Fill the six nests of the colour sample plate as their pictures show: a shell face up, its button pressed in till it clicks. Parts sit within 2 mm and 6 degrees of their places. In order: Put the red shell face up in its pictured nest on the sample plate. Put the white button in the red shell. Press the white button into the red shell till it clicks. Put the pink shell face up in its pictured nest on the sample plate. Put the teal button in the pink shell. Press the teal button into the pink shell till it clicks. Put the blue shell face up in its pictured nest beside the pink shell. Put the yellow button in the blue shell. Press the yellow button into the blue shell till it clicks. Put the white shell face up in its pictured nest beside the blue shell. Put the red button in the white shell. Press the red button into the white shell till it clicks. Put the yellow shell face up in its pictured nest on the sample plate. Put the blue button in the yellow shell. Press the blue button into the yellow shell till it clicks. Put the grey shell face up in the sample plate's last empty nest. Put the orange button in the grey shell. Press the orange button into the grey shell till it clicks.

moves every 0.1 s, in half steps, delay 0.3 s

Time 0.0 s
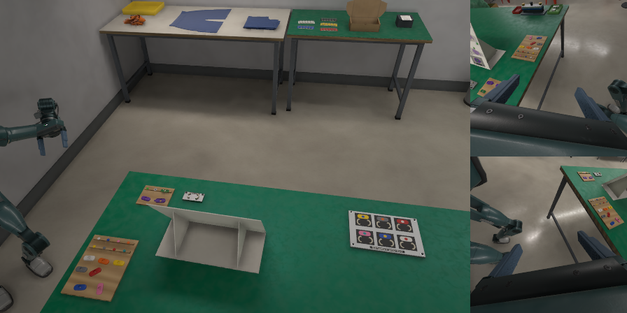C540 R203742446557566548582459459110e126764406 L294733545523561424406534499110e249756623

hold
E490504
E466513
E433525
E401537
E380545
E374547
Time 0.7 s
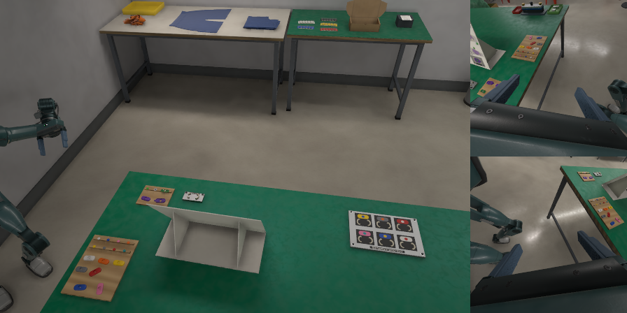C540 R203742446557566548582459459110e126764406 L294733545523561424406534499110e249756623

E386543
E414532
E449519
hold
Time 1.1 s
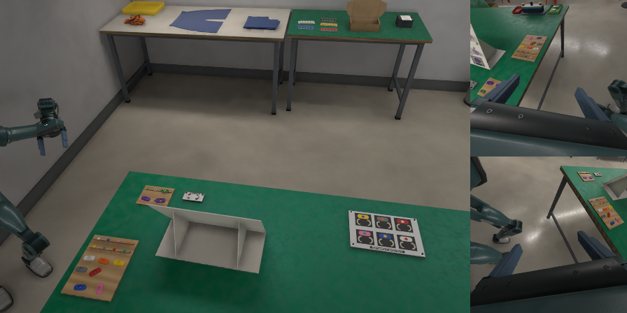C540 R203742446557566548582459459110e126764406 L294733545523561424406534499110e249756623

hold
hold
hold
hold
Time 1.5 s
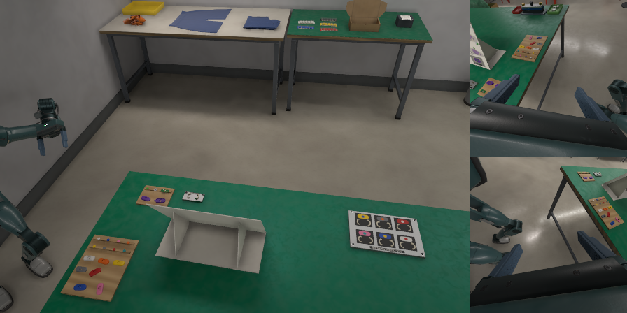C540 R203742446557566548582459459110e126764406 L294733545523561424406534499110e249756623

hold
R500498500 L500498500
R500486500e500486500 L500486500e500486500
R500470500e500470500 L500470500e500470500
R500456500e501456498 L500456500e502456501
R500450500e504452495 L500450500e504452502
R500452500e503454497 L500452500e502454501
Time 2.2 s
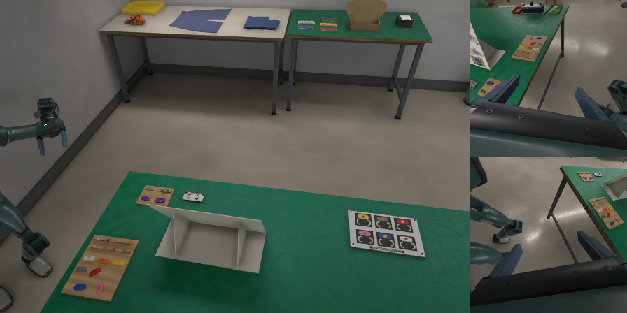C540 R203741446557566548582459459110e126763405 L294732545523561424406534499110e250755623

R500462500e499460502 L500462500e498460499
R500476500e492472507 L500476500e495474498
R500490500
hold
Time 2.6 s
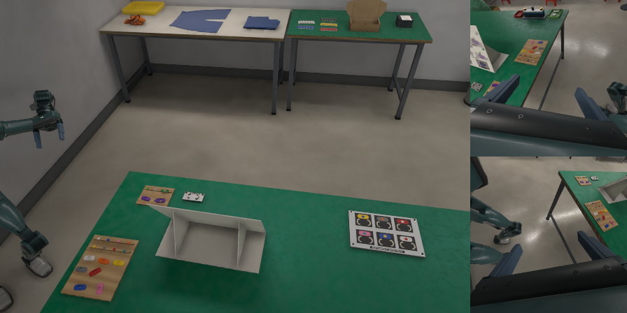C540 R203731446557566548582459459110e127753405 L294721545523561424406534499110e250745624

L500500500
hold
hold
B502501501
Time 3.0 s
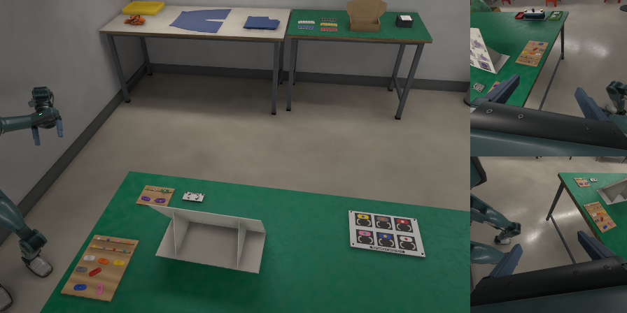C540 R203728446557566548582459459110e126749406 L294719545523561424406534499110e249742623

B508503507
B518507516
B530512525
B540516533
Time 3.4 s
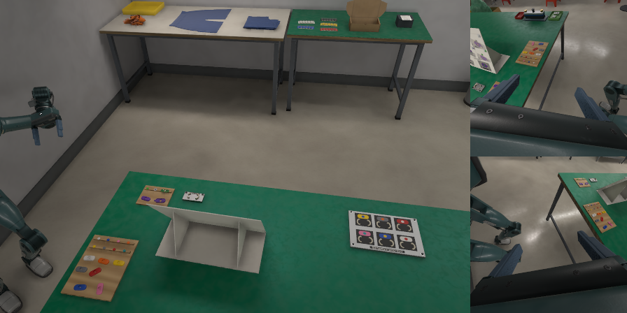C540 R203728446557566548582459459110e126749406 L294718545523561424406534499110e250741623

B548520540
B554523545
B558525549
B560526551
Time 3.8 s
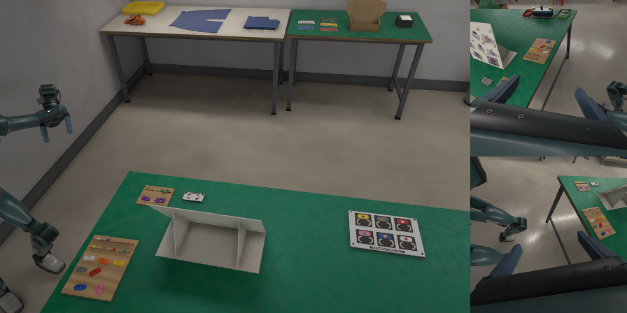C540 R220728446554566552584459465110e147749401 L305718551528561426406534492110e255741626

B561526551
B559525549
B555523546
B549521542
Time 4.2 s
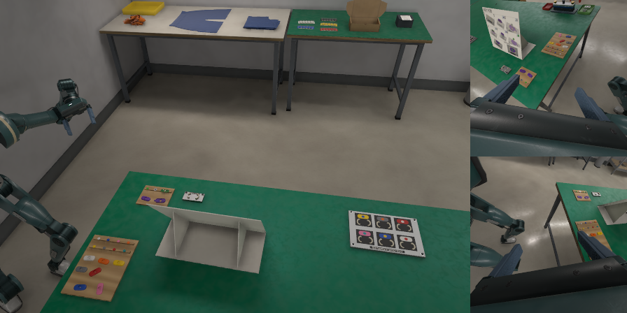C540 R258728450546566559588459477110e191749395 L326718566538561431408534479110e266741634

B541518535
B532514528
B522509519
B511504510
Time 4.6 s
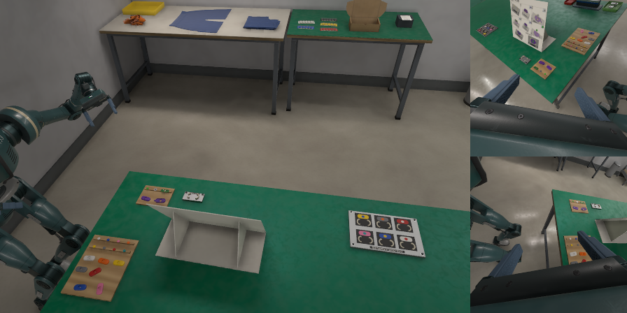C540 R297728461536566565591459491110e242749396 L346719586548561437413534465110e277741644

hold
hold
hold
hold
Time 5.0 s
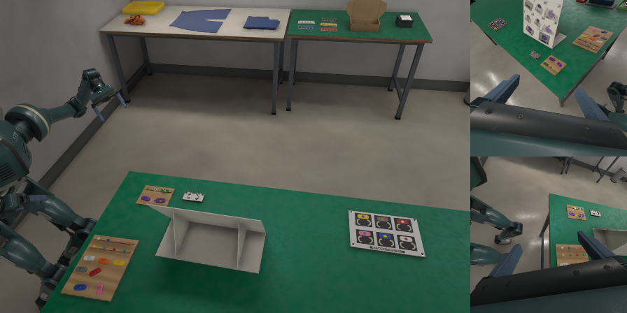C540 R308728466533566567591459496110e254749398 L352719593551561440414534461110e279741647

hold
hold
R506506495500500500460
R515514487500500500460
R530526476501504501460
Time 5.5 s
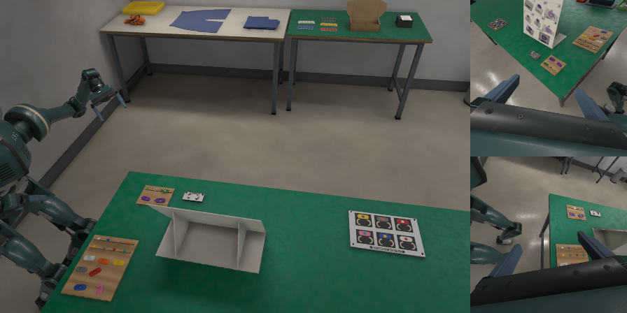C540 R308728466533566567591459496110e253749398 L351718593551561440414534461110e279741647

R540538467503508503460
R549544462505520509460
R550546460508530512460
R550546460509534513460
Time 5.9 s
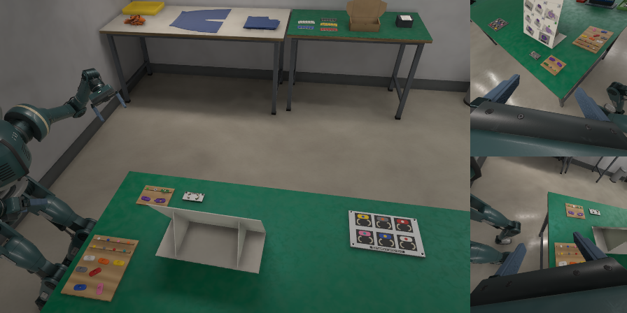C540 R311731463534566567591459495089e252751398 L351718593551561440414534461110e279741647

R549546462509534513500
R547548463509534513500
R546550462509534513500
R545552463510534515500e494520514
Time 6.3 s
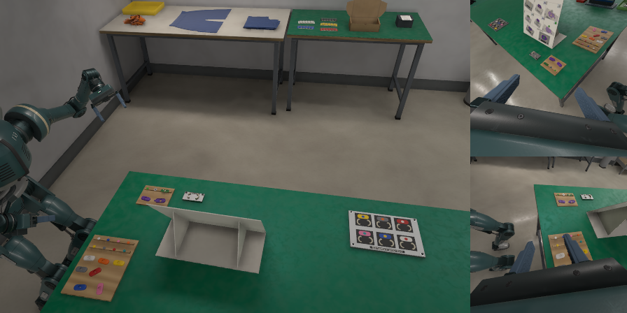C540 R323742453542565563591469472049e247756400 L351718593551561440414534461110e279741647

R545552466510534515500e498520515
R545552466509536513500e499518514
R542554466509536513500
R540558467509534513500
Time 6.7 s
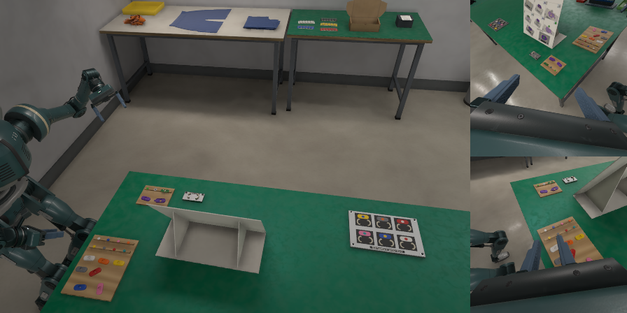C540 R332751446549566557585480451031e245759402 L351718593551561440414534461110e279741647

R539558468509532513500
R536560471508528512500
R534560472505522509500
R527556476501512504500
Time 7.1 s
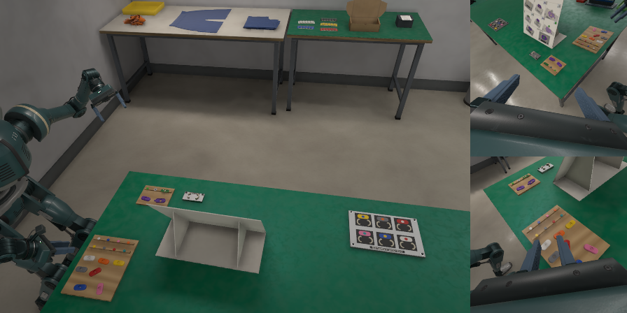C540 R341763439556567549571492430031e245763405 L351718593551561440414534461110e279741647

R521546481
R513532488
R510518494
R503508497500500500500
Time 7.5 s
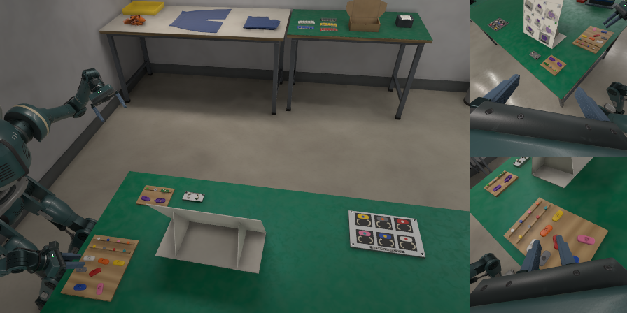C540 R348776433559569543559500419031e246766408 L351718593551561440414534461110e279741647

R500502500
hold
hold
hold
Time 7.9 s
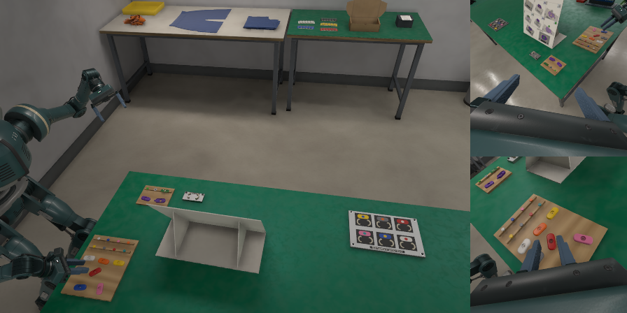C540 R350781431559569542559500419031e247767409 L351718593551561440414534461110e279741647

R505506503
R514514509500502500500
R520526514
R525536516500504500500e516520524
R518542511
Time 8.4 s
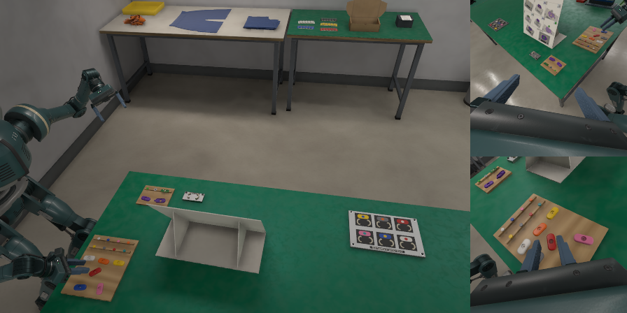C540 R351782431559569542559500419031e247767409 L351718593552561440414534461110e279741647

R508538506
R503528500
R501518501
hold
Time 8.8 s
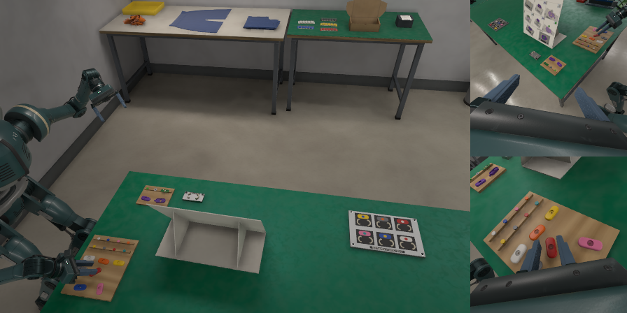C540 R355789434559569541557500418031e250770413 L351718593551561440414534461110e279741647

hold
R500500500
hold
hold
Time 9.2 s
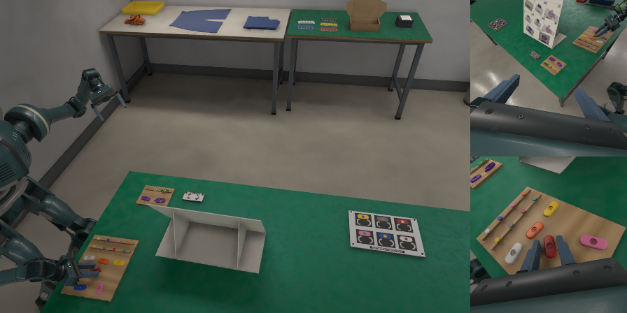C540 R355793434559569541557500418031e250771415 L351718593551561440414534461110e279741647

R500500500500500500496
hold
R500500500500500500496
R500500500500500500496
R500500500500500500496
R500500500500500500496
R500500500500500500496
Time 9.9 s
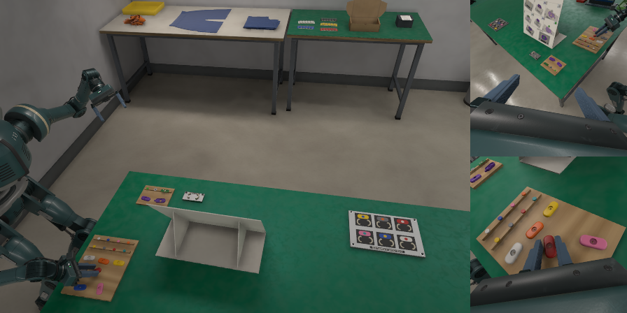C540 R355793434559569541557500418025e250771415 L351718593551561440414534461110e279741647

hold
R500494500500500500496
R500484500
R499468493500504500505
R498452483500512500500
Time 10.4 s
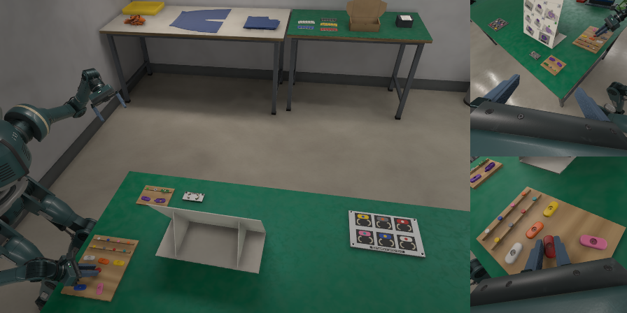C540 R355793434559569541557500418021e250771415 L351718593551561440414534461110e279741647

R494442463500520500500
R491438436500530500500
R489448421500532500500e484484482
R491462420500530500500
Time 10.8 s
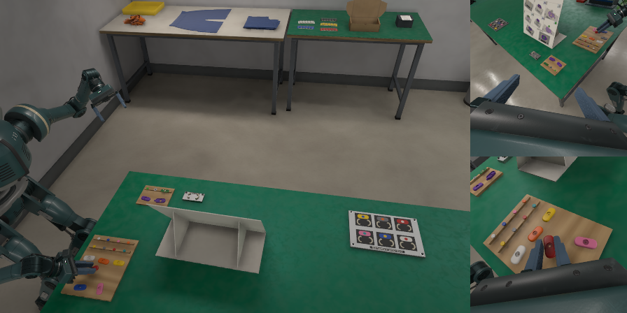C540 R355785432562569538552500415021e250770413 L351718593551561440414534461110e279741647

R491476430500524500500
R492486440500516500500
R493492456
R497496473500502500500
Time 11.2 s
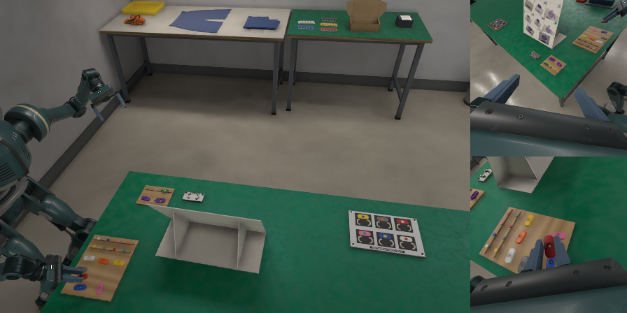C540 R352774414569569522530500405021e246765408 L351718593551561440414534461110e279741647

R499498484
hold
hold
hold
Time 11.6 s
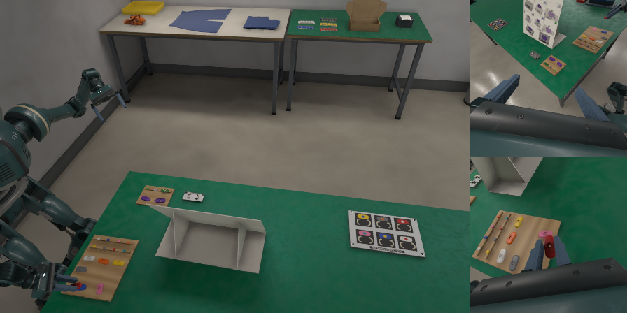C540 R351773408570569520527500404021e244764406 L351718593551561440414534461110e279741647

hold
B500502500
B501505500
B502507500
B504509500
R500500500 B504512501
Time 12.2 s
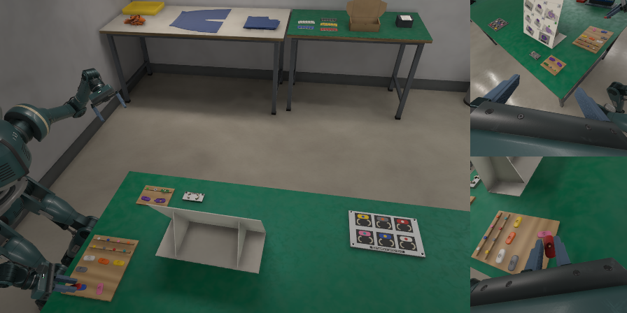C540 R351773407570569520527500404021e244763406 L351718593551561440414534461110e279741647

B505514501
B506516501
B507518501
B507521501
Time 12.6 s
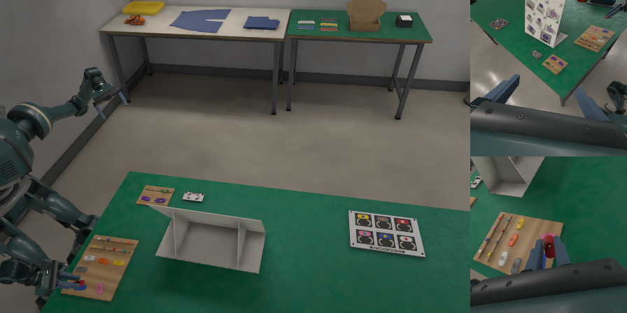C540 R354773411570569520527500404021e247763410 L353718596552561440414534461110e281741651

B507523501
B508525501
B509526501
R500500500 B510528501
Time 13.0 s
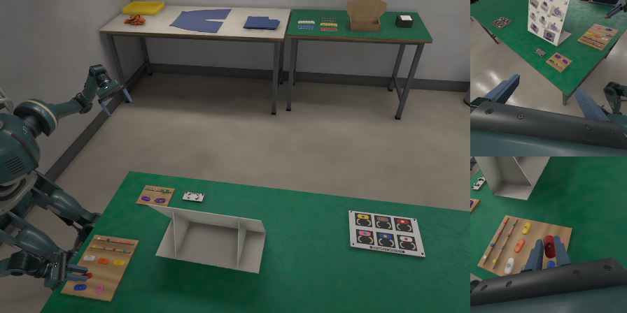C540 R359773420570569520528500404021e253763419 L358718605552561440415534461110e286741660

B511530501
B511532502
B511533502
B512534502
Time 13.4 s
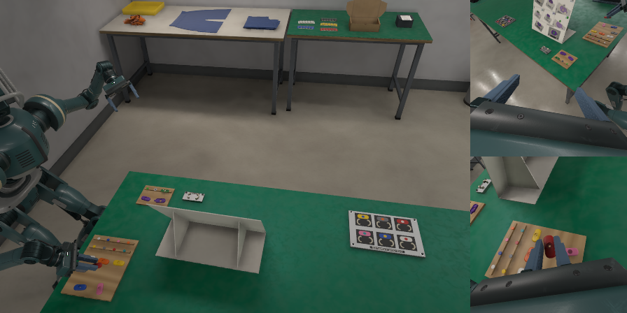C540 R364773429569569520528500404021e257763427 L363718614552561440415534460110e290741668

B513535501
B513537502
B513538502
B513538502
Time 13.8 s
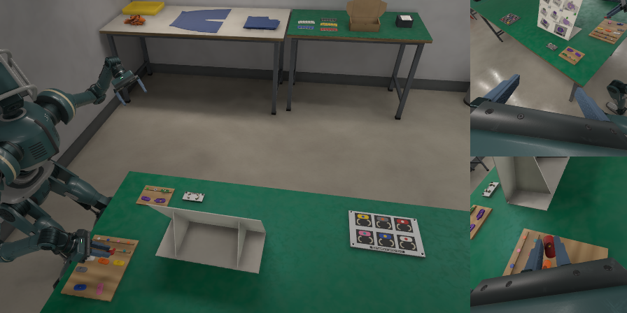C540 R372772443569569521528500404021e266763440 L370718628552561440415534460110e297741681

B513539502
B514540502
B514541502
B514541502
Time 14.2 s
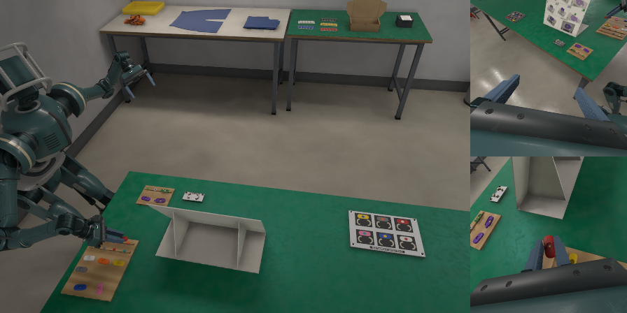C540 R383772460569569521529500404021e277763459 L380718645553561441415534459110e307741700

B514540502
B514540501
B514541501
B514541502
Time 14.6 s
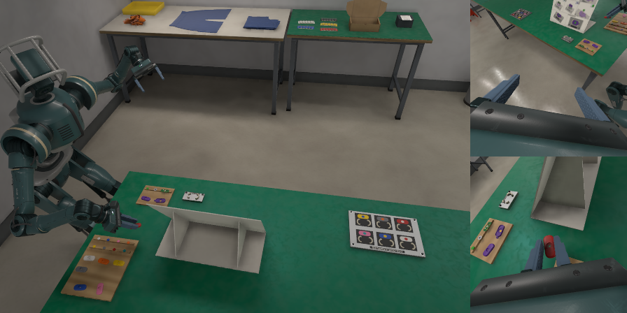C540 R392773475569569521529500404021e285763471 L387718660553561441415534459110e313741713

B514540502
B514539502
B514539502
B513538502
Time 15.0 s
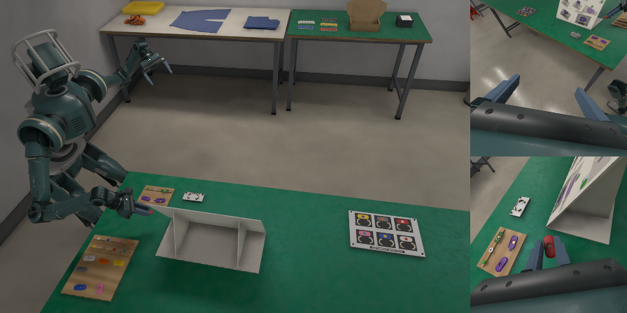C540 R401772492569569522530500405021e294763487 L396718677553561441415534459110e322741729

B513537502
B512536502
B512535502
B512534501
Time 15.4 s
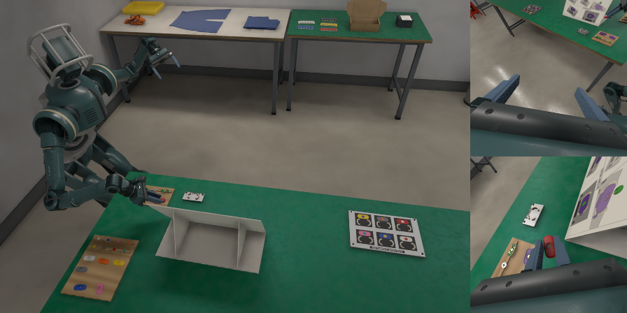C540 R411772508569569522530500405021e304763503 L404719693553561441416534458110e330741745

B511532501
B510530501
B510529502
B510527502
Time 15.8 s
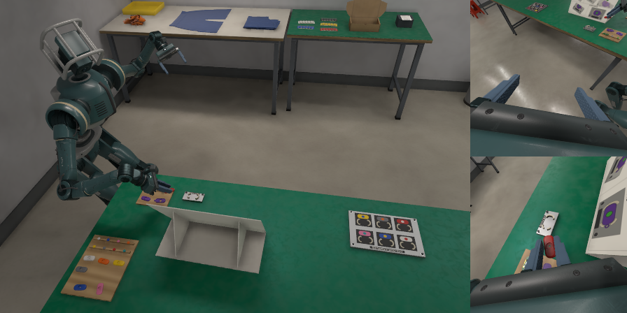C540 R419772523569569522531500405021e312763517 L412718708554561442416534458110e337741759

B509525501
B508523501
B507522501
B507519501
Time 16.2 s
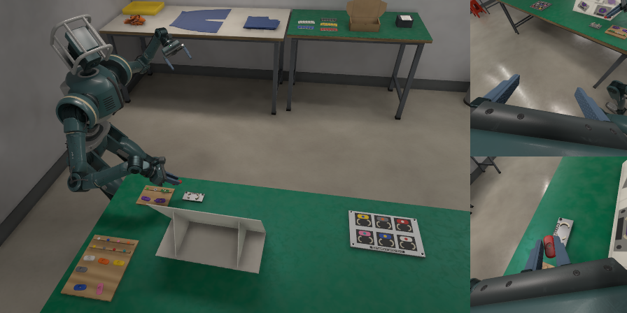C540 R427772536569569523531500405021e320763531 L418719722554561442416534457110e344741773

B506517501
B505515501
B504513500
B504510500
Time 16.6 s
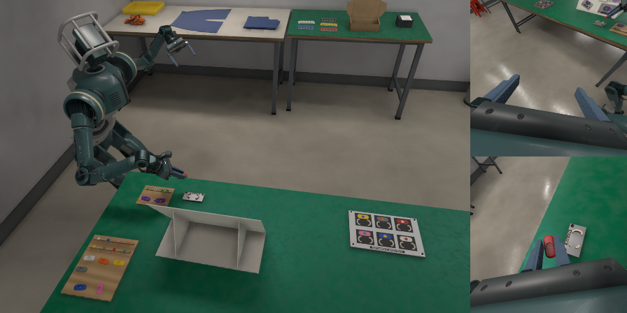C540 R431772544569569523532500405021e324763538 L422718729554561442416534457110e347741780

B503508500
B502505500
B501503500
hold
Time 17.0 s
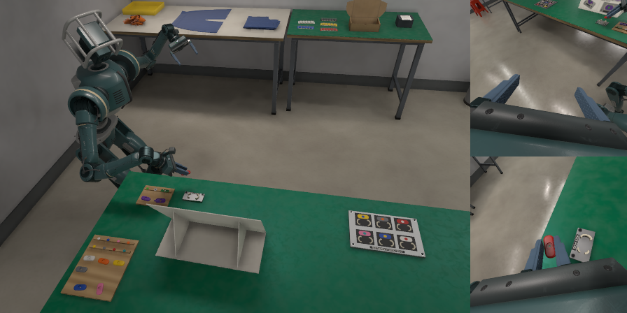C540 R434772550569569523532500405021e327763544 L425718735554561442416534457110e350741786

B504501500
B509501499
B515501498
B520501497
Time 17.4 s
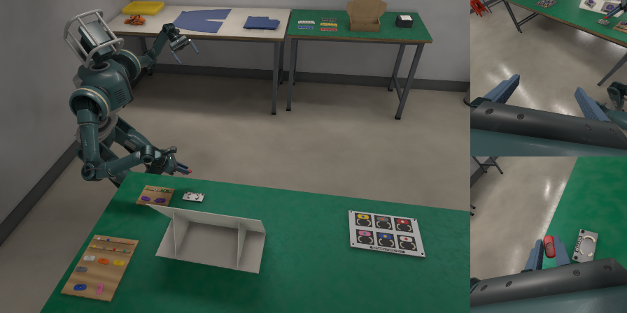C540 R434772551569569523532500405021e328763544 L426718736554561442416534457110e351741787

B525501497
B530501497
B535502496
B539502495
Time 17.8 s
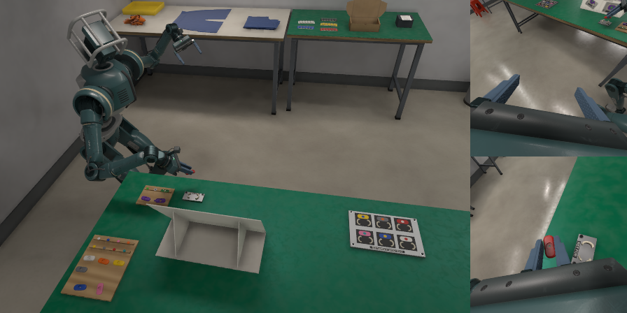C540 R439772550569569523531500405021e333763544 L431718735554561442416534457110e357741786

B544502494
B549502494
B552503493
B556503493
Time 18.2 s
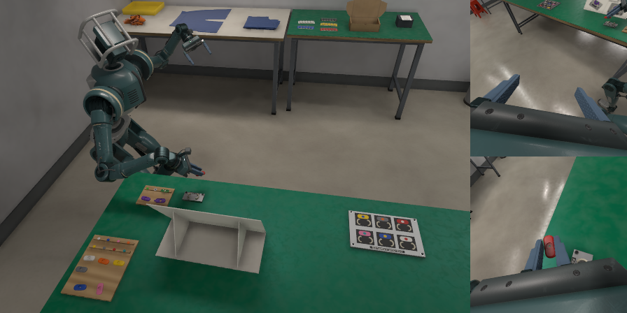C540 R453772547569569522530500405021e346763542 L447718732553561441416534458110e373741784

B560503492
B562502492
B565503492
B568503492
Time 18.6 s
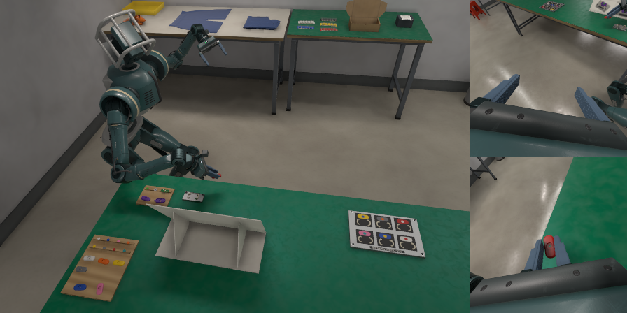C540 R475772541570569520528500404021e372763538 L474718726552561440415534460110e405741779

B570503491
B572503491
B573503491
B575504490
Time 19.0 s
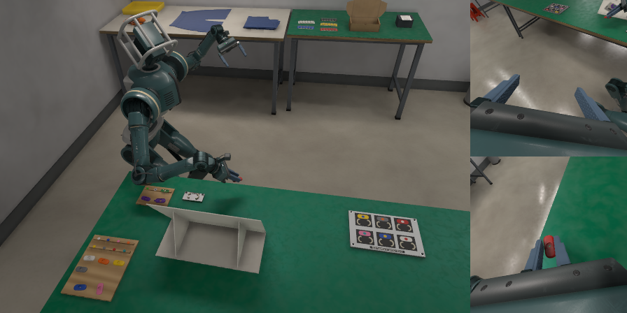C540 R497772534570569519526500403021e390763534 L500718720551561439414534462110e428741775

B576504490
B575503490
B575503491
B575503491
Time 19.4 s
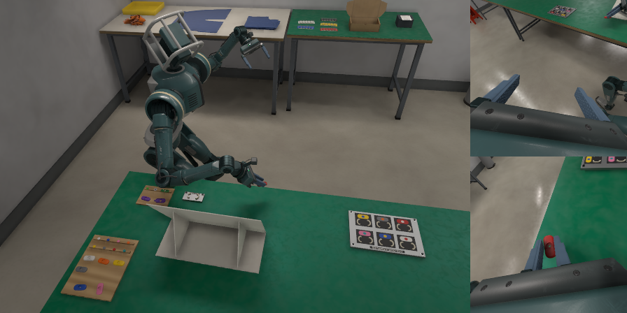C540 R525772526570569517523500403021e418763529 L533718711549561438413534465110e463741768

B574504491
B572503491
B571503491
B570503491
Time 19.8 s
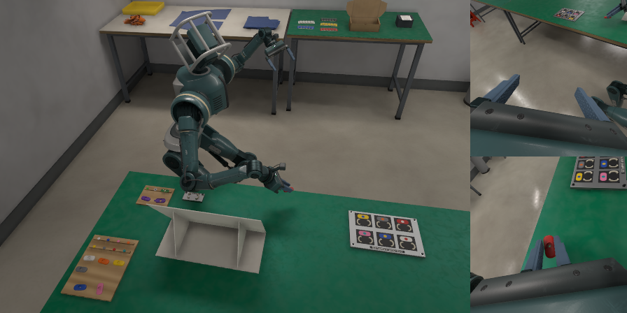C540 R553772516571569515520500402021e447763522 L567718701547561436412534467110e498741760

B567503491
B564503492
B561503492
B558503493
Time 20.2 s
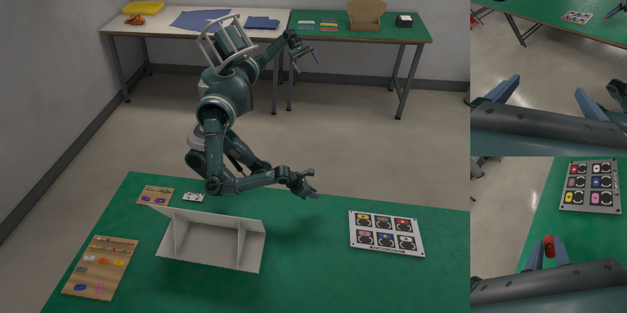C540 R580773506571569513518500402021e474763515 L598718691545561435411534469110e531741752

B554503493
B550502494
B546502494
B542502495
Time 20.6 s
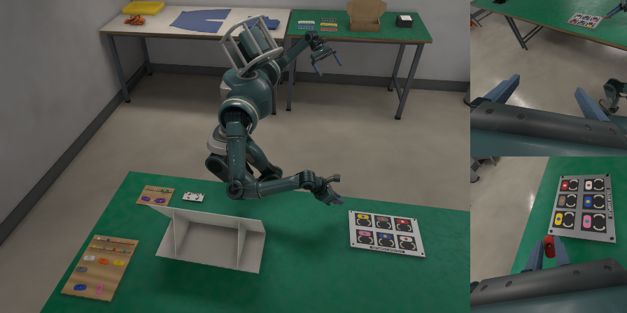C540 R603773497571569511515500401021e497763508 L625718681544561434410534472110e560741743

B538502495
B533502496
B527501496
B522501497
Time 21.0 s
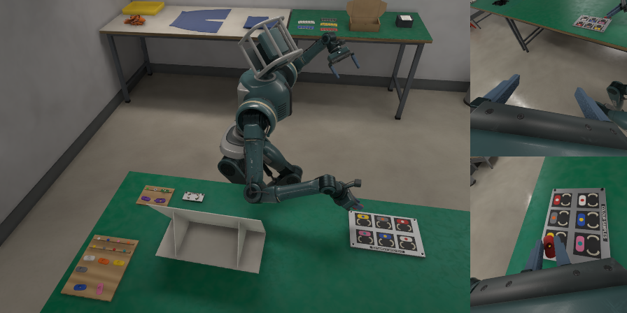C540 R620773490572569510514500401021e514763503 L646718673543561433410534473110e581741737

B517501498
B512501499
B506500499
hold
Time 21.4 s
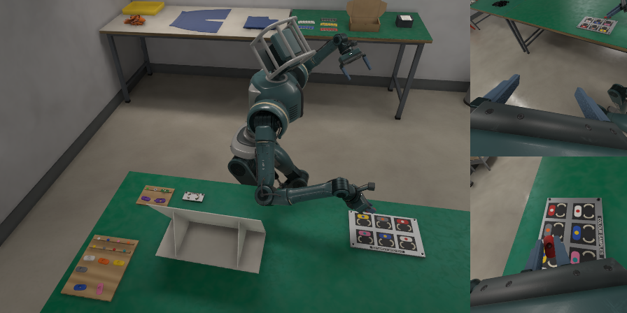C540 R630773485572569509512500401021e524763500 L658718668542561433409534474110e595741733

hold
hold
hold
hold
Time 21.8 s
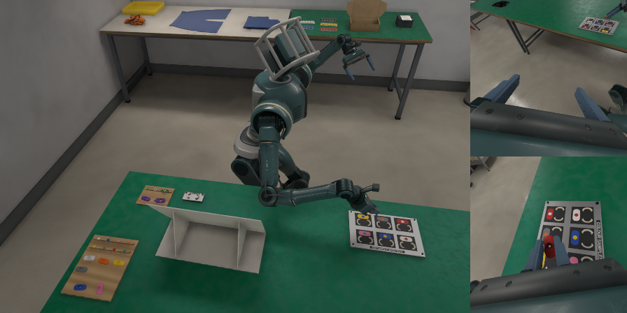C540 R633773484572569509512500401021e527763499 L662718667542561433409534474110e598741731

R510502498
R522502495
R543506492500508500500
R563510487500516500500
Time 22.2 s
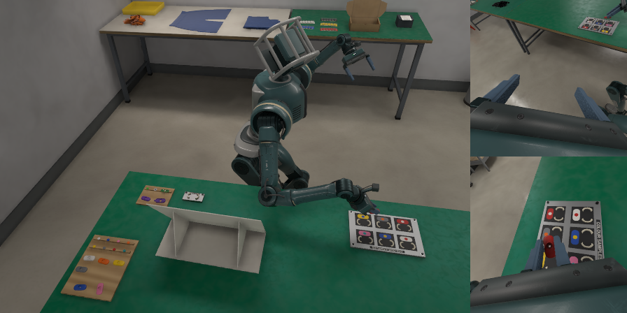C540 R633773484572569509512500401021e527763499 L661718667542561432409534474110e598741731

R582516482500526500500
R593522478498532499500
R589530480498534499500
R574534483498530499500
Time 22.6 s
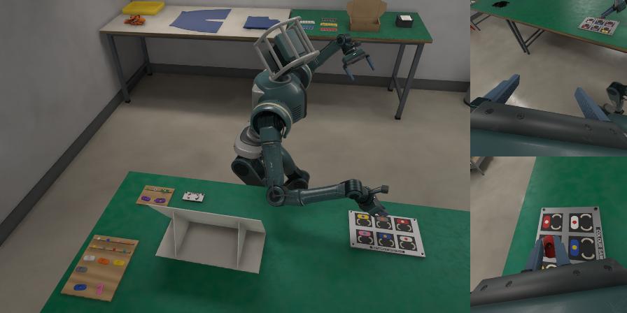C540 R644774481572569504504501400021e535764499 L661718667542561433409534474110e598741731

R554538488498520499500
R535538492500512500500
R517530496
R504520498
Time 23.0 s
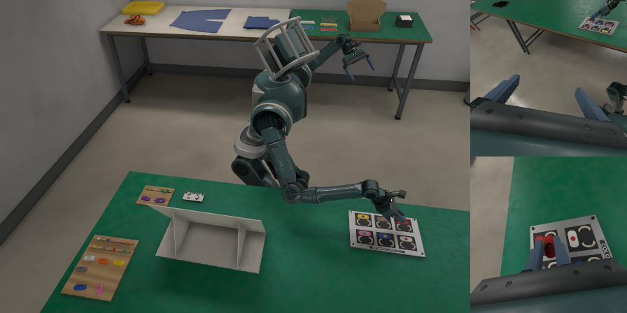C540 R661781477571569487482500402021e552765504 L661718667542561433409534474110e598741731

R500510500
hold
hold
hold
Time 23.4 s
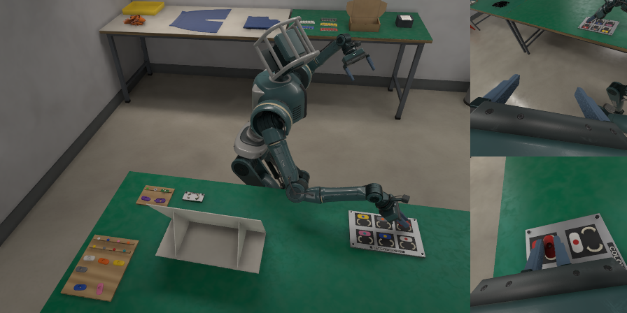C540 R664787476571569485479501402021e556766507 L661718667542561433409534474110e598741731

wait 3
R503506500
R507512498
R506514499
R503510500e502506510
R500506500
hold
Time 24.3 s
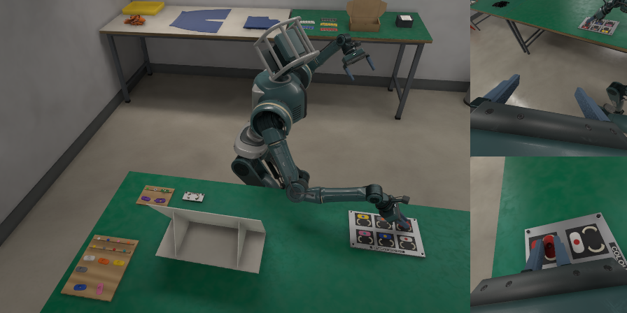C540 R665788476571569485479501402021e557766507 L661718667542561432409534474110e598741731

hold
hold
hold
R500506500
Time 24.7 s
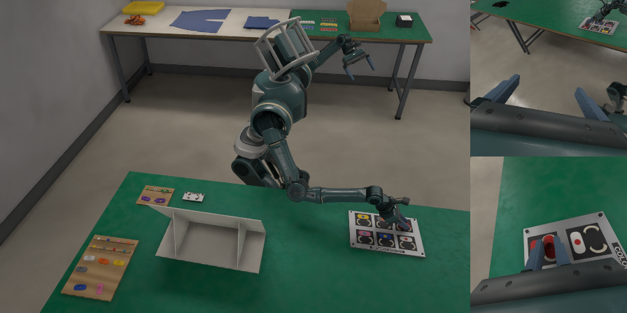C540 R665790476571569485479500402021e557766509 L661718667542561432409534474110e598741731

R498512499500502500500
R498514499
R500510500
hold
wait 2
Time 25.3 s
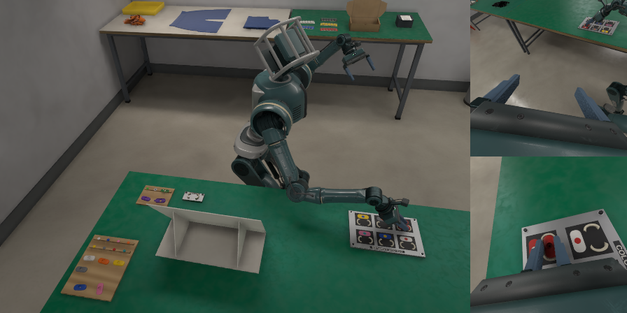C540 R665792476571569484478501402021e557767509 L661718667542561432409534474110e598741731

hold
hold
R500500500500500500510
R500500500500500500508
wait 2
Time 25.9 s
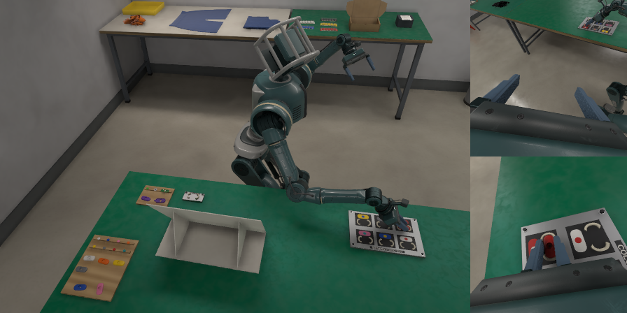C540 R665792476570569484478501402021e557767509 L661718667542561432409534474110e598741731

R500494500
R500484500
R497464500
R489444504500502500500
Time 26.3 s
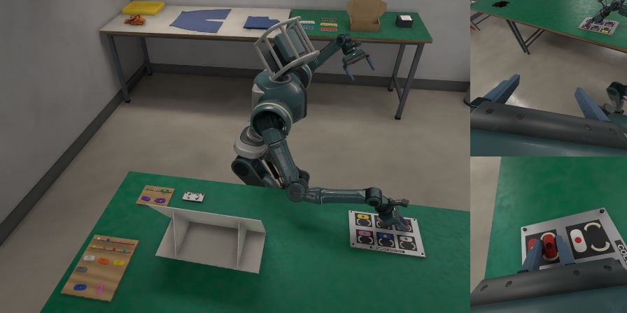C540 R665793476570569484478501402029e557767509 L661718667542561432409534474110e598741731

R474426512500504500500
R457418524500504500500
R441422534500506500500
R424432541500506500500e454508490
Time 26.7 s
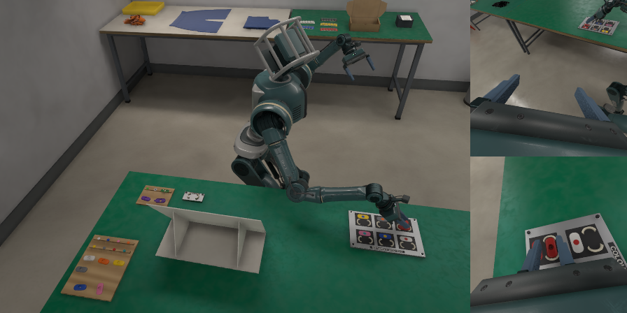C540 R664785477571569484477500403029e557766507 L661718667542561433409534474110e598741731

R415444546500506500500e448512494
R410454550502506501500e443510494
R412464549502506501500e444508495
R419472545e447508498
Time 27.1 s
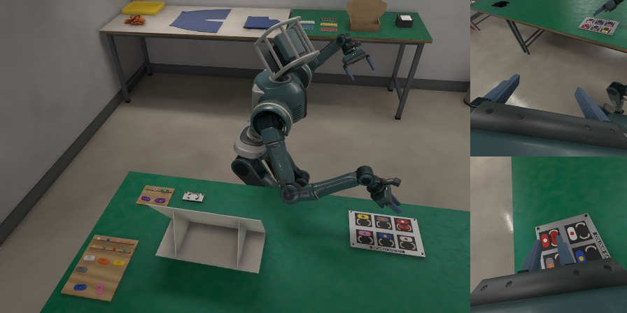C540 R650767485570569480473500404029e546767504 L661718667542561432409534474110e598741731

R428482539500502500500
R442488532
R460492524
R474496515
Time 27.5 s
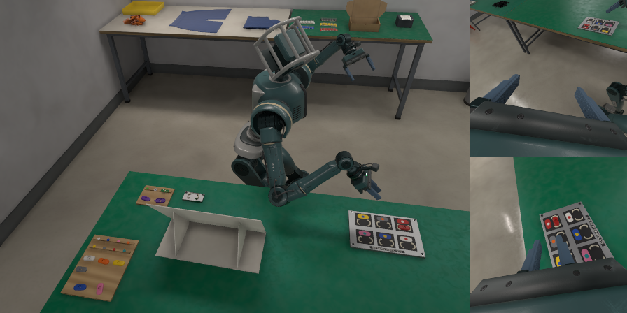C540 R634760494569569478470500405029e537768503 L661718667542561432409534474110e598741731

R486498507502500501500
R495500503
hold
R500500500
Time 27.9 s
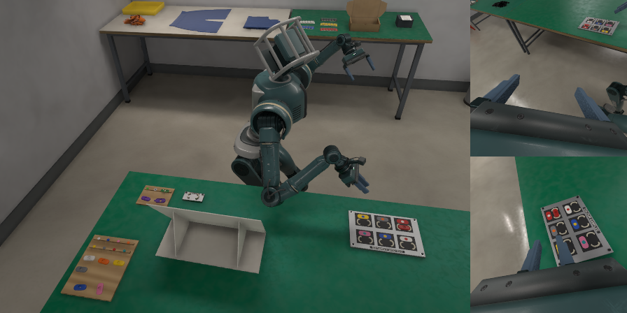C540 R625758499569568477469500405029e530769504 L661718667542561432409534474110e598741731

hold
B498499498
B494496492
B488493482
B481489472
B474485464
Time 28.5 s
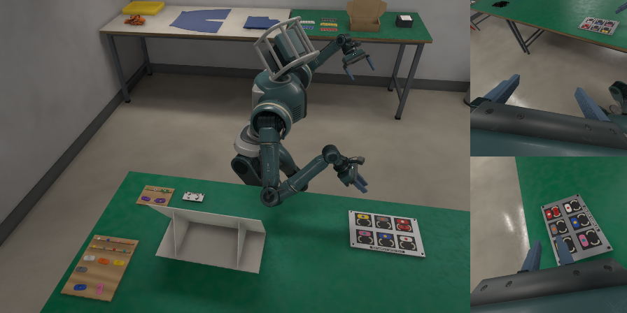C540 R624758499569569478469500405029e529769503 L661718667542561432409534475110e598741731

B468482456
B462479447
B457477440
B453475434
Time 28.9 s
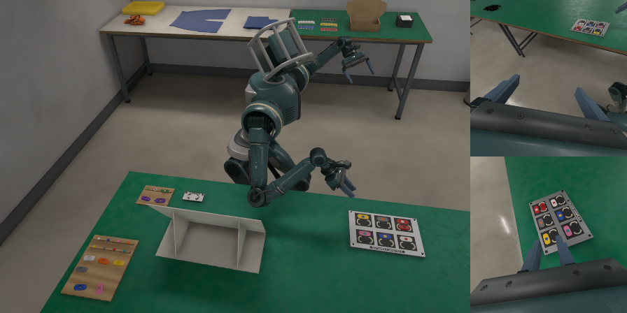C540 R602758490566569471460500408029e504769503 L655719654535561429407534483110e598741722

B450474429
B446472424
B443470421
B442470419
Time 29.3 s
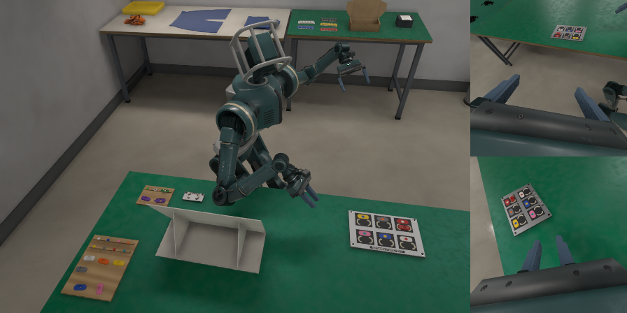C540 R563758480561569461447500415029e473769507 L641718632523561424406534498110e596741711

B441470418
B441470418
B441470419
B443471421
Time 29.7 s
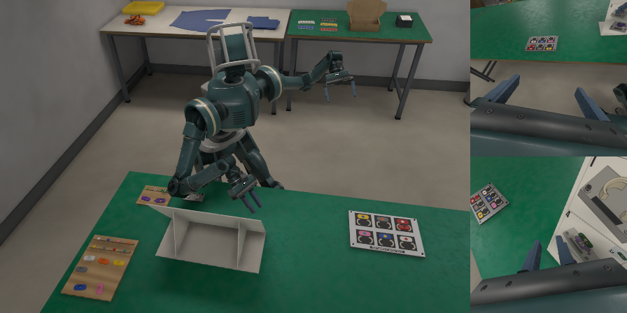C540 R496758476549569447426500432029e410769529 L611718603503561421409534523110e587741688

B446472425
B450473430
B454475435
B459478441
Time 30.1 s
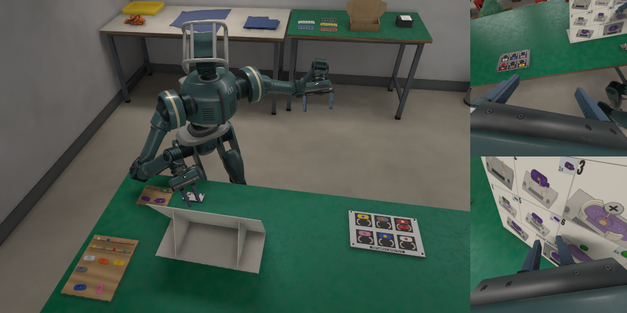C540 R436757488535569437412500452029e366769560 L578718584484561422417534544110e575741673

B463480448
B469483456
B475486465
B482489473
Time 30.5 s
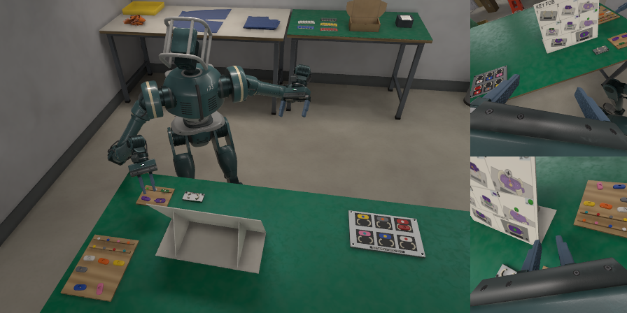C540 R396757505524569431405500468029e343769583 L553718575471561426425534557110e567741665

B488493482
B495497492
hold
hold
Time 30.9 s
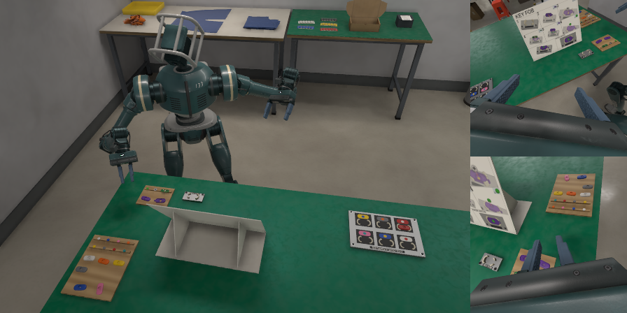C540 R372757520516569429402500478029e328769603 L535718572463561430432534565110e559741659

hold
hold
hold
R496502491500500500496
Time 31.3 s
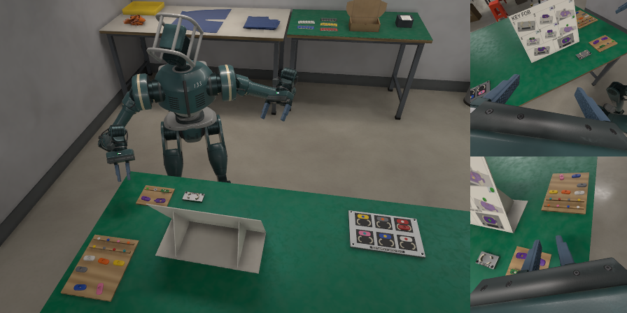C540 R369757522515569429402500480029e326769606 L533718572462561430433534566110e558741659

R490504480
R481508460500502500496
R472512442500502500496
R464518424500506500500
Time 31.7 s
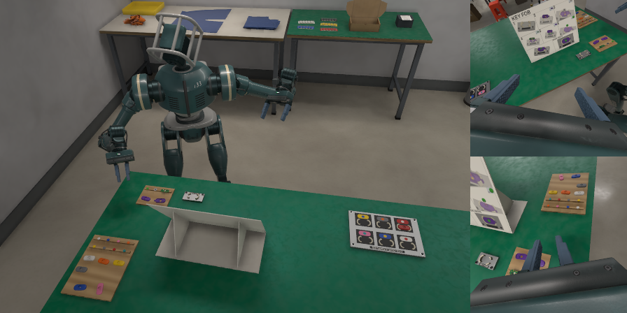C540 R369758520515569429402500480025e326769605 L533718572462561430433534566110e558741659

R458522411500510500500
R455528406498510501500
R455534406498510501500
R457544409500510500500
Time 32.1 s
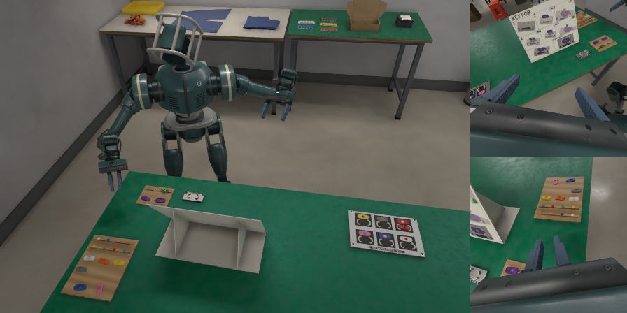C540 R362761507512569429401500483021e327767601 L533718572462561430433534566110e558741659

R460550417500510500500
R467558431498510501500
R476560447498508501500e530508482
R485556465
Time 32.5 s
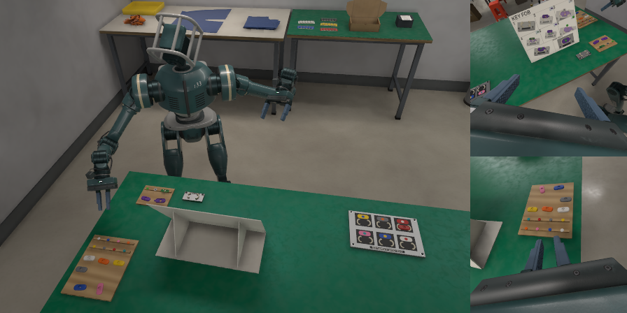C540 R351771485507569428400501491021e332764591 L533718572462561430433534566110e558741659

R491548482
R497534493
R501522497
R500512500
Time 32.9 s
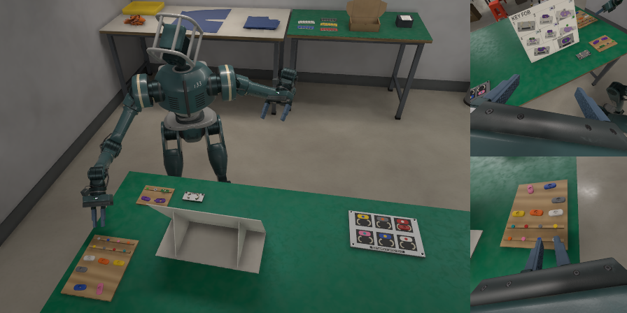C540 R347781477504569428400501495021e336765588 L533718572462561430433534566110e558741659

hold
hold
hold
hold
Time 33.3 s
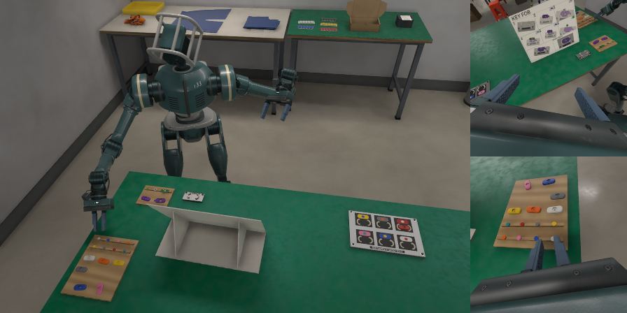C540 R347785477504569428400500495021e337766589 L533718572462561430433534566110e558741659

R500502494
R498504488
R494510479
R490514474
R492518479
R496520489
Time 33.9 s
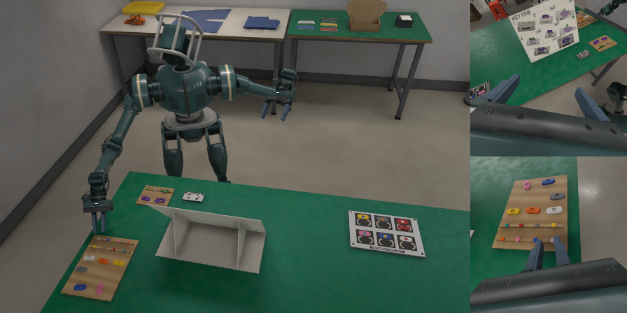C540 R346786475504569428400500495021e337766588 L533718572462561430433534566110e558741659

R499518496
R501512497
hold
hold
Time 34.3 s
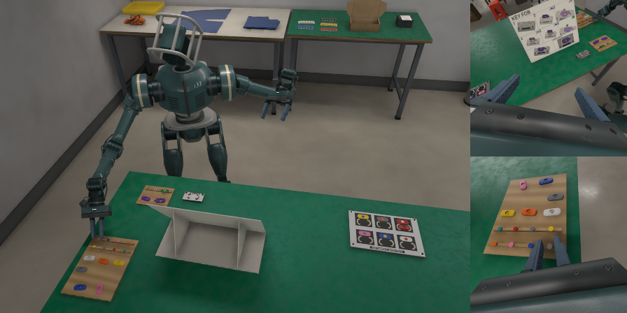C540 R345790471504569428400501495021e339764585 L533718572462561430433534566110e558741659

hold
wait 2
R500500500500500500495
hold
R500500500500500500495
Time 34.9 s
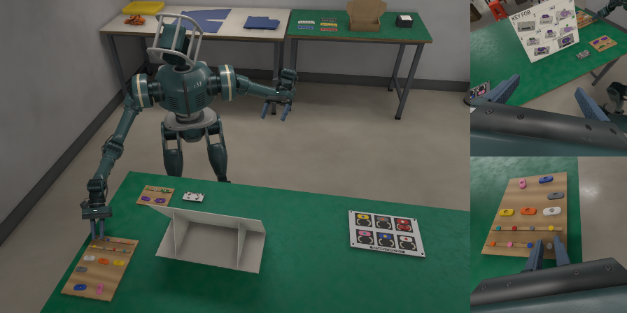C540 R345791471504569428400501495021e340765585 L533718572462561430433534566110e558741659

hold
R500500500500500500497
hold
R500500500500500500497
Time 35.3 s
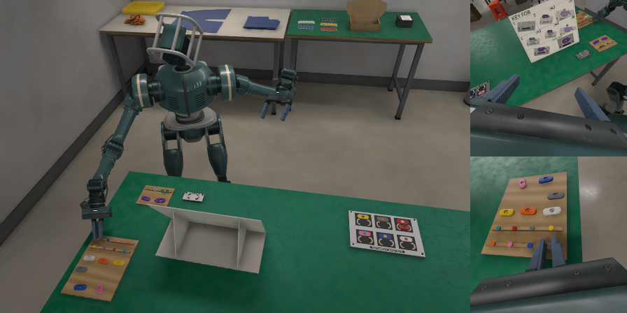C540 R345791471504569428400501495012e340765585 L533718572462561430433534566110e558741659

hold
R500496500
R500490500
R501476502
R505460507503502501500
R512448515504502500500
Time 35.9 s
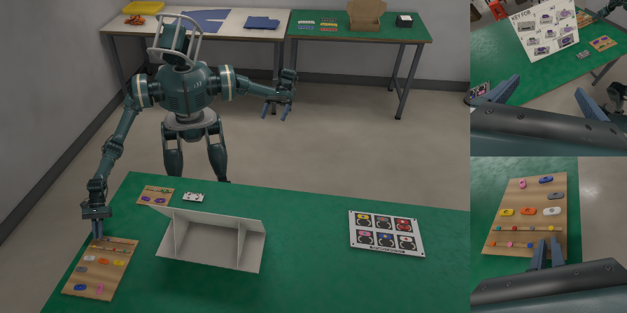C540 R345791471504569428400500495011e340764585 L533718572462561430433534566110e558741659

R525442527504500500500
R532448535506500500500
R536462540507500502500
R535474536504500500500e505508507
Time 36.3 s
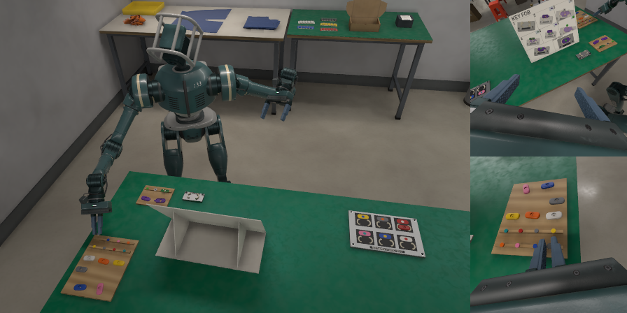C540 R347783473503570429400500496011e338763584 L533718572462561430433534566110e558741659

R531484531e507512508
R522490524502500499500
R514494514
R507498508
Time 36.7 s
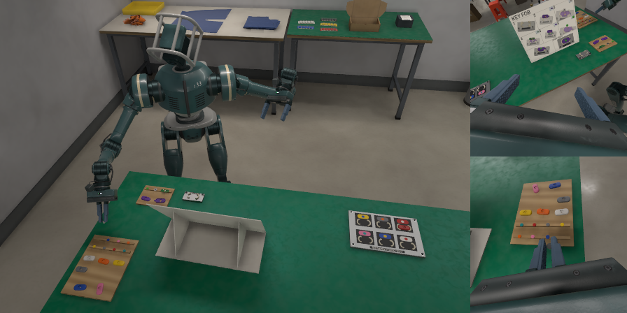C540 R354774480503573431400500496011e338763585 L533718572462561430433534566110e558741659

R503500503
hold
hold
hold
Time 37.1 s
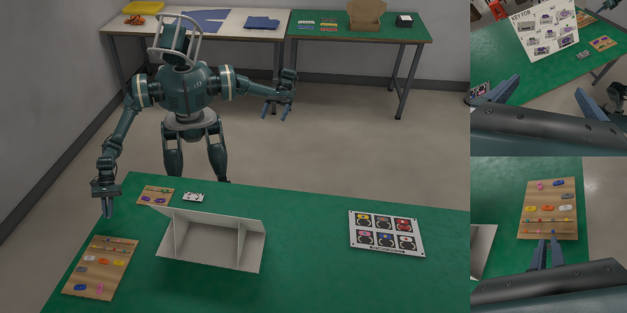C540 R357773484503573432400500496011e338765587 L533718572462561430433534566110e558741659

B500501501
B497504507
B491510519
B484518532
B479524544
R503498501 B474528553
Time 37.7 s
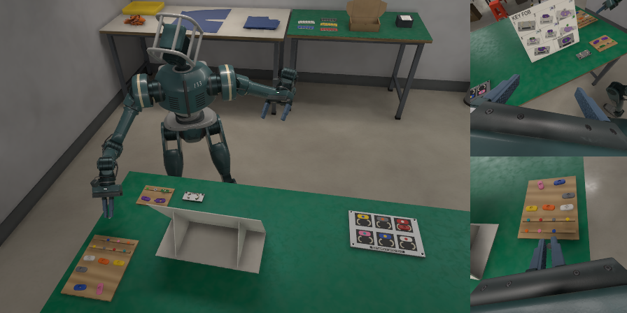C540 R359773484504573432400500495011e339765586 L534718573462561430433534566110e559741660

B471531558
B471532558
B472530556
B475527551
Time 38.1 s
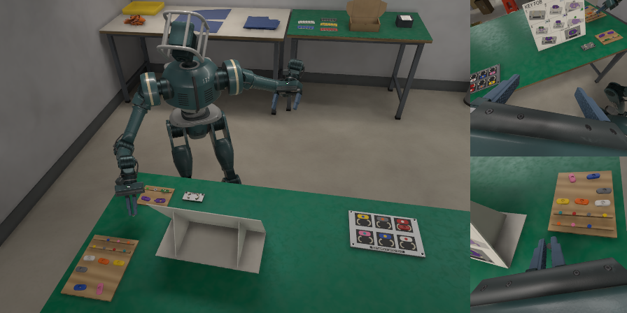C540 R388773487512573433401500483011e355765586 L551718596471561426425534557110e564741686

B480522542
B486516531
B492509518
B499503507
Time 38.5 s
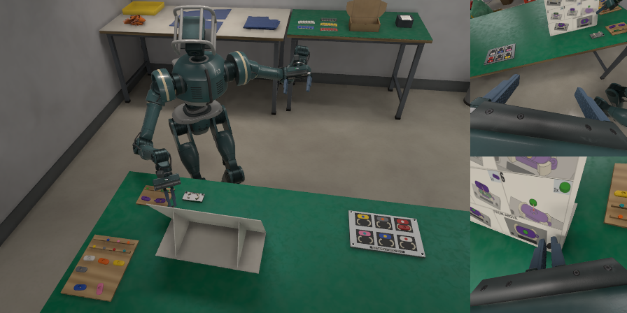C540 R427773497523573436406500467011e378765589 L569718632484561422417534544110e568741722

B507500505
B516500512
B526502522
B534504530
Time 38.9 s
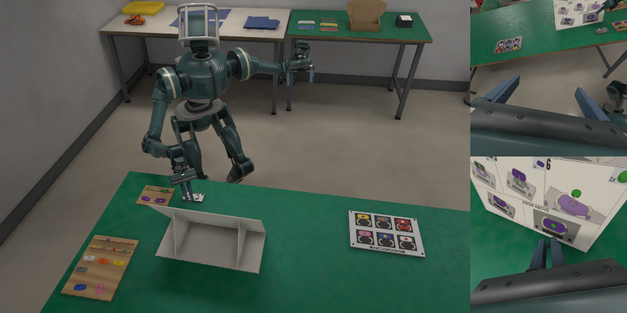C540 R441772502527573437408500461011e387765591 L575718646489561421414534538110e567741736

B542505536
B549505542
B555506548
B559507552
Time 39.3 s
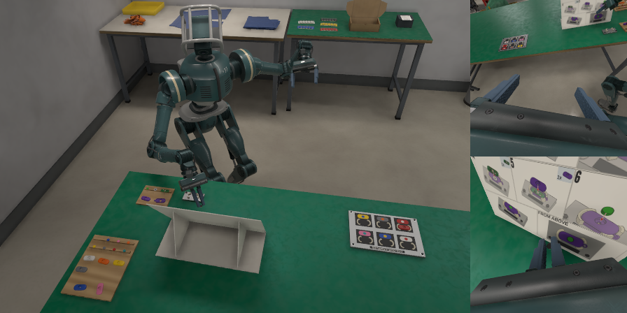C540 R461773492531573439411500454011e403765574 L584718645494561421412534532110e571741734

B564507556
B567508558
B569508560
B570509561
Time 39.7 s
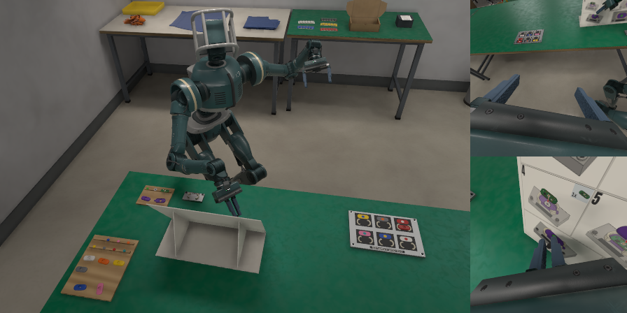C540 R497773478539573444417500444011e427765555 L600718646504561421408534521110e575741733

B569508560
B568508559
B565508557
B561507553
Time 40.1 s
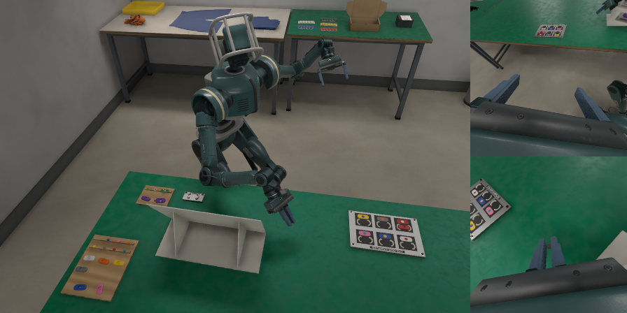C540 R552773467548573452429500430011e469765530 L623718650518561423406534504110e583741731

B556506549
B550505544
B544505538
B536504531
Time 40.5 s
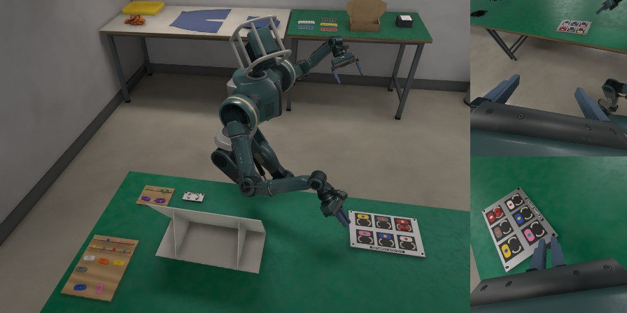C540 R605773466555573460442500419011e513765514 L645718659531561427407534488110e591741732

B528502524
B519501517
B510501509
hold
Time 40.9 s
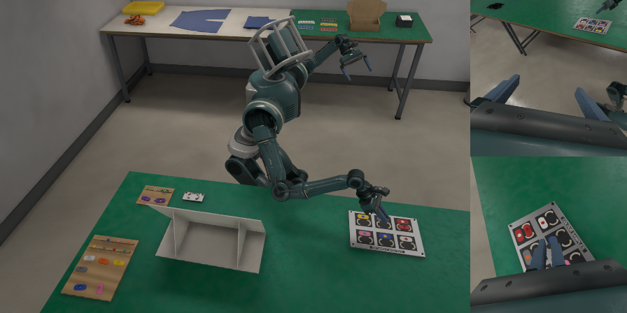C540 R642773471559573467452500412011e544765507 L658719666540561431409534477110e596741733

hold
hold
hold
hold
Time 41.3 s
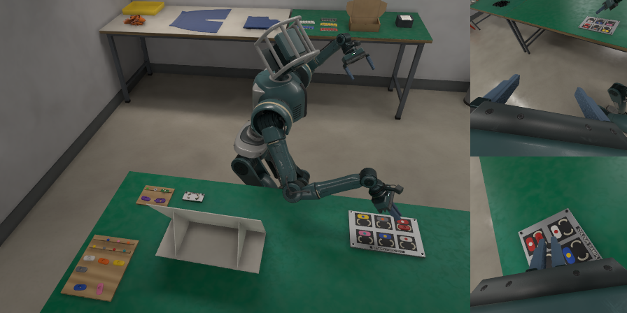C540 R652773473561573469455500411011e553765506 L662719669542561433409534474110e598741733

hold
R509504502
R519508505e509490495
R532518511500500503500e519484493
R544528513502500504500e528480495
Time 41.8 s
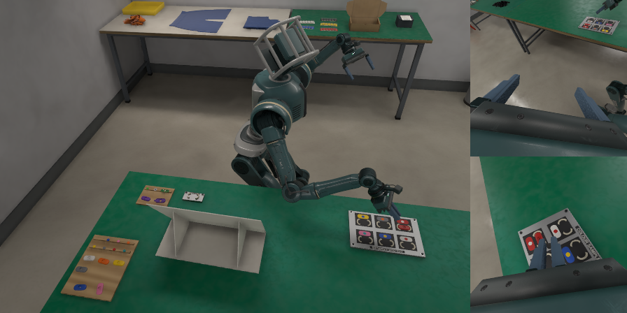C540 R651773473561573469455500411011e552765506 L661718669542561433409534474110e598741733

R545546514503500505500e531484500
R538554511503500505500e529492509
R525552508502500504500e518496507
R513544506502500504500e507494498
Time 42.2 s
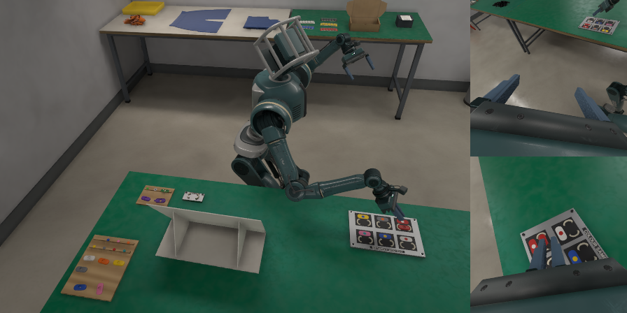C540 R658777475559575470455500411011e556762505 L661718669542561433409534474110e598741733

R504532501e498496496
R502518501
R499508502
R500504500
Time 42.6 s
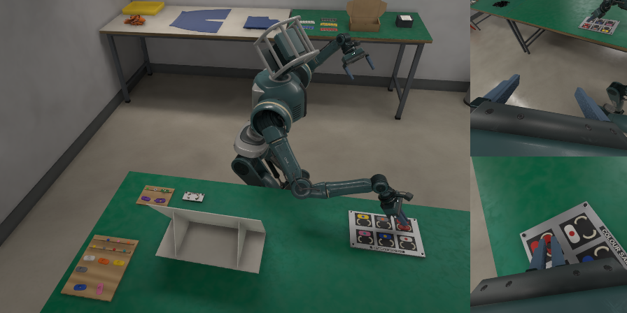C540 R664787476556577471454500411011e561760506 L661718669542561433409534474110e598741733

hold
hold
hold
hold
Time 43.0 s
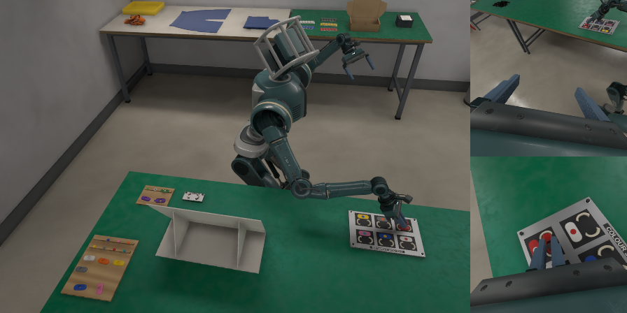C540 R664790476556578471454500411011e560760506 L661718669542561433409534474110e598741733

hold
R504500501
R507502501
R507504501
R503504500
R501504498
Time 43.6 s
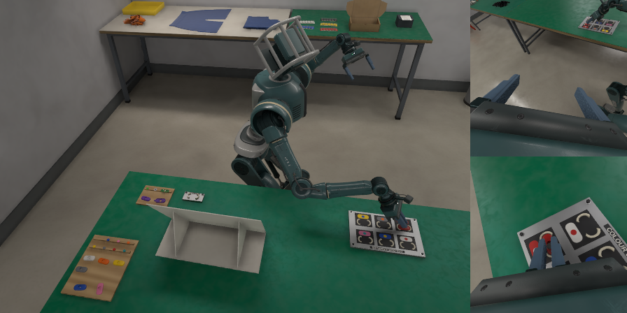C540 R664790476556578471454500411011e561760506 L661718669542561433409534474110e598741733

R501506498
R500504497
R499502494
R501502496
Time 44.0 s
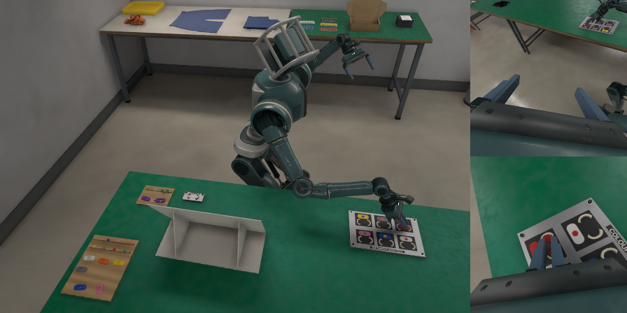C540 R665791476556578471454500411011e562760507 L661718669542561433409534474110e598741733

R504502501
R504502501
R503502497500500497500
R501500498498500493500
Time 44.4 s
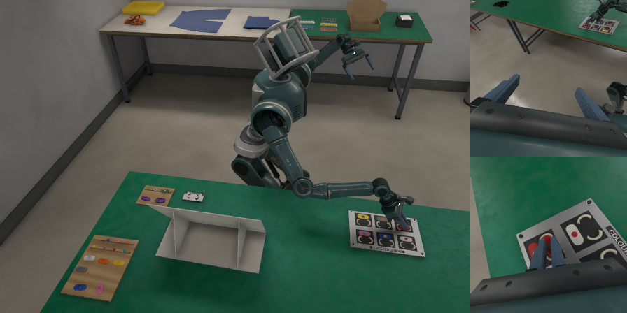C540 R665791476556578471454500411011e562760507 L661718669542561433409534474110e598741733

R500500500495500491500
hold
hold
hold
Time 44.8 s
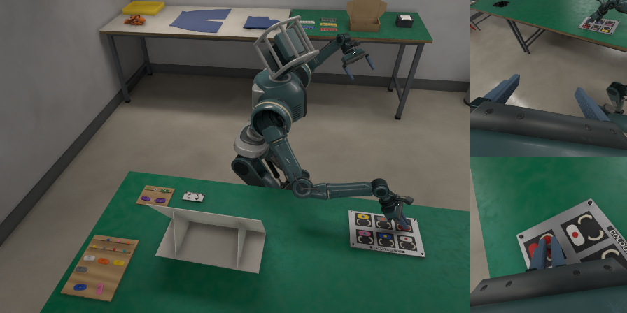C540 R666791476559575470454500411011e561761507 L661718669542561433409534474110e598741733

hold
hold
R500500500500500500508
hold
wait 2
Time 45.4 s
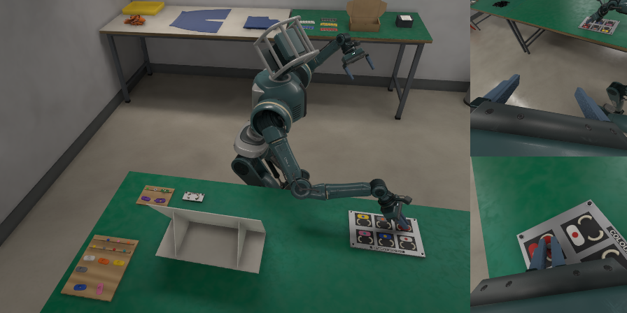C540 R666791476560574469454500411011e560761507 L661718669542561433409534474110e598741733

R500498500
R500492500
R498488496
R495492491
R492498488
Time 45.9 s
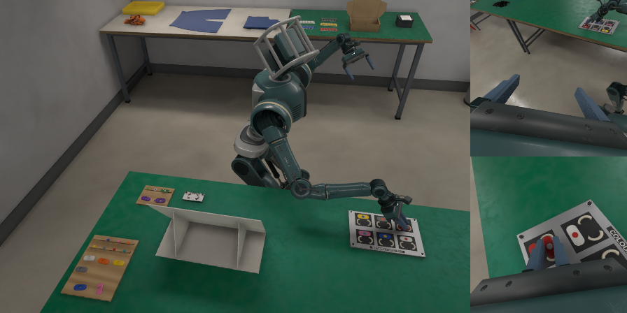C540 R666791476560574469454500411019e560761507 L661718669542561433409534474110e598741733

R491504490
R492508491
R497510495
R498510496
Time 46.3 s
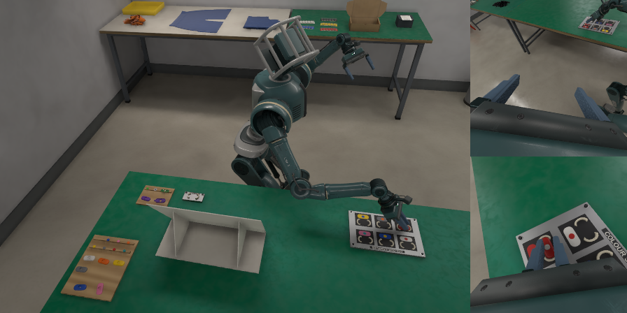C540 R665790474560574469454500411019e559761506 L661718669542561433409534474110e598741733

R500506500
R500504500500500500500
hold
hold
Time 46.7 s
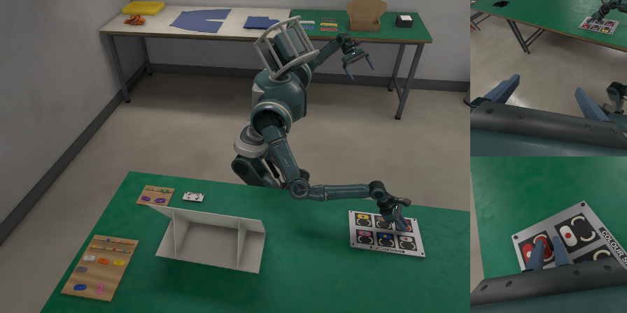C540 R664791473560574469454500411019e558761505 L661718669542561433409534474110e598741733

hold
R500502500
R500500500
R500498500
R501498498
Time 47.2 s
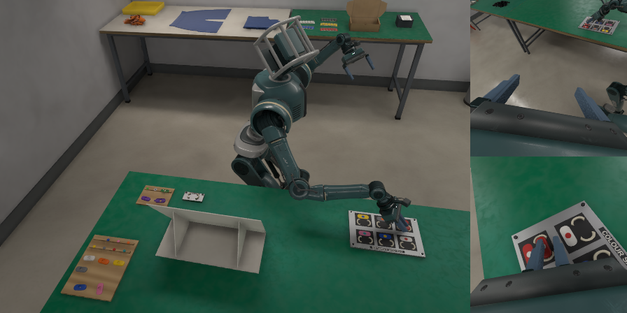C540 R664791473560574469454500411019e558761505 L661718669542561433409534474110e598741733

R501500498
R501506498
R500510500
R500514500
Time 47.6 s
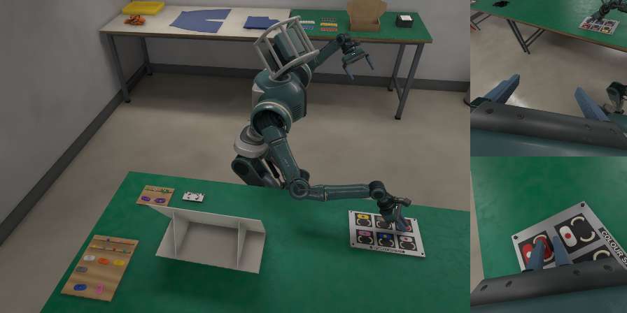C540 R664791473560574469454500411019e558761505 L661718669542561433409534474110e598741733

R499518502
R499522502
R499526502
R499530502
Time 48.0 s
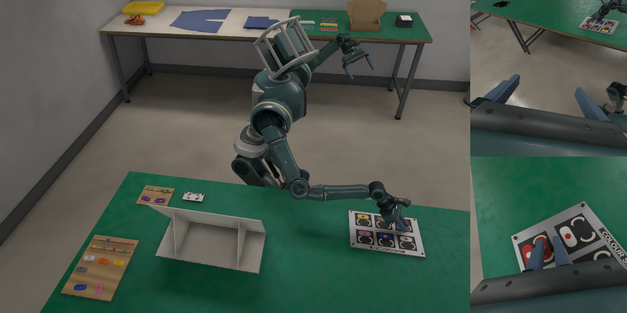C540 R664791473561573469454500411018e558761505 L661718669542561432409534474110e598741733

R499534502
R497540500
R497544500
R496548502
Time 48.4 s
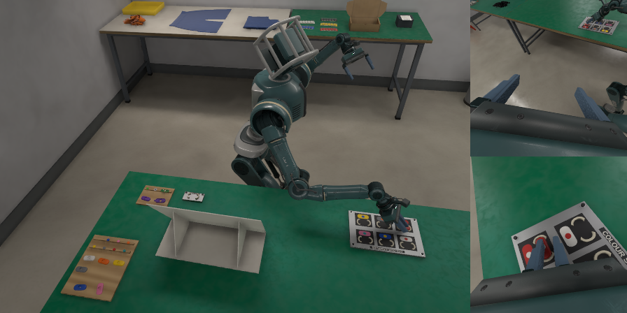C540 R664791473562572469454501411018e558761506 L661718669542561432410534474110e598741733

R496552502
R503506497502500501500
hold
hold
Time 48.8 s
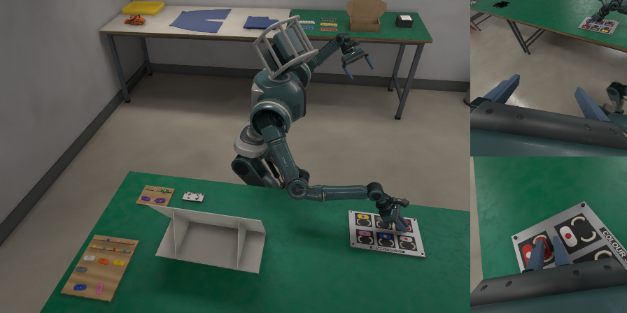C540 R664792473563571469455501411018e557762506 L661718669542561432410534474110e598741733

hold
hold
hold
R500502500
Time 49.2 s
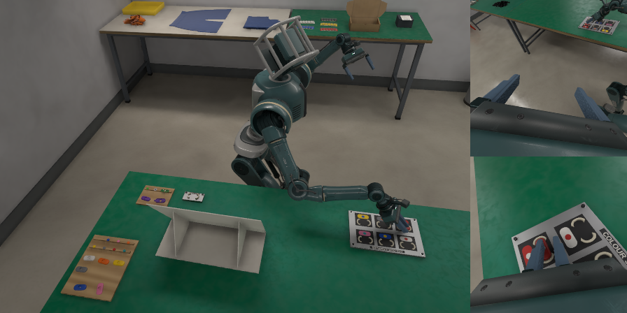C540 R664791472563571469455502411018e557762505 L661718669542561433409534474110e598741733

R500496500
R500490500
R500486500
R500490500
hold
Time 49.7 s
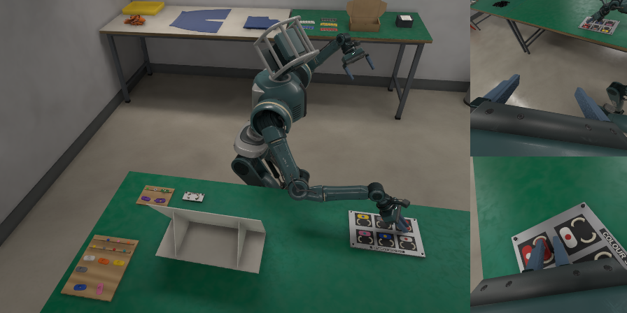C540 R664791472562572469455501411019e557761505 L661718669542561433409534474110e598741733

hold
hold
R500490500500500500513
R496478499
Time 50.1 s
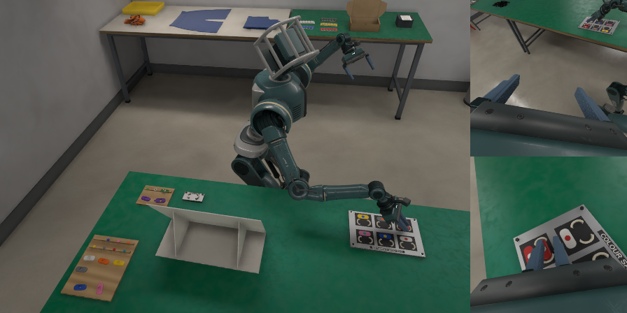C540 R664789472562572469455501411019e557761505 L661718669542561433409534474110e598741733

R480462496500508500500
R461454491500516503500
R439456483502526504500
R421462479502534504500e457490477
R411474476502538504500e449484471
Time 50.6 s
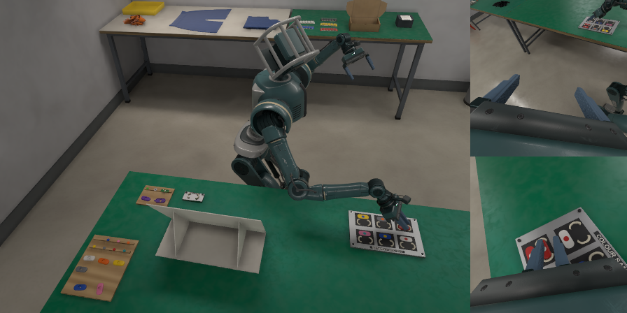C540 R662785472562572468453501412019e556760504 L661718669542561433409534474110e598741733

R408480476503540505500e449484473
R414486478503536505500e451478472
R421488479502530504500e452474473
R433494481502520504500
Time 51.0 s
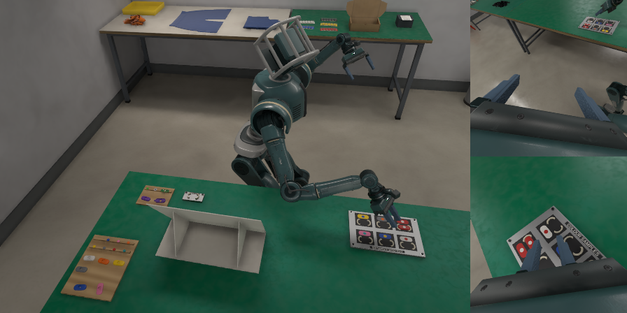C540 R647776468551574456434501425032e547758499 L661718669542561433409534474110e598741733

R446496487502510501500
R462498492
R477500494
R490500497
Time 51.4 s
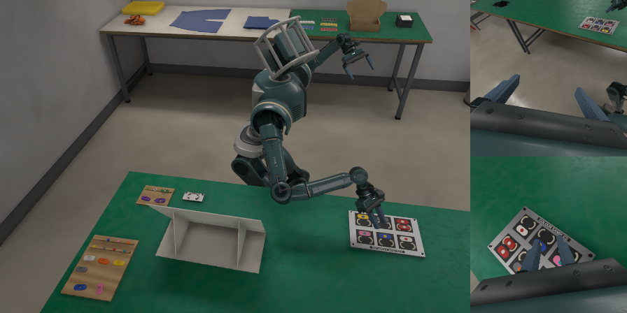C540 R630773464538576447419500441032e537753493 L661718669542561433409534474110e598741733

hold
hold
hold
B499500500
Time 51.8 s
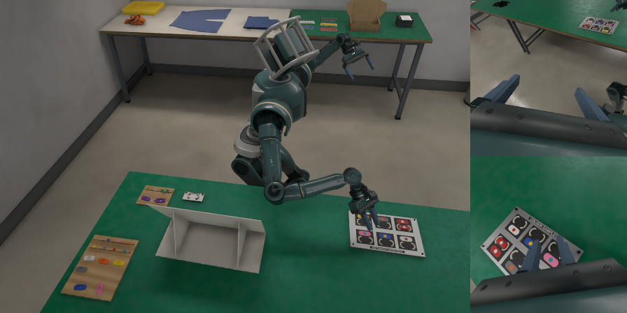C540 R624773463538576447419500442032e531752492 L661718669542561433409534474110e598741733

B495499500
B489499500
B483498500
B478497500
B473496500
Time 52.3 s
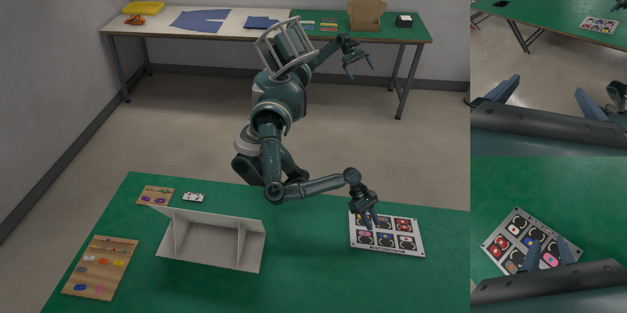C540 R624773463538576447419500442032e531752492 L661719669542561433409534474110e597741733

B468496500
B463495499
B458495499
B453494500
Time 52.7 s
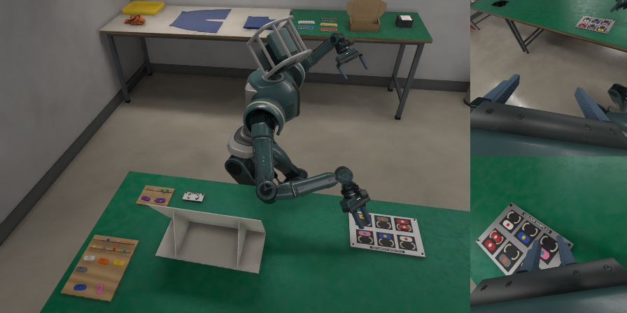C540 R615773465538576447419500442032e522752494 L652718671542561433409534474110e588741735

B449493500
B445493500
B442493499
B439492500
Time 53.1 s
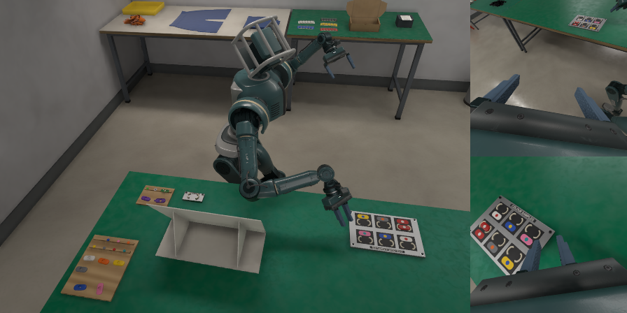C540 R597773469538576447418500442032e505752498 L635718675542561432409534474110e571741739

B435491500
B432491500
B431491499
B429491499
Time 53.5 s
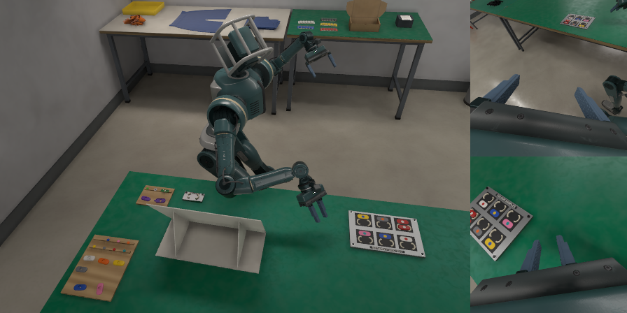C540 R573773474538576447418500442032e480752504 L610718680542561432409534475110e547741745

B427491499
B426491500
B426490500
B426490500
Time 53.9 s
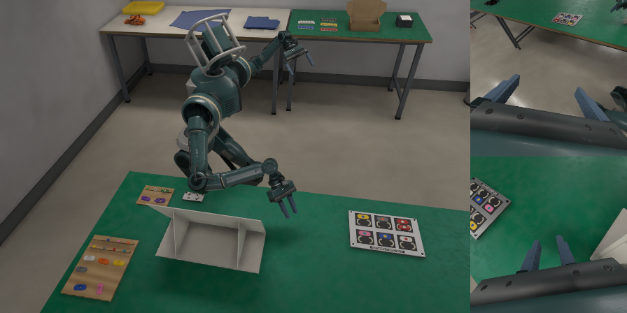C540 R539773482538576447418500442032e442752513 L577718688541561432409534475110e510741753

B426490499
B426491499
B427491500
B429491500
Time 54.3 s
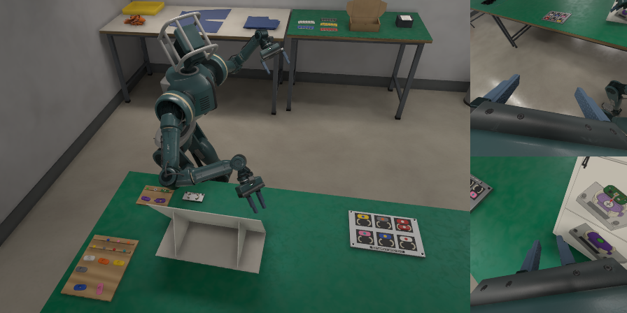C540 R512773488538576446418500442032e419752518 L550718694541561432409534475110e486741759

B432491499
B434491499
B436492500
B440492500
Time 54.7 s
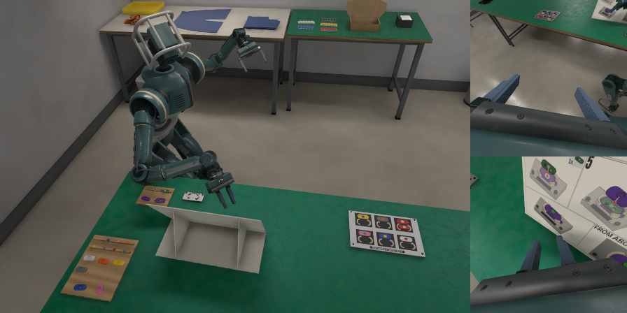C540 R481773495538576446418500442032e388752525 L519718701541561432409534475110e456741766

B443493500
B447493500
B451494500
B455494499
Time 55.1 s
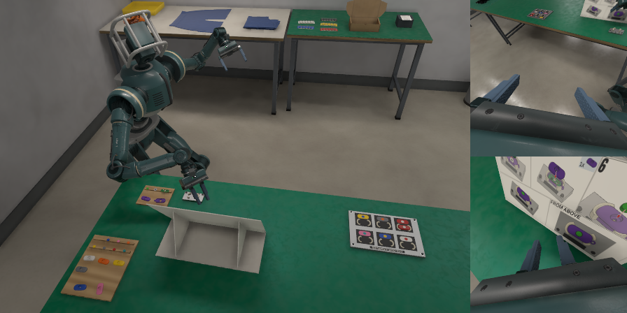C540 R453773501538576446418500443032e361752532 L492718708541561432409534475110e429741772

B460495499
B465495500
B470496500
B475497500
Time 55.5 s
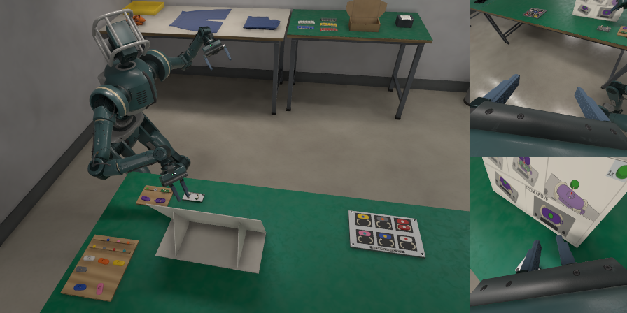C540 R432773506537576446418500443032e339752537 L471718712541561432409534475110e408741777

B480498500
B486498500
B492499500
B497499500
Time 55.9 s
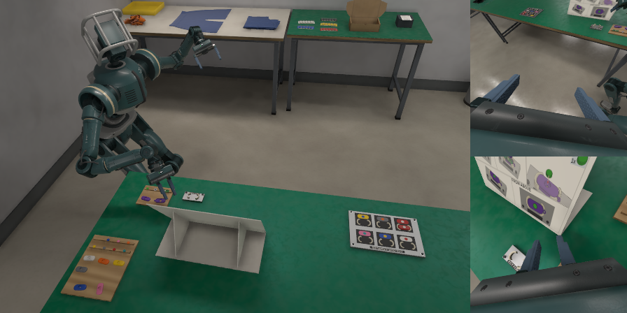C540 R418773509537576446418500443032e326752540 L457718715541561432409534475110e395741780

B498497500
B497493500
B496488500
B494484500
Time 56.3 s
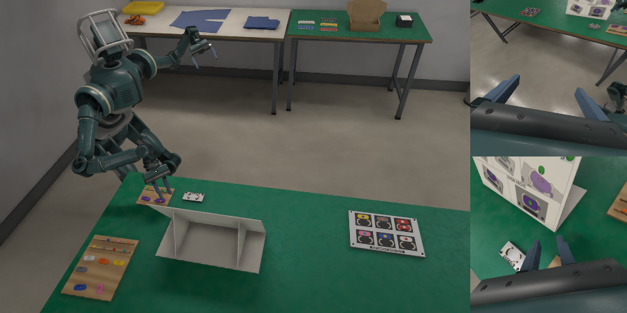C540 R415773510537576446418500443032e322752541 L453718716541561432409534475110e390741781

B492480500
B490476500
B489472500
B488469500
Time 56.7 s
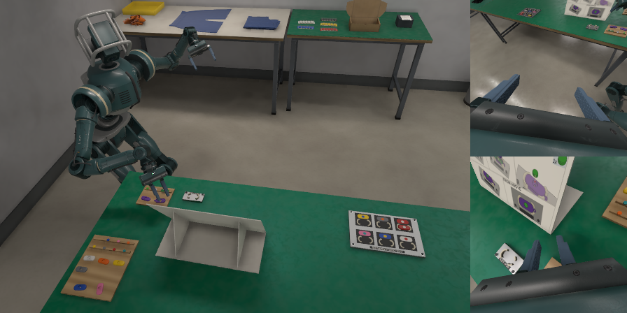C540 R412773507537576446418500443032e319752537 L450719713541561432409534475110e387741778

B487467500
B486465500
B486464499
B486462499
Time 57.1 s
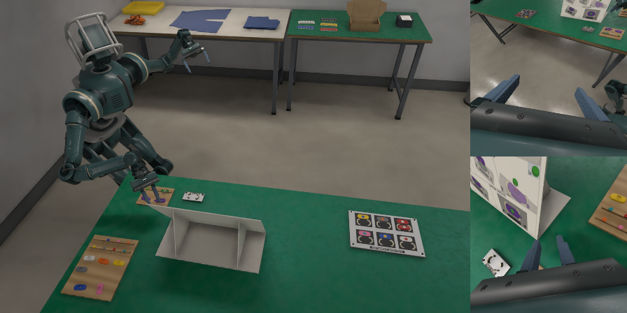C540 R403773498537576446418500443032e311752528 L442718704541561432409534475110e379741768

B486462500
B485462500
B485463500
B486465500
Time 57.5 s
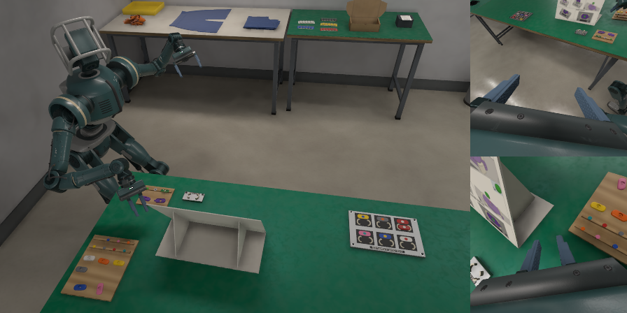C540 R390773483537576446418500443032e296752512 L429718689541561432409534475110e365741753

B487467500
B488469500
B490471500
B491475500
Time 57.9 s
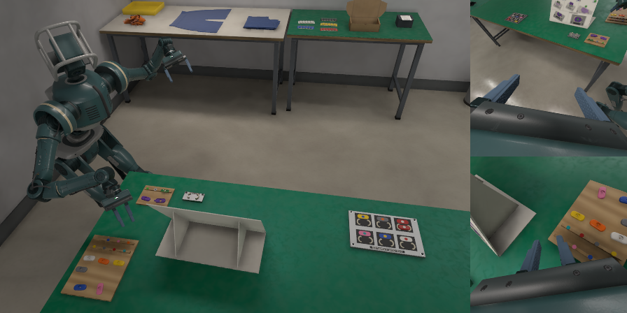C540 R379773471537576446418500443032e285752500 L418718677541561432409534475110e354741741

B492479500
B493483500
B495487500
B497492500
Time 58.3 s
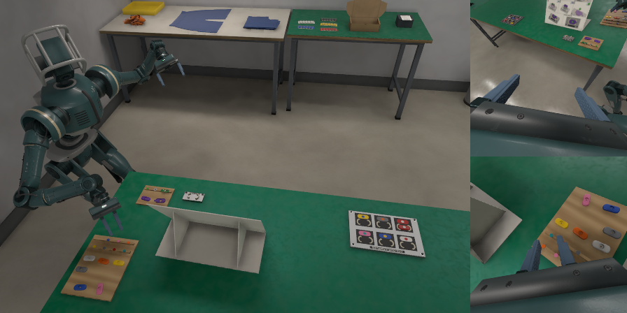C540 R371773462537576446418500443032e279752493 L411718668541561432409534475110e348741733

hold
hold
hold
hold
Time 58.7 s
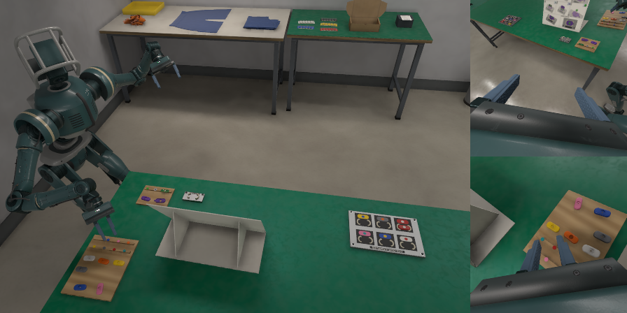C540 R367773457537576446418500443032e275752488 L406718663541561432409534475110e343741729

hold
R498502490
R496502479500502500500
R494506459502508501500
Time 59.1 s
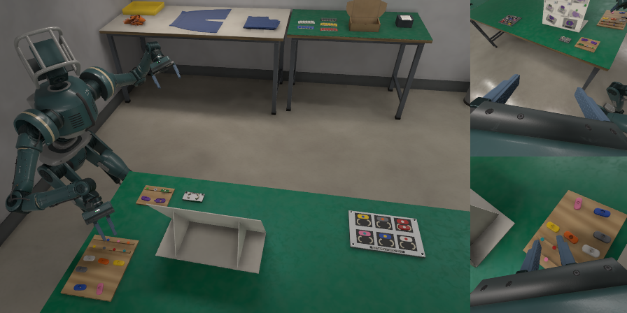C540 R367773458537576446418500443032e275752488 L406718664541561432409534475110e343741729

R491508444502516501500
R489512432503526500500
R486516425504532501500e527492496
R485520423503536503500e532478490
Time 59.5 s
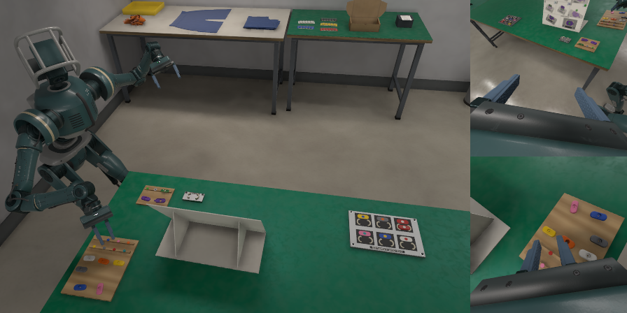C540 R366774451535576445416500446032e275751488 L406718664541561432409534475110e343741729

R485522426503536503500e533472488
R487524433504532501500e533472491
R490528443504528501500e531476494
R491532457502520501500e524482496
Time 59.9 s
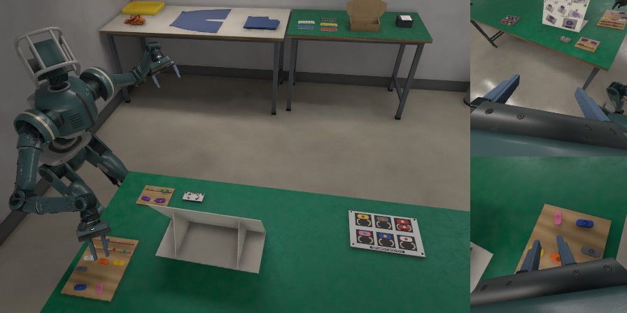C540 R363778434518578441404500471032e282747486 L406718664541561432409534475110e343741729

R494534469
R498528483500502500500
R499522494
hold
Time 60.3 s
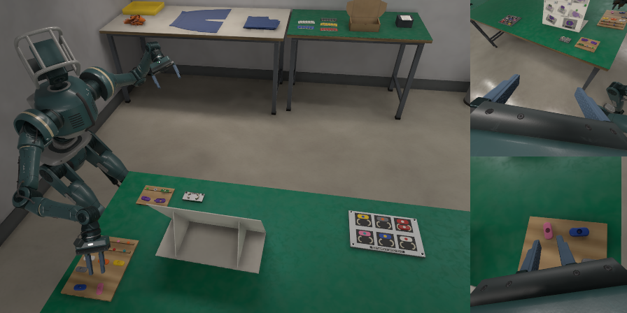C540 R361784424509580440401500486032e287744485 L406718664541561432409534475110e343741729

hold
R500500500
hold
hold
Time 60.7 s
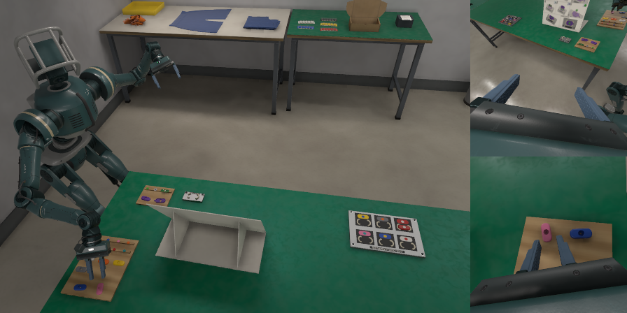C540 R361788423509580440401500486032e288745486 L406718664541561432409534475110e343741729

hold
R501500493
R504502483
R508508471e523490500
R511512465500502500500e530484501
R508516468e527488501
R506518477e523494503
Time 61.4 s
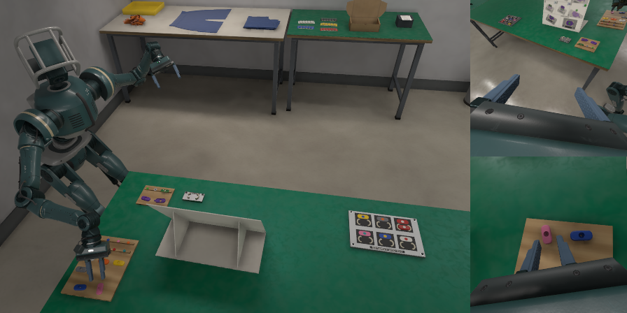C540 R361788421508580440401500486032e289745486 L406718664541561432409534475110e343741729

R503516490e512496502
R500512497e500496500
R498506499e498498499
Re498498499
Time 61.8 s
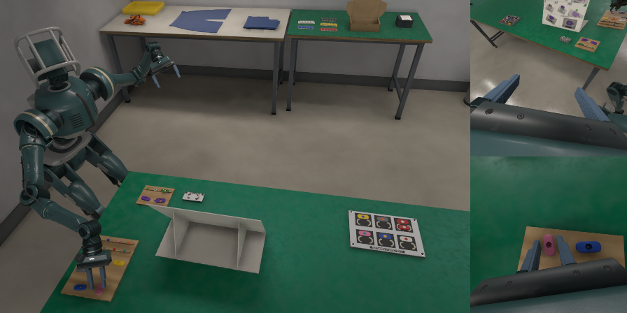C540 R363791415508580441401500487032e295742487 L406718664541561432409534475110e343741729

hold
R500500500
hold
hold
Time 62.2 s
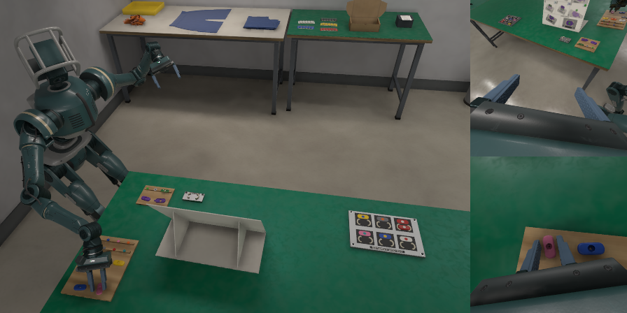C540 R363793414508580440401500487032e295742486 L406718664541561432409534475110e343741729

R500494500
R500484503
R498470512
R496466520
R496476527
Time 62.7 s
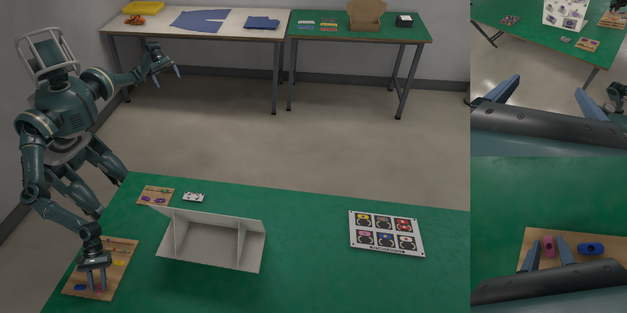C540 R363792414508580440401500487032e295741486 L406718664541561432409534475110e343741729

R496490530
R495500525
R497506516
hold
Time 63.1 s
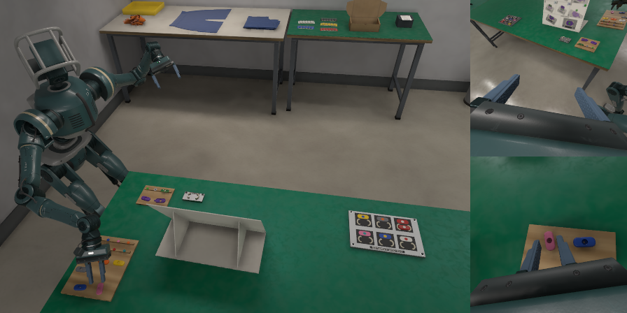C540 R362786419508580440401500486032e291740485 L406718664541561432409534475110e343741729

hold
hold
hold
hold
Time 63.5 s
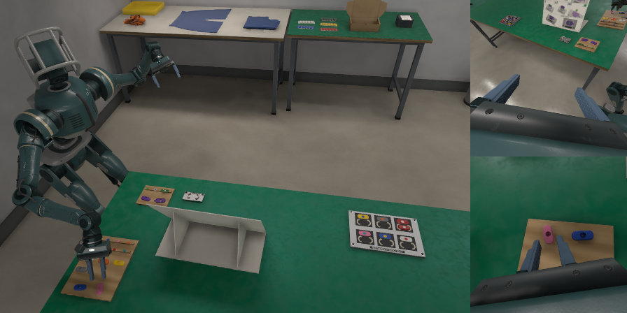C540 R362787422508580440401500487032e289740484 L406718664541561432409534475110e343741729

R501502493
R503504484
R504510473498502499500
R506516467
R504520473
R503520484
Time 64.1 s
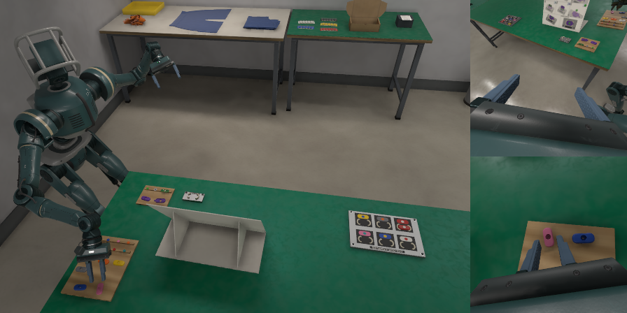C540 R362787419508580440401500487032e290740485 L406718664541561432409534475110e343741729

R501516493
R500512497
R500508500
hold
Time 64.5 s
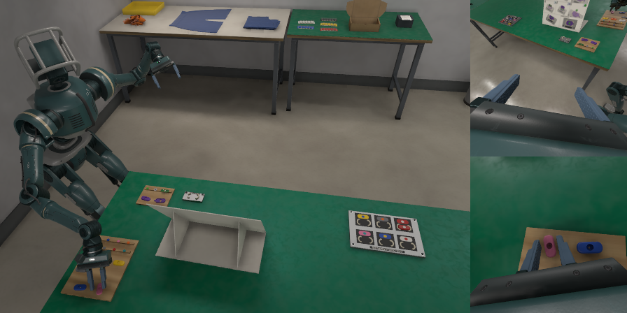C540 R363792414508580440401500488032e294741486 L406718664541561432409534475110e343741729

hold
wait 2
R500492500
R499484502
R498472512500498500500
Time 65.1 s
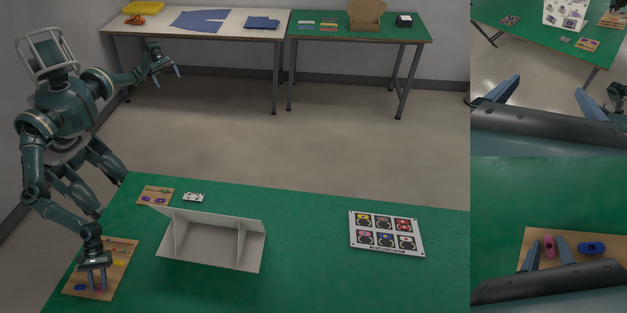C540 R363793414508579440401500488032e295742486 L406718664541561432409534475110e343741729

R498466522
R496474527500496500500
R495490532
R495502525
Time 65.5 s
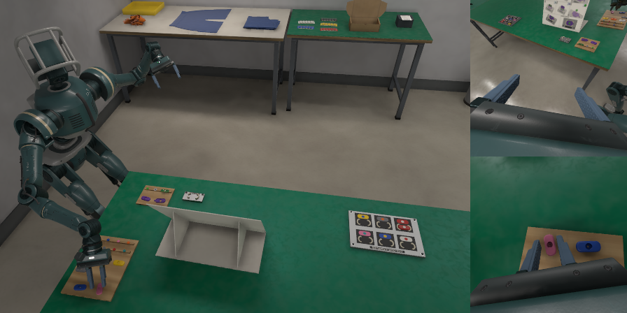C540 R363789416508579440401500487032e293741486 L406718664541561432409534475110e343741729

R499506514
hold
R499502502
hold
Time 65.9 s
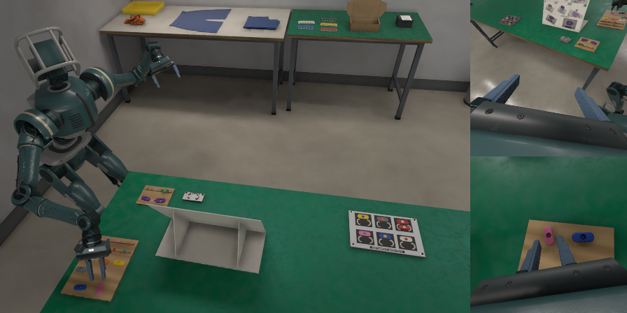C540 R362786421509579440401500485032e288740484 L406718664541561432409534475110e343741729

hold
hold
R501502493
R503504484
R506510474
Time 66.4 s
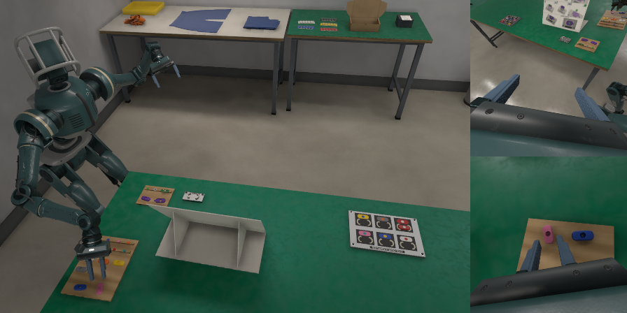C540 R362787422509579440401500485032e288741484 L406718664541561432409534475110e343741729

R505514465
R504518473
R503520484
R502518494500500500500
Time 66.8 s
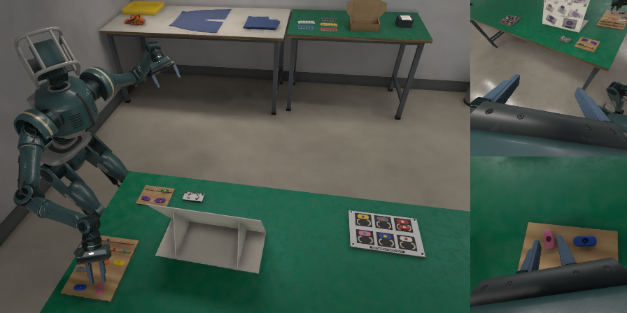C540 R362789418509579440401500485032e290741485 L406718664541561432409534475110e343741729

R501512496
hold
R500502500
hold
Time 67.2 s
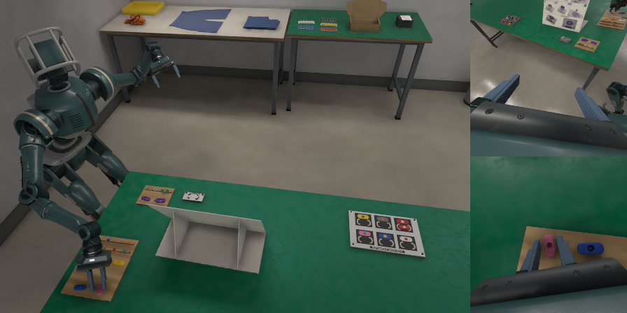C540 R363792415509580440401500485032e294741486 L406718664541561432409534475110e343741729

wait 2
R500492500
R500484503
R498472512
R496466520
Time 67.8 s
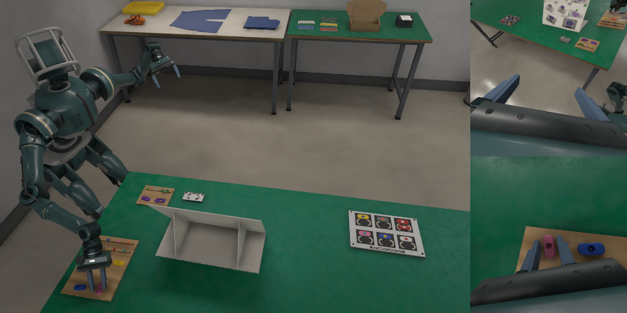C540 R363793414509580440401500485032e294742486 L406718664541561432409534475110e343741729

R496476527
R496490530502502501500
R495502525
R499504514
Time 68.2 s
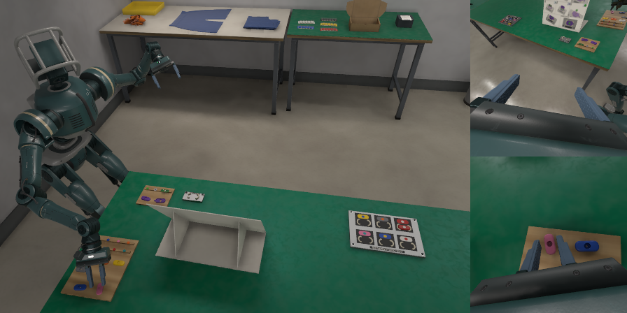C540 R362788417509579440401500485032e291740485 L406718664541561432409534475110e343741729

hold
R499502502
hold
hold
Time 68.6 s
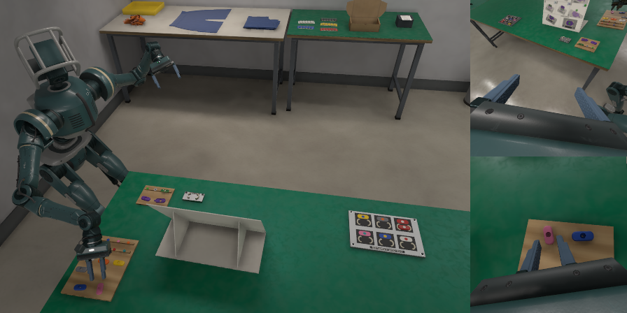C540 R362787422508580440401500486032e289740484 L406718664541561432409534475110e343741729

hold
R501502493
R503504484500502500500
R506510471500508500500
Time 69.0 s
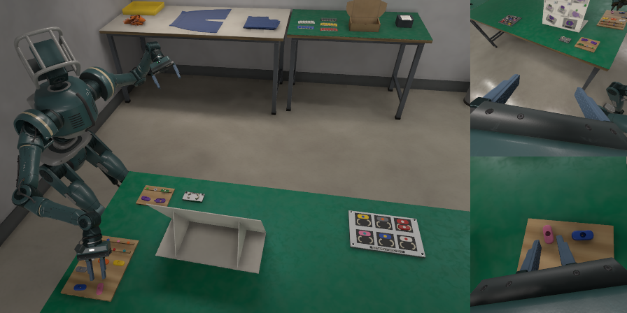C540 R362787422508580440401500486032e288740484 L406718664541561432409534475110e343741729

R506514464498510499500
R504518470498508499500
R502520481500506500500
R501518493
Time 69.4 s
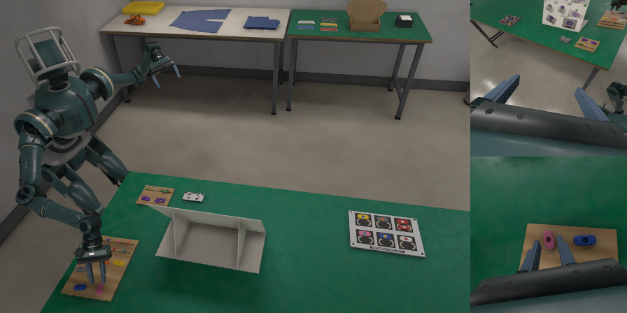C540 R362789416506580440400500491032e294741486 L406718664541561432409534475110e343741729

R501512498
R500506500
hold
hold
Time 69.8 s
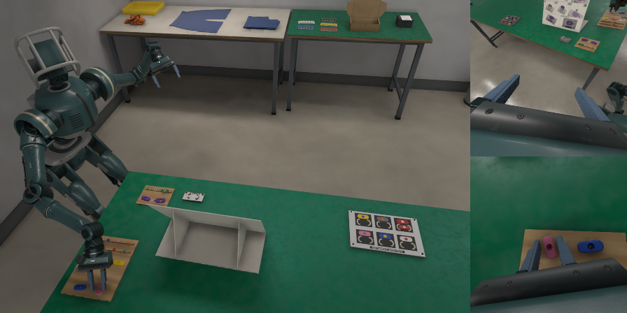C540 R363792414504580440400500494032e298741487 L406718664541561432409534475110e343741729

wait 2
R500500500500500500496
hold
R500500500500500500496
hold
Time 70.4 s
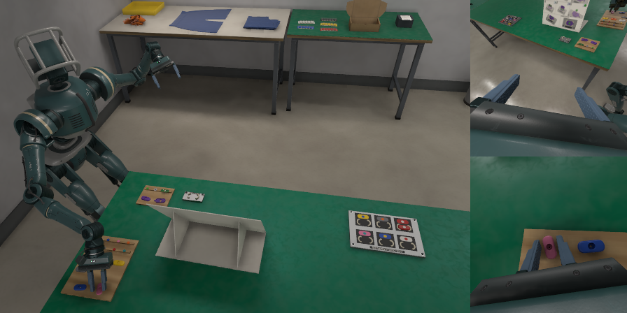C540 R363793414504580440400500493030e298741487 L406718664541561432409534475110e343741729

R500500500500500500496
hold
R500500500500500500496
hold
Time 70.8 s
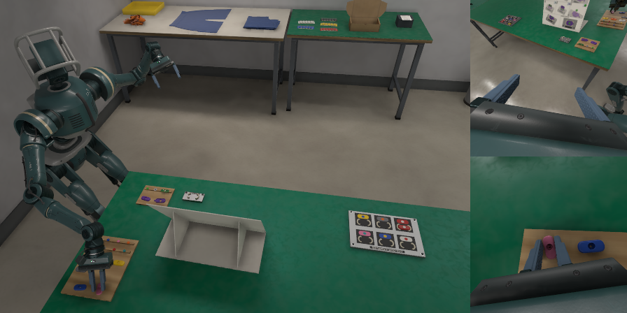C540 R363793414504580440400500493022e298741487 L406718664541561432409534475110e343741729

R500496500500500500496
R500486500
R499470502500496500505
R499454504500490500500
R497444510500482500500
R496442517500474500500
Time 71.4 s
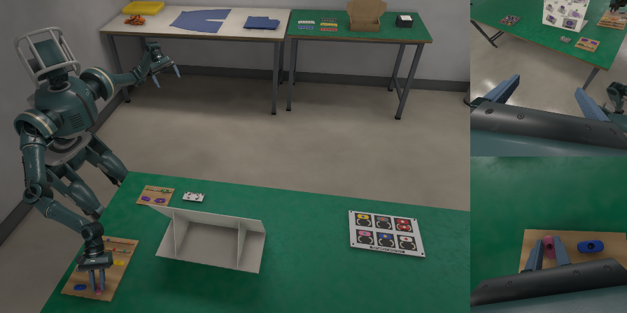C540 R363792414504580440400500493022e297741487 L406718664541561432409534475110e343741729

R494446523500468500500
R492450529502464501500
R489454535503464500500
R490458541501464498500
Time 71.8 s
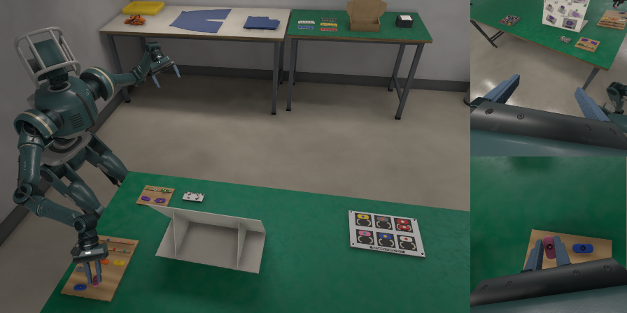C540 R362780416512580441402500481022e289738483 L406718664541561432409534475110e343741729

R489462545500464500500
R487466548502464501500
R485470550503464500500
R484472551503464500500
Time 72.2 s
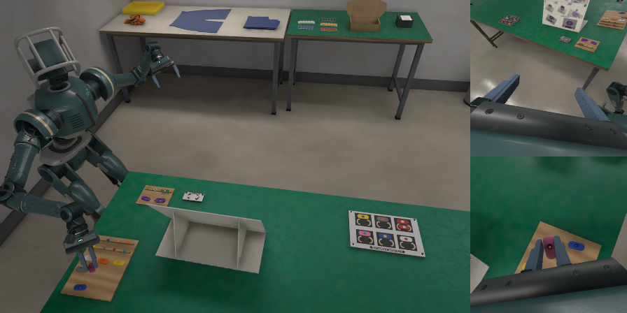C540 R360770423527579446411500455022e276732480 L406718664541561432409534475110e343741729

R483476553500466500500
R484480551500470500500
R485484550503480500500
R486486546503490500500
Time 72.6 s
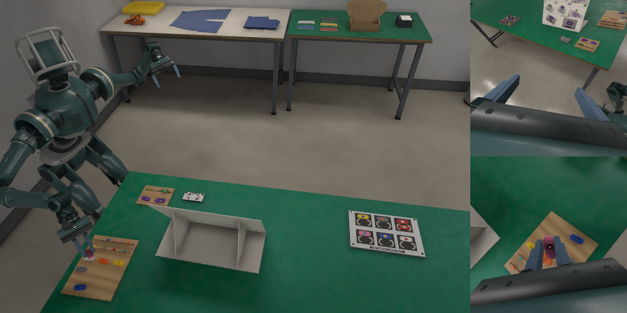C540 R357763434541580455426500433022e263725479 L406718664541561432409534475110e343741729

R488490537
R491494524
R496498512
R497498503500500500500
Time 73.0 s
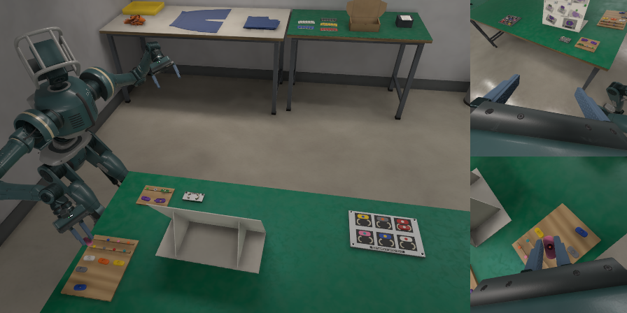C540 R354759445547580463437501422022e255718480 L406718664541561432409534475110e343741729

R500500500
hold
hold
B501501500
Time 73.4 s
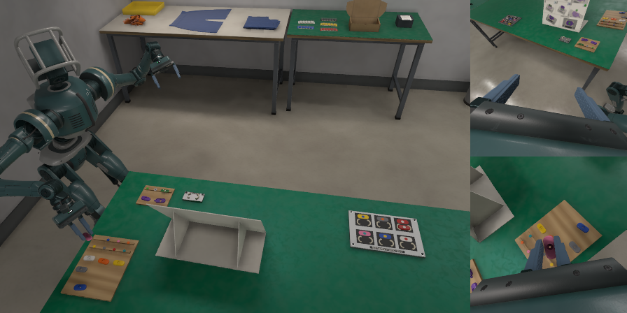C540 R353758449547580463437501422022e253716481 L406718664541561432409534475110e343741729

B503504500
B506509501
B509514502
B512519502
B514523502
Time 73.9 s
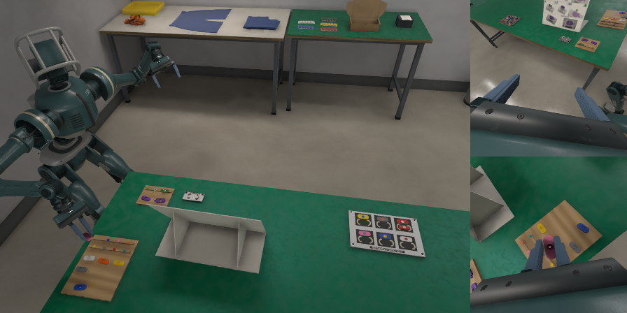C540 R354758449547580463438501422022e254716481 L407718664541561432409534475110e344741729

B517527502
B519530503
B521533503
B522535504
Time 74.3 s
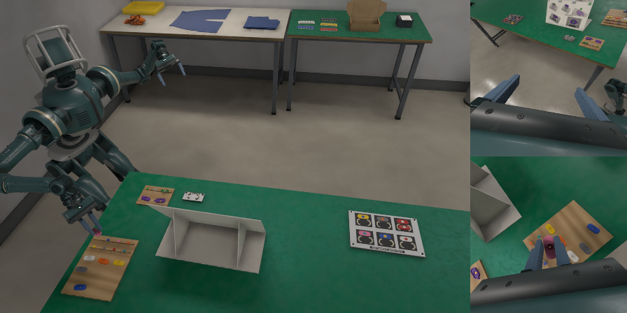C540 R362758455548580463438501422022e262716486 L414718670542561432409534475110e351741735

B523536504
B524537504
B525538503
B524538503
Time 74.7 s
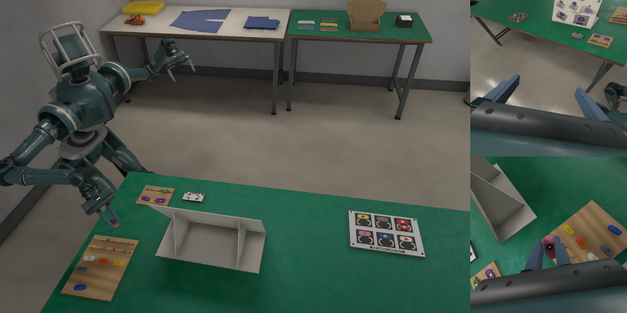C540 R376758465548580463439501421022e276716496 L426718681542561433410534474110e363741745

B523537504
B522535504
B522533503
B520531503
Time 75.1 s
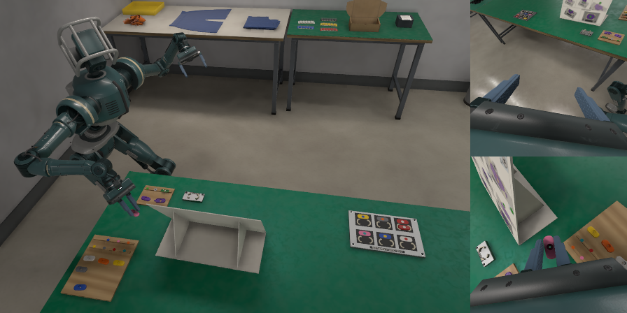C540 R394758478548580464439500420022e293716507 L441719694543561433410534473110e377741758

B518528503
B515524502
B513520502
B510516501
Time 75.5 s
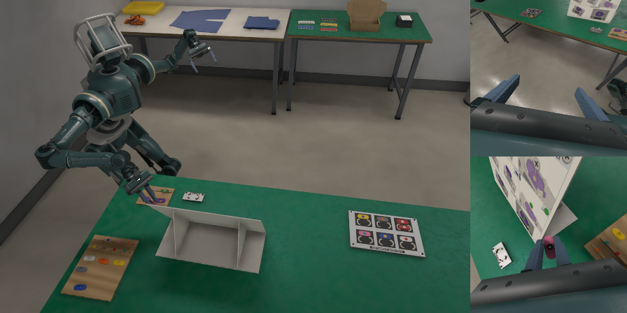C540 R409758489549580464440500420022e308716518 L454718706543561434410534472110e389741769

B507511501
B504506501
B502502501
B504500500
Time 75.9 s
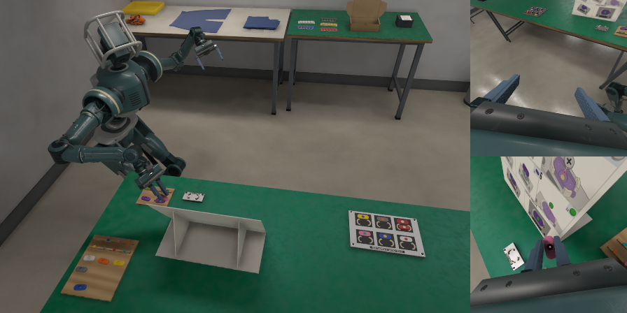C540 R418758496549580465441500419022e317716524 L462718714544561434410534471110e397741776

B510501499
B517502499
B523503500
B528504500
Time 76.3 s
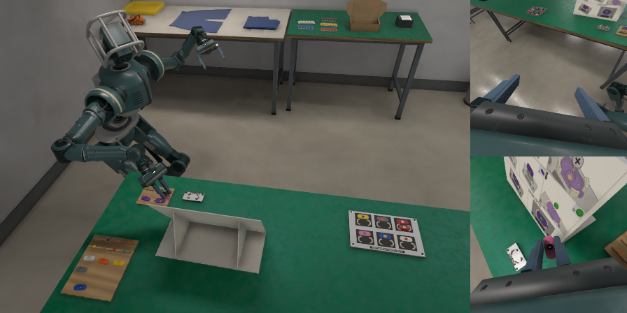C540 R420758498549580465441501419022e319716525 L464718715544561434410534471110e399741777

B534505499
B539506499
B544506499
B549506499
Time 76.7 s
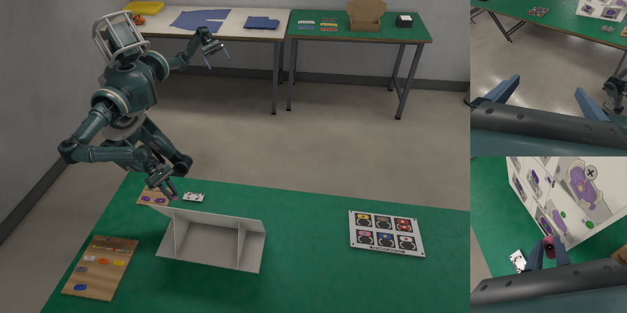C540 R429758496549580465441501419022e328716523 L473718713544561434410534471110e408741775

B554507499
B557508499
B561508498
B564508498
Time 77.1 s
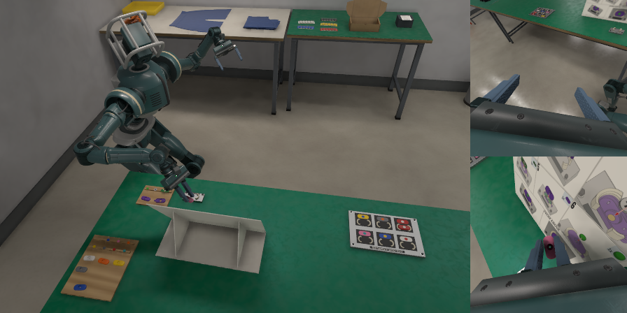C540 R447758492549580464441501420022e346716520 L492718709544561434410534472110e427741771

B568509498
B570509499
B571509499
B572509498
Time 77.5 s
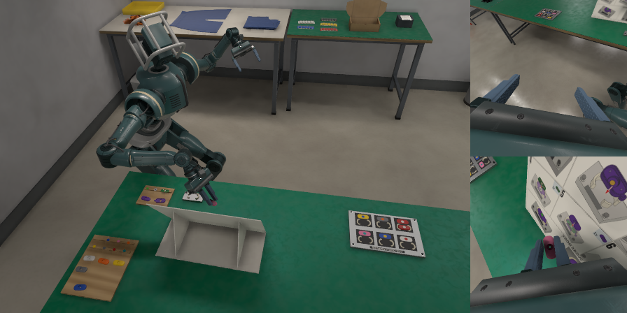C540 R472758486549580464440501420022e371716515 L518718703543561434410534472110e453741766

B574510498
B574510498
B574510498
B573509498
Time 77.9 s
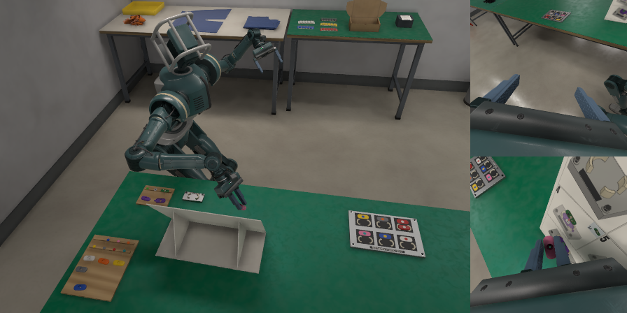C540 R505758479548580464440501420022e408716507 L552718695543561433410534473110e492741758

B572509499
B571509499
B568509498
B566509498
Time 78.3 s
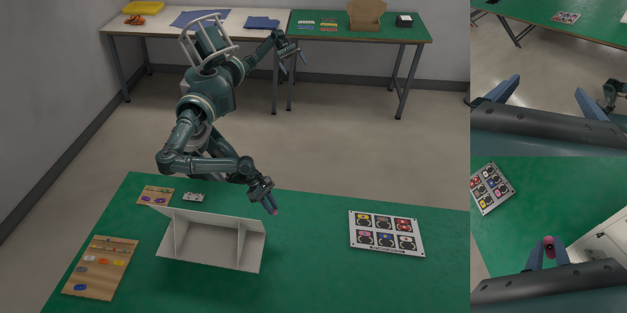C540 R536758472548580464439501421022e439716501 L584718688543561433410534473110e523741751

B563509499
B559508499
B555507499
B551506499
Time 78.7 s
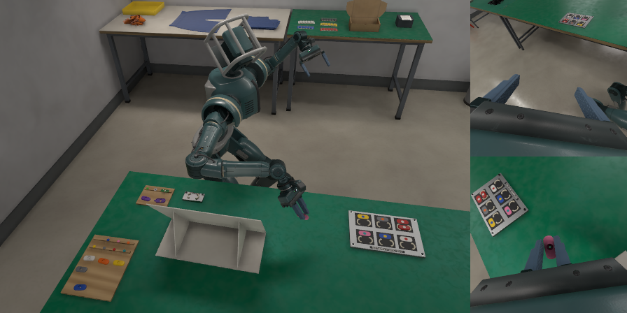C540 R564758465548580464439501421022e467716495 L613718682542561433410534474110e552741745

B546506499
B541506499
B537505499
B532504499
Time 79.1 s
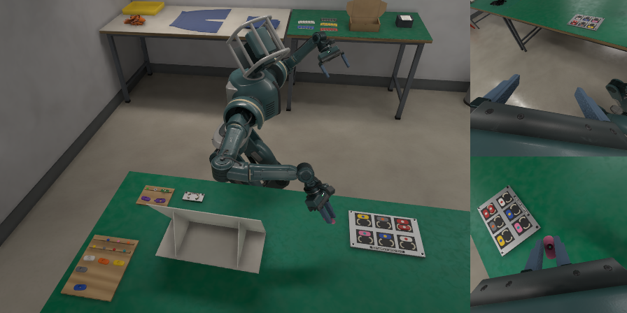C540 R584758461548580463439501421022e484716491 L634718677542561433410534474110e570741741

B526503499
B519503499
B513502500
B507501500
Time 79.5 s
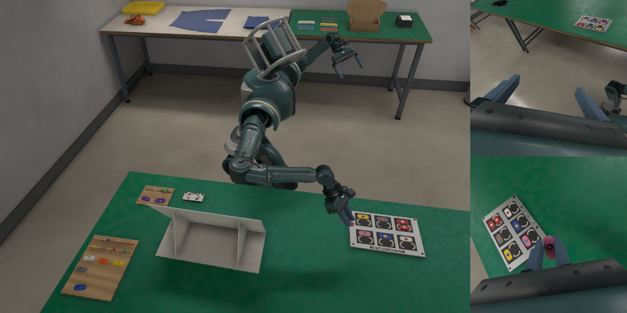C540 R600758457548580463439500421022e499716488 L650719673542561433409534474110e586741737

hold
hold
hold
hold
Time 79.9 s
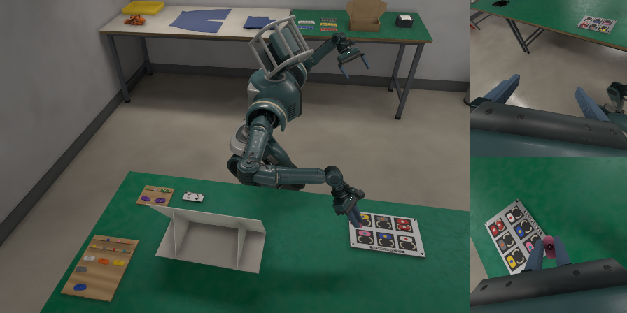C540 R606758456548580463438500421022e505716487 L656719671542561433409534474110e592741736

R503506505
R505512512500498500500
R509524520500492500500
R512532526500484500500
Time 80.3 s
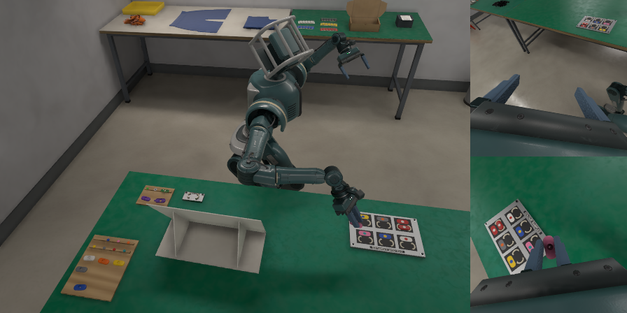C540 R605758456548580463438501421022e505716487 L656718671542561433409534474110e592741736

R511544527500476500500
R509550526501470498500
R507554519501466498500
R506554515500466500500
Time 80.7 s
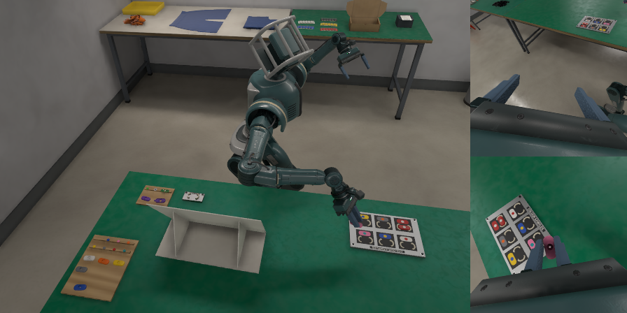C540 R608764460551580467445500416022e505717486 L656718671542561433409534474110e592741736

R505550512500470500500
R504544508500476500500
R502542504500482500500
R500538503500488500500
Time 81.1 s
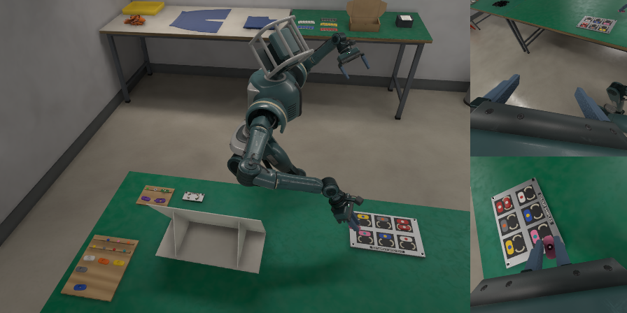C540 R609774464557580479464501407022e505717487 L656718671542561433409534474110e592741736

R500530503
R500518503
R500508500
hold
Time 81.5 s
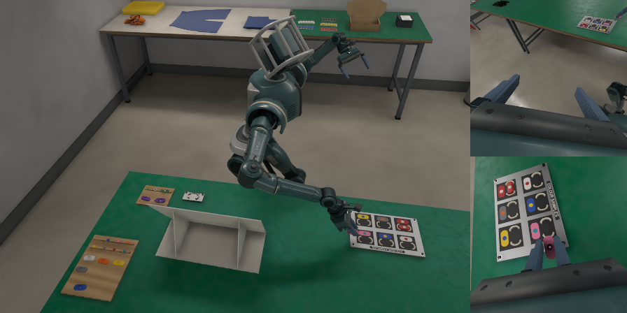C540 R610784465559580487478501402022e507721487 L656718671542561433409534474110e592741736

R500500500
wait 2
R510500498
R519502495
R536504491
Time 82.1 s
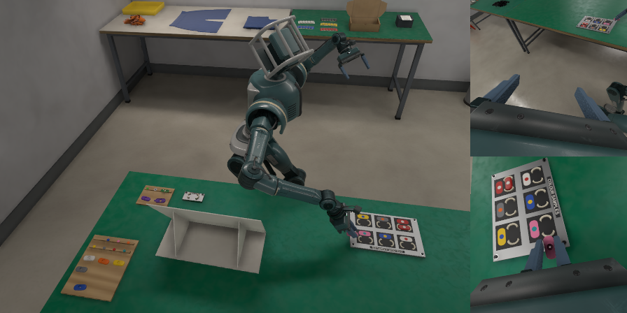C540 R610785465559580487478501402022e507721487 L656718671542561433409534474110e592741736

R550504490
R550508490
R545510490
R528510495
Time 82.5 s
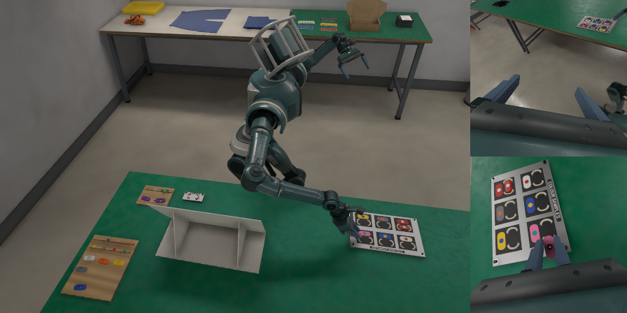C540 R614786464559580487478501402022e510725486 L656718671542561433409534474110e592741736

R513512497
hold
hold
hold
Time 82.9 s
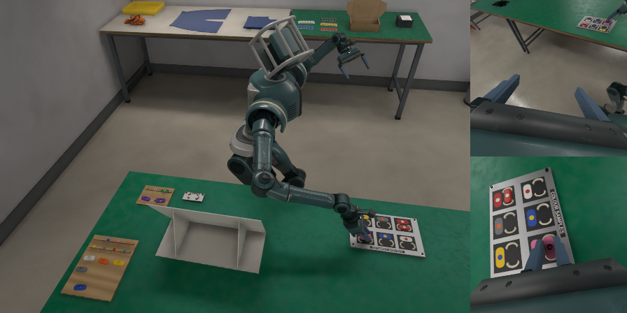C540 R623788462559580488478501402022e519733487 L656718671542561433409534474110e592741736

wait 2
R497506500
R497512500
R500512500
R500510500
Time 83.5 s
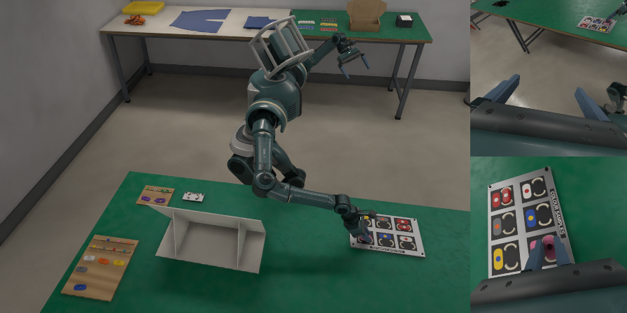C540 R623789462559580487478501402022e519734487 L656718671542561433409534474110e592741736

hold
hold
hold
hold
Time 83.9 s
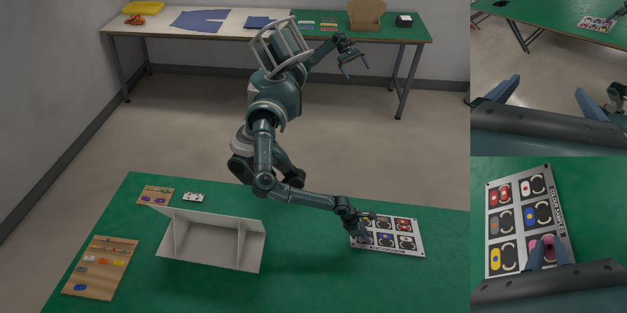C540 R623791462559580487478501402022e519734487 L656718671542561433409534474110e592741736

hold
R500502500499500502510
R500502500499500502508
R500502500
hold
R500494500
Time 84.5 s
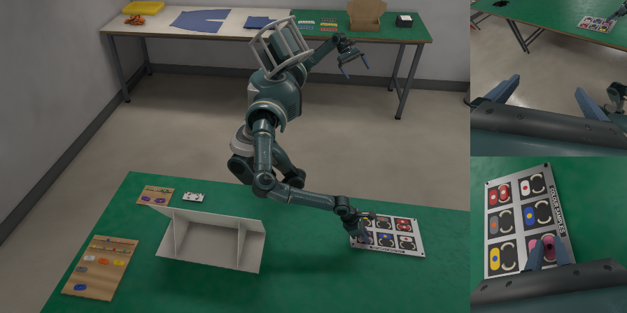C540 R623791462559580487478500402027e519735487 L656718671542561433409534474110e592741736

R500488500
R501472498500502497500
R504456495499508494500
R505442488498512493500
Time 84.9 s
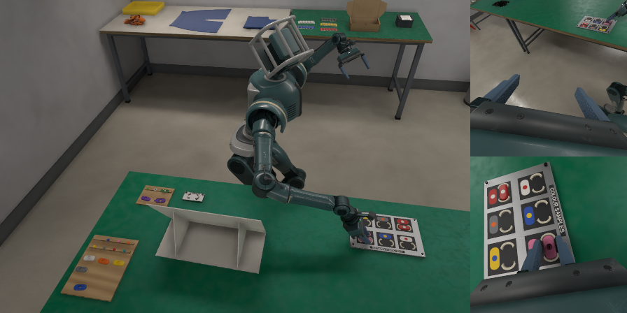C540 R623791462559580487478500402030e519734487 L656718671542561433409534474110e592741736

R510438482498514493500
R513446475498514493500
R516460474499510494500
R514476477
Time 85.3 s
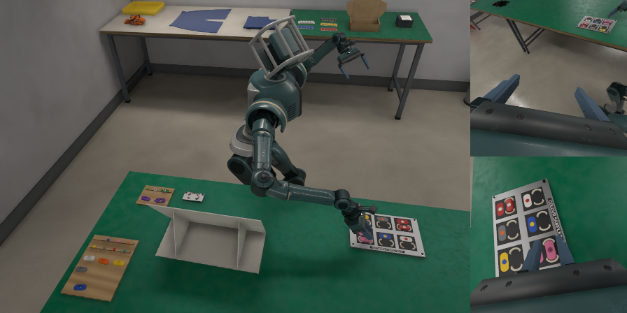C540 R624779460561577481471500404030e518731486 L656718671542561433409534474110e592741736

R508486484498502499500
R505494491
hold
hold
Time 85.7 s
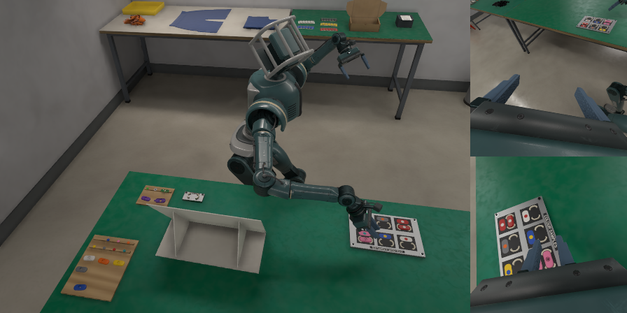C540 R626773456562575479466501406030e519731486 L656718671542561433409534474110e592741736

hold
B498500499
B493500497
B485501493
B477502488
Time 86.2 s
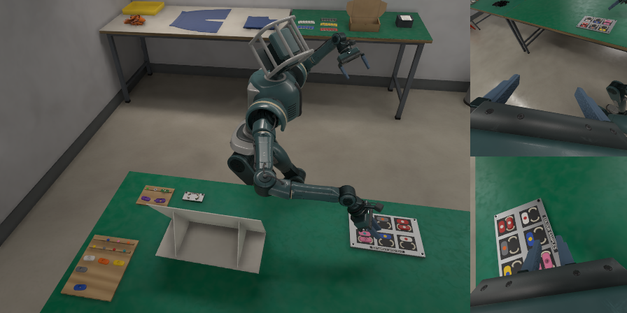C540 R627773455562575478466500406030e520731486 L656718671542561433409534474110e592741736

B469503484
B462503481
B455503478
B450504475
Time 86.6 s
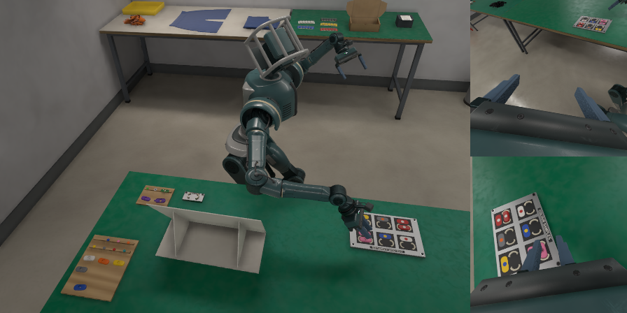C540 R616773456562575476464500407030e512731489 L651718671540561432409534477110e590741737

B445505472
B440505470
B435506468
B432506466
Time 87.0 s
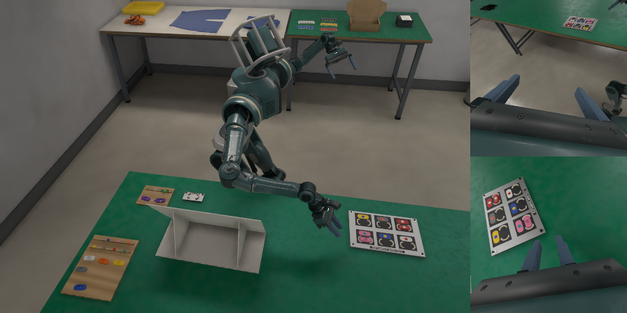C540 R586773459560575472457500410030e487731498 L636718671535561429407534483110e580741741

B430507465
B429507464
B428507464
B429506464
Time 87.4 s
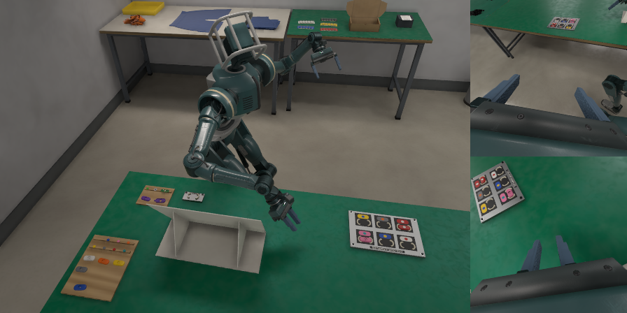C540 R545773467557575466449500414030e451731516 L615718674528561426406534492110e567741748

B430506465
B432506466
R502500501 B435506467
B438506469
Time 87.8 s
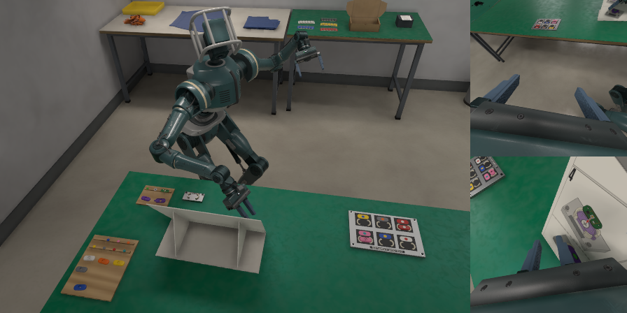C540 R495773482552575460439500421030e404731545 L590718679519561423406534503110e550741760

B443505472
B448505474
B455504477
B462503480
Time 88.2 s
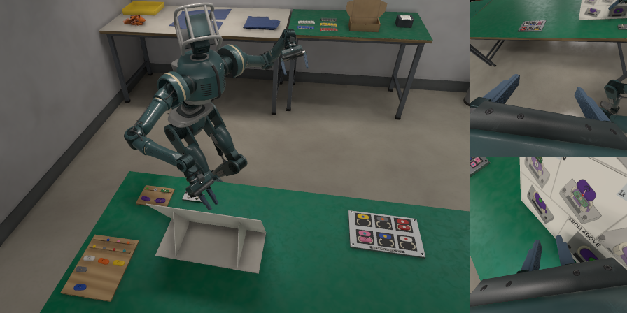C540 R463773497549575455432500426030e380731564 L573718685513561422407534511110e541741768

B468502484
B475502488
B483501492
B492500495
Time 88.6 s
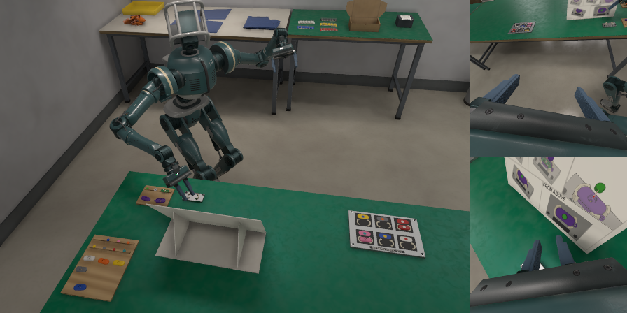C540 R436773511546575452427500431030e355731587 L560718691507561421408534518110e532741777

B501498496
B512493489
B524486478
B535478466
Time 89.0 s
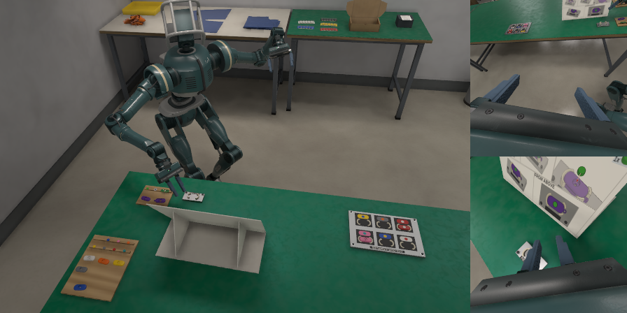C540 R429773514545575451426500433030e350731592 L556718692506561421408534519110e530741779

B544472457
B549469451
B551467450
B549468451
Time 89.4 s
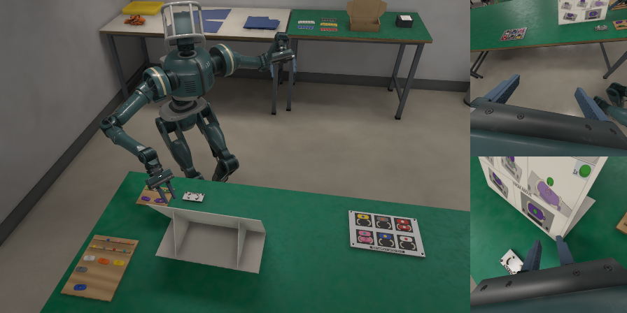C540 R415773498540575447420500440030e343731583 L558718663498561421410534528110e540741752

B545471455
B537476463
B527483473
B516491485
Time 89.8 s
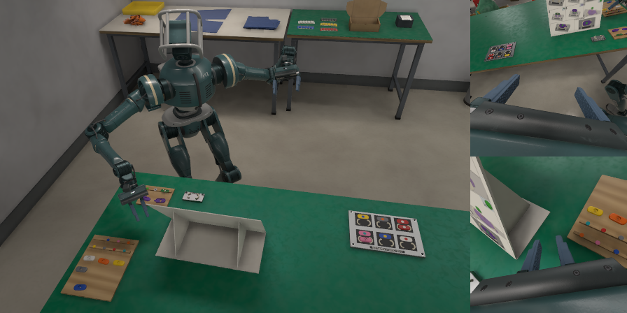C540 R391773479533575443413500451030e332731573 L554718624488561422415534540110e547741719

hold
hold
hold
hold
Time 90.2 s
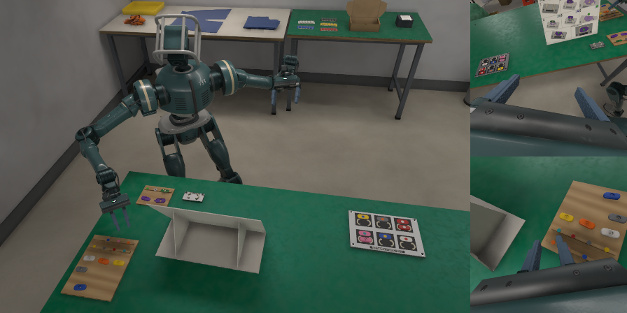C540 R378773469529575441410501457030e324731567 L550718602482561423418534545110e551741694

hold
hold
R497504492500500500496
R494510480498502500500
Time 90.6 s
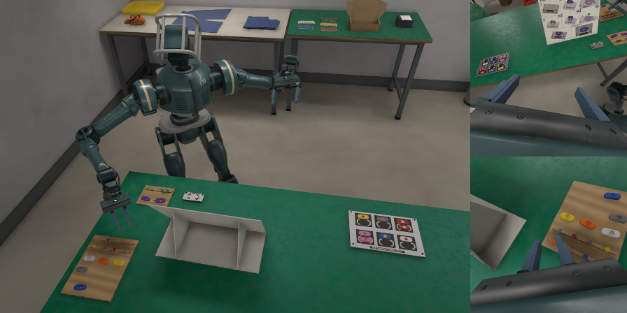C540 R378773470529575440410500457030e324731567 L551718604483561423417534545110e551741694

R491524467494510499496
R489536461492516497496
R489544469492516497500
R492542481492514497500
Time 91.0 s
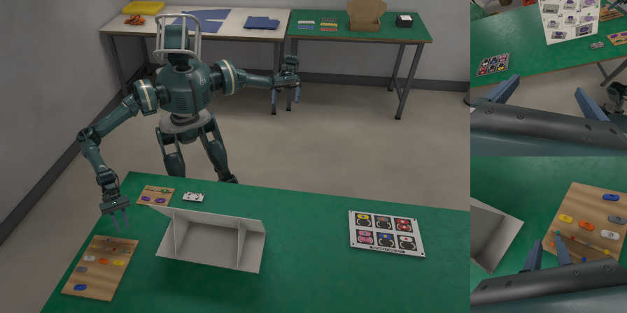C540 R377774467528574439409500458025e325732566 L551718604483561423417534545110e551741694

R495534492
R500520498498504500500
R500510498500502500500
R500504500
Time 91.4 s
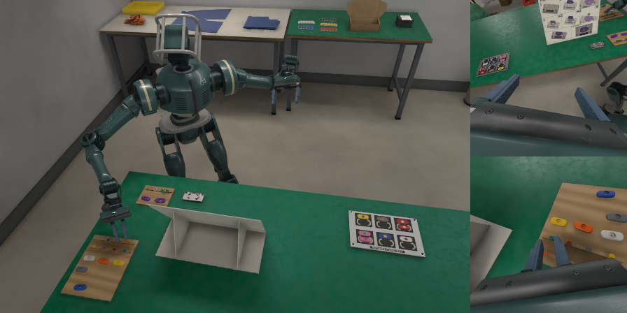C540 R375783461523570432405500468022e329737565 L551718603483561423417534545110e551741694

hold
hold
hold
R501500494
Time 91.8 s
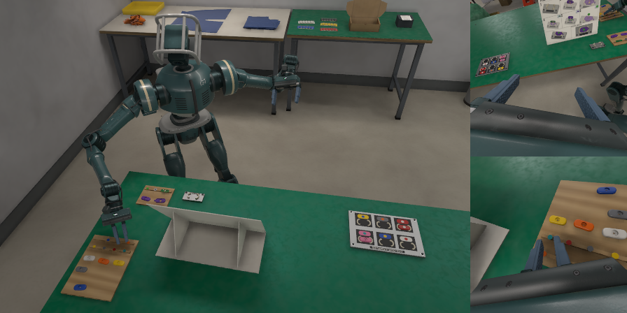C540 R375785461522570432405500469022e329739565 L551718603483561423417534545110e551741694

R503504486
R508508477
R508512471
R506516475
R503518484
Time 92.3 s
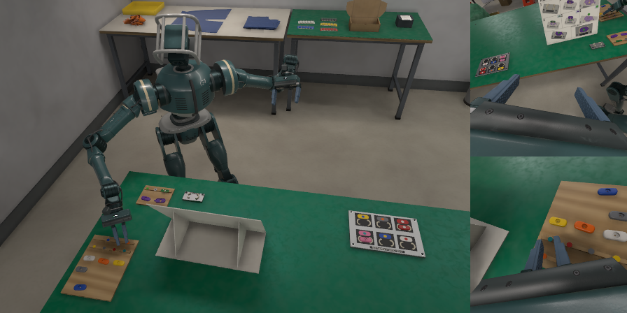C540 R375786459522570432405500469022e331739564 L551718603483561423417534545110e551741694

R501514494
R500510498
R498506500
hold
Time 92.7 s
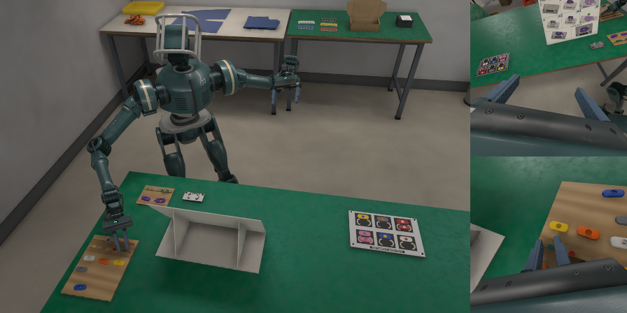C540 R377789455522570432405500469022e336742561 L551718603483561423417534545110e551741694

hold
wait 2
R500504500
R500506502
hold
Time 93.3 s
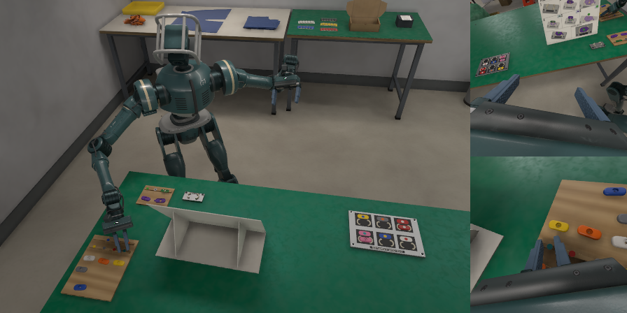C540 R377790455522570432405500469022e336743561 L551718603483561423417534545110e551741694

hold
hold
R500500500500500500495
hold
R500502500500500500495
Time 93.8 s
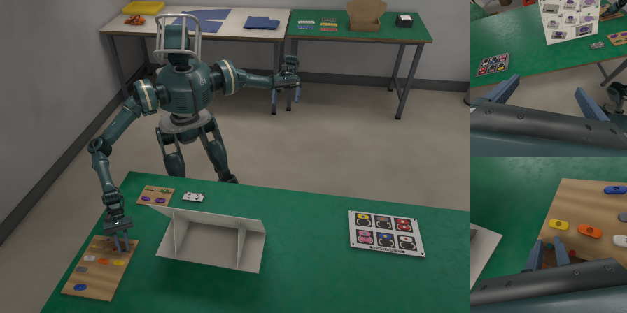C540 R377791455522570432405500469022e336743561 L551718603483561423417534545110e551741694

hold
R500502500500500500496
hold
hold
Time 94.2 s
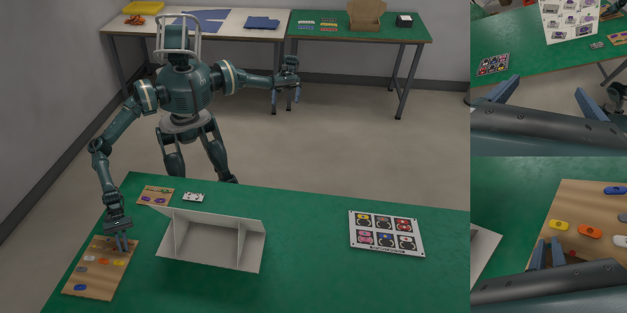C540 R377791455522570432405500469013e336743561 L551718604483561423417534545110e551741694

hold
R500496500500500500497
R500488500
R500470504
R501452514
R503444534
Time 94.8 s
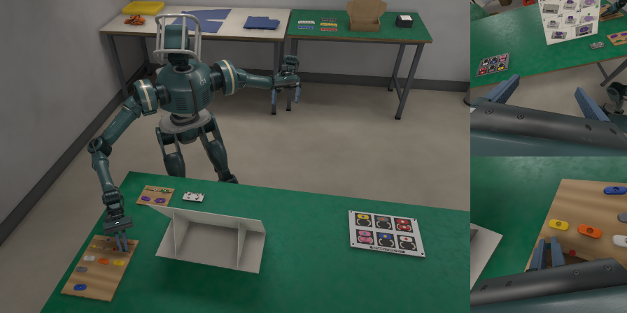C540 R377790455522570432405500469011e336742561 L551718603483561423417534545110e551741694

R507444558
R508454572
R508468576502500500500
R508480566
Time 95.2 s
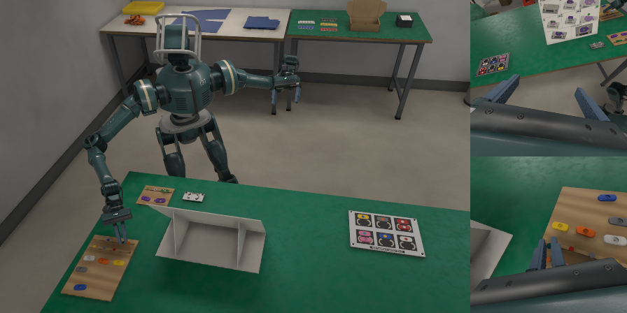C540 R377780460522570432405500469011e331739563 L551718603483561423417534545110e551741694

R507486554
R505492540
R504496526
R501500514
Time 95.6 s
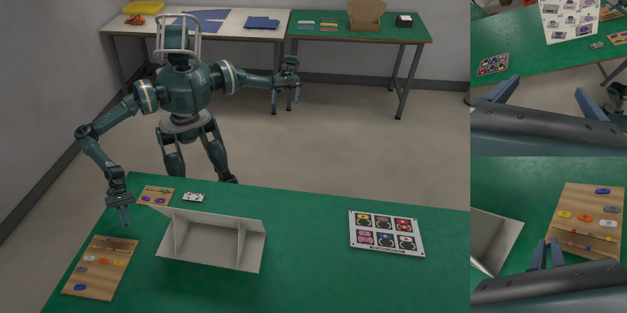C540 R379773475522570432405500469011e321731570 L551718603483561423417534545110e551741694

hold
hold
hold
B497502505
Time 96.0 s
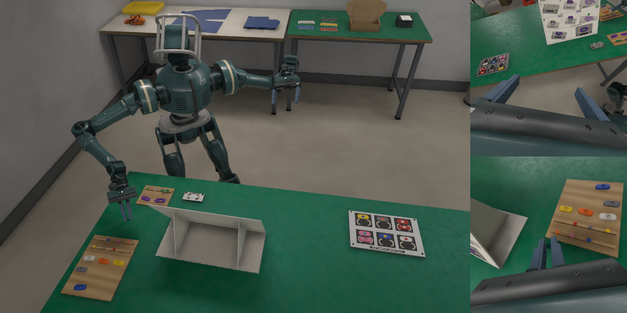C540 R380773480522570432405500469011e318727573 L551718603483561423417534545110e551741694

B488508518
B476516535
R502494504 B466523551
B460526561
B459527563
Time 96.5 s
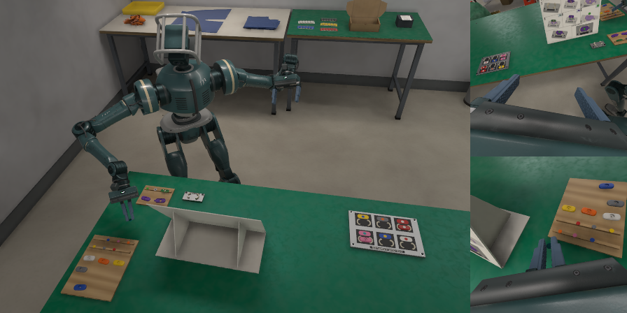C540 R384773480523570433406500467011e320727573 L552718608484561423417534544110e550741699

B461525559
B468521548
B479514532
B492506514
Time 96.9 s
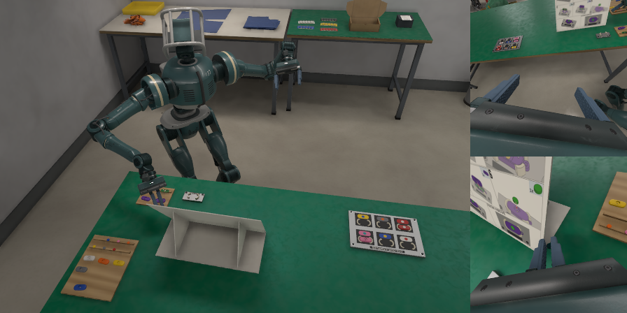C540 R419773497536570438413500450011e342727576 L561718655499561421410534527110e540741748

B504500504
B514499505
B522500510
R502500500 B529502515
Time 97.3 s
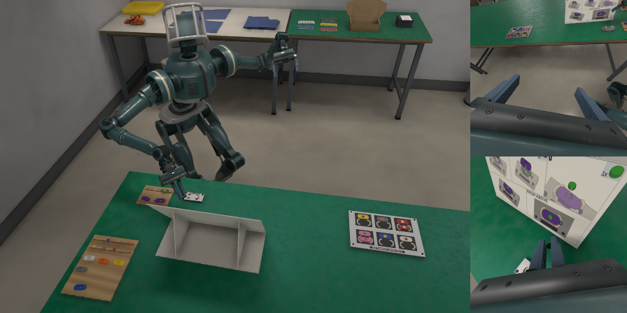C540 R434772507541570441418500443011e348727577 L561718675506561421408534519110e535742761

B536503519
B543503523
B550503526
B556504529
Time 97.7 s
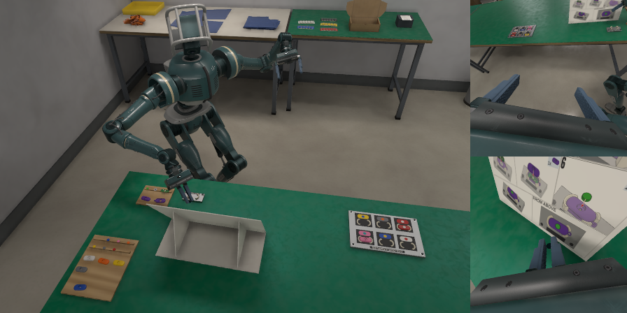C540 R444772500542570442419500441011e356727570 L567718672508561421407534517110e539741758

B561505532
B564505534
B568505536
B570505537
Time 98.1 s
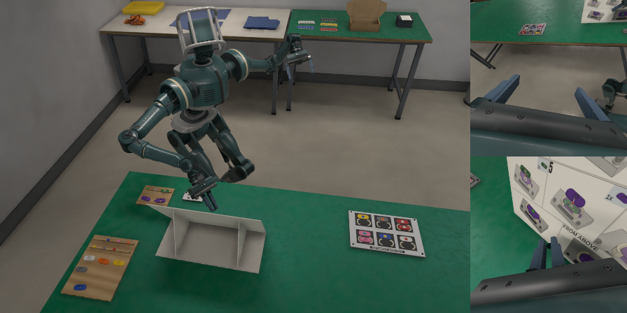C540 R473772488546570446424500435011e380727550 L583718668514561422406534510110e548741751

B571505537
B571505537
B570506537
B568506536
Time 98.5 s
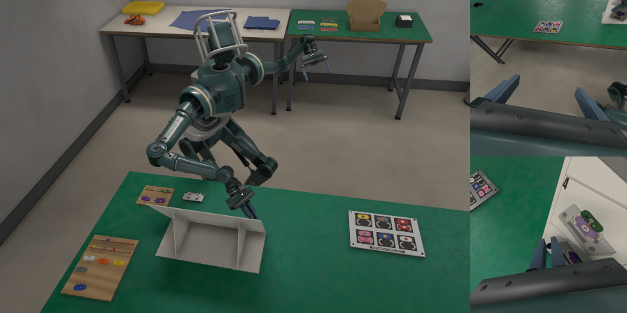C540 R515773474552570451431500427011e416727526 L605718665522561424406534500110e562741744

B565505534
B561504532
B557504530
B550503526
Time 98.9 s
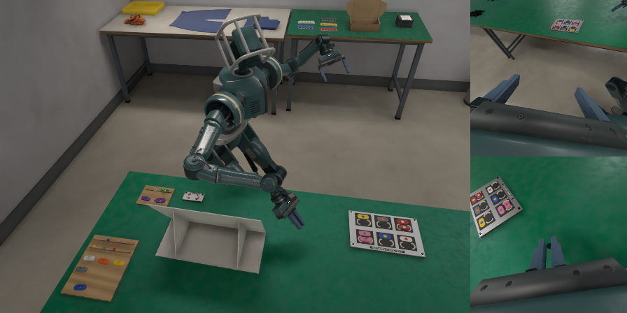C540 R560773464557570457440500420011e457727505 L629718664530561427406534489110e577741738

B544502523
B537502519
B529502515
B521501511
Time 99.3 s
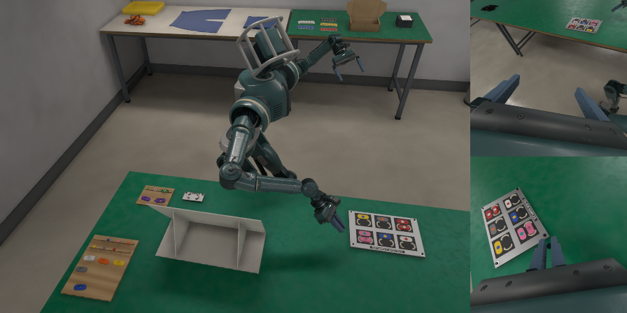C540 R598773460560570462447500415011e491727492 L648719665537561430408534481110e590741734

B513501507
hold
hold
hold
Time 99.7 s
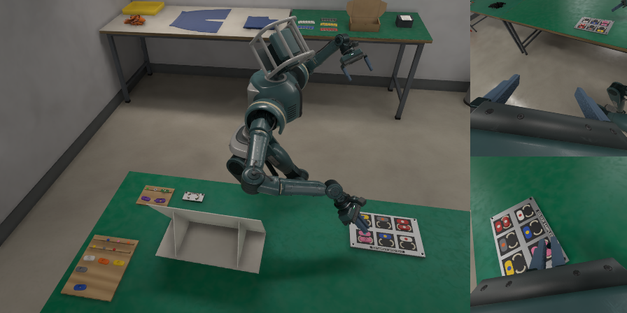C540 R618773459562570465451500413011e510727486 L659719667540561431409534477110e597741733

hold
hold
hold
R500502500
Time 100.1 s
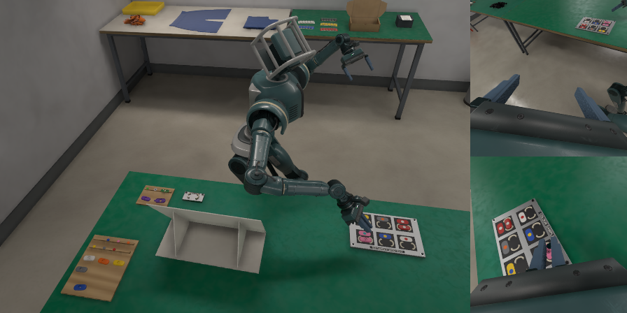C540 R620772459563570465452500412011e511727485 L659718667540561432409534476110e597741733

R501508506
R501520511502500501500
R503538515504498508500
R504556514507496513500
R504558511507496513500
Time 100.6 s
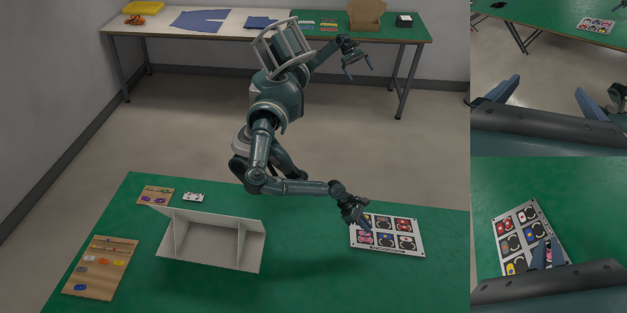C540 R620773460563570465452500412011e511728485 L659718667540561432409534476110e597741733

R502550507506496512500
R500536503
R500522500
R500510500
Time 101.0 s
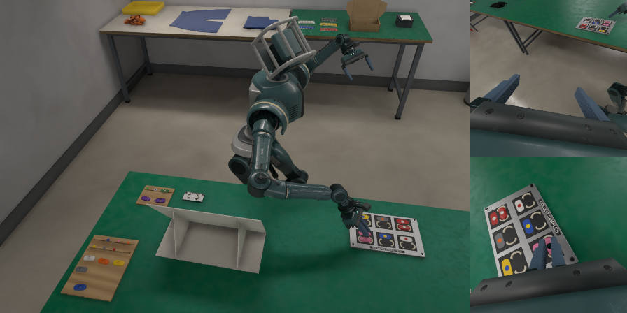C540 R621783462558576470454500411011e515733486 L659718667540561432409534476110e597741733

hold
hold
hold
hold
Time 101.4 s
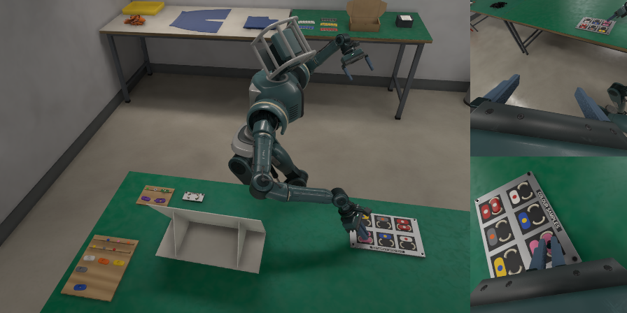C540 R621789463556578471455500411011e517735486 L659718667540561432409534476110e597741733

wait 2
R503502500
R507504498
R507504498
R504504498
R502504501
R500504500
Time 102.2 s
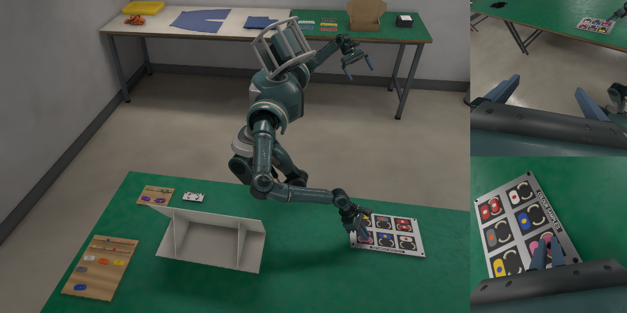C540 R622789462556578471454500411011e517736486 L659718667540561432409534476110e597741733

R500504497
R499502494
R502502497
R504500501
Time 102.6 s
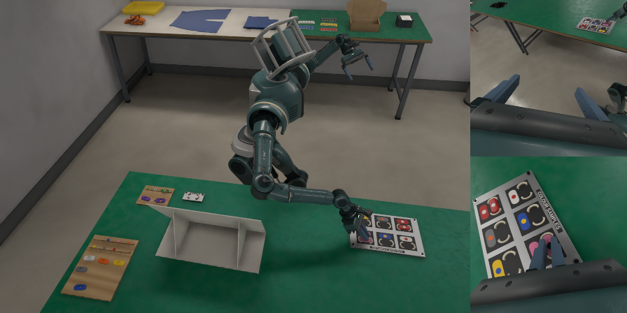C540 R622790462556578471454500411011e518736486 L659718667540561432409534476110e597741733

R504500501
R502500497
R501500496498500496500
R500500500495500491500
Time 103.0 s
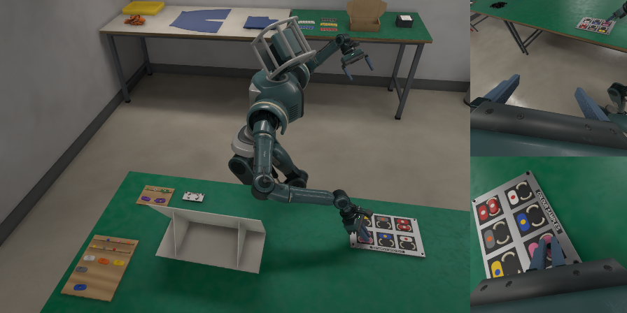C540 R622791462556578471455500411011e518737487 L659718667540561432409534476110e597741733

R500500500496500492500
hold
hold
hold
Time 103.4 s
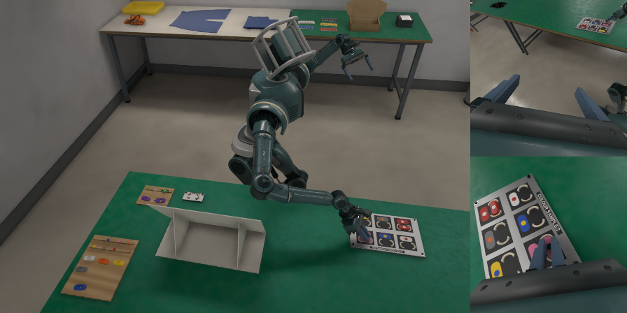C540 R622790462559575470455500411011e517737487 L659718667540561432409534476110e597741733

hold
hold
R500502500500500500508
hold
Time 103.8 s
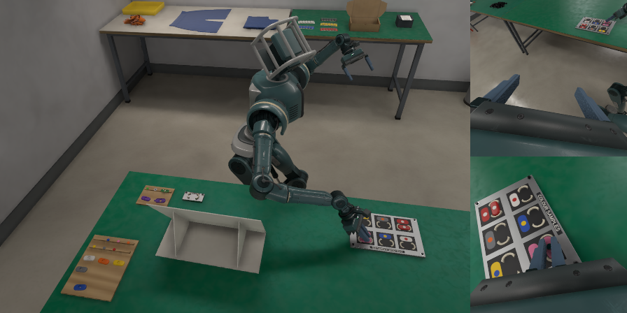C540 R622790462559575470455500411011e517737487 L659718667540561432409534476110e597741733

hold
hold
R500498500
R500494500
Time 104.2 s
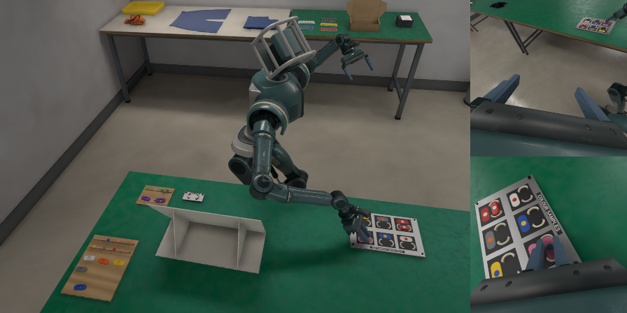C540 R622790462559575470455500411018e517737487 L659718667540561432409534476110e597741733

R498490499
R493490492
R492494488
R490502487
R492508491
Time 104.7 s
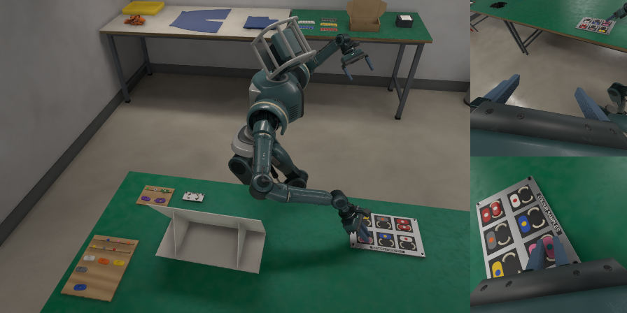C540 R622789462559575470455500411019e516736486 L659718667540561432409534476110e597741733

R497510495
R498510499
R500506500
hold
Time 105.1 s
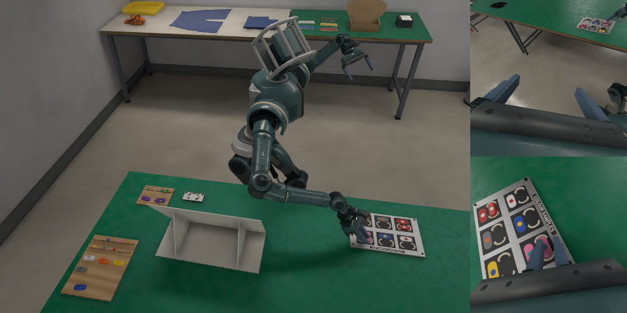C540 R620790459559575470455500411019e515735486 L659718667540561432409534476110e597741733

hold
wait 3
R500500500
R501498498
hold
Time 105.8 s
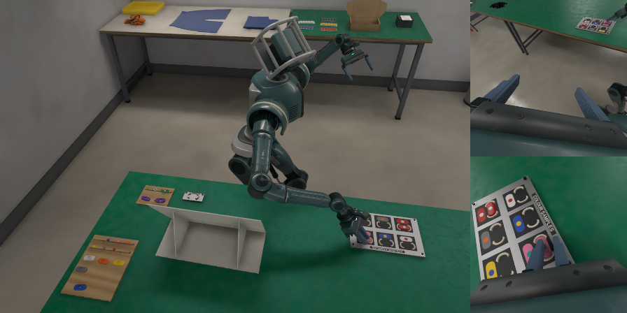C540 R620790459559575470455500411019e515735486 L659718667540561432409534476110e597741733

R501500498
R501504498
R501508498
R500512500
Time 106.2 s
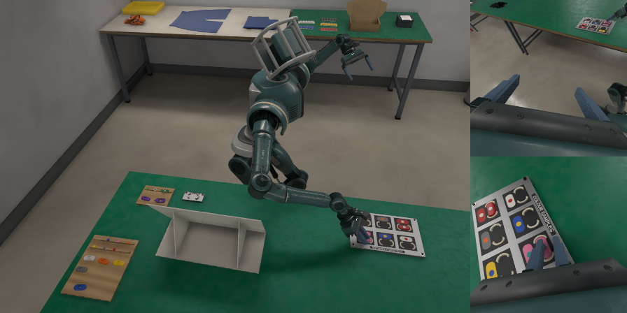C540 R621790459559575470455500411019e515735486 L659718667540561432409534476110e597741733

R499516502
R499522502
R497526500
R497530500
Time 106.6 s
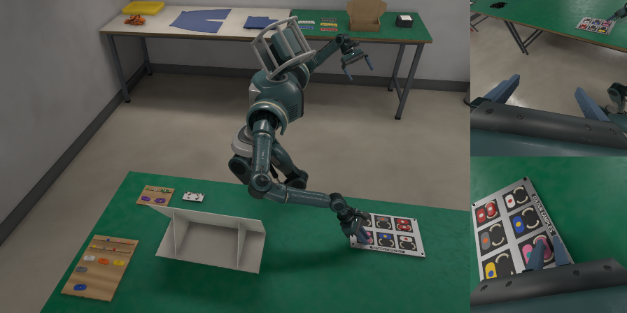C540 R621790459560574470455500411018e515735486 L659718667540561432409534476110e597741733

R497534500
R497538500
R497542500
R496548502
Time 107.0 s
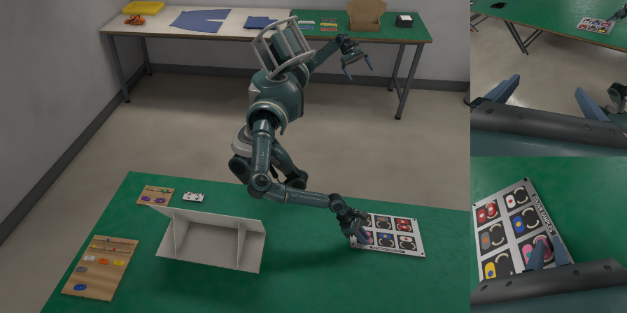C540 R621791459561573469455501411019e515736487 L659718667540561432409534476110e597741733

R501506498502500504500
hold
hold
hold
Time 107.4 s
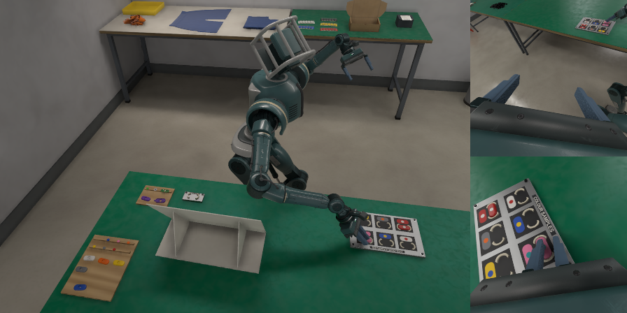C540 R621791459562572469455501411018e515736487 L659718668541561431409534476110e597741733

hold
hold
R499500502499500504500
R499496502
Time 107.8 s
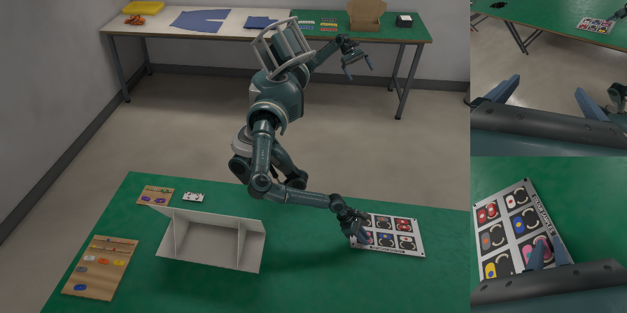C540 R621791459561574470455501411019e515736486 L659718667540561432409534476110e597741733

R500490500
R500486500
R498490499
hold
hold
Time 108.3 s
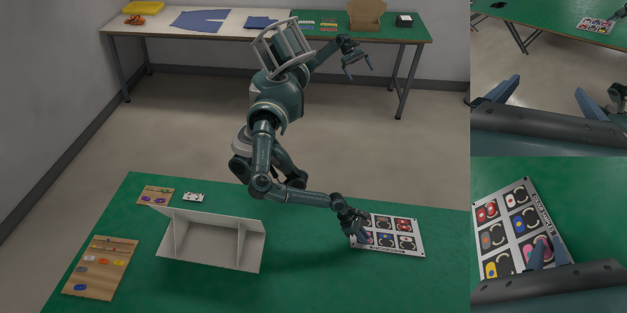C540 R621790459559575470455500411019e515735486 L659718667540561432409534476110e597741733

hold
R502492501500500500513
R502482501500498500500
R503470500500492500500
R506466502500482497500
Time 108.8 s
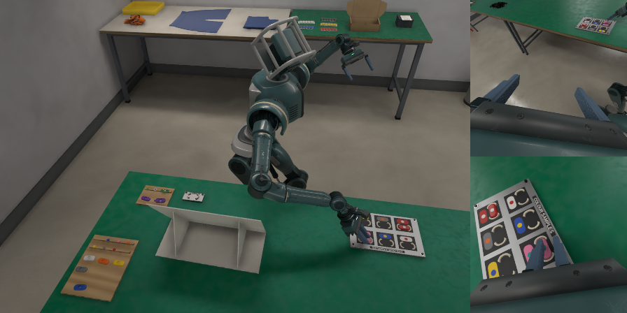C540 R620788459559575470455500411019e515734486 L659718667540561432409534476110e597741733

R513460506500474497500
R519460508500472497500
R525464510498472496500
R527472511498474496500
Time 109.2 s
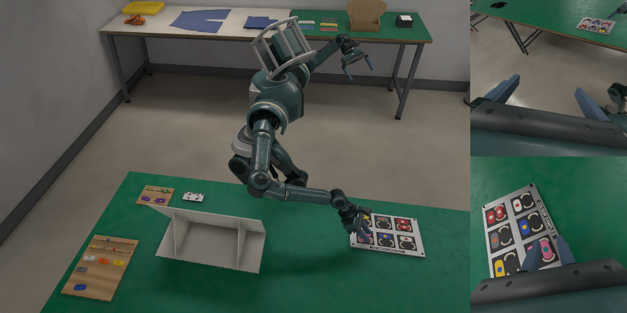C540 R621783459562574474461500408032e514732486 L659718667540561432409534476110e597741733

R528478510500480497500
R528484510500486497500
R522490507
R513494506500498500500
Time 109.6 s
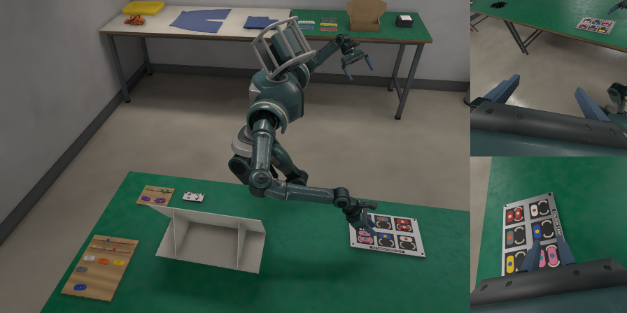C540 R626775461568572486480500402032e516731485 L659718667540561432409534476110e597741733

R506496502
hold
R500502500
hold
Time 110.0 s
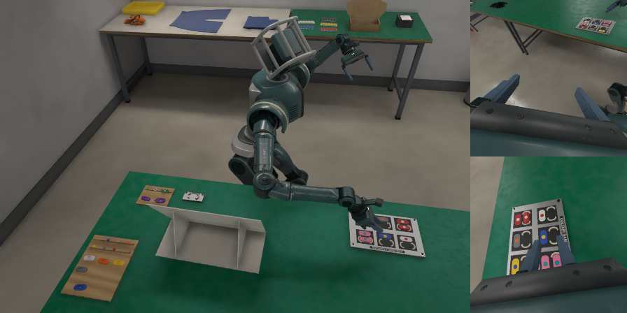C540 R631773463569572491487500401032e520733485 L659718667540561432409534476110e597741733

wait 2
B499500500
B496499500
B490498500
B485498500
B480497499
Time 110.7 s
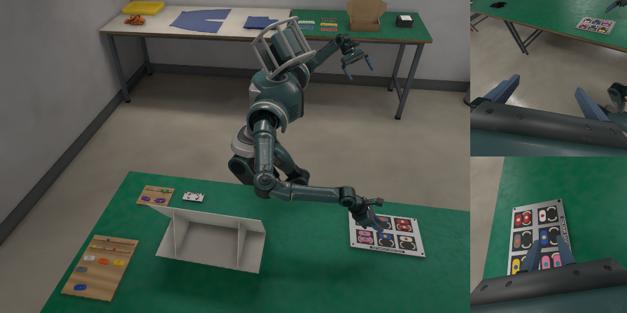C540 R631773463569572491487500401032e520733485 L659718667540561432409534476110e597741733

B475496499
B470495499
B466495500
B462494500
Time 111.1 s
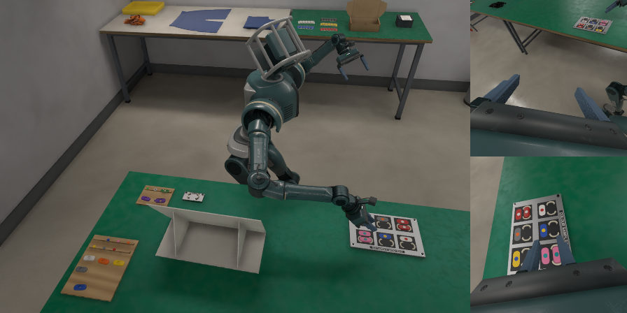C540 R624773464569572491486500401032e514733487 L653719668540561432409534476110e592741734

B457493499
B453493499
B449492499
B446491499
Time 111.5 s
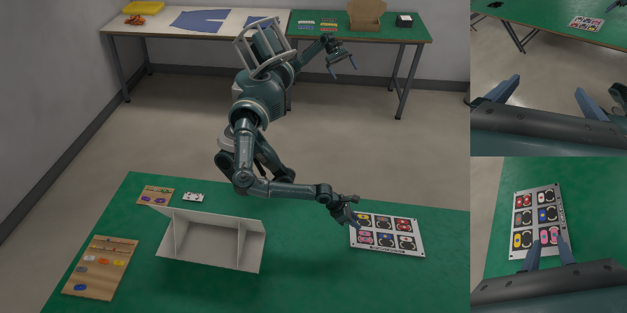C540 R606773468569572491486500401032e495733491 L635719672540561432409534477110e573741738

B442491499
B439491499
B436490499
B434489498
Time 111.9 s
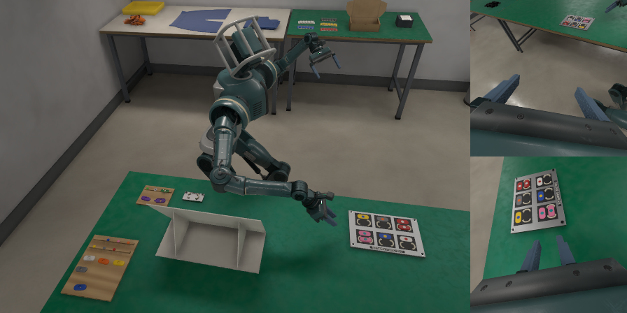C540 R586773472569572490486500401032e478733495 L615718676540561431409534477110e557741741

B431489498
B429489499
B428489499
B428489499
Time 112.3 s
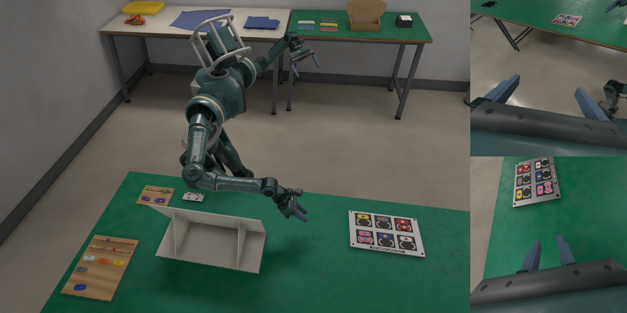C540 R558773478569572490485500401032e451733501 L588718682540561431409534477110e530741747

B426488498
B425488499
B425488499
B426489499
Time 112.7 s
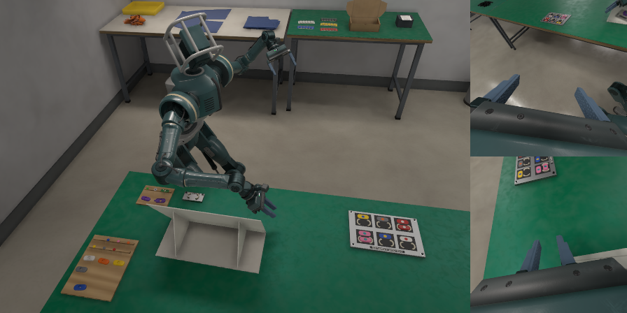C540 R522773486569572490485500401032e412733510 L554718689539561431409534478110e492741756

B427489498
B427489498
B428488499
B429489499
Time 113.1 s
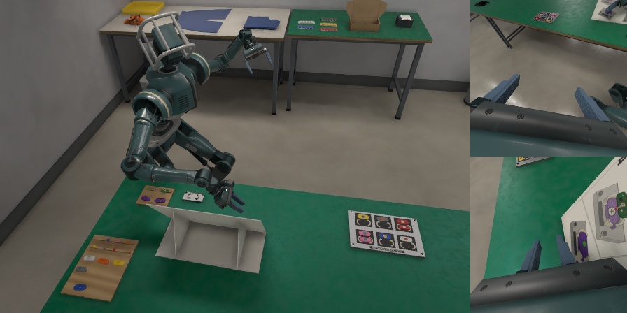C540 R494773492569572490485500401032e387733516 L526718696539561431409534478110e469741762

B432489499
B434490498
B437490499
B439490499
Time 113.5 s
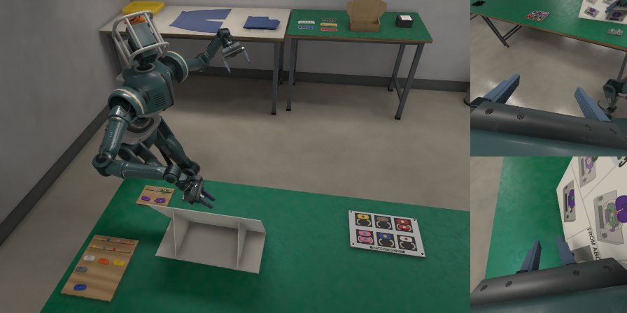C540 R463773499569572489484500401032e356733523 L496718703539561431408534478110e439741769

B442491499
B445492499
B449492499
B453492499
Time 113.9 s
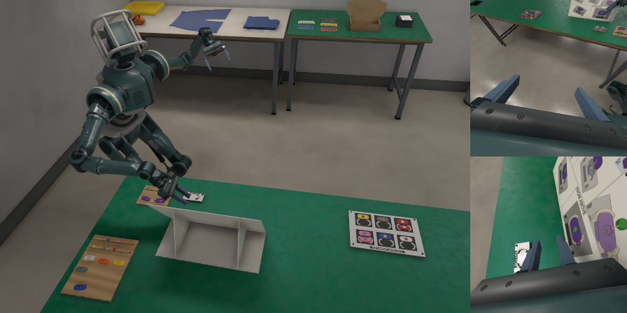C540 R436773505569572489484500401032e329733530 L469718709539561431408534479110e412741775

B458493499
B462494499
B466495499
B470496500
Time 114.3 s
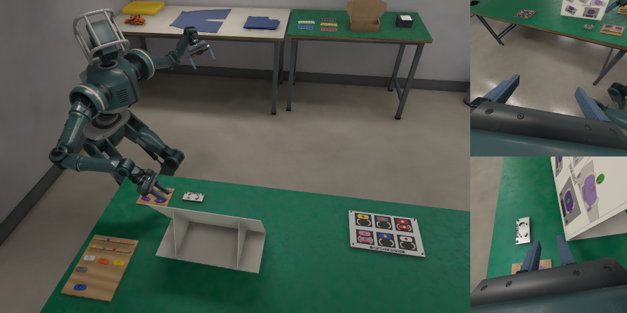C540 R414773510569572489484500401032e306733536 L448718714538561431408534479110e390741780

B475496500
B480497500
B485497499
B490498500
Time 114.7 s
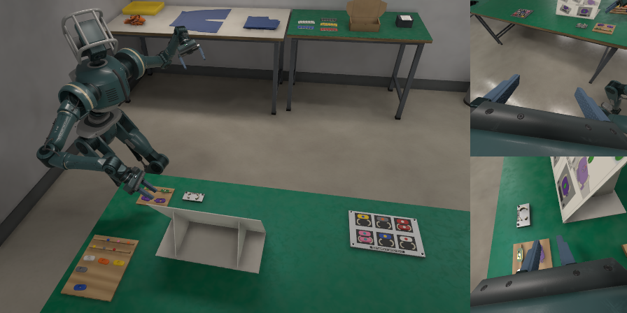C540 R400773514569572489484500401032e291733539 L434718717538561430408534479110e376741784

hold
B499499500
B501497498
B501493497
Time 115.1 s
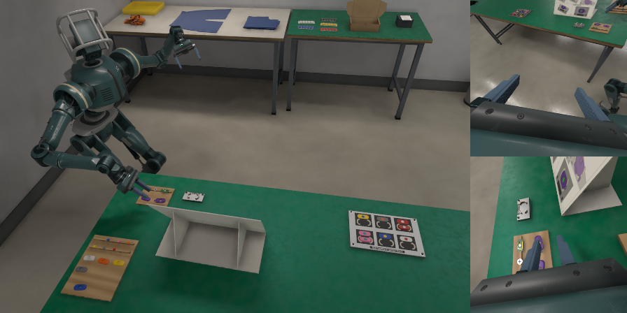C540 R394773515569572489484500401032e284733541 L429718718538561430408534479110e369741786

B502488496
B502484495
B503481494
B503479493
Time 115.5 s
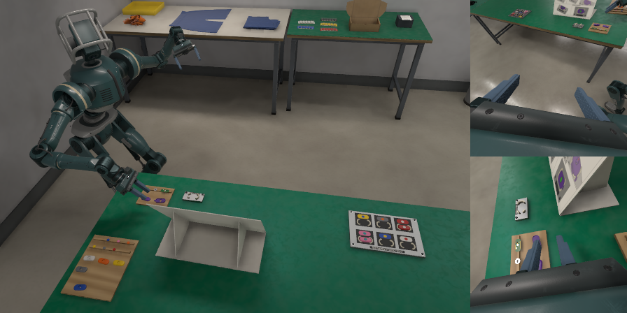C540 R392773512569572488483500401032e282733538 L429718715538561430408534480110e369741783

B504476491
B504473490
B504470490
B505467489
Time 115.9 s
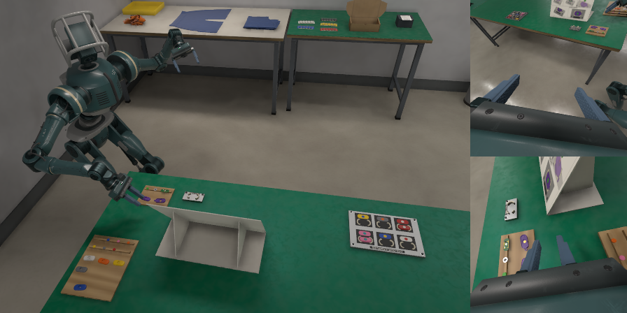C540 R388773503568572487481500402032e279733533 L427718705536561430408534481110e369741775

B505466488
B505464488
B505463488
B506462487
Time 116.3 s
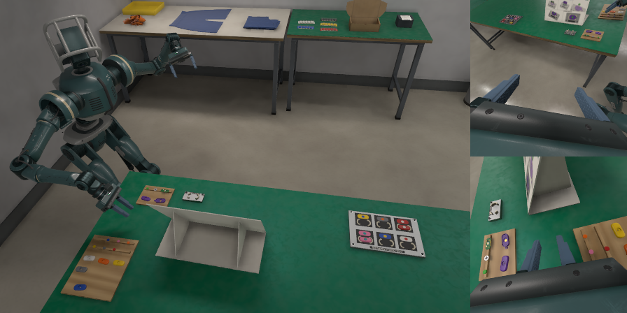C540 R378773487568572485478500402032e271733521 L425718688534561428407534484110e369741761

B506461486
B506460486
B506461487
B506461487
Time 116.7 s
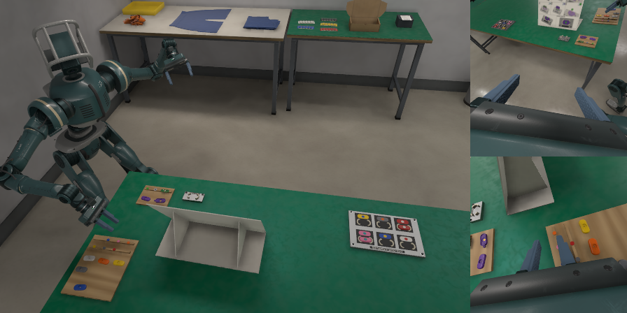C540 R365773466567572482474500404032e258733503 L420718665531561427407534488110e367741738

B505462487
B505463487
B505464488
B505465488
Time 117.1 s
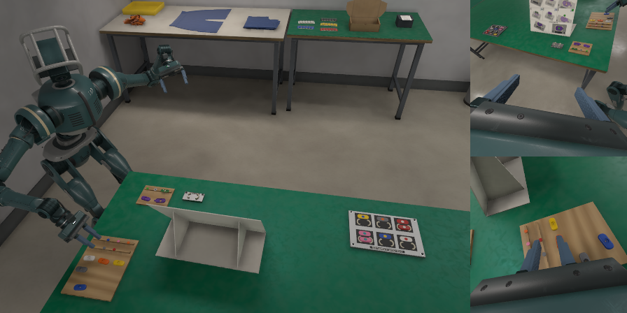C540 R354773450567572479470500405032e250733492 L416718646528561426406534492110e366741724

B505468489
B505470490
B504473491
B504475492
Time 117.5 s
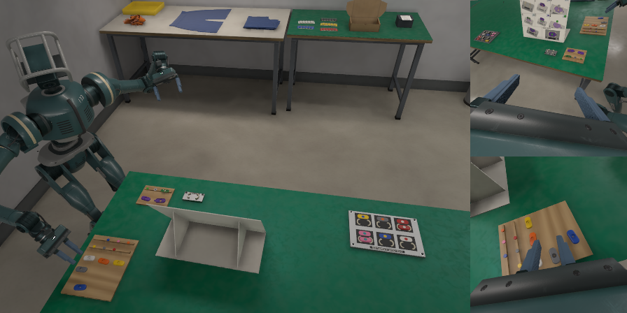C540 R342773433566572477467500406032e239733479 L411718627526561425406534495110e363741706

B503479492
B503482493
B502485495
B502488497
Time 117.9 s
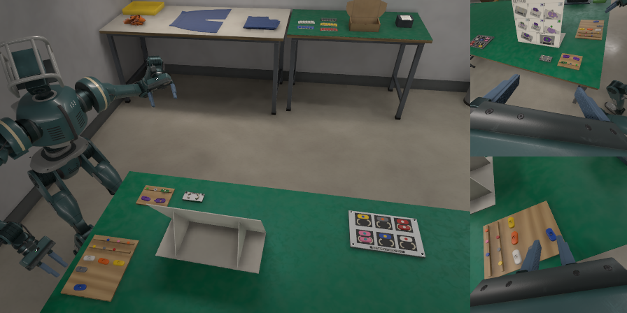C540 R332773421565572475464500407032e231733469 L406718613524561424406534498110e361741693

B501492498
hold
hold
hold
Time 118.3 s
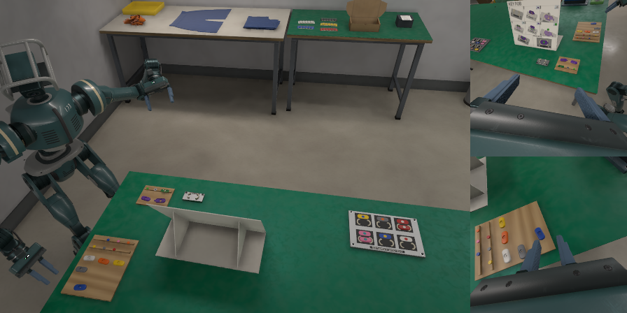C540 R327773414565572474463500407032e225733463 L404718605523561424406534499110e360741684

hold
hold
R507502503
R516506507500498500500
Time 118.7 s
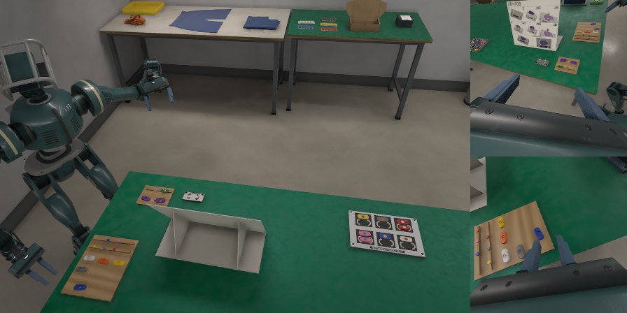C540 R327773415565572474463500407032e225733463 L404718606523561424406534499110e360741684

R522512510501490498500
R525516512499482497500
R528522515497474497500
R528528515500470496500
R523530513500472496500
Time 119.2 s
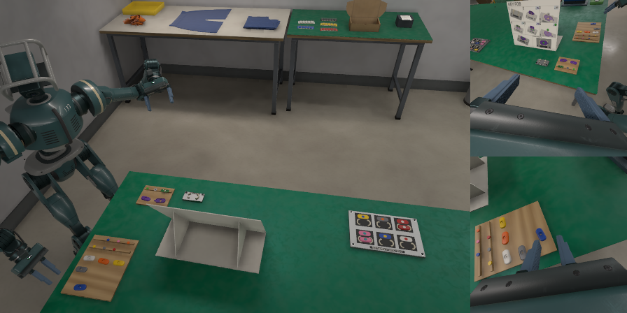C540 R330774416566571476466501406032e227735463 L404718606523561424406534499110e360741684

R516530507499476497500
R511530505499480497500
R507528503499486497500
R501524503500492500500
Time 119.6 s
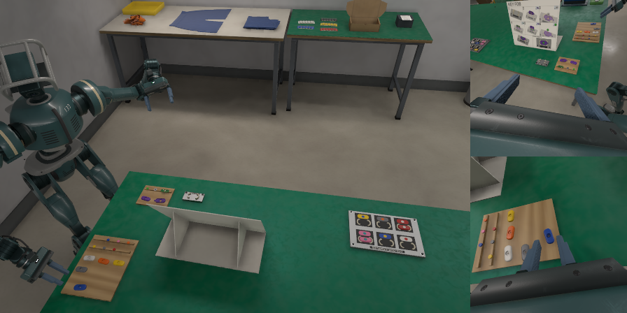C540 R336780419572569491487500401032e234741463 L404718605523561424406534499110e360741684

R499516502
R500508500
R500504500
hold
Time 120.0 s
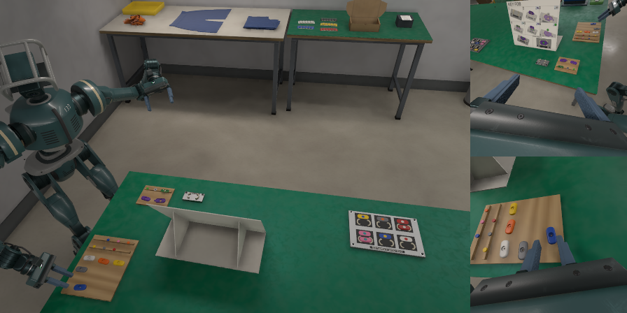C540 R337786419573568498496500400032e236744464 L404718606523561424406534499110e360741684

hold
hold
R507502499
R517504497
R529508494
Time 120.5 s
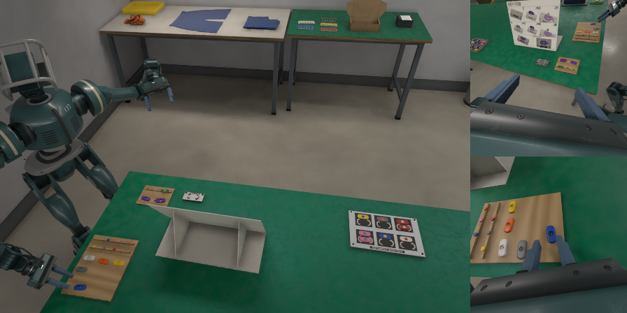C540 R337787420573568498496500400032e236744464 L404718606523561424406534499110e360741684

R539512491500498500500
R534518493
R522520495
R510518498
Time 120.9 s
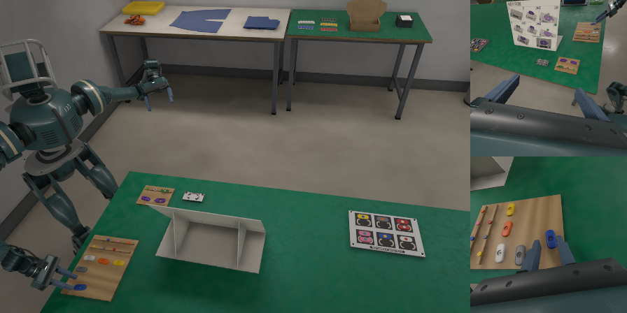C540 R341788419573569498497501400032e240745464 L404718606523561424406534499110e360741684

R503512499498500499500
R500506500
hold
hold
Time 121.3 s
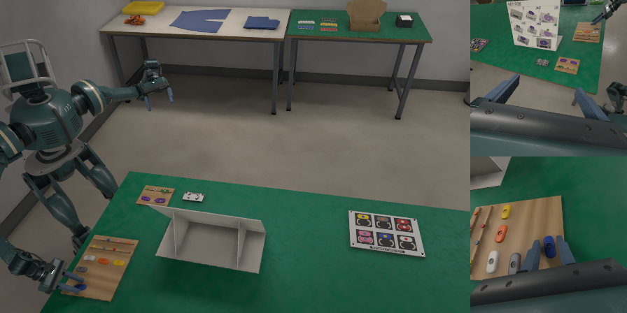C540 R346792418573568498497501400032e247747465 L404718606523561424406534499110e360741684

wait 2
R500500500500500500496
hold
R500500500500500500496
hold
R500500500500500500496
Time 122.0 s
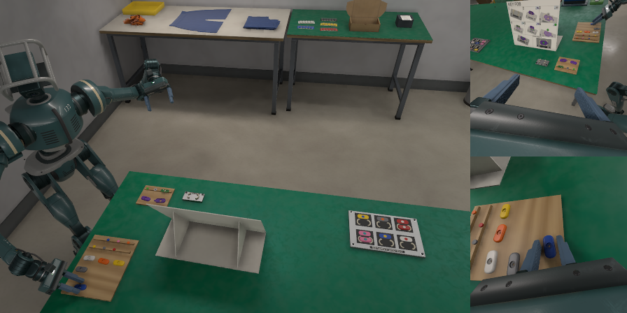C540 R345792418573568498497500400028e247748465 L404718606523561424406534499110e360741684

hold
R500500500500500500496
hold
R500496500500500500496
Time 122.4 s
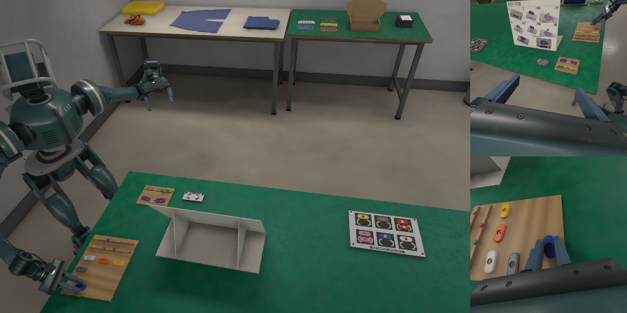C540 R345792418573568498497500400022e247748465 L404718606523561424406534499110e360741684

R500486500
R497468501500506500505
R492448503500514500500
R480436506500522500500
R464434512500524500500
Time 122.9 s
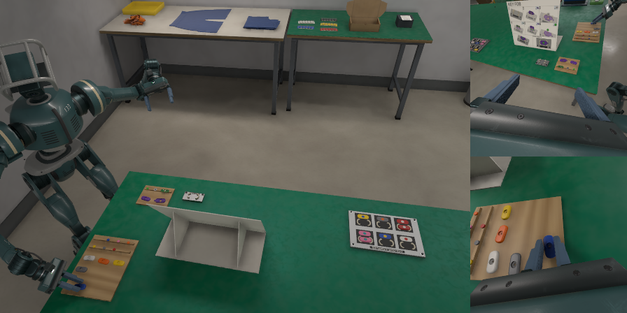C540 R345790418573568498497500400021e247747465 L404718606523561424406534499110e360741684

R457446518501522498500
R456462520501516498500
R467478516502510501500
R478488510
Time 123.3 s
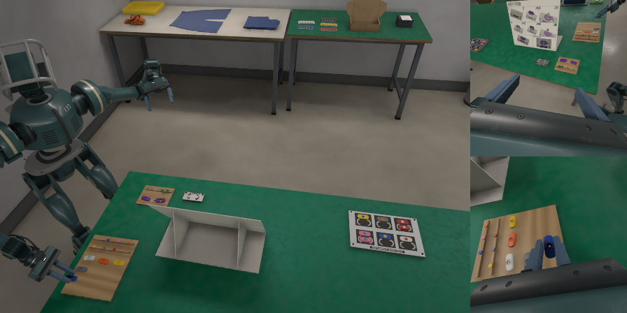C540 R340777419572568486481499402021e237741463 L404718606523561424406534499110e360741684

R489496506
R495498502
hold
hold
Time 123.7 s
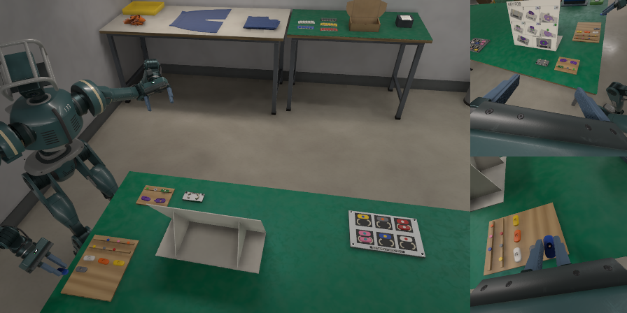C540 R333773423571569482475500403021e226735463 L404718606523561424406534499110e360741684

hold
B500502501
B500505501
B500509502
B500512503
B500516505
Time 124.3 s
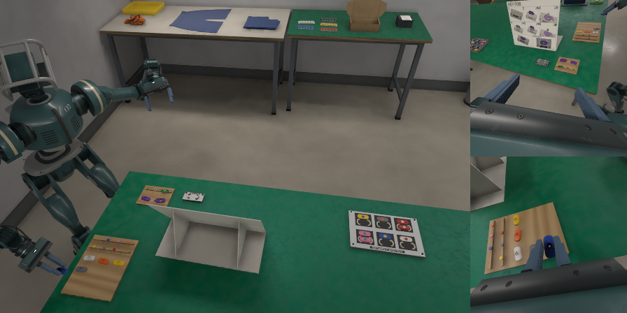C540 R334773423571568482475500403021e226735463 L404718606523561424406534499110e360741685

B500519505
B500522506
B500525507
B500528508
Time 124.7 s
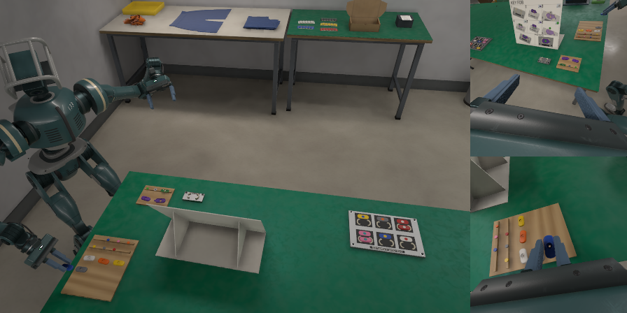C540 R338773427571568483476500403021e230735467 L407718611523561424406534498110e362741689

B500530508
B500532509
B500535509
B500536510
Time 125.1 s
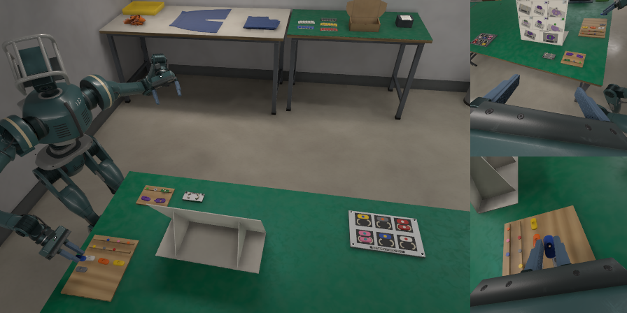C540 R347773437571568484478500402021e239735475 L412718622525561425406534496110e366741700

B500537510
B500538511
B500539511
B499540511
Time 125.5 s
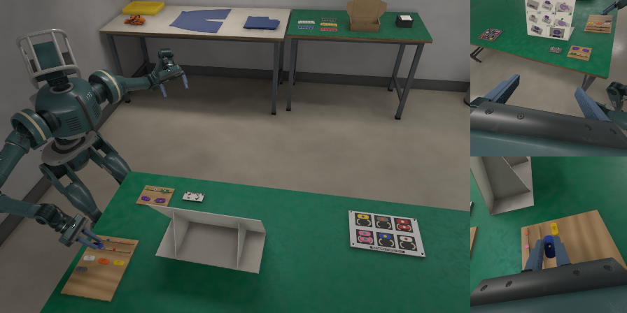C540 R360772452571569486481500402021e251735486 L420718638527561425406534494110e371741714

B499540510
B500539510
B500538511
B500537511
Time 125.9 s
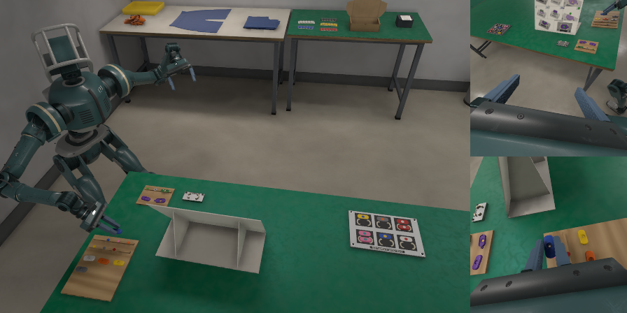C540 R376773471572569489484500401021e267735502 L429718659530561426406534490110e378741736

B500536510
B500535509
B500533509
B500530508
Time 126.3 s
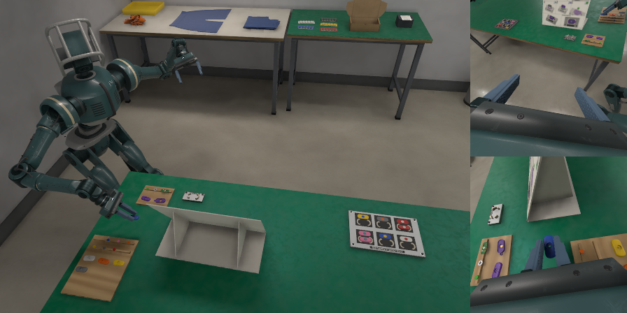C540 R387773485572569491487500401021e276735512 L435718675532561427407534488110e381741748

B500528508
B500525507
B500522506
B500519505
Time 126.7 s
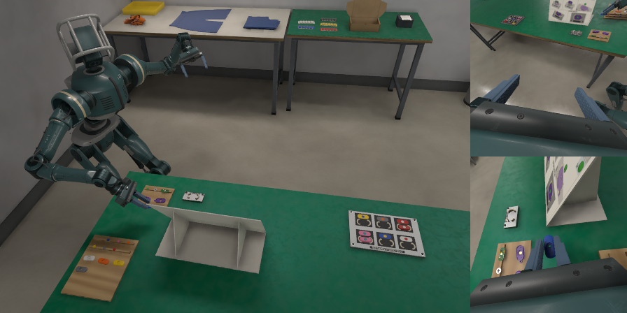C540 R399772502572569493490500400021e288735527 L441718693534561428407534485110e386741766

B500516504
B500513504
B500509503
B500506502
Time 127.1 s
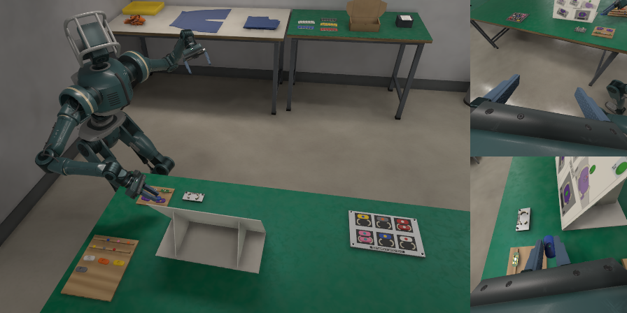C540 R405772511573569494492500400021e293735532 L444718703535561429407534483110e387741773

hold
B503501500
B508501500
B514502501
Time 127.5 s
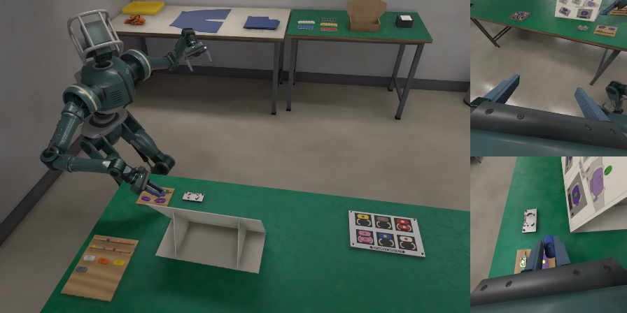C540 R409772515573569495493500400021e296735536 L446718708536561429407534482110e388741777

B519503501
B524504501
B529505502
B534506502
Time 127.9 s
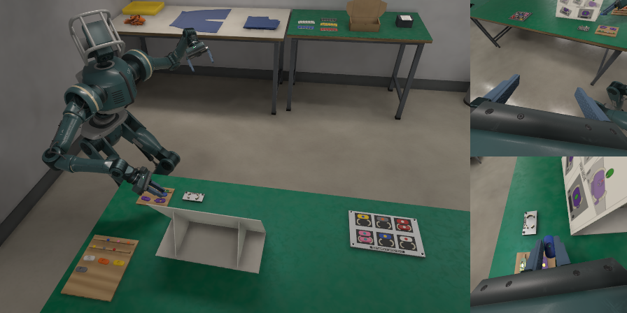C540 R412772515573568495493500400021e299735535 L449718707536561429408534482110e391741777

B538507502
B543508503
B548509503
B552509503
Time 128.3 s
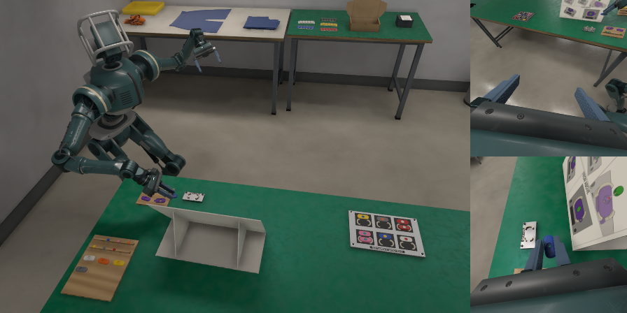C540 R424772512573568495493500400021e312735532 L460718704536561429408534482110e402741774

B555510503
B558510504
B561511504
B565512504
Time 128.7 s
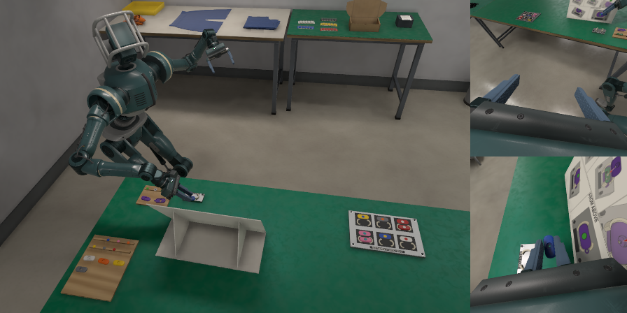C540 R448772507573569496494500400021e339735525 L483718700537561430408534481110e427741768

B567512504
B570512505
B571513505
B572513504
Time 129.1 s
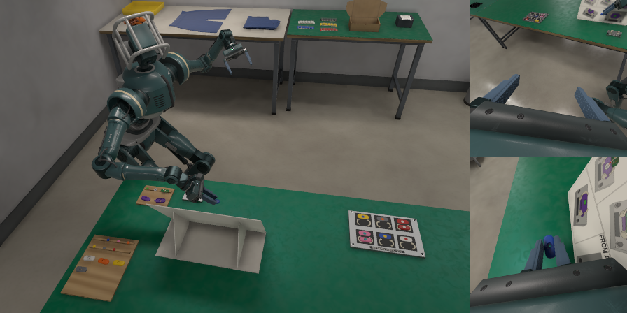C540 R473772502573568497495500400021e360735520 L505718695538561430408534480110e446741763

B573513504
B574513505
B574513505
B574513505
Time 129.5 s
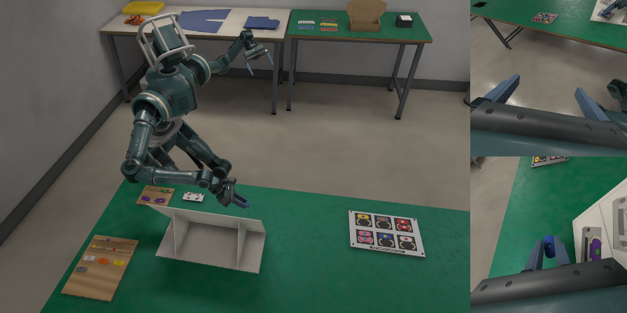C540 R505772496573569498497500400021e392735512 L535718690538561431408534479110e474741757

B574513504
B572513504
B571513504
B569513505
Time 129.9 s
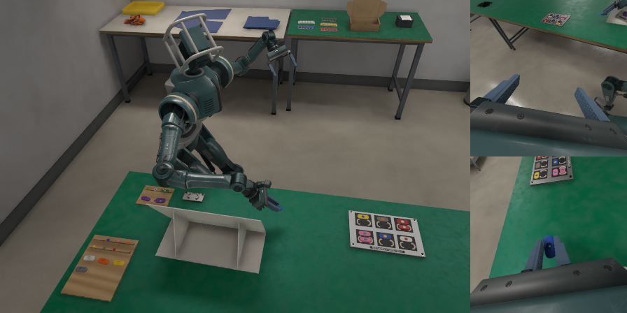C540 R539772490573569499498500400021e425735505 L566718684539561431409534478110e504741751

B568512505
B565511504
B562511503
B559511503
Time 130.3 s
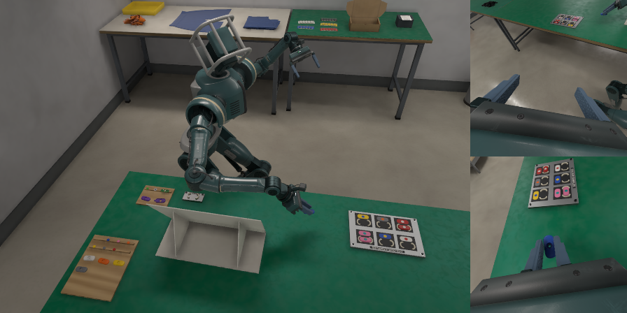C540 R571772485573569500499500400021e458735498 L596718679540561432409534476110e534741745

B555510504
B551509504
B548508503
B544508502
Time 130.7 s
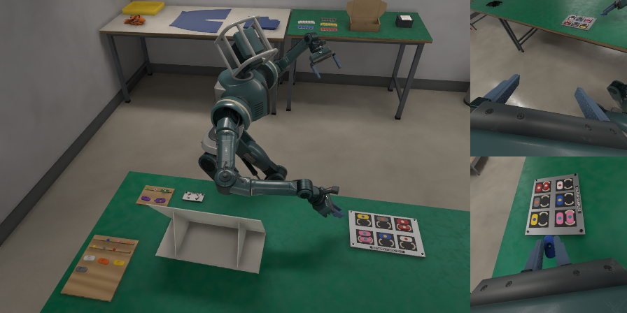C540 R600773480573569500500500400021e486735493 L622718675541561432409534475110e559741740

B539507502
B534506502
B530505502
B525504502
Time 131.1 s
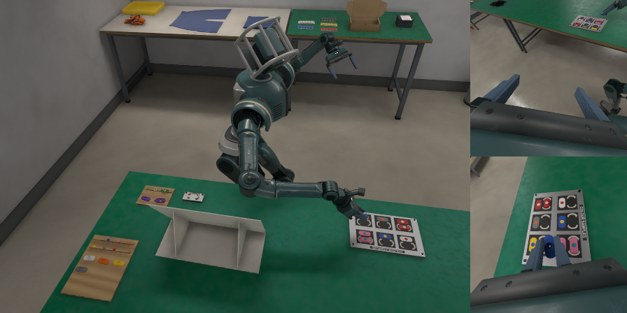C540 R624773477573569501501500400021e512735488 L645718672542561433409534474110e583741736

B519504502
B513503501
B508502500
hold
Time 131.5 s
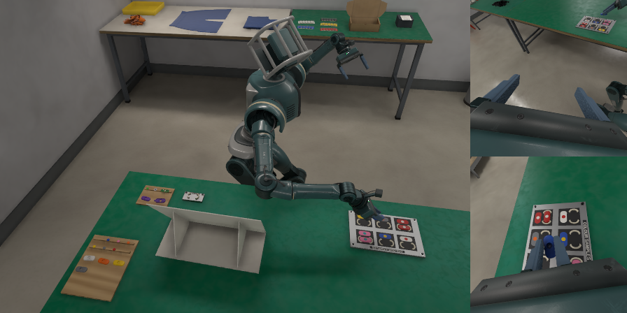C540 R636773476573569501502500400021e522735486 L656719671542561433409534474110e592741735

hold
hold
hold
hold
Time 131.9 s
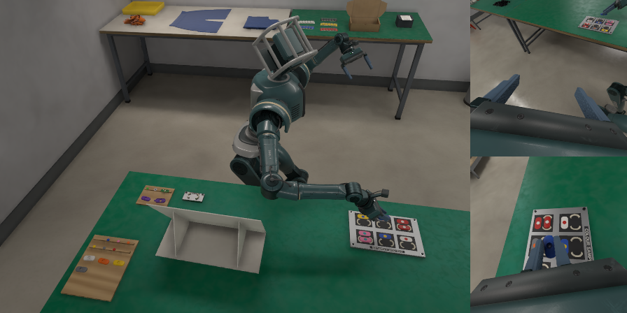C540 R641773475573569502502500400021e526735485 L659718670542561433410534474110e595741734

R501502490
R502506478500502500500
R503516459500510500500
R504526446500518500500
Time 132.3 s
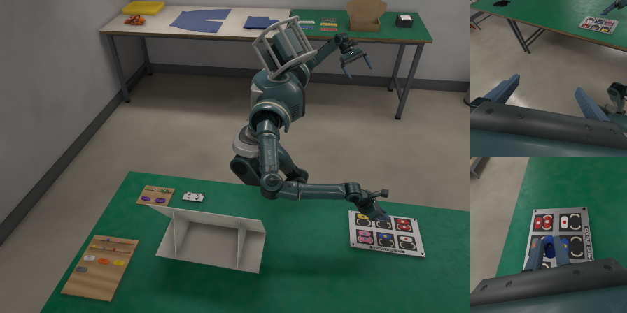C540 R640773475573569502502500400021e526735485 L659718670542561433410534474110e595741734

R503540440500524500500
R504550446500526500500
R502552460498520499500
R501546477498514499500
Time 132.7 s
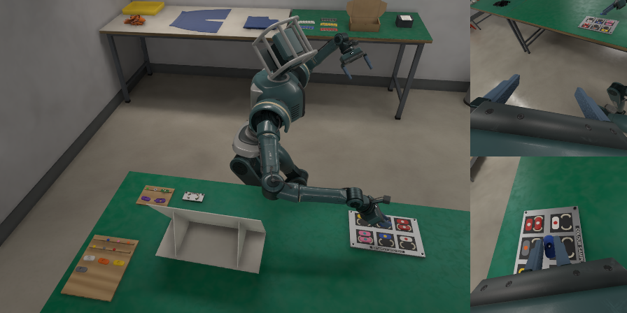C540 R641777466573569495493500400021e529737486 L659718670542561433410534474110e595741734

R501534490
R500520497
R498510499
hold
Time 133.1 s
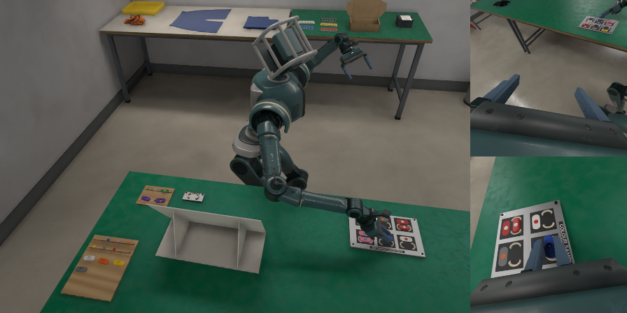C540 R641786458572568486481500402021e531741487 L659718670542561433410534474110e595741734

hold
hold
hold
hold
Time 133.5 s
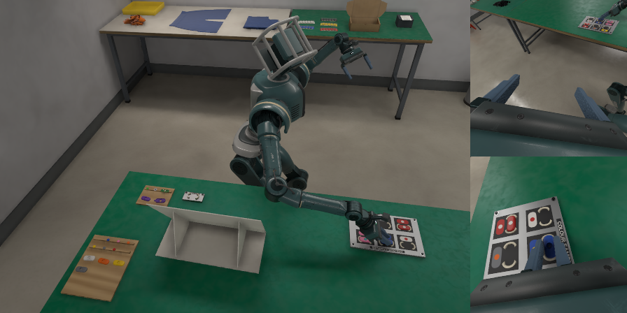C540 R641789458572568485480500402021e531742488 L659718670542561433410534474110e595741734

hold
R502506501500502500500
R504510501
R503514503500502500500
R502510501
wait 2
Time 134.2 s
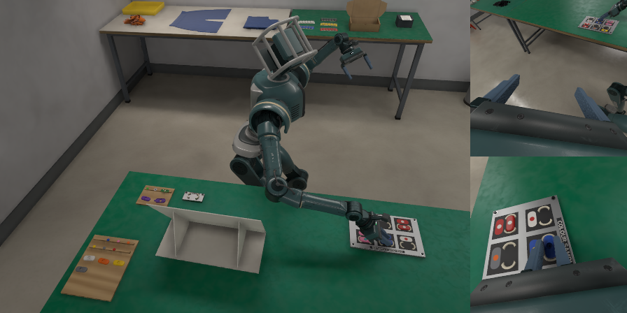C540 R642790458572568484479500402021e531742488 L659718670542561433410534474110e595741734

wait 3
R500500500500500500510
R500500500500500500508
hold
hold
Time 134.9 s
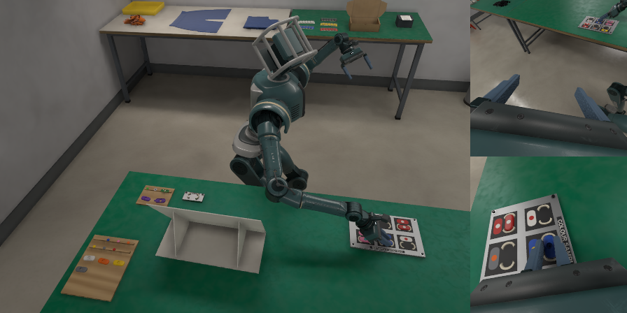C540 R642791458571568484478500402021e532743488 L659718670542561433410534474110e595741734

R500496500
R500486500
R498470499500504500500
R493452499500512500500
R482440500500518500500
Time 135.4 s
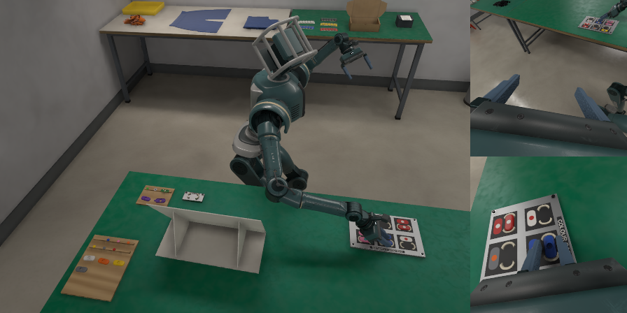C540 R642791458571568484478500402029e531742488 L659718670542561433410534474110e595741734

R468438504500522500500
R462448505500520500500
R462464505502514501500
R468478504502508501500
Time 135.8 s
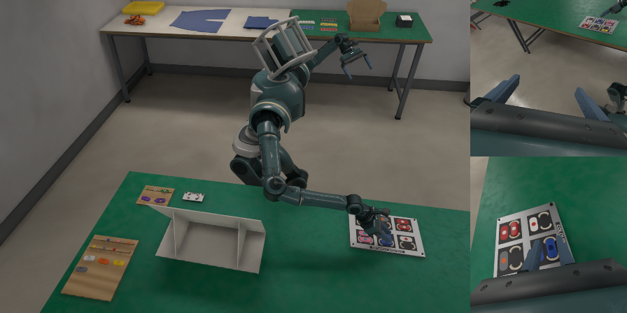C540 R639780459570568477469500405029e527737486 L659718670542561433410534474110e595741734

R478488505
R487496503
R494500500500500500500
R500500500
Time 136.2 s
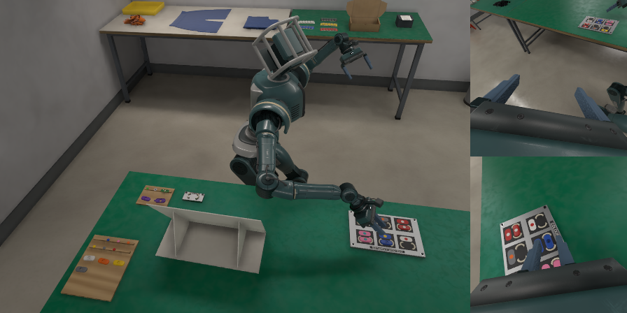C540 R632773460567568471460500408029e521733485 L659718670542561433410534474110e595741734

hold
hold
B498500499
B492500495
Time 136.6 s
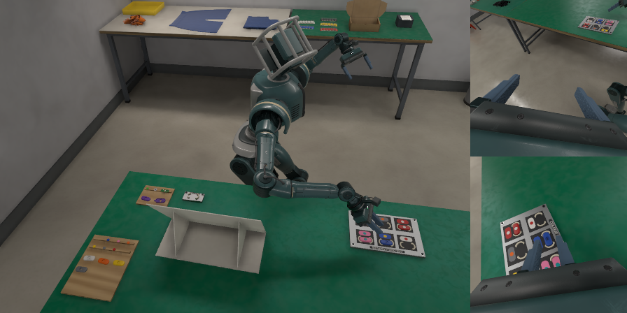C540 R631772460567568471460500408029e520731485 L659718670542561433410534474110e595741734

B483501489
B474502483
B466502478
B459502473
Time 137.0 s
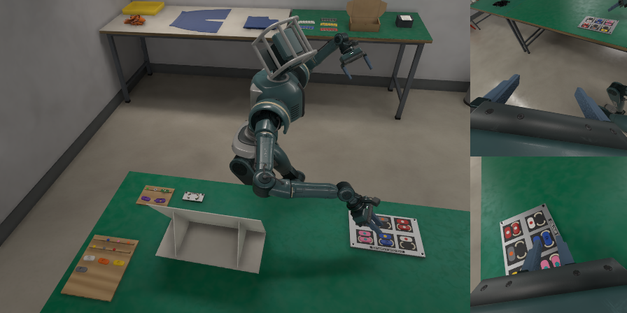C540 R629773460567569471460500408029e518731485 L659719670542561433409534474110e595741734

B452503468
B446504464
B440505461
B436505458
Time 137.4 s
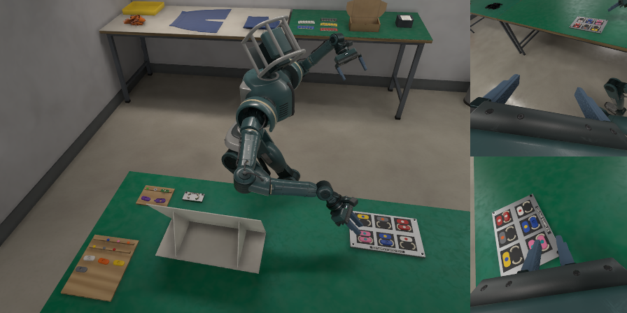C540 R606773460565568466454500411029e497731492 L649719668537561430408534480110e590741736

B433506455
B430506453
B429506453
B430506454
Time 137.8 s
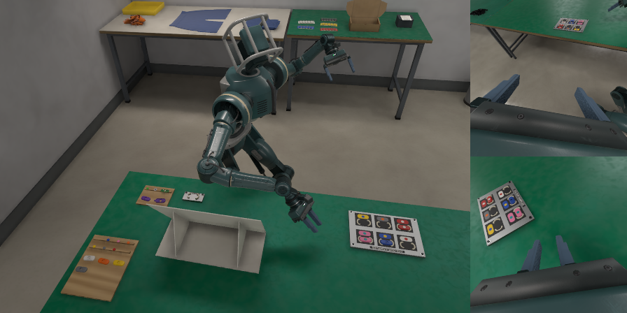C540 R565772464561568459444500417029e460731509 L631718665529561426406534491110e580741740

B431506454
B432506455
B436505458
B441504461
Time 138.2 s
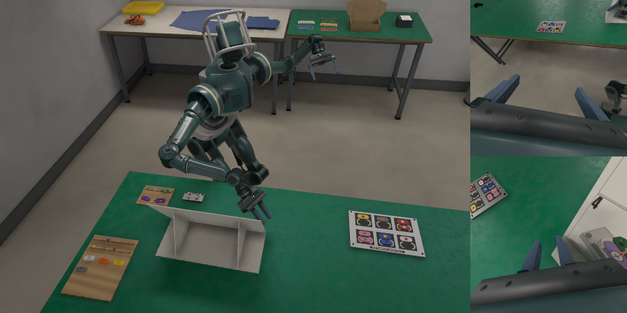C540 R516772475554568451433500426029e418731534 L610718665519561423406534504110e570741746

B446504464
B452504468
B458503472
B466502477
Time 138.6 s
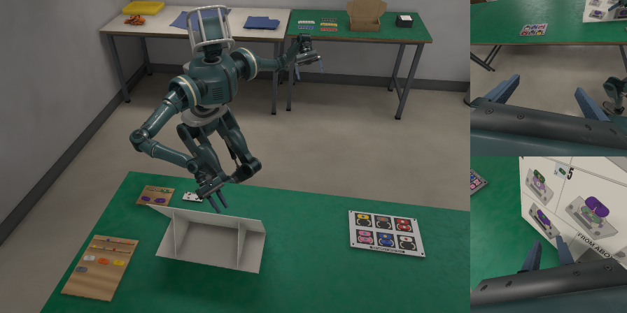C540 R472772491548568445424500435029e383731562 L590718668509561421407534516110e560741753

B474501482
B483501488
B491500494
B499498496
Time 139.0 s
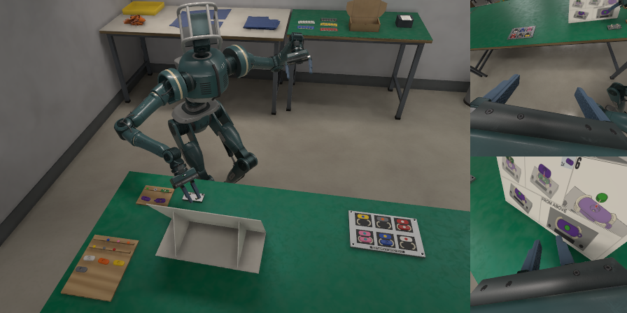C540 R444772505543568441419500442029e362731583 L577718671502561421409534524110e555741758

B507493490
B514486479
B520478468
B525472460
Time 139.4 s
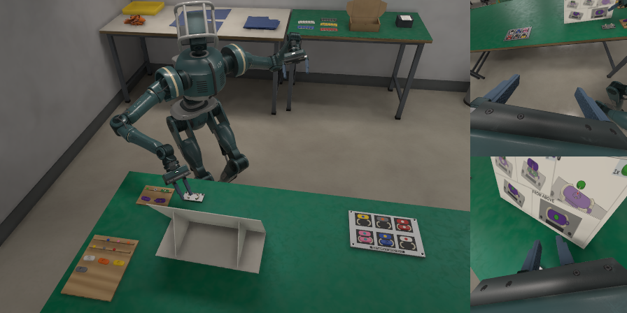C540 R437772509541568440417500444029e356731589 L574718671500561421410534526110e554741759

B529468454
B531466450
B532465449
B531465450
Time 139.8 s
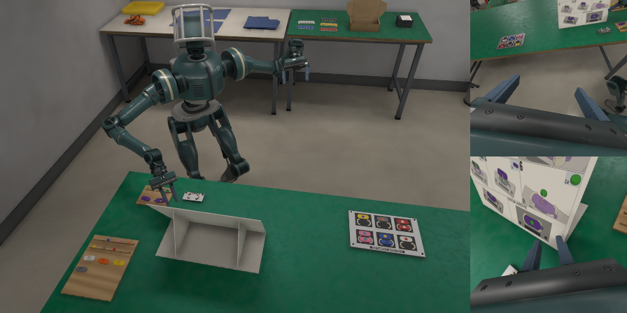C540 R419772498536568436413500451029e346731585 L569718648493561421412534534110e557741738

B529468453
B525472458
B521477467
B515484476
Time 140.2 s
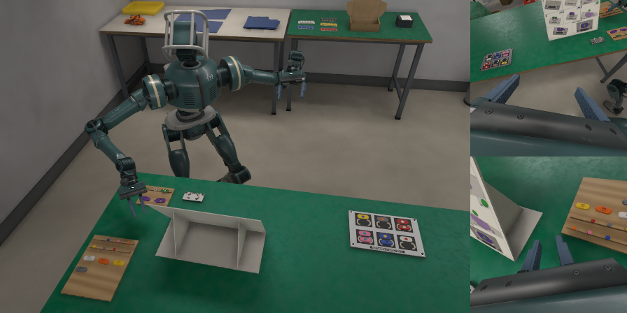C540 R386773484526568432406500465029e327731581 L557718610481561423418534547110e559741700

B508491486
hold
hold
hold
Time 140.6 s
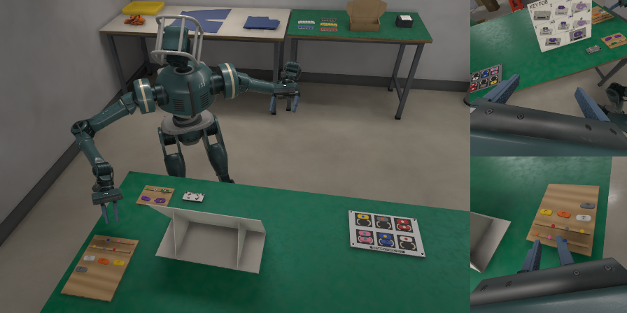C540 R362773477519568430403500475029e313731580 L545718584473561426424534555110e556741674

hold
hold
hold
R493502495500500500496
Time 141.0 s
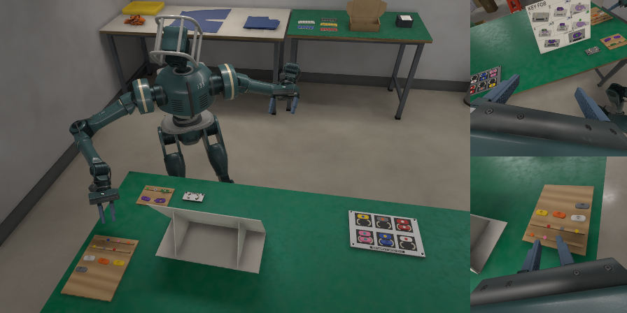C540 R360772477518568429403500475029e312731580 L544718583473561426424534556110e556741673

R483504487500502500500
R468510476500508500496
R456518469500516500496
R447526464500520500500
R450534466500522500500
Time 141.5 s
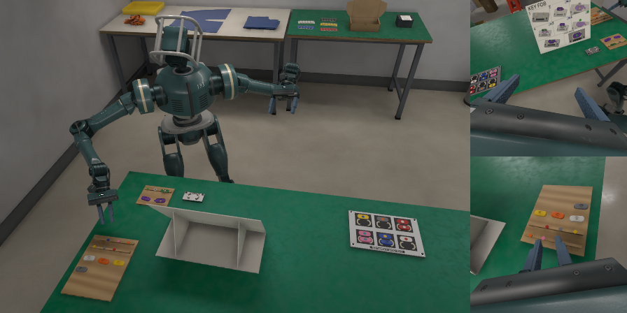C540 R358773476517568429403500476025e313731580 L544718583473561426424534556110e556741673

R461538474498518500500
R476538485498512500500
R489528494
R495518497
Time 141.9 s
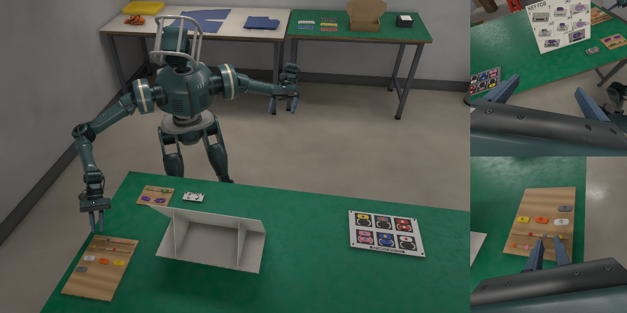C540 R347779468507569428400500491021e316737577 L544718583473561426424534556110e556741673

R498510498
R500504500
hold
hold
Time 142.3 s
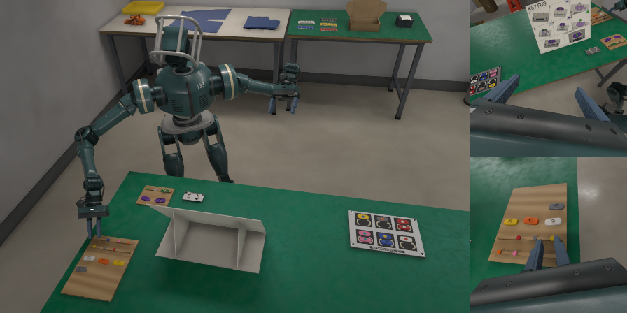C540 R345784467504568427400500495021e317739577 L544718583473561426424534556110e556741673

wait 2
R499502494
R499504486
R497510476
R496514470
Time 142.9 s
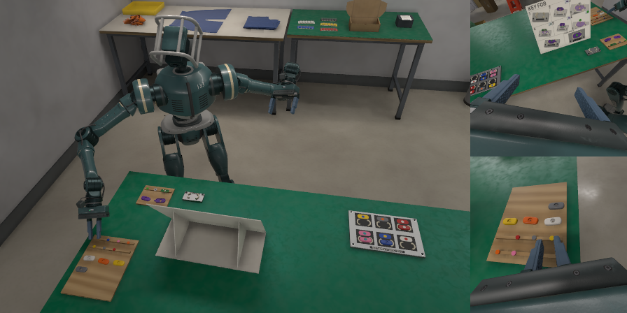C540 R345785466504568427400500495021e318739576 L544718583473561426424534556110e556741673

R497518476
R499518486
R499516494
R500512498
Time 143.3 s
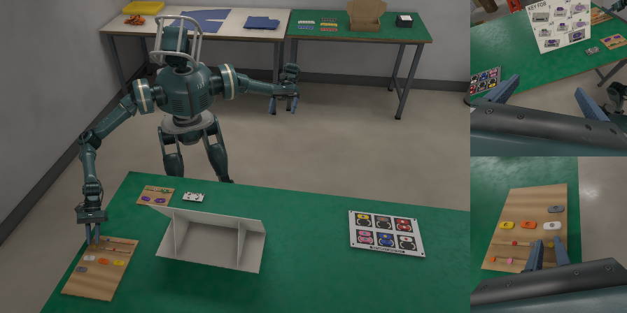C540 R344788461504568427400500495021e322742573 L544718583473561426424534556110e556741673

hold
hold
hold
hold
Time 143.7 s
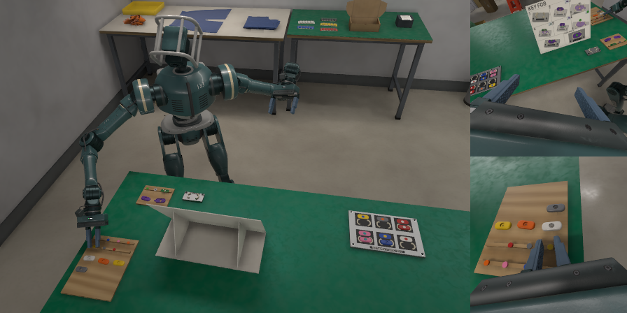C540 R344791460504568427400500495021e323743572 L544718583473561426424534556110e556741673

hold
R498500502
hold
R498500502
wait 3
R500500500500500500495
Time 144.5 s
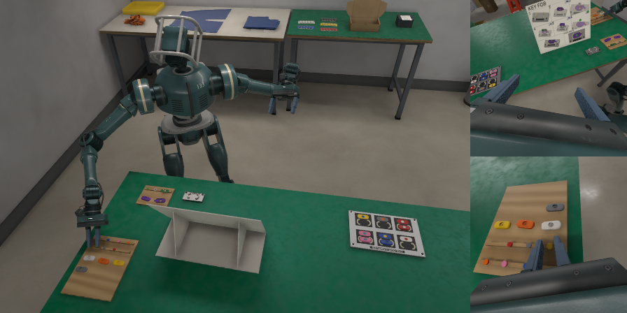C540 R344791461504568427400500495021e322743573 L544718583473561426424534556110e556741673

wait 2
R500500500500500500495
hold
R500500500500500500497
hold
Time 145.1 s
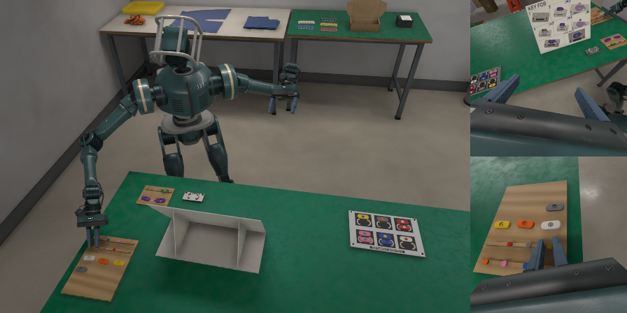C540 R344791461504568427400500495016e322743573 L544718583473561426424534556110e556741673

R500500500500500500497
R500496500
R500488500
R502474502
R506458507502498502500
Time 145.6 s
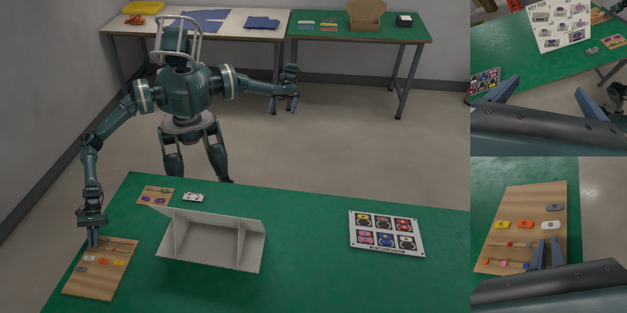C540 R344791461504568427400500495011e322743573 L544718583473561426424534556110e556741673

R516448519504496501500
R530444534506494501500
R538452545506494501500
R539464547506494501500
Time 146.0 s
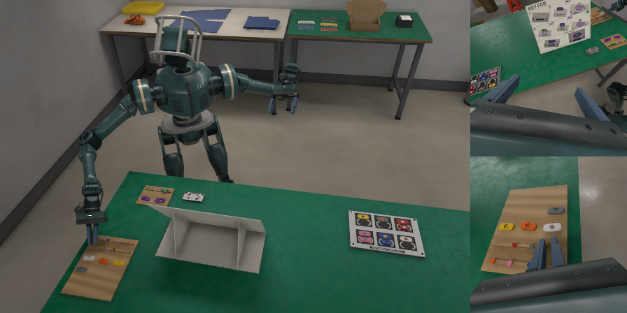C540 R344785461504569427400500494011e321741573 L544718583473561426424534556110e556741673

R536478543506494499500
R530486536
R524492527
R516494517
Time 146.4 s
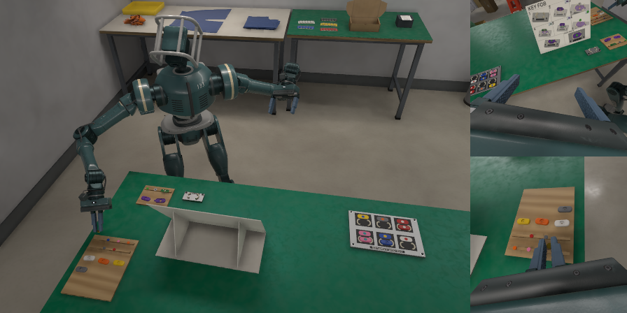C540 R352775470507571430401499490011e316735576 L544718583473561426424534556110e556741673

R508496508
hold
hold
hold
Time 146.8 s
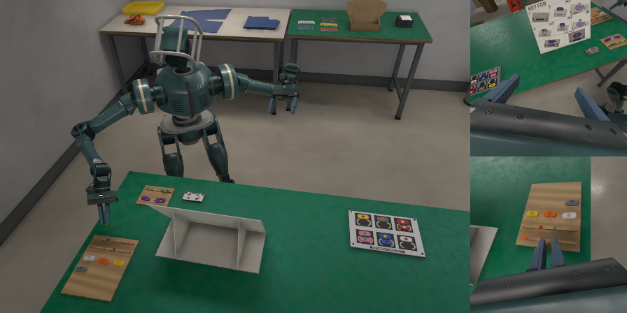C540 R357773476508572431401500488011e314733578 L544718583473561426424534556110e556741673

B497502504
B490507513
B480514527
B469521541
B461526552
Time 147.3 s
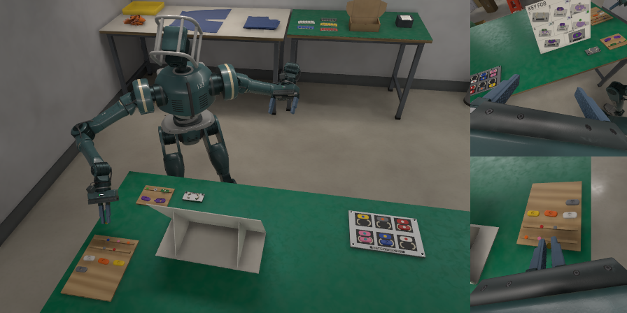C540 R358773476508573432401500488011e315733578 L544718584473561426424534555110e556741673

B456529559
B453530562
B453530562
B456528558
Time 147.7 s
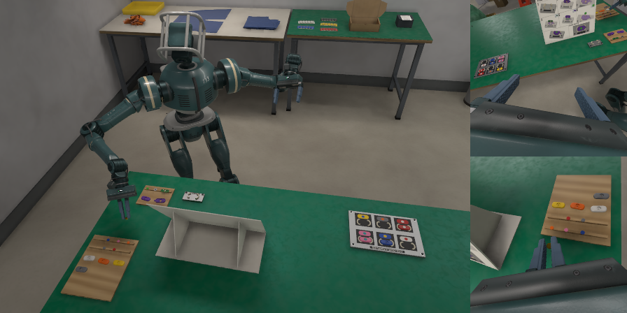C540 R386773485518572433403500475011e332733581 L557718616483561423417534545110e555741713

B462525551
B471520540
B481513527
B491506513
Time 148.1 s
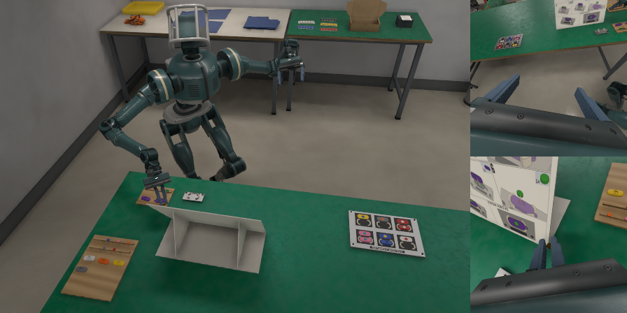C540 R418772501528572437408500460011e346733586 L565718658496561421411534531110e550741747

B501501504
B511499505
B520499510
B528499516
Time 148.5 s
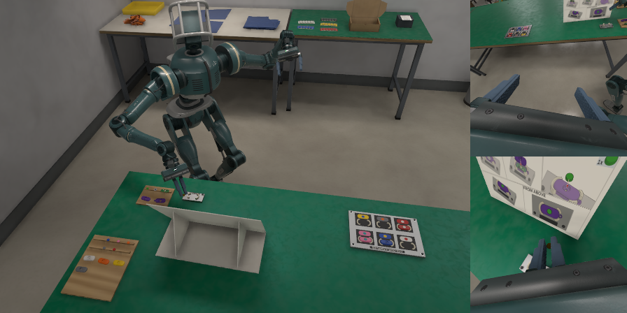C540 R434772512533572439412500452011e355733589 L567718681503561420409534523110e544741768

B535499521
B542499525
B549500529
B556500532
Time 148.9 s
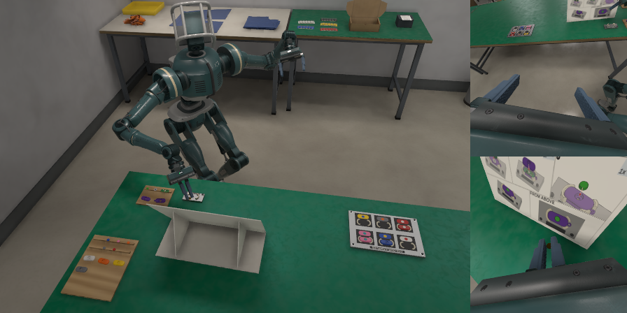C540 R443772506535572440414500449011e363733581 L571718678505561421408534520110e546741765

B561500536
B564499538
B567499540
B570500540
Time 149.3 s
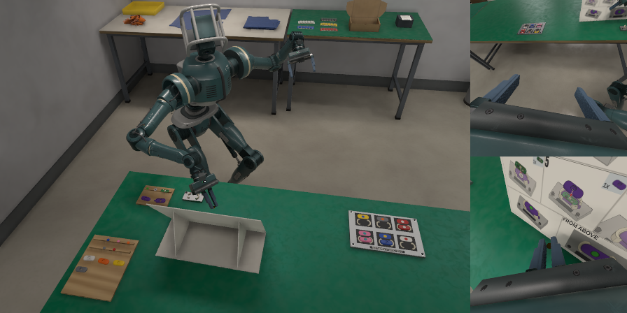C540 R472772491540572444418500442011e386733560 L586718674512561421407534513110e553741758

B571500541
B571500542
B570500541
B568500540
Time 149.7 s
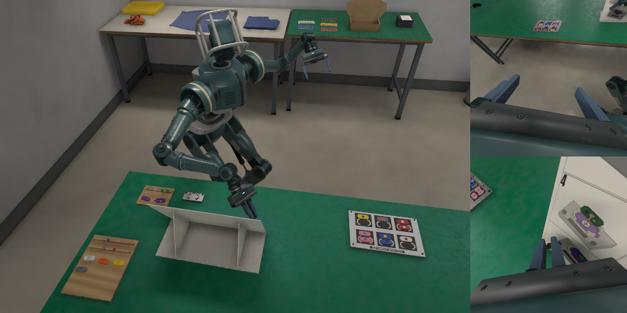C540 R515772475546572449426500433011e421733533 L606718670521561423406534501110e564741750

B565499538
B561499536
B556499533
B551500530
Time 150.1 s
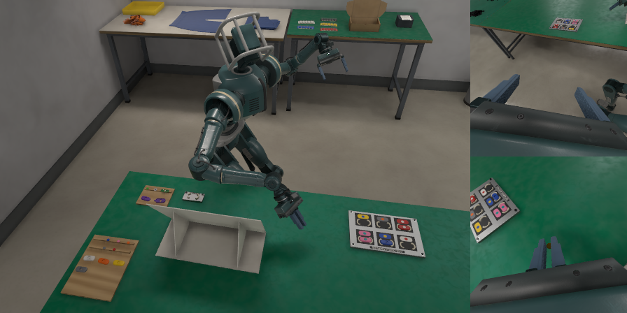C540 R562773464552573455434500424011e461733510 L628718668530561427406534490110e576741743

B544499526
B536499521
B529499517
B521500512
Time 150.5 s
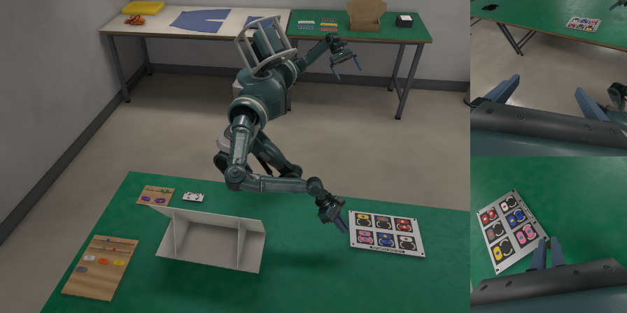C540 R601773459556573461442500418011e496733495 L646718669537561430408534480110e587741738

B512500507
hold
hold
hold
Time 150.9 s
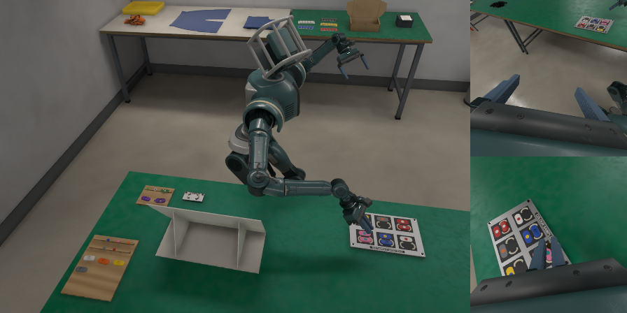C540 R622773458558573464447500415011e515733488 L656719670541561432409534476110e593741736

hold
hold
hold
R510502500
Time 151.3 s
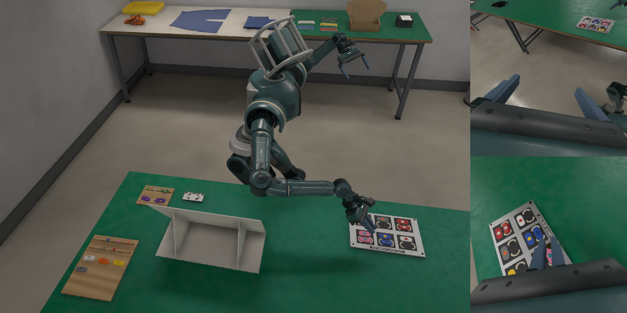C540 R623772458559572464447500415011e516733488 L656718671541561432409534475110e593741736

R523506500
R542516503500496503500
R556524501502494504500
R563538502503492505500
R557548503503490505500
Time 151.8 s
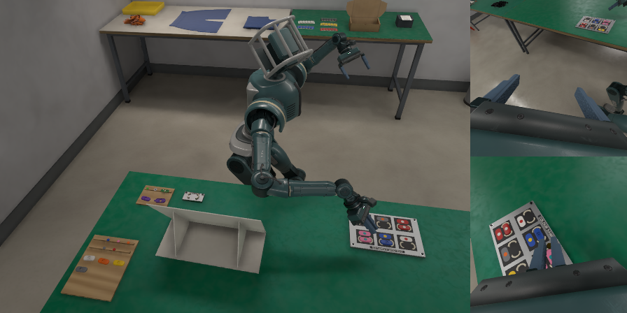C540 R625773458559572464447500415011e519735488 L656718671541561432409534475110e593741736

R540550502502492504500
R522546502500496503500
R510532500
R503522500
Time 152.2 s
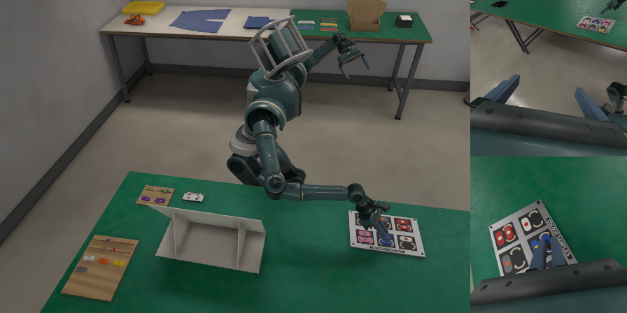C540 R638782458558576470453501412011e534743492 L656718671541561432409534475110e593741736

hold
hold
hold
hold
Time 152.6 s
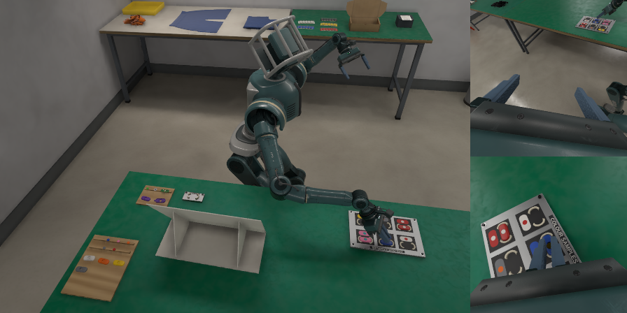C540 R640789458557576470454500411011e536745493 L656718671541561432409534475110e593741736

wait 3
R503504500
R506508499
R506508499
R503504500
R501504498
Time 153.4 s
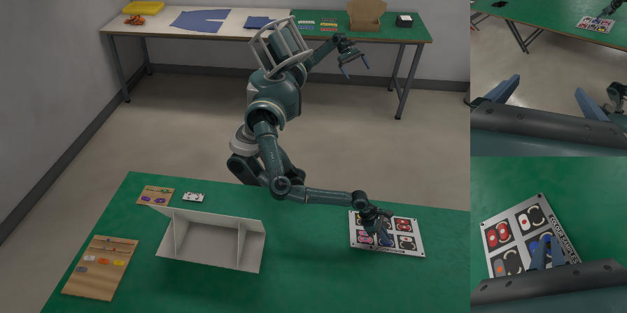C540 R640789458557576470454500411011e536745493 L656718671541561432409534475110e593741736

R501504498
R500504497
R499502494
R501500498
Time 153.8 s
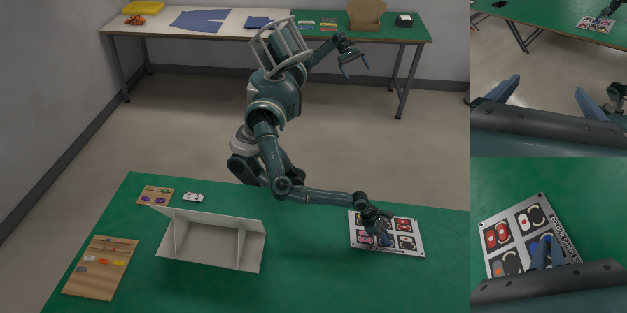C540 R641790458557576470454500411011e537746493 L656718671541561432409534475110e593741736

R504502501
R506502499
R503502497
R500502497498500496500
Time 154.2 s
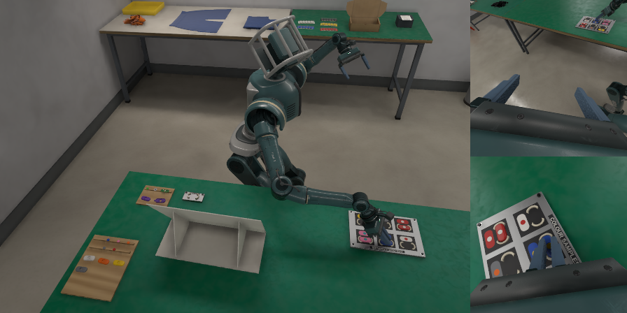C540 R641791458557576470454500411011e537746494 L656718671541561432409534475110e593741736

R500502500495500491500
hold
R500502500
hold
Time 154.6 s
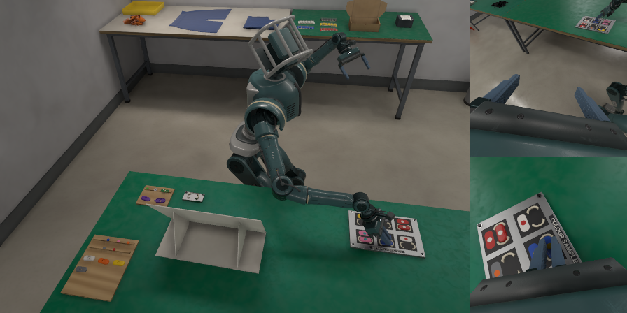C540 R642791458559575470454500411011e537747494 L656718671541561432409534475110e593741736

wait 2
R500502500500500500508
hold
R501502498
hold
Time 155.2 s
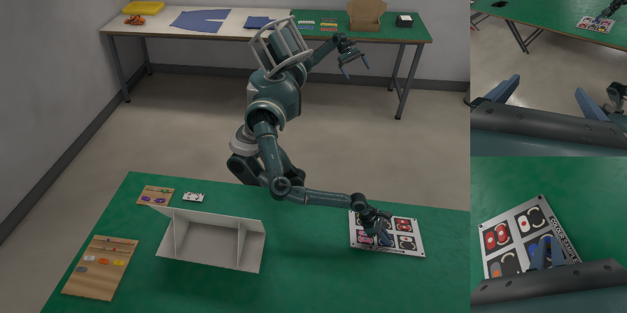C540 R642791458560573469454500411011e536747494 L656718671541561432409534475110e593741736

R501498498
R500492500
R498488496
R495490491
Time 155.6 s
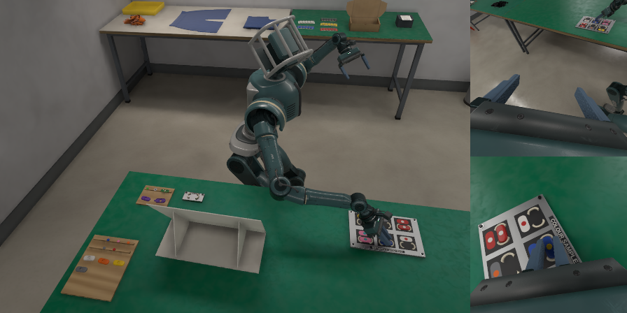C540 R642791458560573469454500411018e536747494 L656718671541561432409534475110e593741736

R490498487
R492504488
R494508492
R497510495
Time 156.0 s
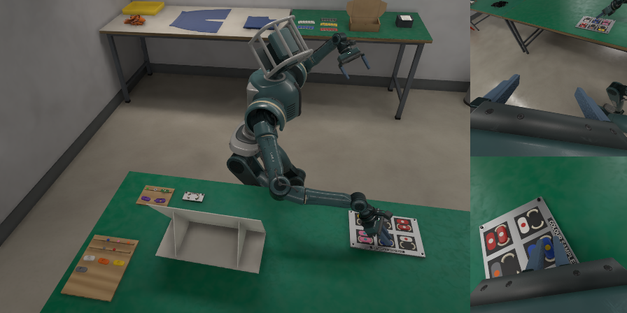C540 R641789456561573468454500411019e536746493 L656718671541561432409534475110e593741736

R498508499
hold
hold
R500504500
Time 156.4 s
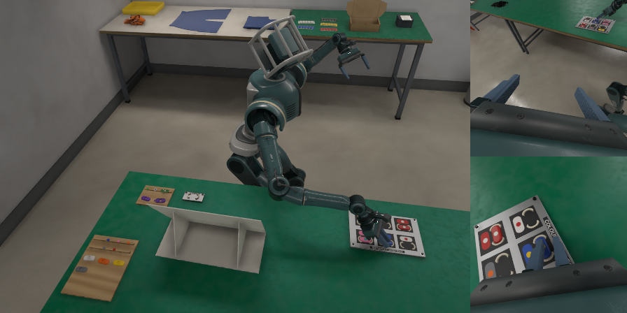C540 R640790455561573468454500411019e535746493 L656718671541561432409534475110e593741736

hold
hold
hold
hold
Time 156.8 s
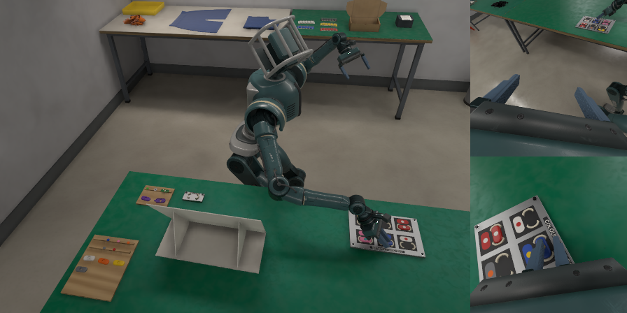C540 R640790455561573468454500411019e534746493 L656718671541561432409534475110e593741736

R500500500
R500498500
R501498498
R503500500
R503506500
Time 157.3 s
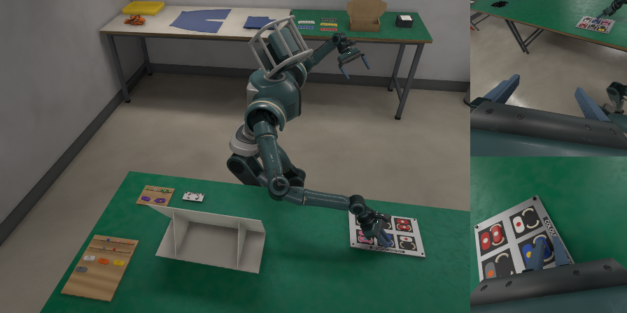C540 R640790455561573469454500411019e535746493 L656718671541561432409534475110e593741736

R500510500
R499514502
R499518502
R499522502
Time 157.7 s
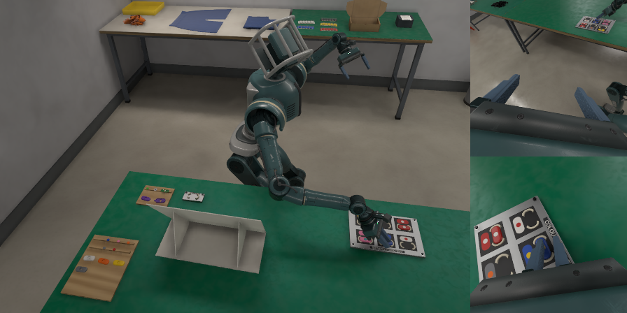C540 R640791455561573468454500411018e535746493 L656718671541561432409534475110e593741736

R499526502
R497530503
R496534502
R496540502
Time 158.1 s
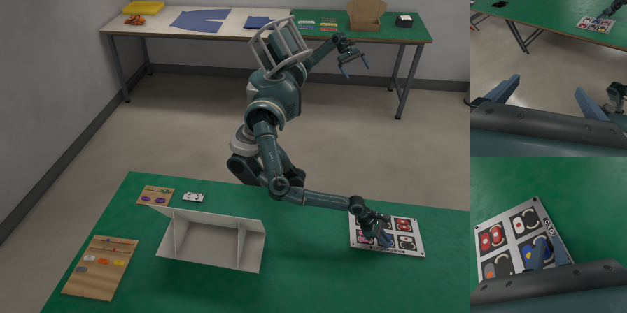C540 R640791455562572468454500411018e535746493 L656718671541561432409534475110e593741736

R496544502
R496548502
R496554502
R503506497502500501500
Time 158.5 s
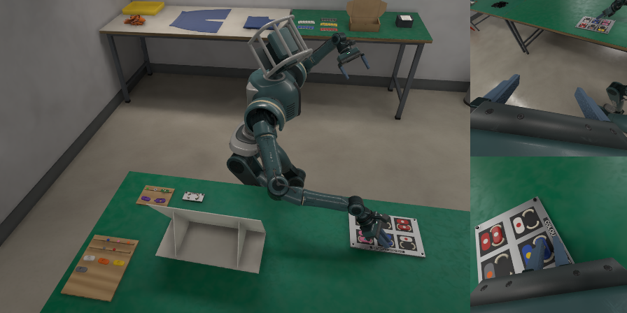C540 R640791455563571468454501411018e534747493 L656718671541561432409534475110e593741736

hold
hold
hold
hold
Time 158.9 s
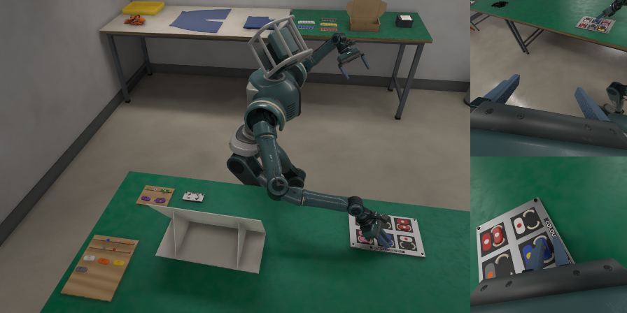C540 R640791454564570468454502411019e534747493 L656719671541561432409534475110e593742736

hold
R499502502
R499496502
R500490500
R501486498
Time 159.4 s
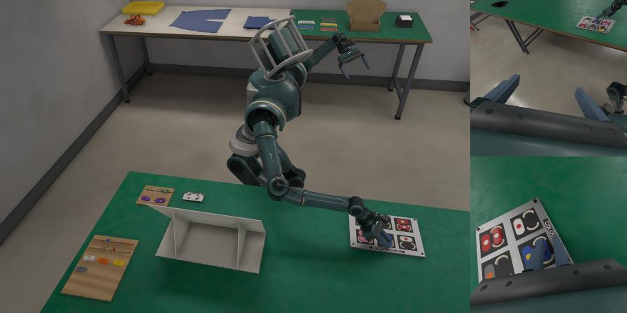C540 R640791454564570468454502411019e534747493 L656718671541561432409534475110e593741736

R498490499
hold
hold
hold
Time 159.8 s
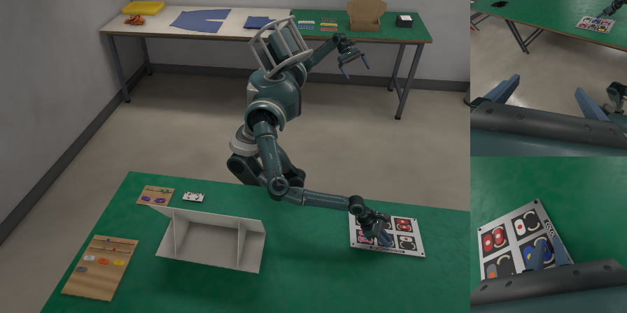C540 R640789454563571468454501411019e534746493 L656718671541561432409534475110e593741736

R500492500500500500513
R502480501500498500500
R502468504498488499500
R502462510498480499500
R504458521498472499500
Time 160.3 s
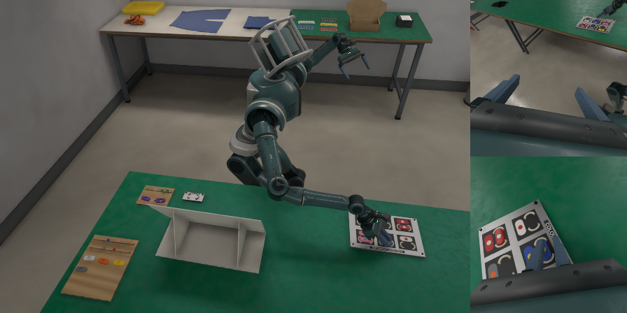C540 R640788454563571468454501411024e534746493 L656718671541561432409534475110e593741736

R506458531498466499500
R507466536498466499500
R507474536498472499500
R507482536500478497500
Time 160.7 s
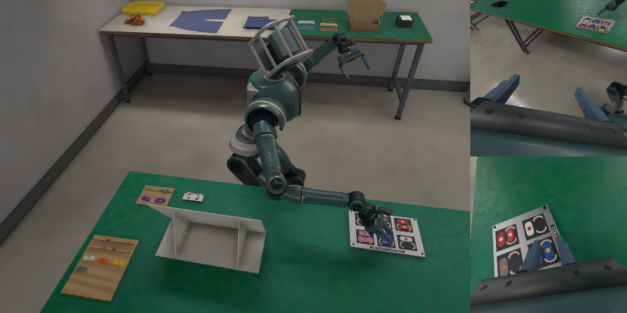C540 R641780457567570476466501406032e532742491 L656718671541561432409534475110e593741736

R505486532500484497500
R504492527500490500500
R503494518
R502498510
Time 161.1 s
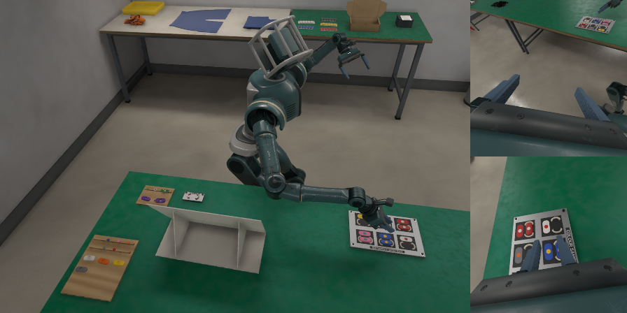C540 R642774464572569491487500401032e531740490 L656718671541561432409534475110e593741736

hold
hold
B499500500
B496499500
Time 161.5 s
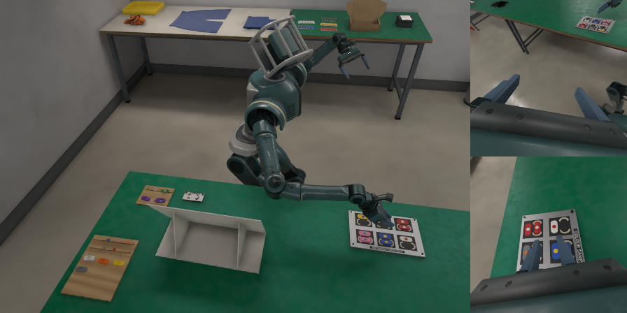C540 R643773469572569494492500400032e531740490 L656718671541561432409534475110e593741736

B490498500
B485498500
B480497500
B475496500
B470495500
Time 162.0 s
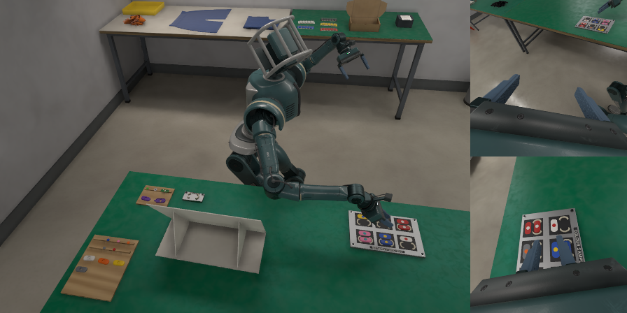C540 R641773469572569494492500400032e529740490 L654719671541561432409534475110e591741736

B466495500
B461494500
B457493500
B453493501
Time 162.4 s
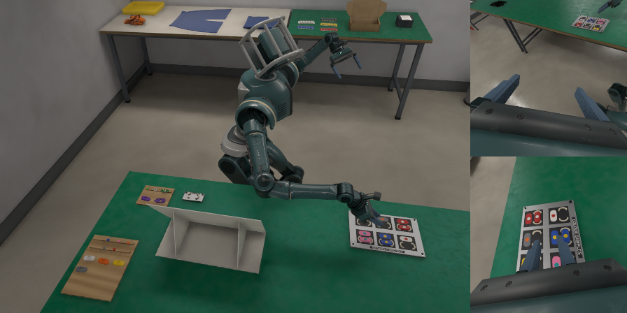C540 R631773471572569494492500400032e518740492 L644718673541561432409534475110e581741738

B449492501
B445492500
B442491500
B439490500
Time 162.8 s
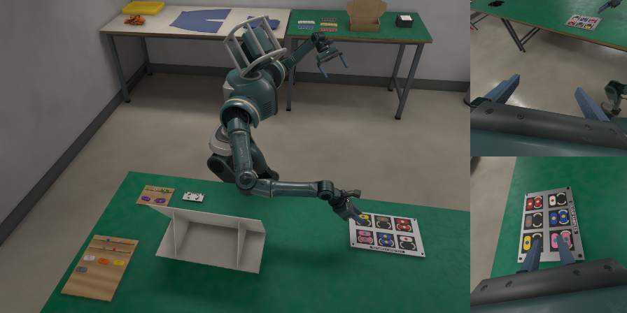C540 R613773475572569494492500400032e501740496 L626718677541561432409534475110e563741742

B436490500
B434490500
B432489501
B429489501
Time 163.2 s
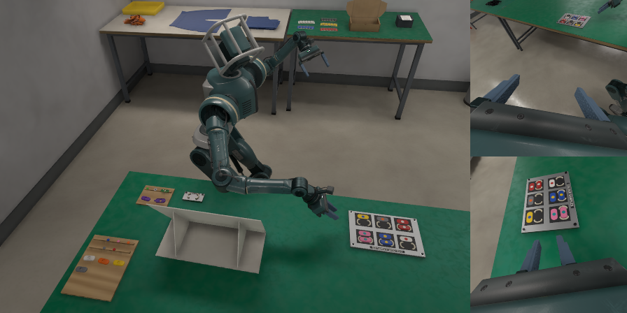C540 R588773480572569494492500400032e476740501 L601718682541561432409534475110e538741747

B428489500
B426489500
B426488500
B425488501
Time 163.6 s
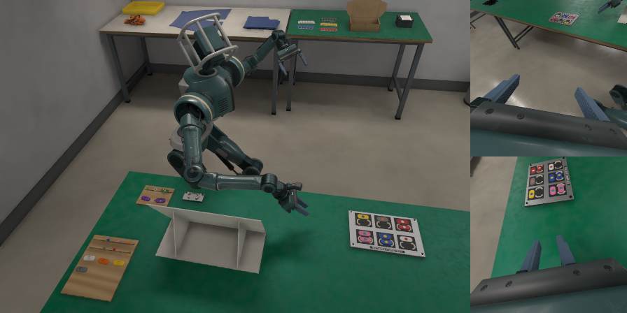C540 R560773486572569494492500400032e447740508 L572718689541561432409534475110e509741754

B425488501
B426489500
B427489500
B427489500
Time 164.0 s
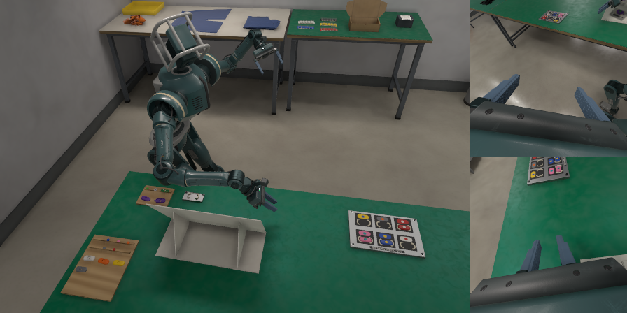C540 R528773493572569494492500400032e416740514 L540718695541561432409534475110e477741760

B428488501
B430489500
B432489500
B434490500
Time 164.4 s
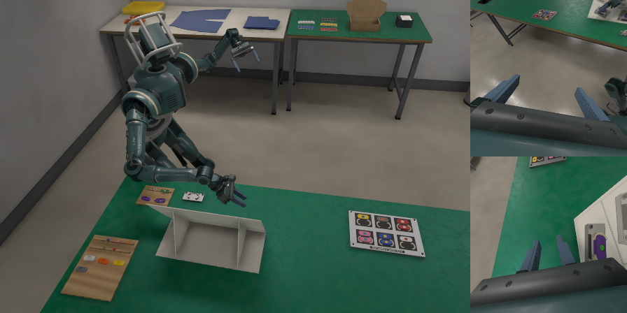C540 R496773500572569494492500400032e384740521 L509718702541561432409534475110e446741767

B436490501
B439491501
B442491500
B446491500
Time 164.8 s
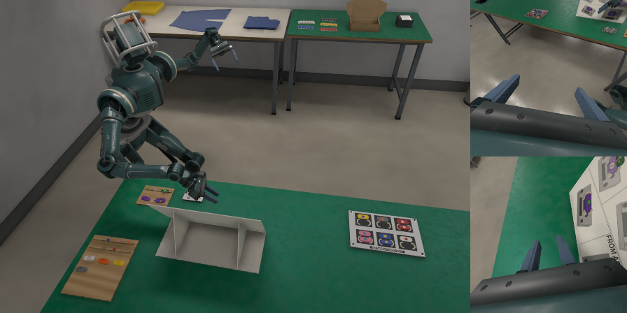C540 R467773506572569494492500400032e355740527 L479718708542561432409534475110e416741773

B450492500
B454493500
B458494500
B462494500
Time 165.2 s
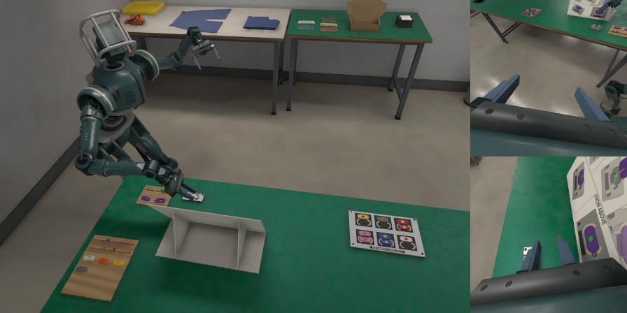C540 R442773511572569494492500400032e330740532 L454718714542561432409534475110e391741778

B467495500
B471495500
B476496501
B481497501
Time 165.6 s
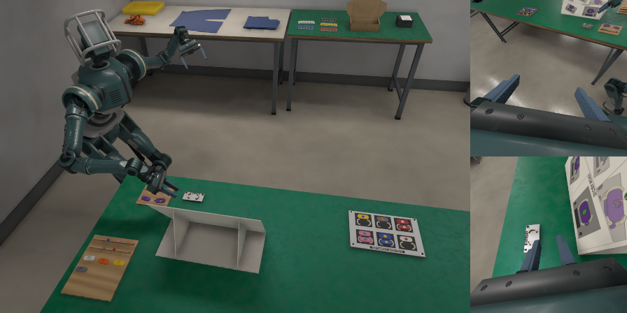C540 R424773515572569494492500400032e312740536 L436718718542561432409534475110e373741782

B486498500
B491499500
hold
B500497497
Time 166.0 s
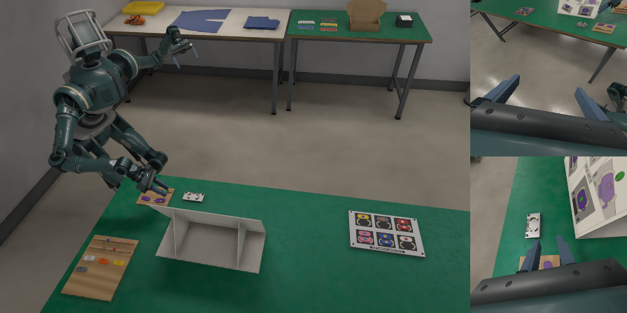C540 R414773517572569494492500400032e301740538 L425718720542561432409534474110e362741784

B502493493
B503488488
B504482483
B505477477
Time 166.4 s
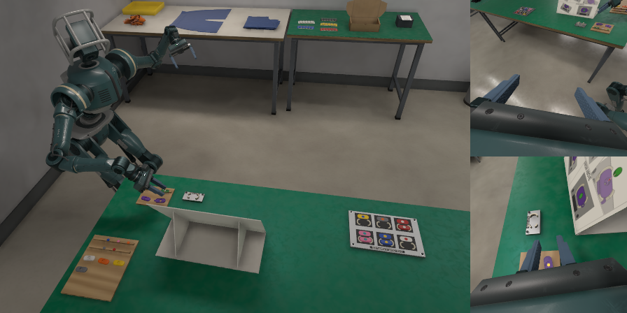C540 R411773518572569494492500400032e299740538 L423719720542561432409534475110e360741784

B506473473
B507470470
B508467467
B508465465
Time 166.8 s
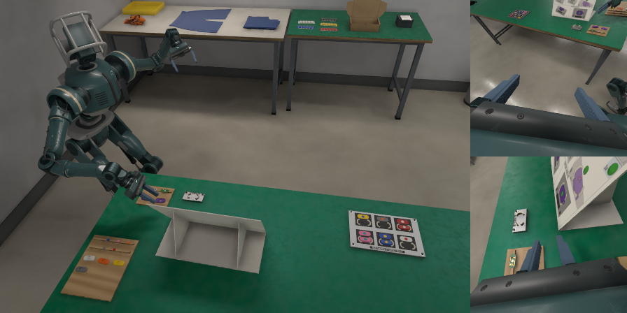C540 R402773505572569490487500401032e291740531 L425718706538561430408534479110e365741774

B508463463
B508462463
B508463463
B508464464
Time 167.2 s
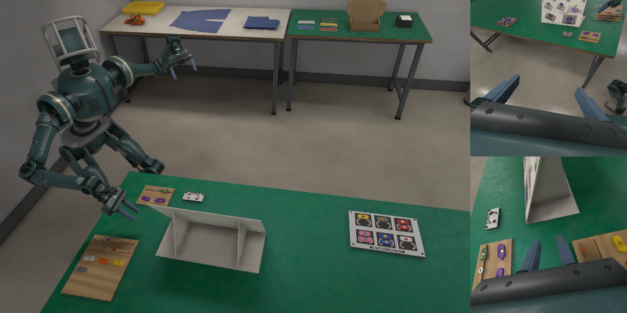C540 R384773482571569484478500403032e276740519 L426718680531561427407534488110e372741753

B508466466
B507469469
B506472472
B506476476
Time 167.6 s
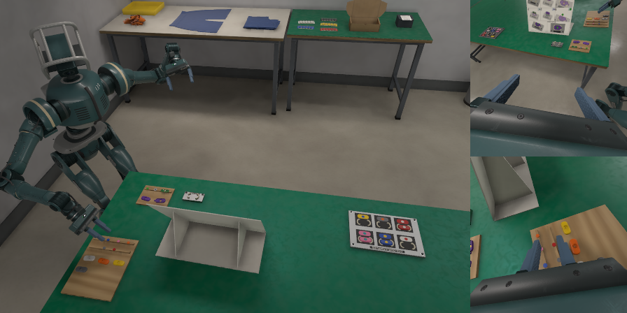C540 R360773457568569476467500406032e257740506 L423718650523561424406534499110e379741728

B505481480
B504486485
B502491491
hold
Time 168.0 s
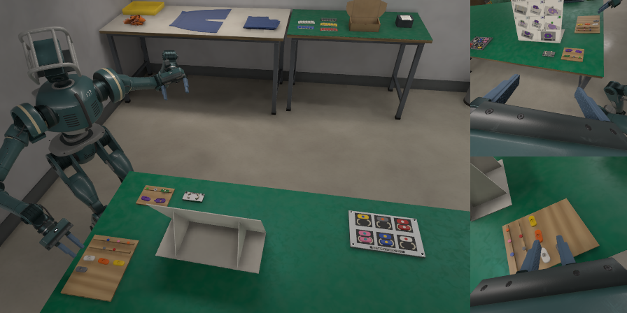C540 R340773440566569470459500409032e241740498 L419718627516561422406534507110e382741709

hold
hold
hold
hold
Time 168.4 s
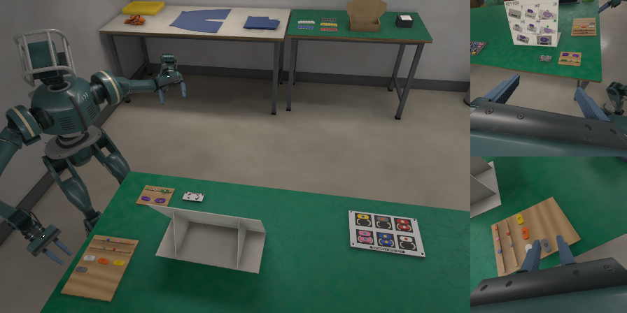C540 R332773435565569468456500410032e235740495 L417718618514561422406534510110e382741702

R501502509
R504506520500498500500
R505510529500490500500
R506514533501480498500
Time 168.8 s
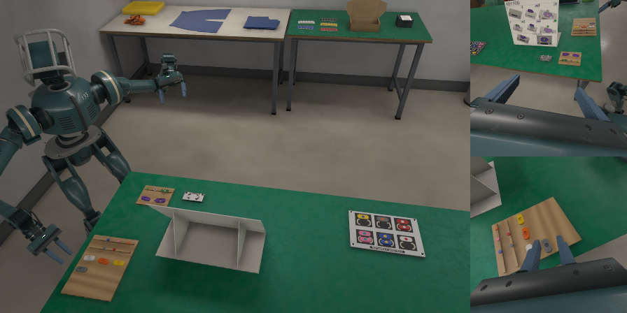C540 R333773435565569468456500410032e235740495 L418718619514561422406534509110e382741702

R507520538501472498500
R507526542499468497500
R507530538499468497500
R505532529501472498500
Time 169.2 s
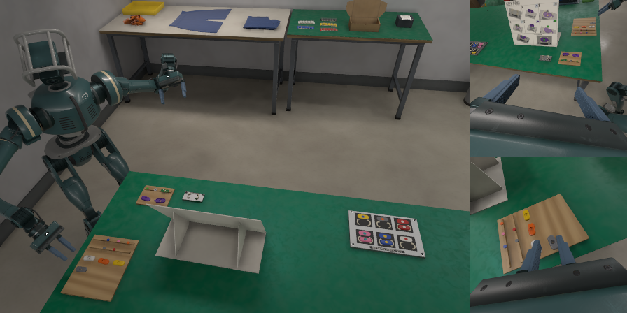C540 R334775441568569473463500407032e234741496 L418718619514561422406534509110e382741702

R505532518501478498500
R504532514501484498500
R502526507
R499518502500498500500
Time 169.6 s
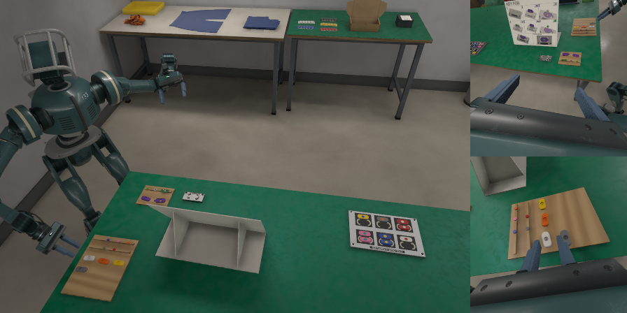C540 R335781448573567489485500401032e234743497 L418718619514561422406534509110e382741702

hold
R500502500
R500500500
hold
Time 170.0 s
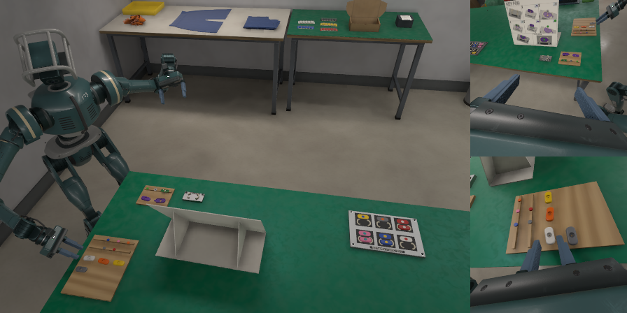C540 R336786450574567494492500400032e235746498 L418718619514561422406534509110e382741702

hold
R507502498
R518504497
R530508497500498500500
R537512495
R533518496
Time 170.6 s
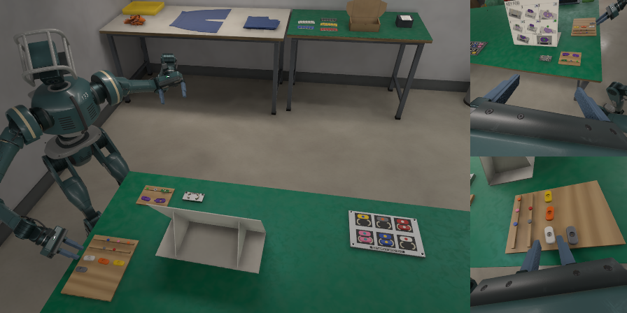C540 R336787450574567494492500400032e236746498 L418718619514561422406534509110e382741702

R521522499
R509518499
R503512499
hold
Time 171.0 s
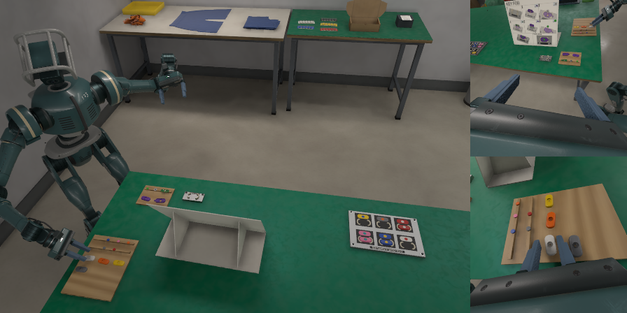C540 R343789449574567495493500400032e243749497 L418718619514561422406534509110e382741702

hold
hold
hold
hold
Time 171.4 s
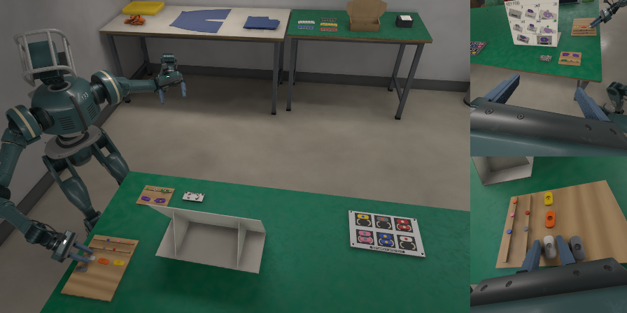C540 R344792449574567495493500400032e245750498 L418718619514561422406534509110e382741702

R500500500500500500496
hold
R500500500500500500496
hold
R500500500500500500496
hold
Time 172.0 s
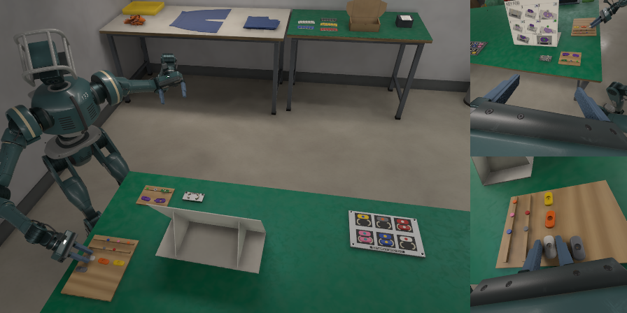C540 R344792449574567495493500400023e245750498 L418718619514561422406534509110e382741702

R500500500500500500496
hold
R500496500500500500496
R500488500
R498472499500502500500
R497454501500506500500
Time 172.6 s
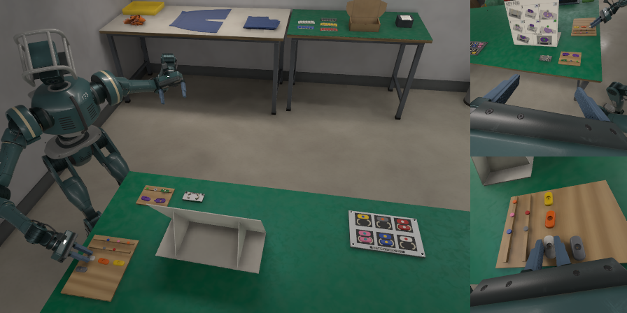C540 R344792449574567495493500400022e245750498 L418718619514561422406534509110e382741702

R494442506500510500505
R487438513500512500500
R482444515500510500500
R481458519500508500500
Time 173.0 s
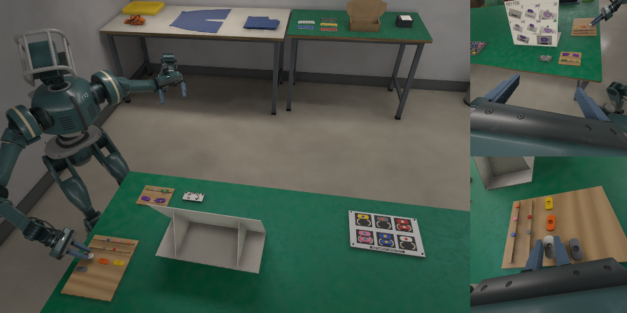C540 R344786449574567493491500400021e243748497 L418718619514561422406534509110e382741702

R484472518
R488484511
R494492506
R497498503
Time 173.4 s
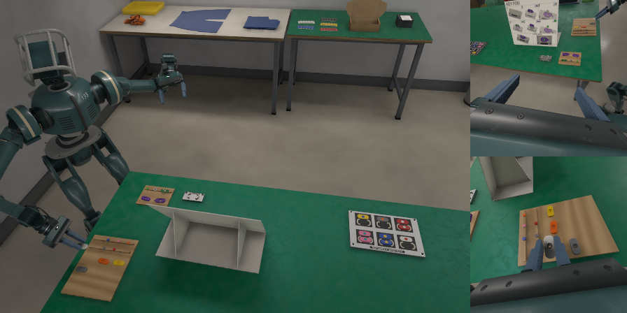C540 R341775452573567487483500401021e235742496 L418718619514561422406534509110e382741702

hold
hold
hold
B500501501
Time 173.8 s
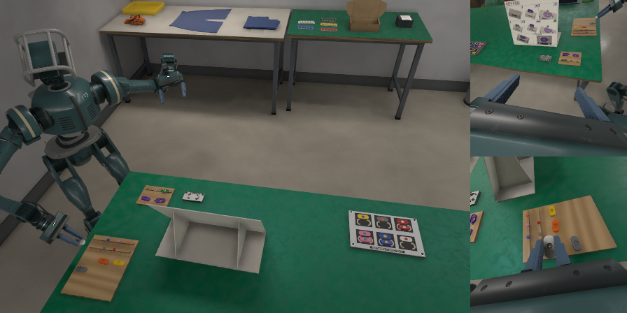C540 R339772454573567487483500401021e233740496 L418718619514561422406534509110e382741702

B501504503
B502509507
B503514511
B504518514
B505522517
B506526520
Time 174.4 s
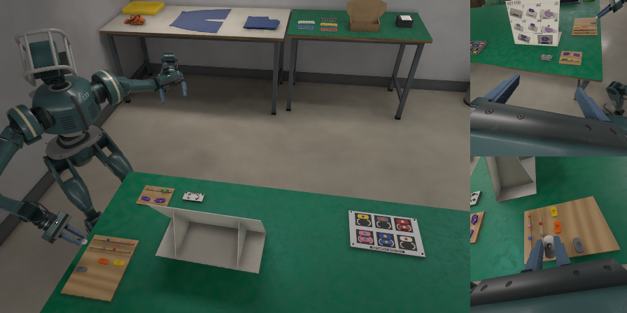C540 R342773455574567488484500401021e235740497 L419718621515561422406534509110e383741704

B507529522
B507531524
B508534527
B508536528
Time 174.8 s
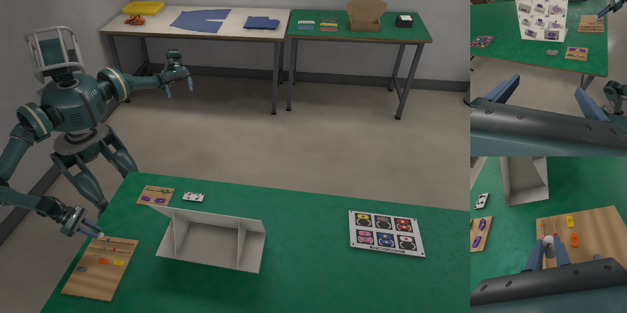C540 R357773464574567492489500401021e249740500 L426718633519561423406534504110e386741715

B508538529
B508538530
B509538530
B509537529
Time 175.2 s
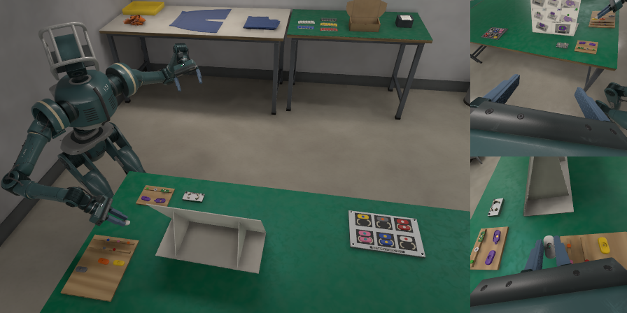C540 R381773479574567497497500400021e270740506 L436718653525561425406534496110e390741731

B508537529
B507535528
B507533526
B507530524
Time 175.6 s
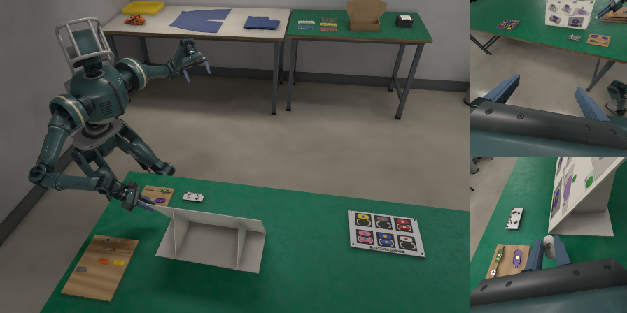C540 R409773501574567505507500400021e299740518 L447718679532561427407534487110e393741754

B507527521
B506524518
B504520515
B503516512
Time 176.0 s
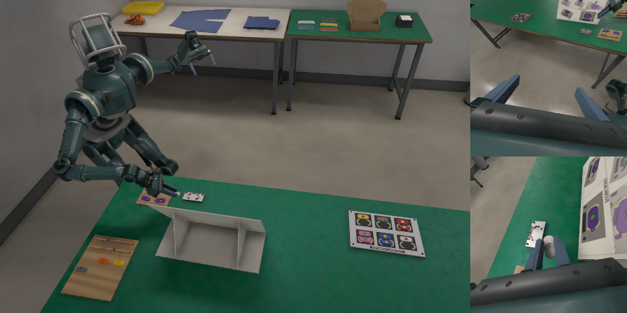C540 R427773517574567510513500401021e313740525 L453718698537561430408534481110e394741767

B503511509
B502506506
B501502502
B503501500
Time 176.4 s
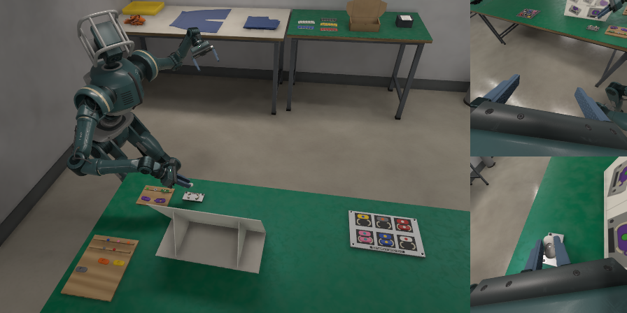C540 R439772530573567513518500402021e325740532 L456718712540561432409534476110e394741777

B509501500
B515502500
B521503500
B527504500
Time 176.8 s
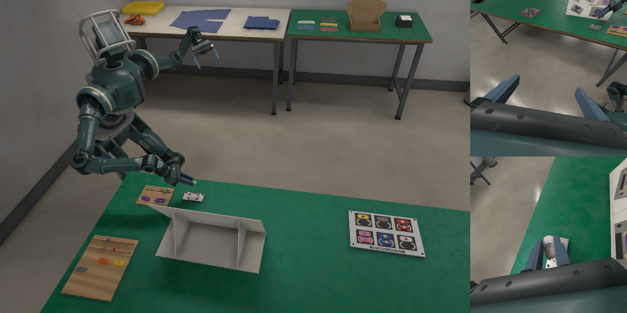C540 R442772532573567514519500402021e328740533 L456718714541561432409534476110e394741779

B532505501
B537506501
B541506501
B546507500
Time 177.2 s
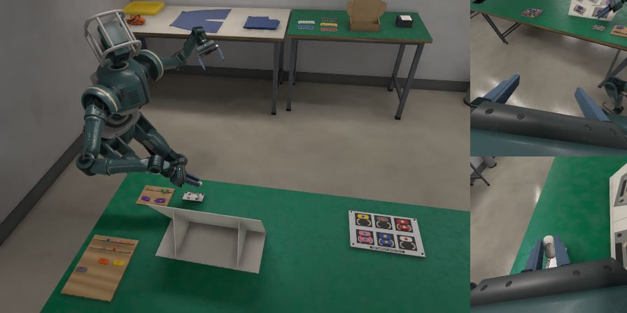C540 R450772530573567514519500402021e336740531 L465718712541561432409534475110e402741777

B551507500
B555508501
B559509501
B562509501
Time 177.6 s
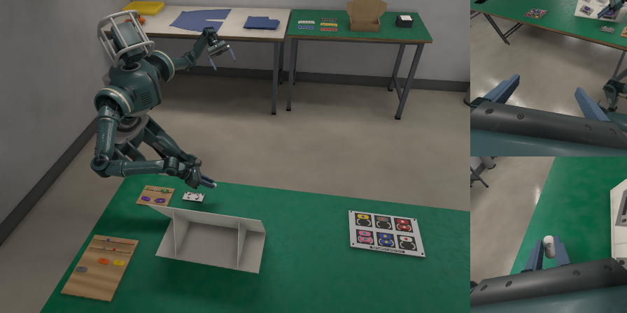C540 R470772526573567514519500402021e359740526 L485718708541561432409534475110e425741772

B565509501
B567510501
B570510501
B572510501
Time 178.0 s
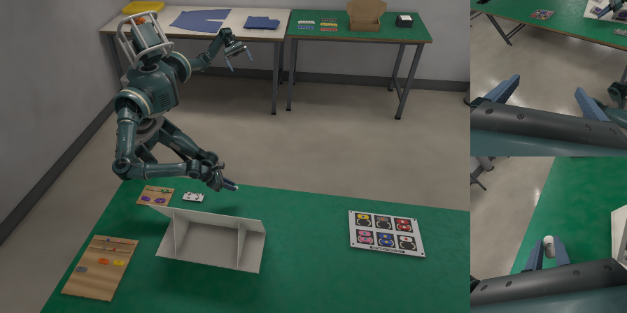C540 R493772521573567514520500402021e378740522 L507718703541561432409534475110e444741768

B572510501
B573511501
B574511501
B574511501
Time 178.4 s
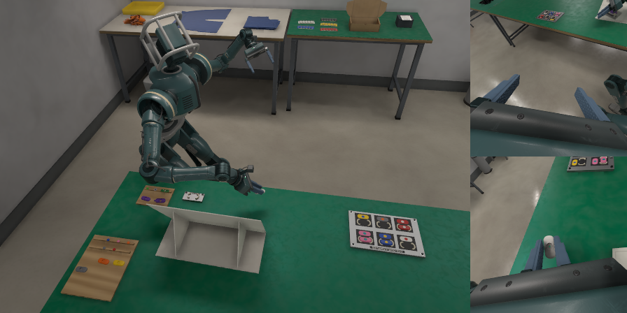C540 R527773514573567515520500402021e416740514 L540718696541561432409534475110e480741760

B573511500
B573510501
B571510501
B569510501
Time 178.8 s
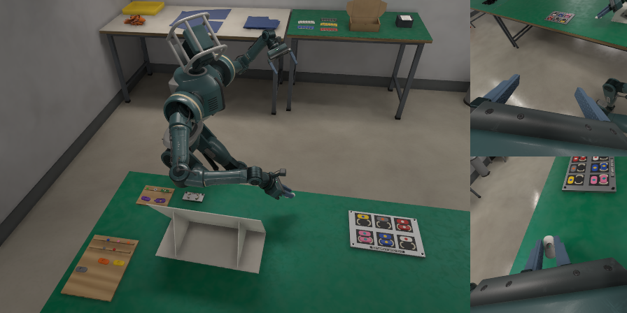C540 R558773508573567515520500402021e448740507 L571718690542561433409534475110e512741754

B567510501
B565510501
B562509501
B558508500
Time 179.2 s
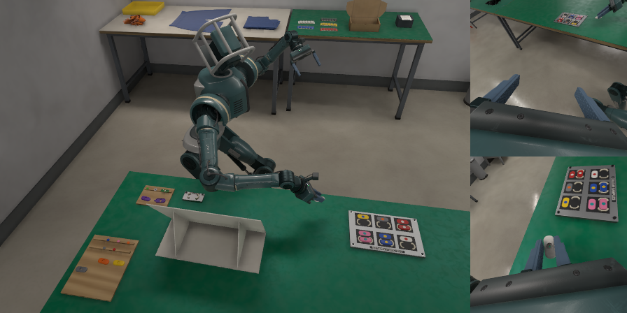C540 R585773502573567515520500402021e471740502 L598718684542561433409534474110e534741749

B554508500
B550507501
B546507501
B542506501
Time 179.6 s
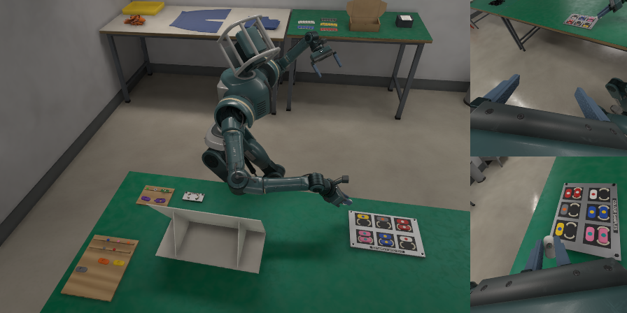C540 R615773496573567515521500402021e503740495 L627718678542561433409534474110e566741742

B536505500
B531504500
B525504500
B520503501
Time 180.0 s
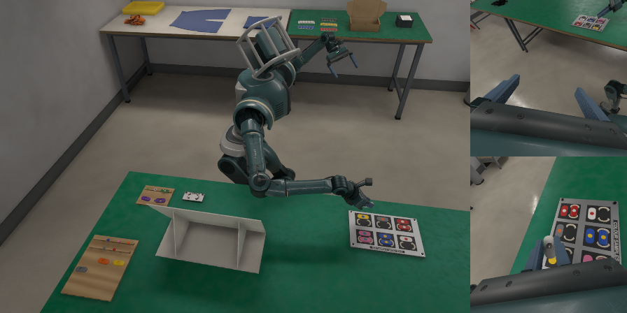C540 R632773493573567515521500402021e518740492 L644718675542561433410534474110e580741739

B514502500
B509501500
hold
hold
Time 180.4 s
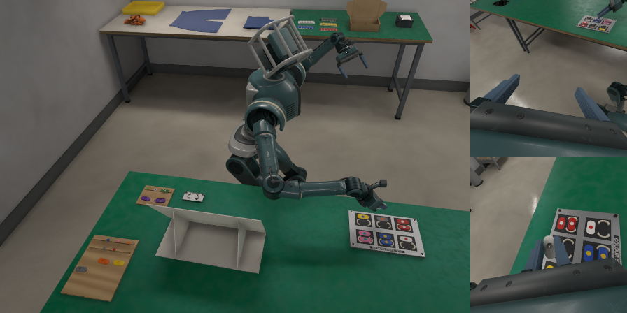C540 R644773490573567515521500402021e529740490 L655719673542561433410534474110e591741737

hold
hold
hold
R504502493
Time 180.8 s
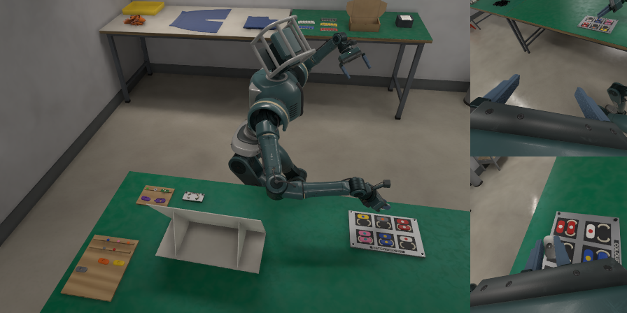C540 R646773490573567515521500402021e532740489 L657718672542561433410534474110e594741736

R508502481
R517504462500506500500
R522508446500514500500
R531514429500524500500
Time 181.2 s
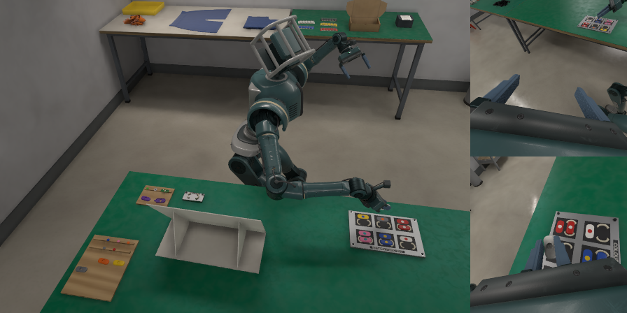C540 R646773489573567515521500402021e532741490 L657718672542561433410534474110e593741736

R535518417498530499500
R536522413498534499500
R535528415499536502500
R530534426499532502500
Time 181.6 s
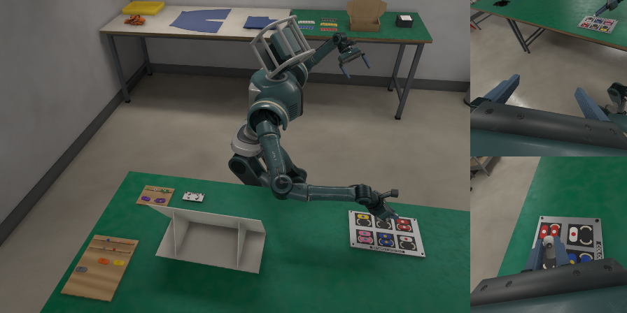C540 R652775476574567507509500400021e537742491 L657718672542561433410534474110e594741736

R525536440498526499500
R516538456498518499500
R510536472
R506528487
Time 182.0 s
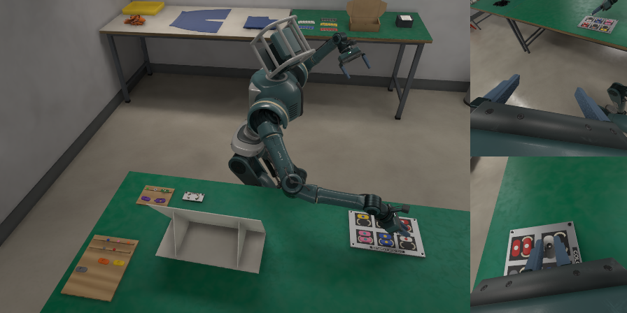C540 R658782459573567489485500401021e548744494 L657718672542561433410534474110e594741736

R502518494
R501510498
hold
hold
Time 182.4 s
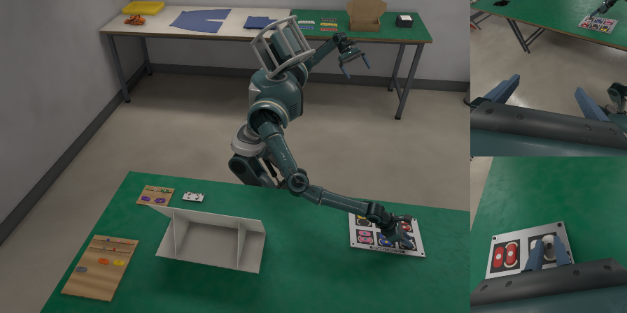C540 R660789454573567485480500402021e554746497 L657718672542561433410534474110e594741736

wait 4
R503506500500502500500
R504510501
R504512501500502500500
R502510501
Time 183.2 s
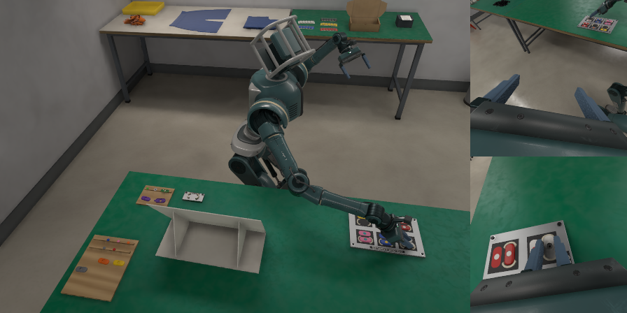C540 R660789454573567485480500402021e555746497 L657718672542561433410534474110e594741736

R500508503
hold
hold
hold
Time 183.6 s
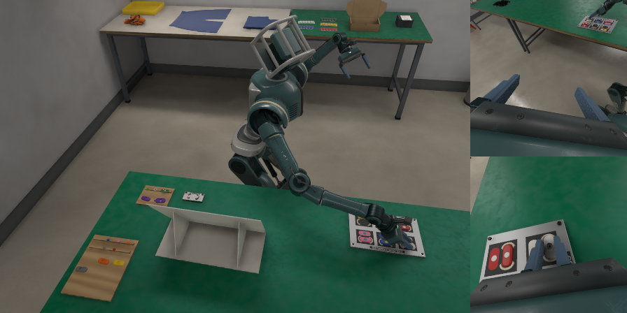C540 R661791454573567484478500402021e556746498 L657718672542561433410534474110e594741736

hold
R501498498500500500510
R501498498500500500508
R500500500
hold
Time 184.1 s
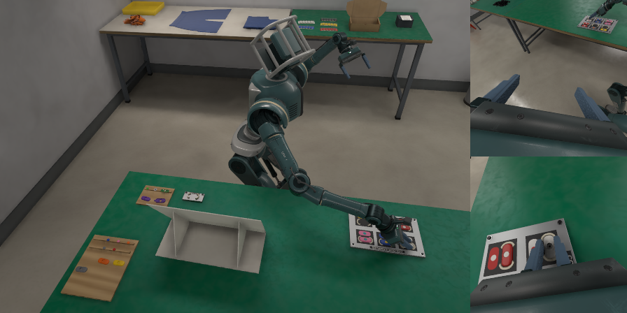C540 R661792454572567484478500402021e555747498 L657718672542561433410534474110e594741736

R498496499
R498486499
R496470505
R490454512
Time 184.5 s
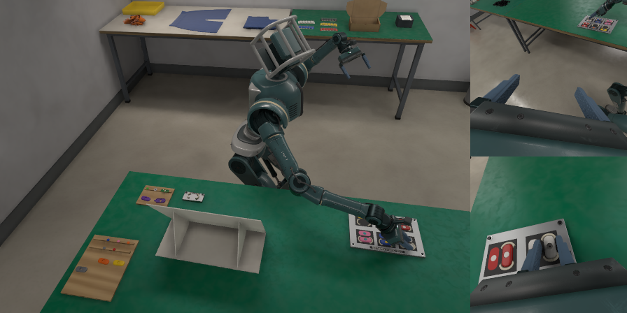C540 R661792454572567484478500402029e556746498 L657718672542561433410534474110e594741736

R475444523
R458442541
R451450553
R448464556
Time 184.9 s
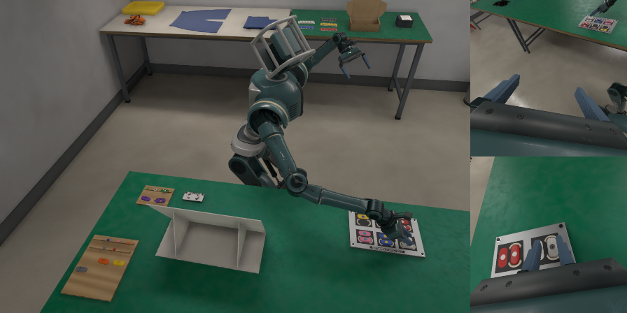C540 R659783457572567484478500402029e550744495 L657718672542561433410534474110e594741736

R453478550
R461486540
R473490529503500500500
R482494519
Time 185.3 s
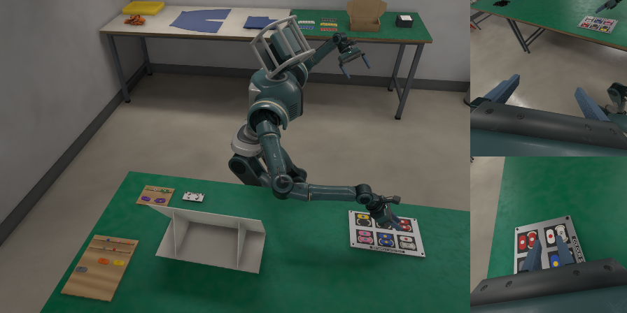C540 R649774467572567483478499402029e538741490 L657718672542561433410534474110e594741736

R489498509
hold
hold
hold
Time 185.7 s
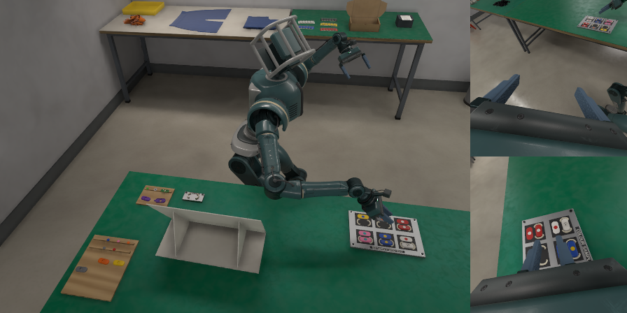C540 R644772472572567484478500402029e530739489 L657718672542561433410534474110e594741736

B498500498
B492499494
B483499487
B474499480
B466499473
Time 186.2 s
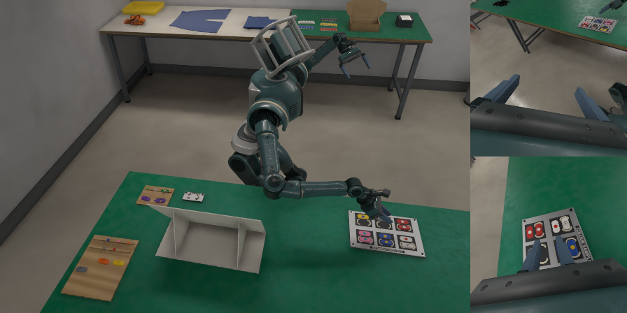C540 R642773472572567483477500403029e527739489 L657719672542561432409534475110e593741736

B459498468
B452498462
B446498457
B440499452
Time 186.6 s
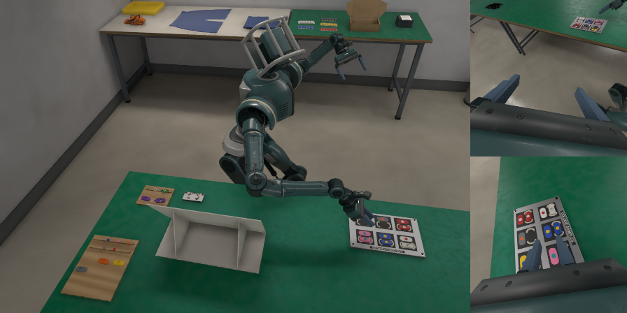C540 R617773468571567478470500405029e504738494 L647719667536561430408534481110e589741736

B436499449
B432499447
B430498445
B429498444
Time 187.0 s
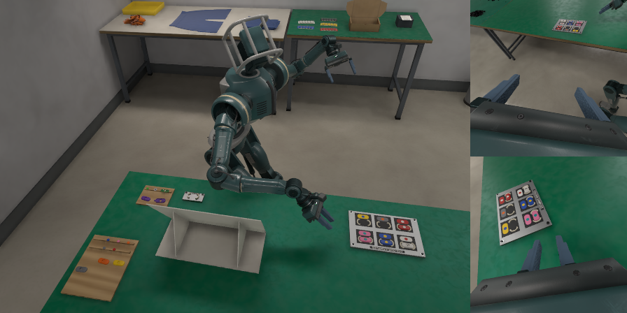C540 R578773467568567470459500409029e475738504 L632718660528561426406534493110e583741736

B429499443
B430499445
B432499446
B435499448
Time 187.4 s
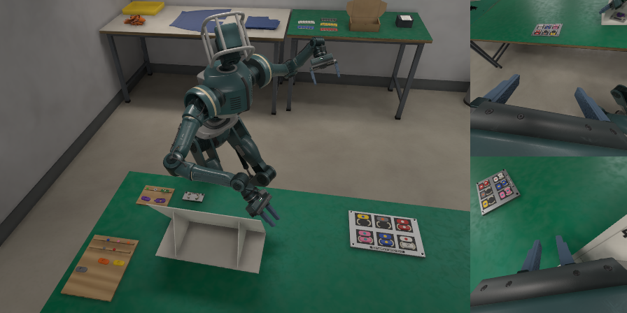C540 R517773474561567458443500418029e417738532 L605718653513561422406534510110e571741737

B440499452
B445498456
B451498461
B457498466
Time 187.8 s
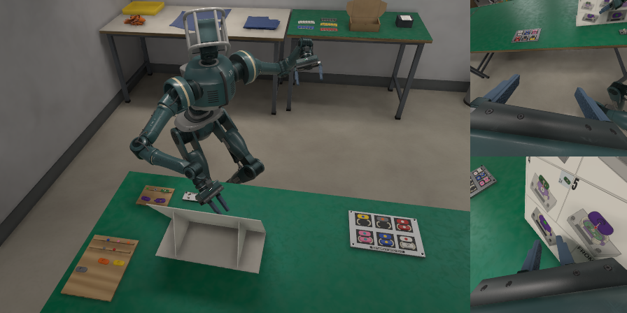C540 R473773486555567449432500427029e387738555 L586718652502561421409534523110e564741739

B465499472
B473499478
B482499485
B490499492
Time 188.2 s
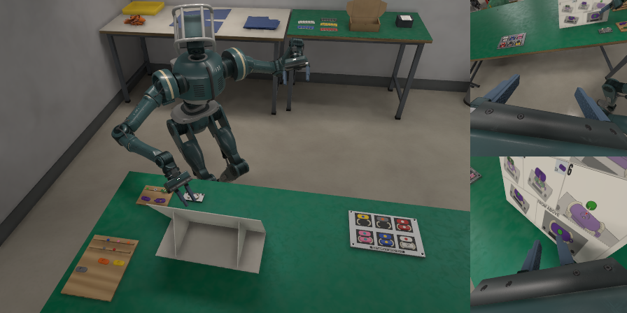C540 R436772502548567443424500436029e356738584 L568718653493561421412534534110e557741743

B500498495
B513493490
B527486478
B539479467
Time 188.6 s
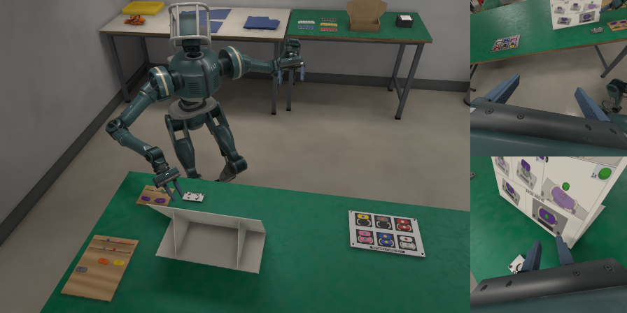C540 R428772507546567442422500438029e350738591 L564718653490561421413534537110e555741743

B547474459
B550472456
B549472456
B544475461
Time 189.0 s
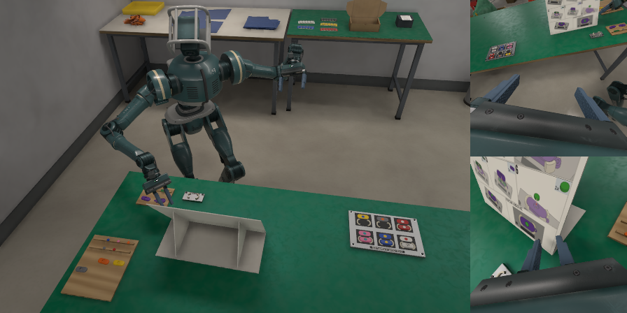C540 R415772493542567438417500444029e345738585 L562718630485561422416534543110e559741725

B536480468
B524487479
B510494490
hold
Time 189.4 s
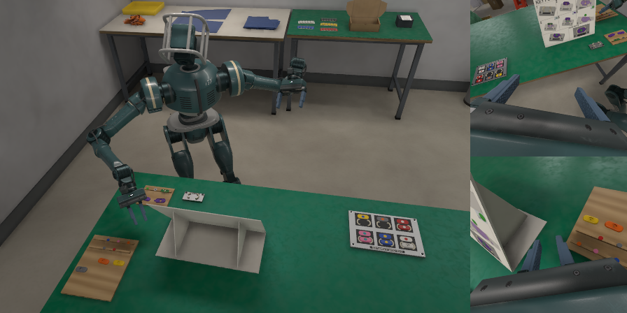C540 R391773474534567434411500455029e332738574 L554718591475561425422534553110e562741685

hold
hold
hold
hold
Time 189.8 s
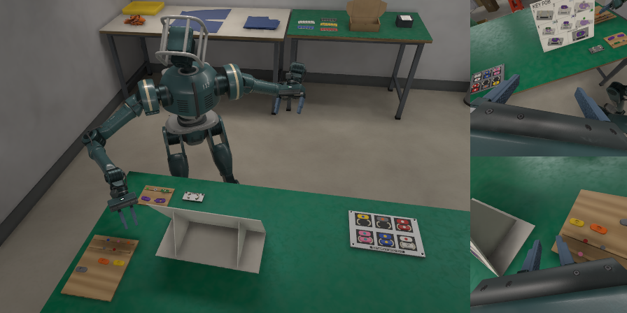C540 R385772471532567433410500457029e328738571 L551718583473561425424534555110e562741673

hold
R491502496500500500496
R478504490
R455510483500506500496
R440516478500512500500
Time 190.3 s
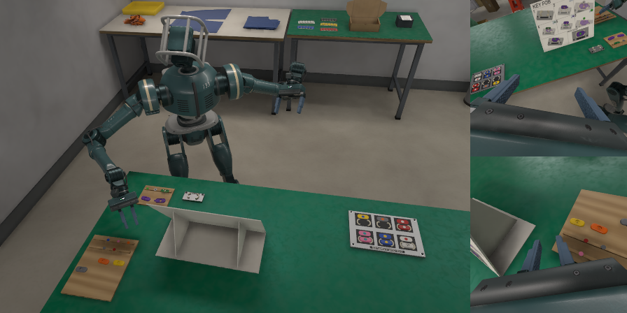C540 R385773471532567433410500457029e328738571 L551718583473561425424534555110e562741673

R431526474500514500500
R431532474500514500500
R444538479500512500500
R465540487500508500500
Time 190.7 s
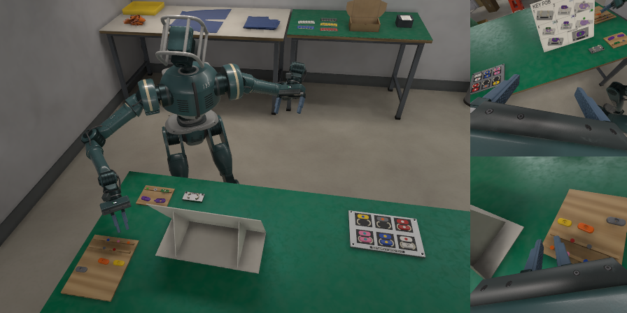C540 R375775467528567431407500462022e327738572 L551718583473561425424534555110e562741673

R482532494
R493520497
R498510500
R500504500
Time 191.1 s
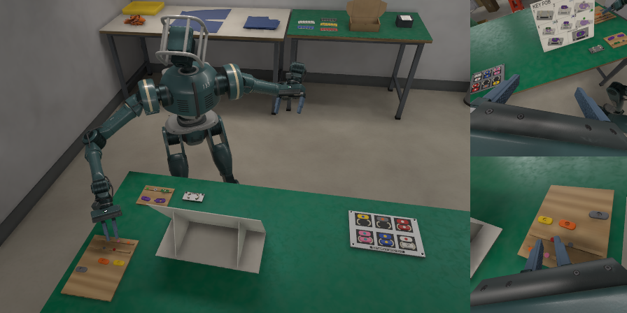C540 R365783463523567430405501469022e327740572 L551718583473561425424534555110e562741673

hold
hold
hold
hold
hold
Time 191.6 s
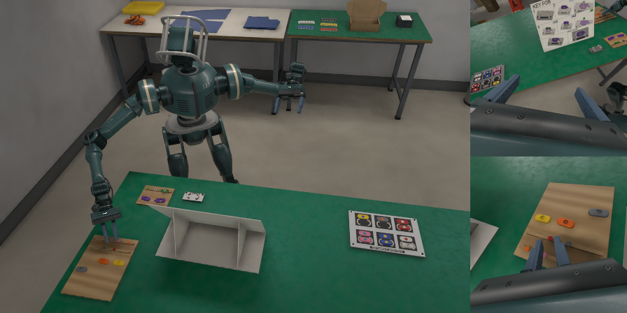C540 R364785463523567429405500469022e328741572 L551718583473561425424534555110e562741673

hold
R500500502
hold
R500500500
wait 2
R501502494
R503504487
R508510478
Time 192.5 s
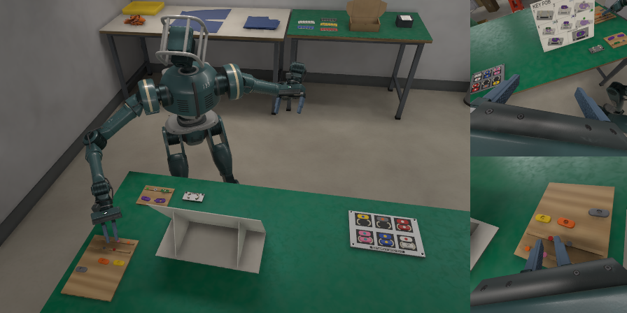C540 R364785463523567429405500469022e328741572 L551718583473561425424534555110e562741673

R506512472
R506518478
R503518487
R501516494
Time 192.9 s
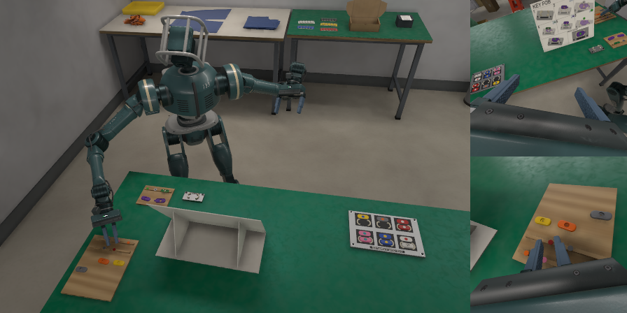C540 R365786459523567430405501469022e330742570 L551718583473561425424534555110e562741673

R500510498
hold
hold
R500500500
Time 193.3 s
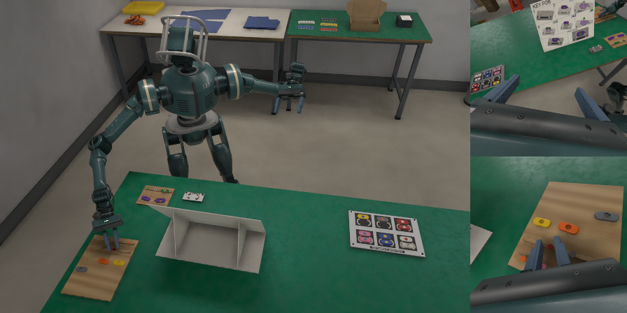C540 R366790457523567430405501469022e334744567 L551718583473561425424534555110e562741673

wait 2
R500500500500500500495
hold
R500500500500500500495
hold
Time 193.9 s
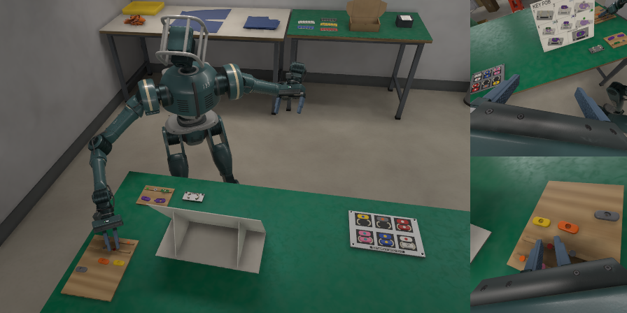C540 R366790457523567430405500469021e334745567 L551718583473561425424534555110e562741673

R500500500500500500497
hold
R500500500500500500497
hold
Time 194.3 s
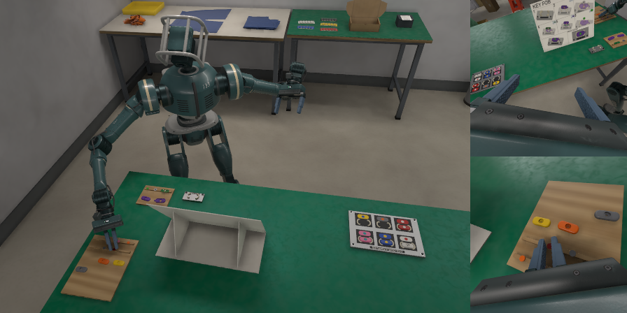C540 R366790457523567430405500469011e334745567 L551718583473561425424534555110e562741673

R500494500
R500486500
R503472504500502502500
R506458511502504502500
R518448527504504501500
R530444547506506501500
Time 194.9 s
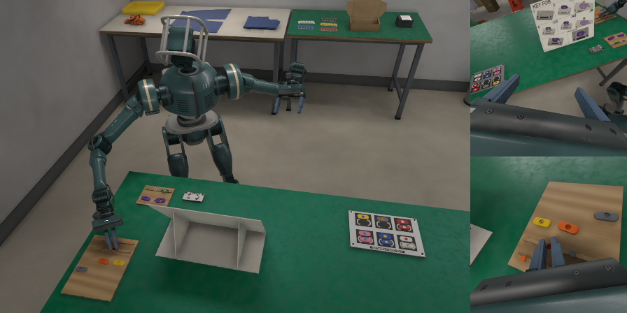C540 R366789457523567430405500469011e334744567 L551718583473561425424534555110e562741673

R539454559509508502500
R537468560509508502500
R534480552506506501500
R528488543
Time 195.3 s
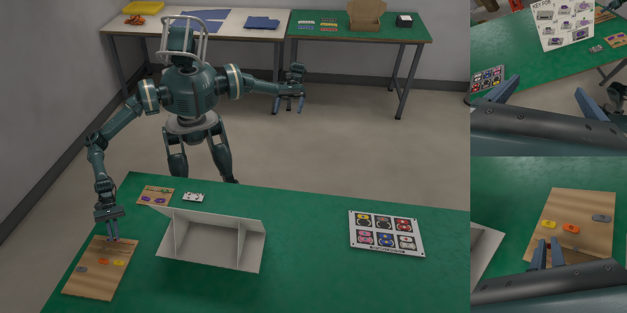C540 R370779463520569431404500472011e329740570 L551718583473561425424534555110e562741673

R523492532
R513494522
R508498510
R503500504
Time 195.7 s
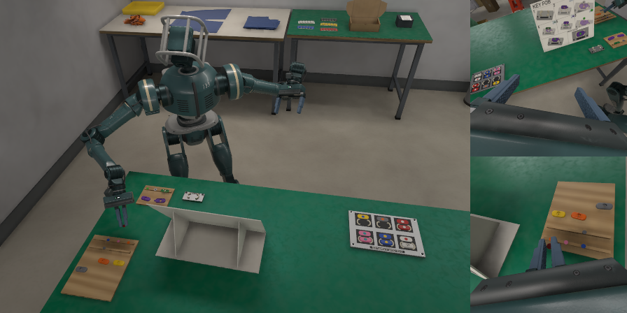C540 R377773474516572433403500477011e326737572 L551718583473561425424534555110e562741673

hold
hold
B496502504
B486508516
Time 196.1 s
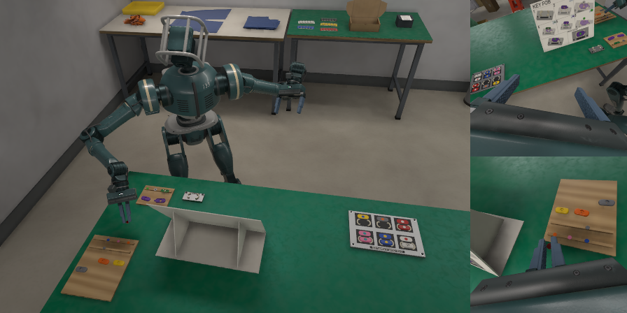C540 R379773477516572433403500477011e325736573 L551718583473561425424534555110e562741673

B473516532
B461523546
R503496504 B453527555
B451528558
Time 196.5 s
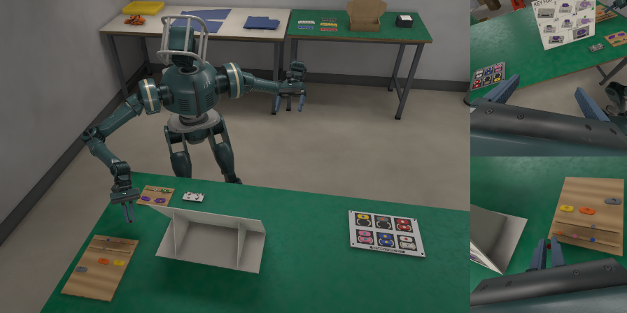C540 R388773480520572434404500472011e330736575 L555718595477561424421534552110e562741685

B454526554
B462521545
B474515531
B488507516
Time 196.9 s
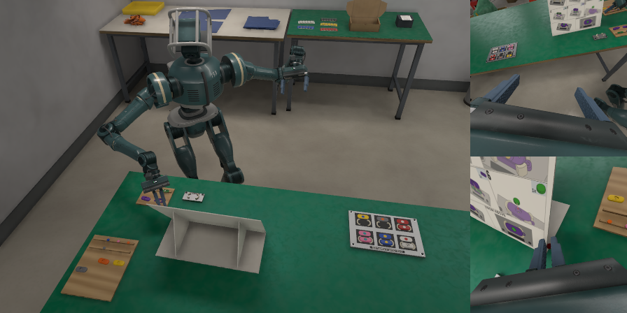C540 R417772496529572437409500458011e343736579 L566718634488561421414534539110e560741718

B501501506
B512499507
B521501514
B529503521
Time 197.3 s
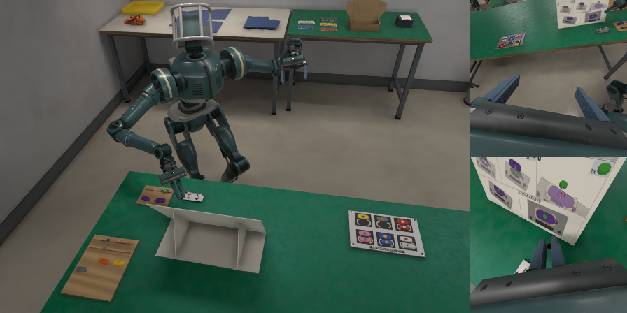C540 R432772506534572440413500451011e353736584 L569718656494561421412534532110e555741744

B536504528
B543505534
B550506539
B556506544
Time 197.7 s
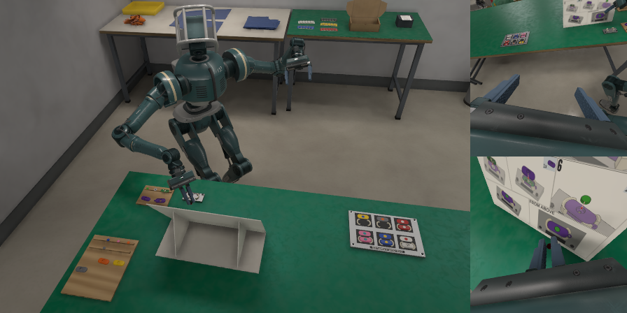C540 R446772498537572441415500447011e362736575 L576718653498561421410534528110e557741742

B561507548
B565508550
B568508552
B570508554
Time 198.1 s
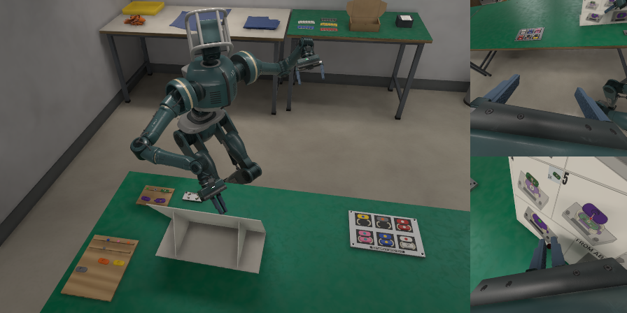C540 R483773483544572446422500437011e389736551 L593718653508561421407534517110e564741740

B570508555
B570509555
B568509553
B565508550
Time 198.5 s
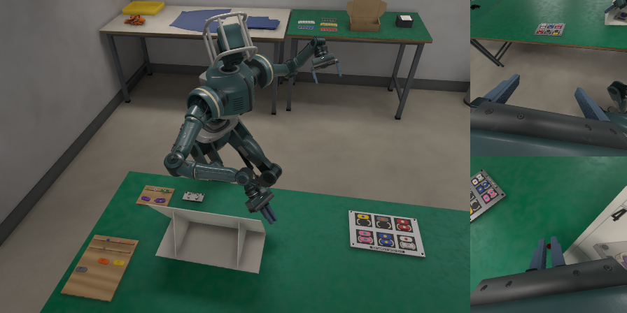C540 R535773471551572454433500426011e430736523 L616718656520561423406534502110e573741737

B561507548
B557506544
B551505540
B544505534
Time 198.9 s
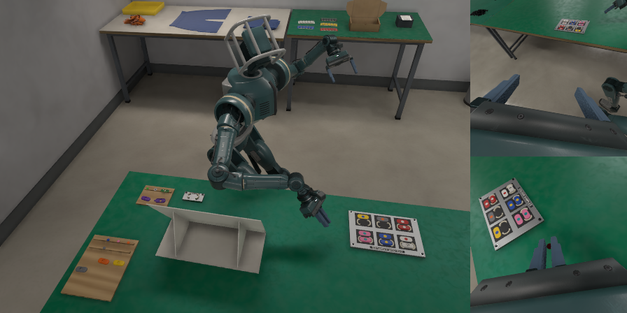C540 R587773467558572463446500416011e476736502 L639718663532561427407534487110e584741736

B537504528
B529503522
B521501517
B511501510
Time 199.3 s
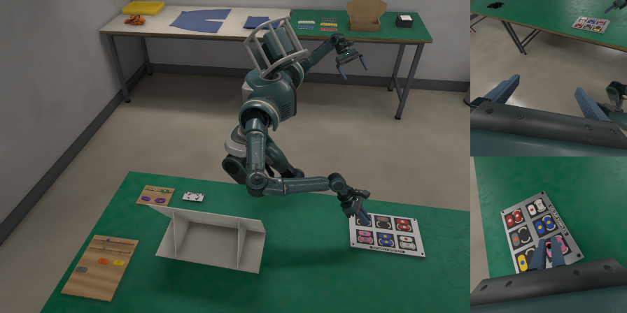C540 R628773470562572470456500410011e519737489 L655718670540561432409534476110e593741736

hold
hold
hold
hold
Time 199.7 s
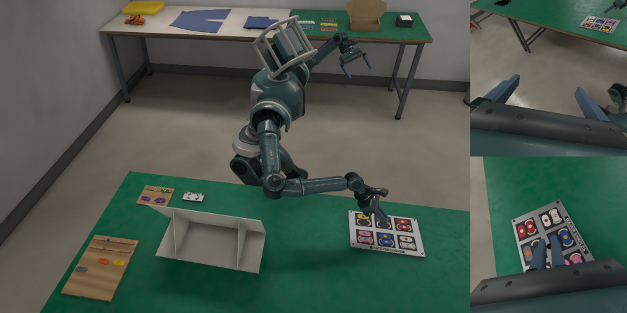C540 R638773471563572472459500409011e529736487 L659718673543561433410534473110e594741736

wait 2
R507502495
R516504487
R534508476
R547514464500502503500
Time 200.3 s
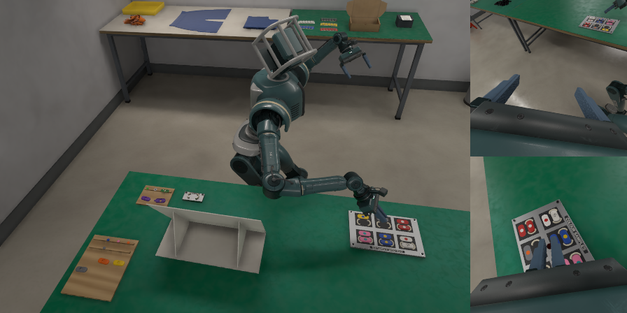C540 R638773471563572472459500409011e528736487 L659718673543561433410534473110e594741736

R559522456500504503500
R566530451500506503500
R562540453500506503500
R551544462500506503500
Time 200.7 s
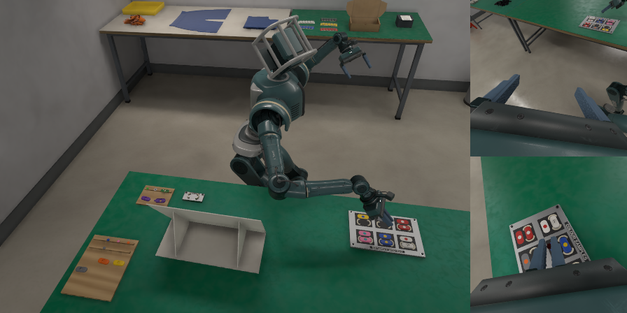C540 R644775466562573472459500409011e536740489 L659718673543561433410534473110e594741736

R532544475500504503500
R519540484
R508530491
R503520497
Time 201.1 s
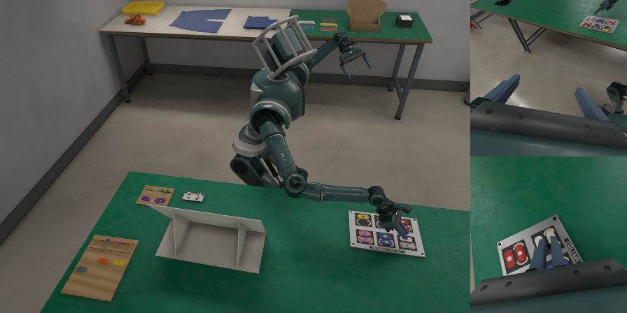C540 R657783457559575471455500411011e552744494 L659718673543561433410534473110e594741736

R500510500
hold
R500500500
hold
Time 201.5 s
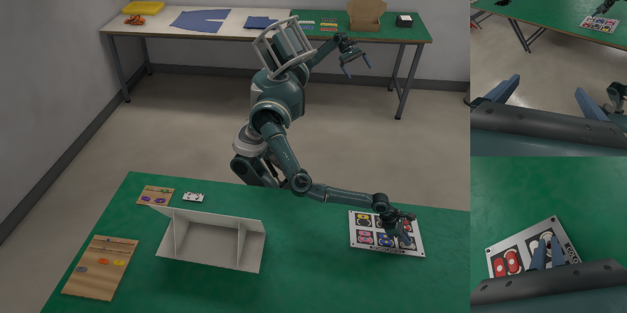C540 R659789455559575470455500411011e557745496 L659718673543561433410534473110e594741736

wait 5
R498500499
hold
hold
hold
hold
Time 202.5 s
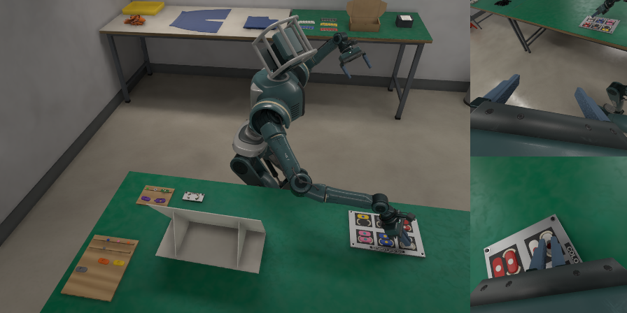C540 R659790455559575470455500411011e557746497 L659718673543561433410534473110e594741736

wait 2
R504500498
R510500498
R508502499
R504504498
R501504498
R500504500
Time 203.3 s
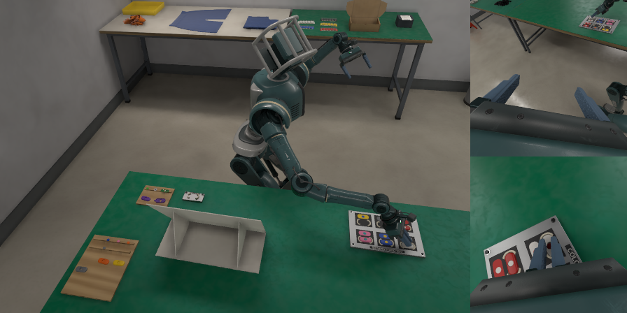C540 R660790454559575470455500411011e558745497 L659718673543561433410534473110e594741736

R500504497
R500502494
R503502497
R504502501
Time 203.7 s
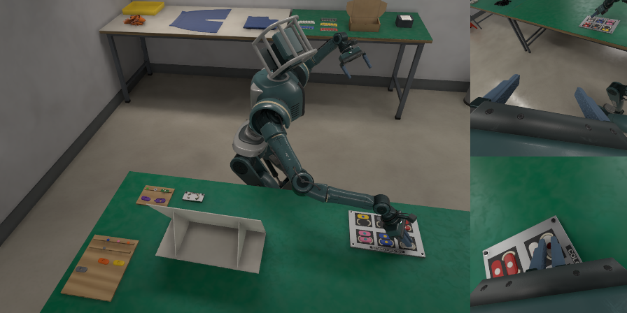C540 R661791454559575470455500411011e558746497 L659718673543561433410534473110e594741736

R504502498
R503502497
R501502498497500495500
R500502500495500490500
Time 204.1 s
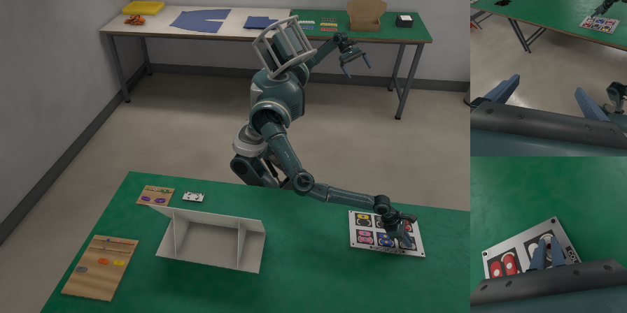C540 R661791454559575470455500411011e559746498 L659718673543561433410534473110e594741736

R500500500497500492500
hold
hold
hold
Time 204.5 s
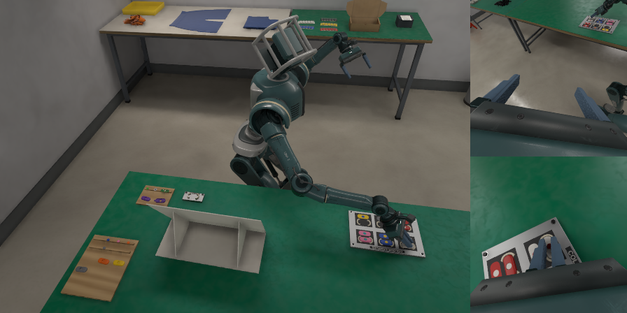C540 R661791454562572469455500411011e558746497 L659718673543561433410534473110e594741736

hold
R501502498500500500508
hold
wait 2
R500498500
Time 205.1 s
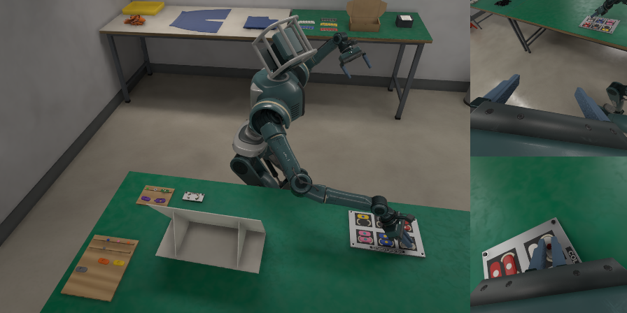C540 R661791453562572468454500411018e557747497 L659718673543561433410534473110e594741736

R500492500
R497488497
R492490491
R490498487
R492504488
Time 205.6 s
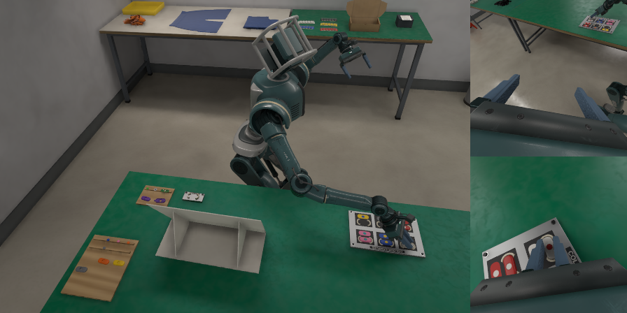C540 R661790454562572468455500411019e557746497 L659718673543561433410534473110e594741736

R494508492
R497510495
R498510499
R500506500
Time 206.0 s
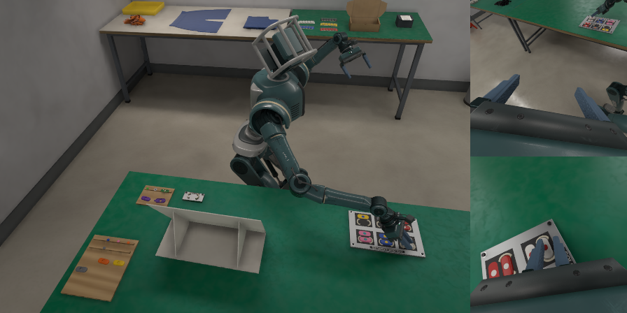C540 R659790451562572468455500411019e556746496 L659718673543561433410534473110e594741736

hold
hold
hold
hold
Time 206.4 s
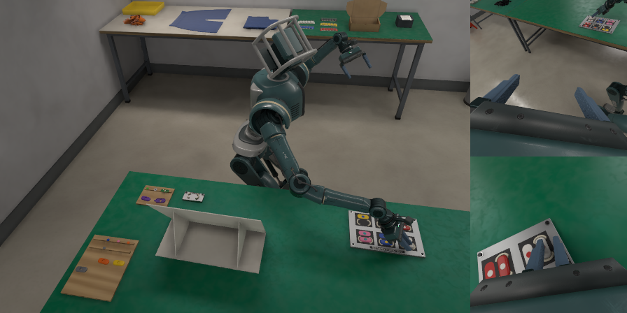C540 R659791451563571468455500411019e556746496 L659718673543561433410534473110e594741736

R500502500
R500500500
R500498500
R503498500
R503500500
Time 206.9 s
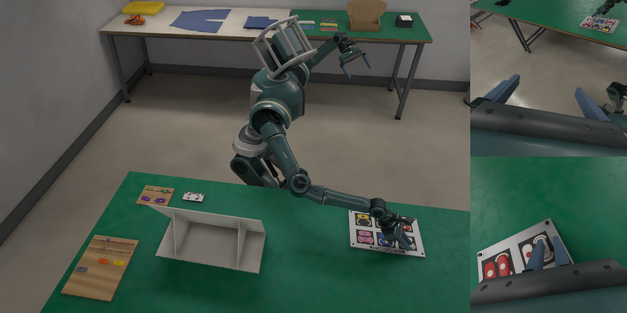C540 R659791451563571468455500411019e556746496 L659718673543561433410534473110e594741736

R502506501
R500510500
R500514500
R499518502
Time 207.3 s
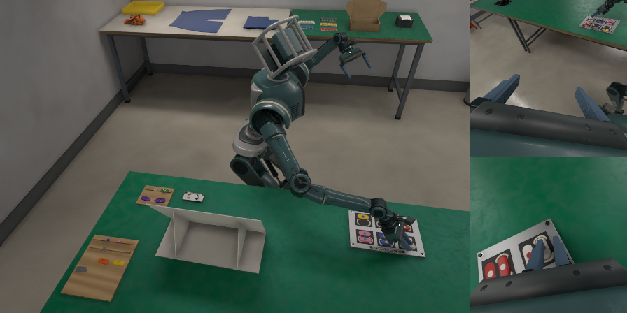C540 R659791451562572468455500411019e556746497 L659718673543561433410534473110e594741736

R497522500
R497526500
R496530502
R495536503
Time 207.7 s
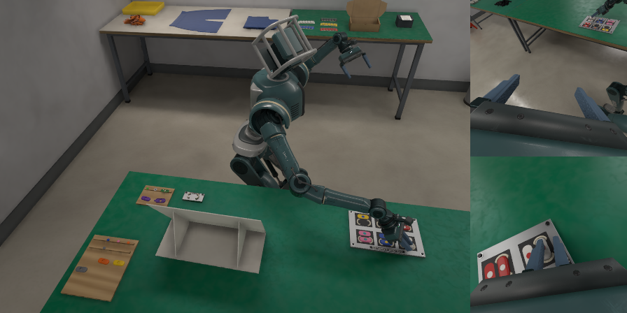C540 R659791451564570468455501411018e556747497 L659718673543561433410534473110e594741736

R493540502
R493544502
R492550503
R492554503
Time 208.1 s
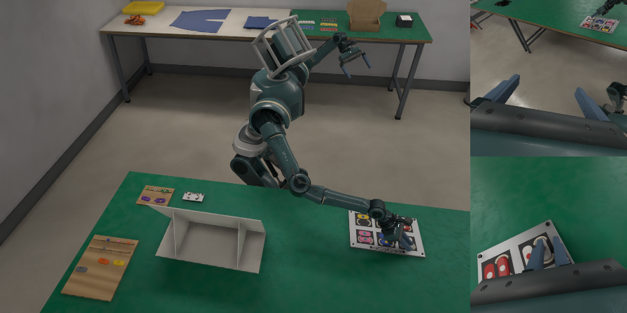C540 R660791450565569468454501411018e556747497 L658718673543561433410534473110e594741736

R503506497502500501500
hold
hold
hold
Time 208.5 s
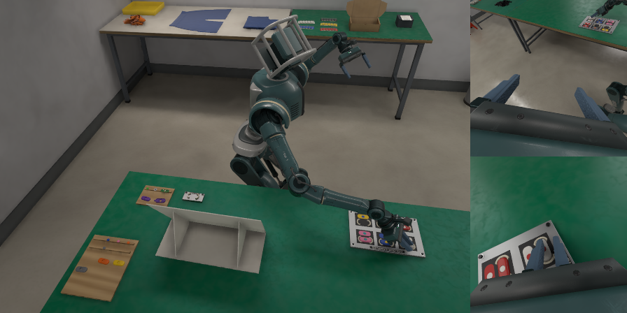C540 R660791451566568468455502411019e556747497 L658718674543561433410534473110e594741736

hold
hold
R498500499499500502500
R498496499
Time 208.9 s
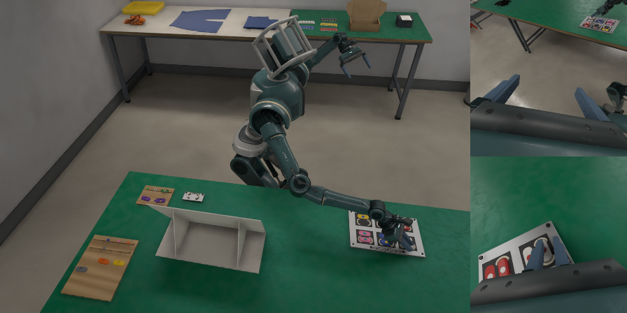C540 R660791450566568468454503411019e556747497 L659718673543561433410534473110e594741736

R498490499
R500486500
R500490500
hold
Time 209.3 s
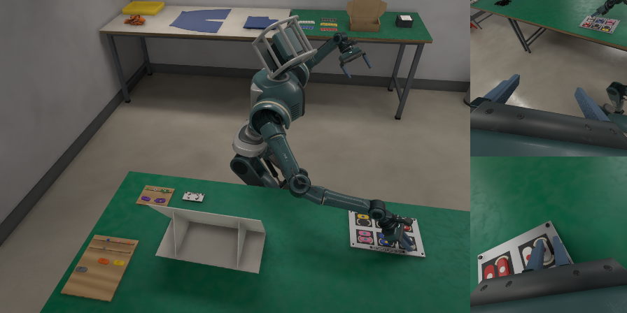C540 R660791450565568468454502411019e555747497 L659718673543561433410534473110e594741736

hold
R500490500500500500513
R496478502
R484460513500496500500
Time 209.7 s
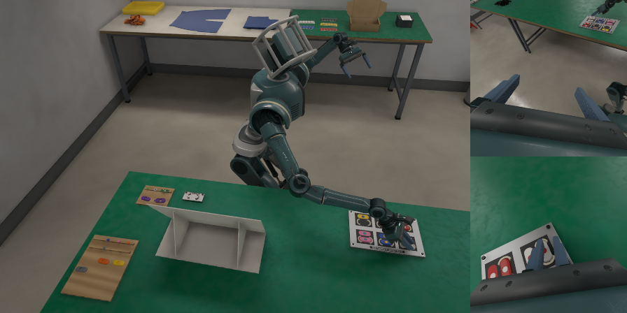C540 R660789450565568468454502411019e555746496 L659718673543561433410534473110e594741736

R466452524499490502500
R444452541500484503500
R428458554500480503500
R422470557500480503500
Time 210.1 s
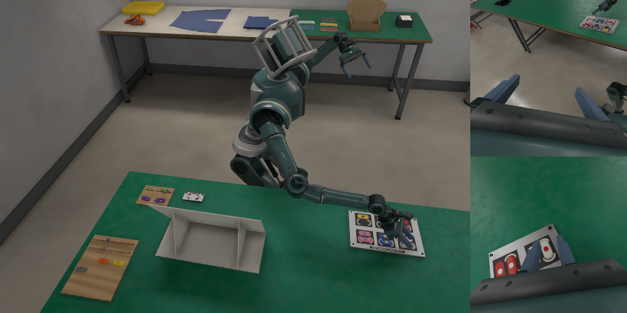C540 R658783452566568469456502410032e553745495 L659718673543561433410534473110e594741736

R428482554502482501500
R441490547502488501500
R453492536502494501500
R469496524
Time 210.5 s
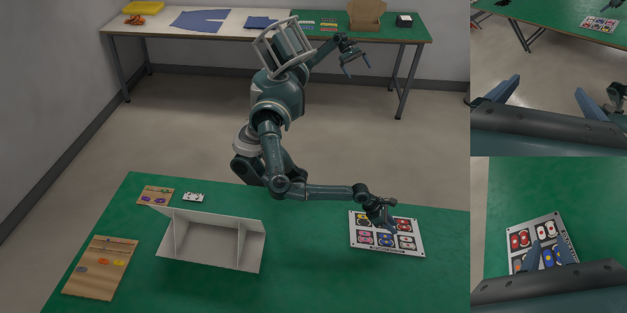C540 R643774463568569477469500405032e534740489 L659718673543561433410534473110e594741736

R481498513500498500500
R492500506
hold
hold
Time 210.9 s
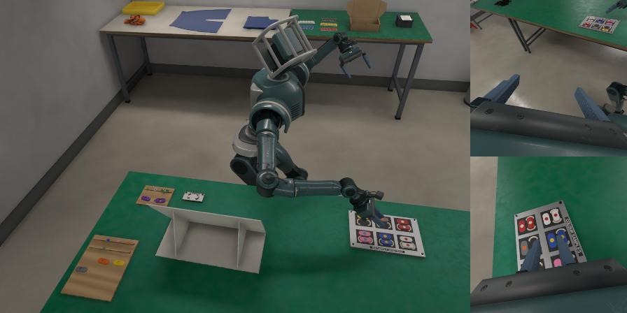C540 R635773470569570480473500404032e523733487 L659718673543561433410534473110e594741736

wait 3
B497500500
B492499500
B486498500
B480497499
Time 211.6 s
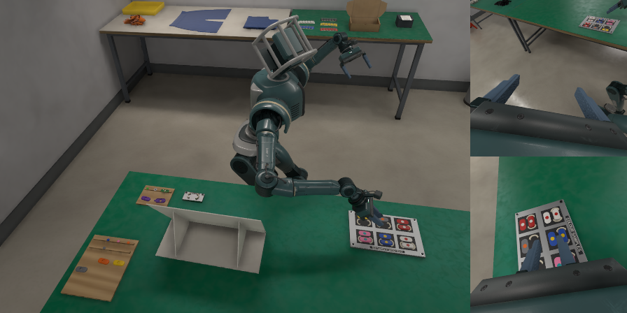C540 R634773470569570481473500404032e521732487 L659718673543561433410534473110e594741736

B475496499
B470495499
B464495499
B459494498
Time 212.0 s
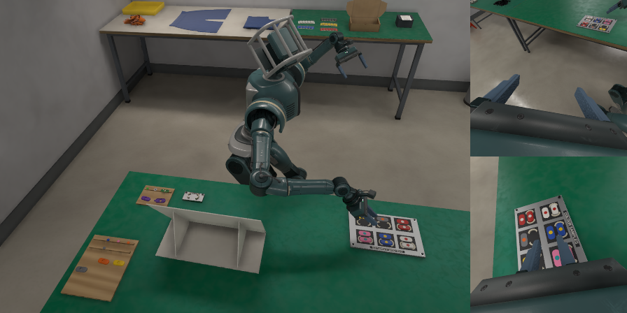C540 R626773471569570480473500404032e513732488 L651719674543561433410534473110e586741738

B455493498
B450492498
B446492499
B443492499
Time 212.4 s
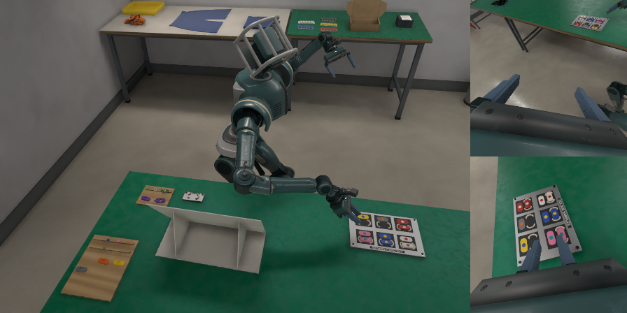C540 R611773474569570480473500404032e501732491 L637718677542561433410534474110e575741740

B439491498
B436491497
B433490497
B431490498
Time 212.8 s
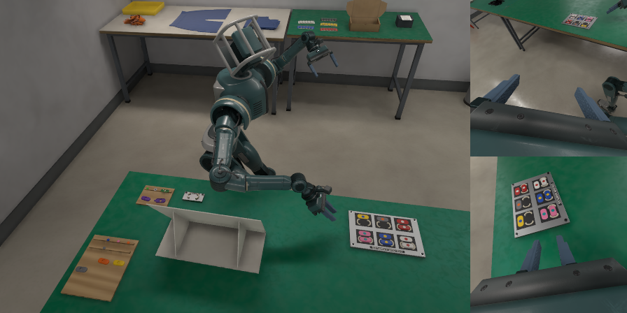C540 R587773478569570480472500404032e478732495 L613718681542561433410534474110e553741744

B429489498
B427489498
B426489498
B426489497
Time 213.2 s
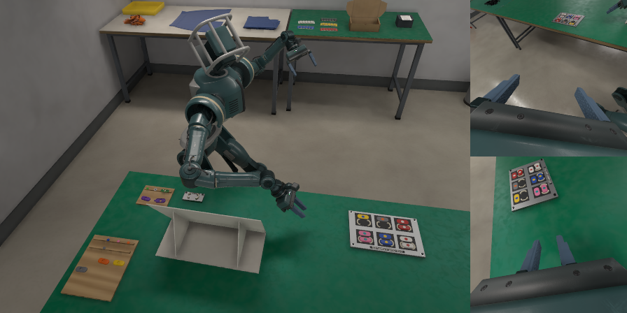C540 R557773483569570479471500404032e448732501 L585718686542561432409534475110e525741750

B426489497
B426490498
B427490498
B429490498
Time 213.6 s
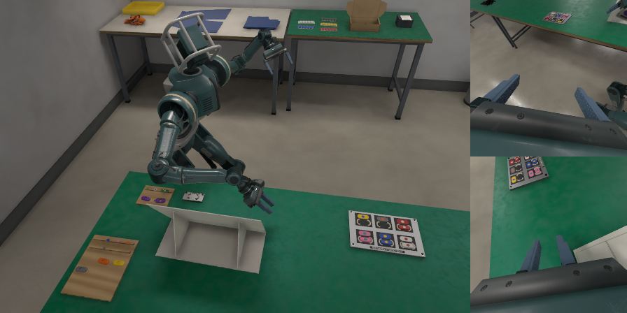C540 R524773489569570479471500404032e416732508 L554718692541561432409534475110e495741756

B430489497
B432490497
B435490498
B438491498
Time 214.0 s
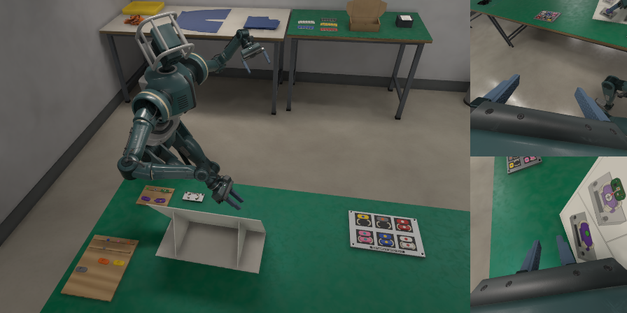C540 R492773496568570478470500405032e384732515 L523718698541561432409534476110e465741763

B441491498
B445492498
B449492499
B454493499
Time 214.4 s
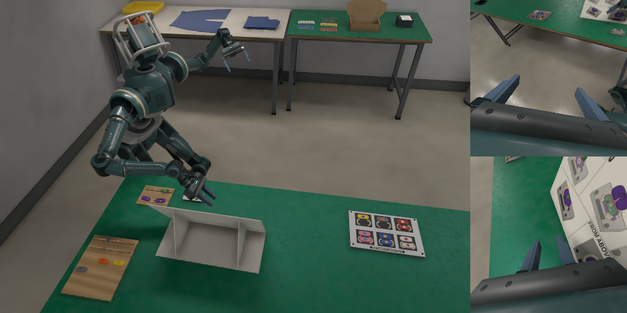C540 R461773502568570478469500405032e349732523 L493718704540561432409534477110e431741770

B458494499
B463495498
B468495498
B473496499
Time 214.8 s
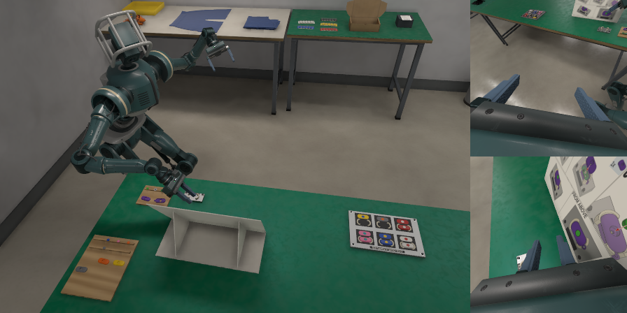C540 R442773506568570478469500405032e333732527 L475718708540561431409534477110e416741773

B478497500
B484498500
B491498500
B496499500
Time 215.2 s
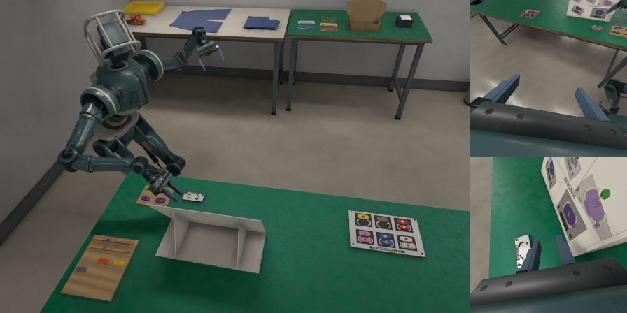C540 R428773509568570477469500405032e318732530 L462718710540561431409534477110e402741776

B498498499
B497494498
B495488497
B492482496
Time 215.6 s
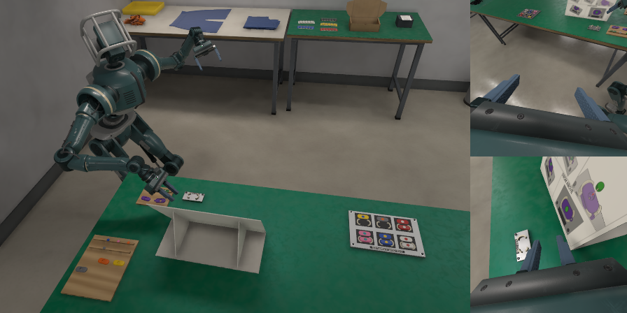C540 R425773509568570477469500405032e313732531 L459718711540561431409534477110e398741777

B490477494
B488473493
B487470492
B485468492
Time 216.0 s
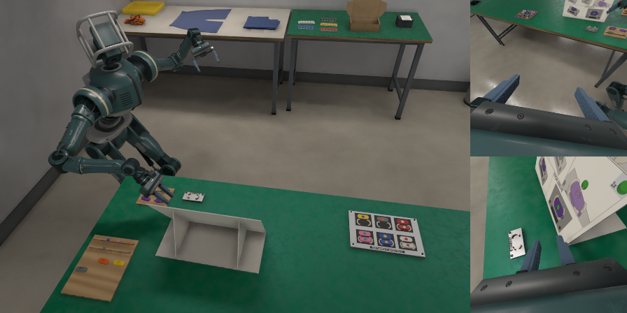C540 R417773503568570476467500405032e306732526 L454719704539561431408534478110e394741771

B484466491
B484464491
B484463490
B484463491
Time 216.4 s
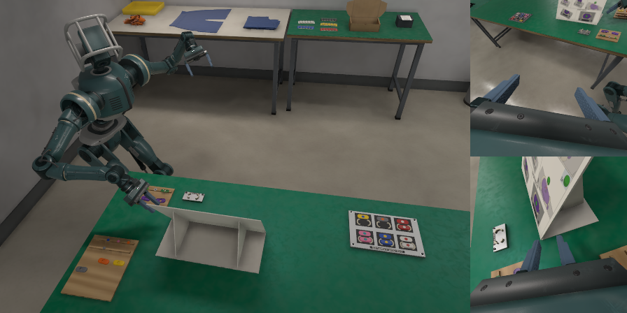C540 R405773492567570475465500406032e296732519 L446718693537561430408534480110e388741763

B484464491
B484466491
B486469492
B487472493
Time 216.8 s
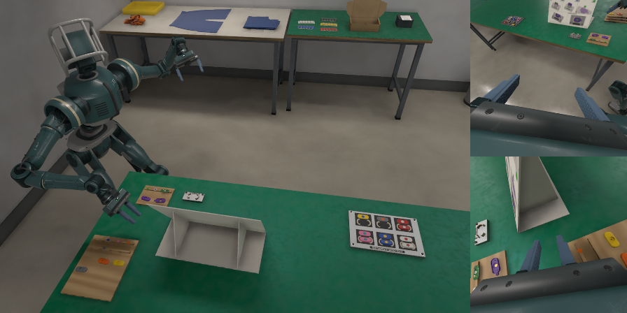C540 R387773478567570473463500407032e279732509 L434718677535561429407534483110e378741749

B489475494
B491479494
B493484496
L502502501 B495489497
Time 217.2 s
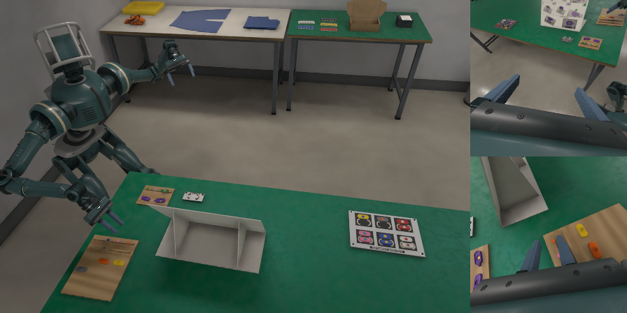C540 R372773467566570472461500408032e264732500 L424718665534561428407534485110e369741738

hold
hold
hold
hold
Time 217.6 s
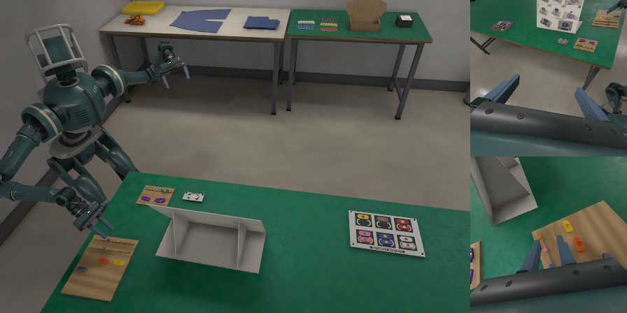C540 R365773462566570471460500409032e256732495 L418718659533561428407534486110e364741732

hold
R501502491
R503506481500498500500
R506512461500492500500
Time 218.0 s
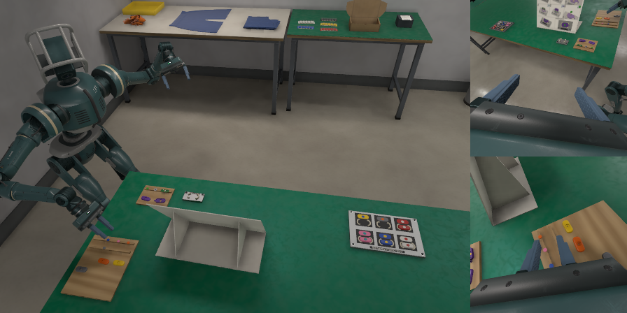C540 R365773462566570471460500409032e256732495 L419718660533561428407534486110e364741732

R505520447502484501500
R507530440501478503500
R507538443499478502500
R505542458499482502500
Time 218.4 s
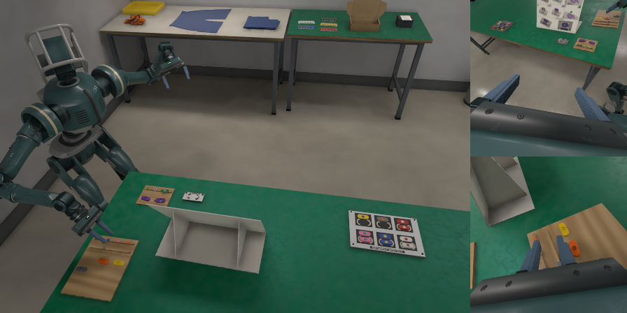C540 R366775455567570475465500406032e259734495 L419718660533561428407534486110e364741732

R503540473499488502500
R501530487
R500520496
hold
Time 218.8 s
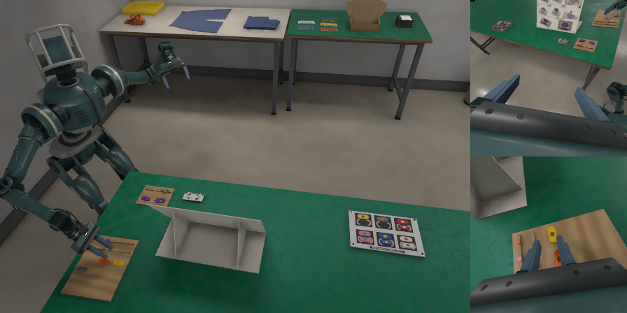C540 R367783446569571484477500403032e265739495 L419718659533561428407534486110e364741732

hold
R500500500
hold
hold
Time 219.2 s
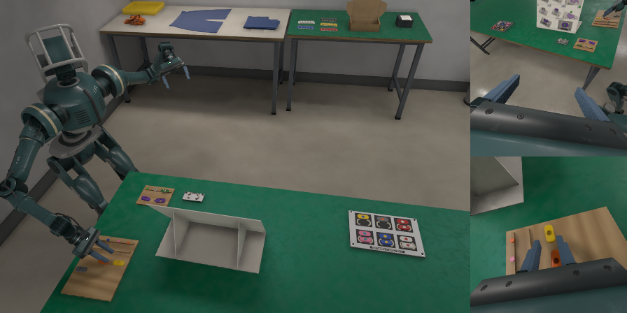C540 R367786445569571485478500402032e268741496 L419718660533561428407534486110e364741732

hold
hold
R502500501
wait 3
R508500498500498500500
R518502495
R530508490500498500500
R538514488500496500500
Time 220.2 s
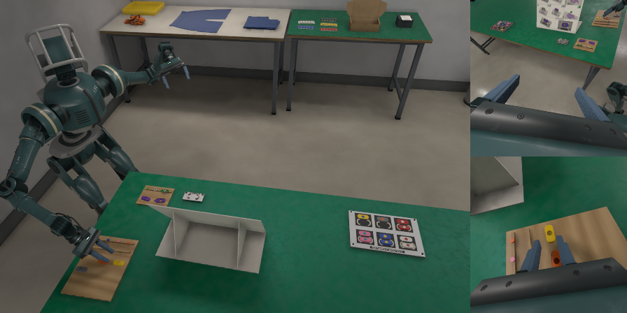C540 R367786445569571485478500402032e268741496 L419718660533561428407534486110e364741732

R534518491
R522520495
R509518496
R503514499
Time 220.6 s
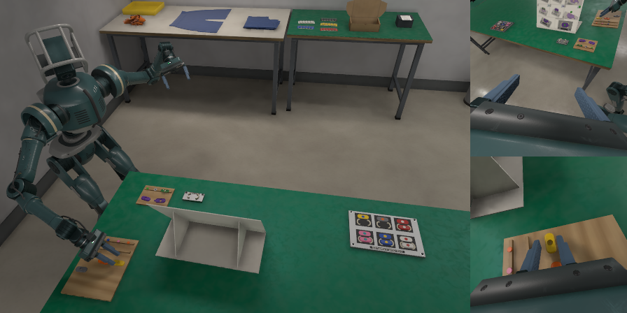C540 R374789443569571487481500402032e276743496 L419718660533561428407534486110e364741732

hold
hold
hold
hold
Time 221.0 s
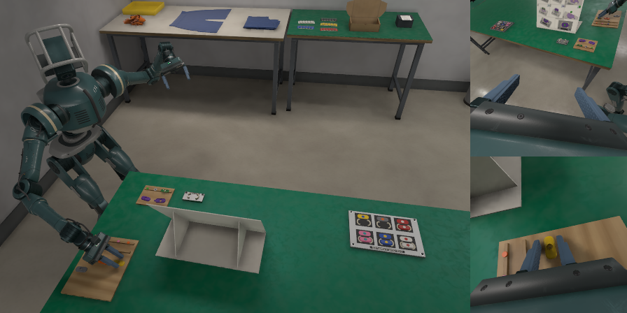C540 R376792442569571487481500402032e280745497 L419718660533561428407534486110e364741732

hold
R500500500500498500496
hold
R500500500500500500500
R500500500500502500496
hold
R500500500500500500496
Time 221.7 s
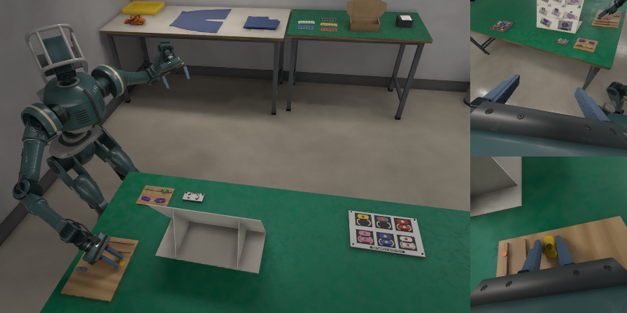C540 R376792442569571487482500402028e281745497 L419718660533561428407534486110e364741732

hold
R500500500500500500496
hold
R500500500500500500496
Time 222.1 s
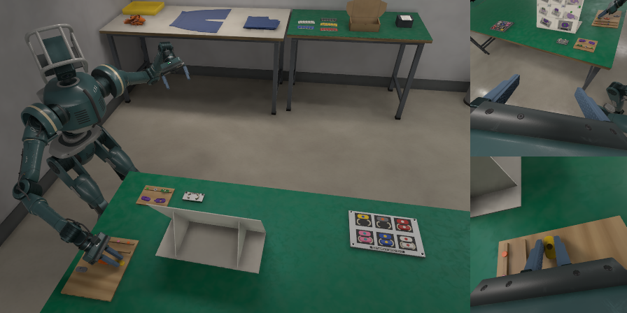C540 R376792443569571487481500402022e280745497 L419718660533561428407534486110e364741732

R500496500
R500488500
R498474503500500500505
R494458513
R487448528500502500500
R476446549500506500500
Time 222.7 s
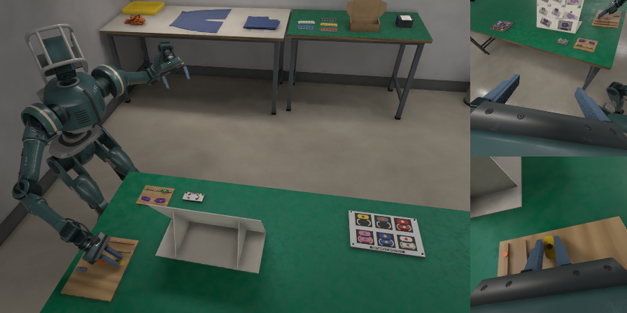C540 R376791443569571487481500402021e280745497 L419718660533561428407534486110e364741732

R469452568501506498500
R467462579501506498500
R468472577503506499500
R471480569502504501500
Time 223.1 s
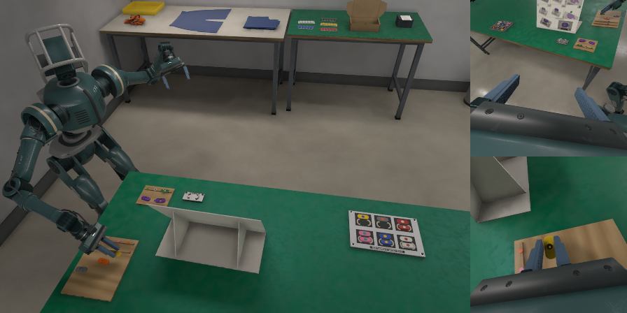C540 R373781448569571485479500402021e271740495 L419719660533561428407534486110e364741732

R475486558502502501500
R480492547
R486494534
R492496521
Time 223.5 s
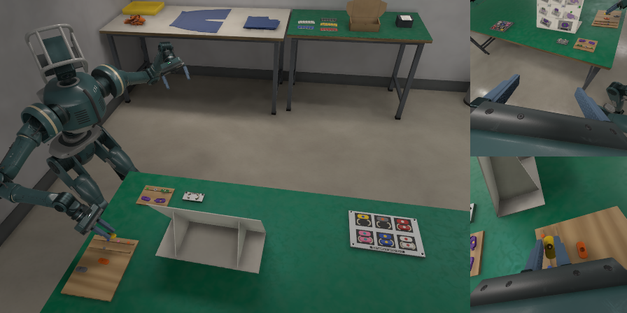C540 R366774464568571482474500403021e257732495 L419719660533561428407534486110e364741732

R495498511
hold
hold
hold
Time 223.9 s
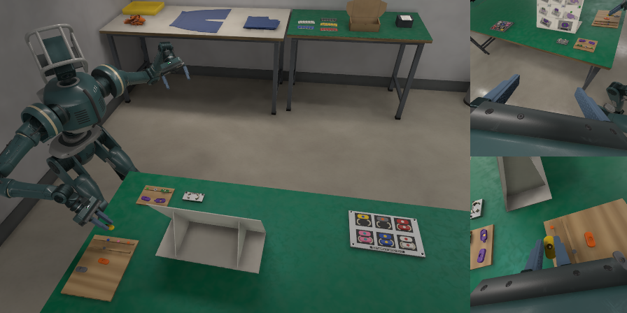C540 R363773472568571482474500403021e252728495 L419718660533561428407534486110e364741732

B501501500
B503505501
B507510503
B510516504
B513520505
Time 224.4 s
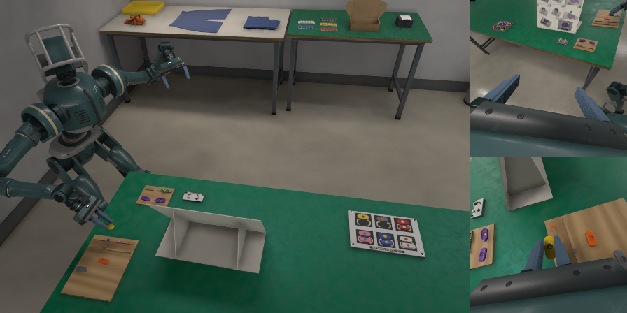C540 R363773473568571482474500403021e252728495 L419718660533561428407534486110e364741732

B516525506
B519529507
B521532508
B522534509
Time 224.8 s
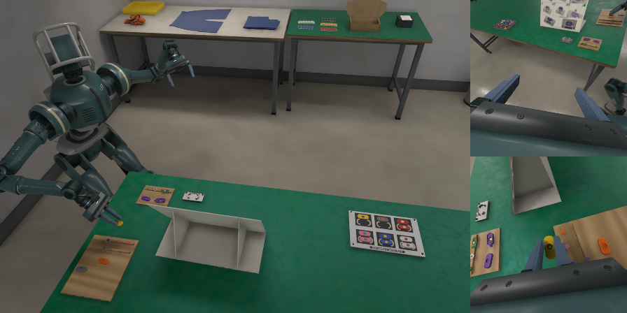C540 R373772478568571483476500403021e260728498 L426718666534561428407534485110e369741736

B523536509
B524537509
B525537509
B524537509
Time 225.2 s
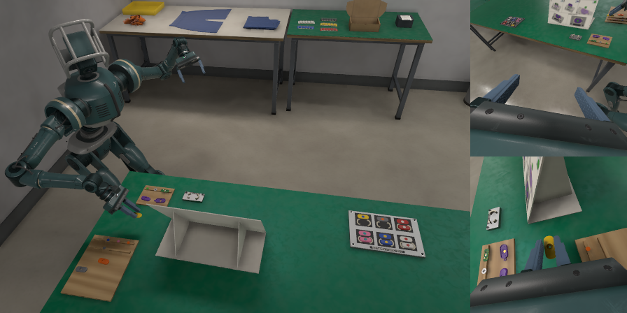C540 R391773488569571485478500402021e277728505 L439718677535561429407534483110e381741746

B523535509
B521533509
B520531508
B518527507
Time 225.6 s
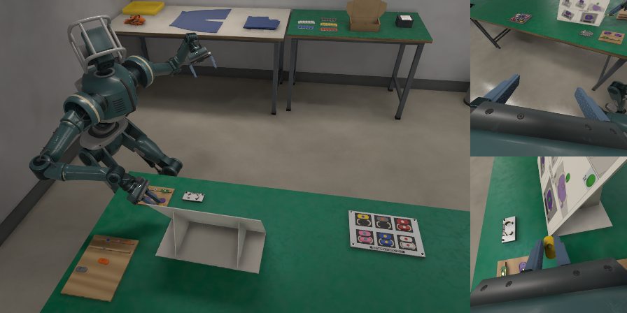C540 R411773500569571486481500402021e297728514 L455719691537561430408534480110e394741757

B515523506
B512518505
B509514503
B506509502
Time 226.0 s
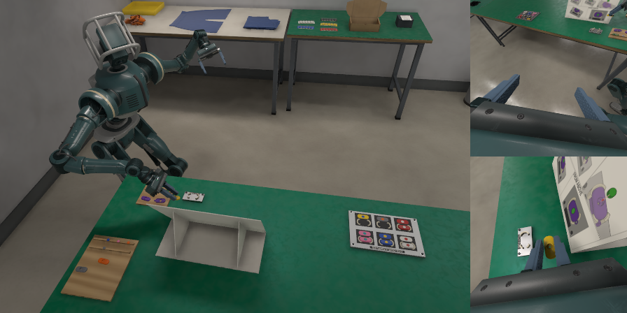C540 R427772511569571488483500401021e313728522 L467719702539561431408534478110e405741768

hold
B503501500
B508501500
B515502501
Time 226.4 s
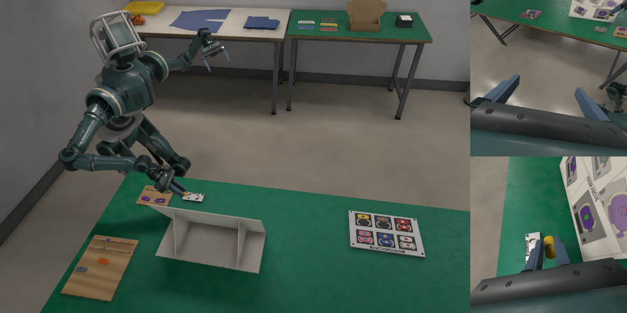C540 R434772515569571489484500401021e321728526 L471719707539561431409534477110e410741773

B521503501
B526504501
B532505501
B537506501
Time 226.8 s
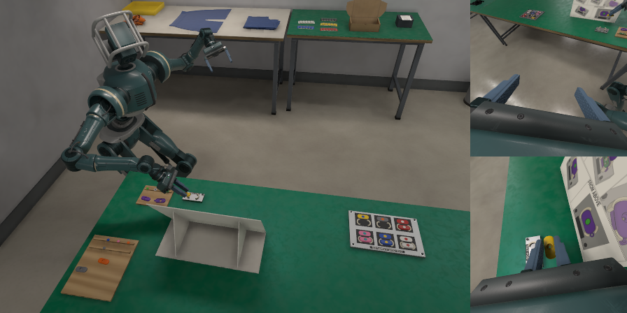C540 R438772514569571489484500401021e324728526 L475718706540561431409534477110e413741772

B542507501
B547508501
B552508501
B556509502
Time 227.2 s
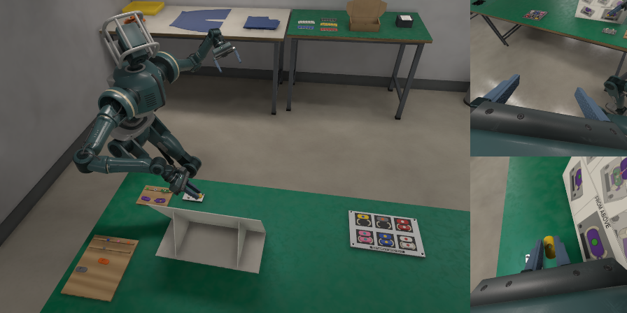C540 R453772511569571489484500401021e338728523 L489718703540561431409534477110e425741769

B559509502
B562510502
B566510502
B569511502
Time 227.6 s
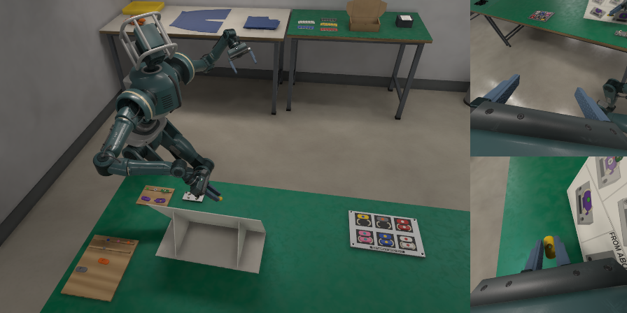C540 R476773506569571489485500401021e360728518 L511718698540561432409534476110e446741765

B570511502
B571511502
B573511502
B574512502
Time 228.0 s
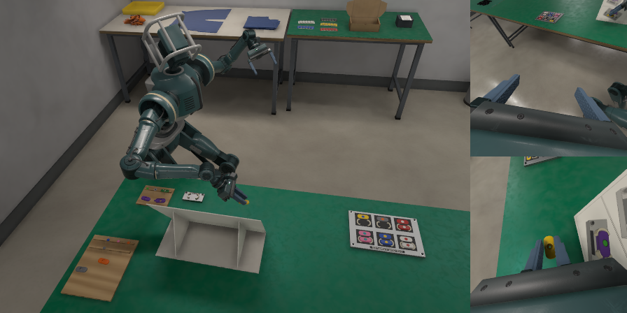C540 R505773500569571490485500401021e388728511 L540718692541561432409534476110e473741759

B574512502
B573512502
B572511502
B571511503
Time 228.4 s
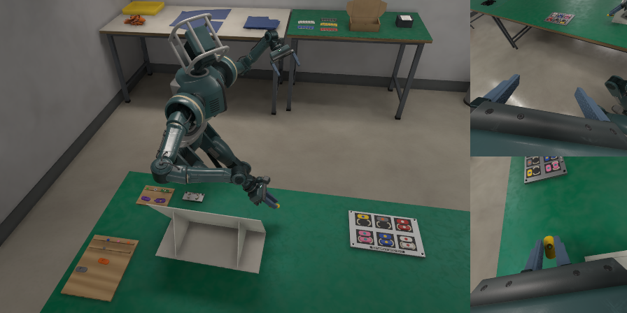C540 R537773494569571490486500401021e420728504 L570719686541561432409534475110e504741752

B570511503
B568511502
B564510501
B561509502
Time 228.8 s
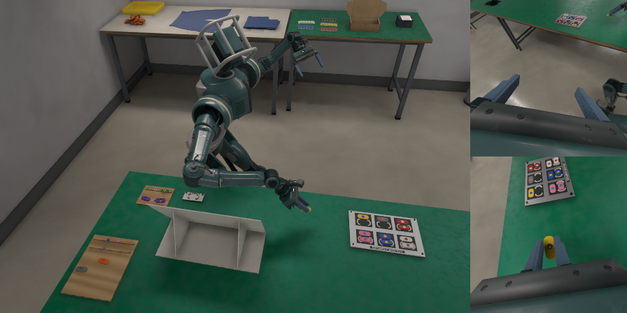C540 R569772488570571491487500401021e452728498 L601718681542561432409534475110e534741746

B557509502
B554509502
B549508501
B544507501
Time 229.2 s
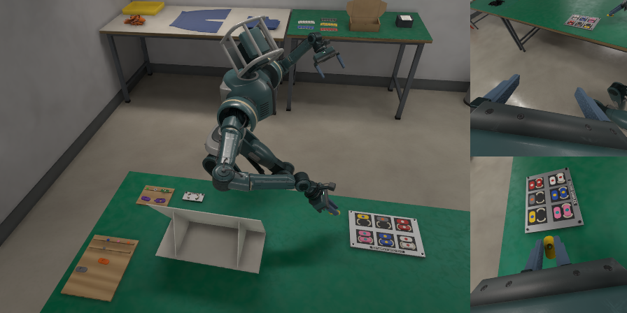C540 R597773483570571491487500401021e481728492 L628719676542561433409534474110e561741741

B539506501
B534505501
B529504501
B523504501
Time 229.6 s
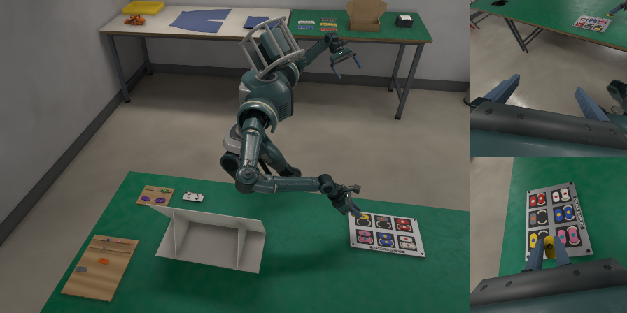C540 R618773480570571491487500401021e503728487 L648719672542561433410534474110e582741737

B518503501
B512502500
hold
hold
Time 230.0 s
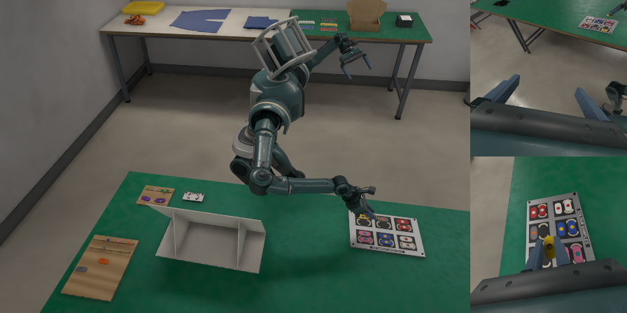C540 R631773478570571492488500401021e518728484 L660719670542561433410534474110e596741734

hold
hold
hold
hold
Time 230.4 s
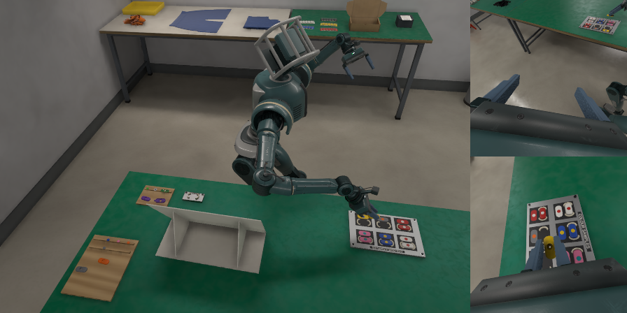C540 R632772477570571491488500401021e519728484 L661718670542561433410534474110e598741734

R495504506
R491510514
R483520523500504500500
R478532526500506500500
R480544527500508500500
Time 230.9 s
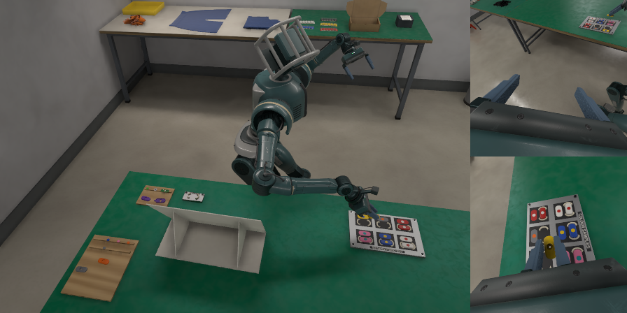C540 R631773478570571491488500401021e519728484 L661718670542561433410534474110e597741734

R482554524500508500500
R489550517500508500500
R494542508
R499528502500502500500
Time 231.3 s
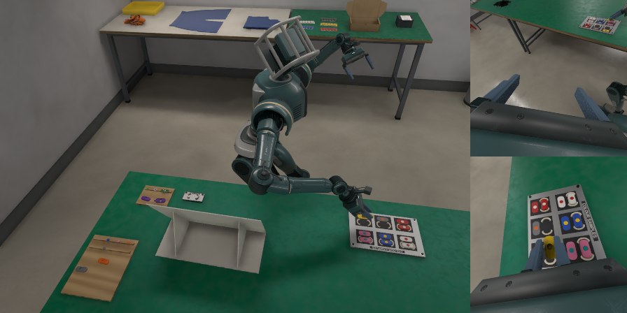C540 R627781483569571488483500401021e516728485 L661718670542561433410534474110e597741734

R500518500
hold
hold
hold
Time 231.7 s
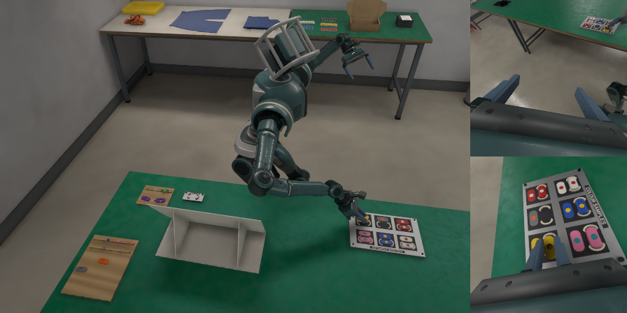C540 R626788485569571486480500402021e516730485 L661718670542561433410534474110e597741734

hold
hold
R500500500
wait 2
R505504497
R511506496
R508508496500502500500
R503508500
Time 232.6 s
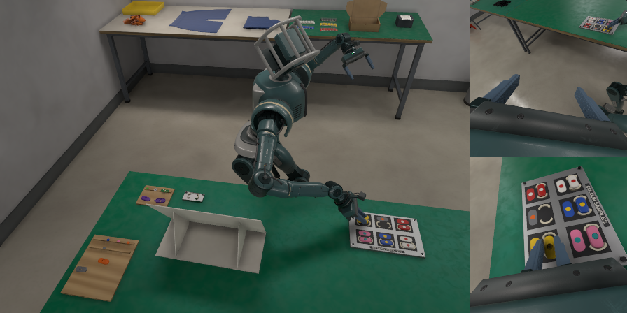C540 R626789485569571486480500402021e517732485 L661718670542561433410534474110e597741734

R500506500
hold
hold
hold
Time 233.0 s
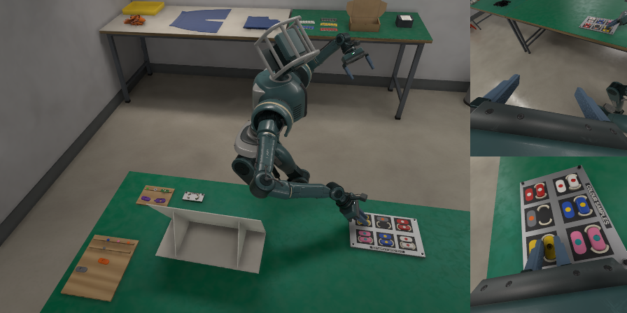C540 R628791484569571485479500402021e518733486 L661718670542561433410534474110e597741734

hold
R500500500500500500510
R500500500500500500508
hold
hold
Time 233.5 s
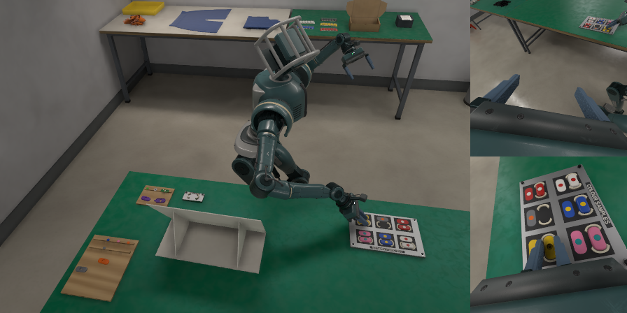C540 R628791484569571485479500402023e518733486 L661718670542561433410534474110e597741734

R500496500
R500486500
R500466500
R499446502
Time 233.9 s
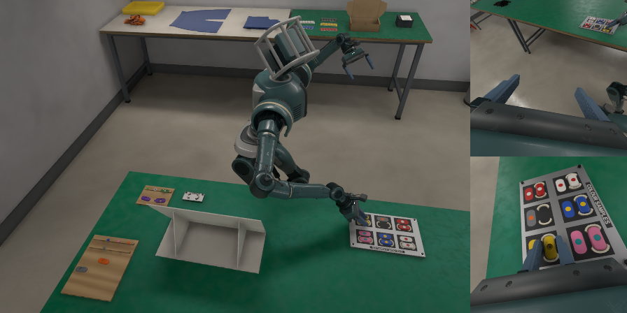C540 R628791484569571485479500402029e518733486 L661718670542561433410534474110e597741734

R495426506
R488410511
R483406517
R478418523
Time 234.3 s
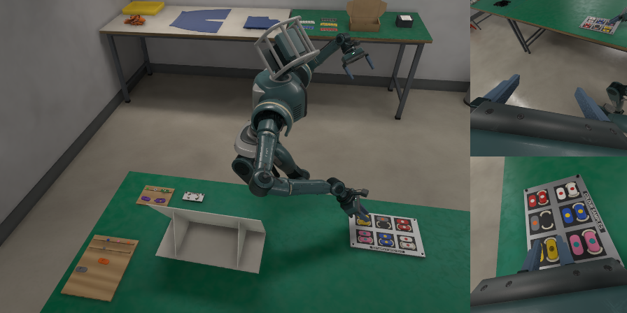C540 R627782485569571485479500402029e517730485 L661719670542561433410534474110e597741734

R477436528
R477452528
R481468523
R486482517
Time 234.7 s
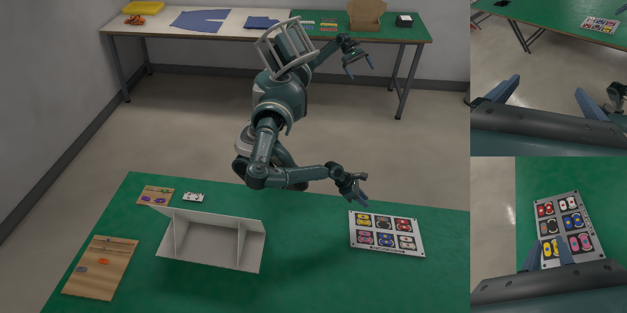C540 R623764489569571485479500402029e512720484 L661719670542561433410534474110e597741734

R492492509
hold
hold
hold
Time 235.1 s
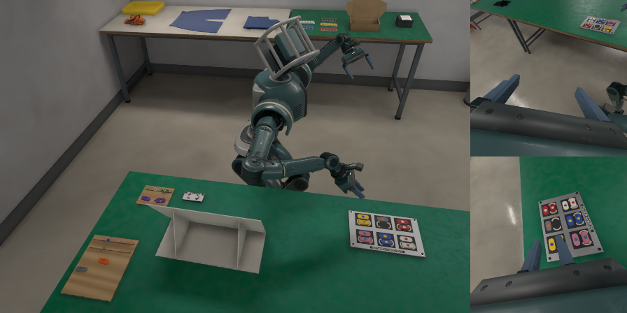C540 R619758494569571485479500402029e509713485 L661719670542561433410534474110e597741734

hold
B499500499
B496498495
B489494487
B481490478
B473487468
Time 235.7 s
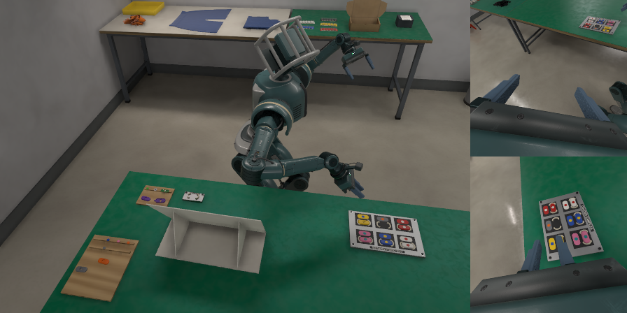C540 R618758493569571485479500402029e507712485 L661719669542561433409534474110e597741734

B466484459
B459480451
B453478444
B448476437
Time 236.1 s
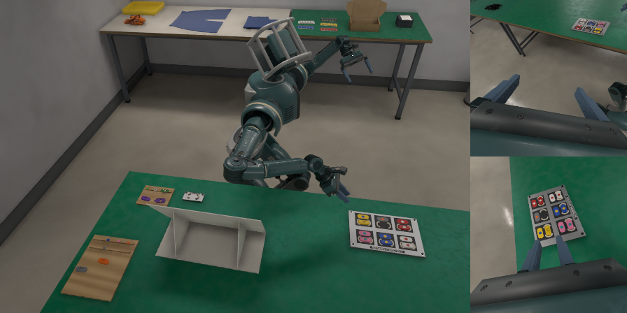C540 R599758487567571480472500404029e492712486 L655719659537561430408534481110e596741729

B444474432
B440473429
B437472426
R499498502 B436472424
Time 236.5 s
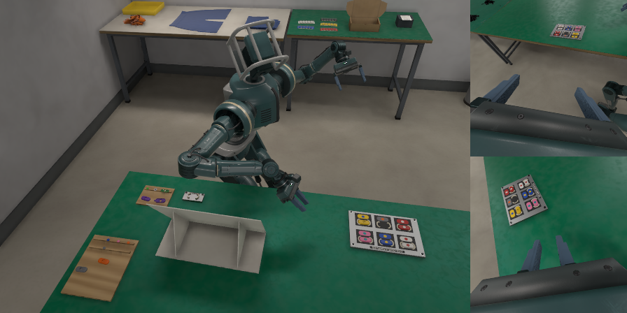C540 R553758477563571469455500410029e450712494 L638719637524561424406534497110e592741717

B436471423
B436471423
B437472425
B440473428
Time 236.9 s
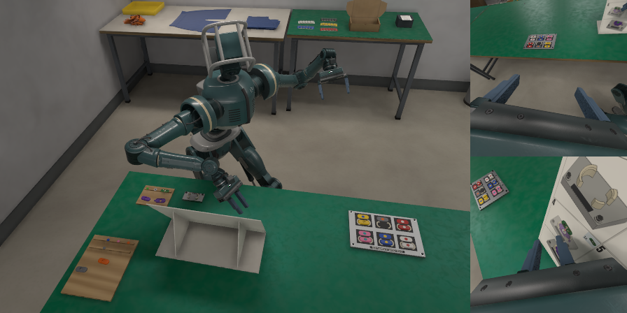C540 R491758476554571455437500423029e396712516 L610718614507561421408534518110e584741702

B444475432
B448477438
B453478444
B459480451
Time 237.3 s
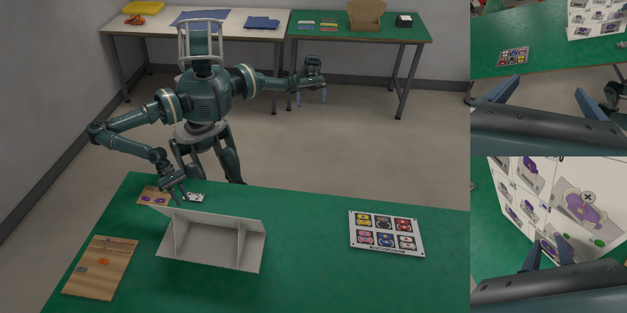C540 R426758491542571443420500440029e337712558 L574718596487561422415534540110e569741686

B466483459
B474487468
B482491477
B489495486
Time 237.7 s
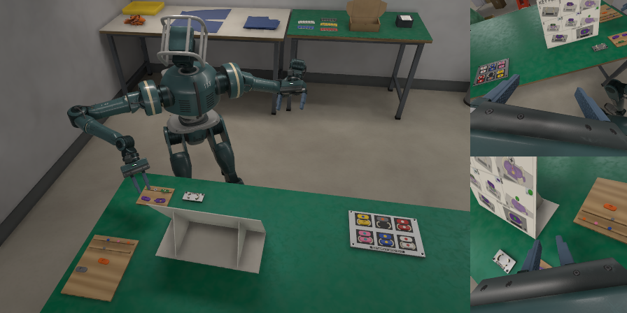C540 R391758507534571438412500452029e315712582 L552718590477561424421534551110e561741681

hold
hold
hold
hold
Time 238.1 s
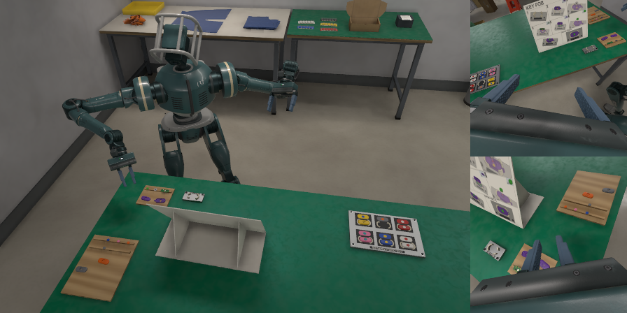C540 R377758515530571436409500457029e303712598 L543718588472561426424534556110e556741678

hold
R496502493500500500496
R492504481
R482508465500502500496
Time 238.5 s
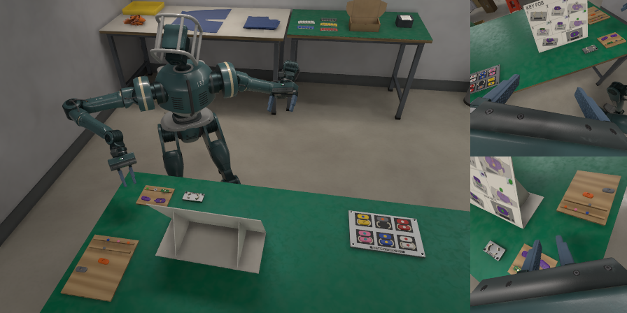C540 R378758515530571436410500457029e304712598 L543718588472561426424534556110e556741678

R474512448500506500496
R466518432500514500500
R461524419500522500500
R458530413500528500500
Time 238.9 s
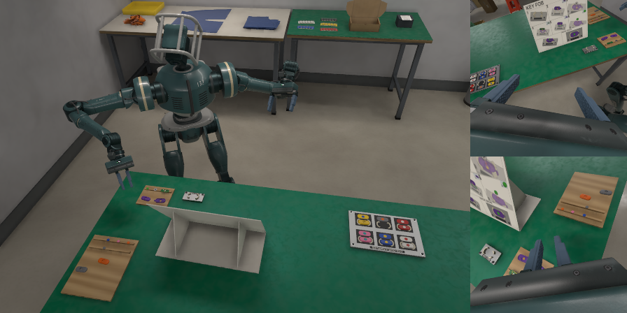C540 R375759510529571436409500458021e304714597 L543718588472561426424534556110e556741678

R456538414498528500500
R459546419498528502500
R463554428500528502500
R470558441500524500500
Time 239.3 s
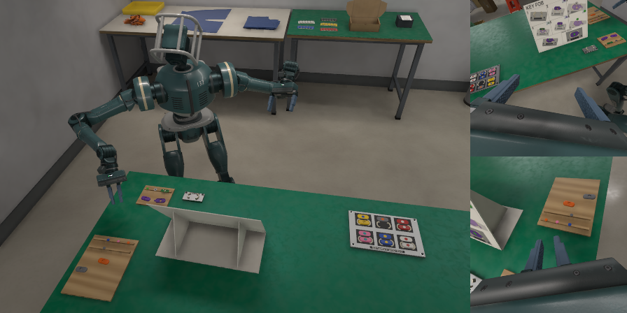C540 R366764492519571432403501474021e309727590 L543718588472561426424534556110e556741678

R476558458498516500500
R486552474498510500500
R493544487
R497532495
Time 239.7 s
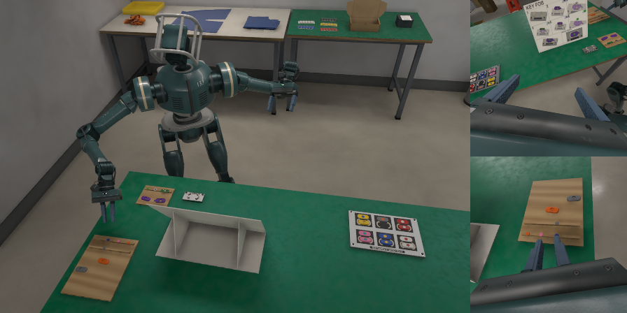C540 R359776478506571430400500492021e317739582 L543719588472561426424534556110e556741678

R500520498
R500508500
hold
hold
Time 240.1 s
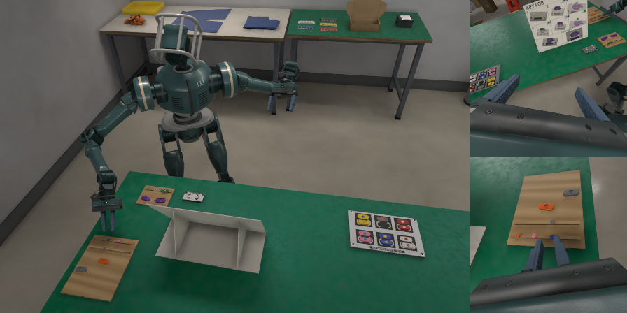C540 R357785476504571430400500495021e320743581 L543718588472561426424534556110e556741678

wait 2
R499502494
R497504486
R496508474
R495512468
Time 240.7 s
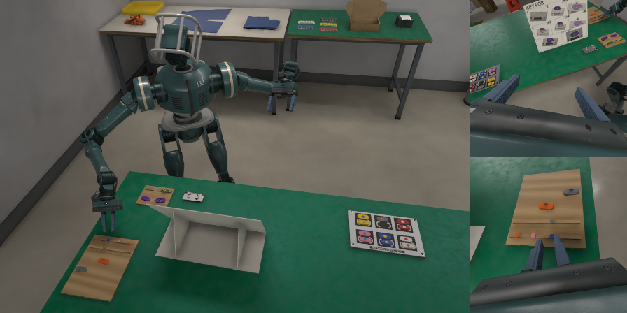C540 R357785475504571430400500495021e321744581 L543718588472561426424534556110e556741678

R496518474
R496520484
R498516492
R500510498
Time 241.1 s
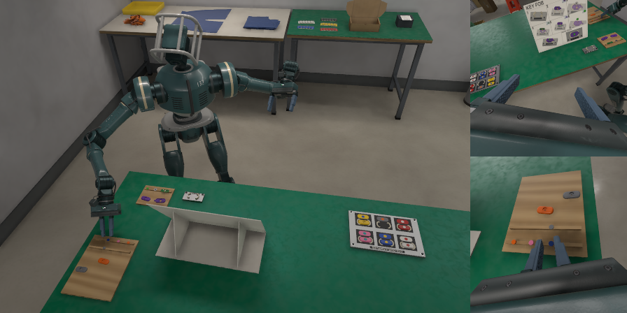C540 R356788470504571430400500495021e325746577 L543719588472561426424534556110e556741678

R500506500
hold
hold
hold
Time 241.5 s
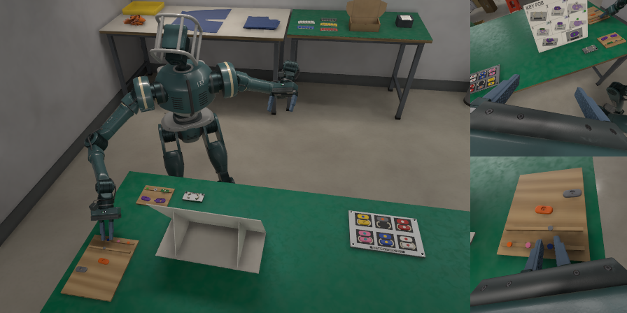C540 R356790469504571430400500495021e326747577 L543718588472561426424534556110e556741678

hold
R500500500500500500495
hold
R500500500500500500495
hold
R500500500500500500496
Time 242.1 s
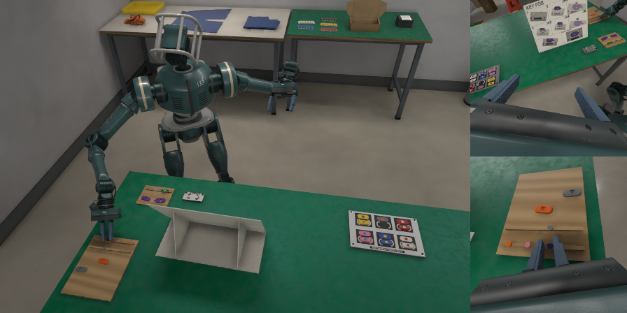C540 R356791469504571430400500495016e326747577 L543718588472561426424534556110e556741678

hold
R500500500500500500497
hold
R500496500500500500497
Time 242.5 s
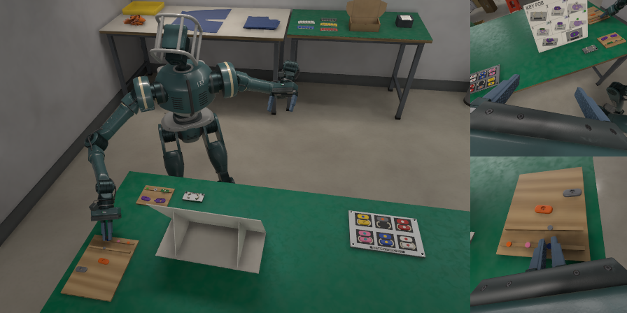C540 R356791469504571430400500495011e326747577 L543718588472561426424534556110e556741678

R500486500
R500470502
R502454508
R507440521502498502500
R517428537504494501500
R522428552506494501500
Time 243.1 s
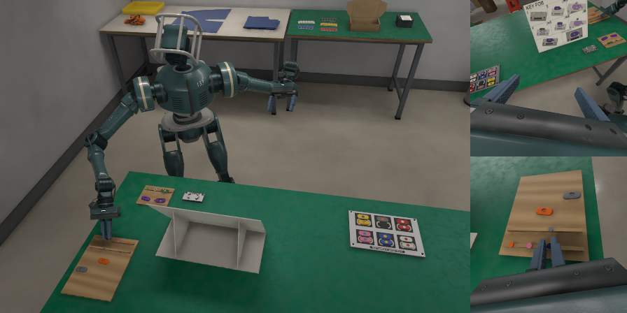C540 R356788469504571430400500495010e325746577 L543719588472561426424534556110e556741678

R529436567508492500500
R534448578508492500500
R535458584508492500500
R538464586508492500500
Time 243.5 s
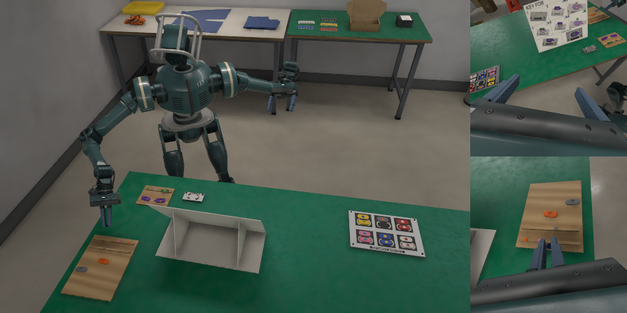C540 R359773476506573432400500492010e320740579 L543719588472561426424534556110e556741678

R538472586508492500500
R535478582508494500500
R531482575506496501500
R528488561
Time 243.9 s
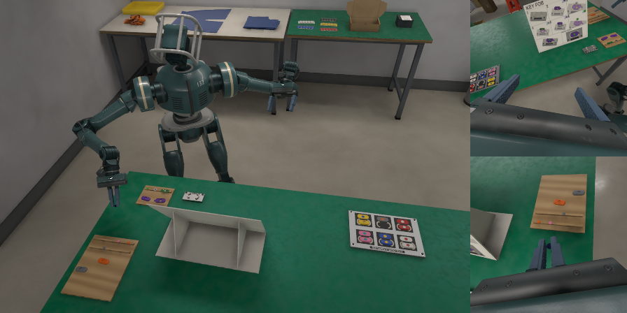C540 R368762496510577437401500485010e312731586 L543719588472561426424534556110e556741678

R523492548502498500500
R514494536
R509496523
R505498511
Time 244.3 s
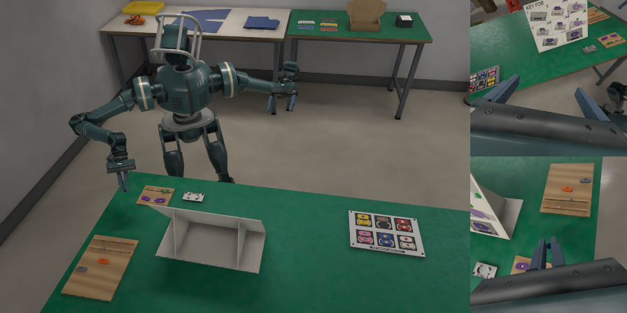C540 R374759509511579439402500482010e309727588 L543718588472561426424534556110e556741678

R503500503
hold
hold
hold
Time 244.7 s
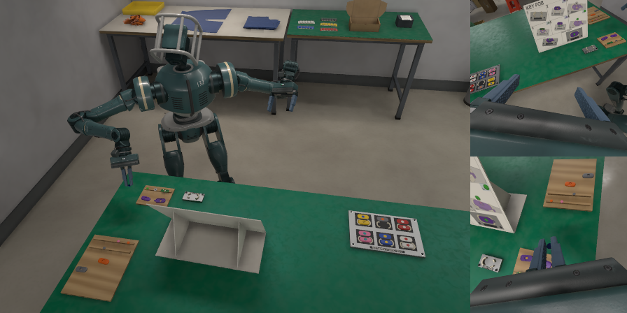C540 R376758515511579439402500482010e309725590 L543718588472561426424534556110e556741678

B502501502
B507504509
B515508518
B523513528
B530518537
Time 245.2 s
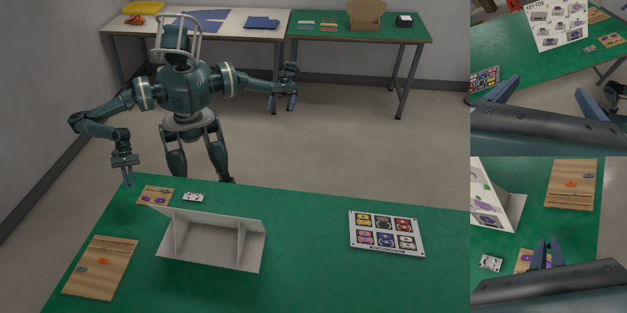C540 R377758514512579439402500481010e309726589 L544718588473561426424534556110e556741678

B536522545
B541525552
B547529559
B551532565
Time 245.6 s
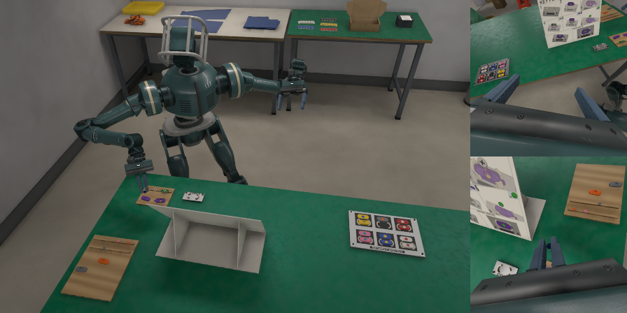C540 R399758502517579441404500472010e322726573 L559718591480561423419534548110e561741681

B555534570
B557536573
B559537576
B560538577
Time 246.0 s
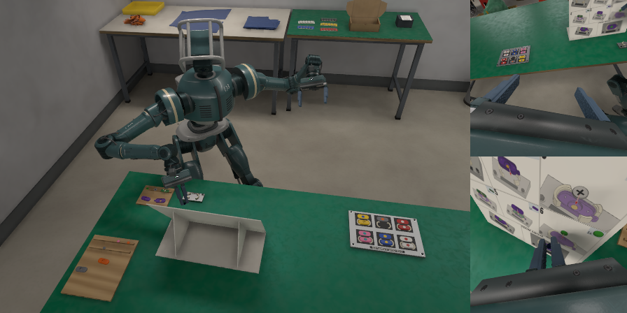C540 R454758482529579446412500453010e367726533 L591718603496561421411534531110e576742692

B559538577
B558538575
B556536573
B554534568
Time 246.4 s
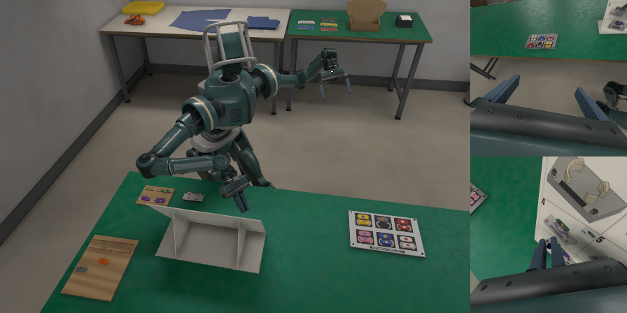C540 R508758474539579453423500436010e406726510 L619719619512561422407534512110e584742702

B550531564
B545528558
B540524551
B534520542
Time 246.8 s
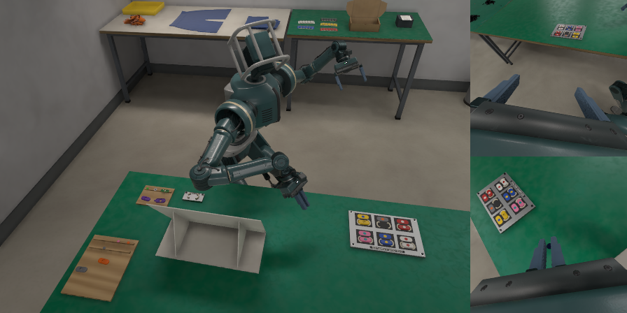C540 R567758478548579462438500421010e461726491 L644718644528561426406534492110e593742717

B527516534
B520512525
B512507516
hold
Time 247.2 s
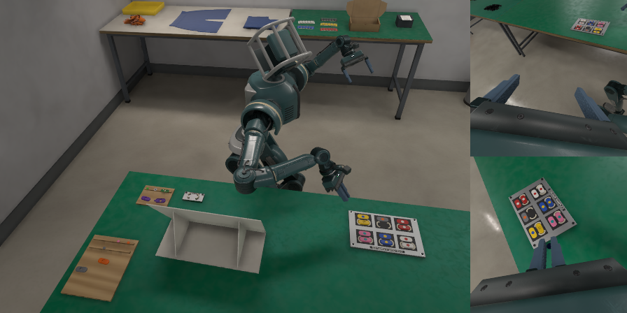C540 R608758489553579470451500413010e508726485 L659719664539561431408534478110e598742731

hold
hold
hold
hold
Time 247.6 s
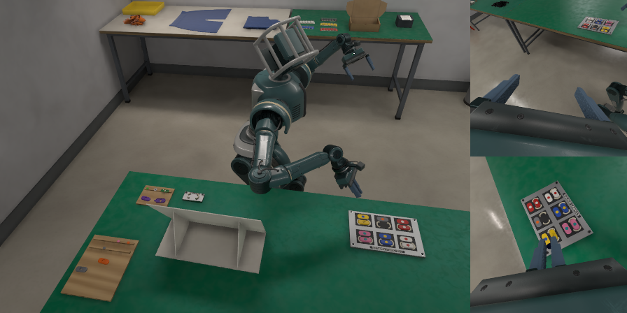C540 R616758492554579471454500411010e515726485 L661719669541561432409534475110e598741734

hold
R505506497
R515514491
R525528485
R532544480
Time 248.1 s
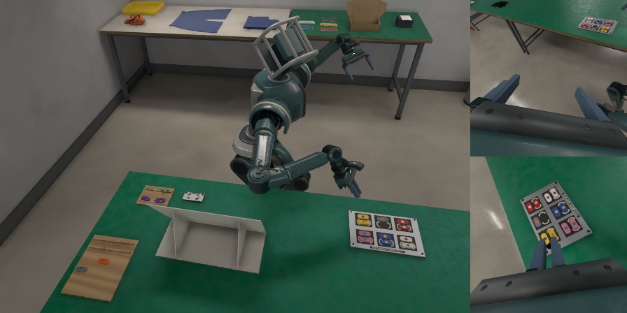C540 R615758492554579471454500411010e515726485 L661718668541561432409534475110e598741733

R533568478500498500500
R532582480
R524584486
R515576491
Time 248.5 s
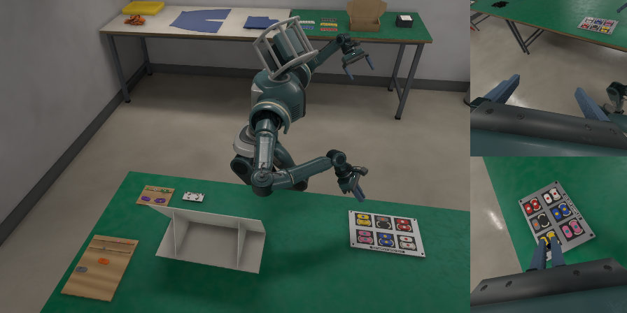C540 R620764488554579471454500411010e519731485 L661718668541561432409534475110e598741733

R507562495
R501550498
R500534500
R502518501
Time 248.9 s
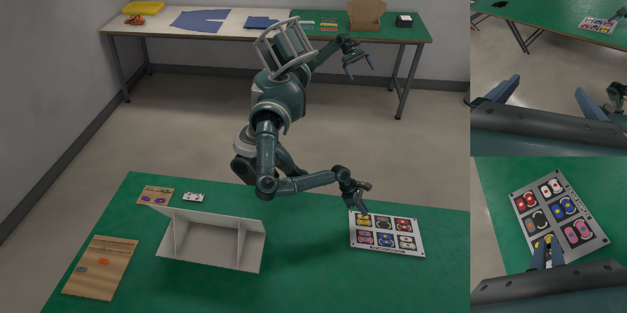C540 R625781485554579472454500411010e522739487 L661719668541561432409534475110e598741733

R500508500
R500502500500498500500
hold
R500500500500500500500
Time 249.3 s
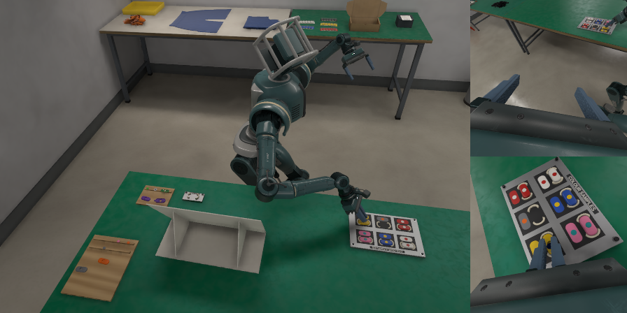C540 R626789485555579472454500411010e522742488 L661718668541561432409534475110e598741733

R500500500
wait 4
R498500499
hold
hold
hold
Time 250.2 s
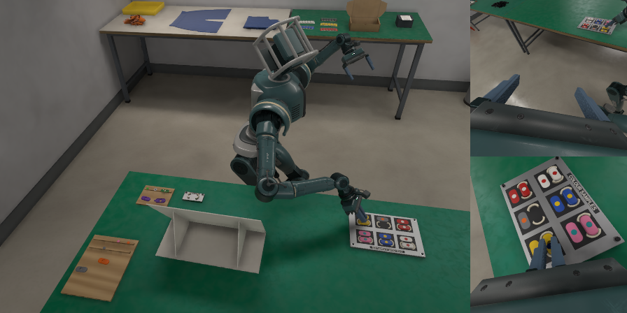C540 R626789485555579472455500411010e522742488 L661718668541561432409534475110e598741733

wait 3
R503502500
R506502499
R506504499
R503506500
R503506500
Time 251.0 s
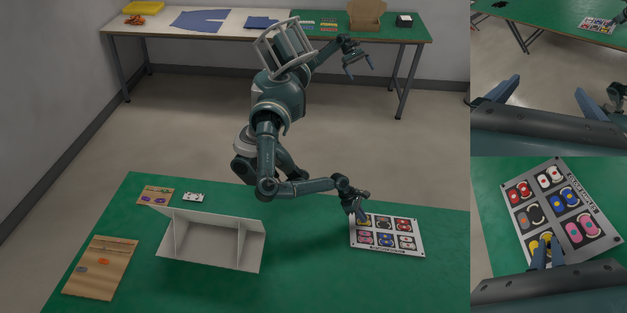C540 R626790484555579472455500411010e522742488 L661718668541561432409534475110e598741733

R500504500
R500502497
R499502494
R503502497
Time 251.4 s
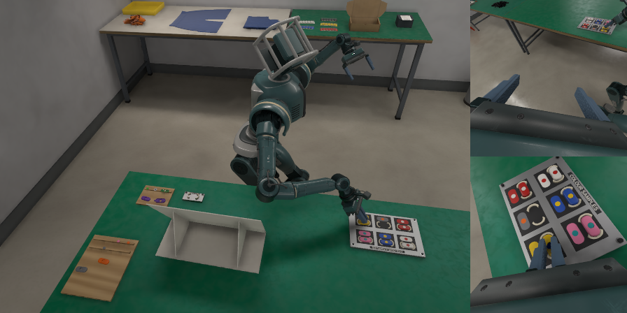C540 R627791484555579472455500411010e523743489 L661719668541561432409534475110e598741733

R504502501
R504502501
R503502497
R500500497497500495500
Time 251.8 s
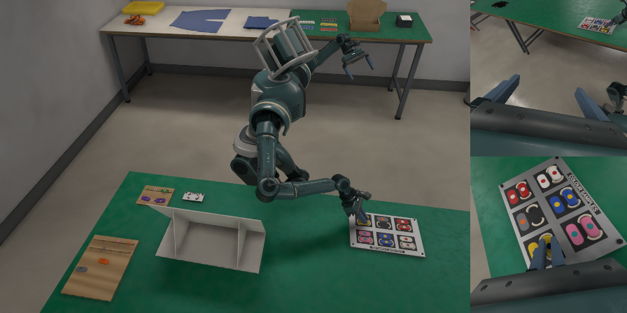C540 R627791484555579472455500411010e523743489 L661718668541561432409534475110e598741733

R500500500495500491500
R500500500496500492500
hold
hold
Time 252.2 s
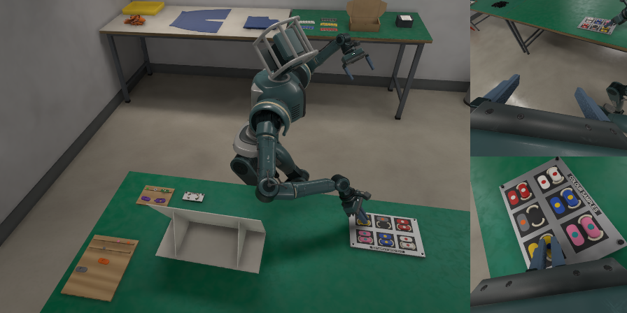C540 R627791484556577471455500411011e522743489 L661719668541561432409534475110e598741733

hold
hold
hold
hold
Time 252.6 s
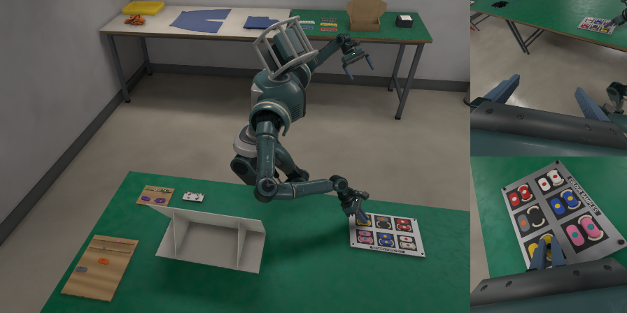C540 R627791484558575470455500411010e521743489 L661719668541561432409534475110e598741733

hold
R500502500500500500508
hold
hold
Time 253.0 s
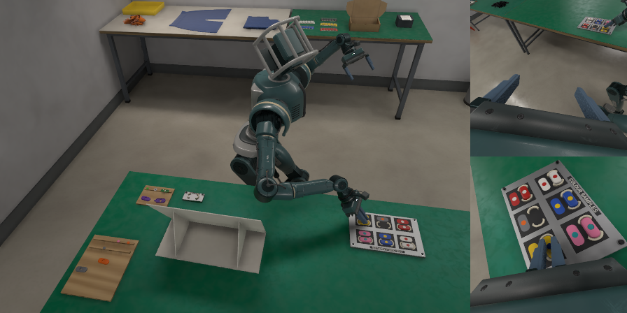C540 R627791484558576470455500411010e521743489 L661718668541561432409534475110e598741733

hold
hold
R501496498
R501490498
R497488495
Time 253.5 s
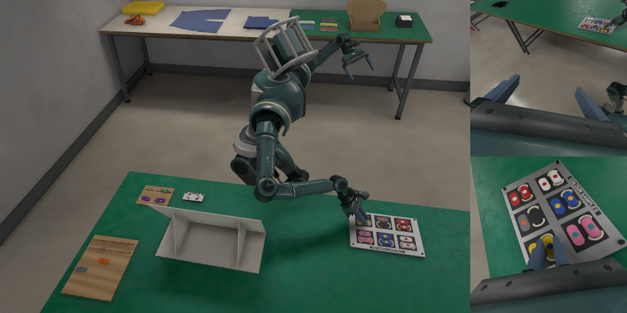C540 R627791484559575470455500411018e521743489 L661718668541561432409534475110e598741733

R492492491
R489500488
R492506488
R495508491
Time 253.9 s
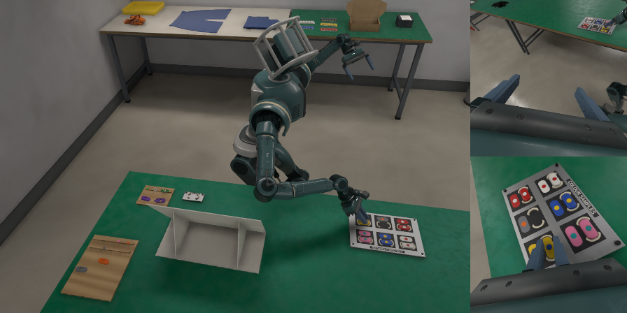C540 R626789483558575470455500411018e521743489 L661719668541561432409534475110e598741733

R498510496
R498510499
hold
hold
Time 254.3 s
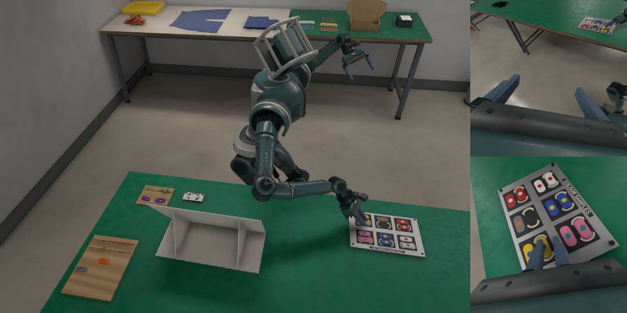C540 R625790481558575470455500411018e519741488 L661718668541561432409534475110e598741733

hold
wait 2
R500500500
R500498500
hold
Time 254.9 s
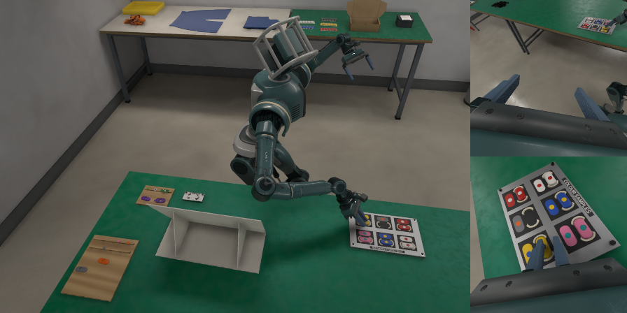C540 R625790481559575470455500411018e519741488 L661718668541561432409534475110e598741733

R503500500
R503504500
R500508500
R498512499
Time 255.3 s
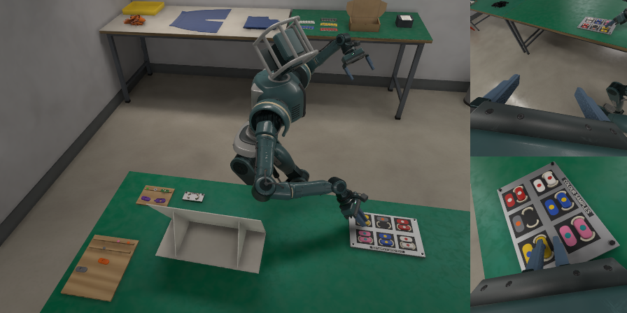C540 R625790481558575470455500411018e519741488 L661719668541561432409534475110e598741733

R497516500
R497520500
R497524500
R497528500
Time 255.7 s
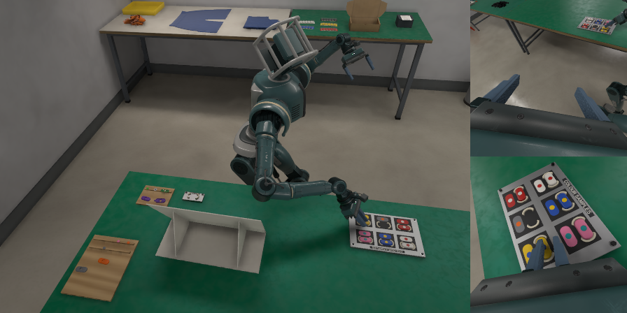C540 R625791481559575470455500411018e519741488 L661718669541561432409534475110e598741733

R497532500
R497538500
R496542499
R501504498502500501500
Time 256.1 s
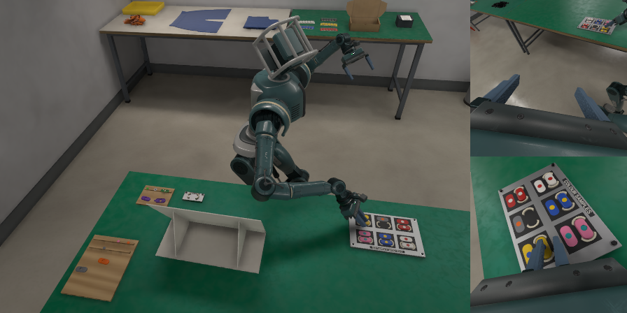C540 R625791481560574470455500411018e519742489 L661718669541561432409534475110e598741733

R500504497501500506500
hold
R500506500
hold
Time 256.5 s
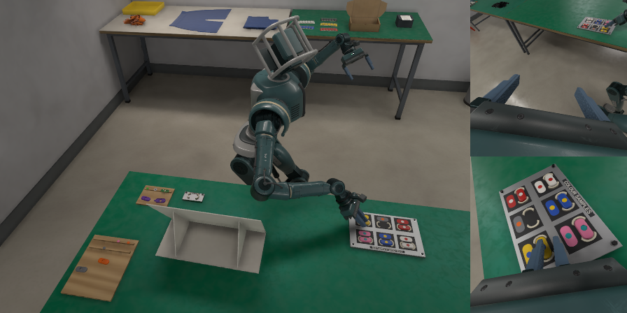C540 R625791481561573470455501411018e518741488 L661719669541561432409534475110e598742733

hold
R497500500502500504500
R497494500
R498488499
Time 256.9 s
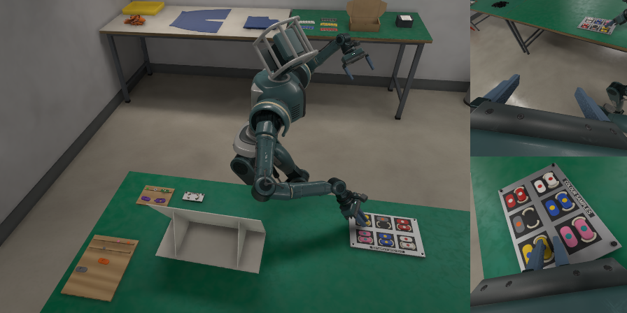C540 R625791481560574470455500411018e519742488 L661718668541561432409534475110e598741733

R500486500
R500492500
hold
hold
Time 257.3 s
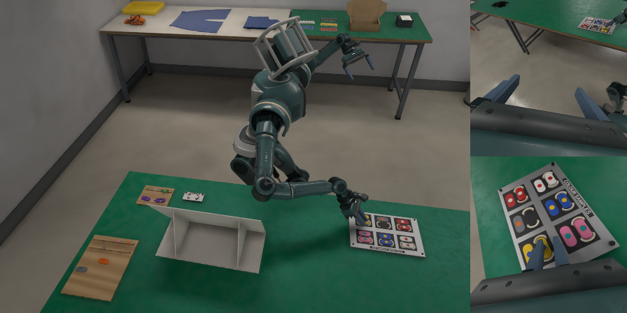C540 R625790481558576471455500411018e519741488 L661718668541561432409534475110e598741733

R500490500500500500513
R501480498
R504470498498492499500
R508464499500482497500
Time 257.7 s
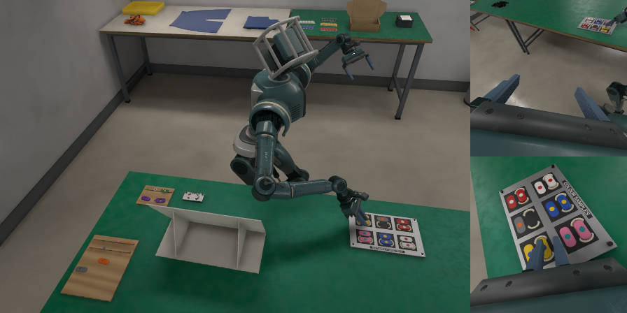C540 R625789481558576471455500411018e519740488 L661718668541561432409534475110e598741733

R518458497500474497500
R528458494498470496500
R535464492498470496500
R536472491498474496500
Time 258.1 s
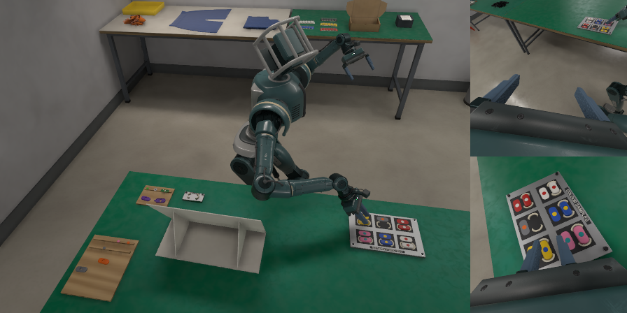C540 R626783481561575474461500408031e518737487 L661718668541561432409534475110e598741733

R535482492500480497500
R531488494500486497500
R523490493
R517494495
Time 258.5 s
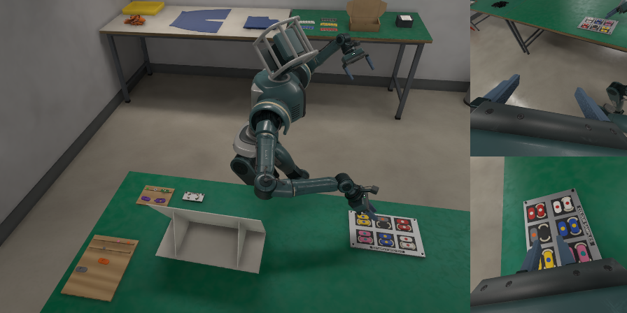C540 R634774479568573488483500402031e523736486 L661718668541561432409534475110e598741733

hold
R503500500
hold
hold
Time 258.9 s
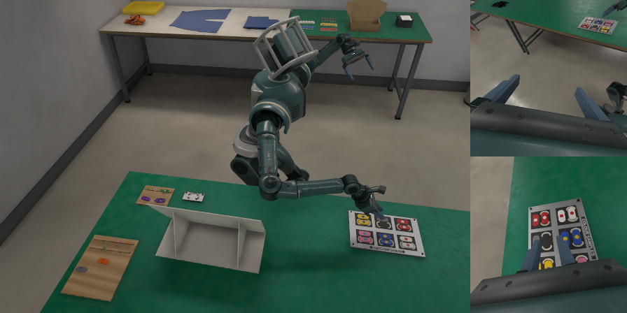C540 R638773478569572491487500401031e526738486 L661718668541561432409534475110e598741733

hold
B497500500
B493499500
B487498500
B482497499
B477497499
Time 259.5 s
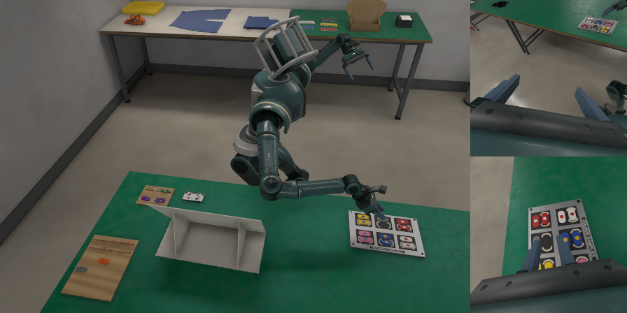C540 R638773478569572491487500401031e526738487 L661719668541561432409534475110e598741733

B472496499
B467495500
B462494499
B458494499
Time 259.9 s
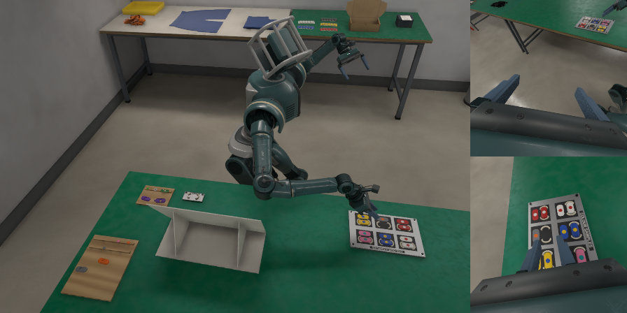C540 R629773480569572491487500401031e515738489 L652719670541561432409534475110e588741736

B454493499
B450493499
B446492499
B442492499
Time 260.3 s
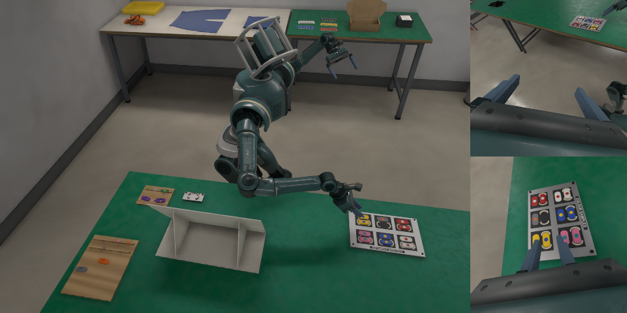C540 R615773482569572491486500401031e502738492 L638719673541561432409534476110e575741738

B439491499
B436491498
B433490498
B432490498
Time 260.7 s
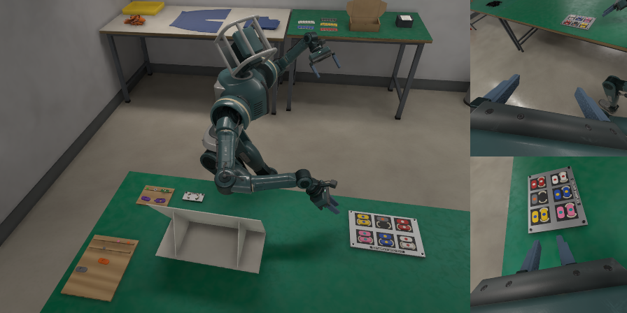C540 R588773488569572490486500401031e473738498 L612718679541561432409534476110e547741745

B430490499
B428490499
B426489498
B426489498
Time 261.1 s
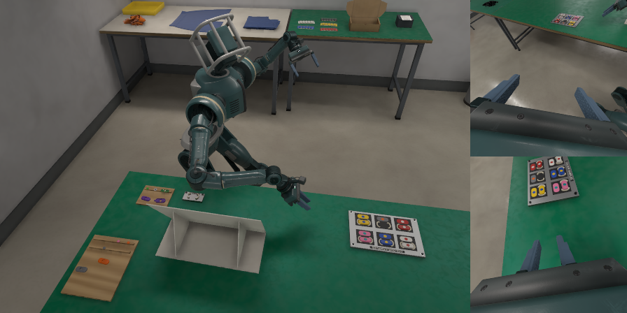C540 R563773493569572490486500401031e451738503 L588718684540561432409534476110e526741749

B426489498
B425489498
B425489498
B426490499
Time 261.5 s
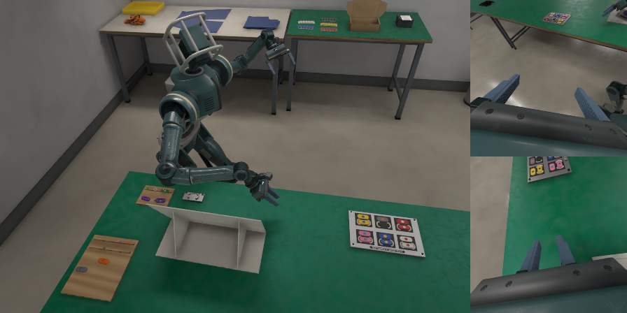C540 R531772500569572490485500401031e419738511 L557718690540561431409534477110e495741756

B427490499
B429490498
B431490498
B433490499
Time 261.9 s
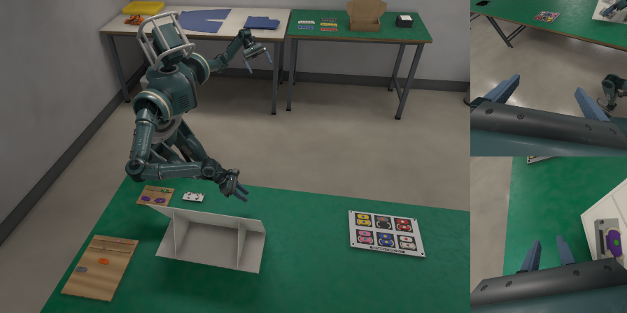C540 R495773508568572489485500401031e379738521 L522718698540561431409534477110e457741766

B435490499
B438491498
B442492498
B445492499
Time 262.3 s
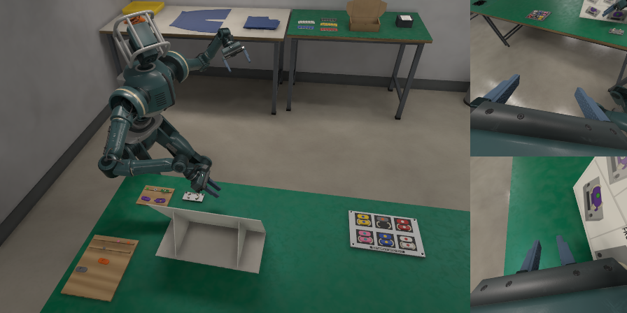C540 R469772514568572489484500401031e357738526 L496718704539561431409534478110e435741771

B448492499
B452493499
B456494499
B461494499
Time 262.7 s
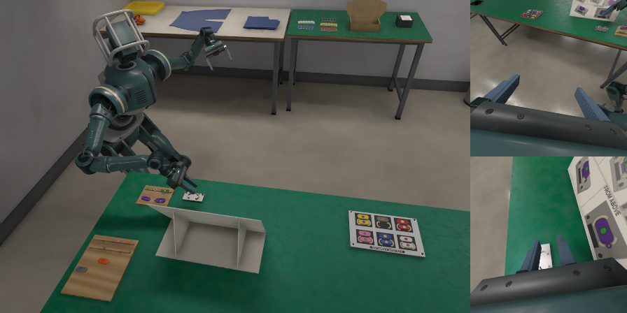C540 R443772520568572489484500401031e331738532 L472718710539561431408534478110e411741777

B466495499
B471496499
B475496500
B480497500
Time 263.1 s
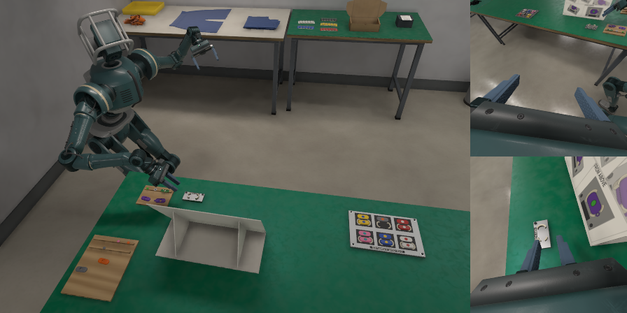C540 R424772525568572489484500401031e312738537 L453718714539561431408534478110e392741781

B486498500
B491499500
hold
B499498498
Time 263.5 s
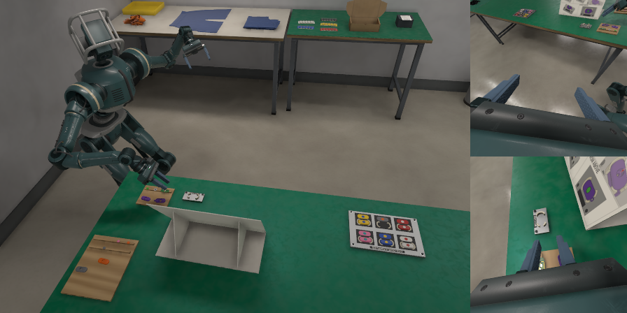C540 R413772527568572489483500401031e301738540 L442718717539561431408534478110e381741784

B501494495
B501489492
B502484489
B502480486
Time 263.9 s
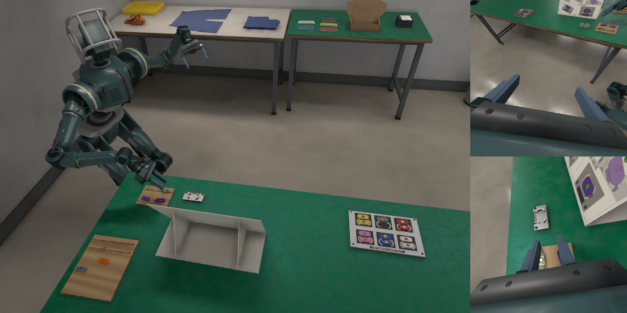C540 R410772528568572488483500401031e298738540 L440719717539561431408534478110e379741784

B502477483
B502474481
B502470478
B503467476
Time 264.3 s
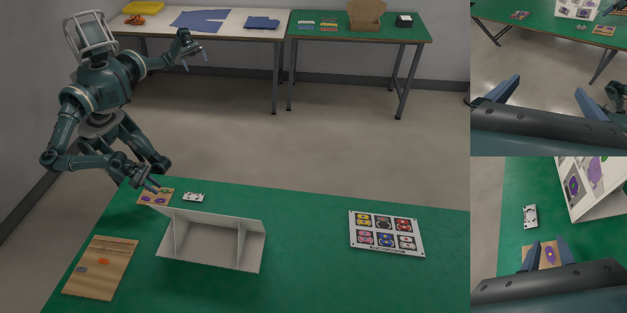C540 R404772519568572486480500402031e292738535 L439719707536561429408534481110e381741776

B503465474
B503463473
B503462473
B503462473
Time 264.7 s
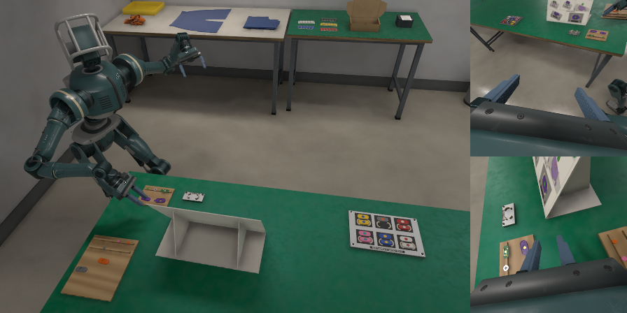C540 R390772501567572482474500403031e280738525 L437719687532561427407534487110e384741760

B503462472
B503463472
B504464473
B504466475
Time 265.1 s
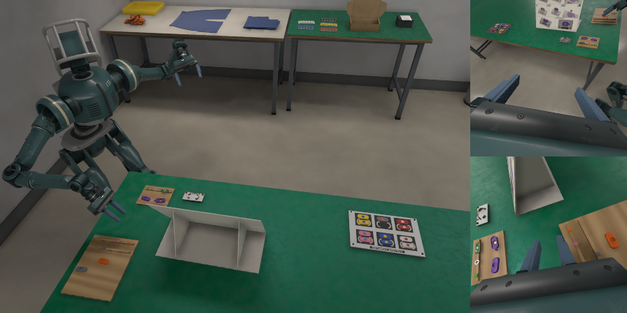C540 R370773480565572477466500406031e262738513 L433719662526561425406534495110e385741739

B503467476
B502470478
B502473481
B502477484
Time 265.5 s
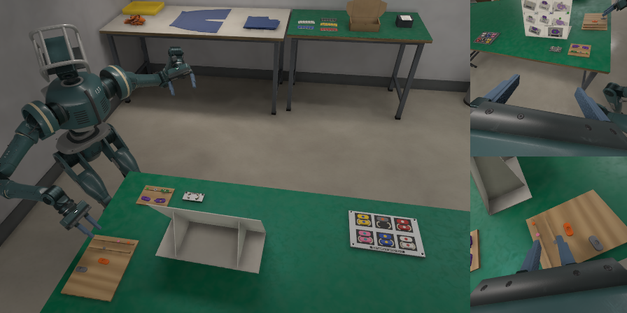C540 R348773459563572471458500409031e241738500 L426719635519561423406534503110e385741713

B502481486
B502486489
B501490492
B500495496
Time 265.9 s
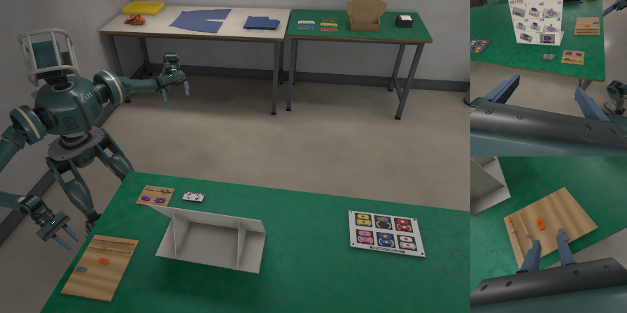C540 R333773448561572468453500412031e231738496 L421718619515561422406534508110e384741702

hold
hold
hold
hold
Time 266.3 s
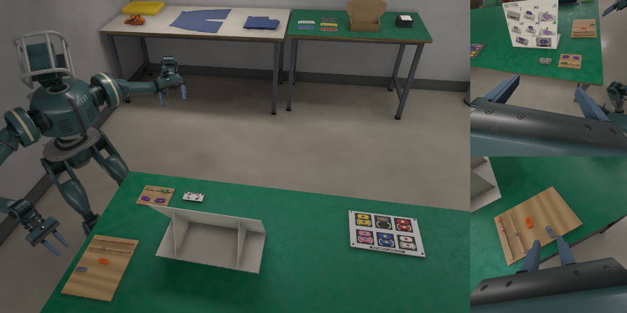C540 R326773444560572466451500413031e225738493 L418718612513561422406534511110e384741696

hold
R506504495
R509510490500496500500
R512514487501490498500
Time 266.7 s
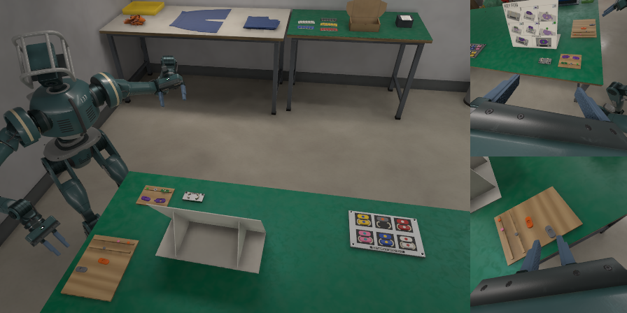C540 R327773444560572466451500413031e226738494 L418718613513561422406534511110e384741696

R514516488499482497500
R516524488499476497500
R514530488499472497500
R511532491499472496500
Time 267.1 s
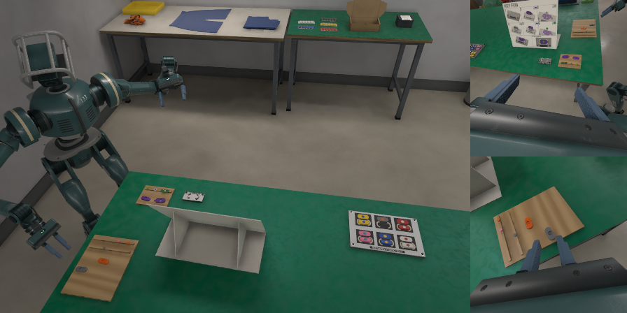C540 R329775442563572469456501410031e228740493 L418718613513561422406534511110e384741696

R508528494497476495500
R503526497497480497500
R503524499499486497500
R500520500500492500500
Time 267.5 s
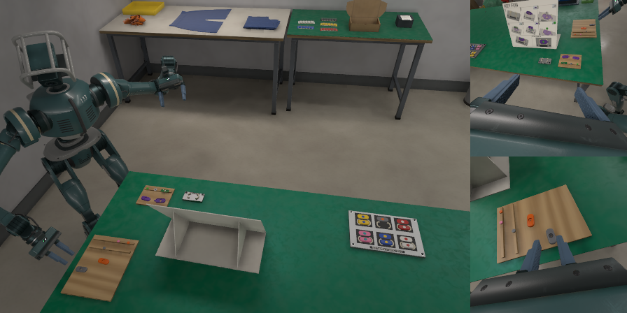C540 R331781439569570482474501403031e232743493 L418718613513561422406534511110e384741696

R500516500
R500508500
hold
hold
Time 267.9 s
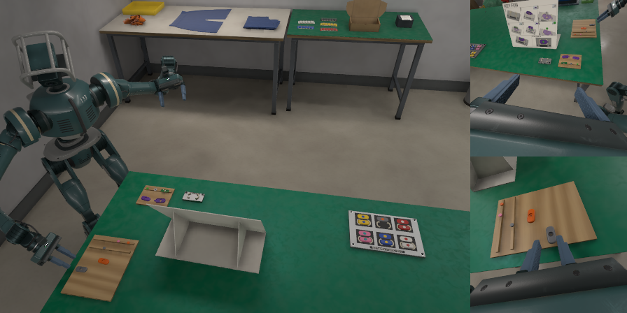C540 R332786439572569488483500401031e234746493 L418718613513561422406534511110e384741696

R500500500
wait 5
R502500501
hold
hold
hold
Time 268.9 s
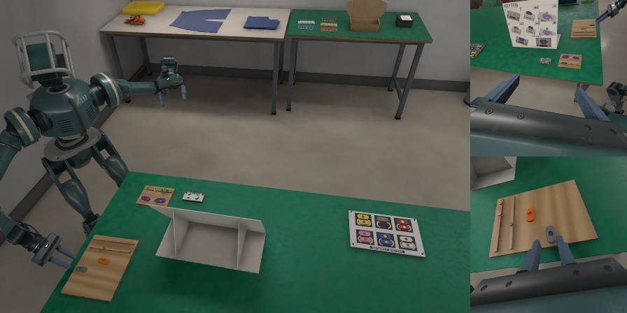C540 R332786439571569488483500401031e235746493 L418718613513561422406534511110e384741696

R508502496
R516504495
R528508490500498500500
R537512489
R533518489500498500500
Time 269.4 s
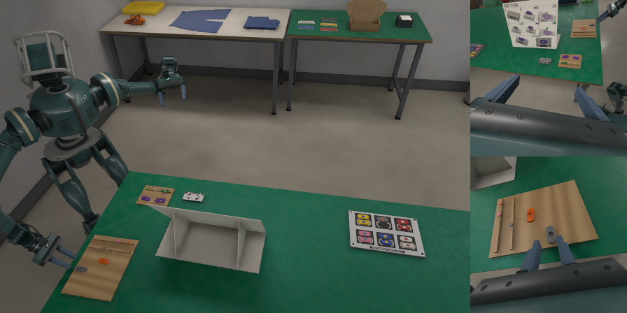C540 R333786439571569488483500401031e236746493 L418718613513561422406534511110e384741696

R521522494
R509520497
R503512499
R500506500
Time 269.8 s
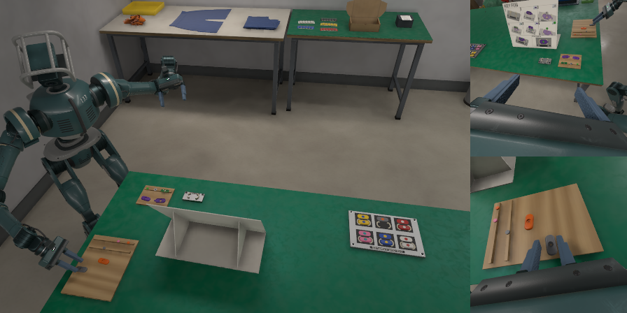C540 R339789437572569489484500401031e244749493 L418719613513561422406534510110e384741696

R500502500
hold
hold
hold
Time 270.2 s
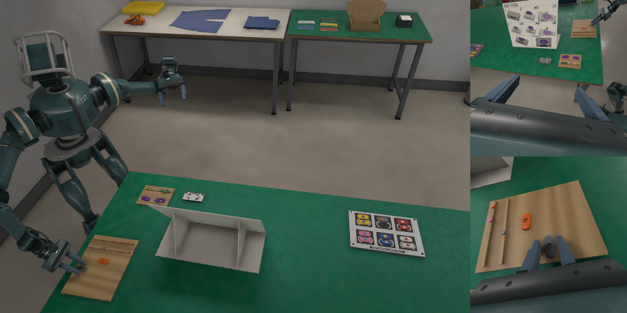C540 R340792437572569489484500401031e246750493 L418718613513561422406534511110e384741696

R500500500500500500496
hold
R500500500500500500496
R500500500500500500496
R500500500500500500496
R500500500500500500496
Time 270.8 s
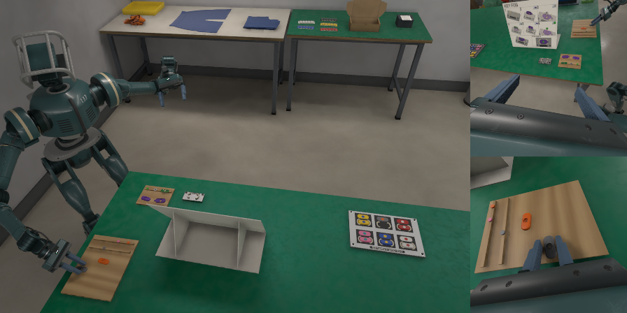C540 R340792436572569489484500401027e246750493 L418718613513561422406534511110e384741696

R500500500500500500496
hold
R500494500500500500496
R500484500
R497468503500502500505
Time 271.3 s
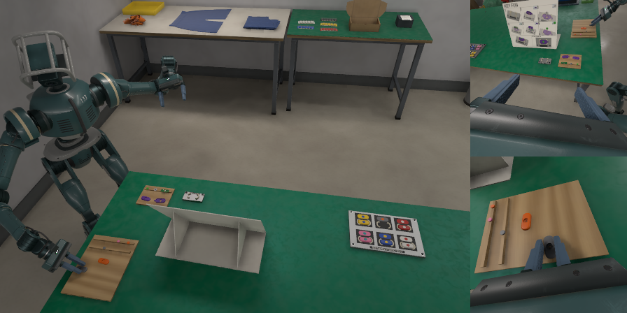C540 R340792436572569489484500401022e246750493 L418718613513561422406534511110e384741696

R495448509500504500500
R490436520500508500500
R485436535500510500500
R482450545500510500500
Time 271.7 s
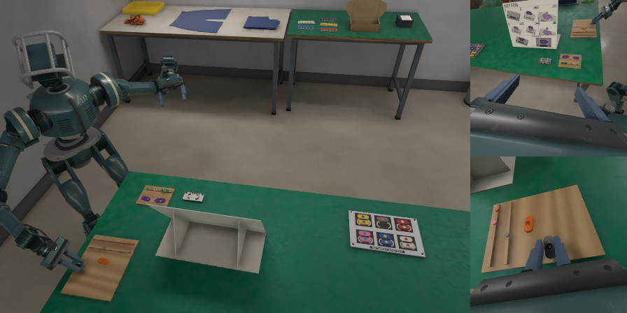C540 R340787437571569488483500401021e245748492 L418719612513561422406534511110e384741696

R482464545
R485478535502502501500
R488488524
R494494513
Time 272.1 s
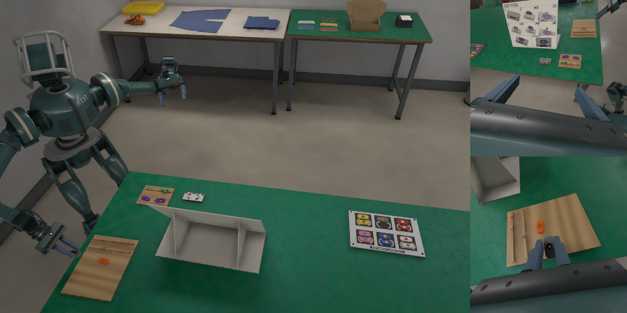C540 R337775445570569483477499403021e235743492 L418718613513561422406534511110e384741696

hold
hold
hold
hold
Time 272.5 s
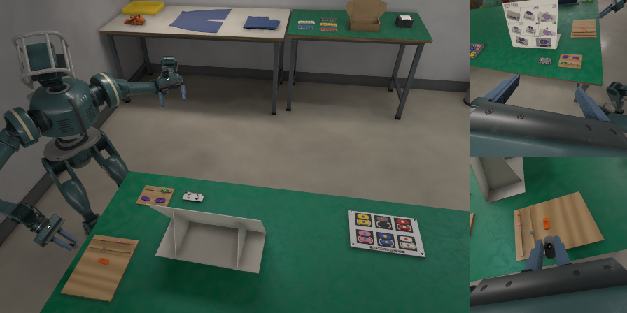C540 R335772449570569483476500403021e230740492 L418718613513561422406534511110e384741696

hold
B500502502
B501506504
B502511507
B503516510
B504519514
B504523516
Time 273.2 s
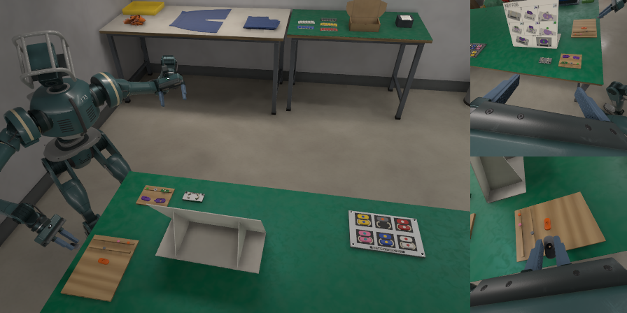C540 R337772450570569484477500403021e233740493 L419718615514561422406534510110e385741699

B504526518
B505529520
B506532522
B506535524
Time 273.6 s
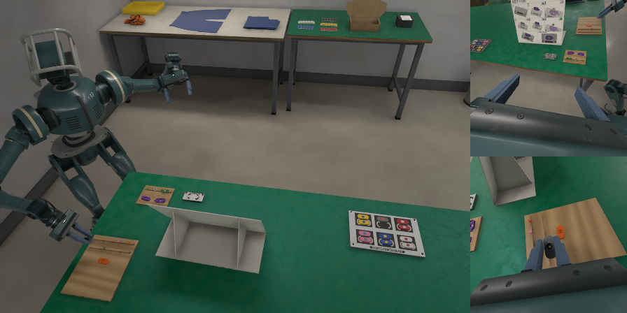C540 R349773457571569486481500402021e243740496 L425718624517561422406534506110e387741706

B506536525
B506537526
B506538527
B506539527
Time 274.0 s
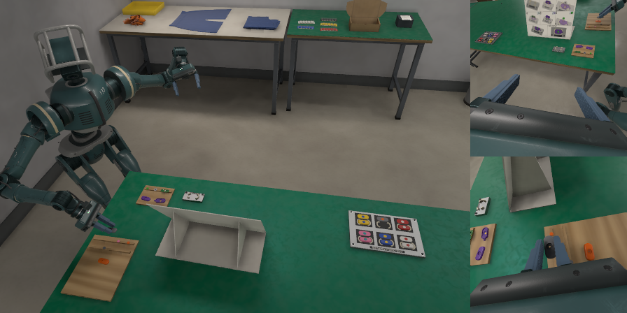C540 R373773472572569491488500401021e266740504 L436719644522561424406534499110e393741725

B506538527
B506537526
B506536525
B506534524
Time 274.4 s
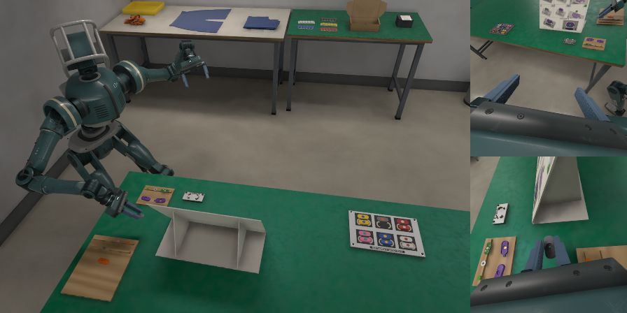C540 R394772488572569496495500400021e283740511 L445719664528561426406534493110e395741740

B506532522
B505529520
B504526518
B504523516
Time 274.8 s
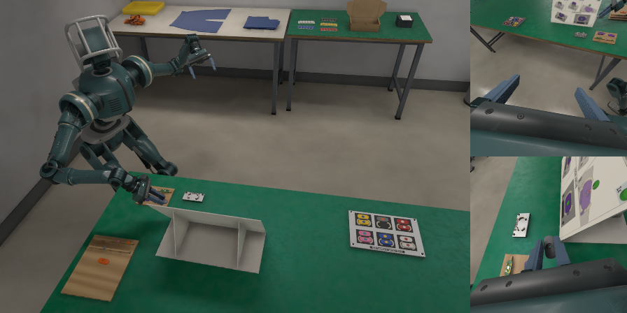C540 R415772506572569502503500400021e303740521 L453719686533561428407534486110e397741758

B503519513
B503515510
B502510508
B501506505
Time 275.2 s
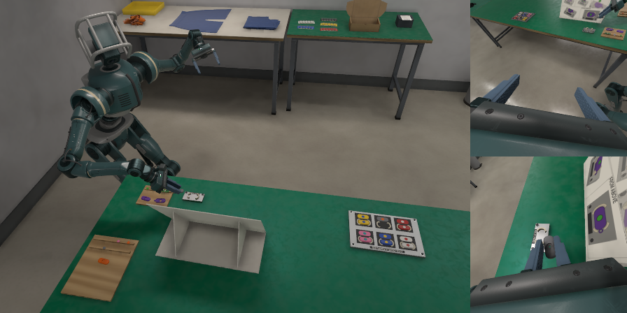C540 R430772521572569506508500400021e317740529 L457718703537561430408534480110e398741771

B501502502
B504501500
B509501500
B514503500
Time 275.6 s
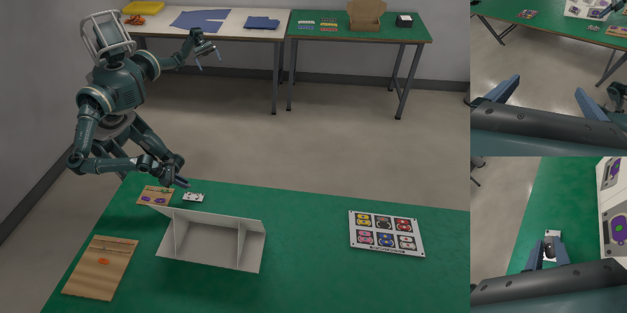C540 R436772528572569508511500401021e323740533 L459719710539561431408534478110e398741777

B520504501
B526504501
B531505501
B536506501
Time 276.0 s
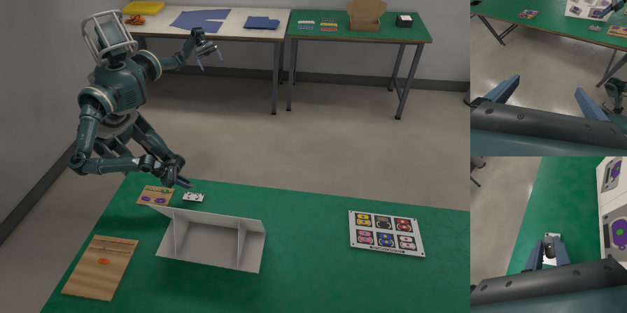C540 R439772527572569508511500401021e326740532 L462718709539561431408534478110e402741776

B541507502
B545507502
B549508502
B554509502
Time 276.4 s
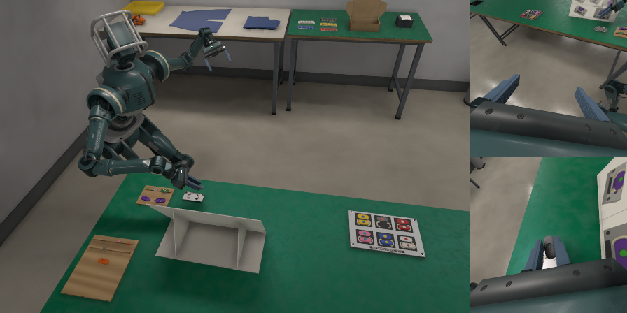C540 R452772524572569508511500401021e339740529 L475718706539561431409534478110e414741773

B558509502
B560509502
B564510502
B567511502
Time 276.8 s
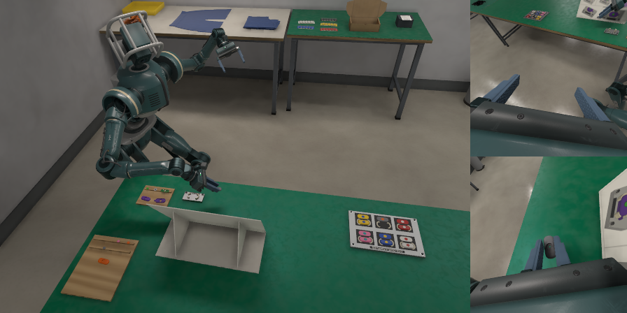C540 R477772519572569508512500401021e367740523 L498718702540561431409534477110e440741767

B569511503
B570512503
B572512503
B573512502
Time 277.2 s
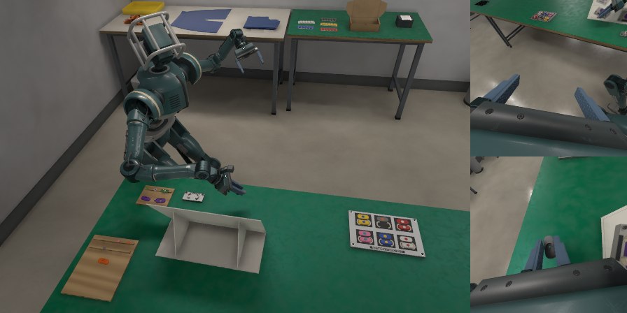C540 R502772514572569509512500401021e388740518 L522718697540561431409534477110e460741763

B574512503
B574512503
B574512503
B573511502
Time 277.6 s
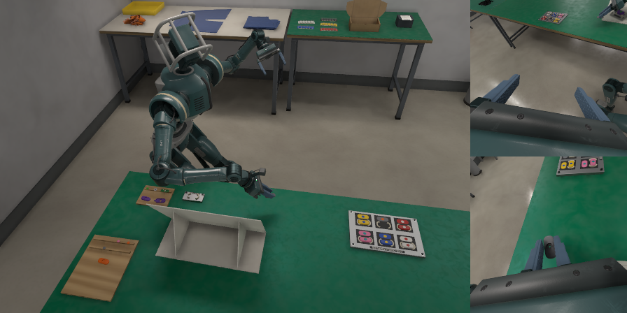C540 R534772509571569509513500401021e420740511 L552719691541561432409534476110e490741757

B572511502
B570511503
B569512503
B566511502
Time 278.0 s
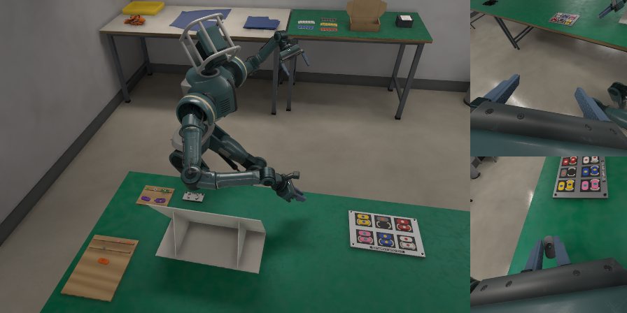C540 R566772503571569510514500401021e453740504 L583718685541561432409534475110e520741750

B564510502
B561510502
B557509502
B553509502
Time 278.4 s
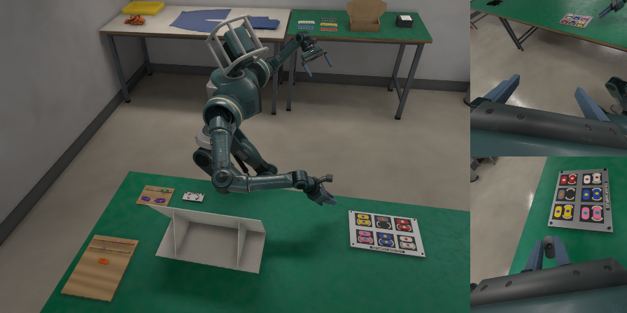C540 R597772497571569511514500401021e483740498 L612719680542561432409534475110e549741745

B550508502
B546507502
B541506502
B536506501
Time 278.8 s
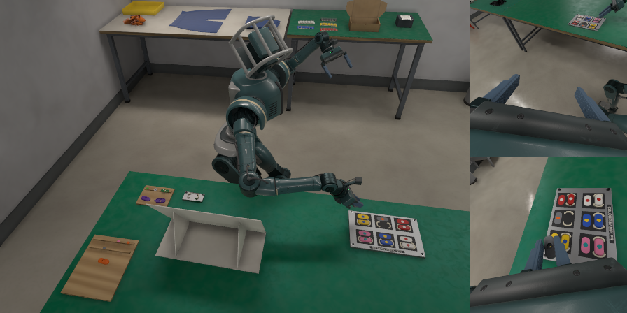C540 R622773493571569511515500401021e509740493 L637719676542561433409534474110e573741740

B531505501
B525504501
B520503501
B514503501
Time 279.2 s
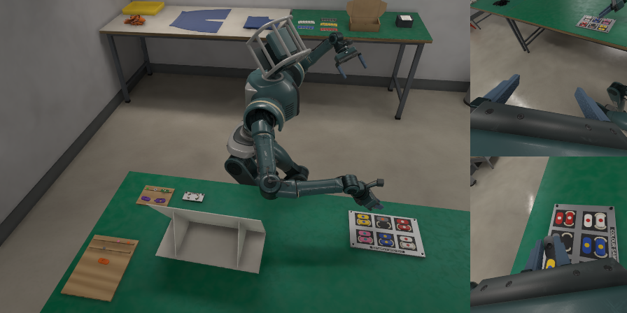C540 R643773490571569511516500401021e531740489 L656719673542561433410534474110e594741736

B509502500
hold
hold
hold
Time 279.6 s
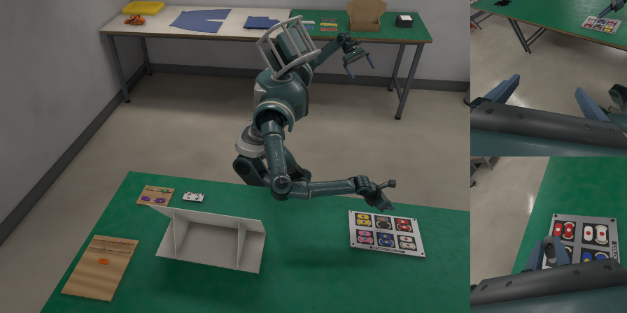C540 R651773489571569512516500401021e537740488 L664719672542561433410534473110e599741736

hold
hold
R495504493
R490510487500502500500
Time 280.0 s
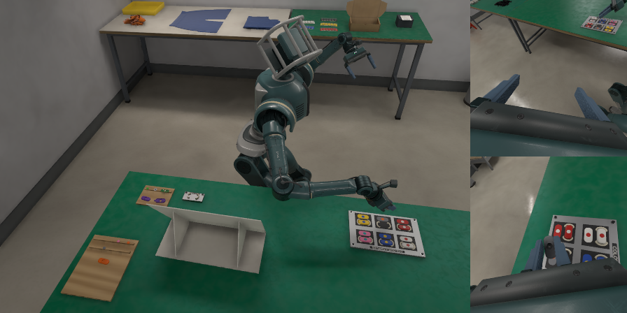C540 R651772489571569512516500401021e538740488 L664718672542561433410534473110e600741735

R488516480500510500500
R487520478500520500500
R484530476500528500500
R485536477500532500500
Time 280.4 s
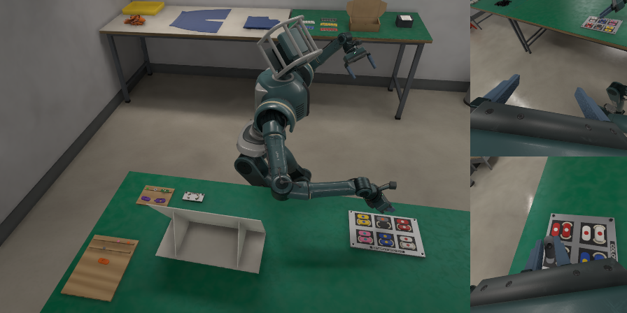C540 R650774487571569510514500401021e537740488 L664718672542561433410534473110e600741735

R489538482500530500500
R492536488500526500500
R495534493500522500500
R498530496500516500500
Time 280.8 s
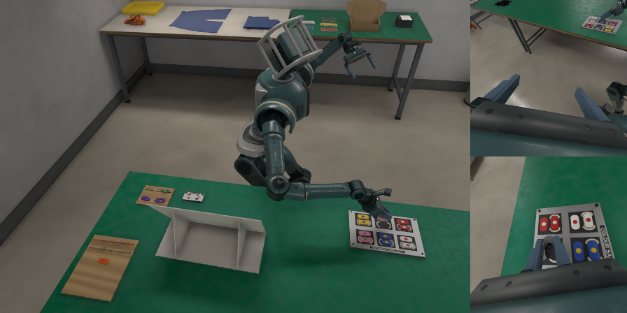C540 R647781482572569496494500400021e533740488 L664718672542561433410534473110e600741735

R500524497500508500500
R500518497
R498510499
hold
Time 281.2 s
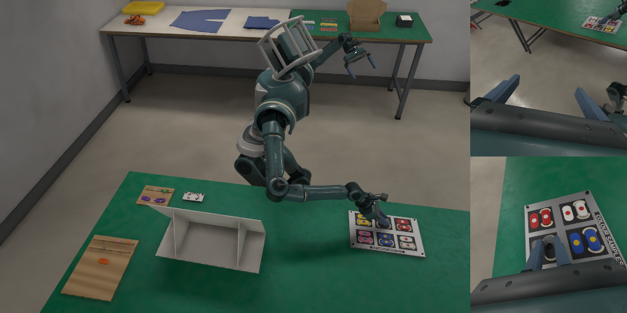C540 R646788480571569485479500402021e532744490 L664719672542561433410534473110e600741735

hold
hold
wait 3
R504504501
R507510501
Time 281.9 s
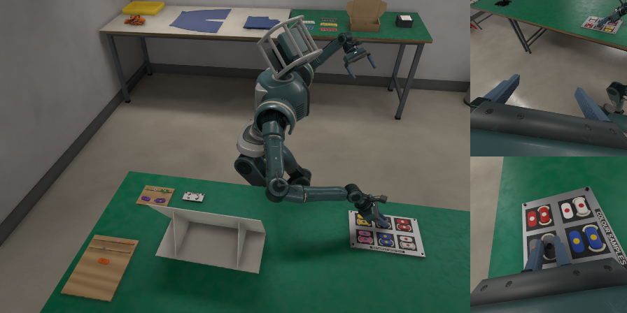C540 R646789480570569485479500402021e532745490 L664718672542561433410534473110e600741735

R506512502
R502510501
R500506500
hold
hold
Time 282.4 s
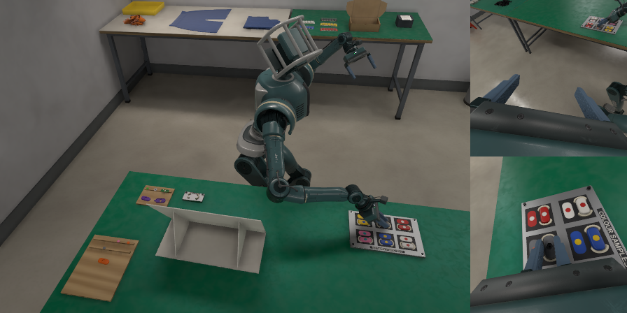C540 R647791480571569485479500402021e533746490 L664719672542561433410534473110e600741735

hold
hold
R500500500500500500510
R500500500500500500508
hold
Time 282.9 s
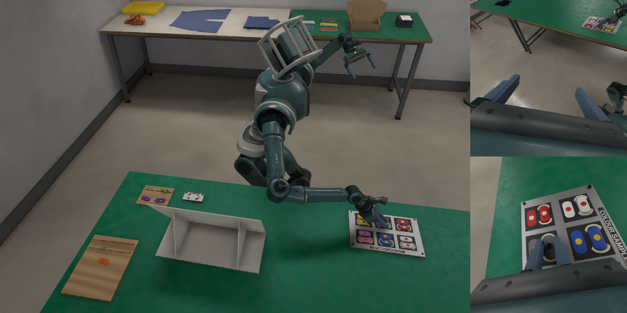C540 R647792480570569485479500402021e534746491 L664718672542561433410534473110e600741735

hold
R500496500
R500486500
R499470502
R496450502
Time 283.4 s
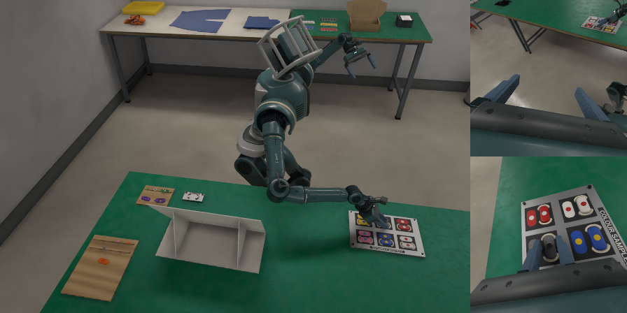C540 R647792480570569485479500402029e534746490 L664718672542561433410534473110e600741735

R491432508
R481416516
R471414528
R459418539
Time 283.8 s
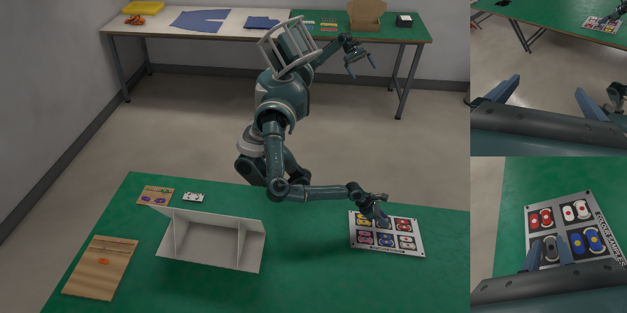C540 R646785480570569485479500402029e533744489 L664719672542561433410534473110e600741735

R454432545
R451450545
R458466540
R463478534
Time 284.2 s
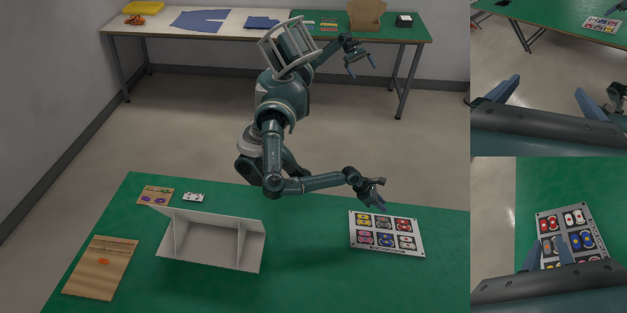C540 R640767486571569485479500402029e527735487 L664719672542561433410534473110e600741735

R472484526
R483492517
R492496509
R497498503
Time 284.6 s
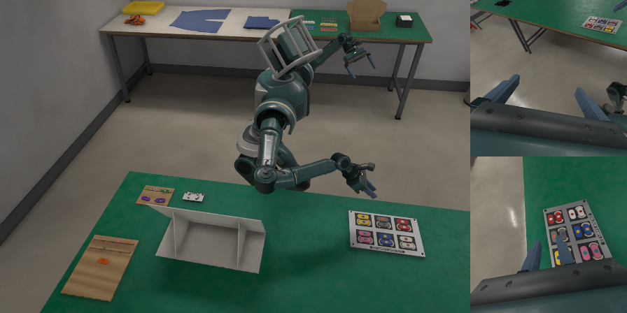C540 R631759495571569485479500402029e520725485 L664719672542561433410534473110e600741735

hold
hold
B498499498
B493496491
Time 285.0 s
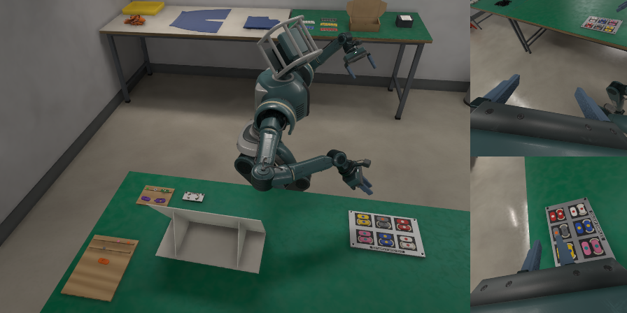C540 R629758498571569485480500402029e518723485 L664718672542561433410534473110e600741735

B485492480
B477488470
B469484460
B462481451
B455479443
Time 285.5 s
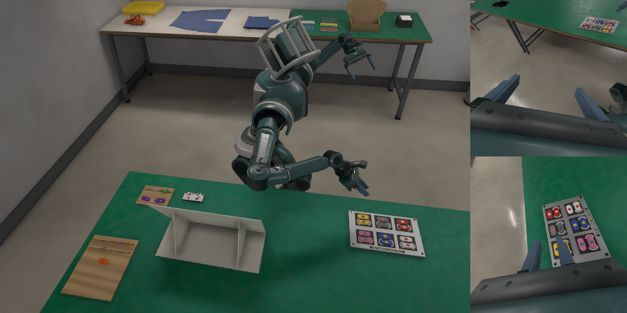C540 R622758495570569483477500403029e511723486 L663719668540561432409534476110e600741733

B450477436
B446475430
B442473425
R500500500500502500500 B439472422
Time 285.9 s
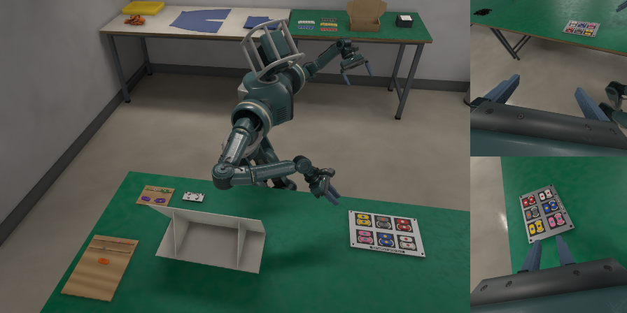C540 R587758483567569474464500407029e475723490 L651719649531561427406534489110e598741722

B437471420
R501498503500500500500 B437471419
B438472420
B439473422
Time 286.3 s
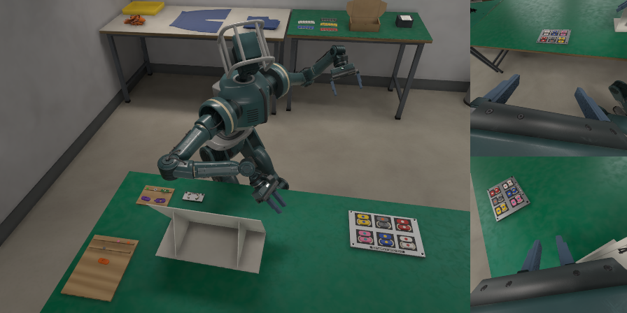C540 R528758475559569459444500417029e421723506 L628719623514561422406534510110e592741706

R500500500 B442473425
R500500500 B446474430
B451477436
B456479443
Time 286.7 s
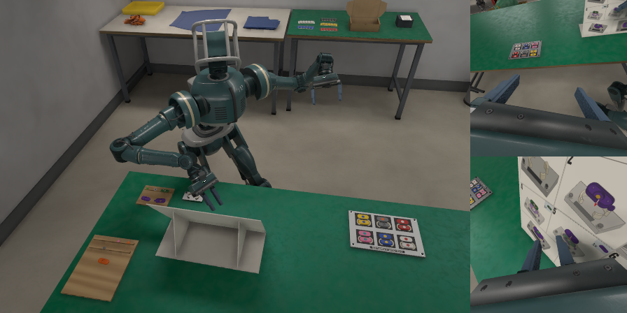C540 R465758482548569446426500433029e369723537 L597718601495561421411534532110e582741690

B462482451
B470485461
B477488470
B485492480
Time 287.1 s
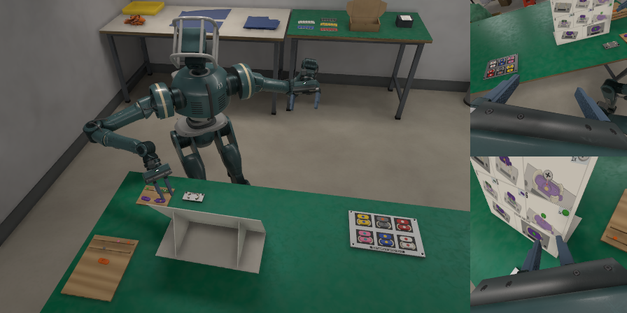C540 R416757498537569438414500449029e332723571 L568718589480561423419534548110e571741680

B493496490
hold
hold
hold
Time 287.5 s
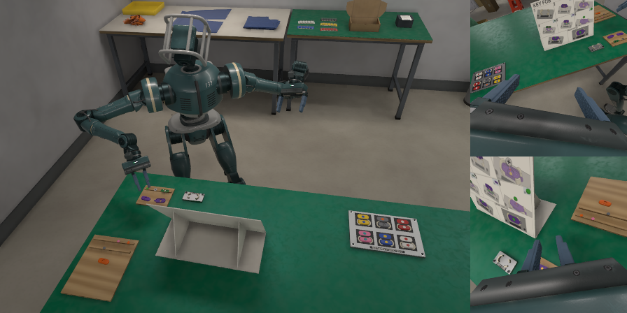C540 R393757509531569435409500457029e316723590 L553718586472561426424534556110e565741675

hold
hold
R498502492500500500496
R494504481
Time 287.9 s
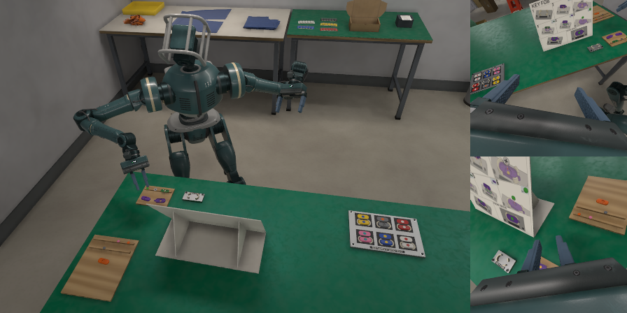C540 R392758509530569435409500458029e316723590 L553718585472561426424534556110e565741675

R486508464500500500496
R480512449500502500500
R474518432500506500500
R470526421500508500500
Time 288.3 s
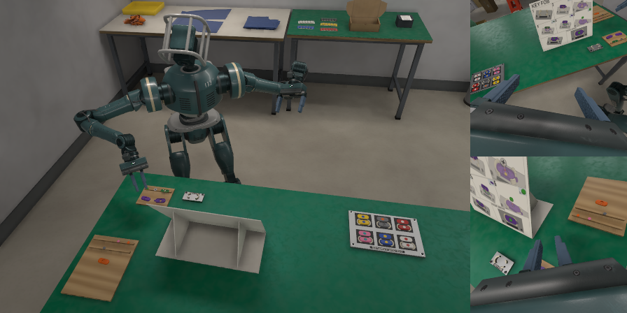C540 R391758507530569435409500458022e316724590 L553718585472561426424534556110e565741675

R468532415500508500500
R468538413498508500500
R469546419498508500500
R471554429498508502500
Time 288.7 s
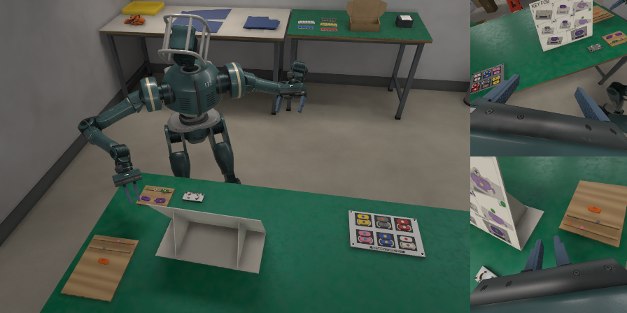C540 R385763492528570434408501462021e321732585 L553718585472561426424534556110e565741675

R479558443498508502500
R485558460500506500500
R490552476500504500500
R493542487
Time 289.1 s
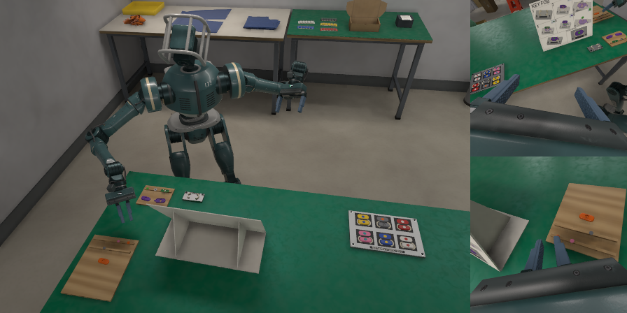C540 R379773475524569432406500467021e329741578 L553718585472561426424534556110e565741675

R499530496
R500518498
R500510500
hold
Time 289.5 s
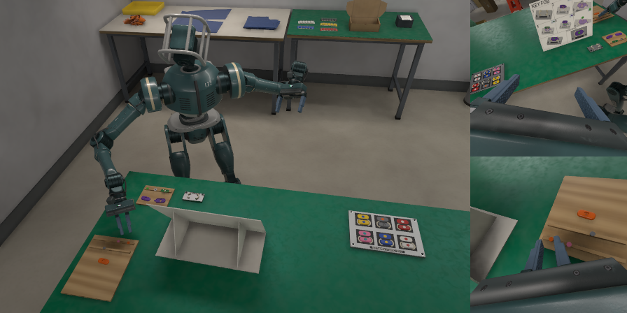C540 R377784470522570432405500469021e334746576 L553719585472561426424534556110e565741675

hold
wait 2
R502502489
R503506479
R506516474
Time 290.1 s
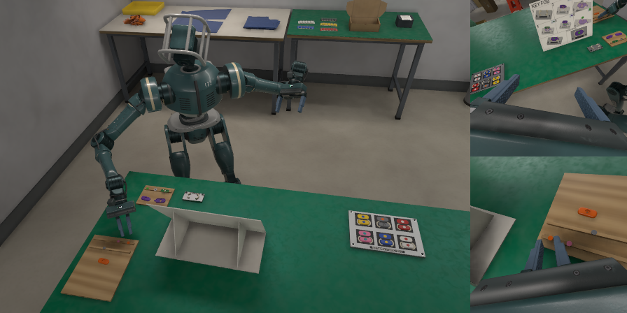C540 R377785470522570432405500469021e334747576 L553718585472561426424534556110e565741675

R506522474
R504522483
R503514493
R500508500
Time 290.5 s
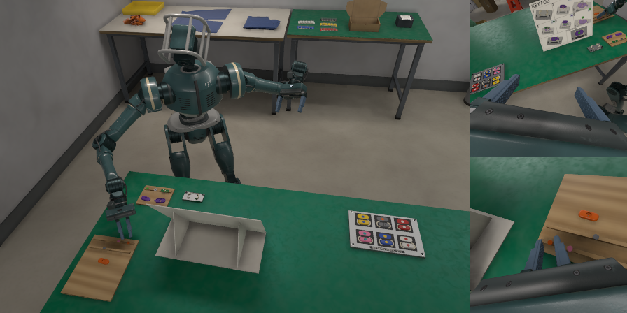C540 R378787467522570432405500469021e337748574 L553718585472561426424534556110e565741675

hold
hold
hold
hold
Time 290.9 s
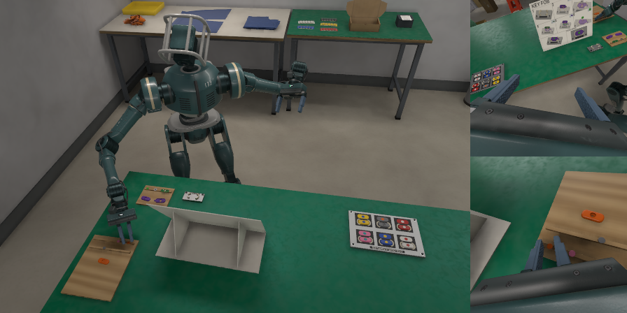C540 R378790465522570432405500469021e340749572 L553718585472561426424534556110e565741675

R500498500498500500495
hold
R500500500500500500500
R500500500500500500495
hold
R500500500500500500497
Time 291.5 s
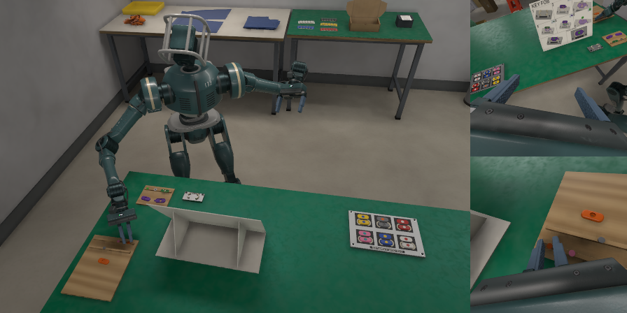C540 R378790465522569431405500469016e339749572 L553718585472561426424534556110e565741675

hold
R500500500500500500497
R500496500
R500486500
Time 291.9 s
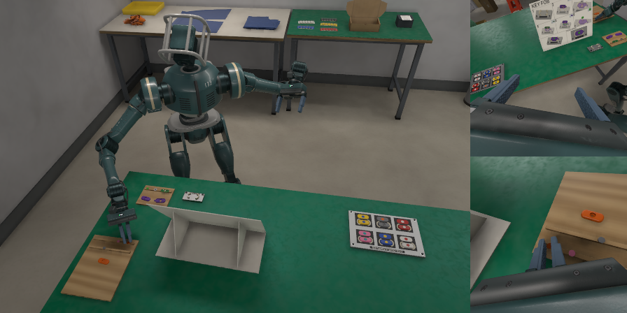C540 R378790465522569431405500469011e339749572 L553718585472561426424534556110e565741675

R501466504
R502444510
R504430526502502500500
R509422547504502499500
R514426569504504501500
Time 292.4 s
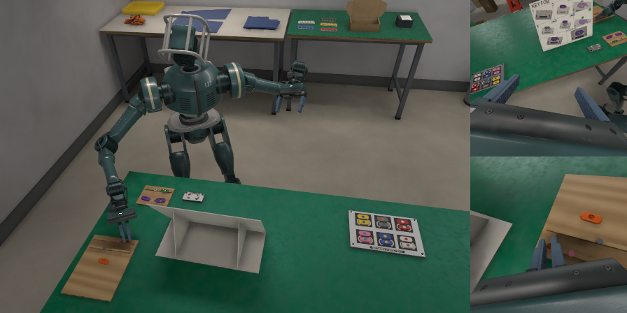C540 R378787465522569431405500469011e339748572 L553719585472561426424534556110e565741675

R517434584
R519448592504504501500
R518458598
R520468596504502499500
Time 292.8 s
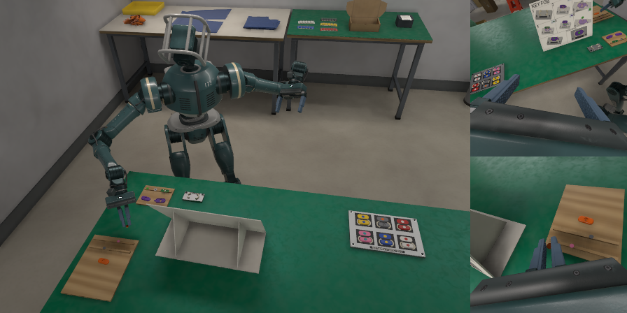C540 R380771474521570432404500471011e331742576 L553719585472561426424534556110e565741675

R518476588504502499500
R515482577
R512488563
R508494545
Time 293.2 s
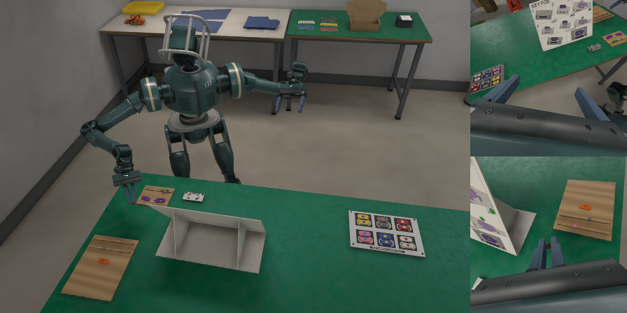C540 R384761494519571433404500473011e322734584 L553718585472561426424534556110e565741675

R506496527
R503496514
hold
R500500502
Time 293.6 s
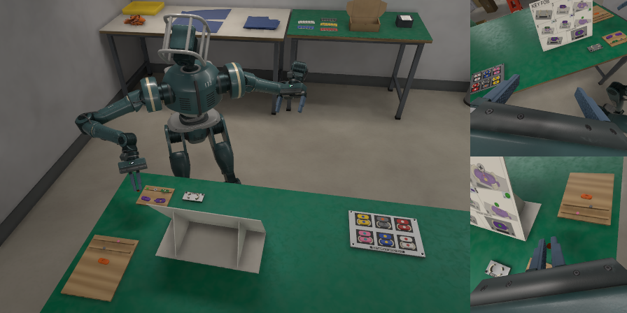C540 R387758509518572433404500474011e317725589 L553718585472561426424534556110e565741675

hold
hold
B502501502
B507504509
B514508520
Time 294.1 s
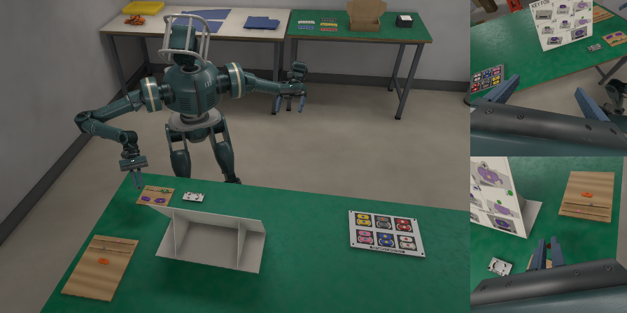C540 R388757510518572433404500474011e317725590 L553718585472561426424534556110e565741675

B521512531
B528517540
B535521548
B540524557
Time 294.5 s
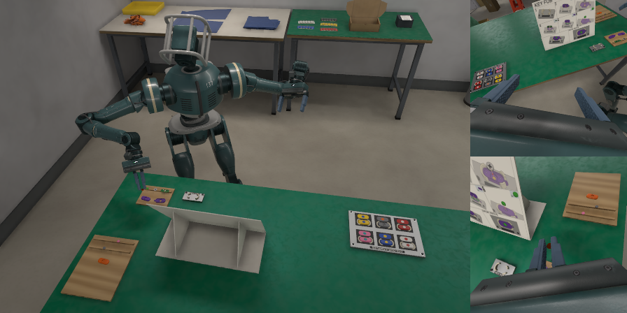C540 R394757507520572434404500471011e321725584 L557718587474561425423534554110e567741676

B544527564
R500500500 B548530571
B551532575
B554534578
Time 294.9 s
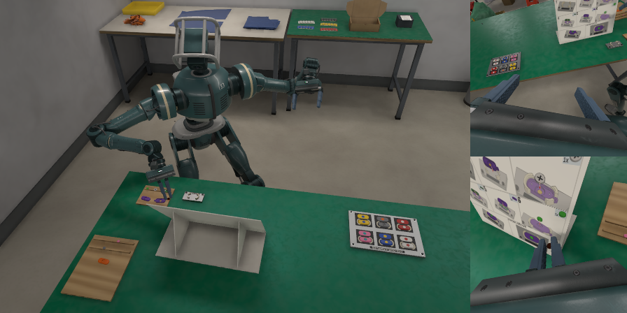C540 R427758491529572437409500458011e344725558 L577718593485561422416534543110e575741684

B555536580
B555536581
B555535581
B554534579
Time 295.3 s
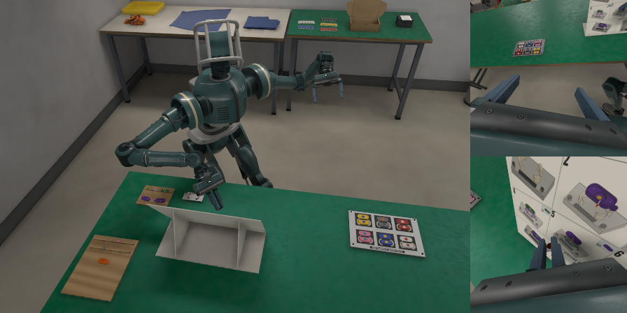C540 R483758477542572445421500439011e387725524 L607718610502561421409534523110e584742697

B551533575
B548531570
B544527564
B539524557
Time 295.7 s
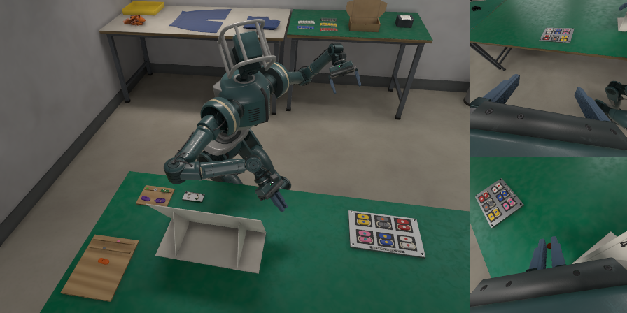C540 R546758476554572457438500422011e442725498 L634718634521561424406534501110e591742714

B533520548
B528517540
B521512531
B514508521
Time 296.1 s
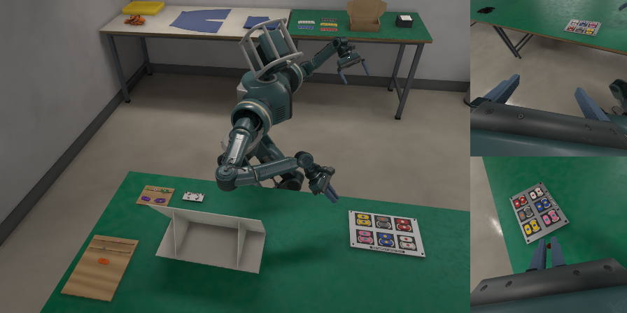C540 R596758487561572469454500411011e489725488 L652719659536561429407534482110e594742729

B507503510
hold
hold
hold
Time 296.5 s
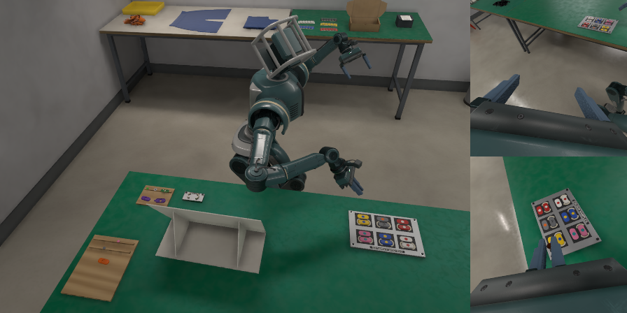C540 R620758496564572475464500407011e514725487 L659719673543561433410534473110e594741737

hold
R508502497
R518506489
R534514479
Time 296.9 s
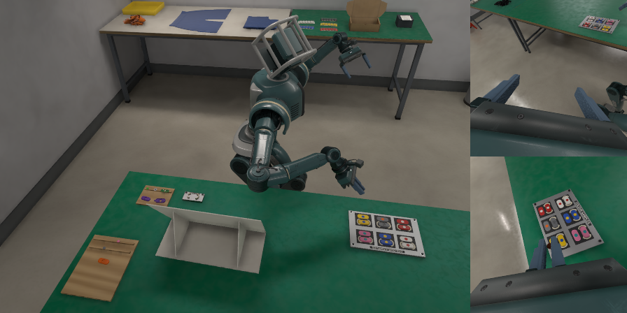C540 R620758496564572475464500407011e514725486 L658718673543561433410534473110e594741737

R547522472500502503500
R562536464502506504500
R569548459502508504500
R566562459500508506500
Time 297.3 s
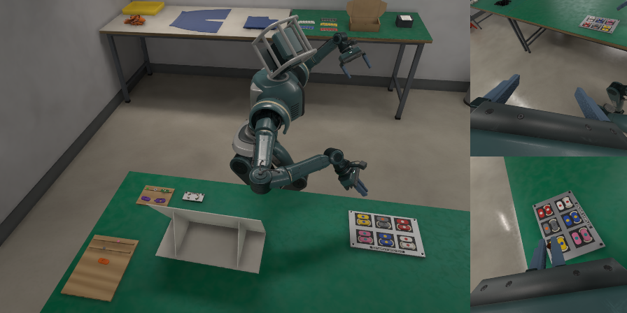C540 R624759493564572475464500407011e517729487 L659718673543561433410534473110e594741737

R557572464502508507500
R543574474502508504500
R528570482500506503500
R513562490500504503500
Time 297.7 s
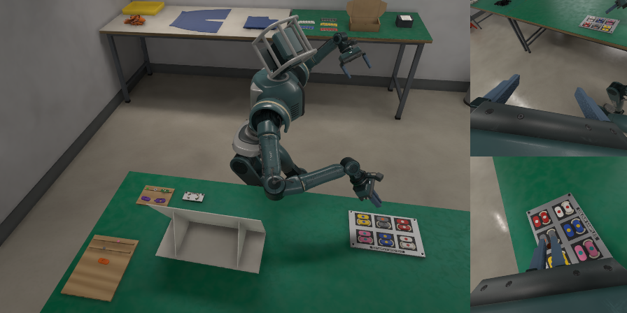C540 R638769485560575473459500409011e532742490 L659718673543561433410534473110e594741737

R505550497
R503532500
R501520498
hold
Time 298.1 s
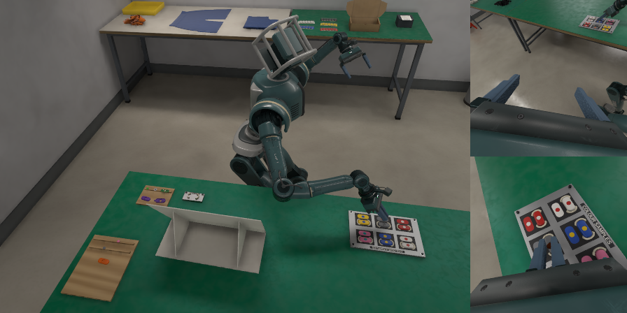C540 R645784481556578472455500411011e539749494 L659718673543561433410534473110e594741737

hold
hold
hold
R500500500
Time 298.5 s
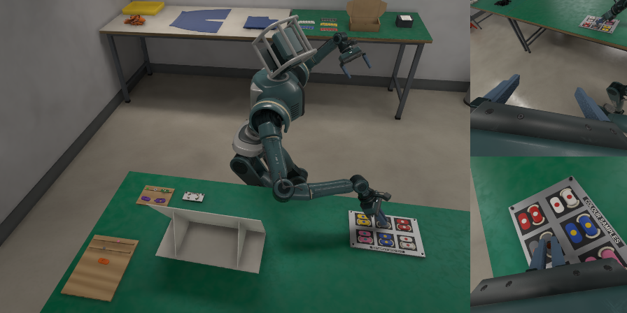C540 R645789480556578471455500411011e539751495 L659718673543561433410534473110e594741737

hold
hold
hold
hold
R498500499
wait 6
R503502500
R507506501
R507506501
R504506501
R500504500
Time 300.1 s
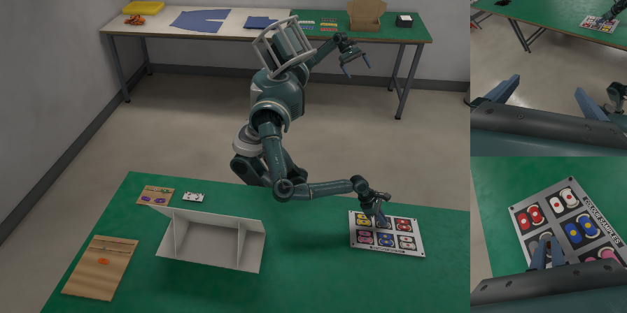C540 R645790480556578471455500411011e539751495 L659718673543561433410534473110e594741737

R500504500
R498504496
R500504494
R501504496
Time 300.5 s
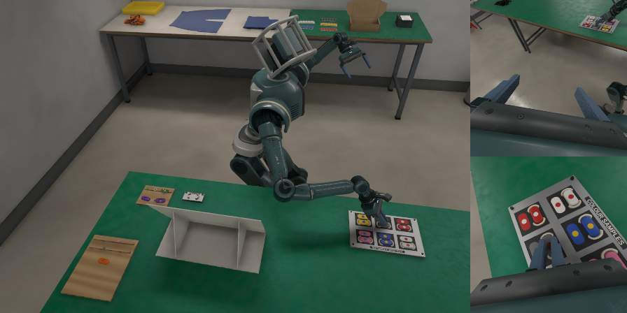C540 R646790480557577471455500411011e540752495 L659718673543561433410534473110e594741737

R504504501
R504504498
R503504497
R500502497497500495500
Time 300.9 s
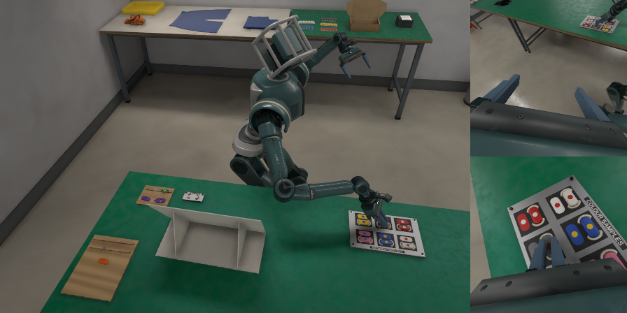C540 R646791480556577471455500411011e540752495 L659718673543561433410534473110e594741737

R500502500495500490500
R500502500497500492500
hold
hold
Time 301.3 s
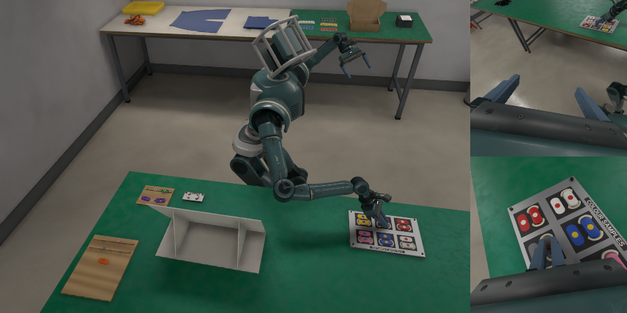C540 R646791480558576470455500411011e540752496 L659719673543561433410534473110e594741737

hold
hold
R500502500500500500508
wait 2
R501502498
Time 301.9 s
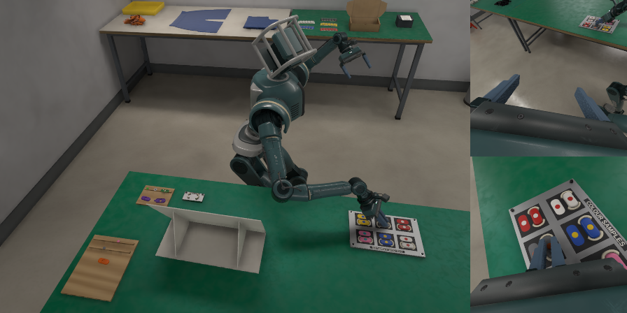C540 R646791480560574470455500411011e538753496 L659718673543561433410534473110e594741737

R501498498
R501492498
R498490496
R494490492
R490496487
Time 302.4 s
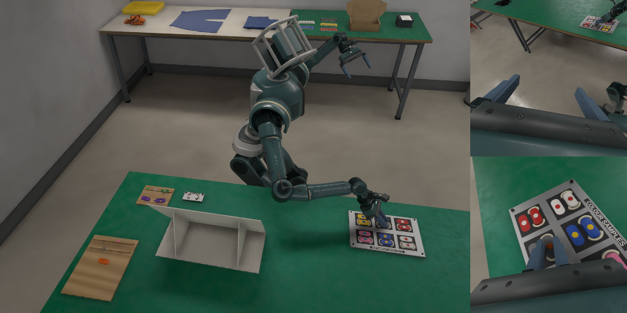C540 R646791480560574470455500411019e538752495 L659719673543561433410534473110e594741737

R490502487
R492508491
R497512495
R500510497
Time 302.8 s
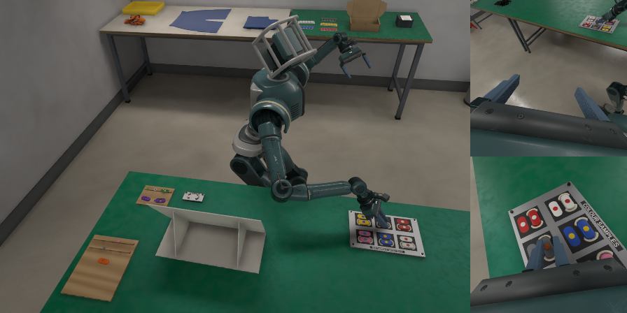C540 R645789478560574470455500411019e537751495 L659718673543561433410534473110e594741737

hold
hold
hold
hold
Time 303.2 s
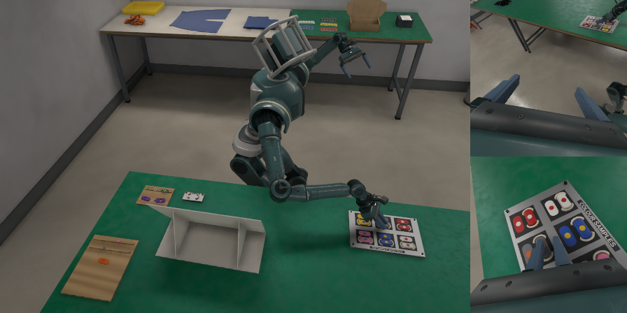C540 R644791477560574469455500411019e536751495 L659718673543561433410534473110e594741737

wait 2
R502500501
R502498501
hold
R503500500
R503506500
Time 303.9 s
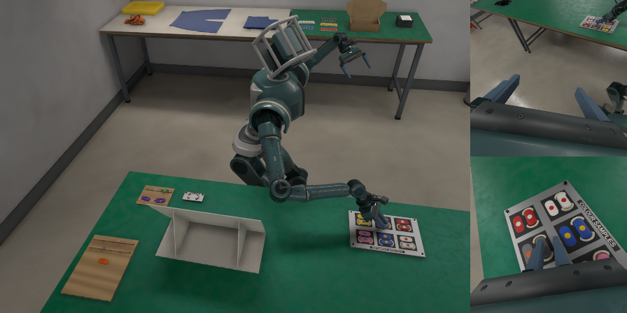C540 R644791477560574470455500411019e536751495 L659719673543561433410534473110e594741737

R500510500
R499514502
R499518502
R499522502
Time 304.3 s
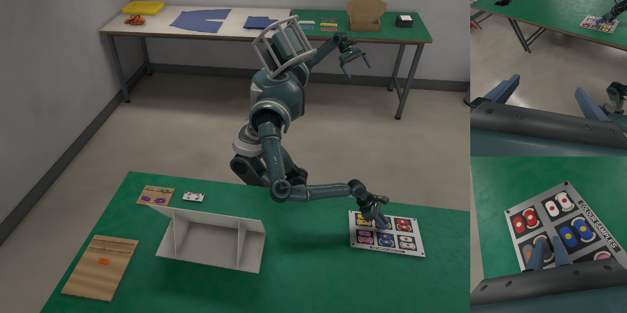C540 R645791477561573469455500411018e537752495 L658718673543561433410534473110e594741737

R497526500
R497530500
R497534500
R496540502
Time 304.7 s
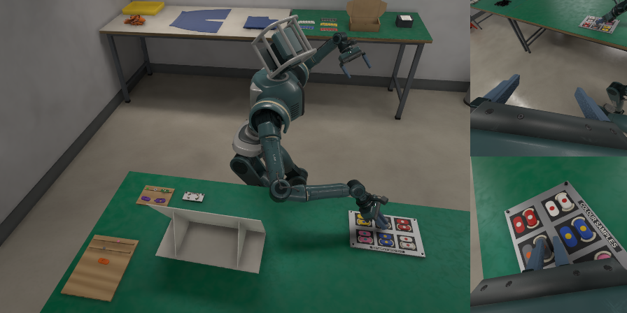C540 R645791477561573469455500411018e536752495 L658718673543561433410534473110e594741737

R496544502
R496548502
R503504497502500501500
hold
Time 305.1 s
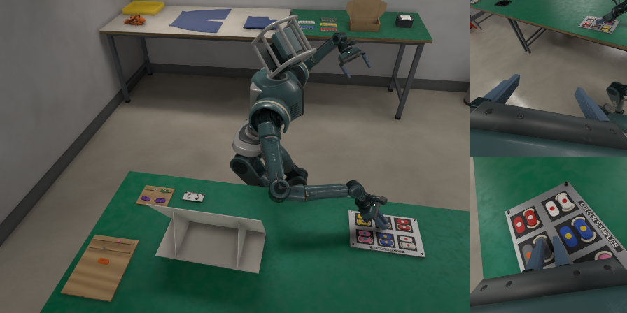C540 R645791477563571469455501411018e536752495 L658718674543561433410534473110e594741737

hold
hold
hold
hold
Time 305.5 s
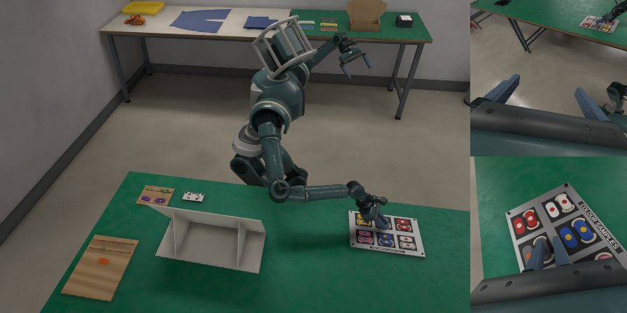C540 R645791476563571469455502411019e536752495 L659719673543561433410534473110e594742737

R499500502
R499494502
R500488500
R501486498
R500492500
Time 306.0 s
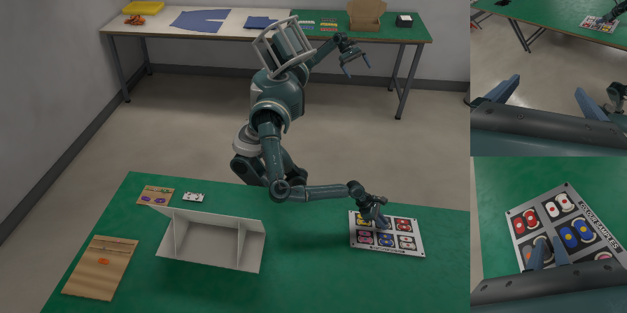C540 R645791476563572469455501411019e536752495 L659718673543561433410534473110e594741737

hold
R500500500
hold
hold
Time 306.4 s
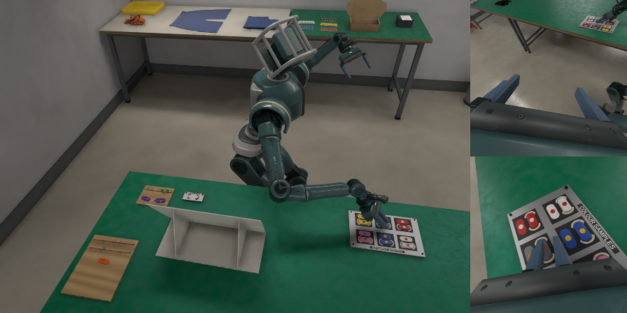C540 R645789476563572469455501411019e536751494 L659718673543561433410534473110e594741737

hold
R500492500500500500540
R500482500500500500540
R497464500500500500540
R494446500
R492428501
R485420503
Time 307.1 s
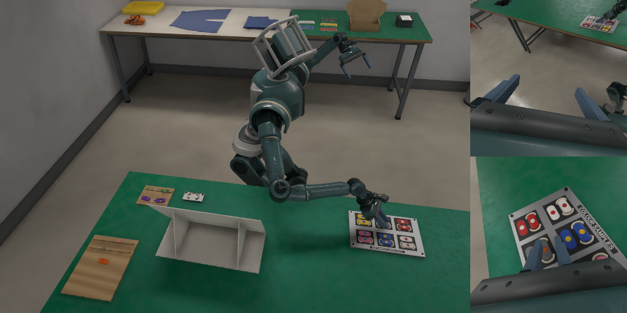C540 R645787476563572469455501411029e536751494 L659718673543561433410534473110e594741737

R480424504
R478434505
R479448506
R482460503
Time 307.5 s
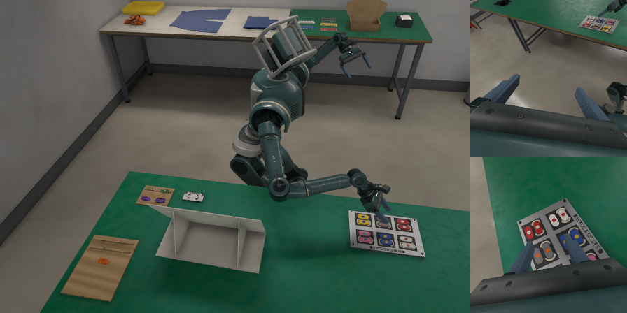C540 R643773477563572469455501411060e535745491 L659718673543561433410534473110e594741737

R487474502
R492486501
R496494502
hold
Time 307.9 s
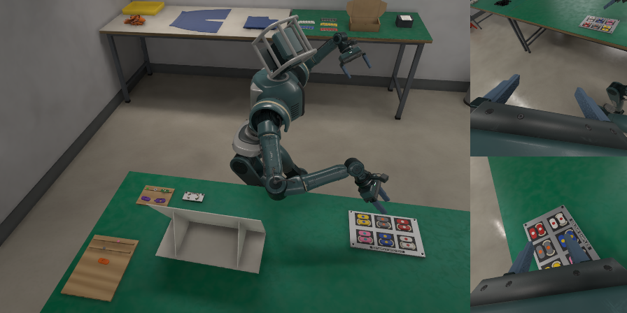C540 R638761478563572470455501411060e532740489 L659718673543561433410534473110e594741737

R500500500
hold
hold
hold
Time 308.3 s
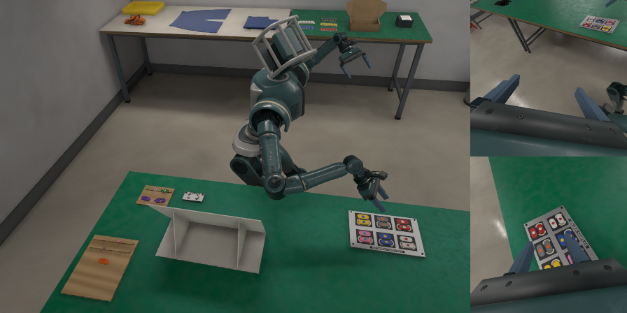C540 R637759478563572470455501411060e531739489 L659718673543561433410534473110e594741737

hold
hold
hold
hold
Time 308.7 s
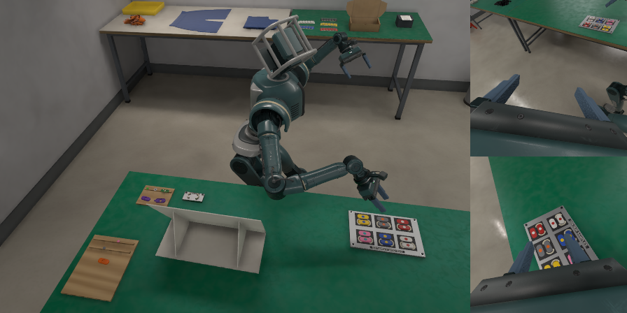C540 R637759478563572470455501411060e531739489 L659718673543561433410534473110e594741737

hold
hold
hold
hold
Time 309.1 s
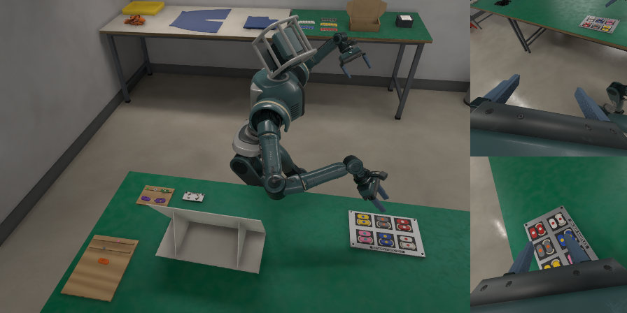C540 R637759478563572470455501411060e531739489 L659718673543561433410534473110e594741737

done
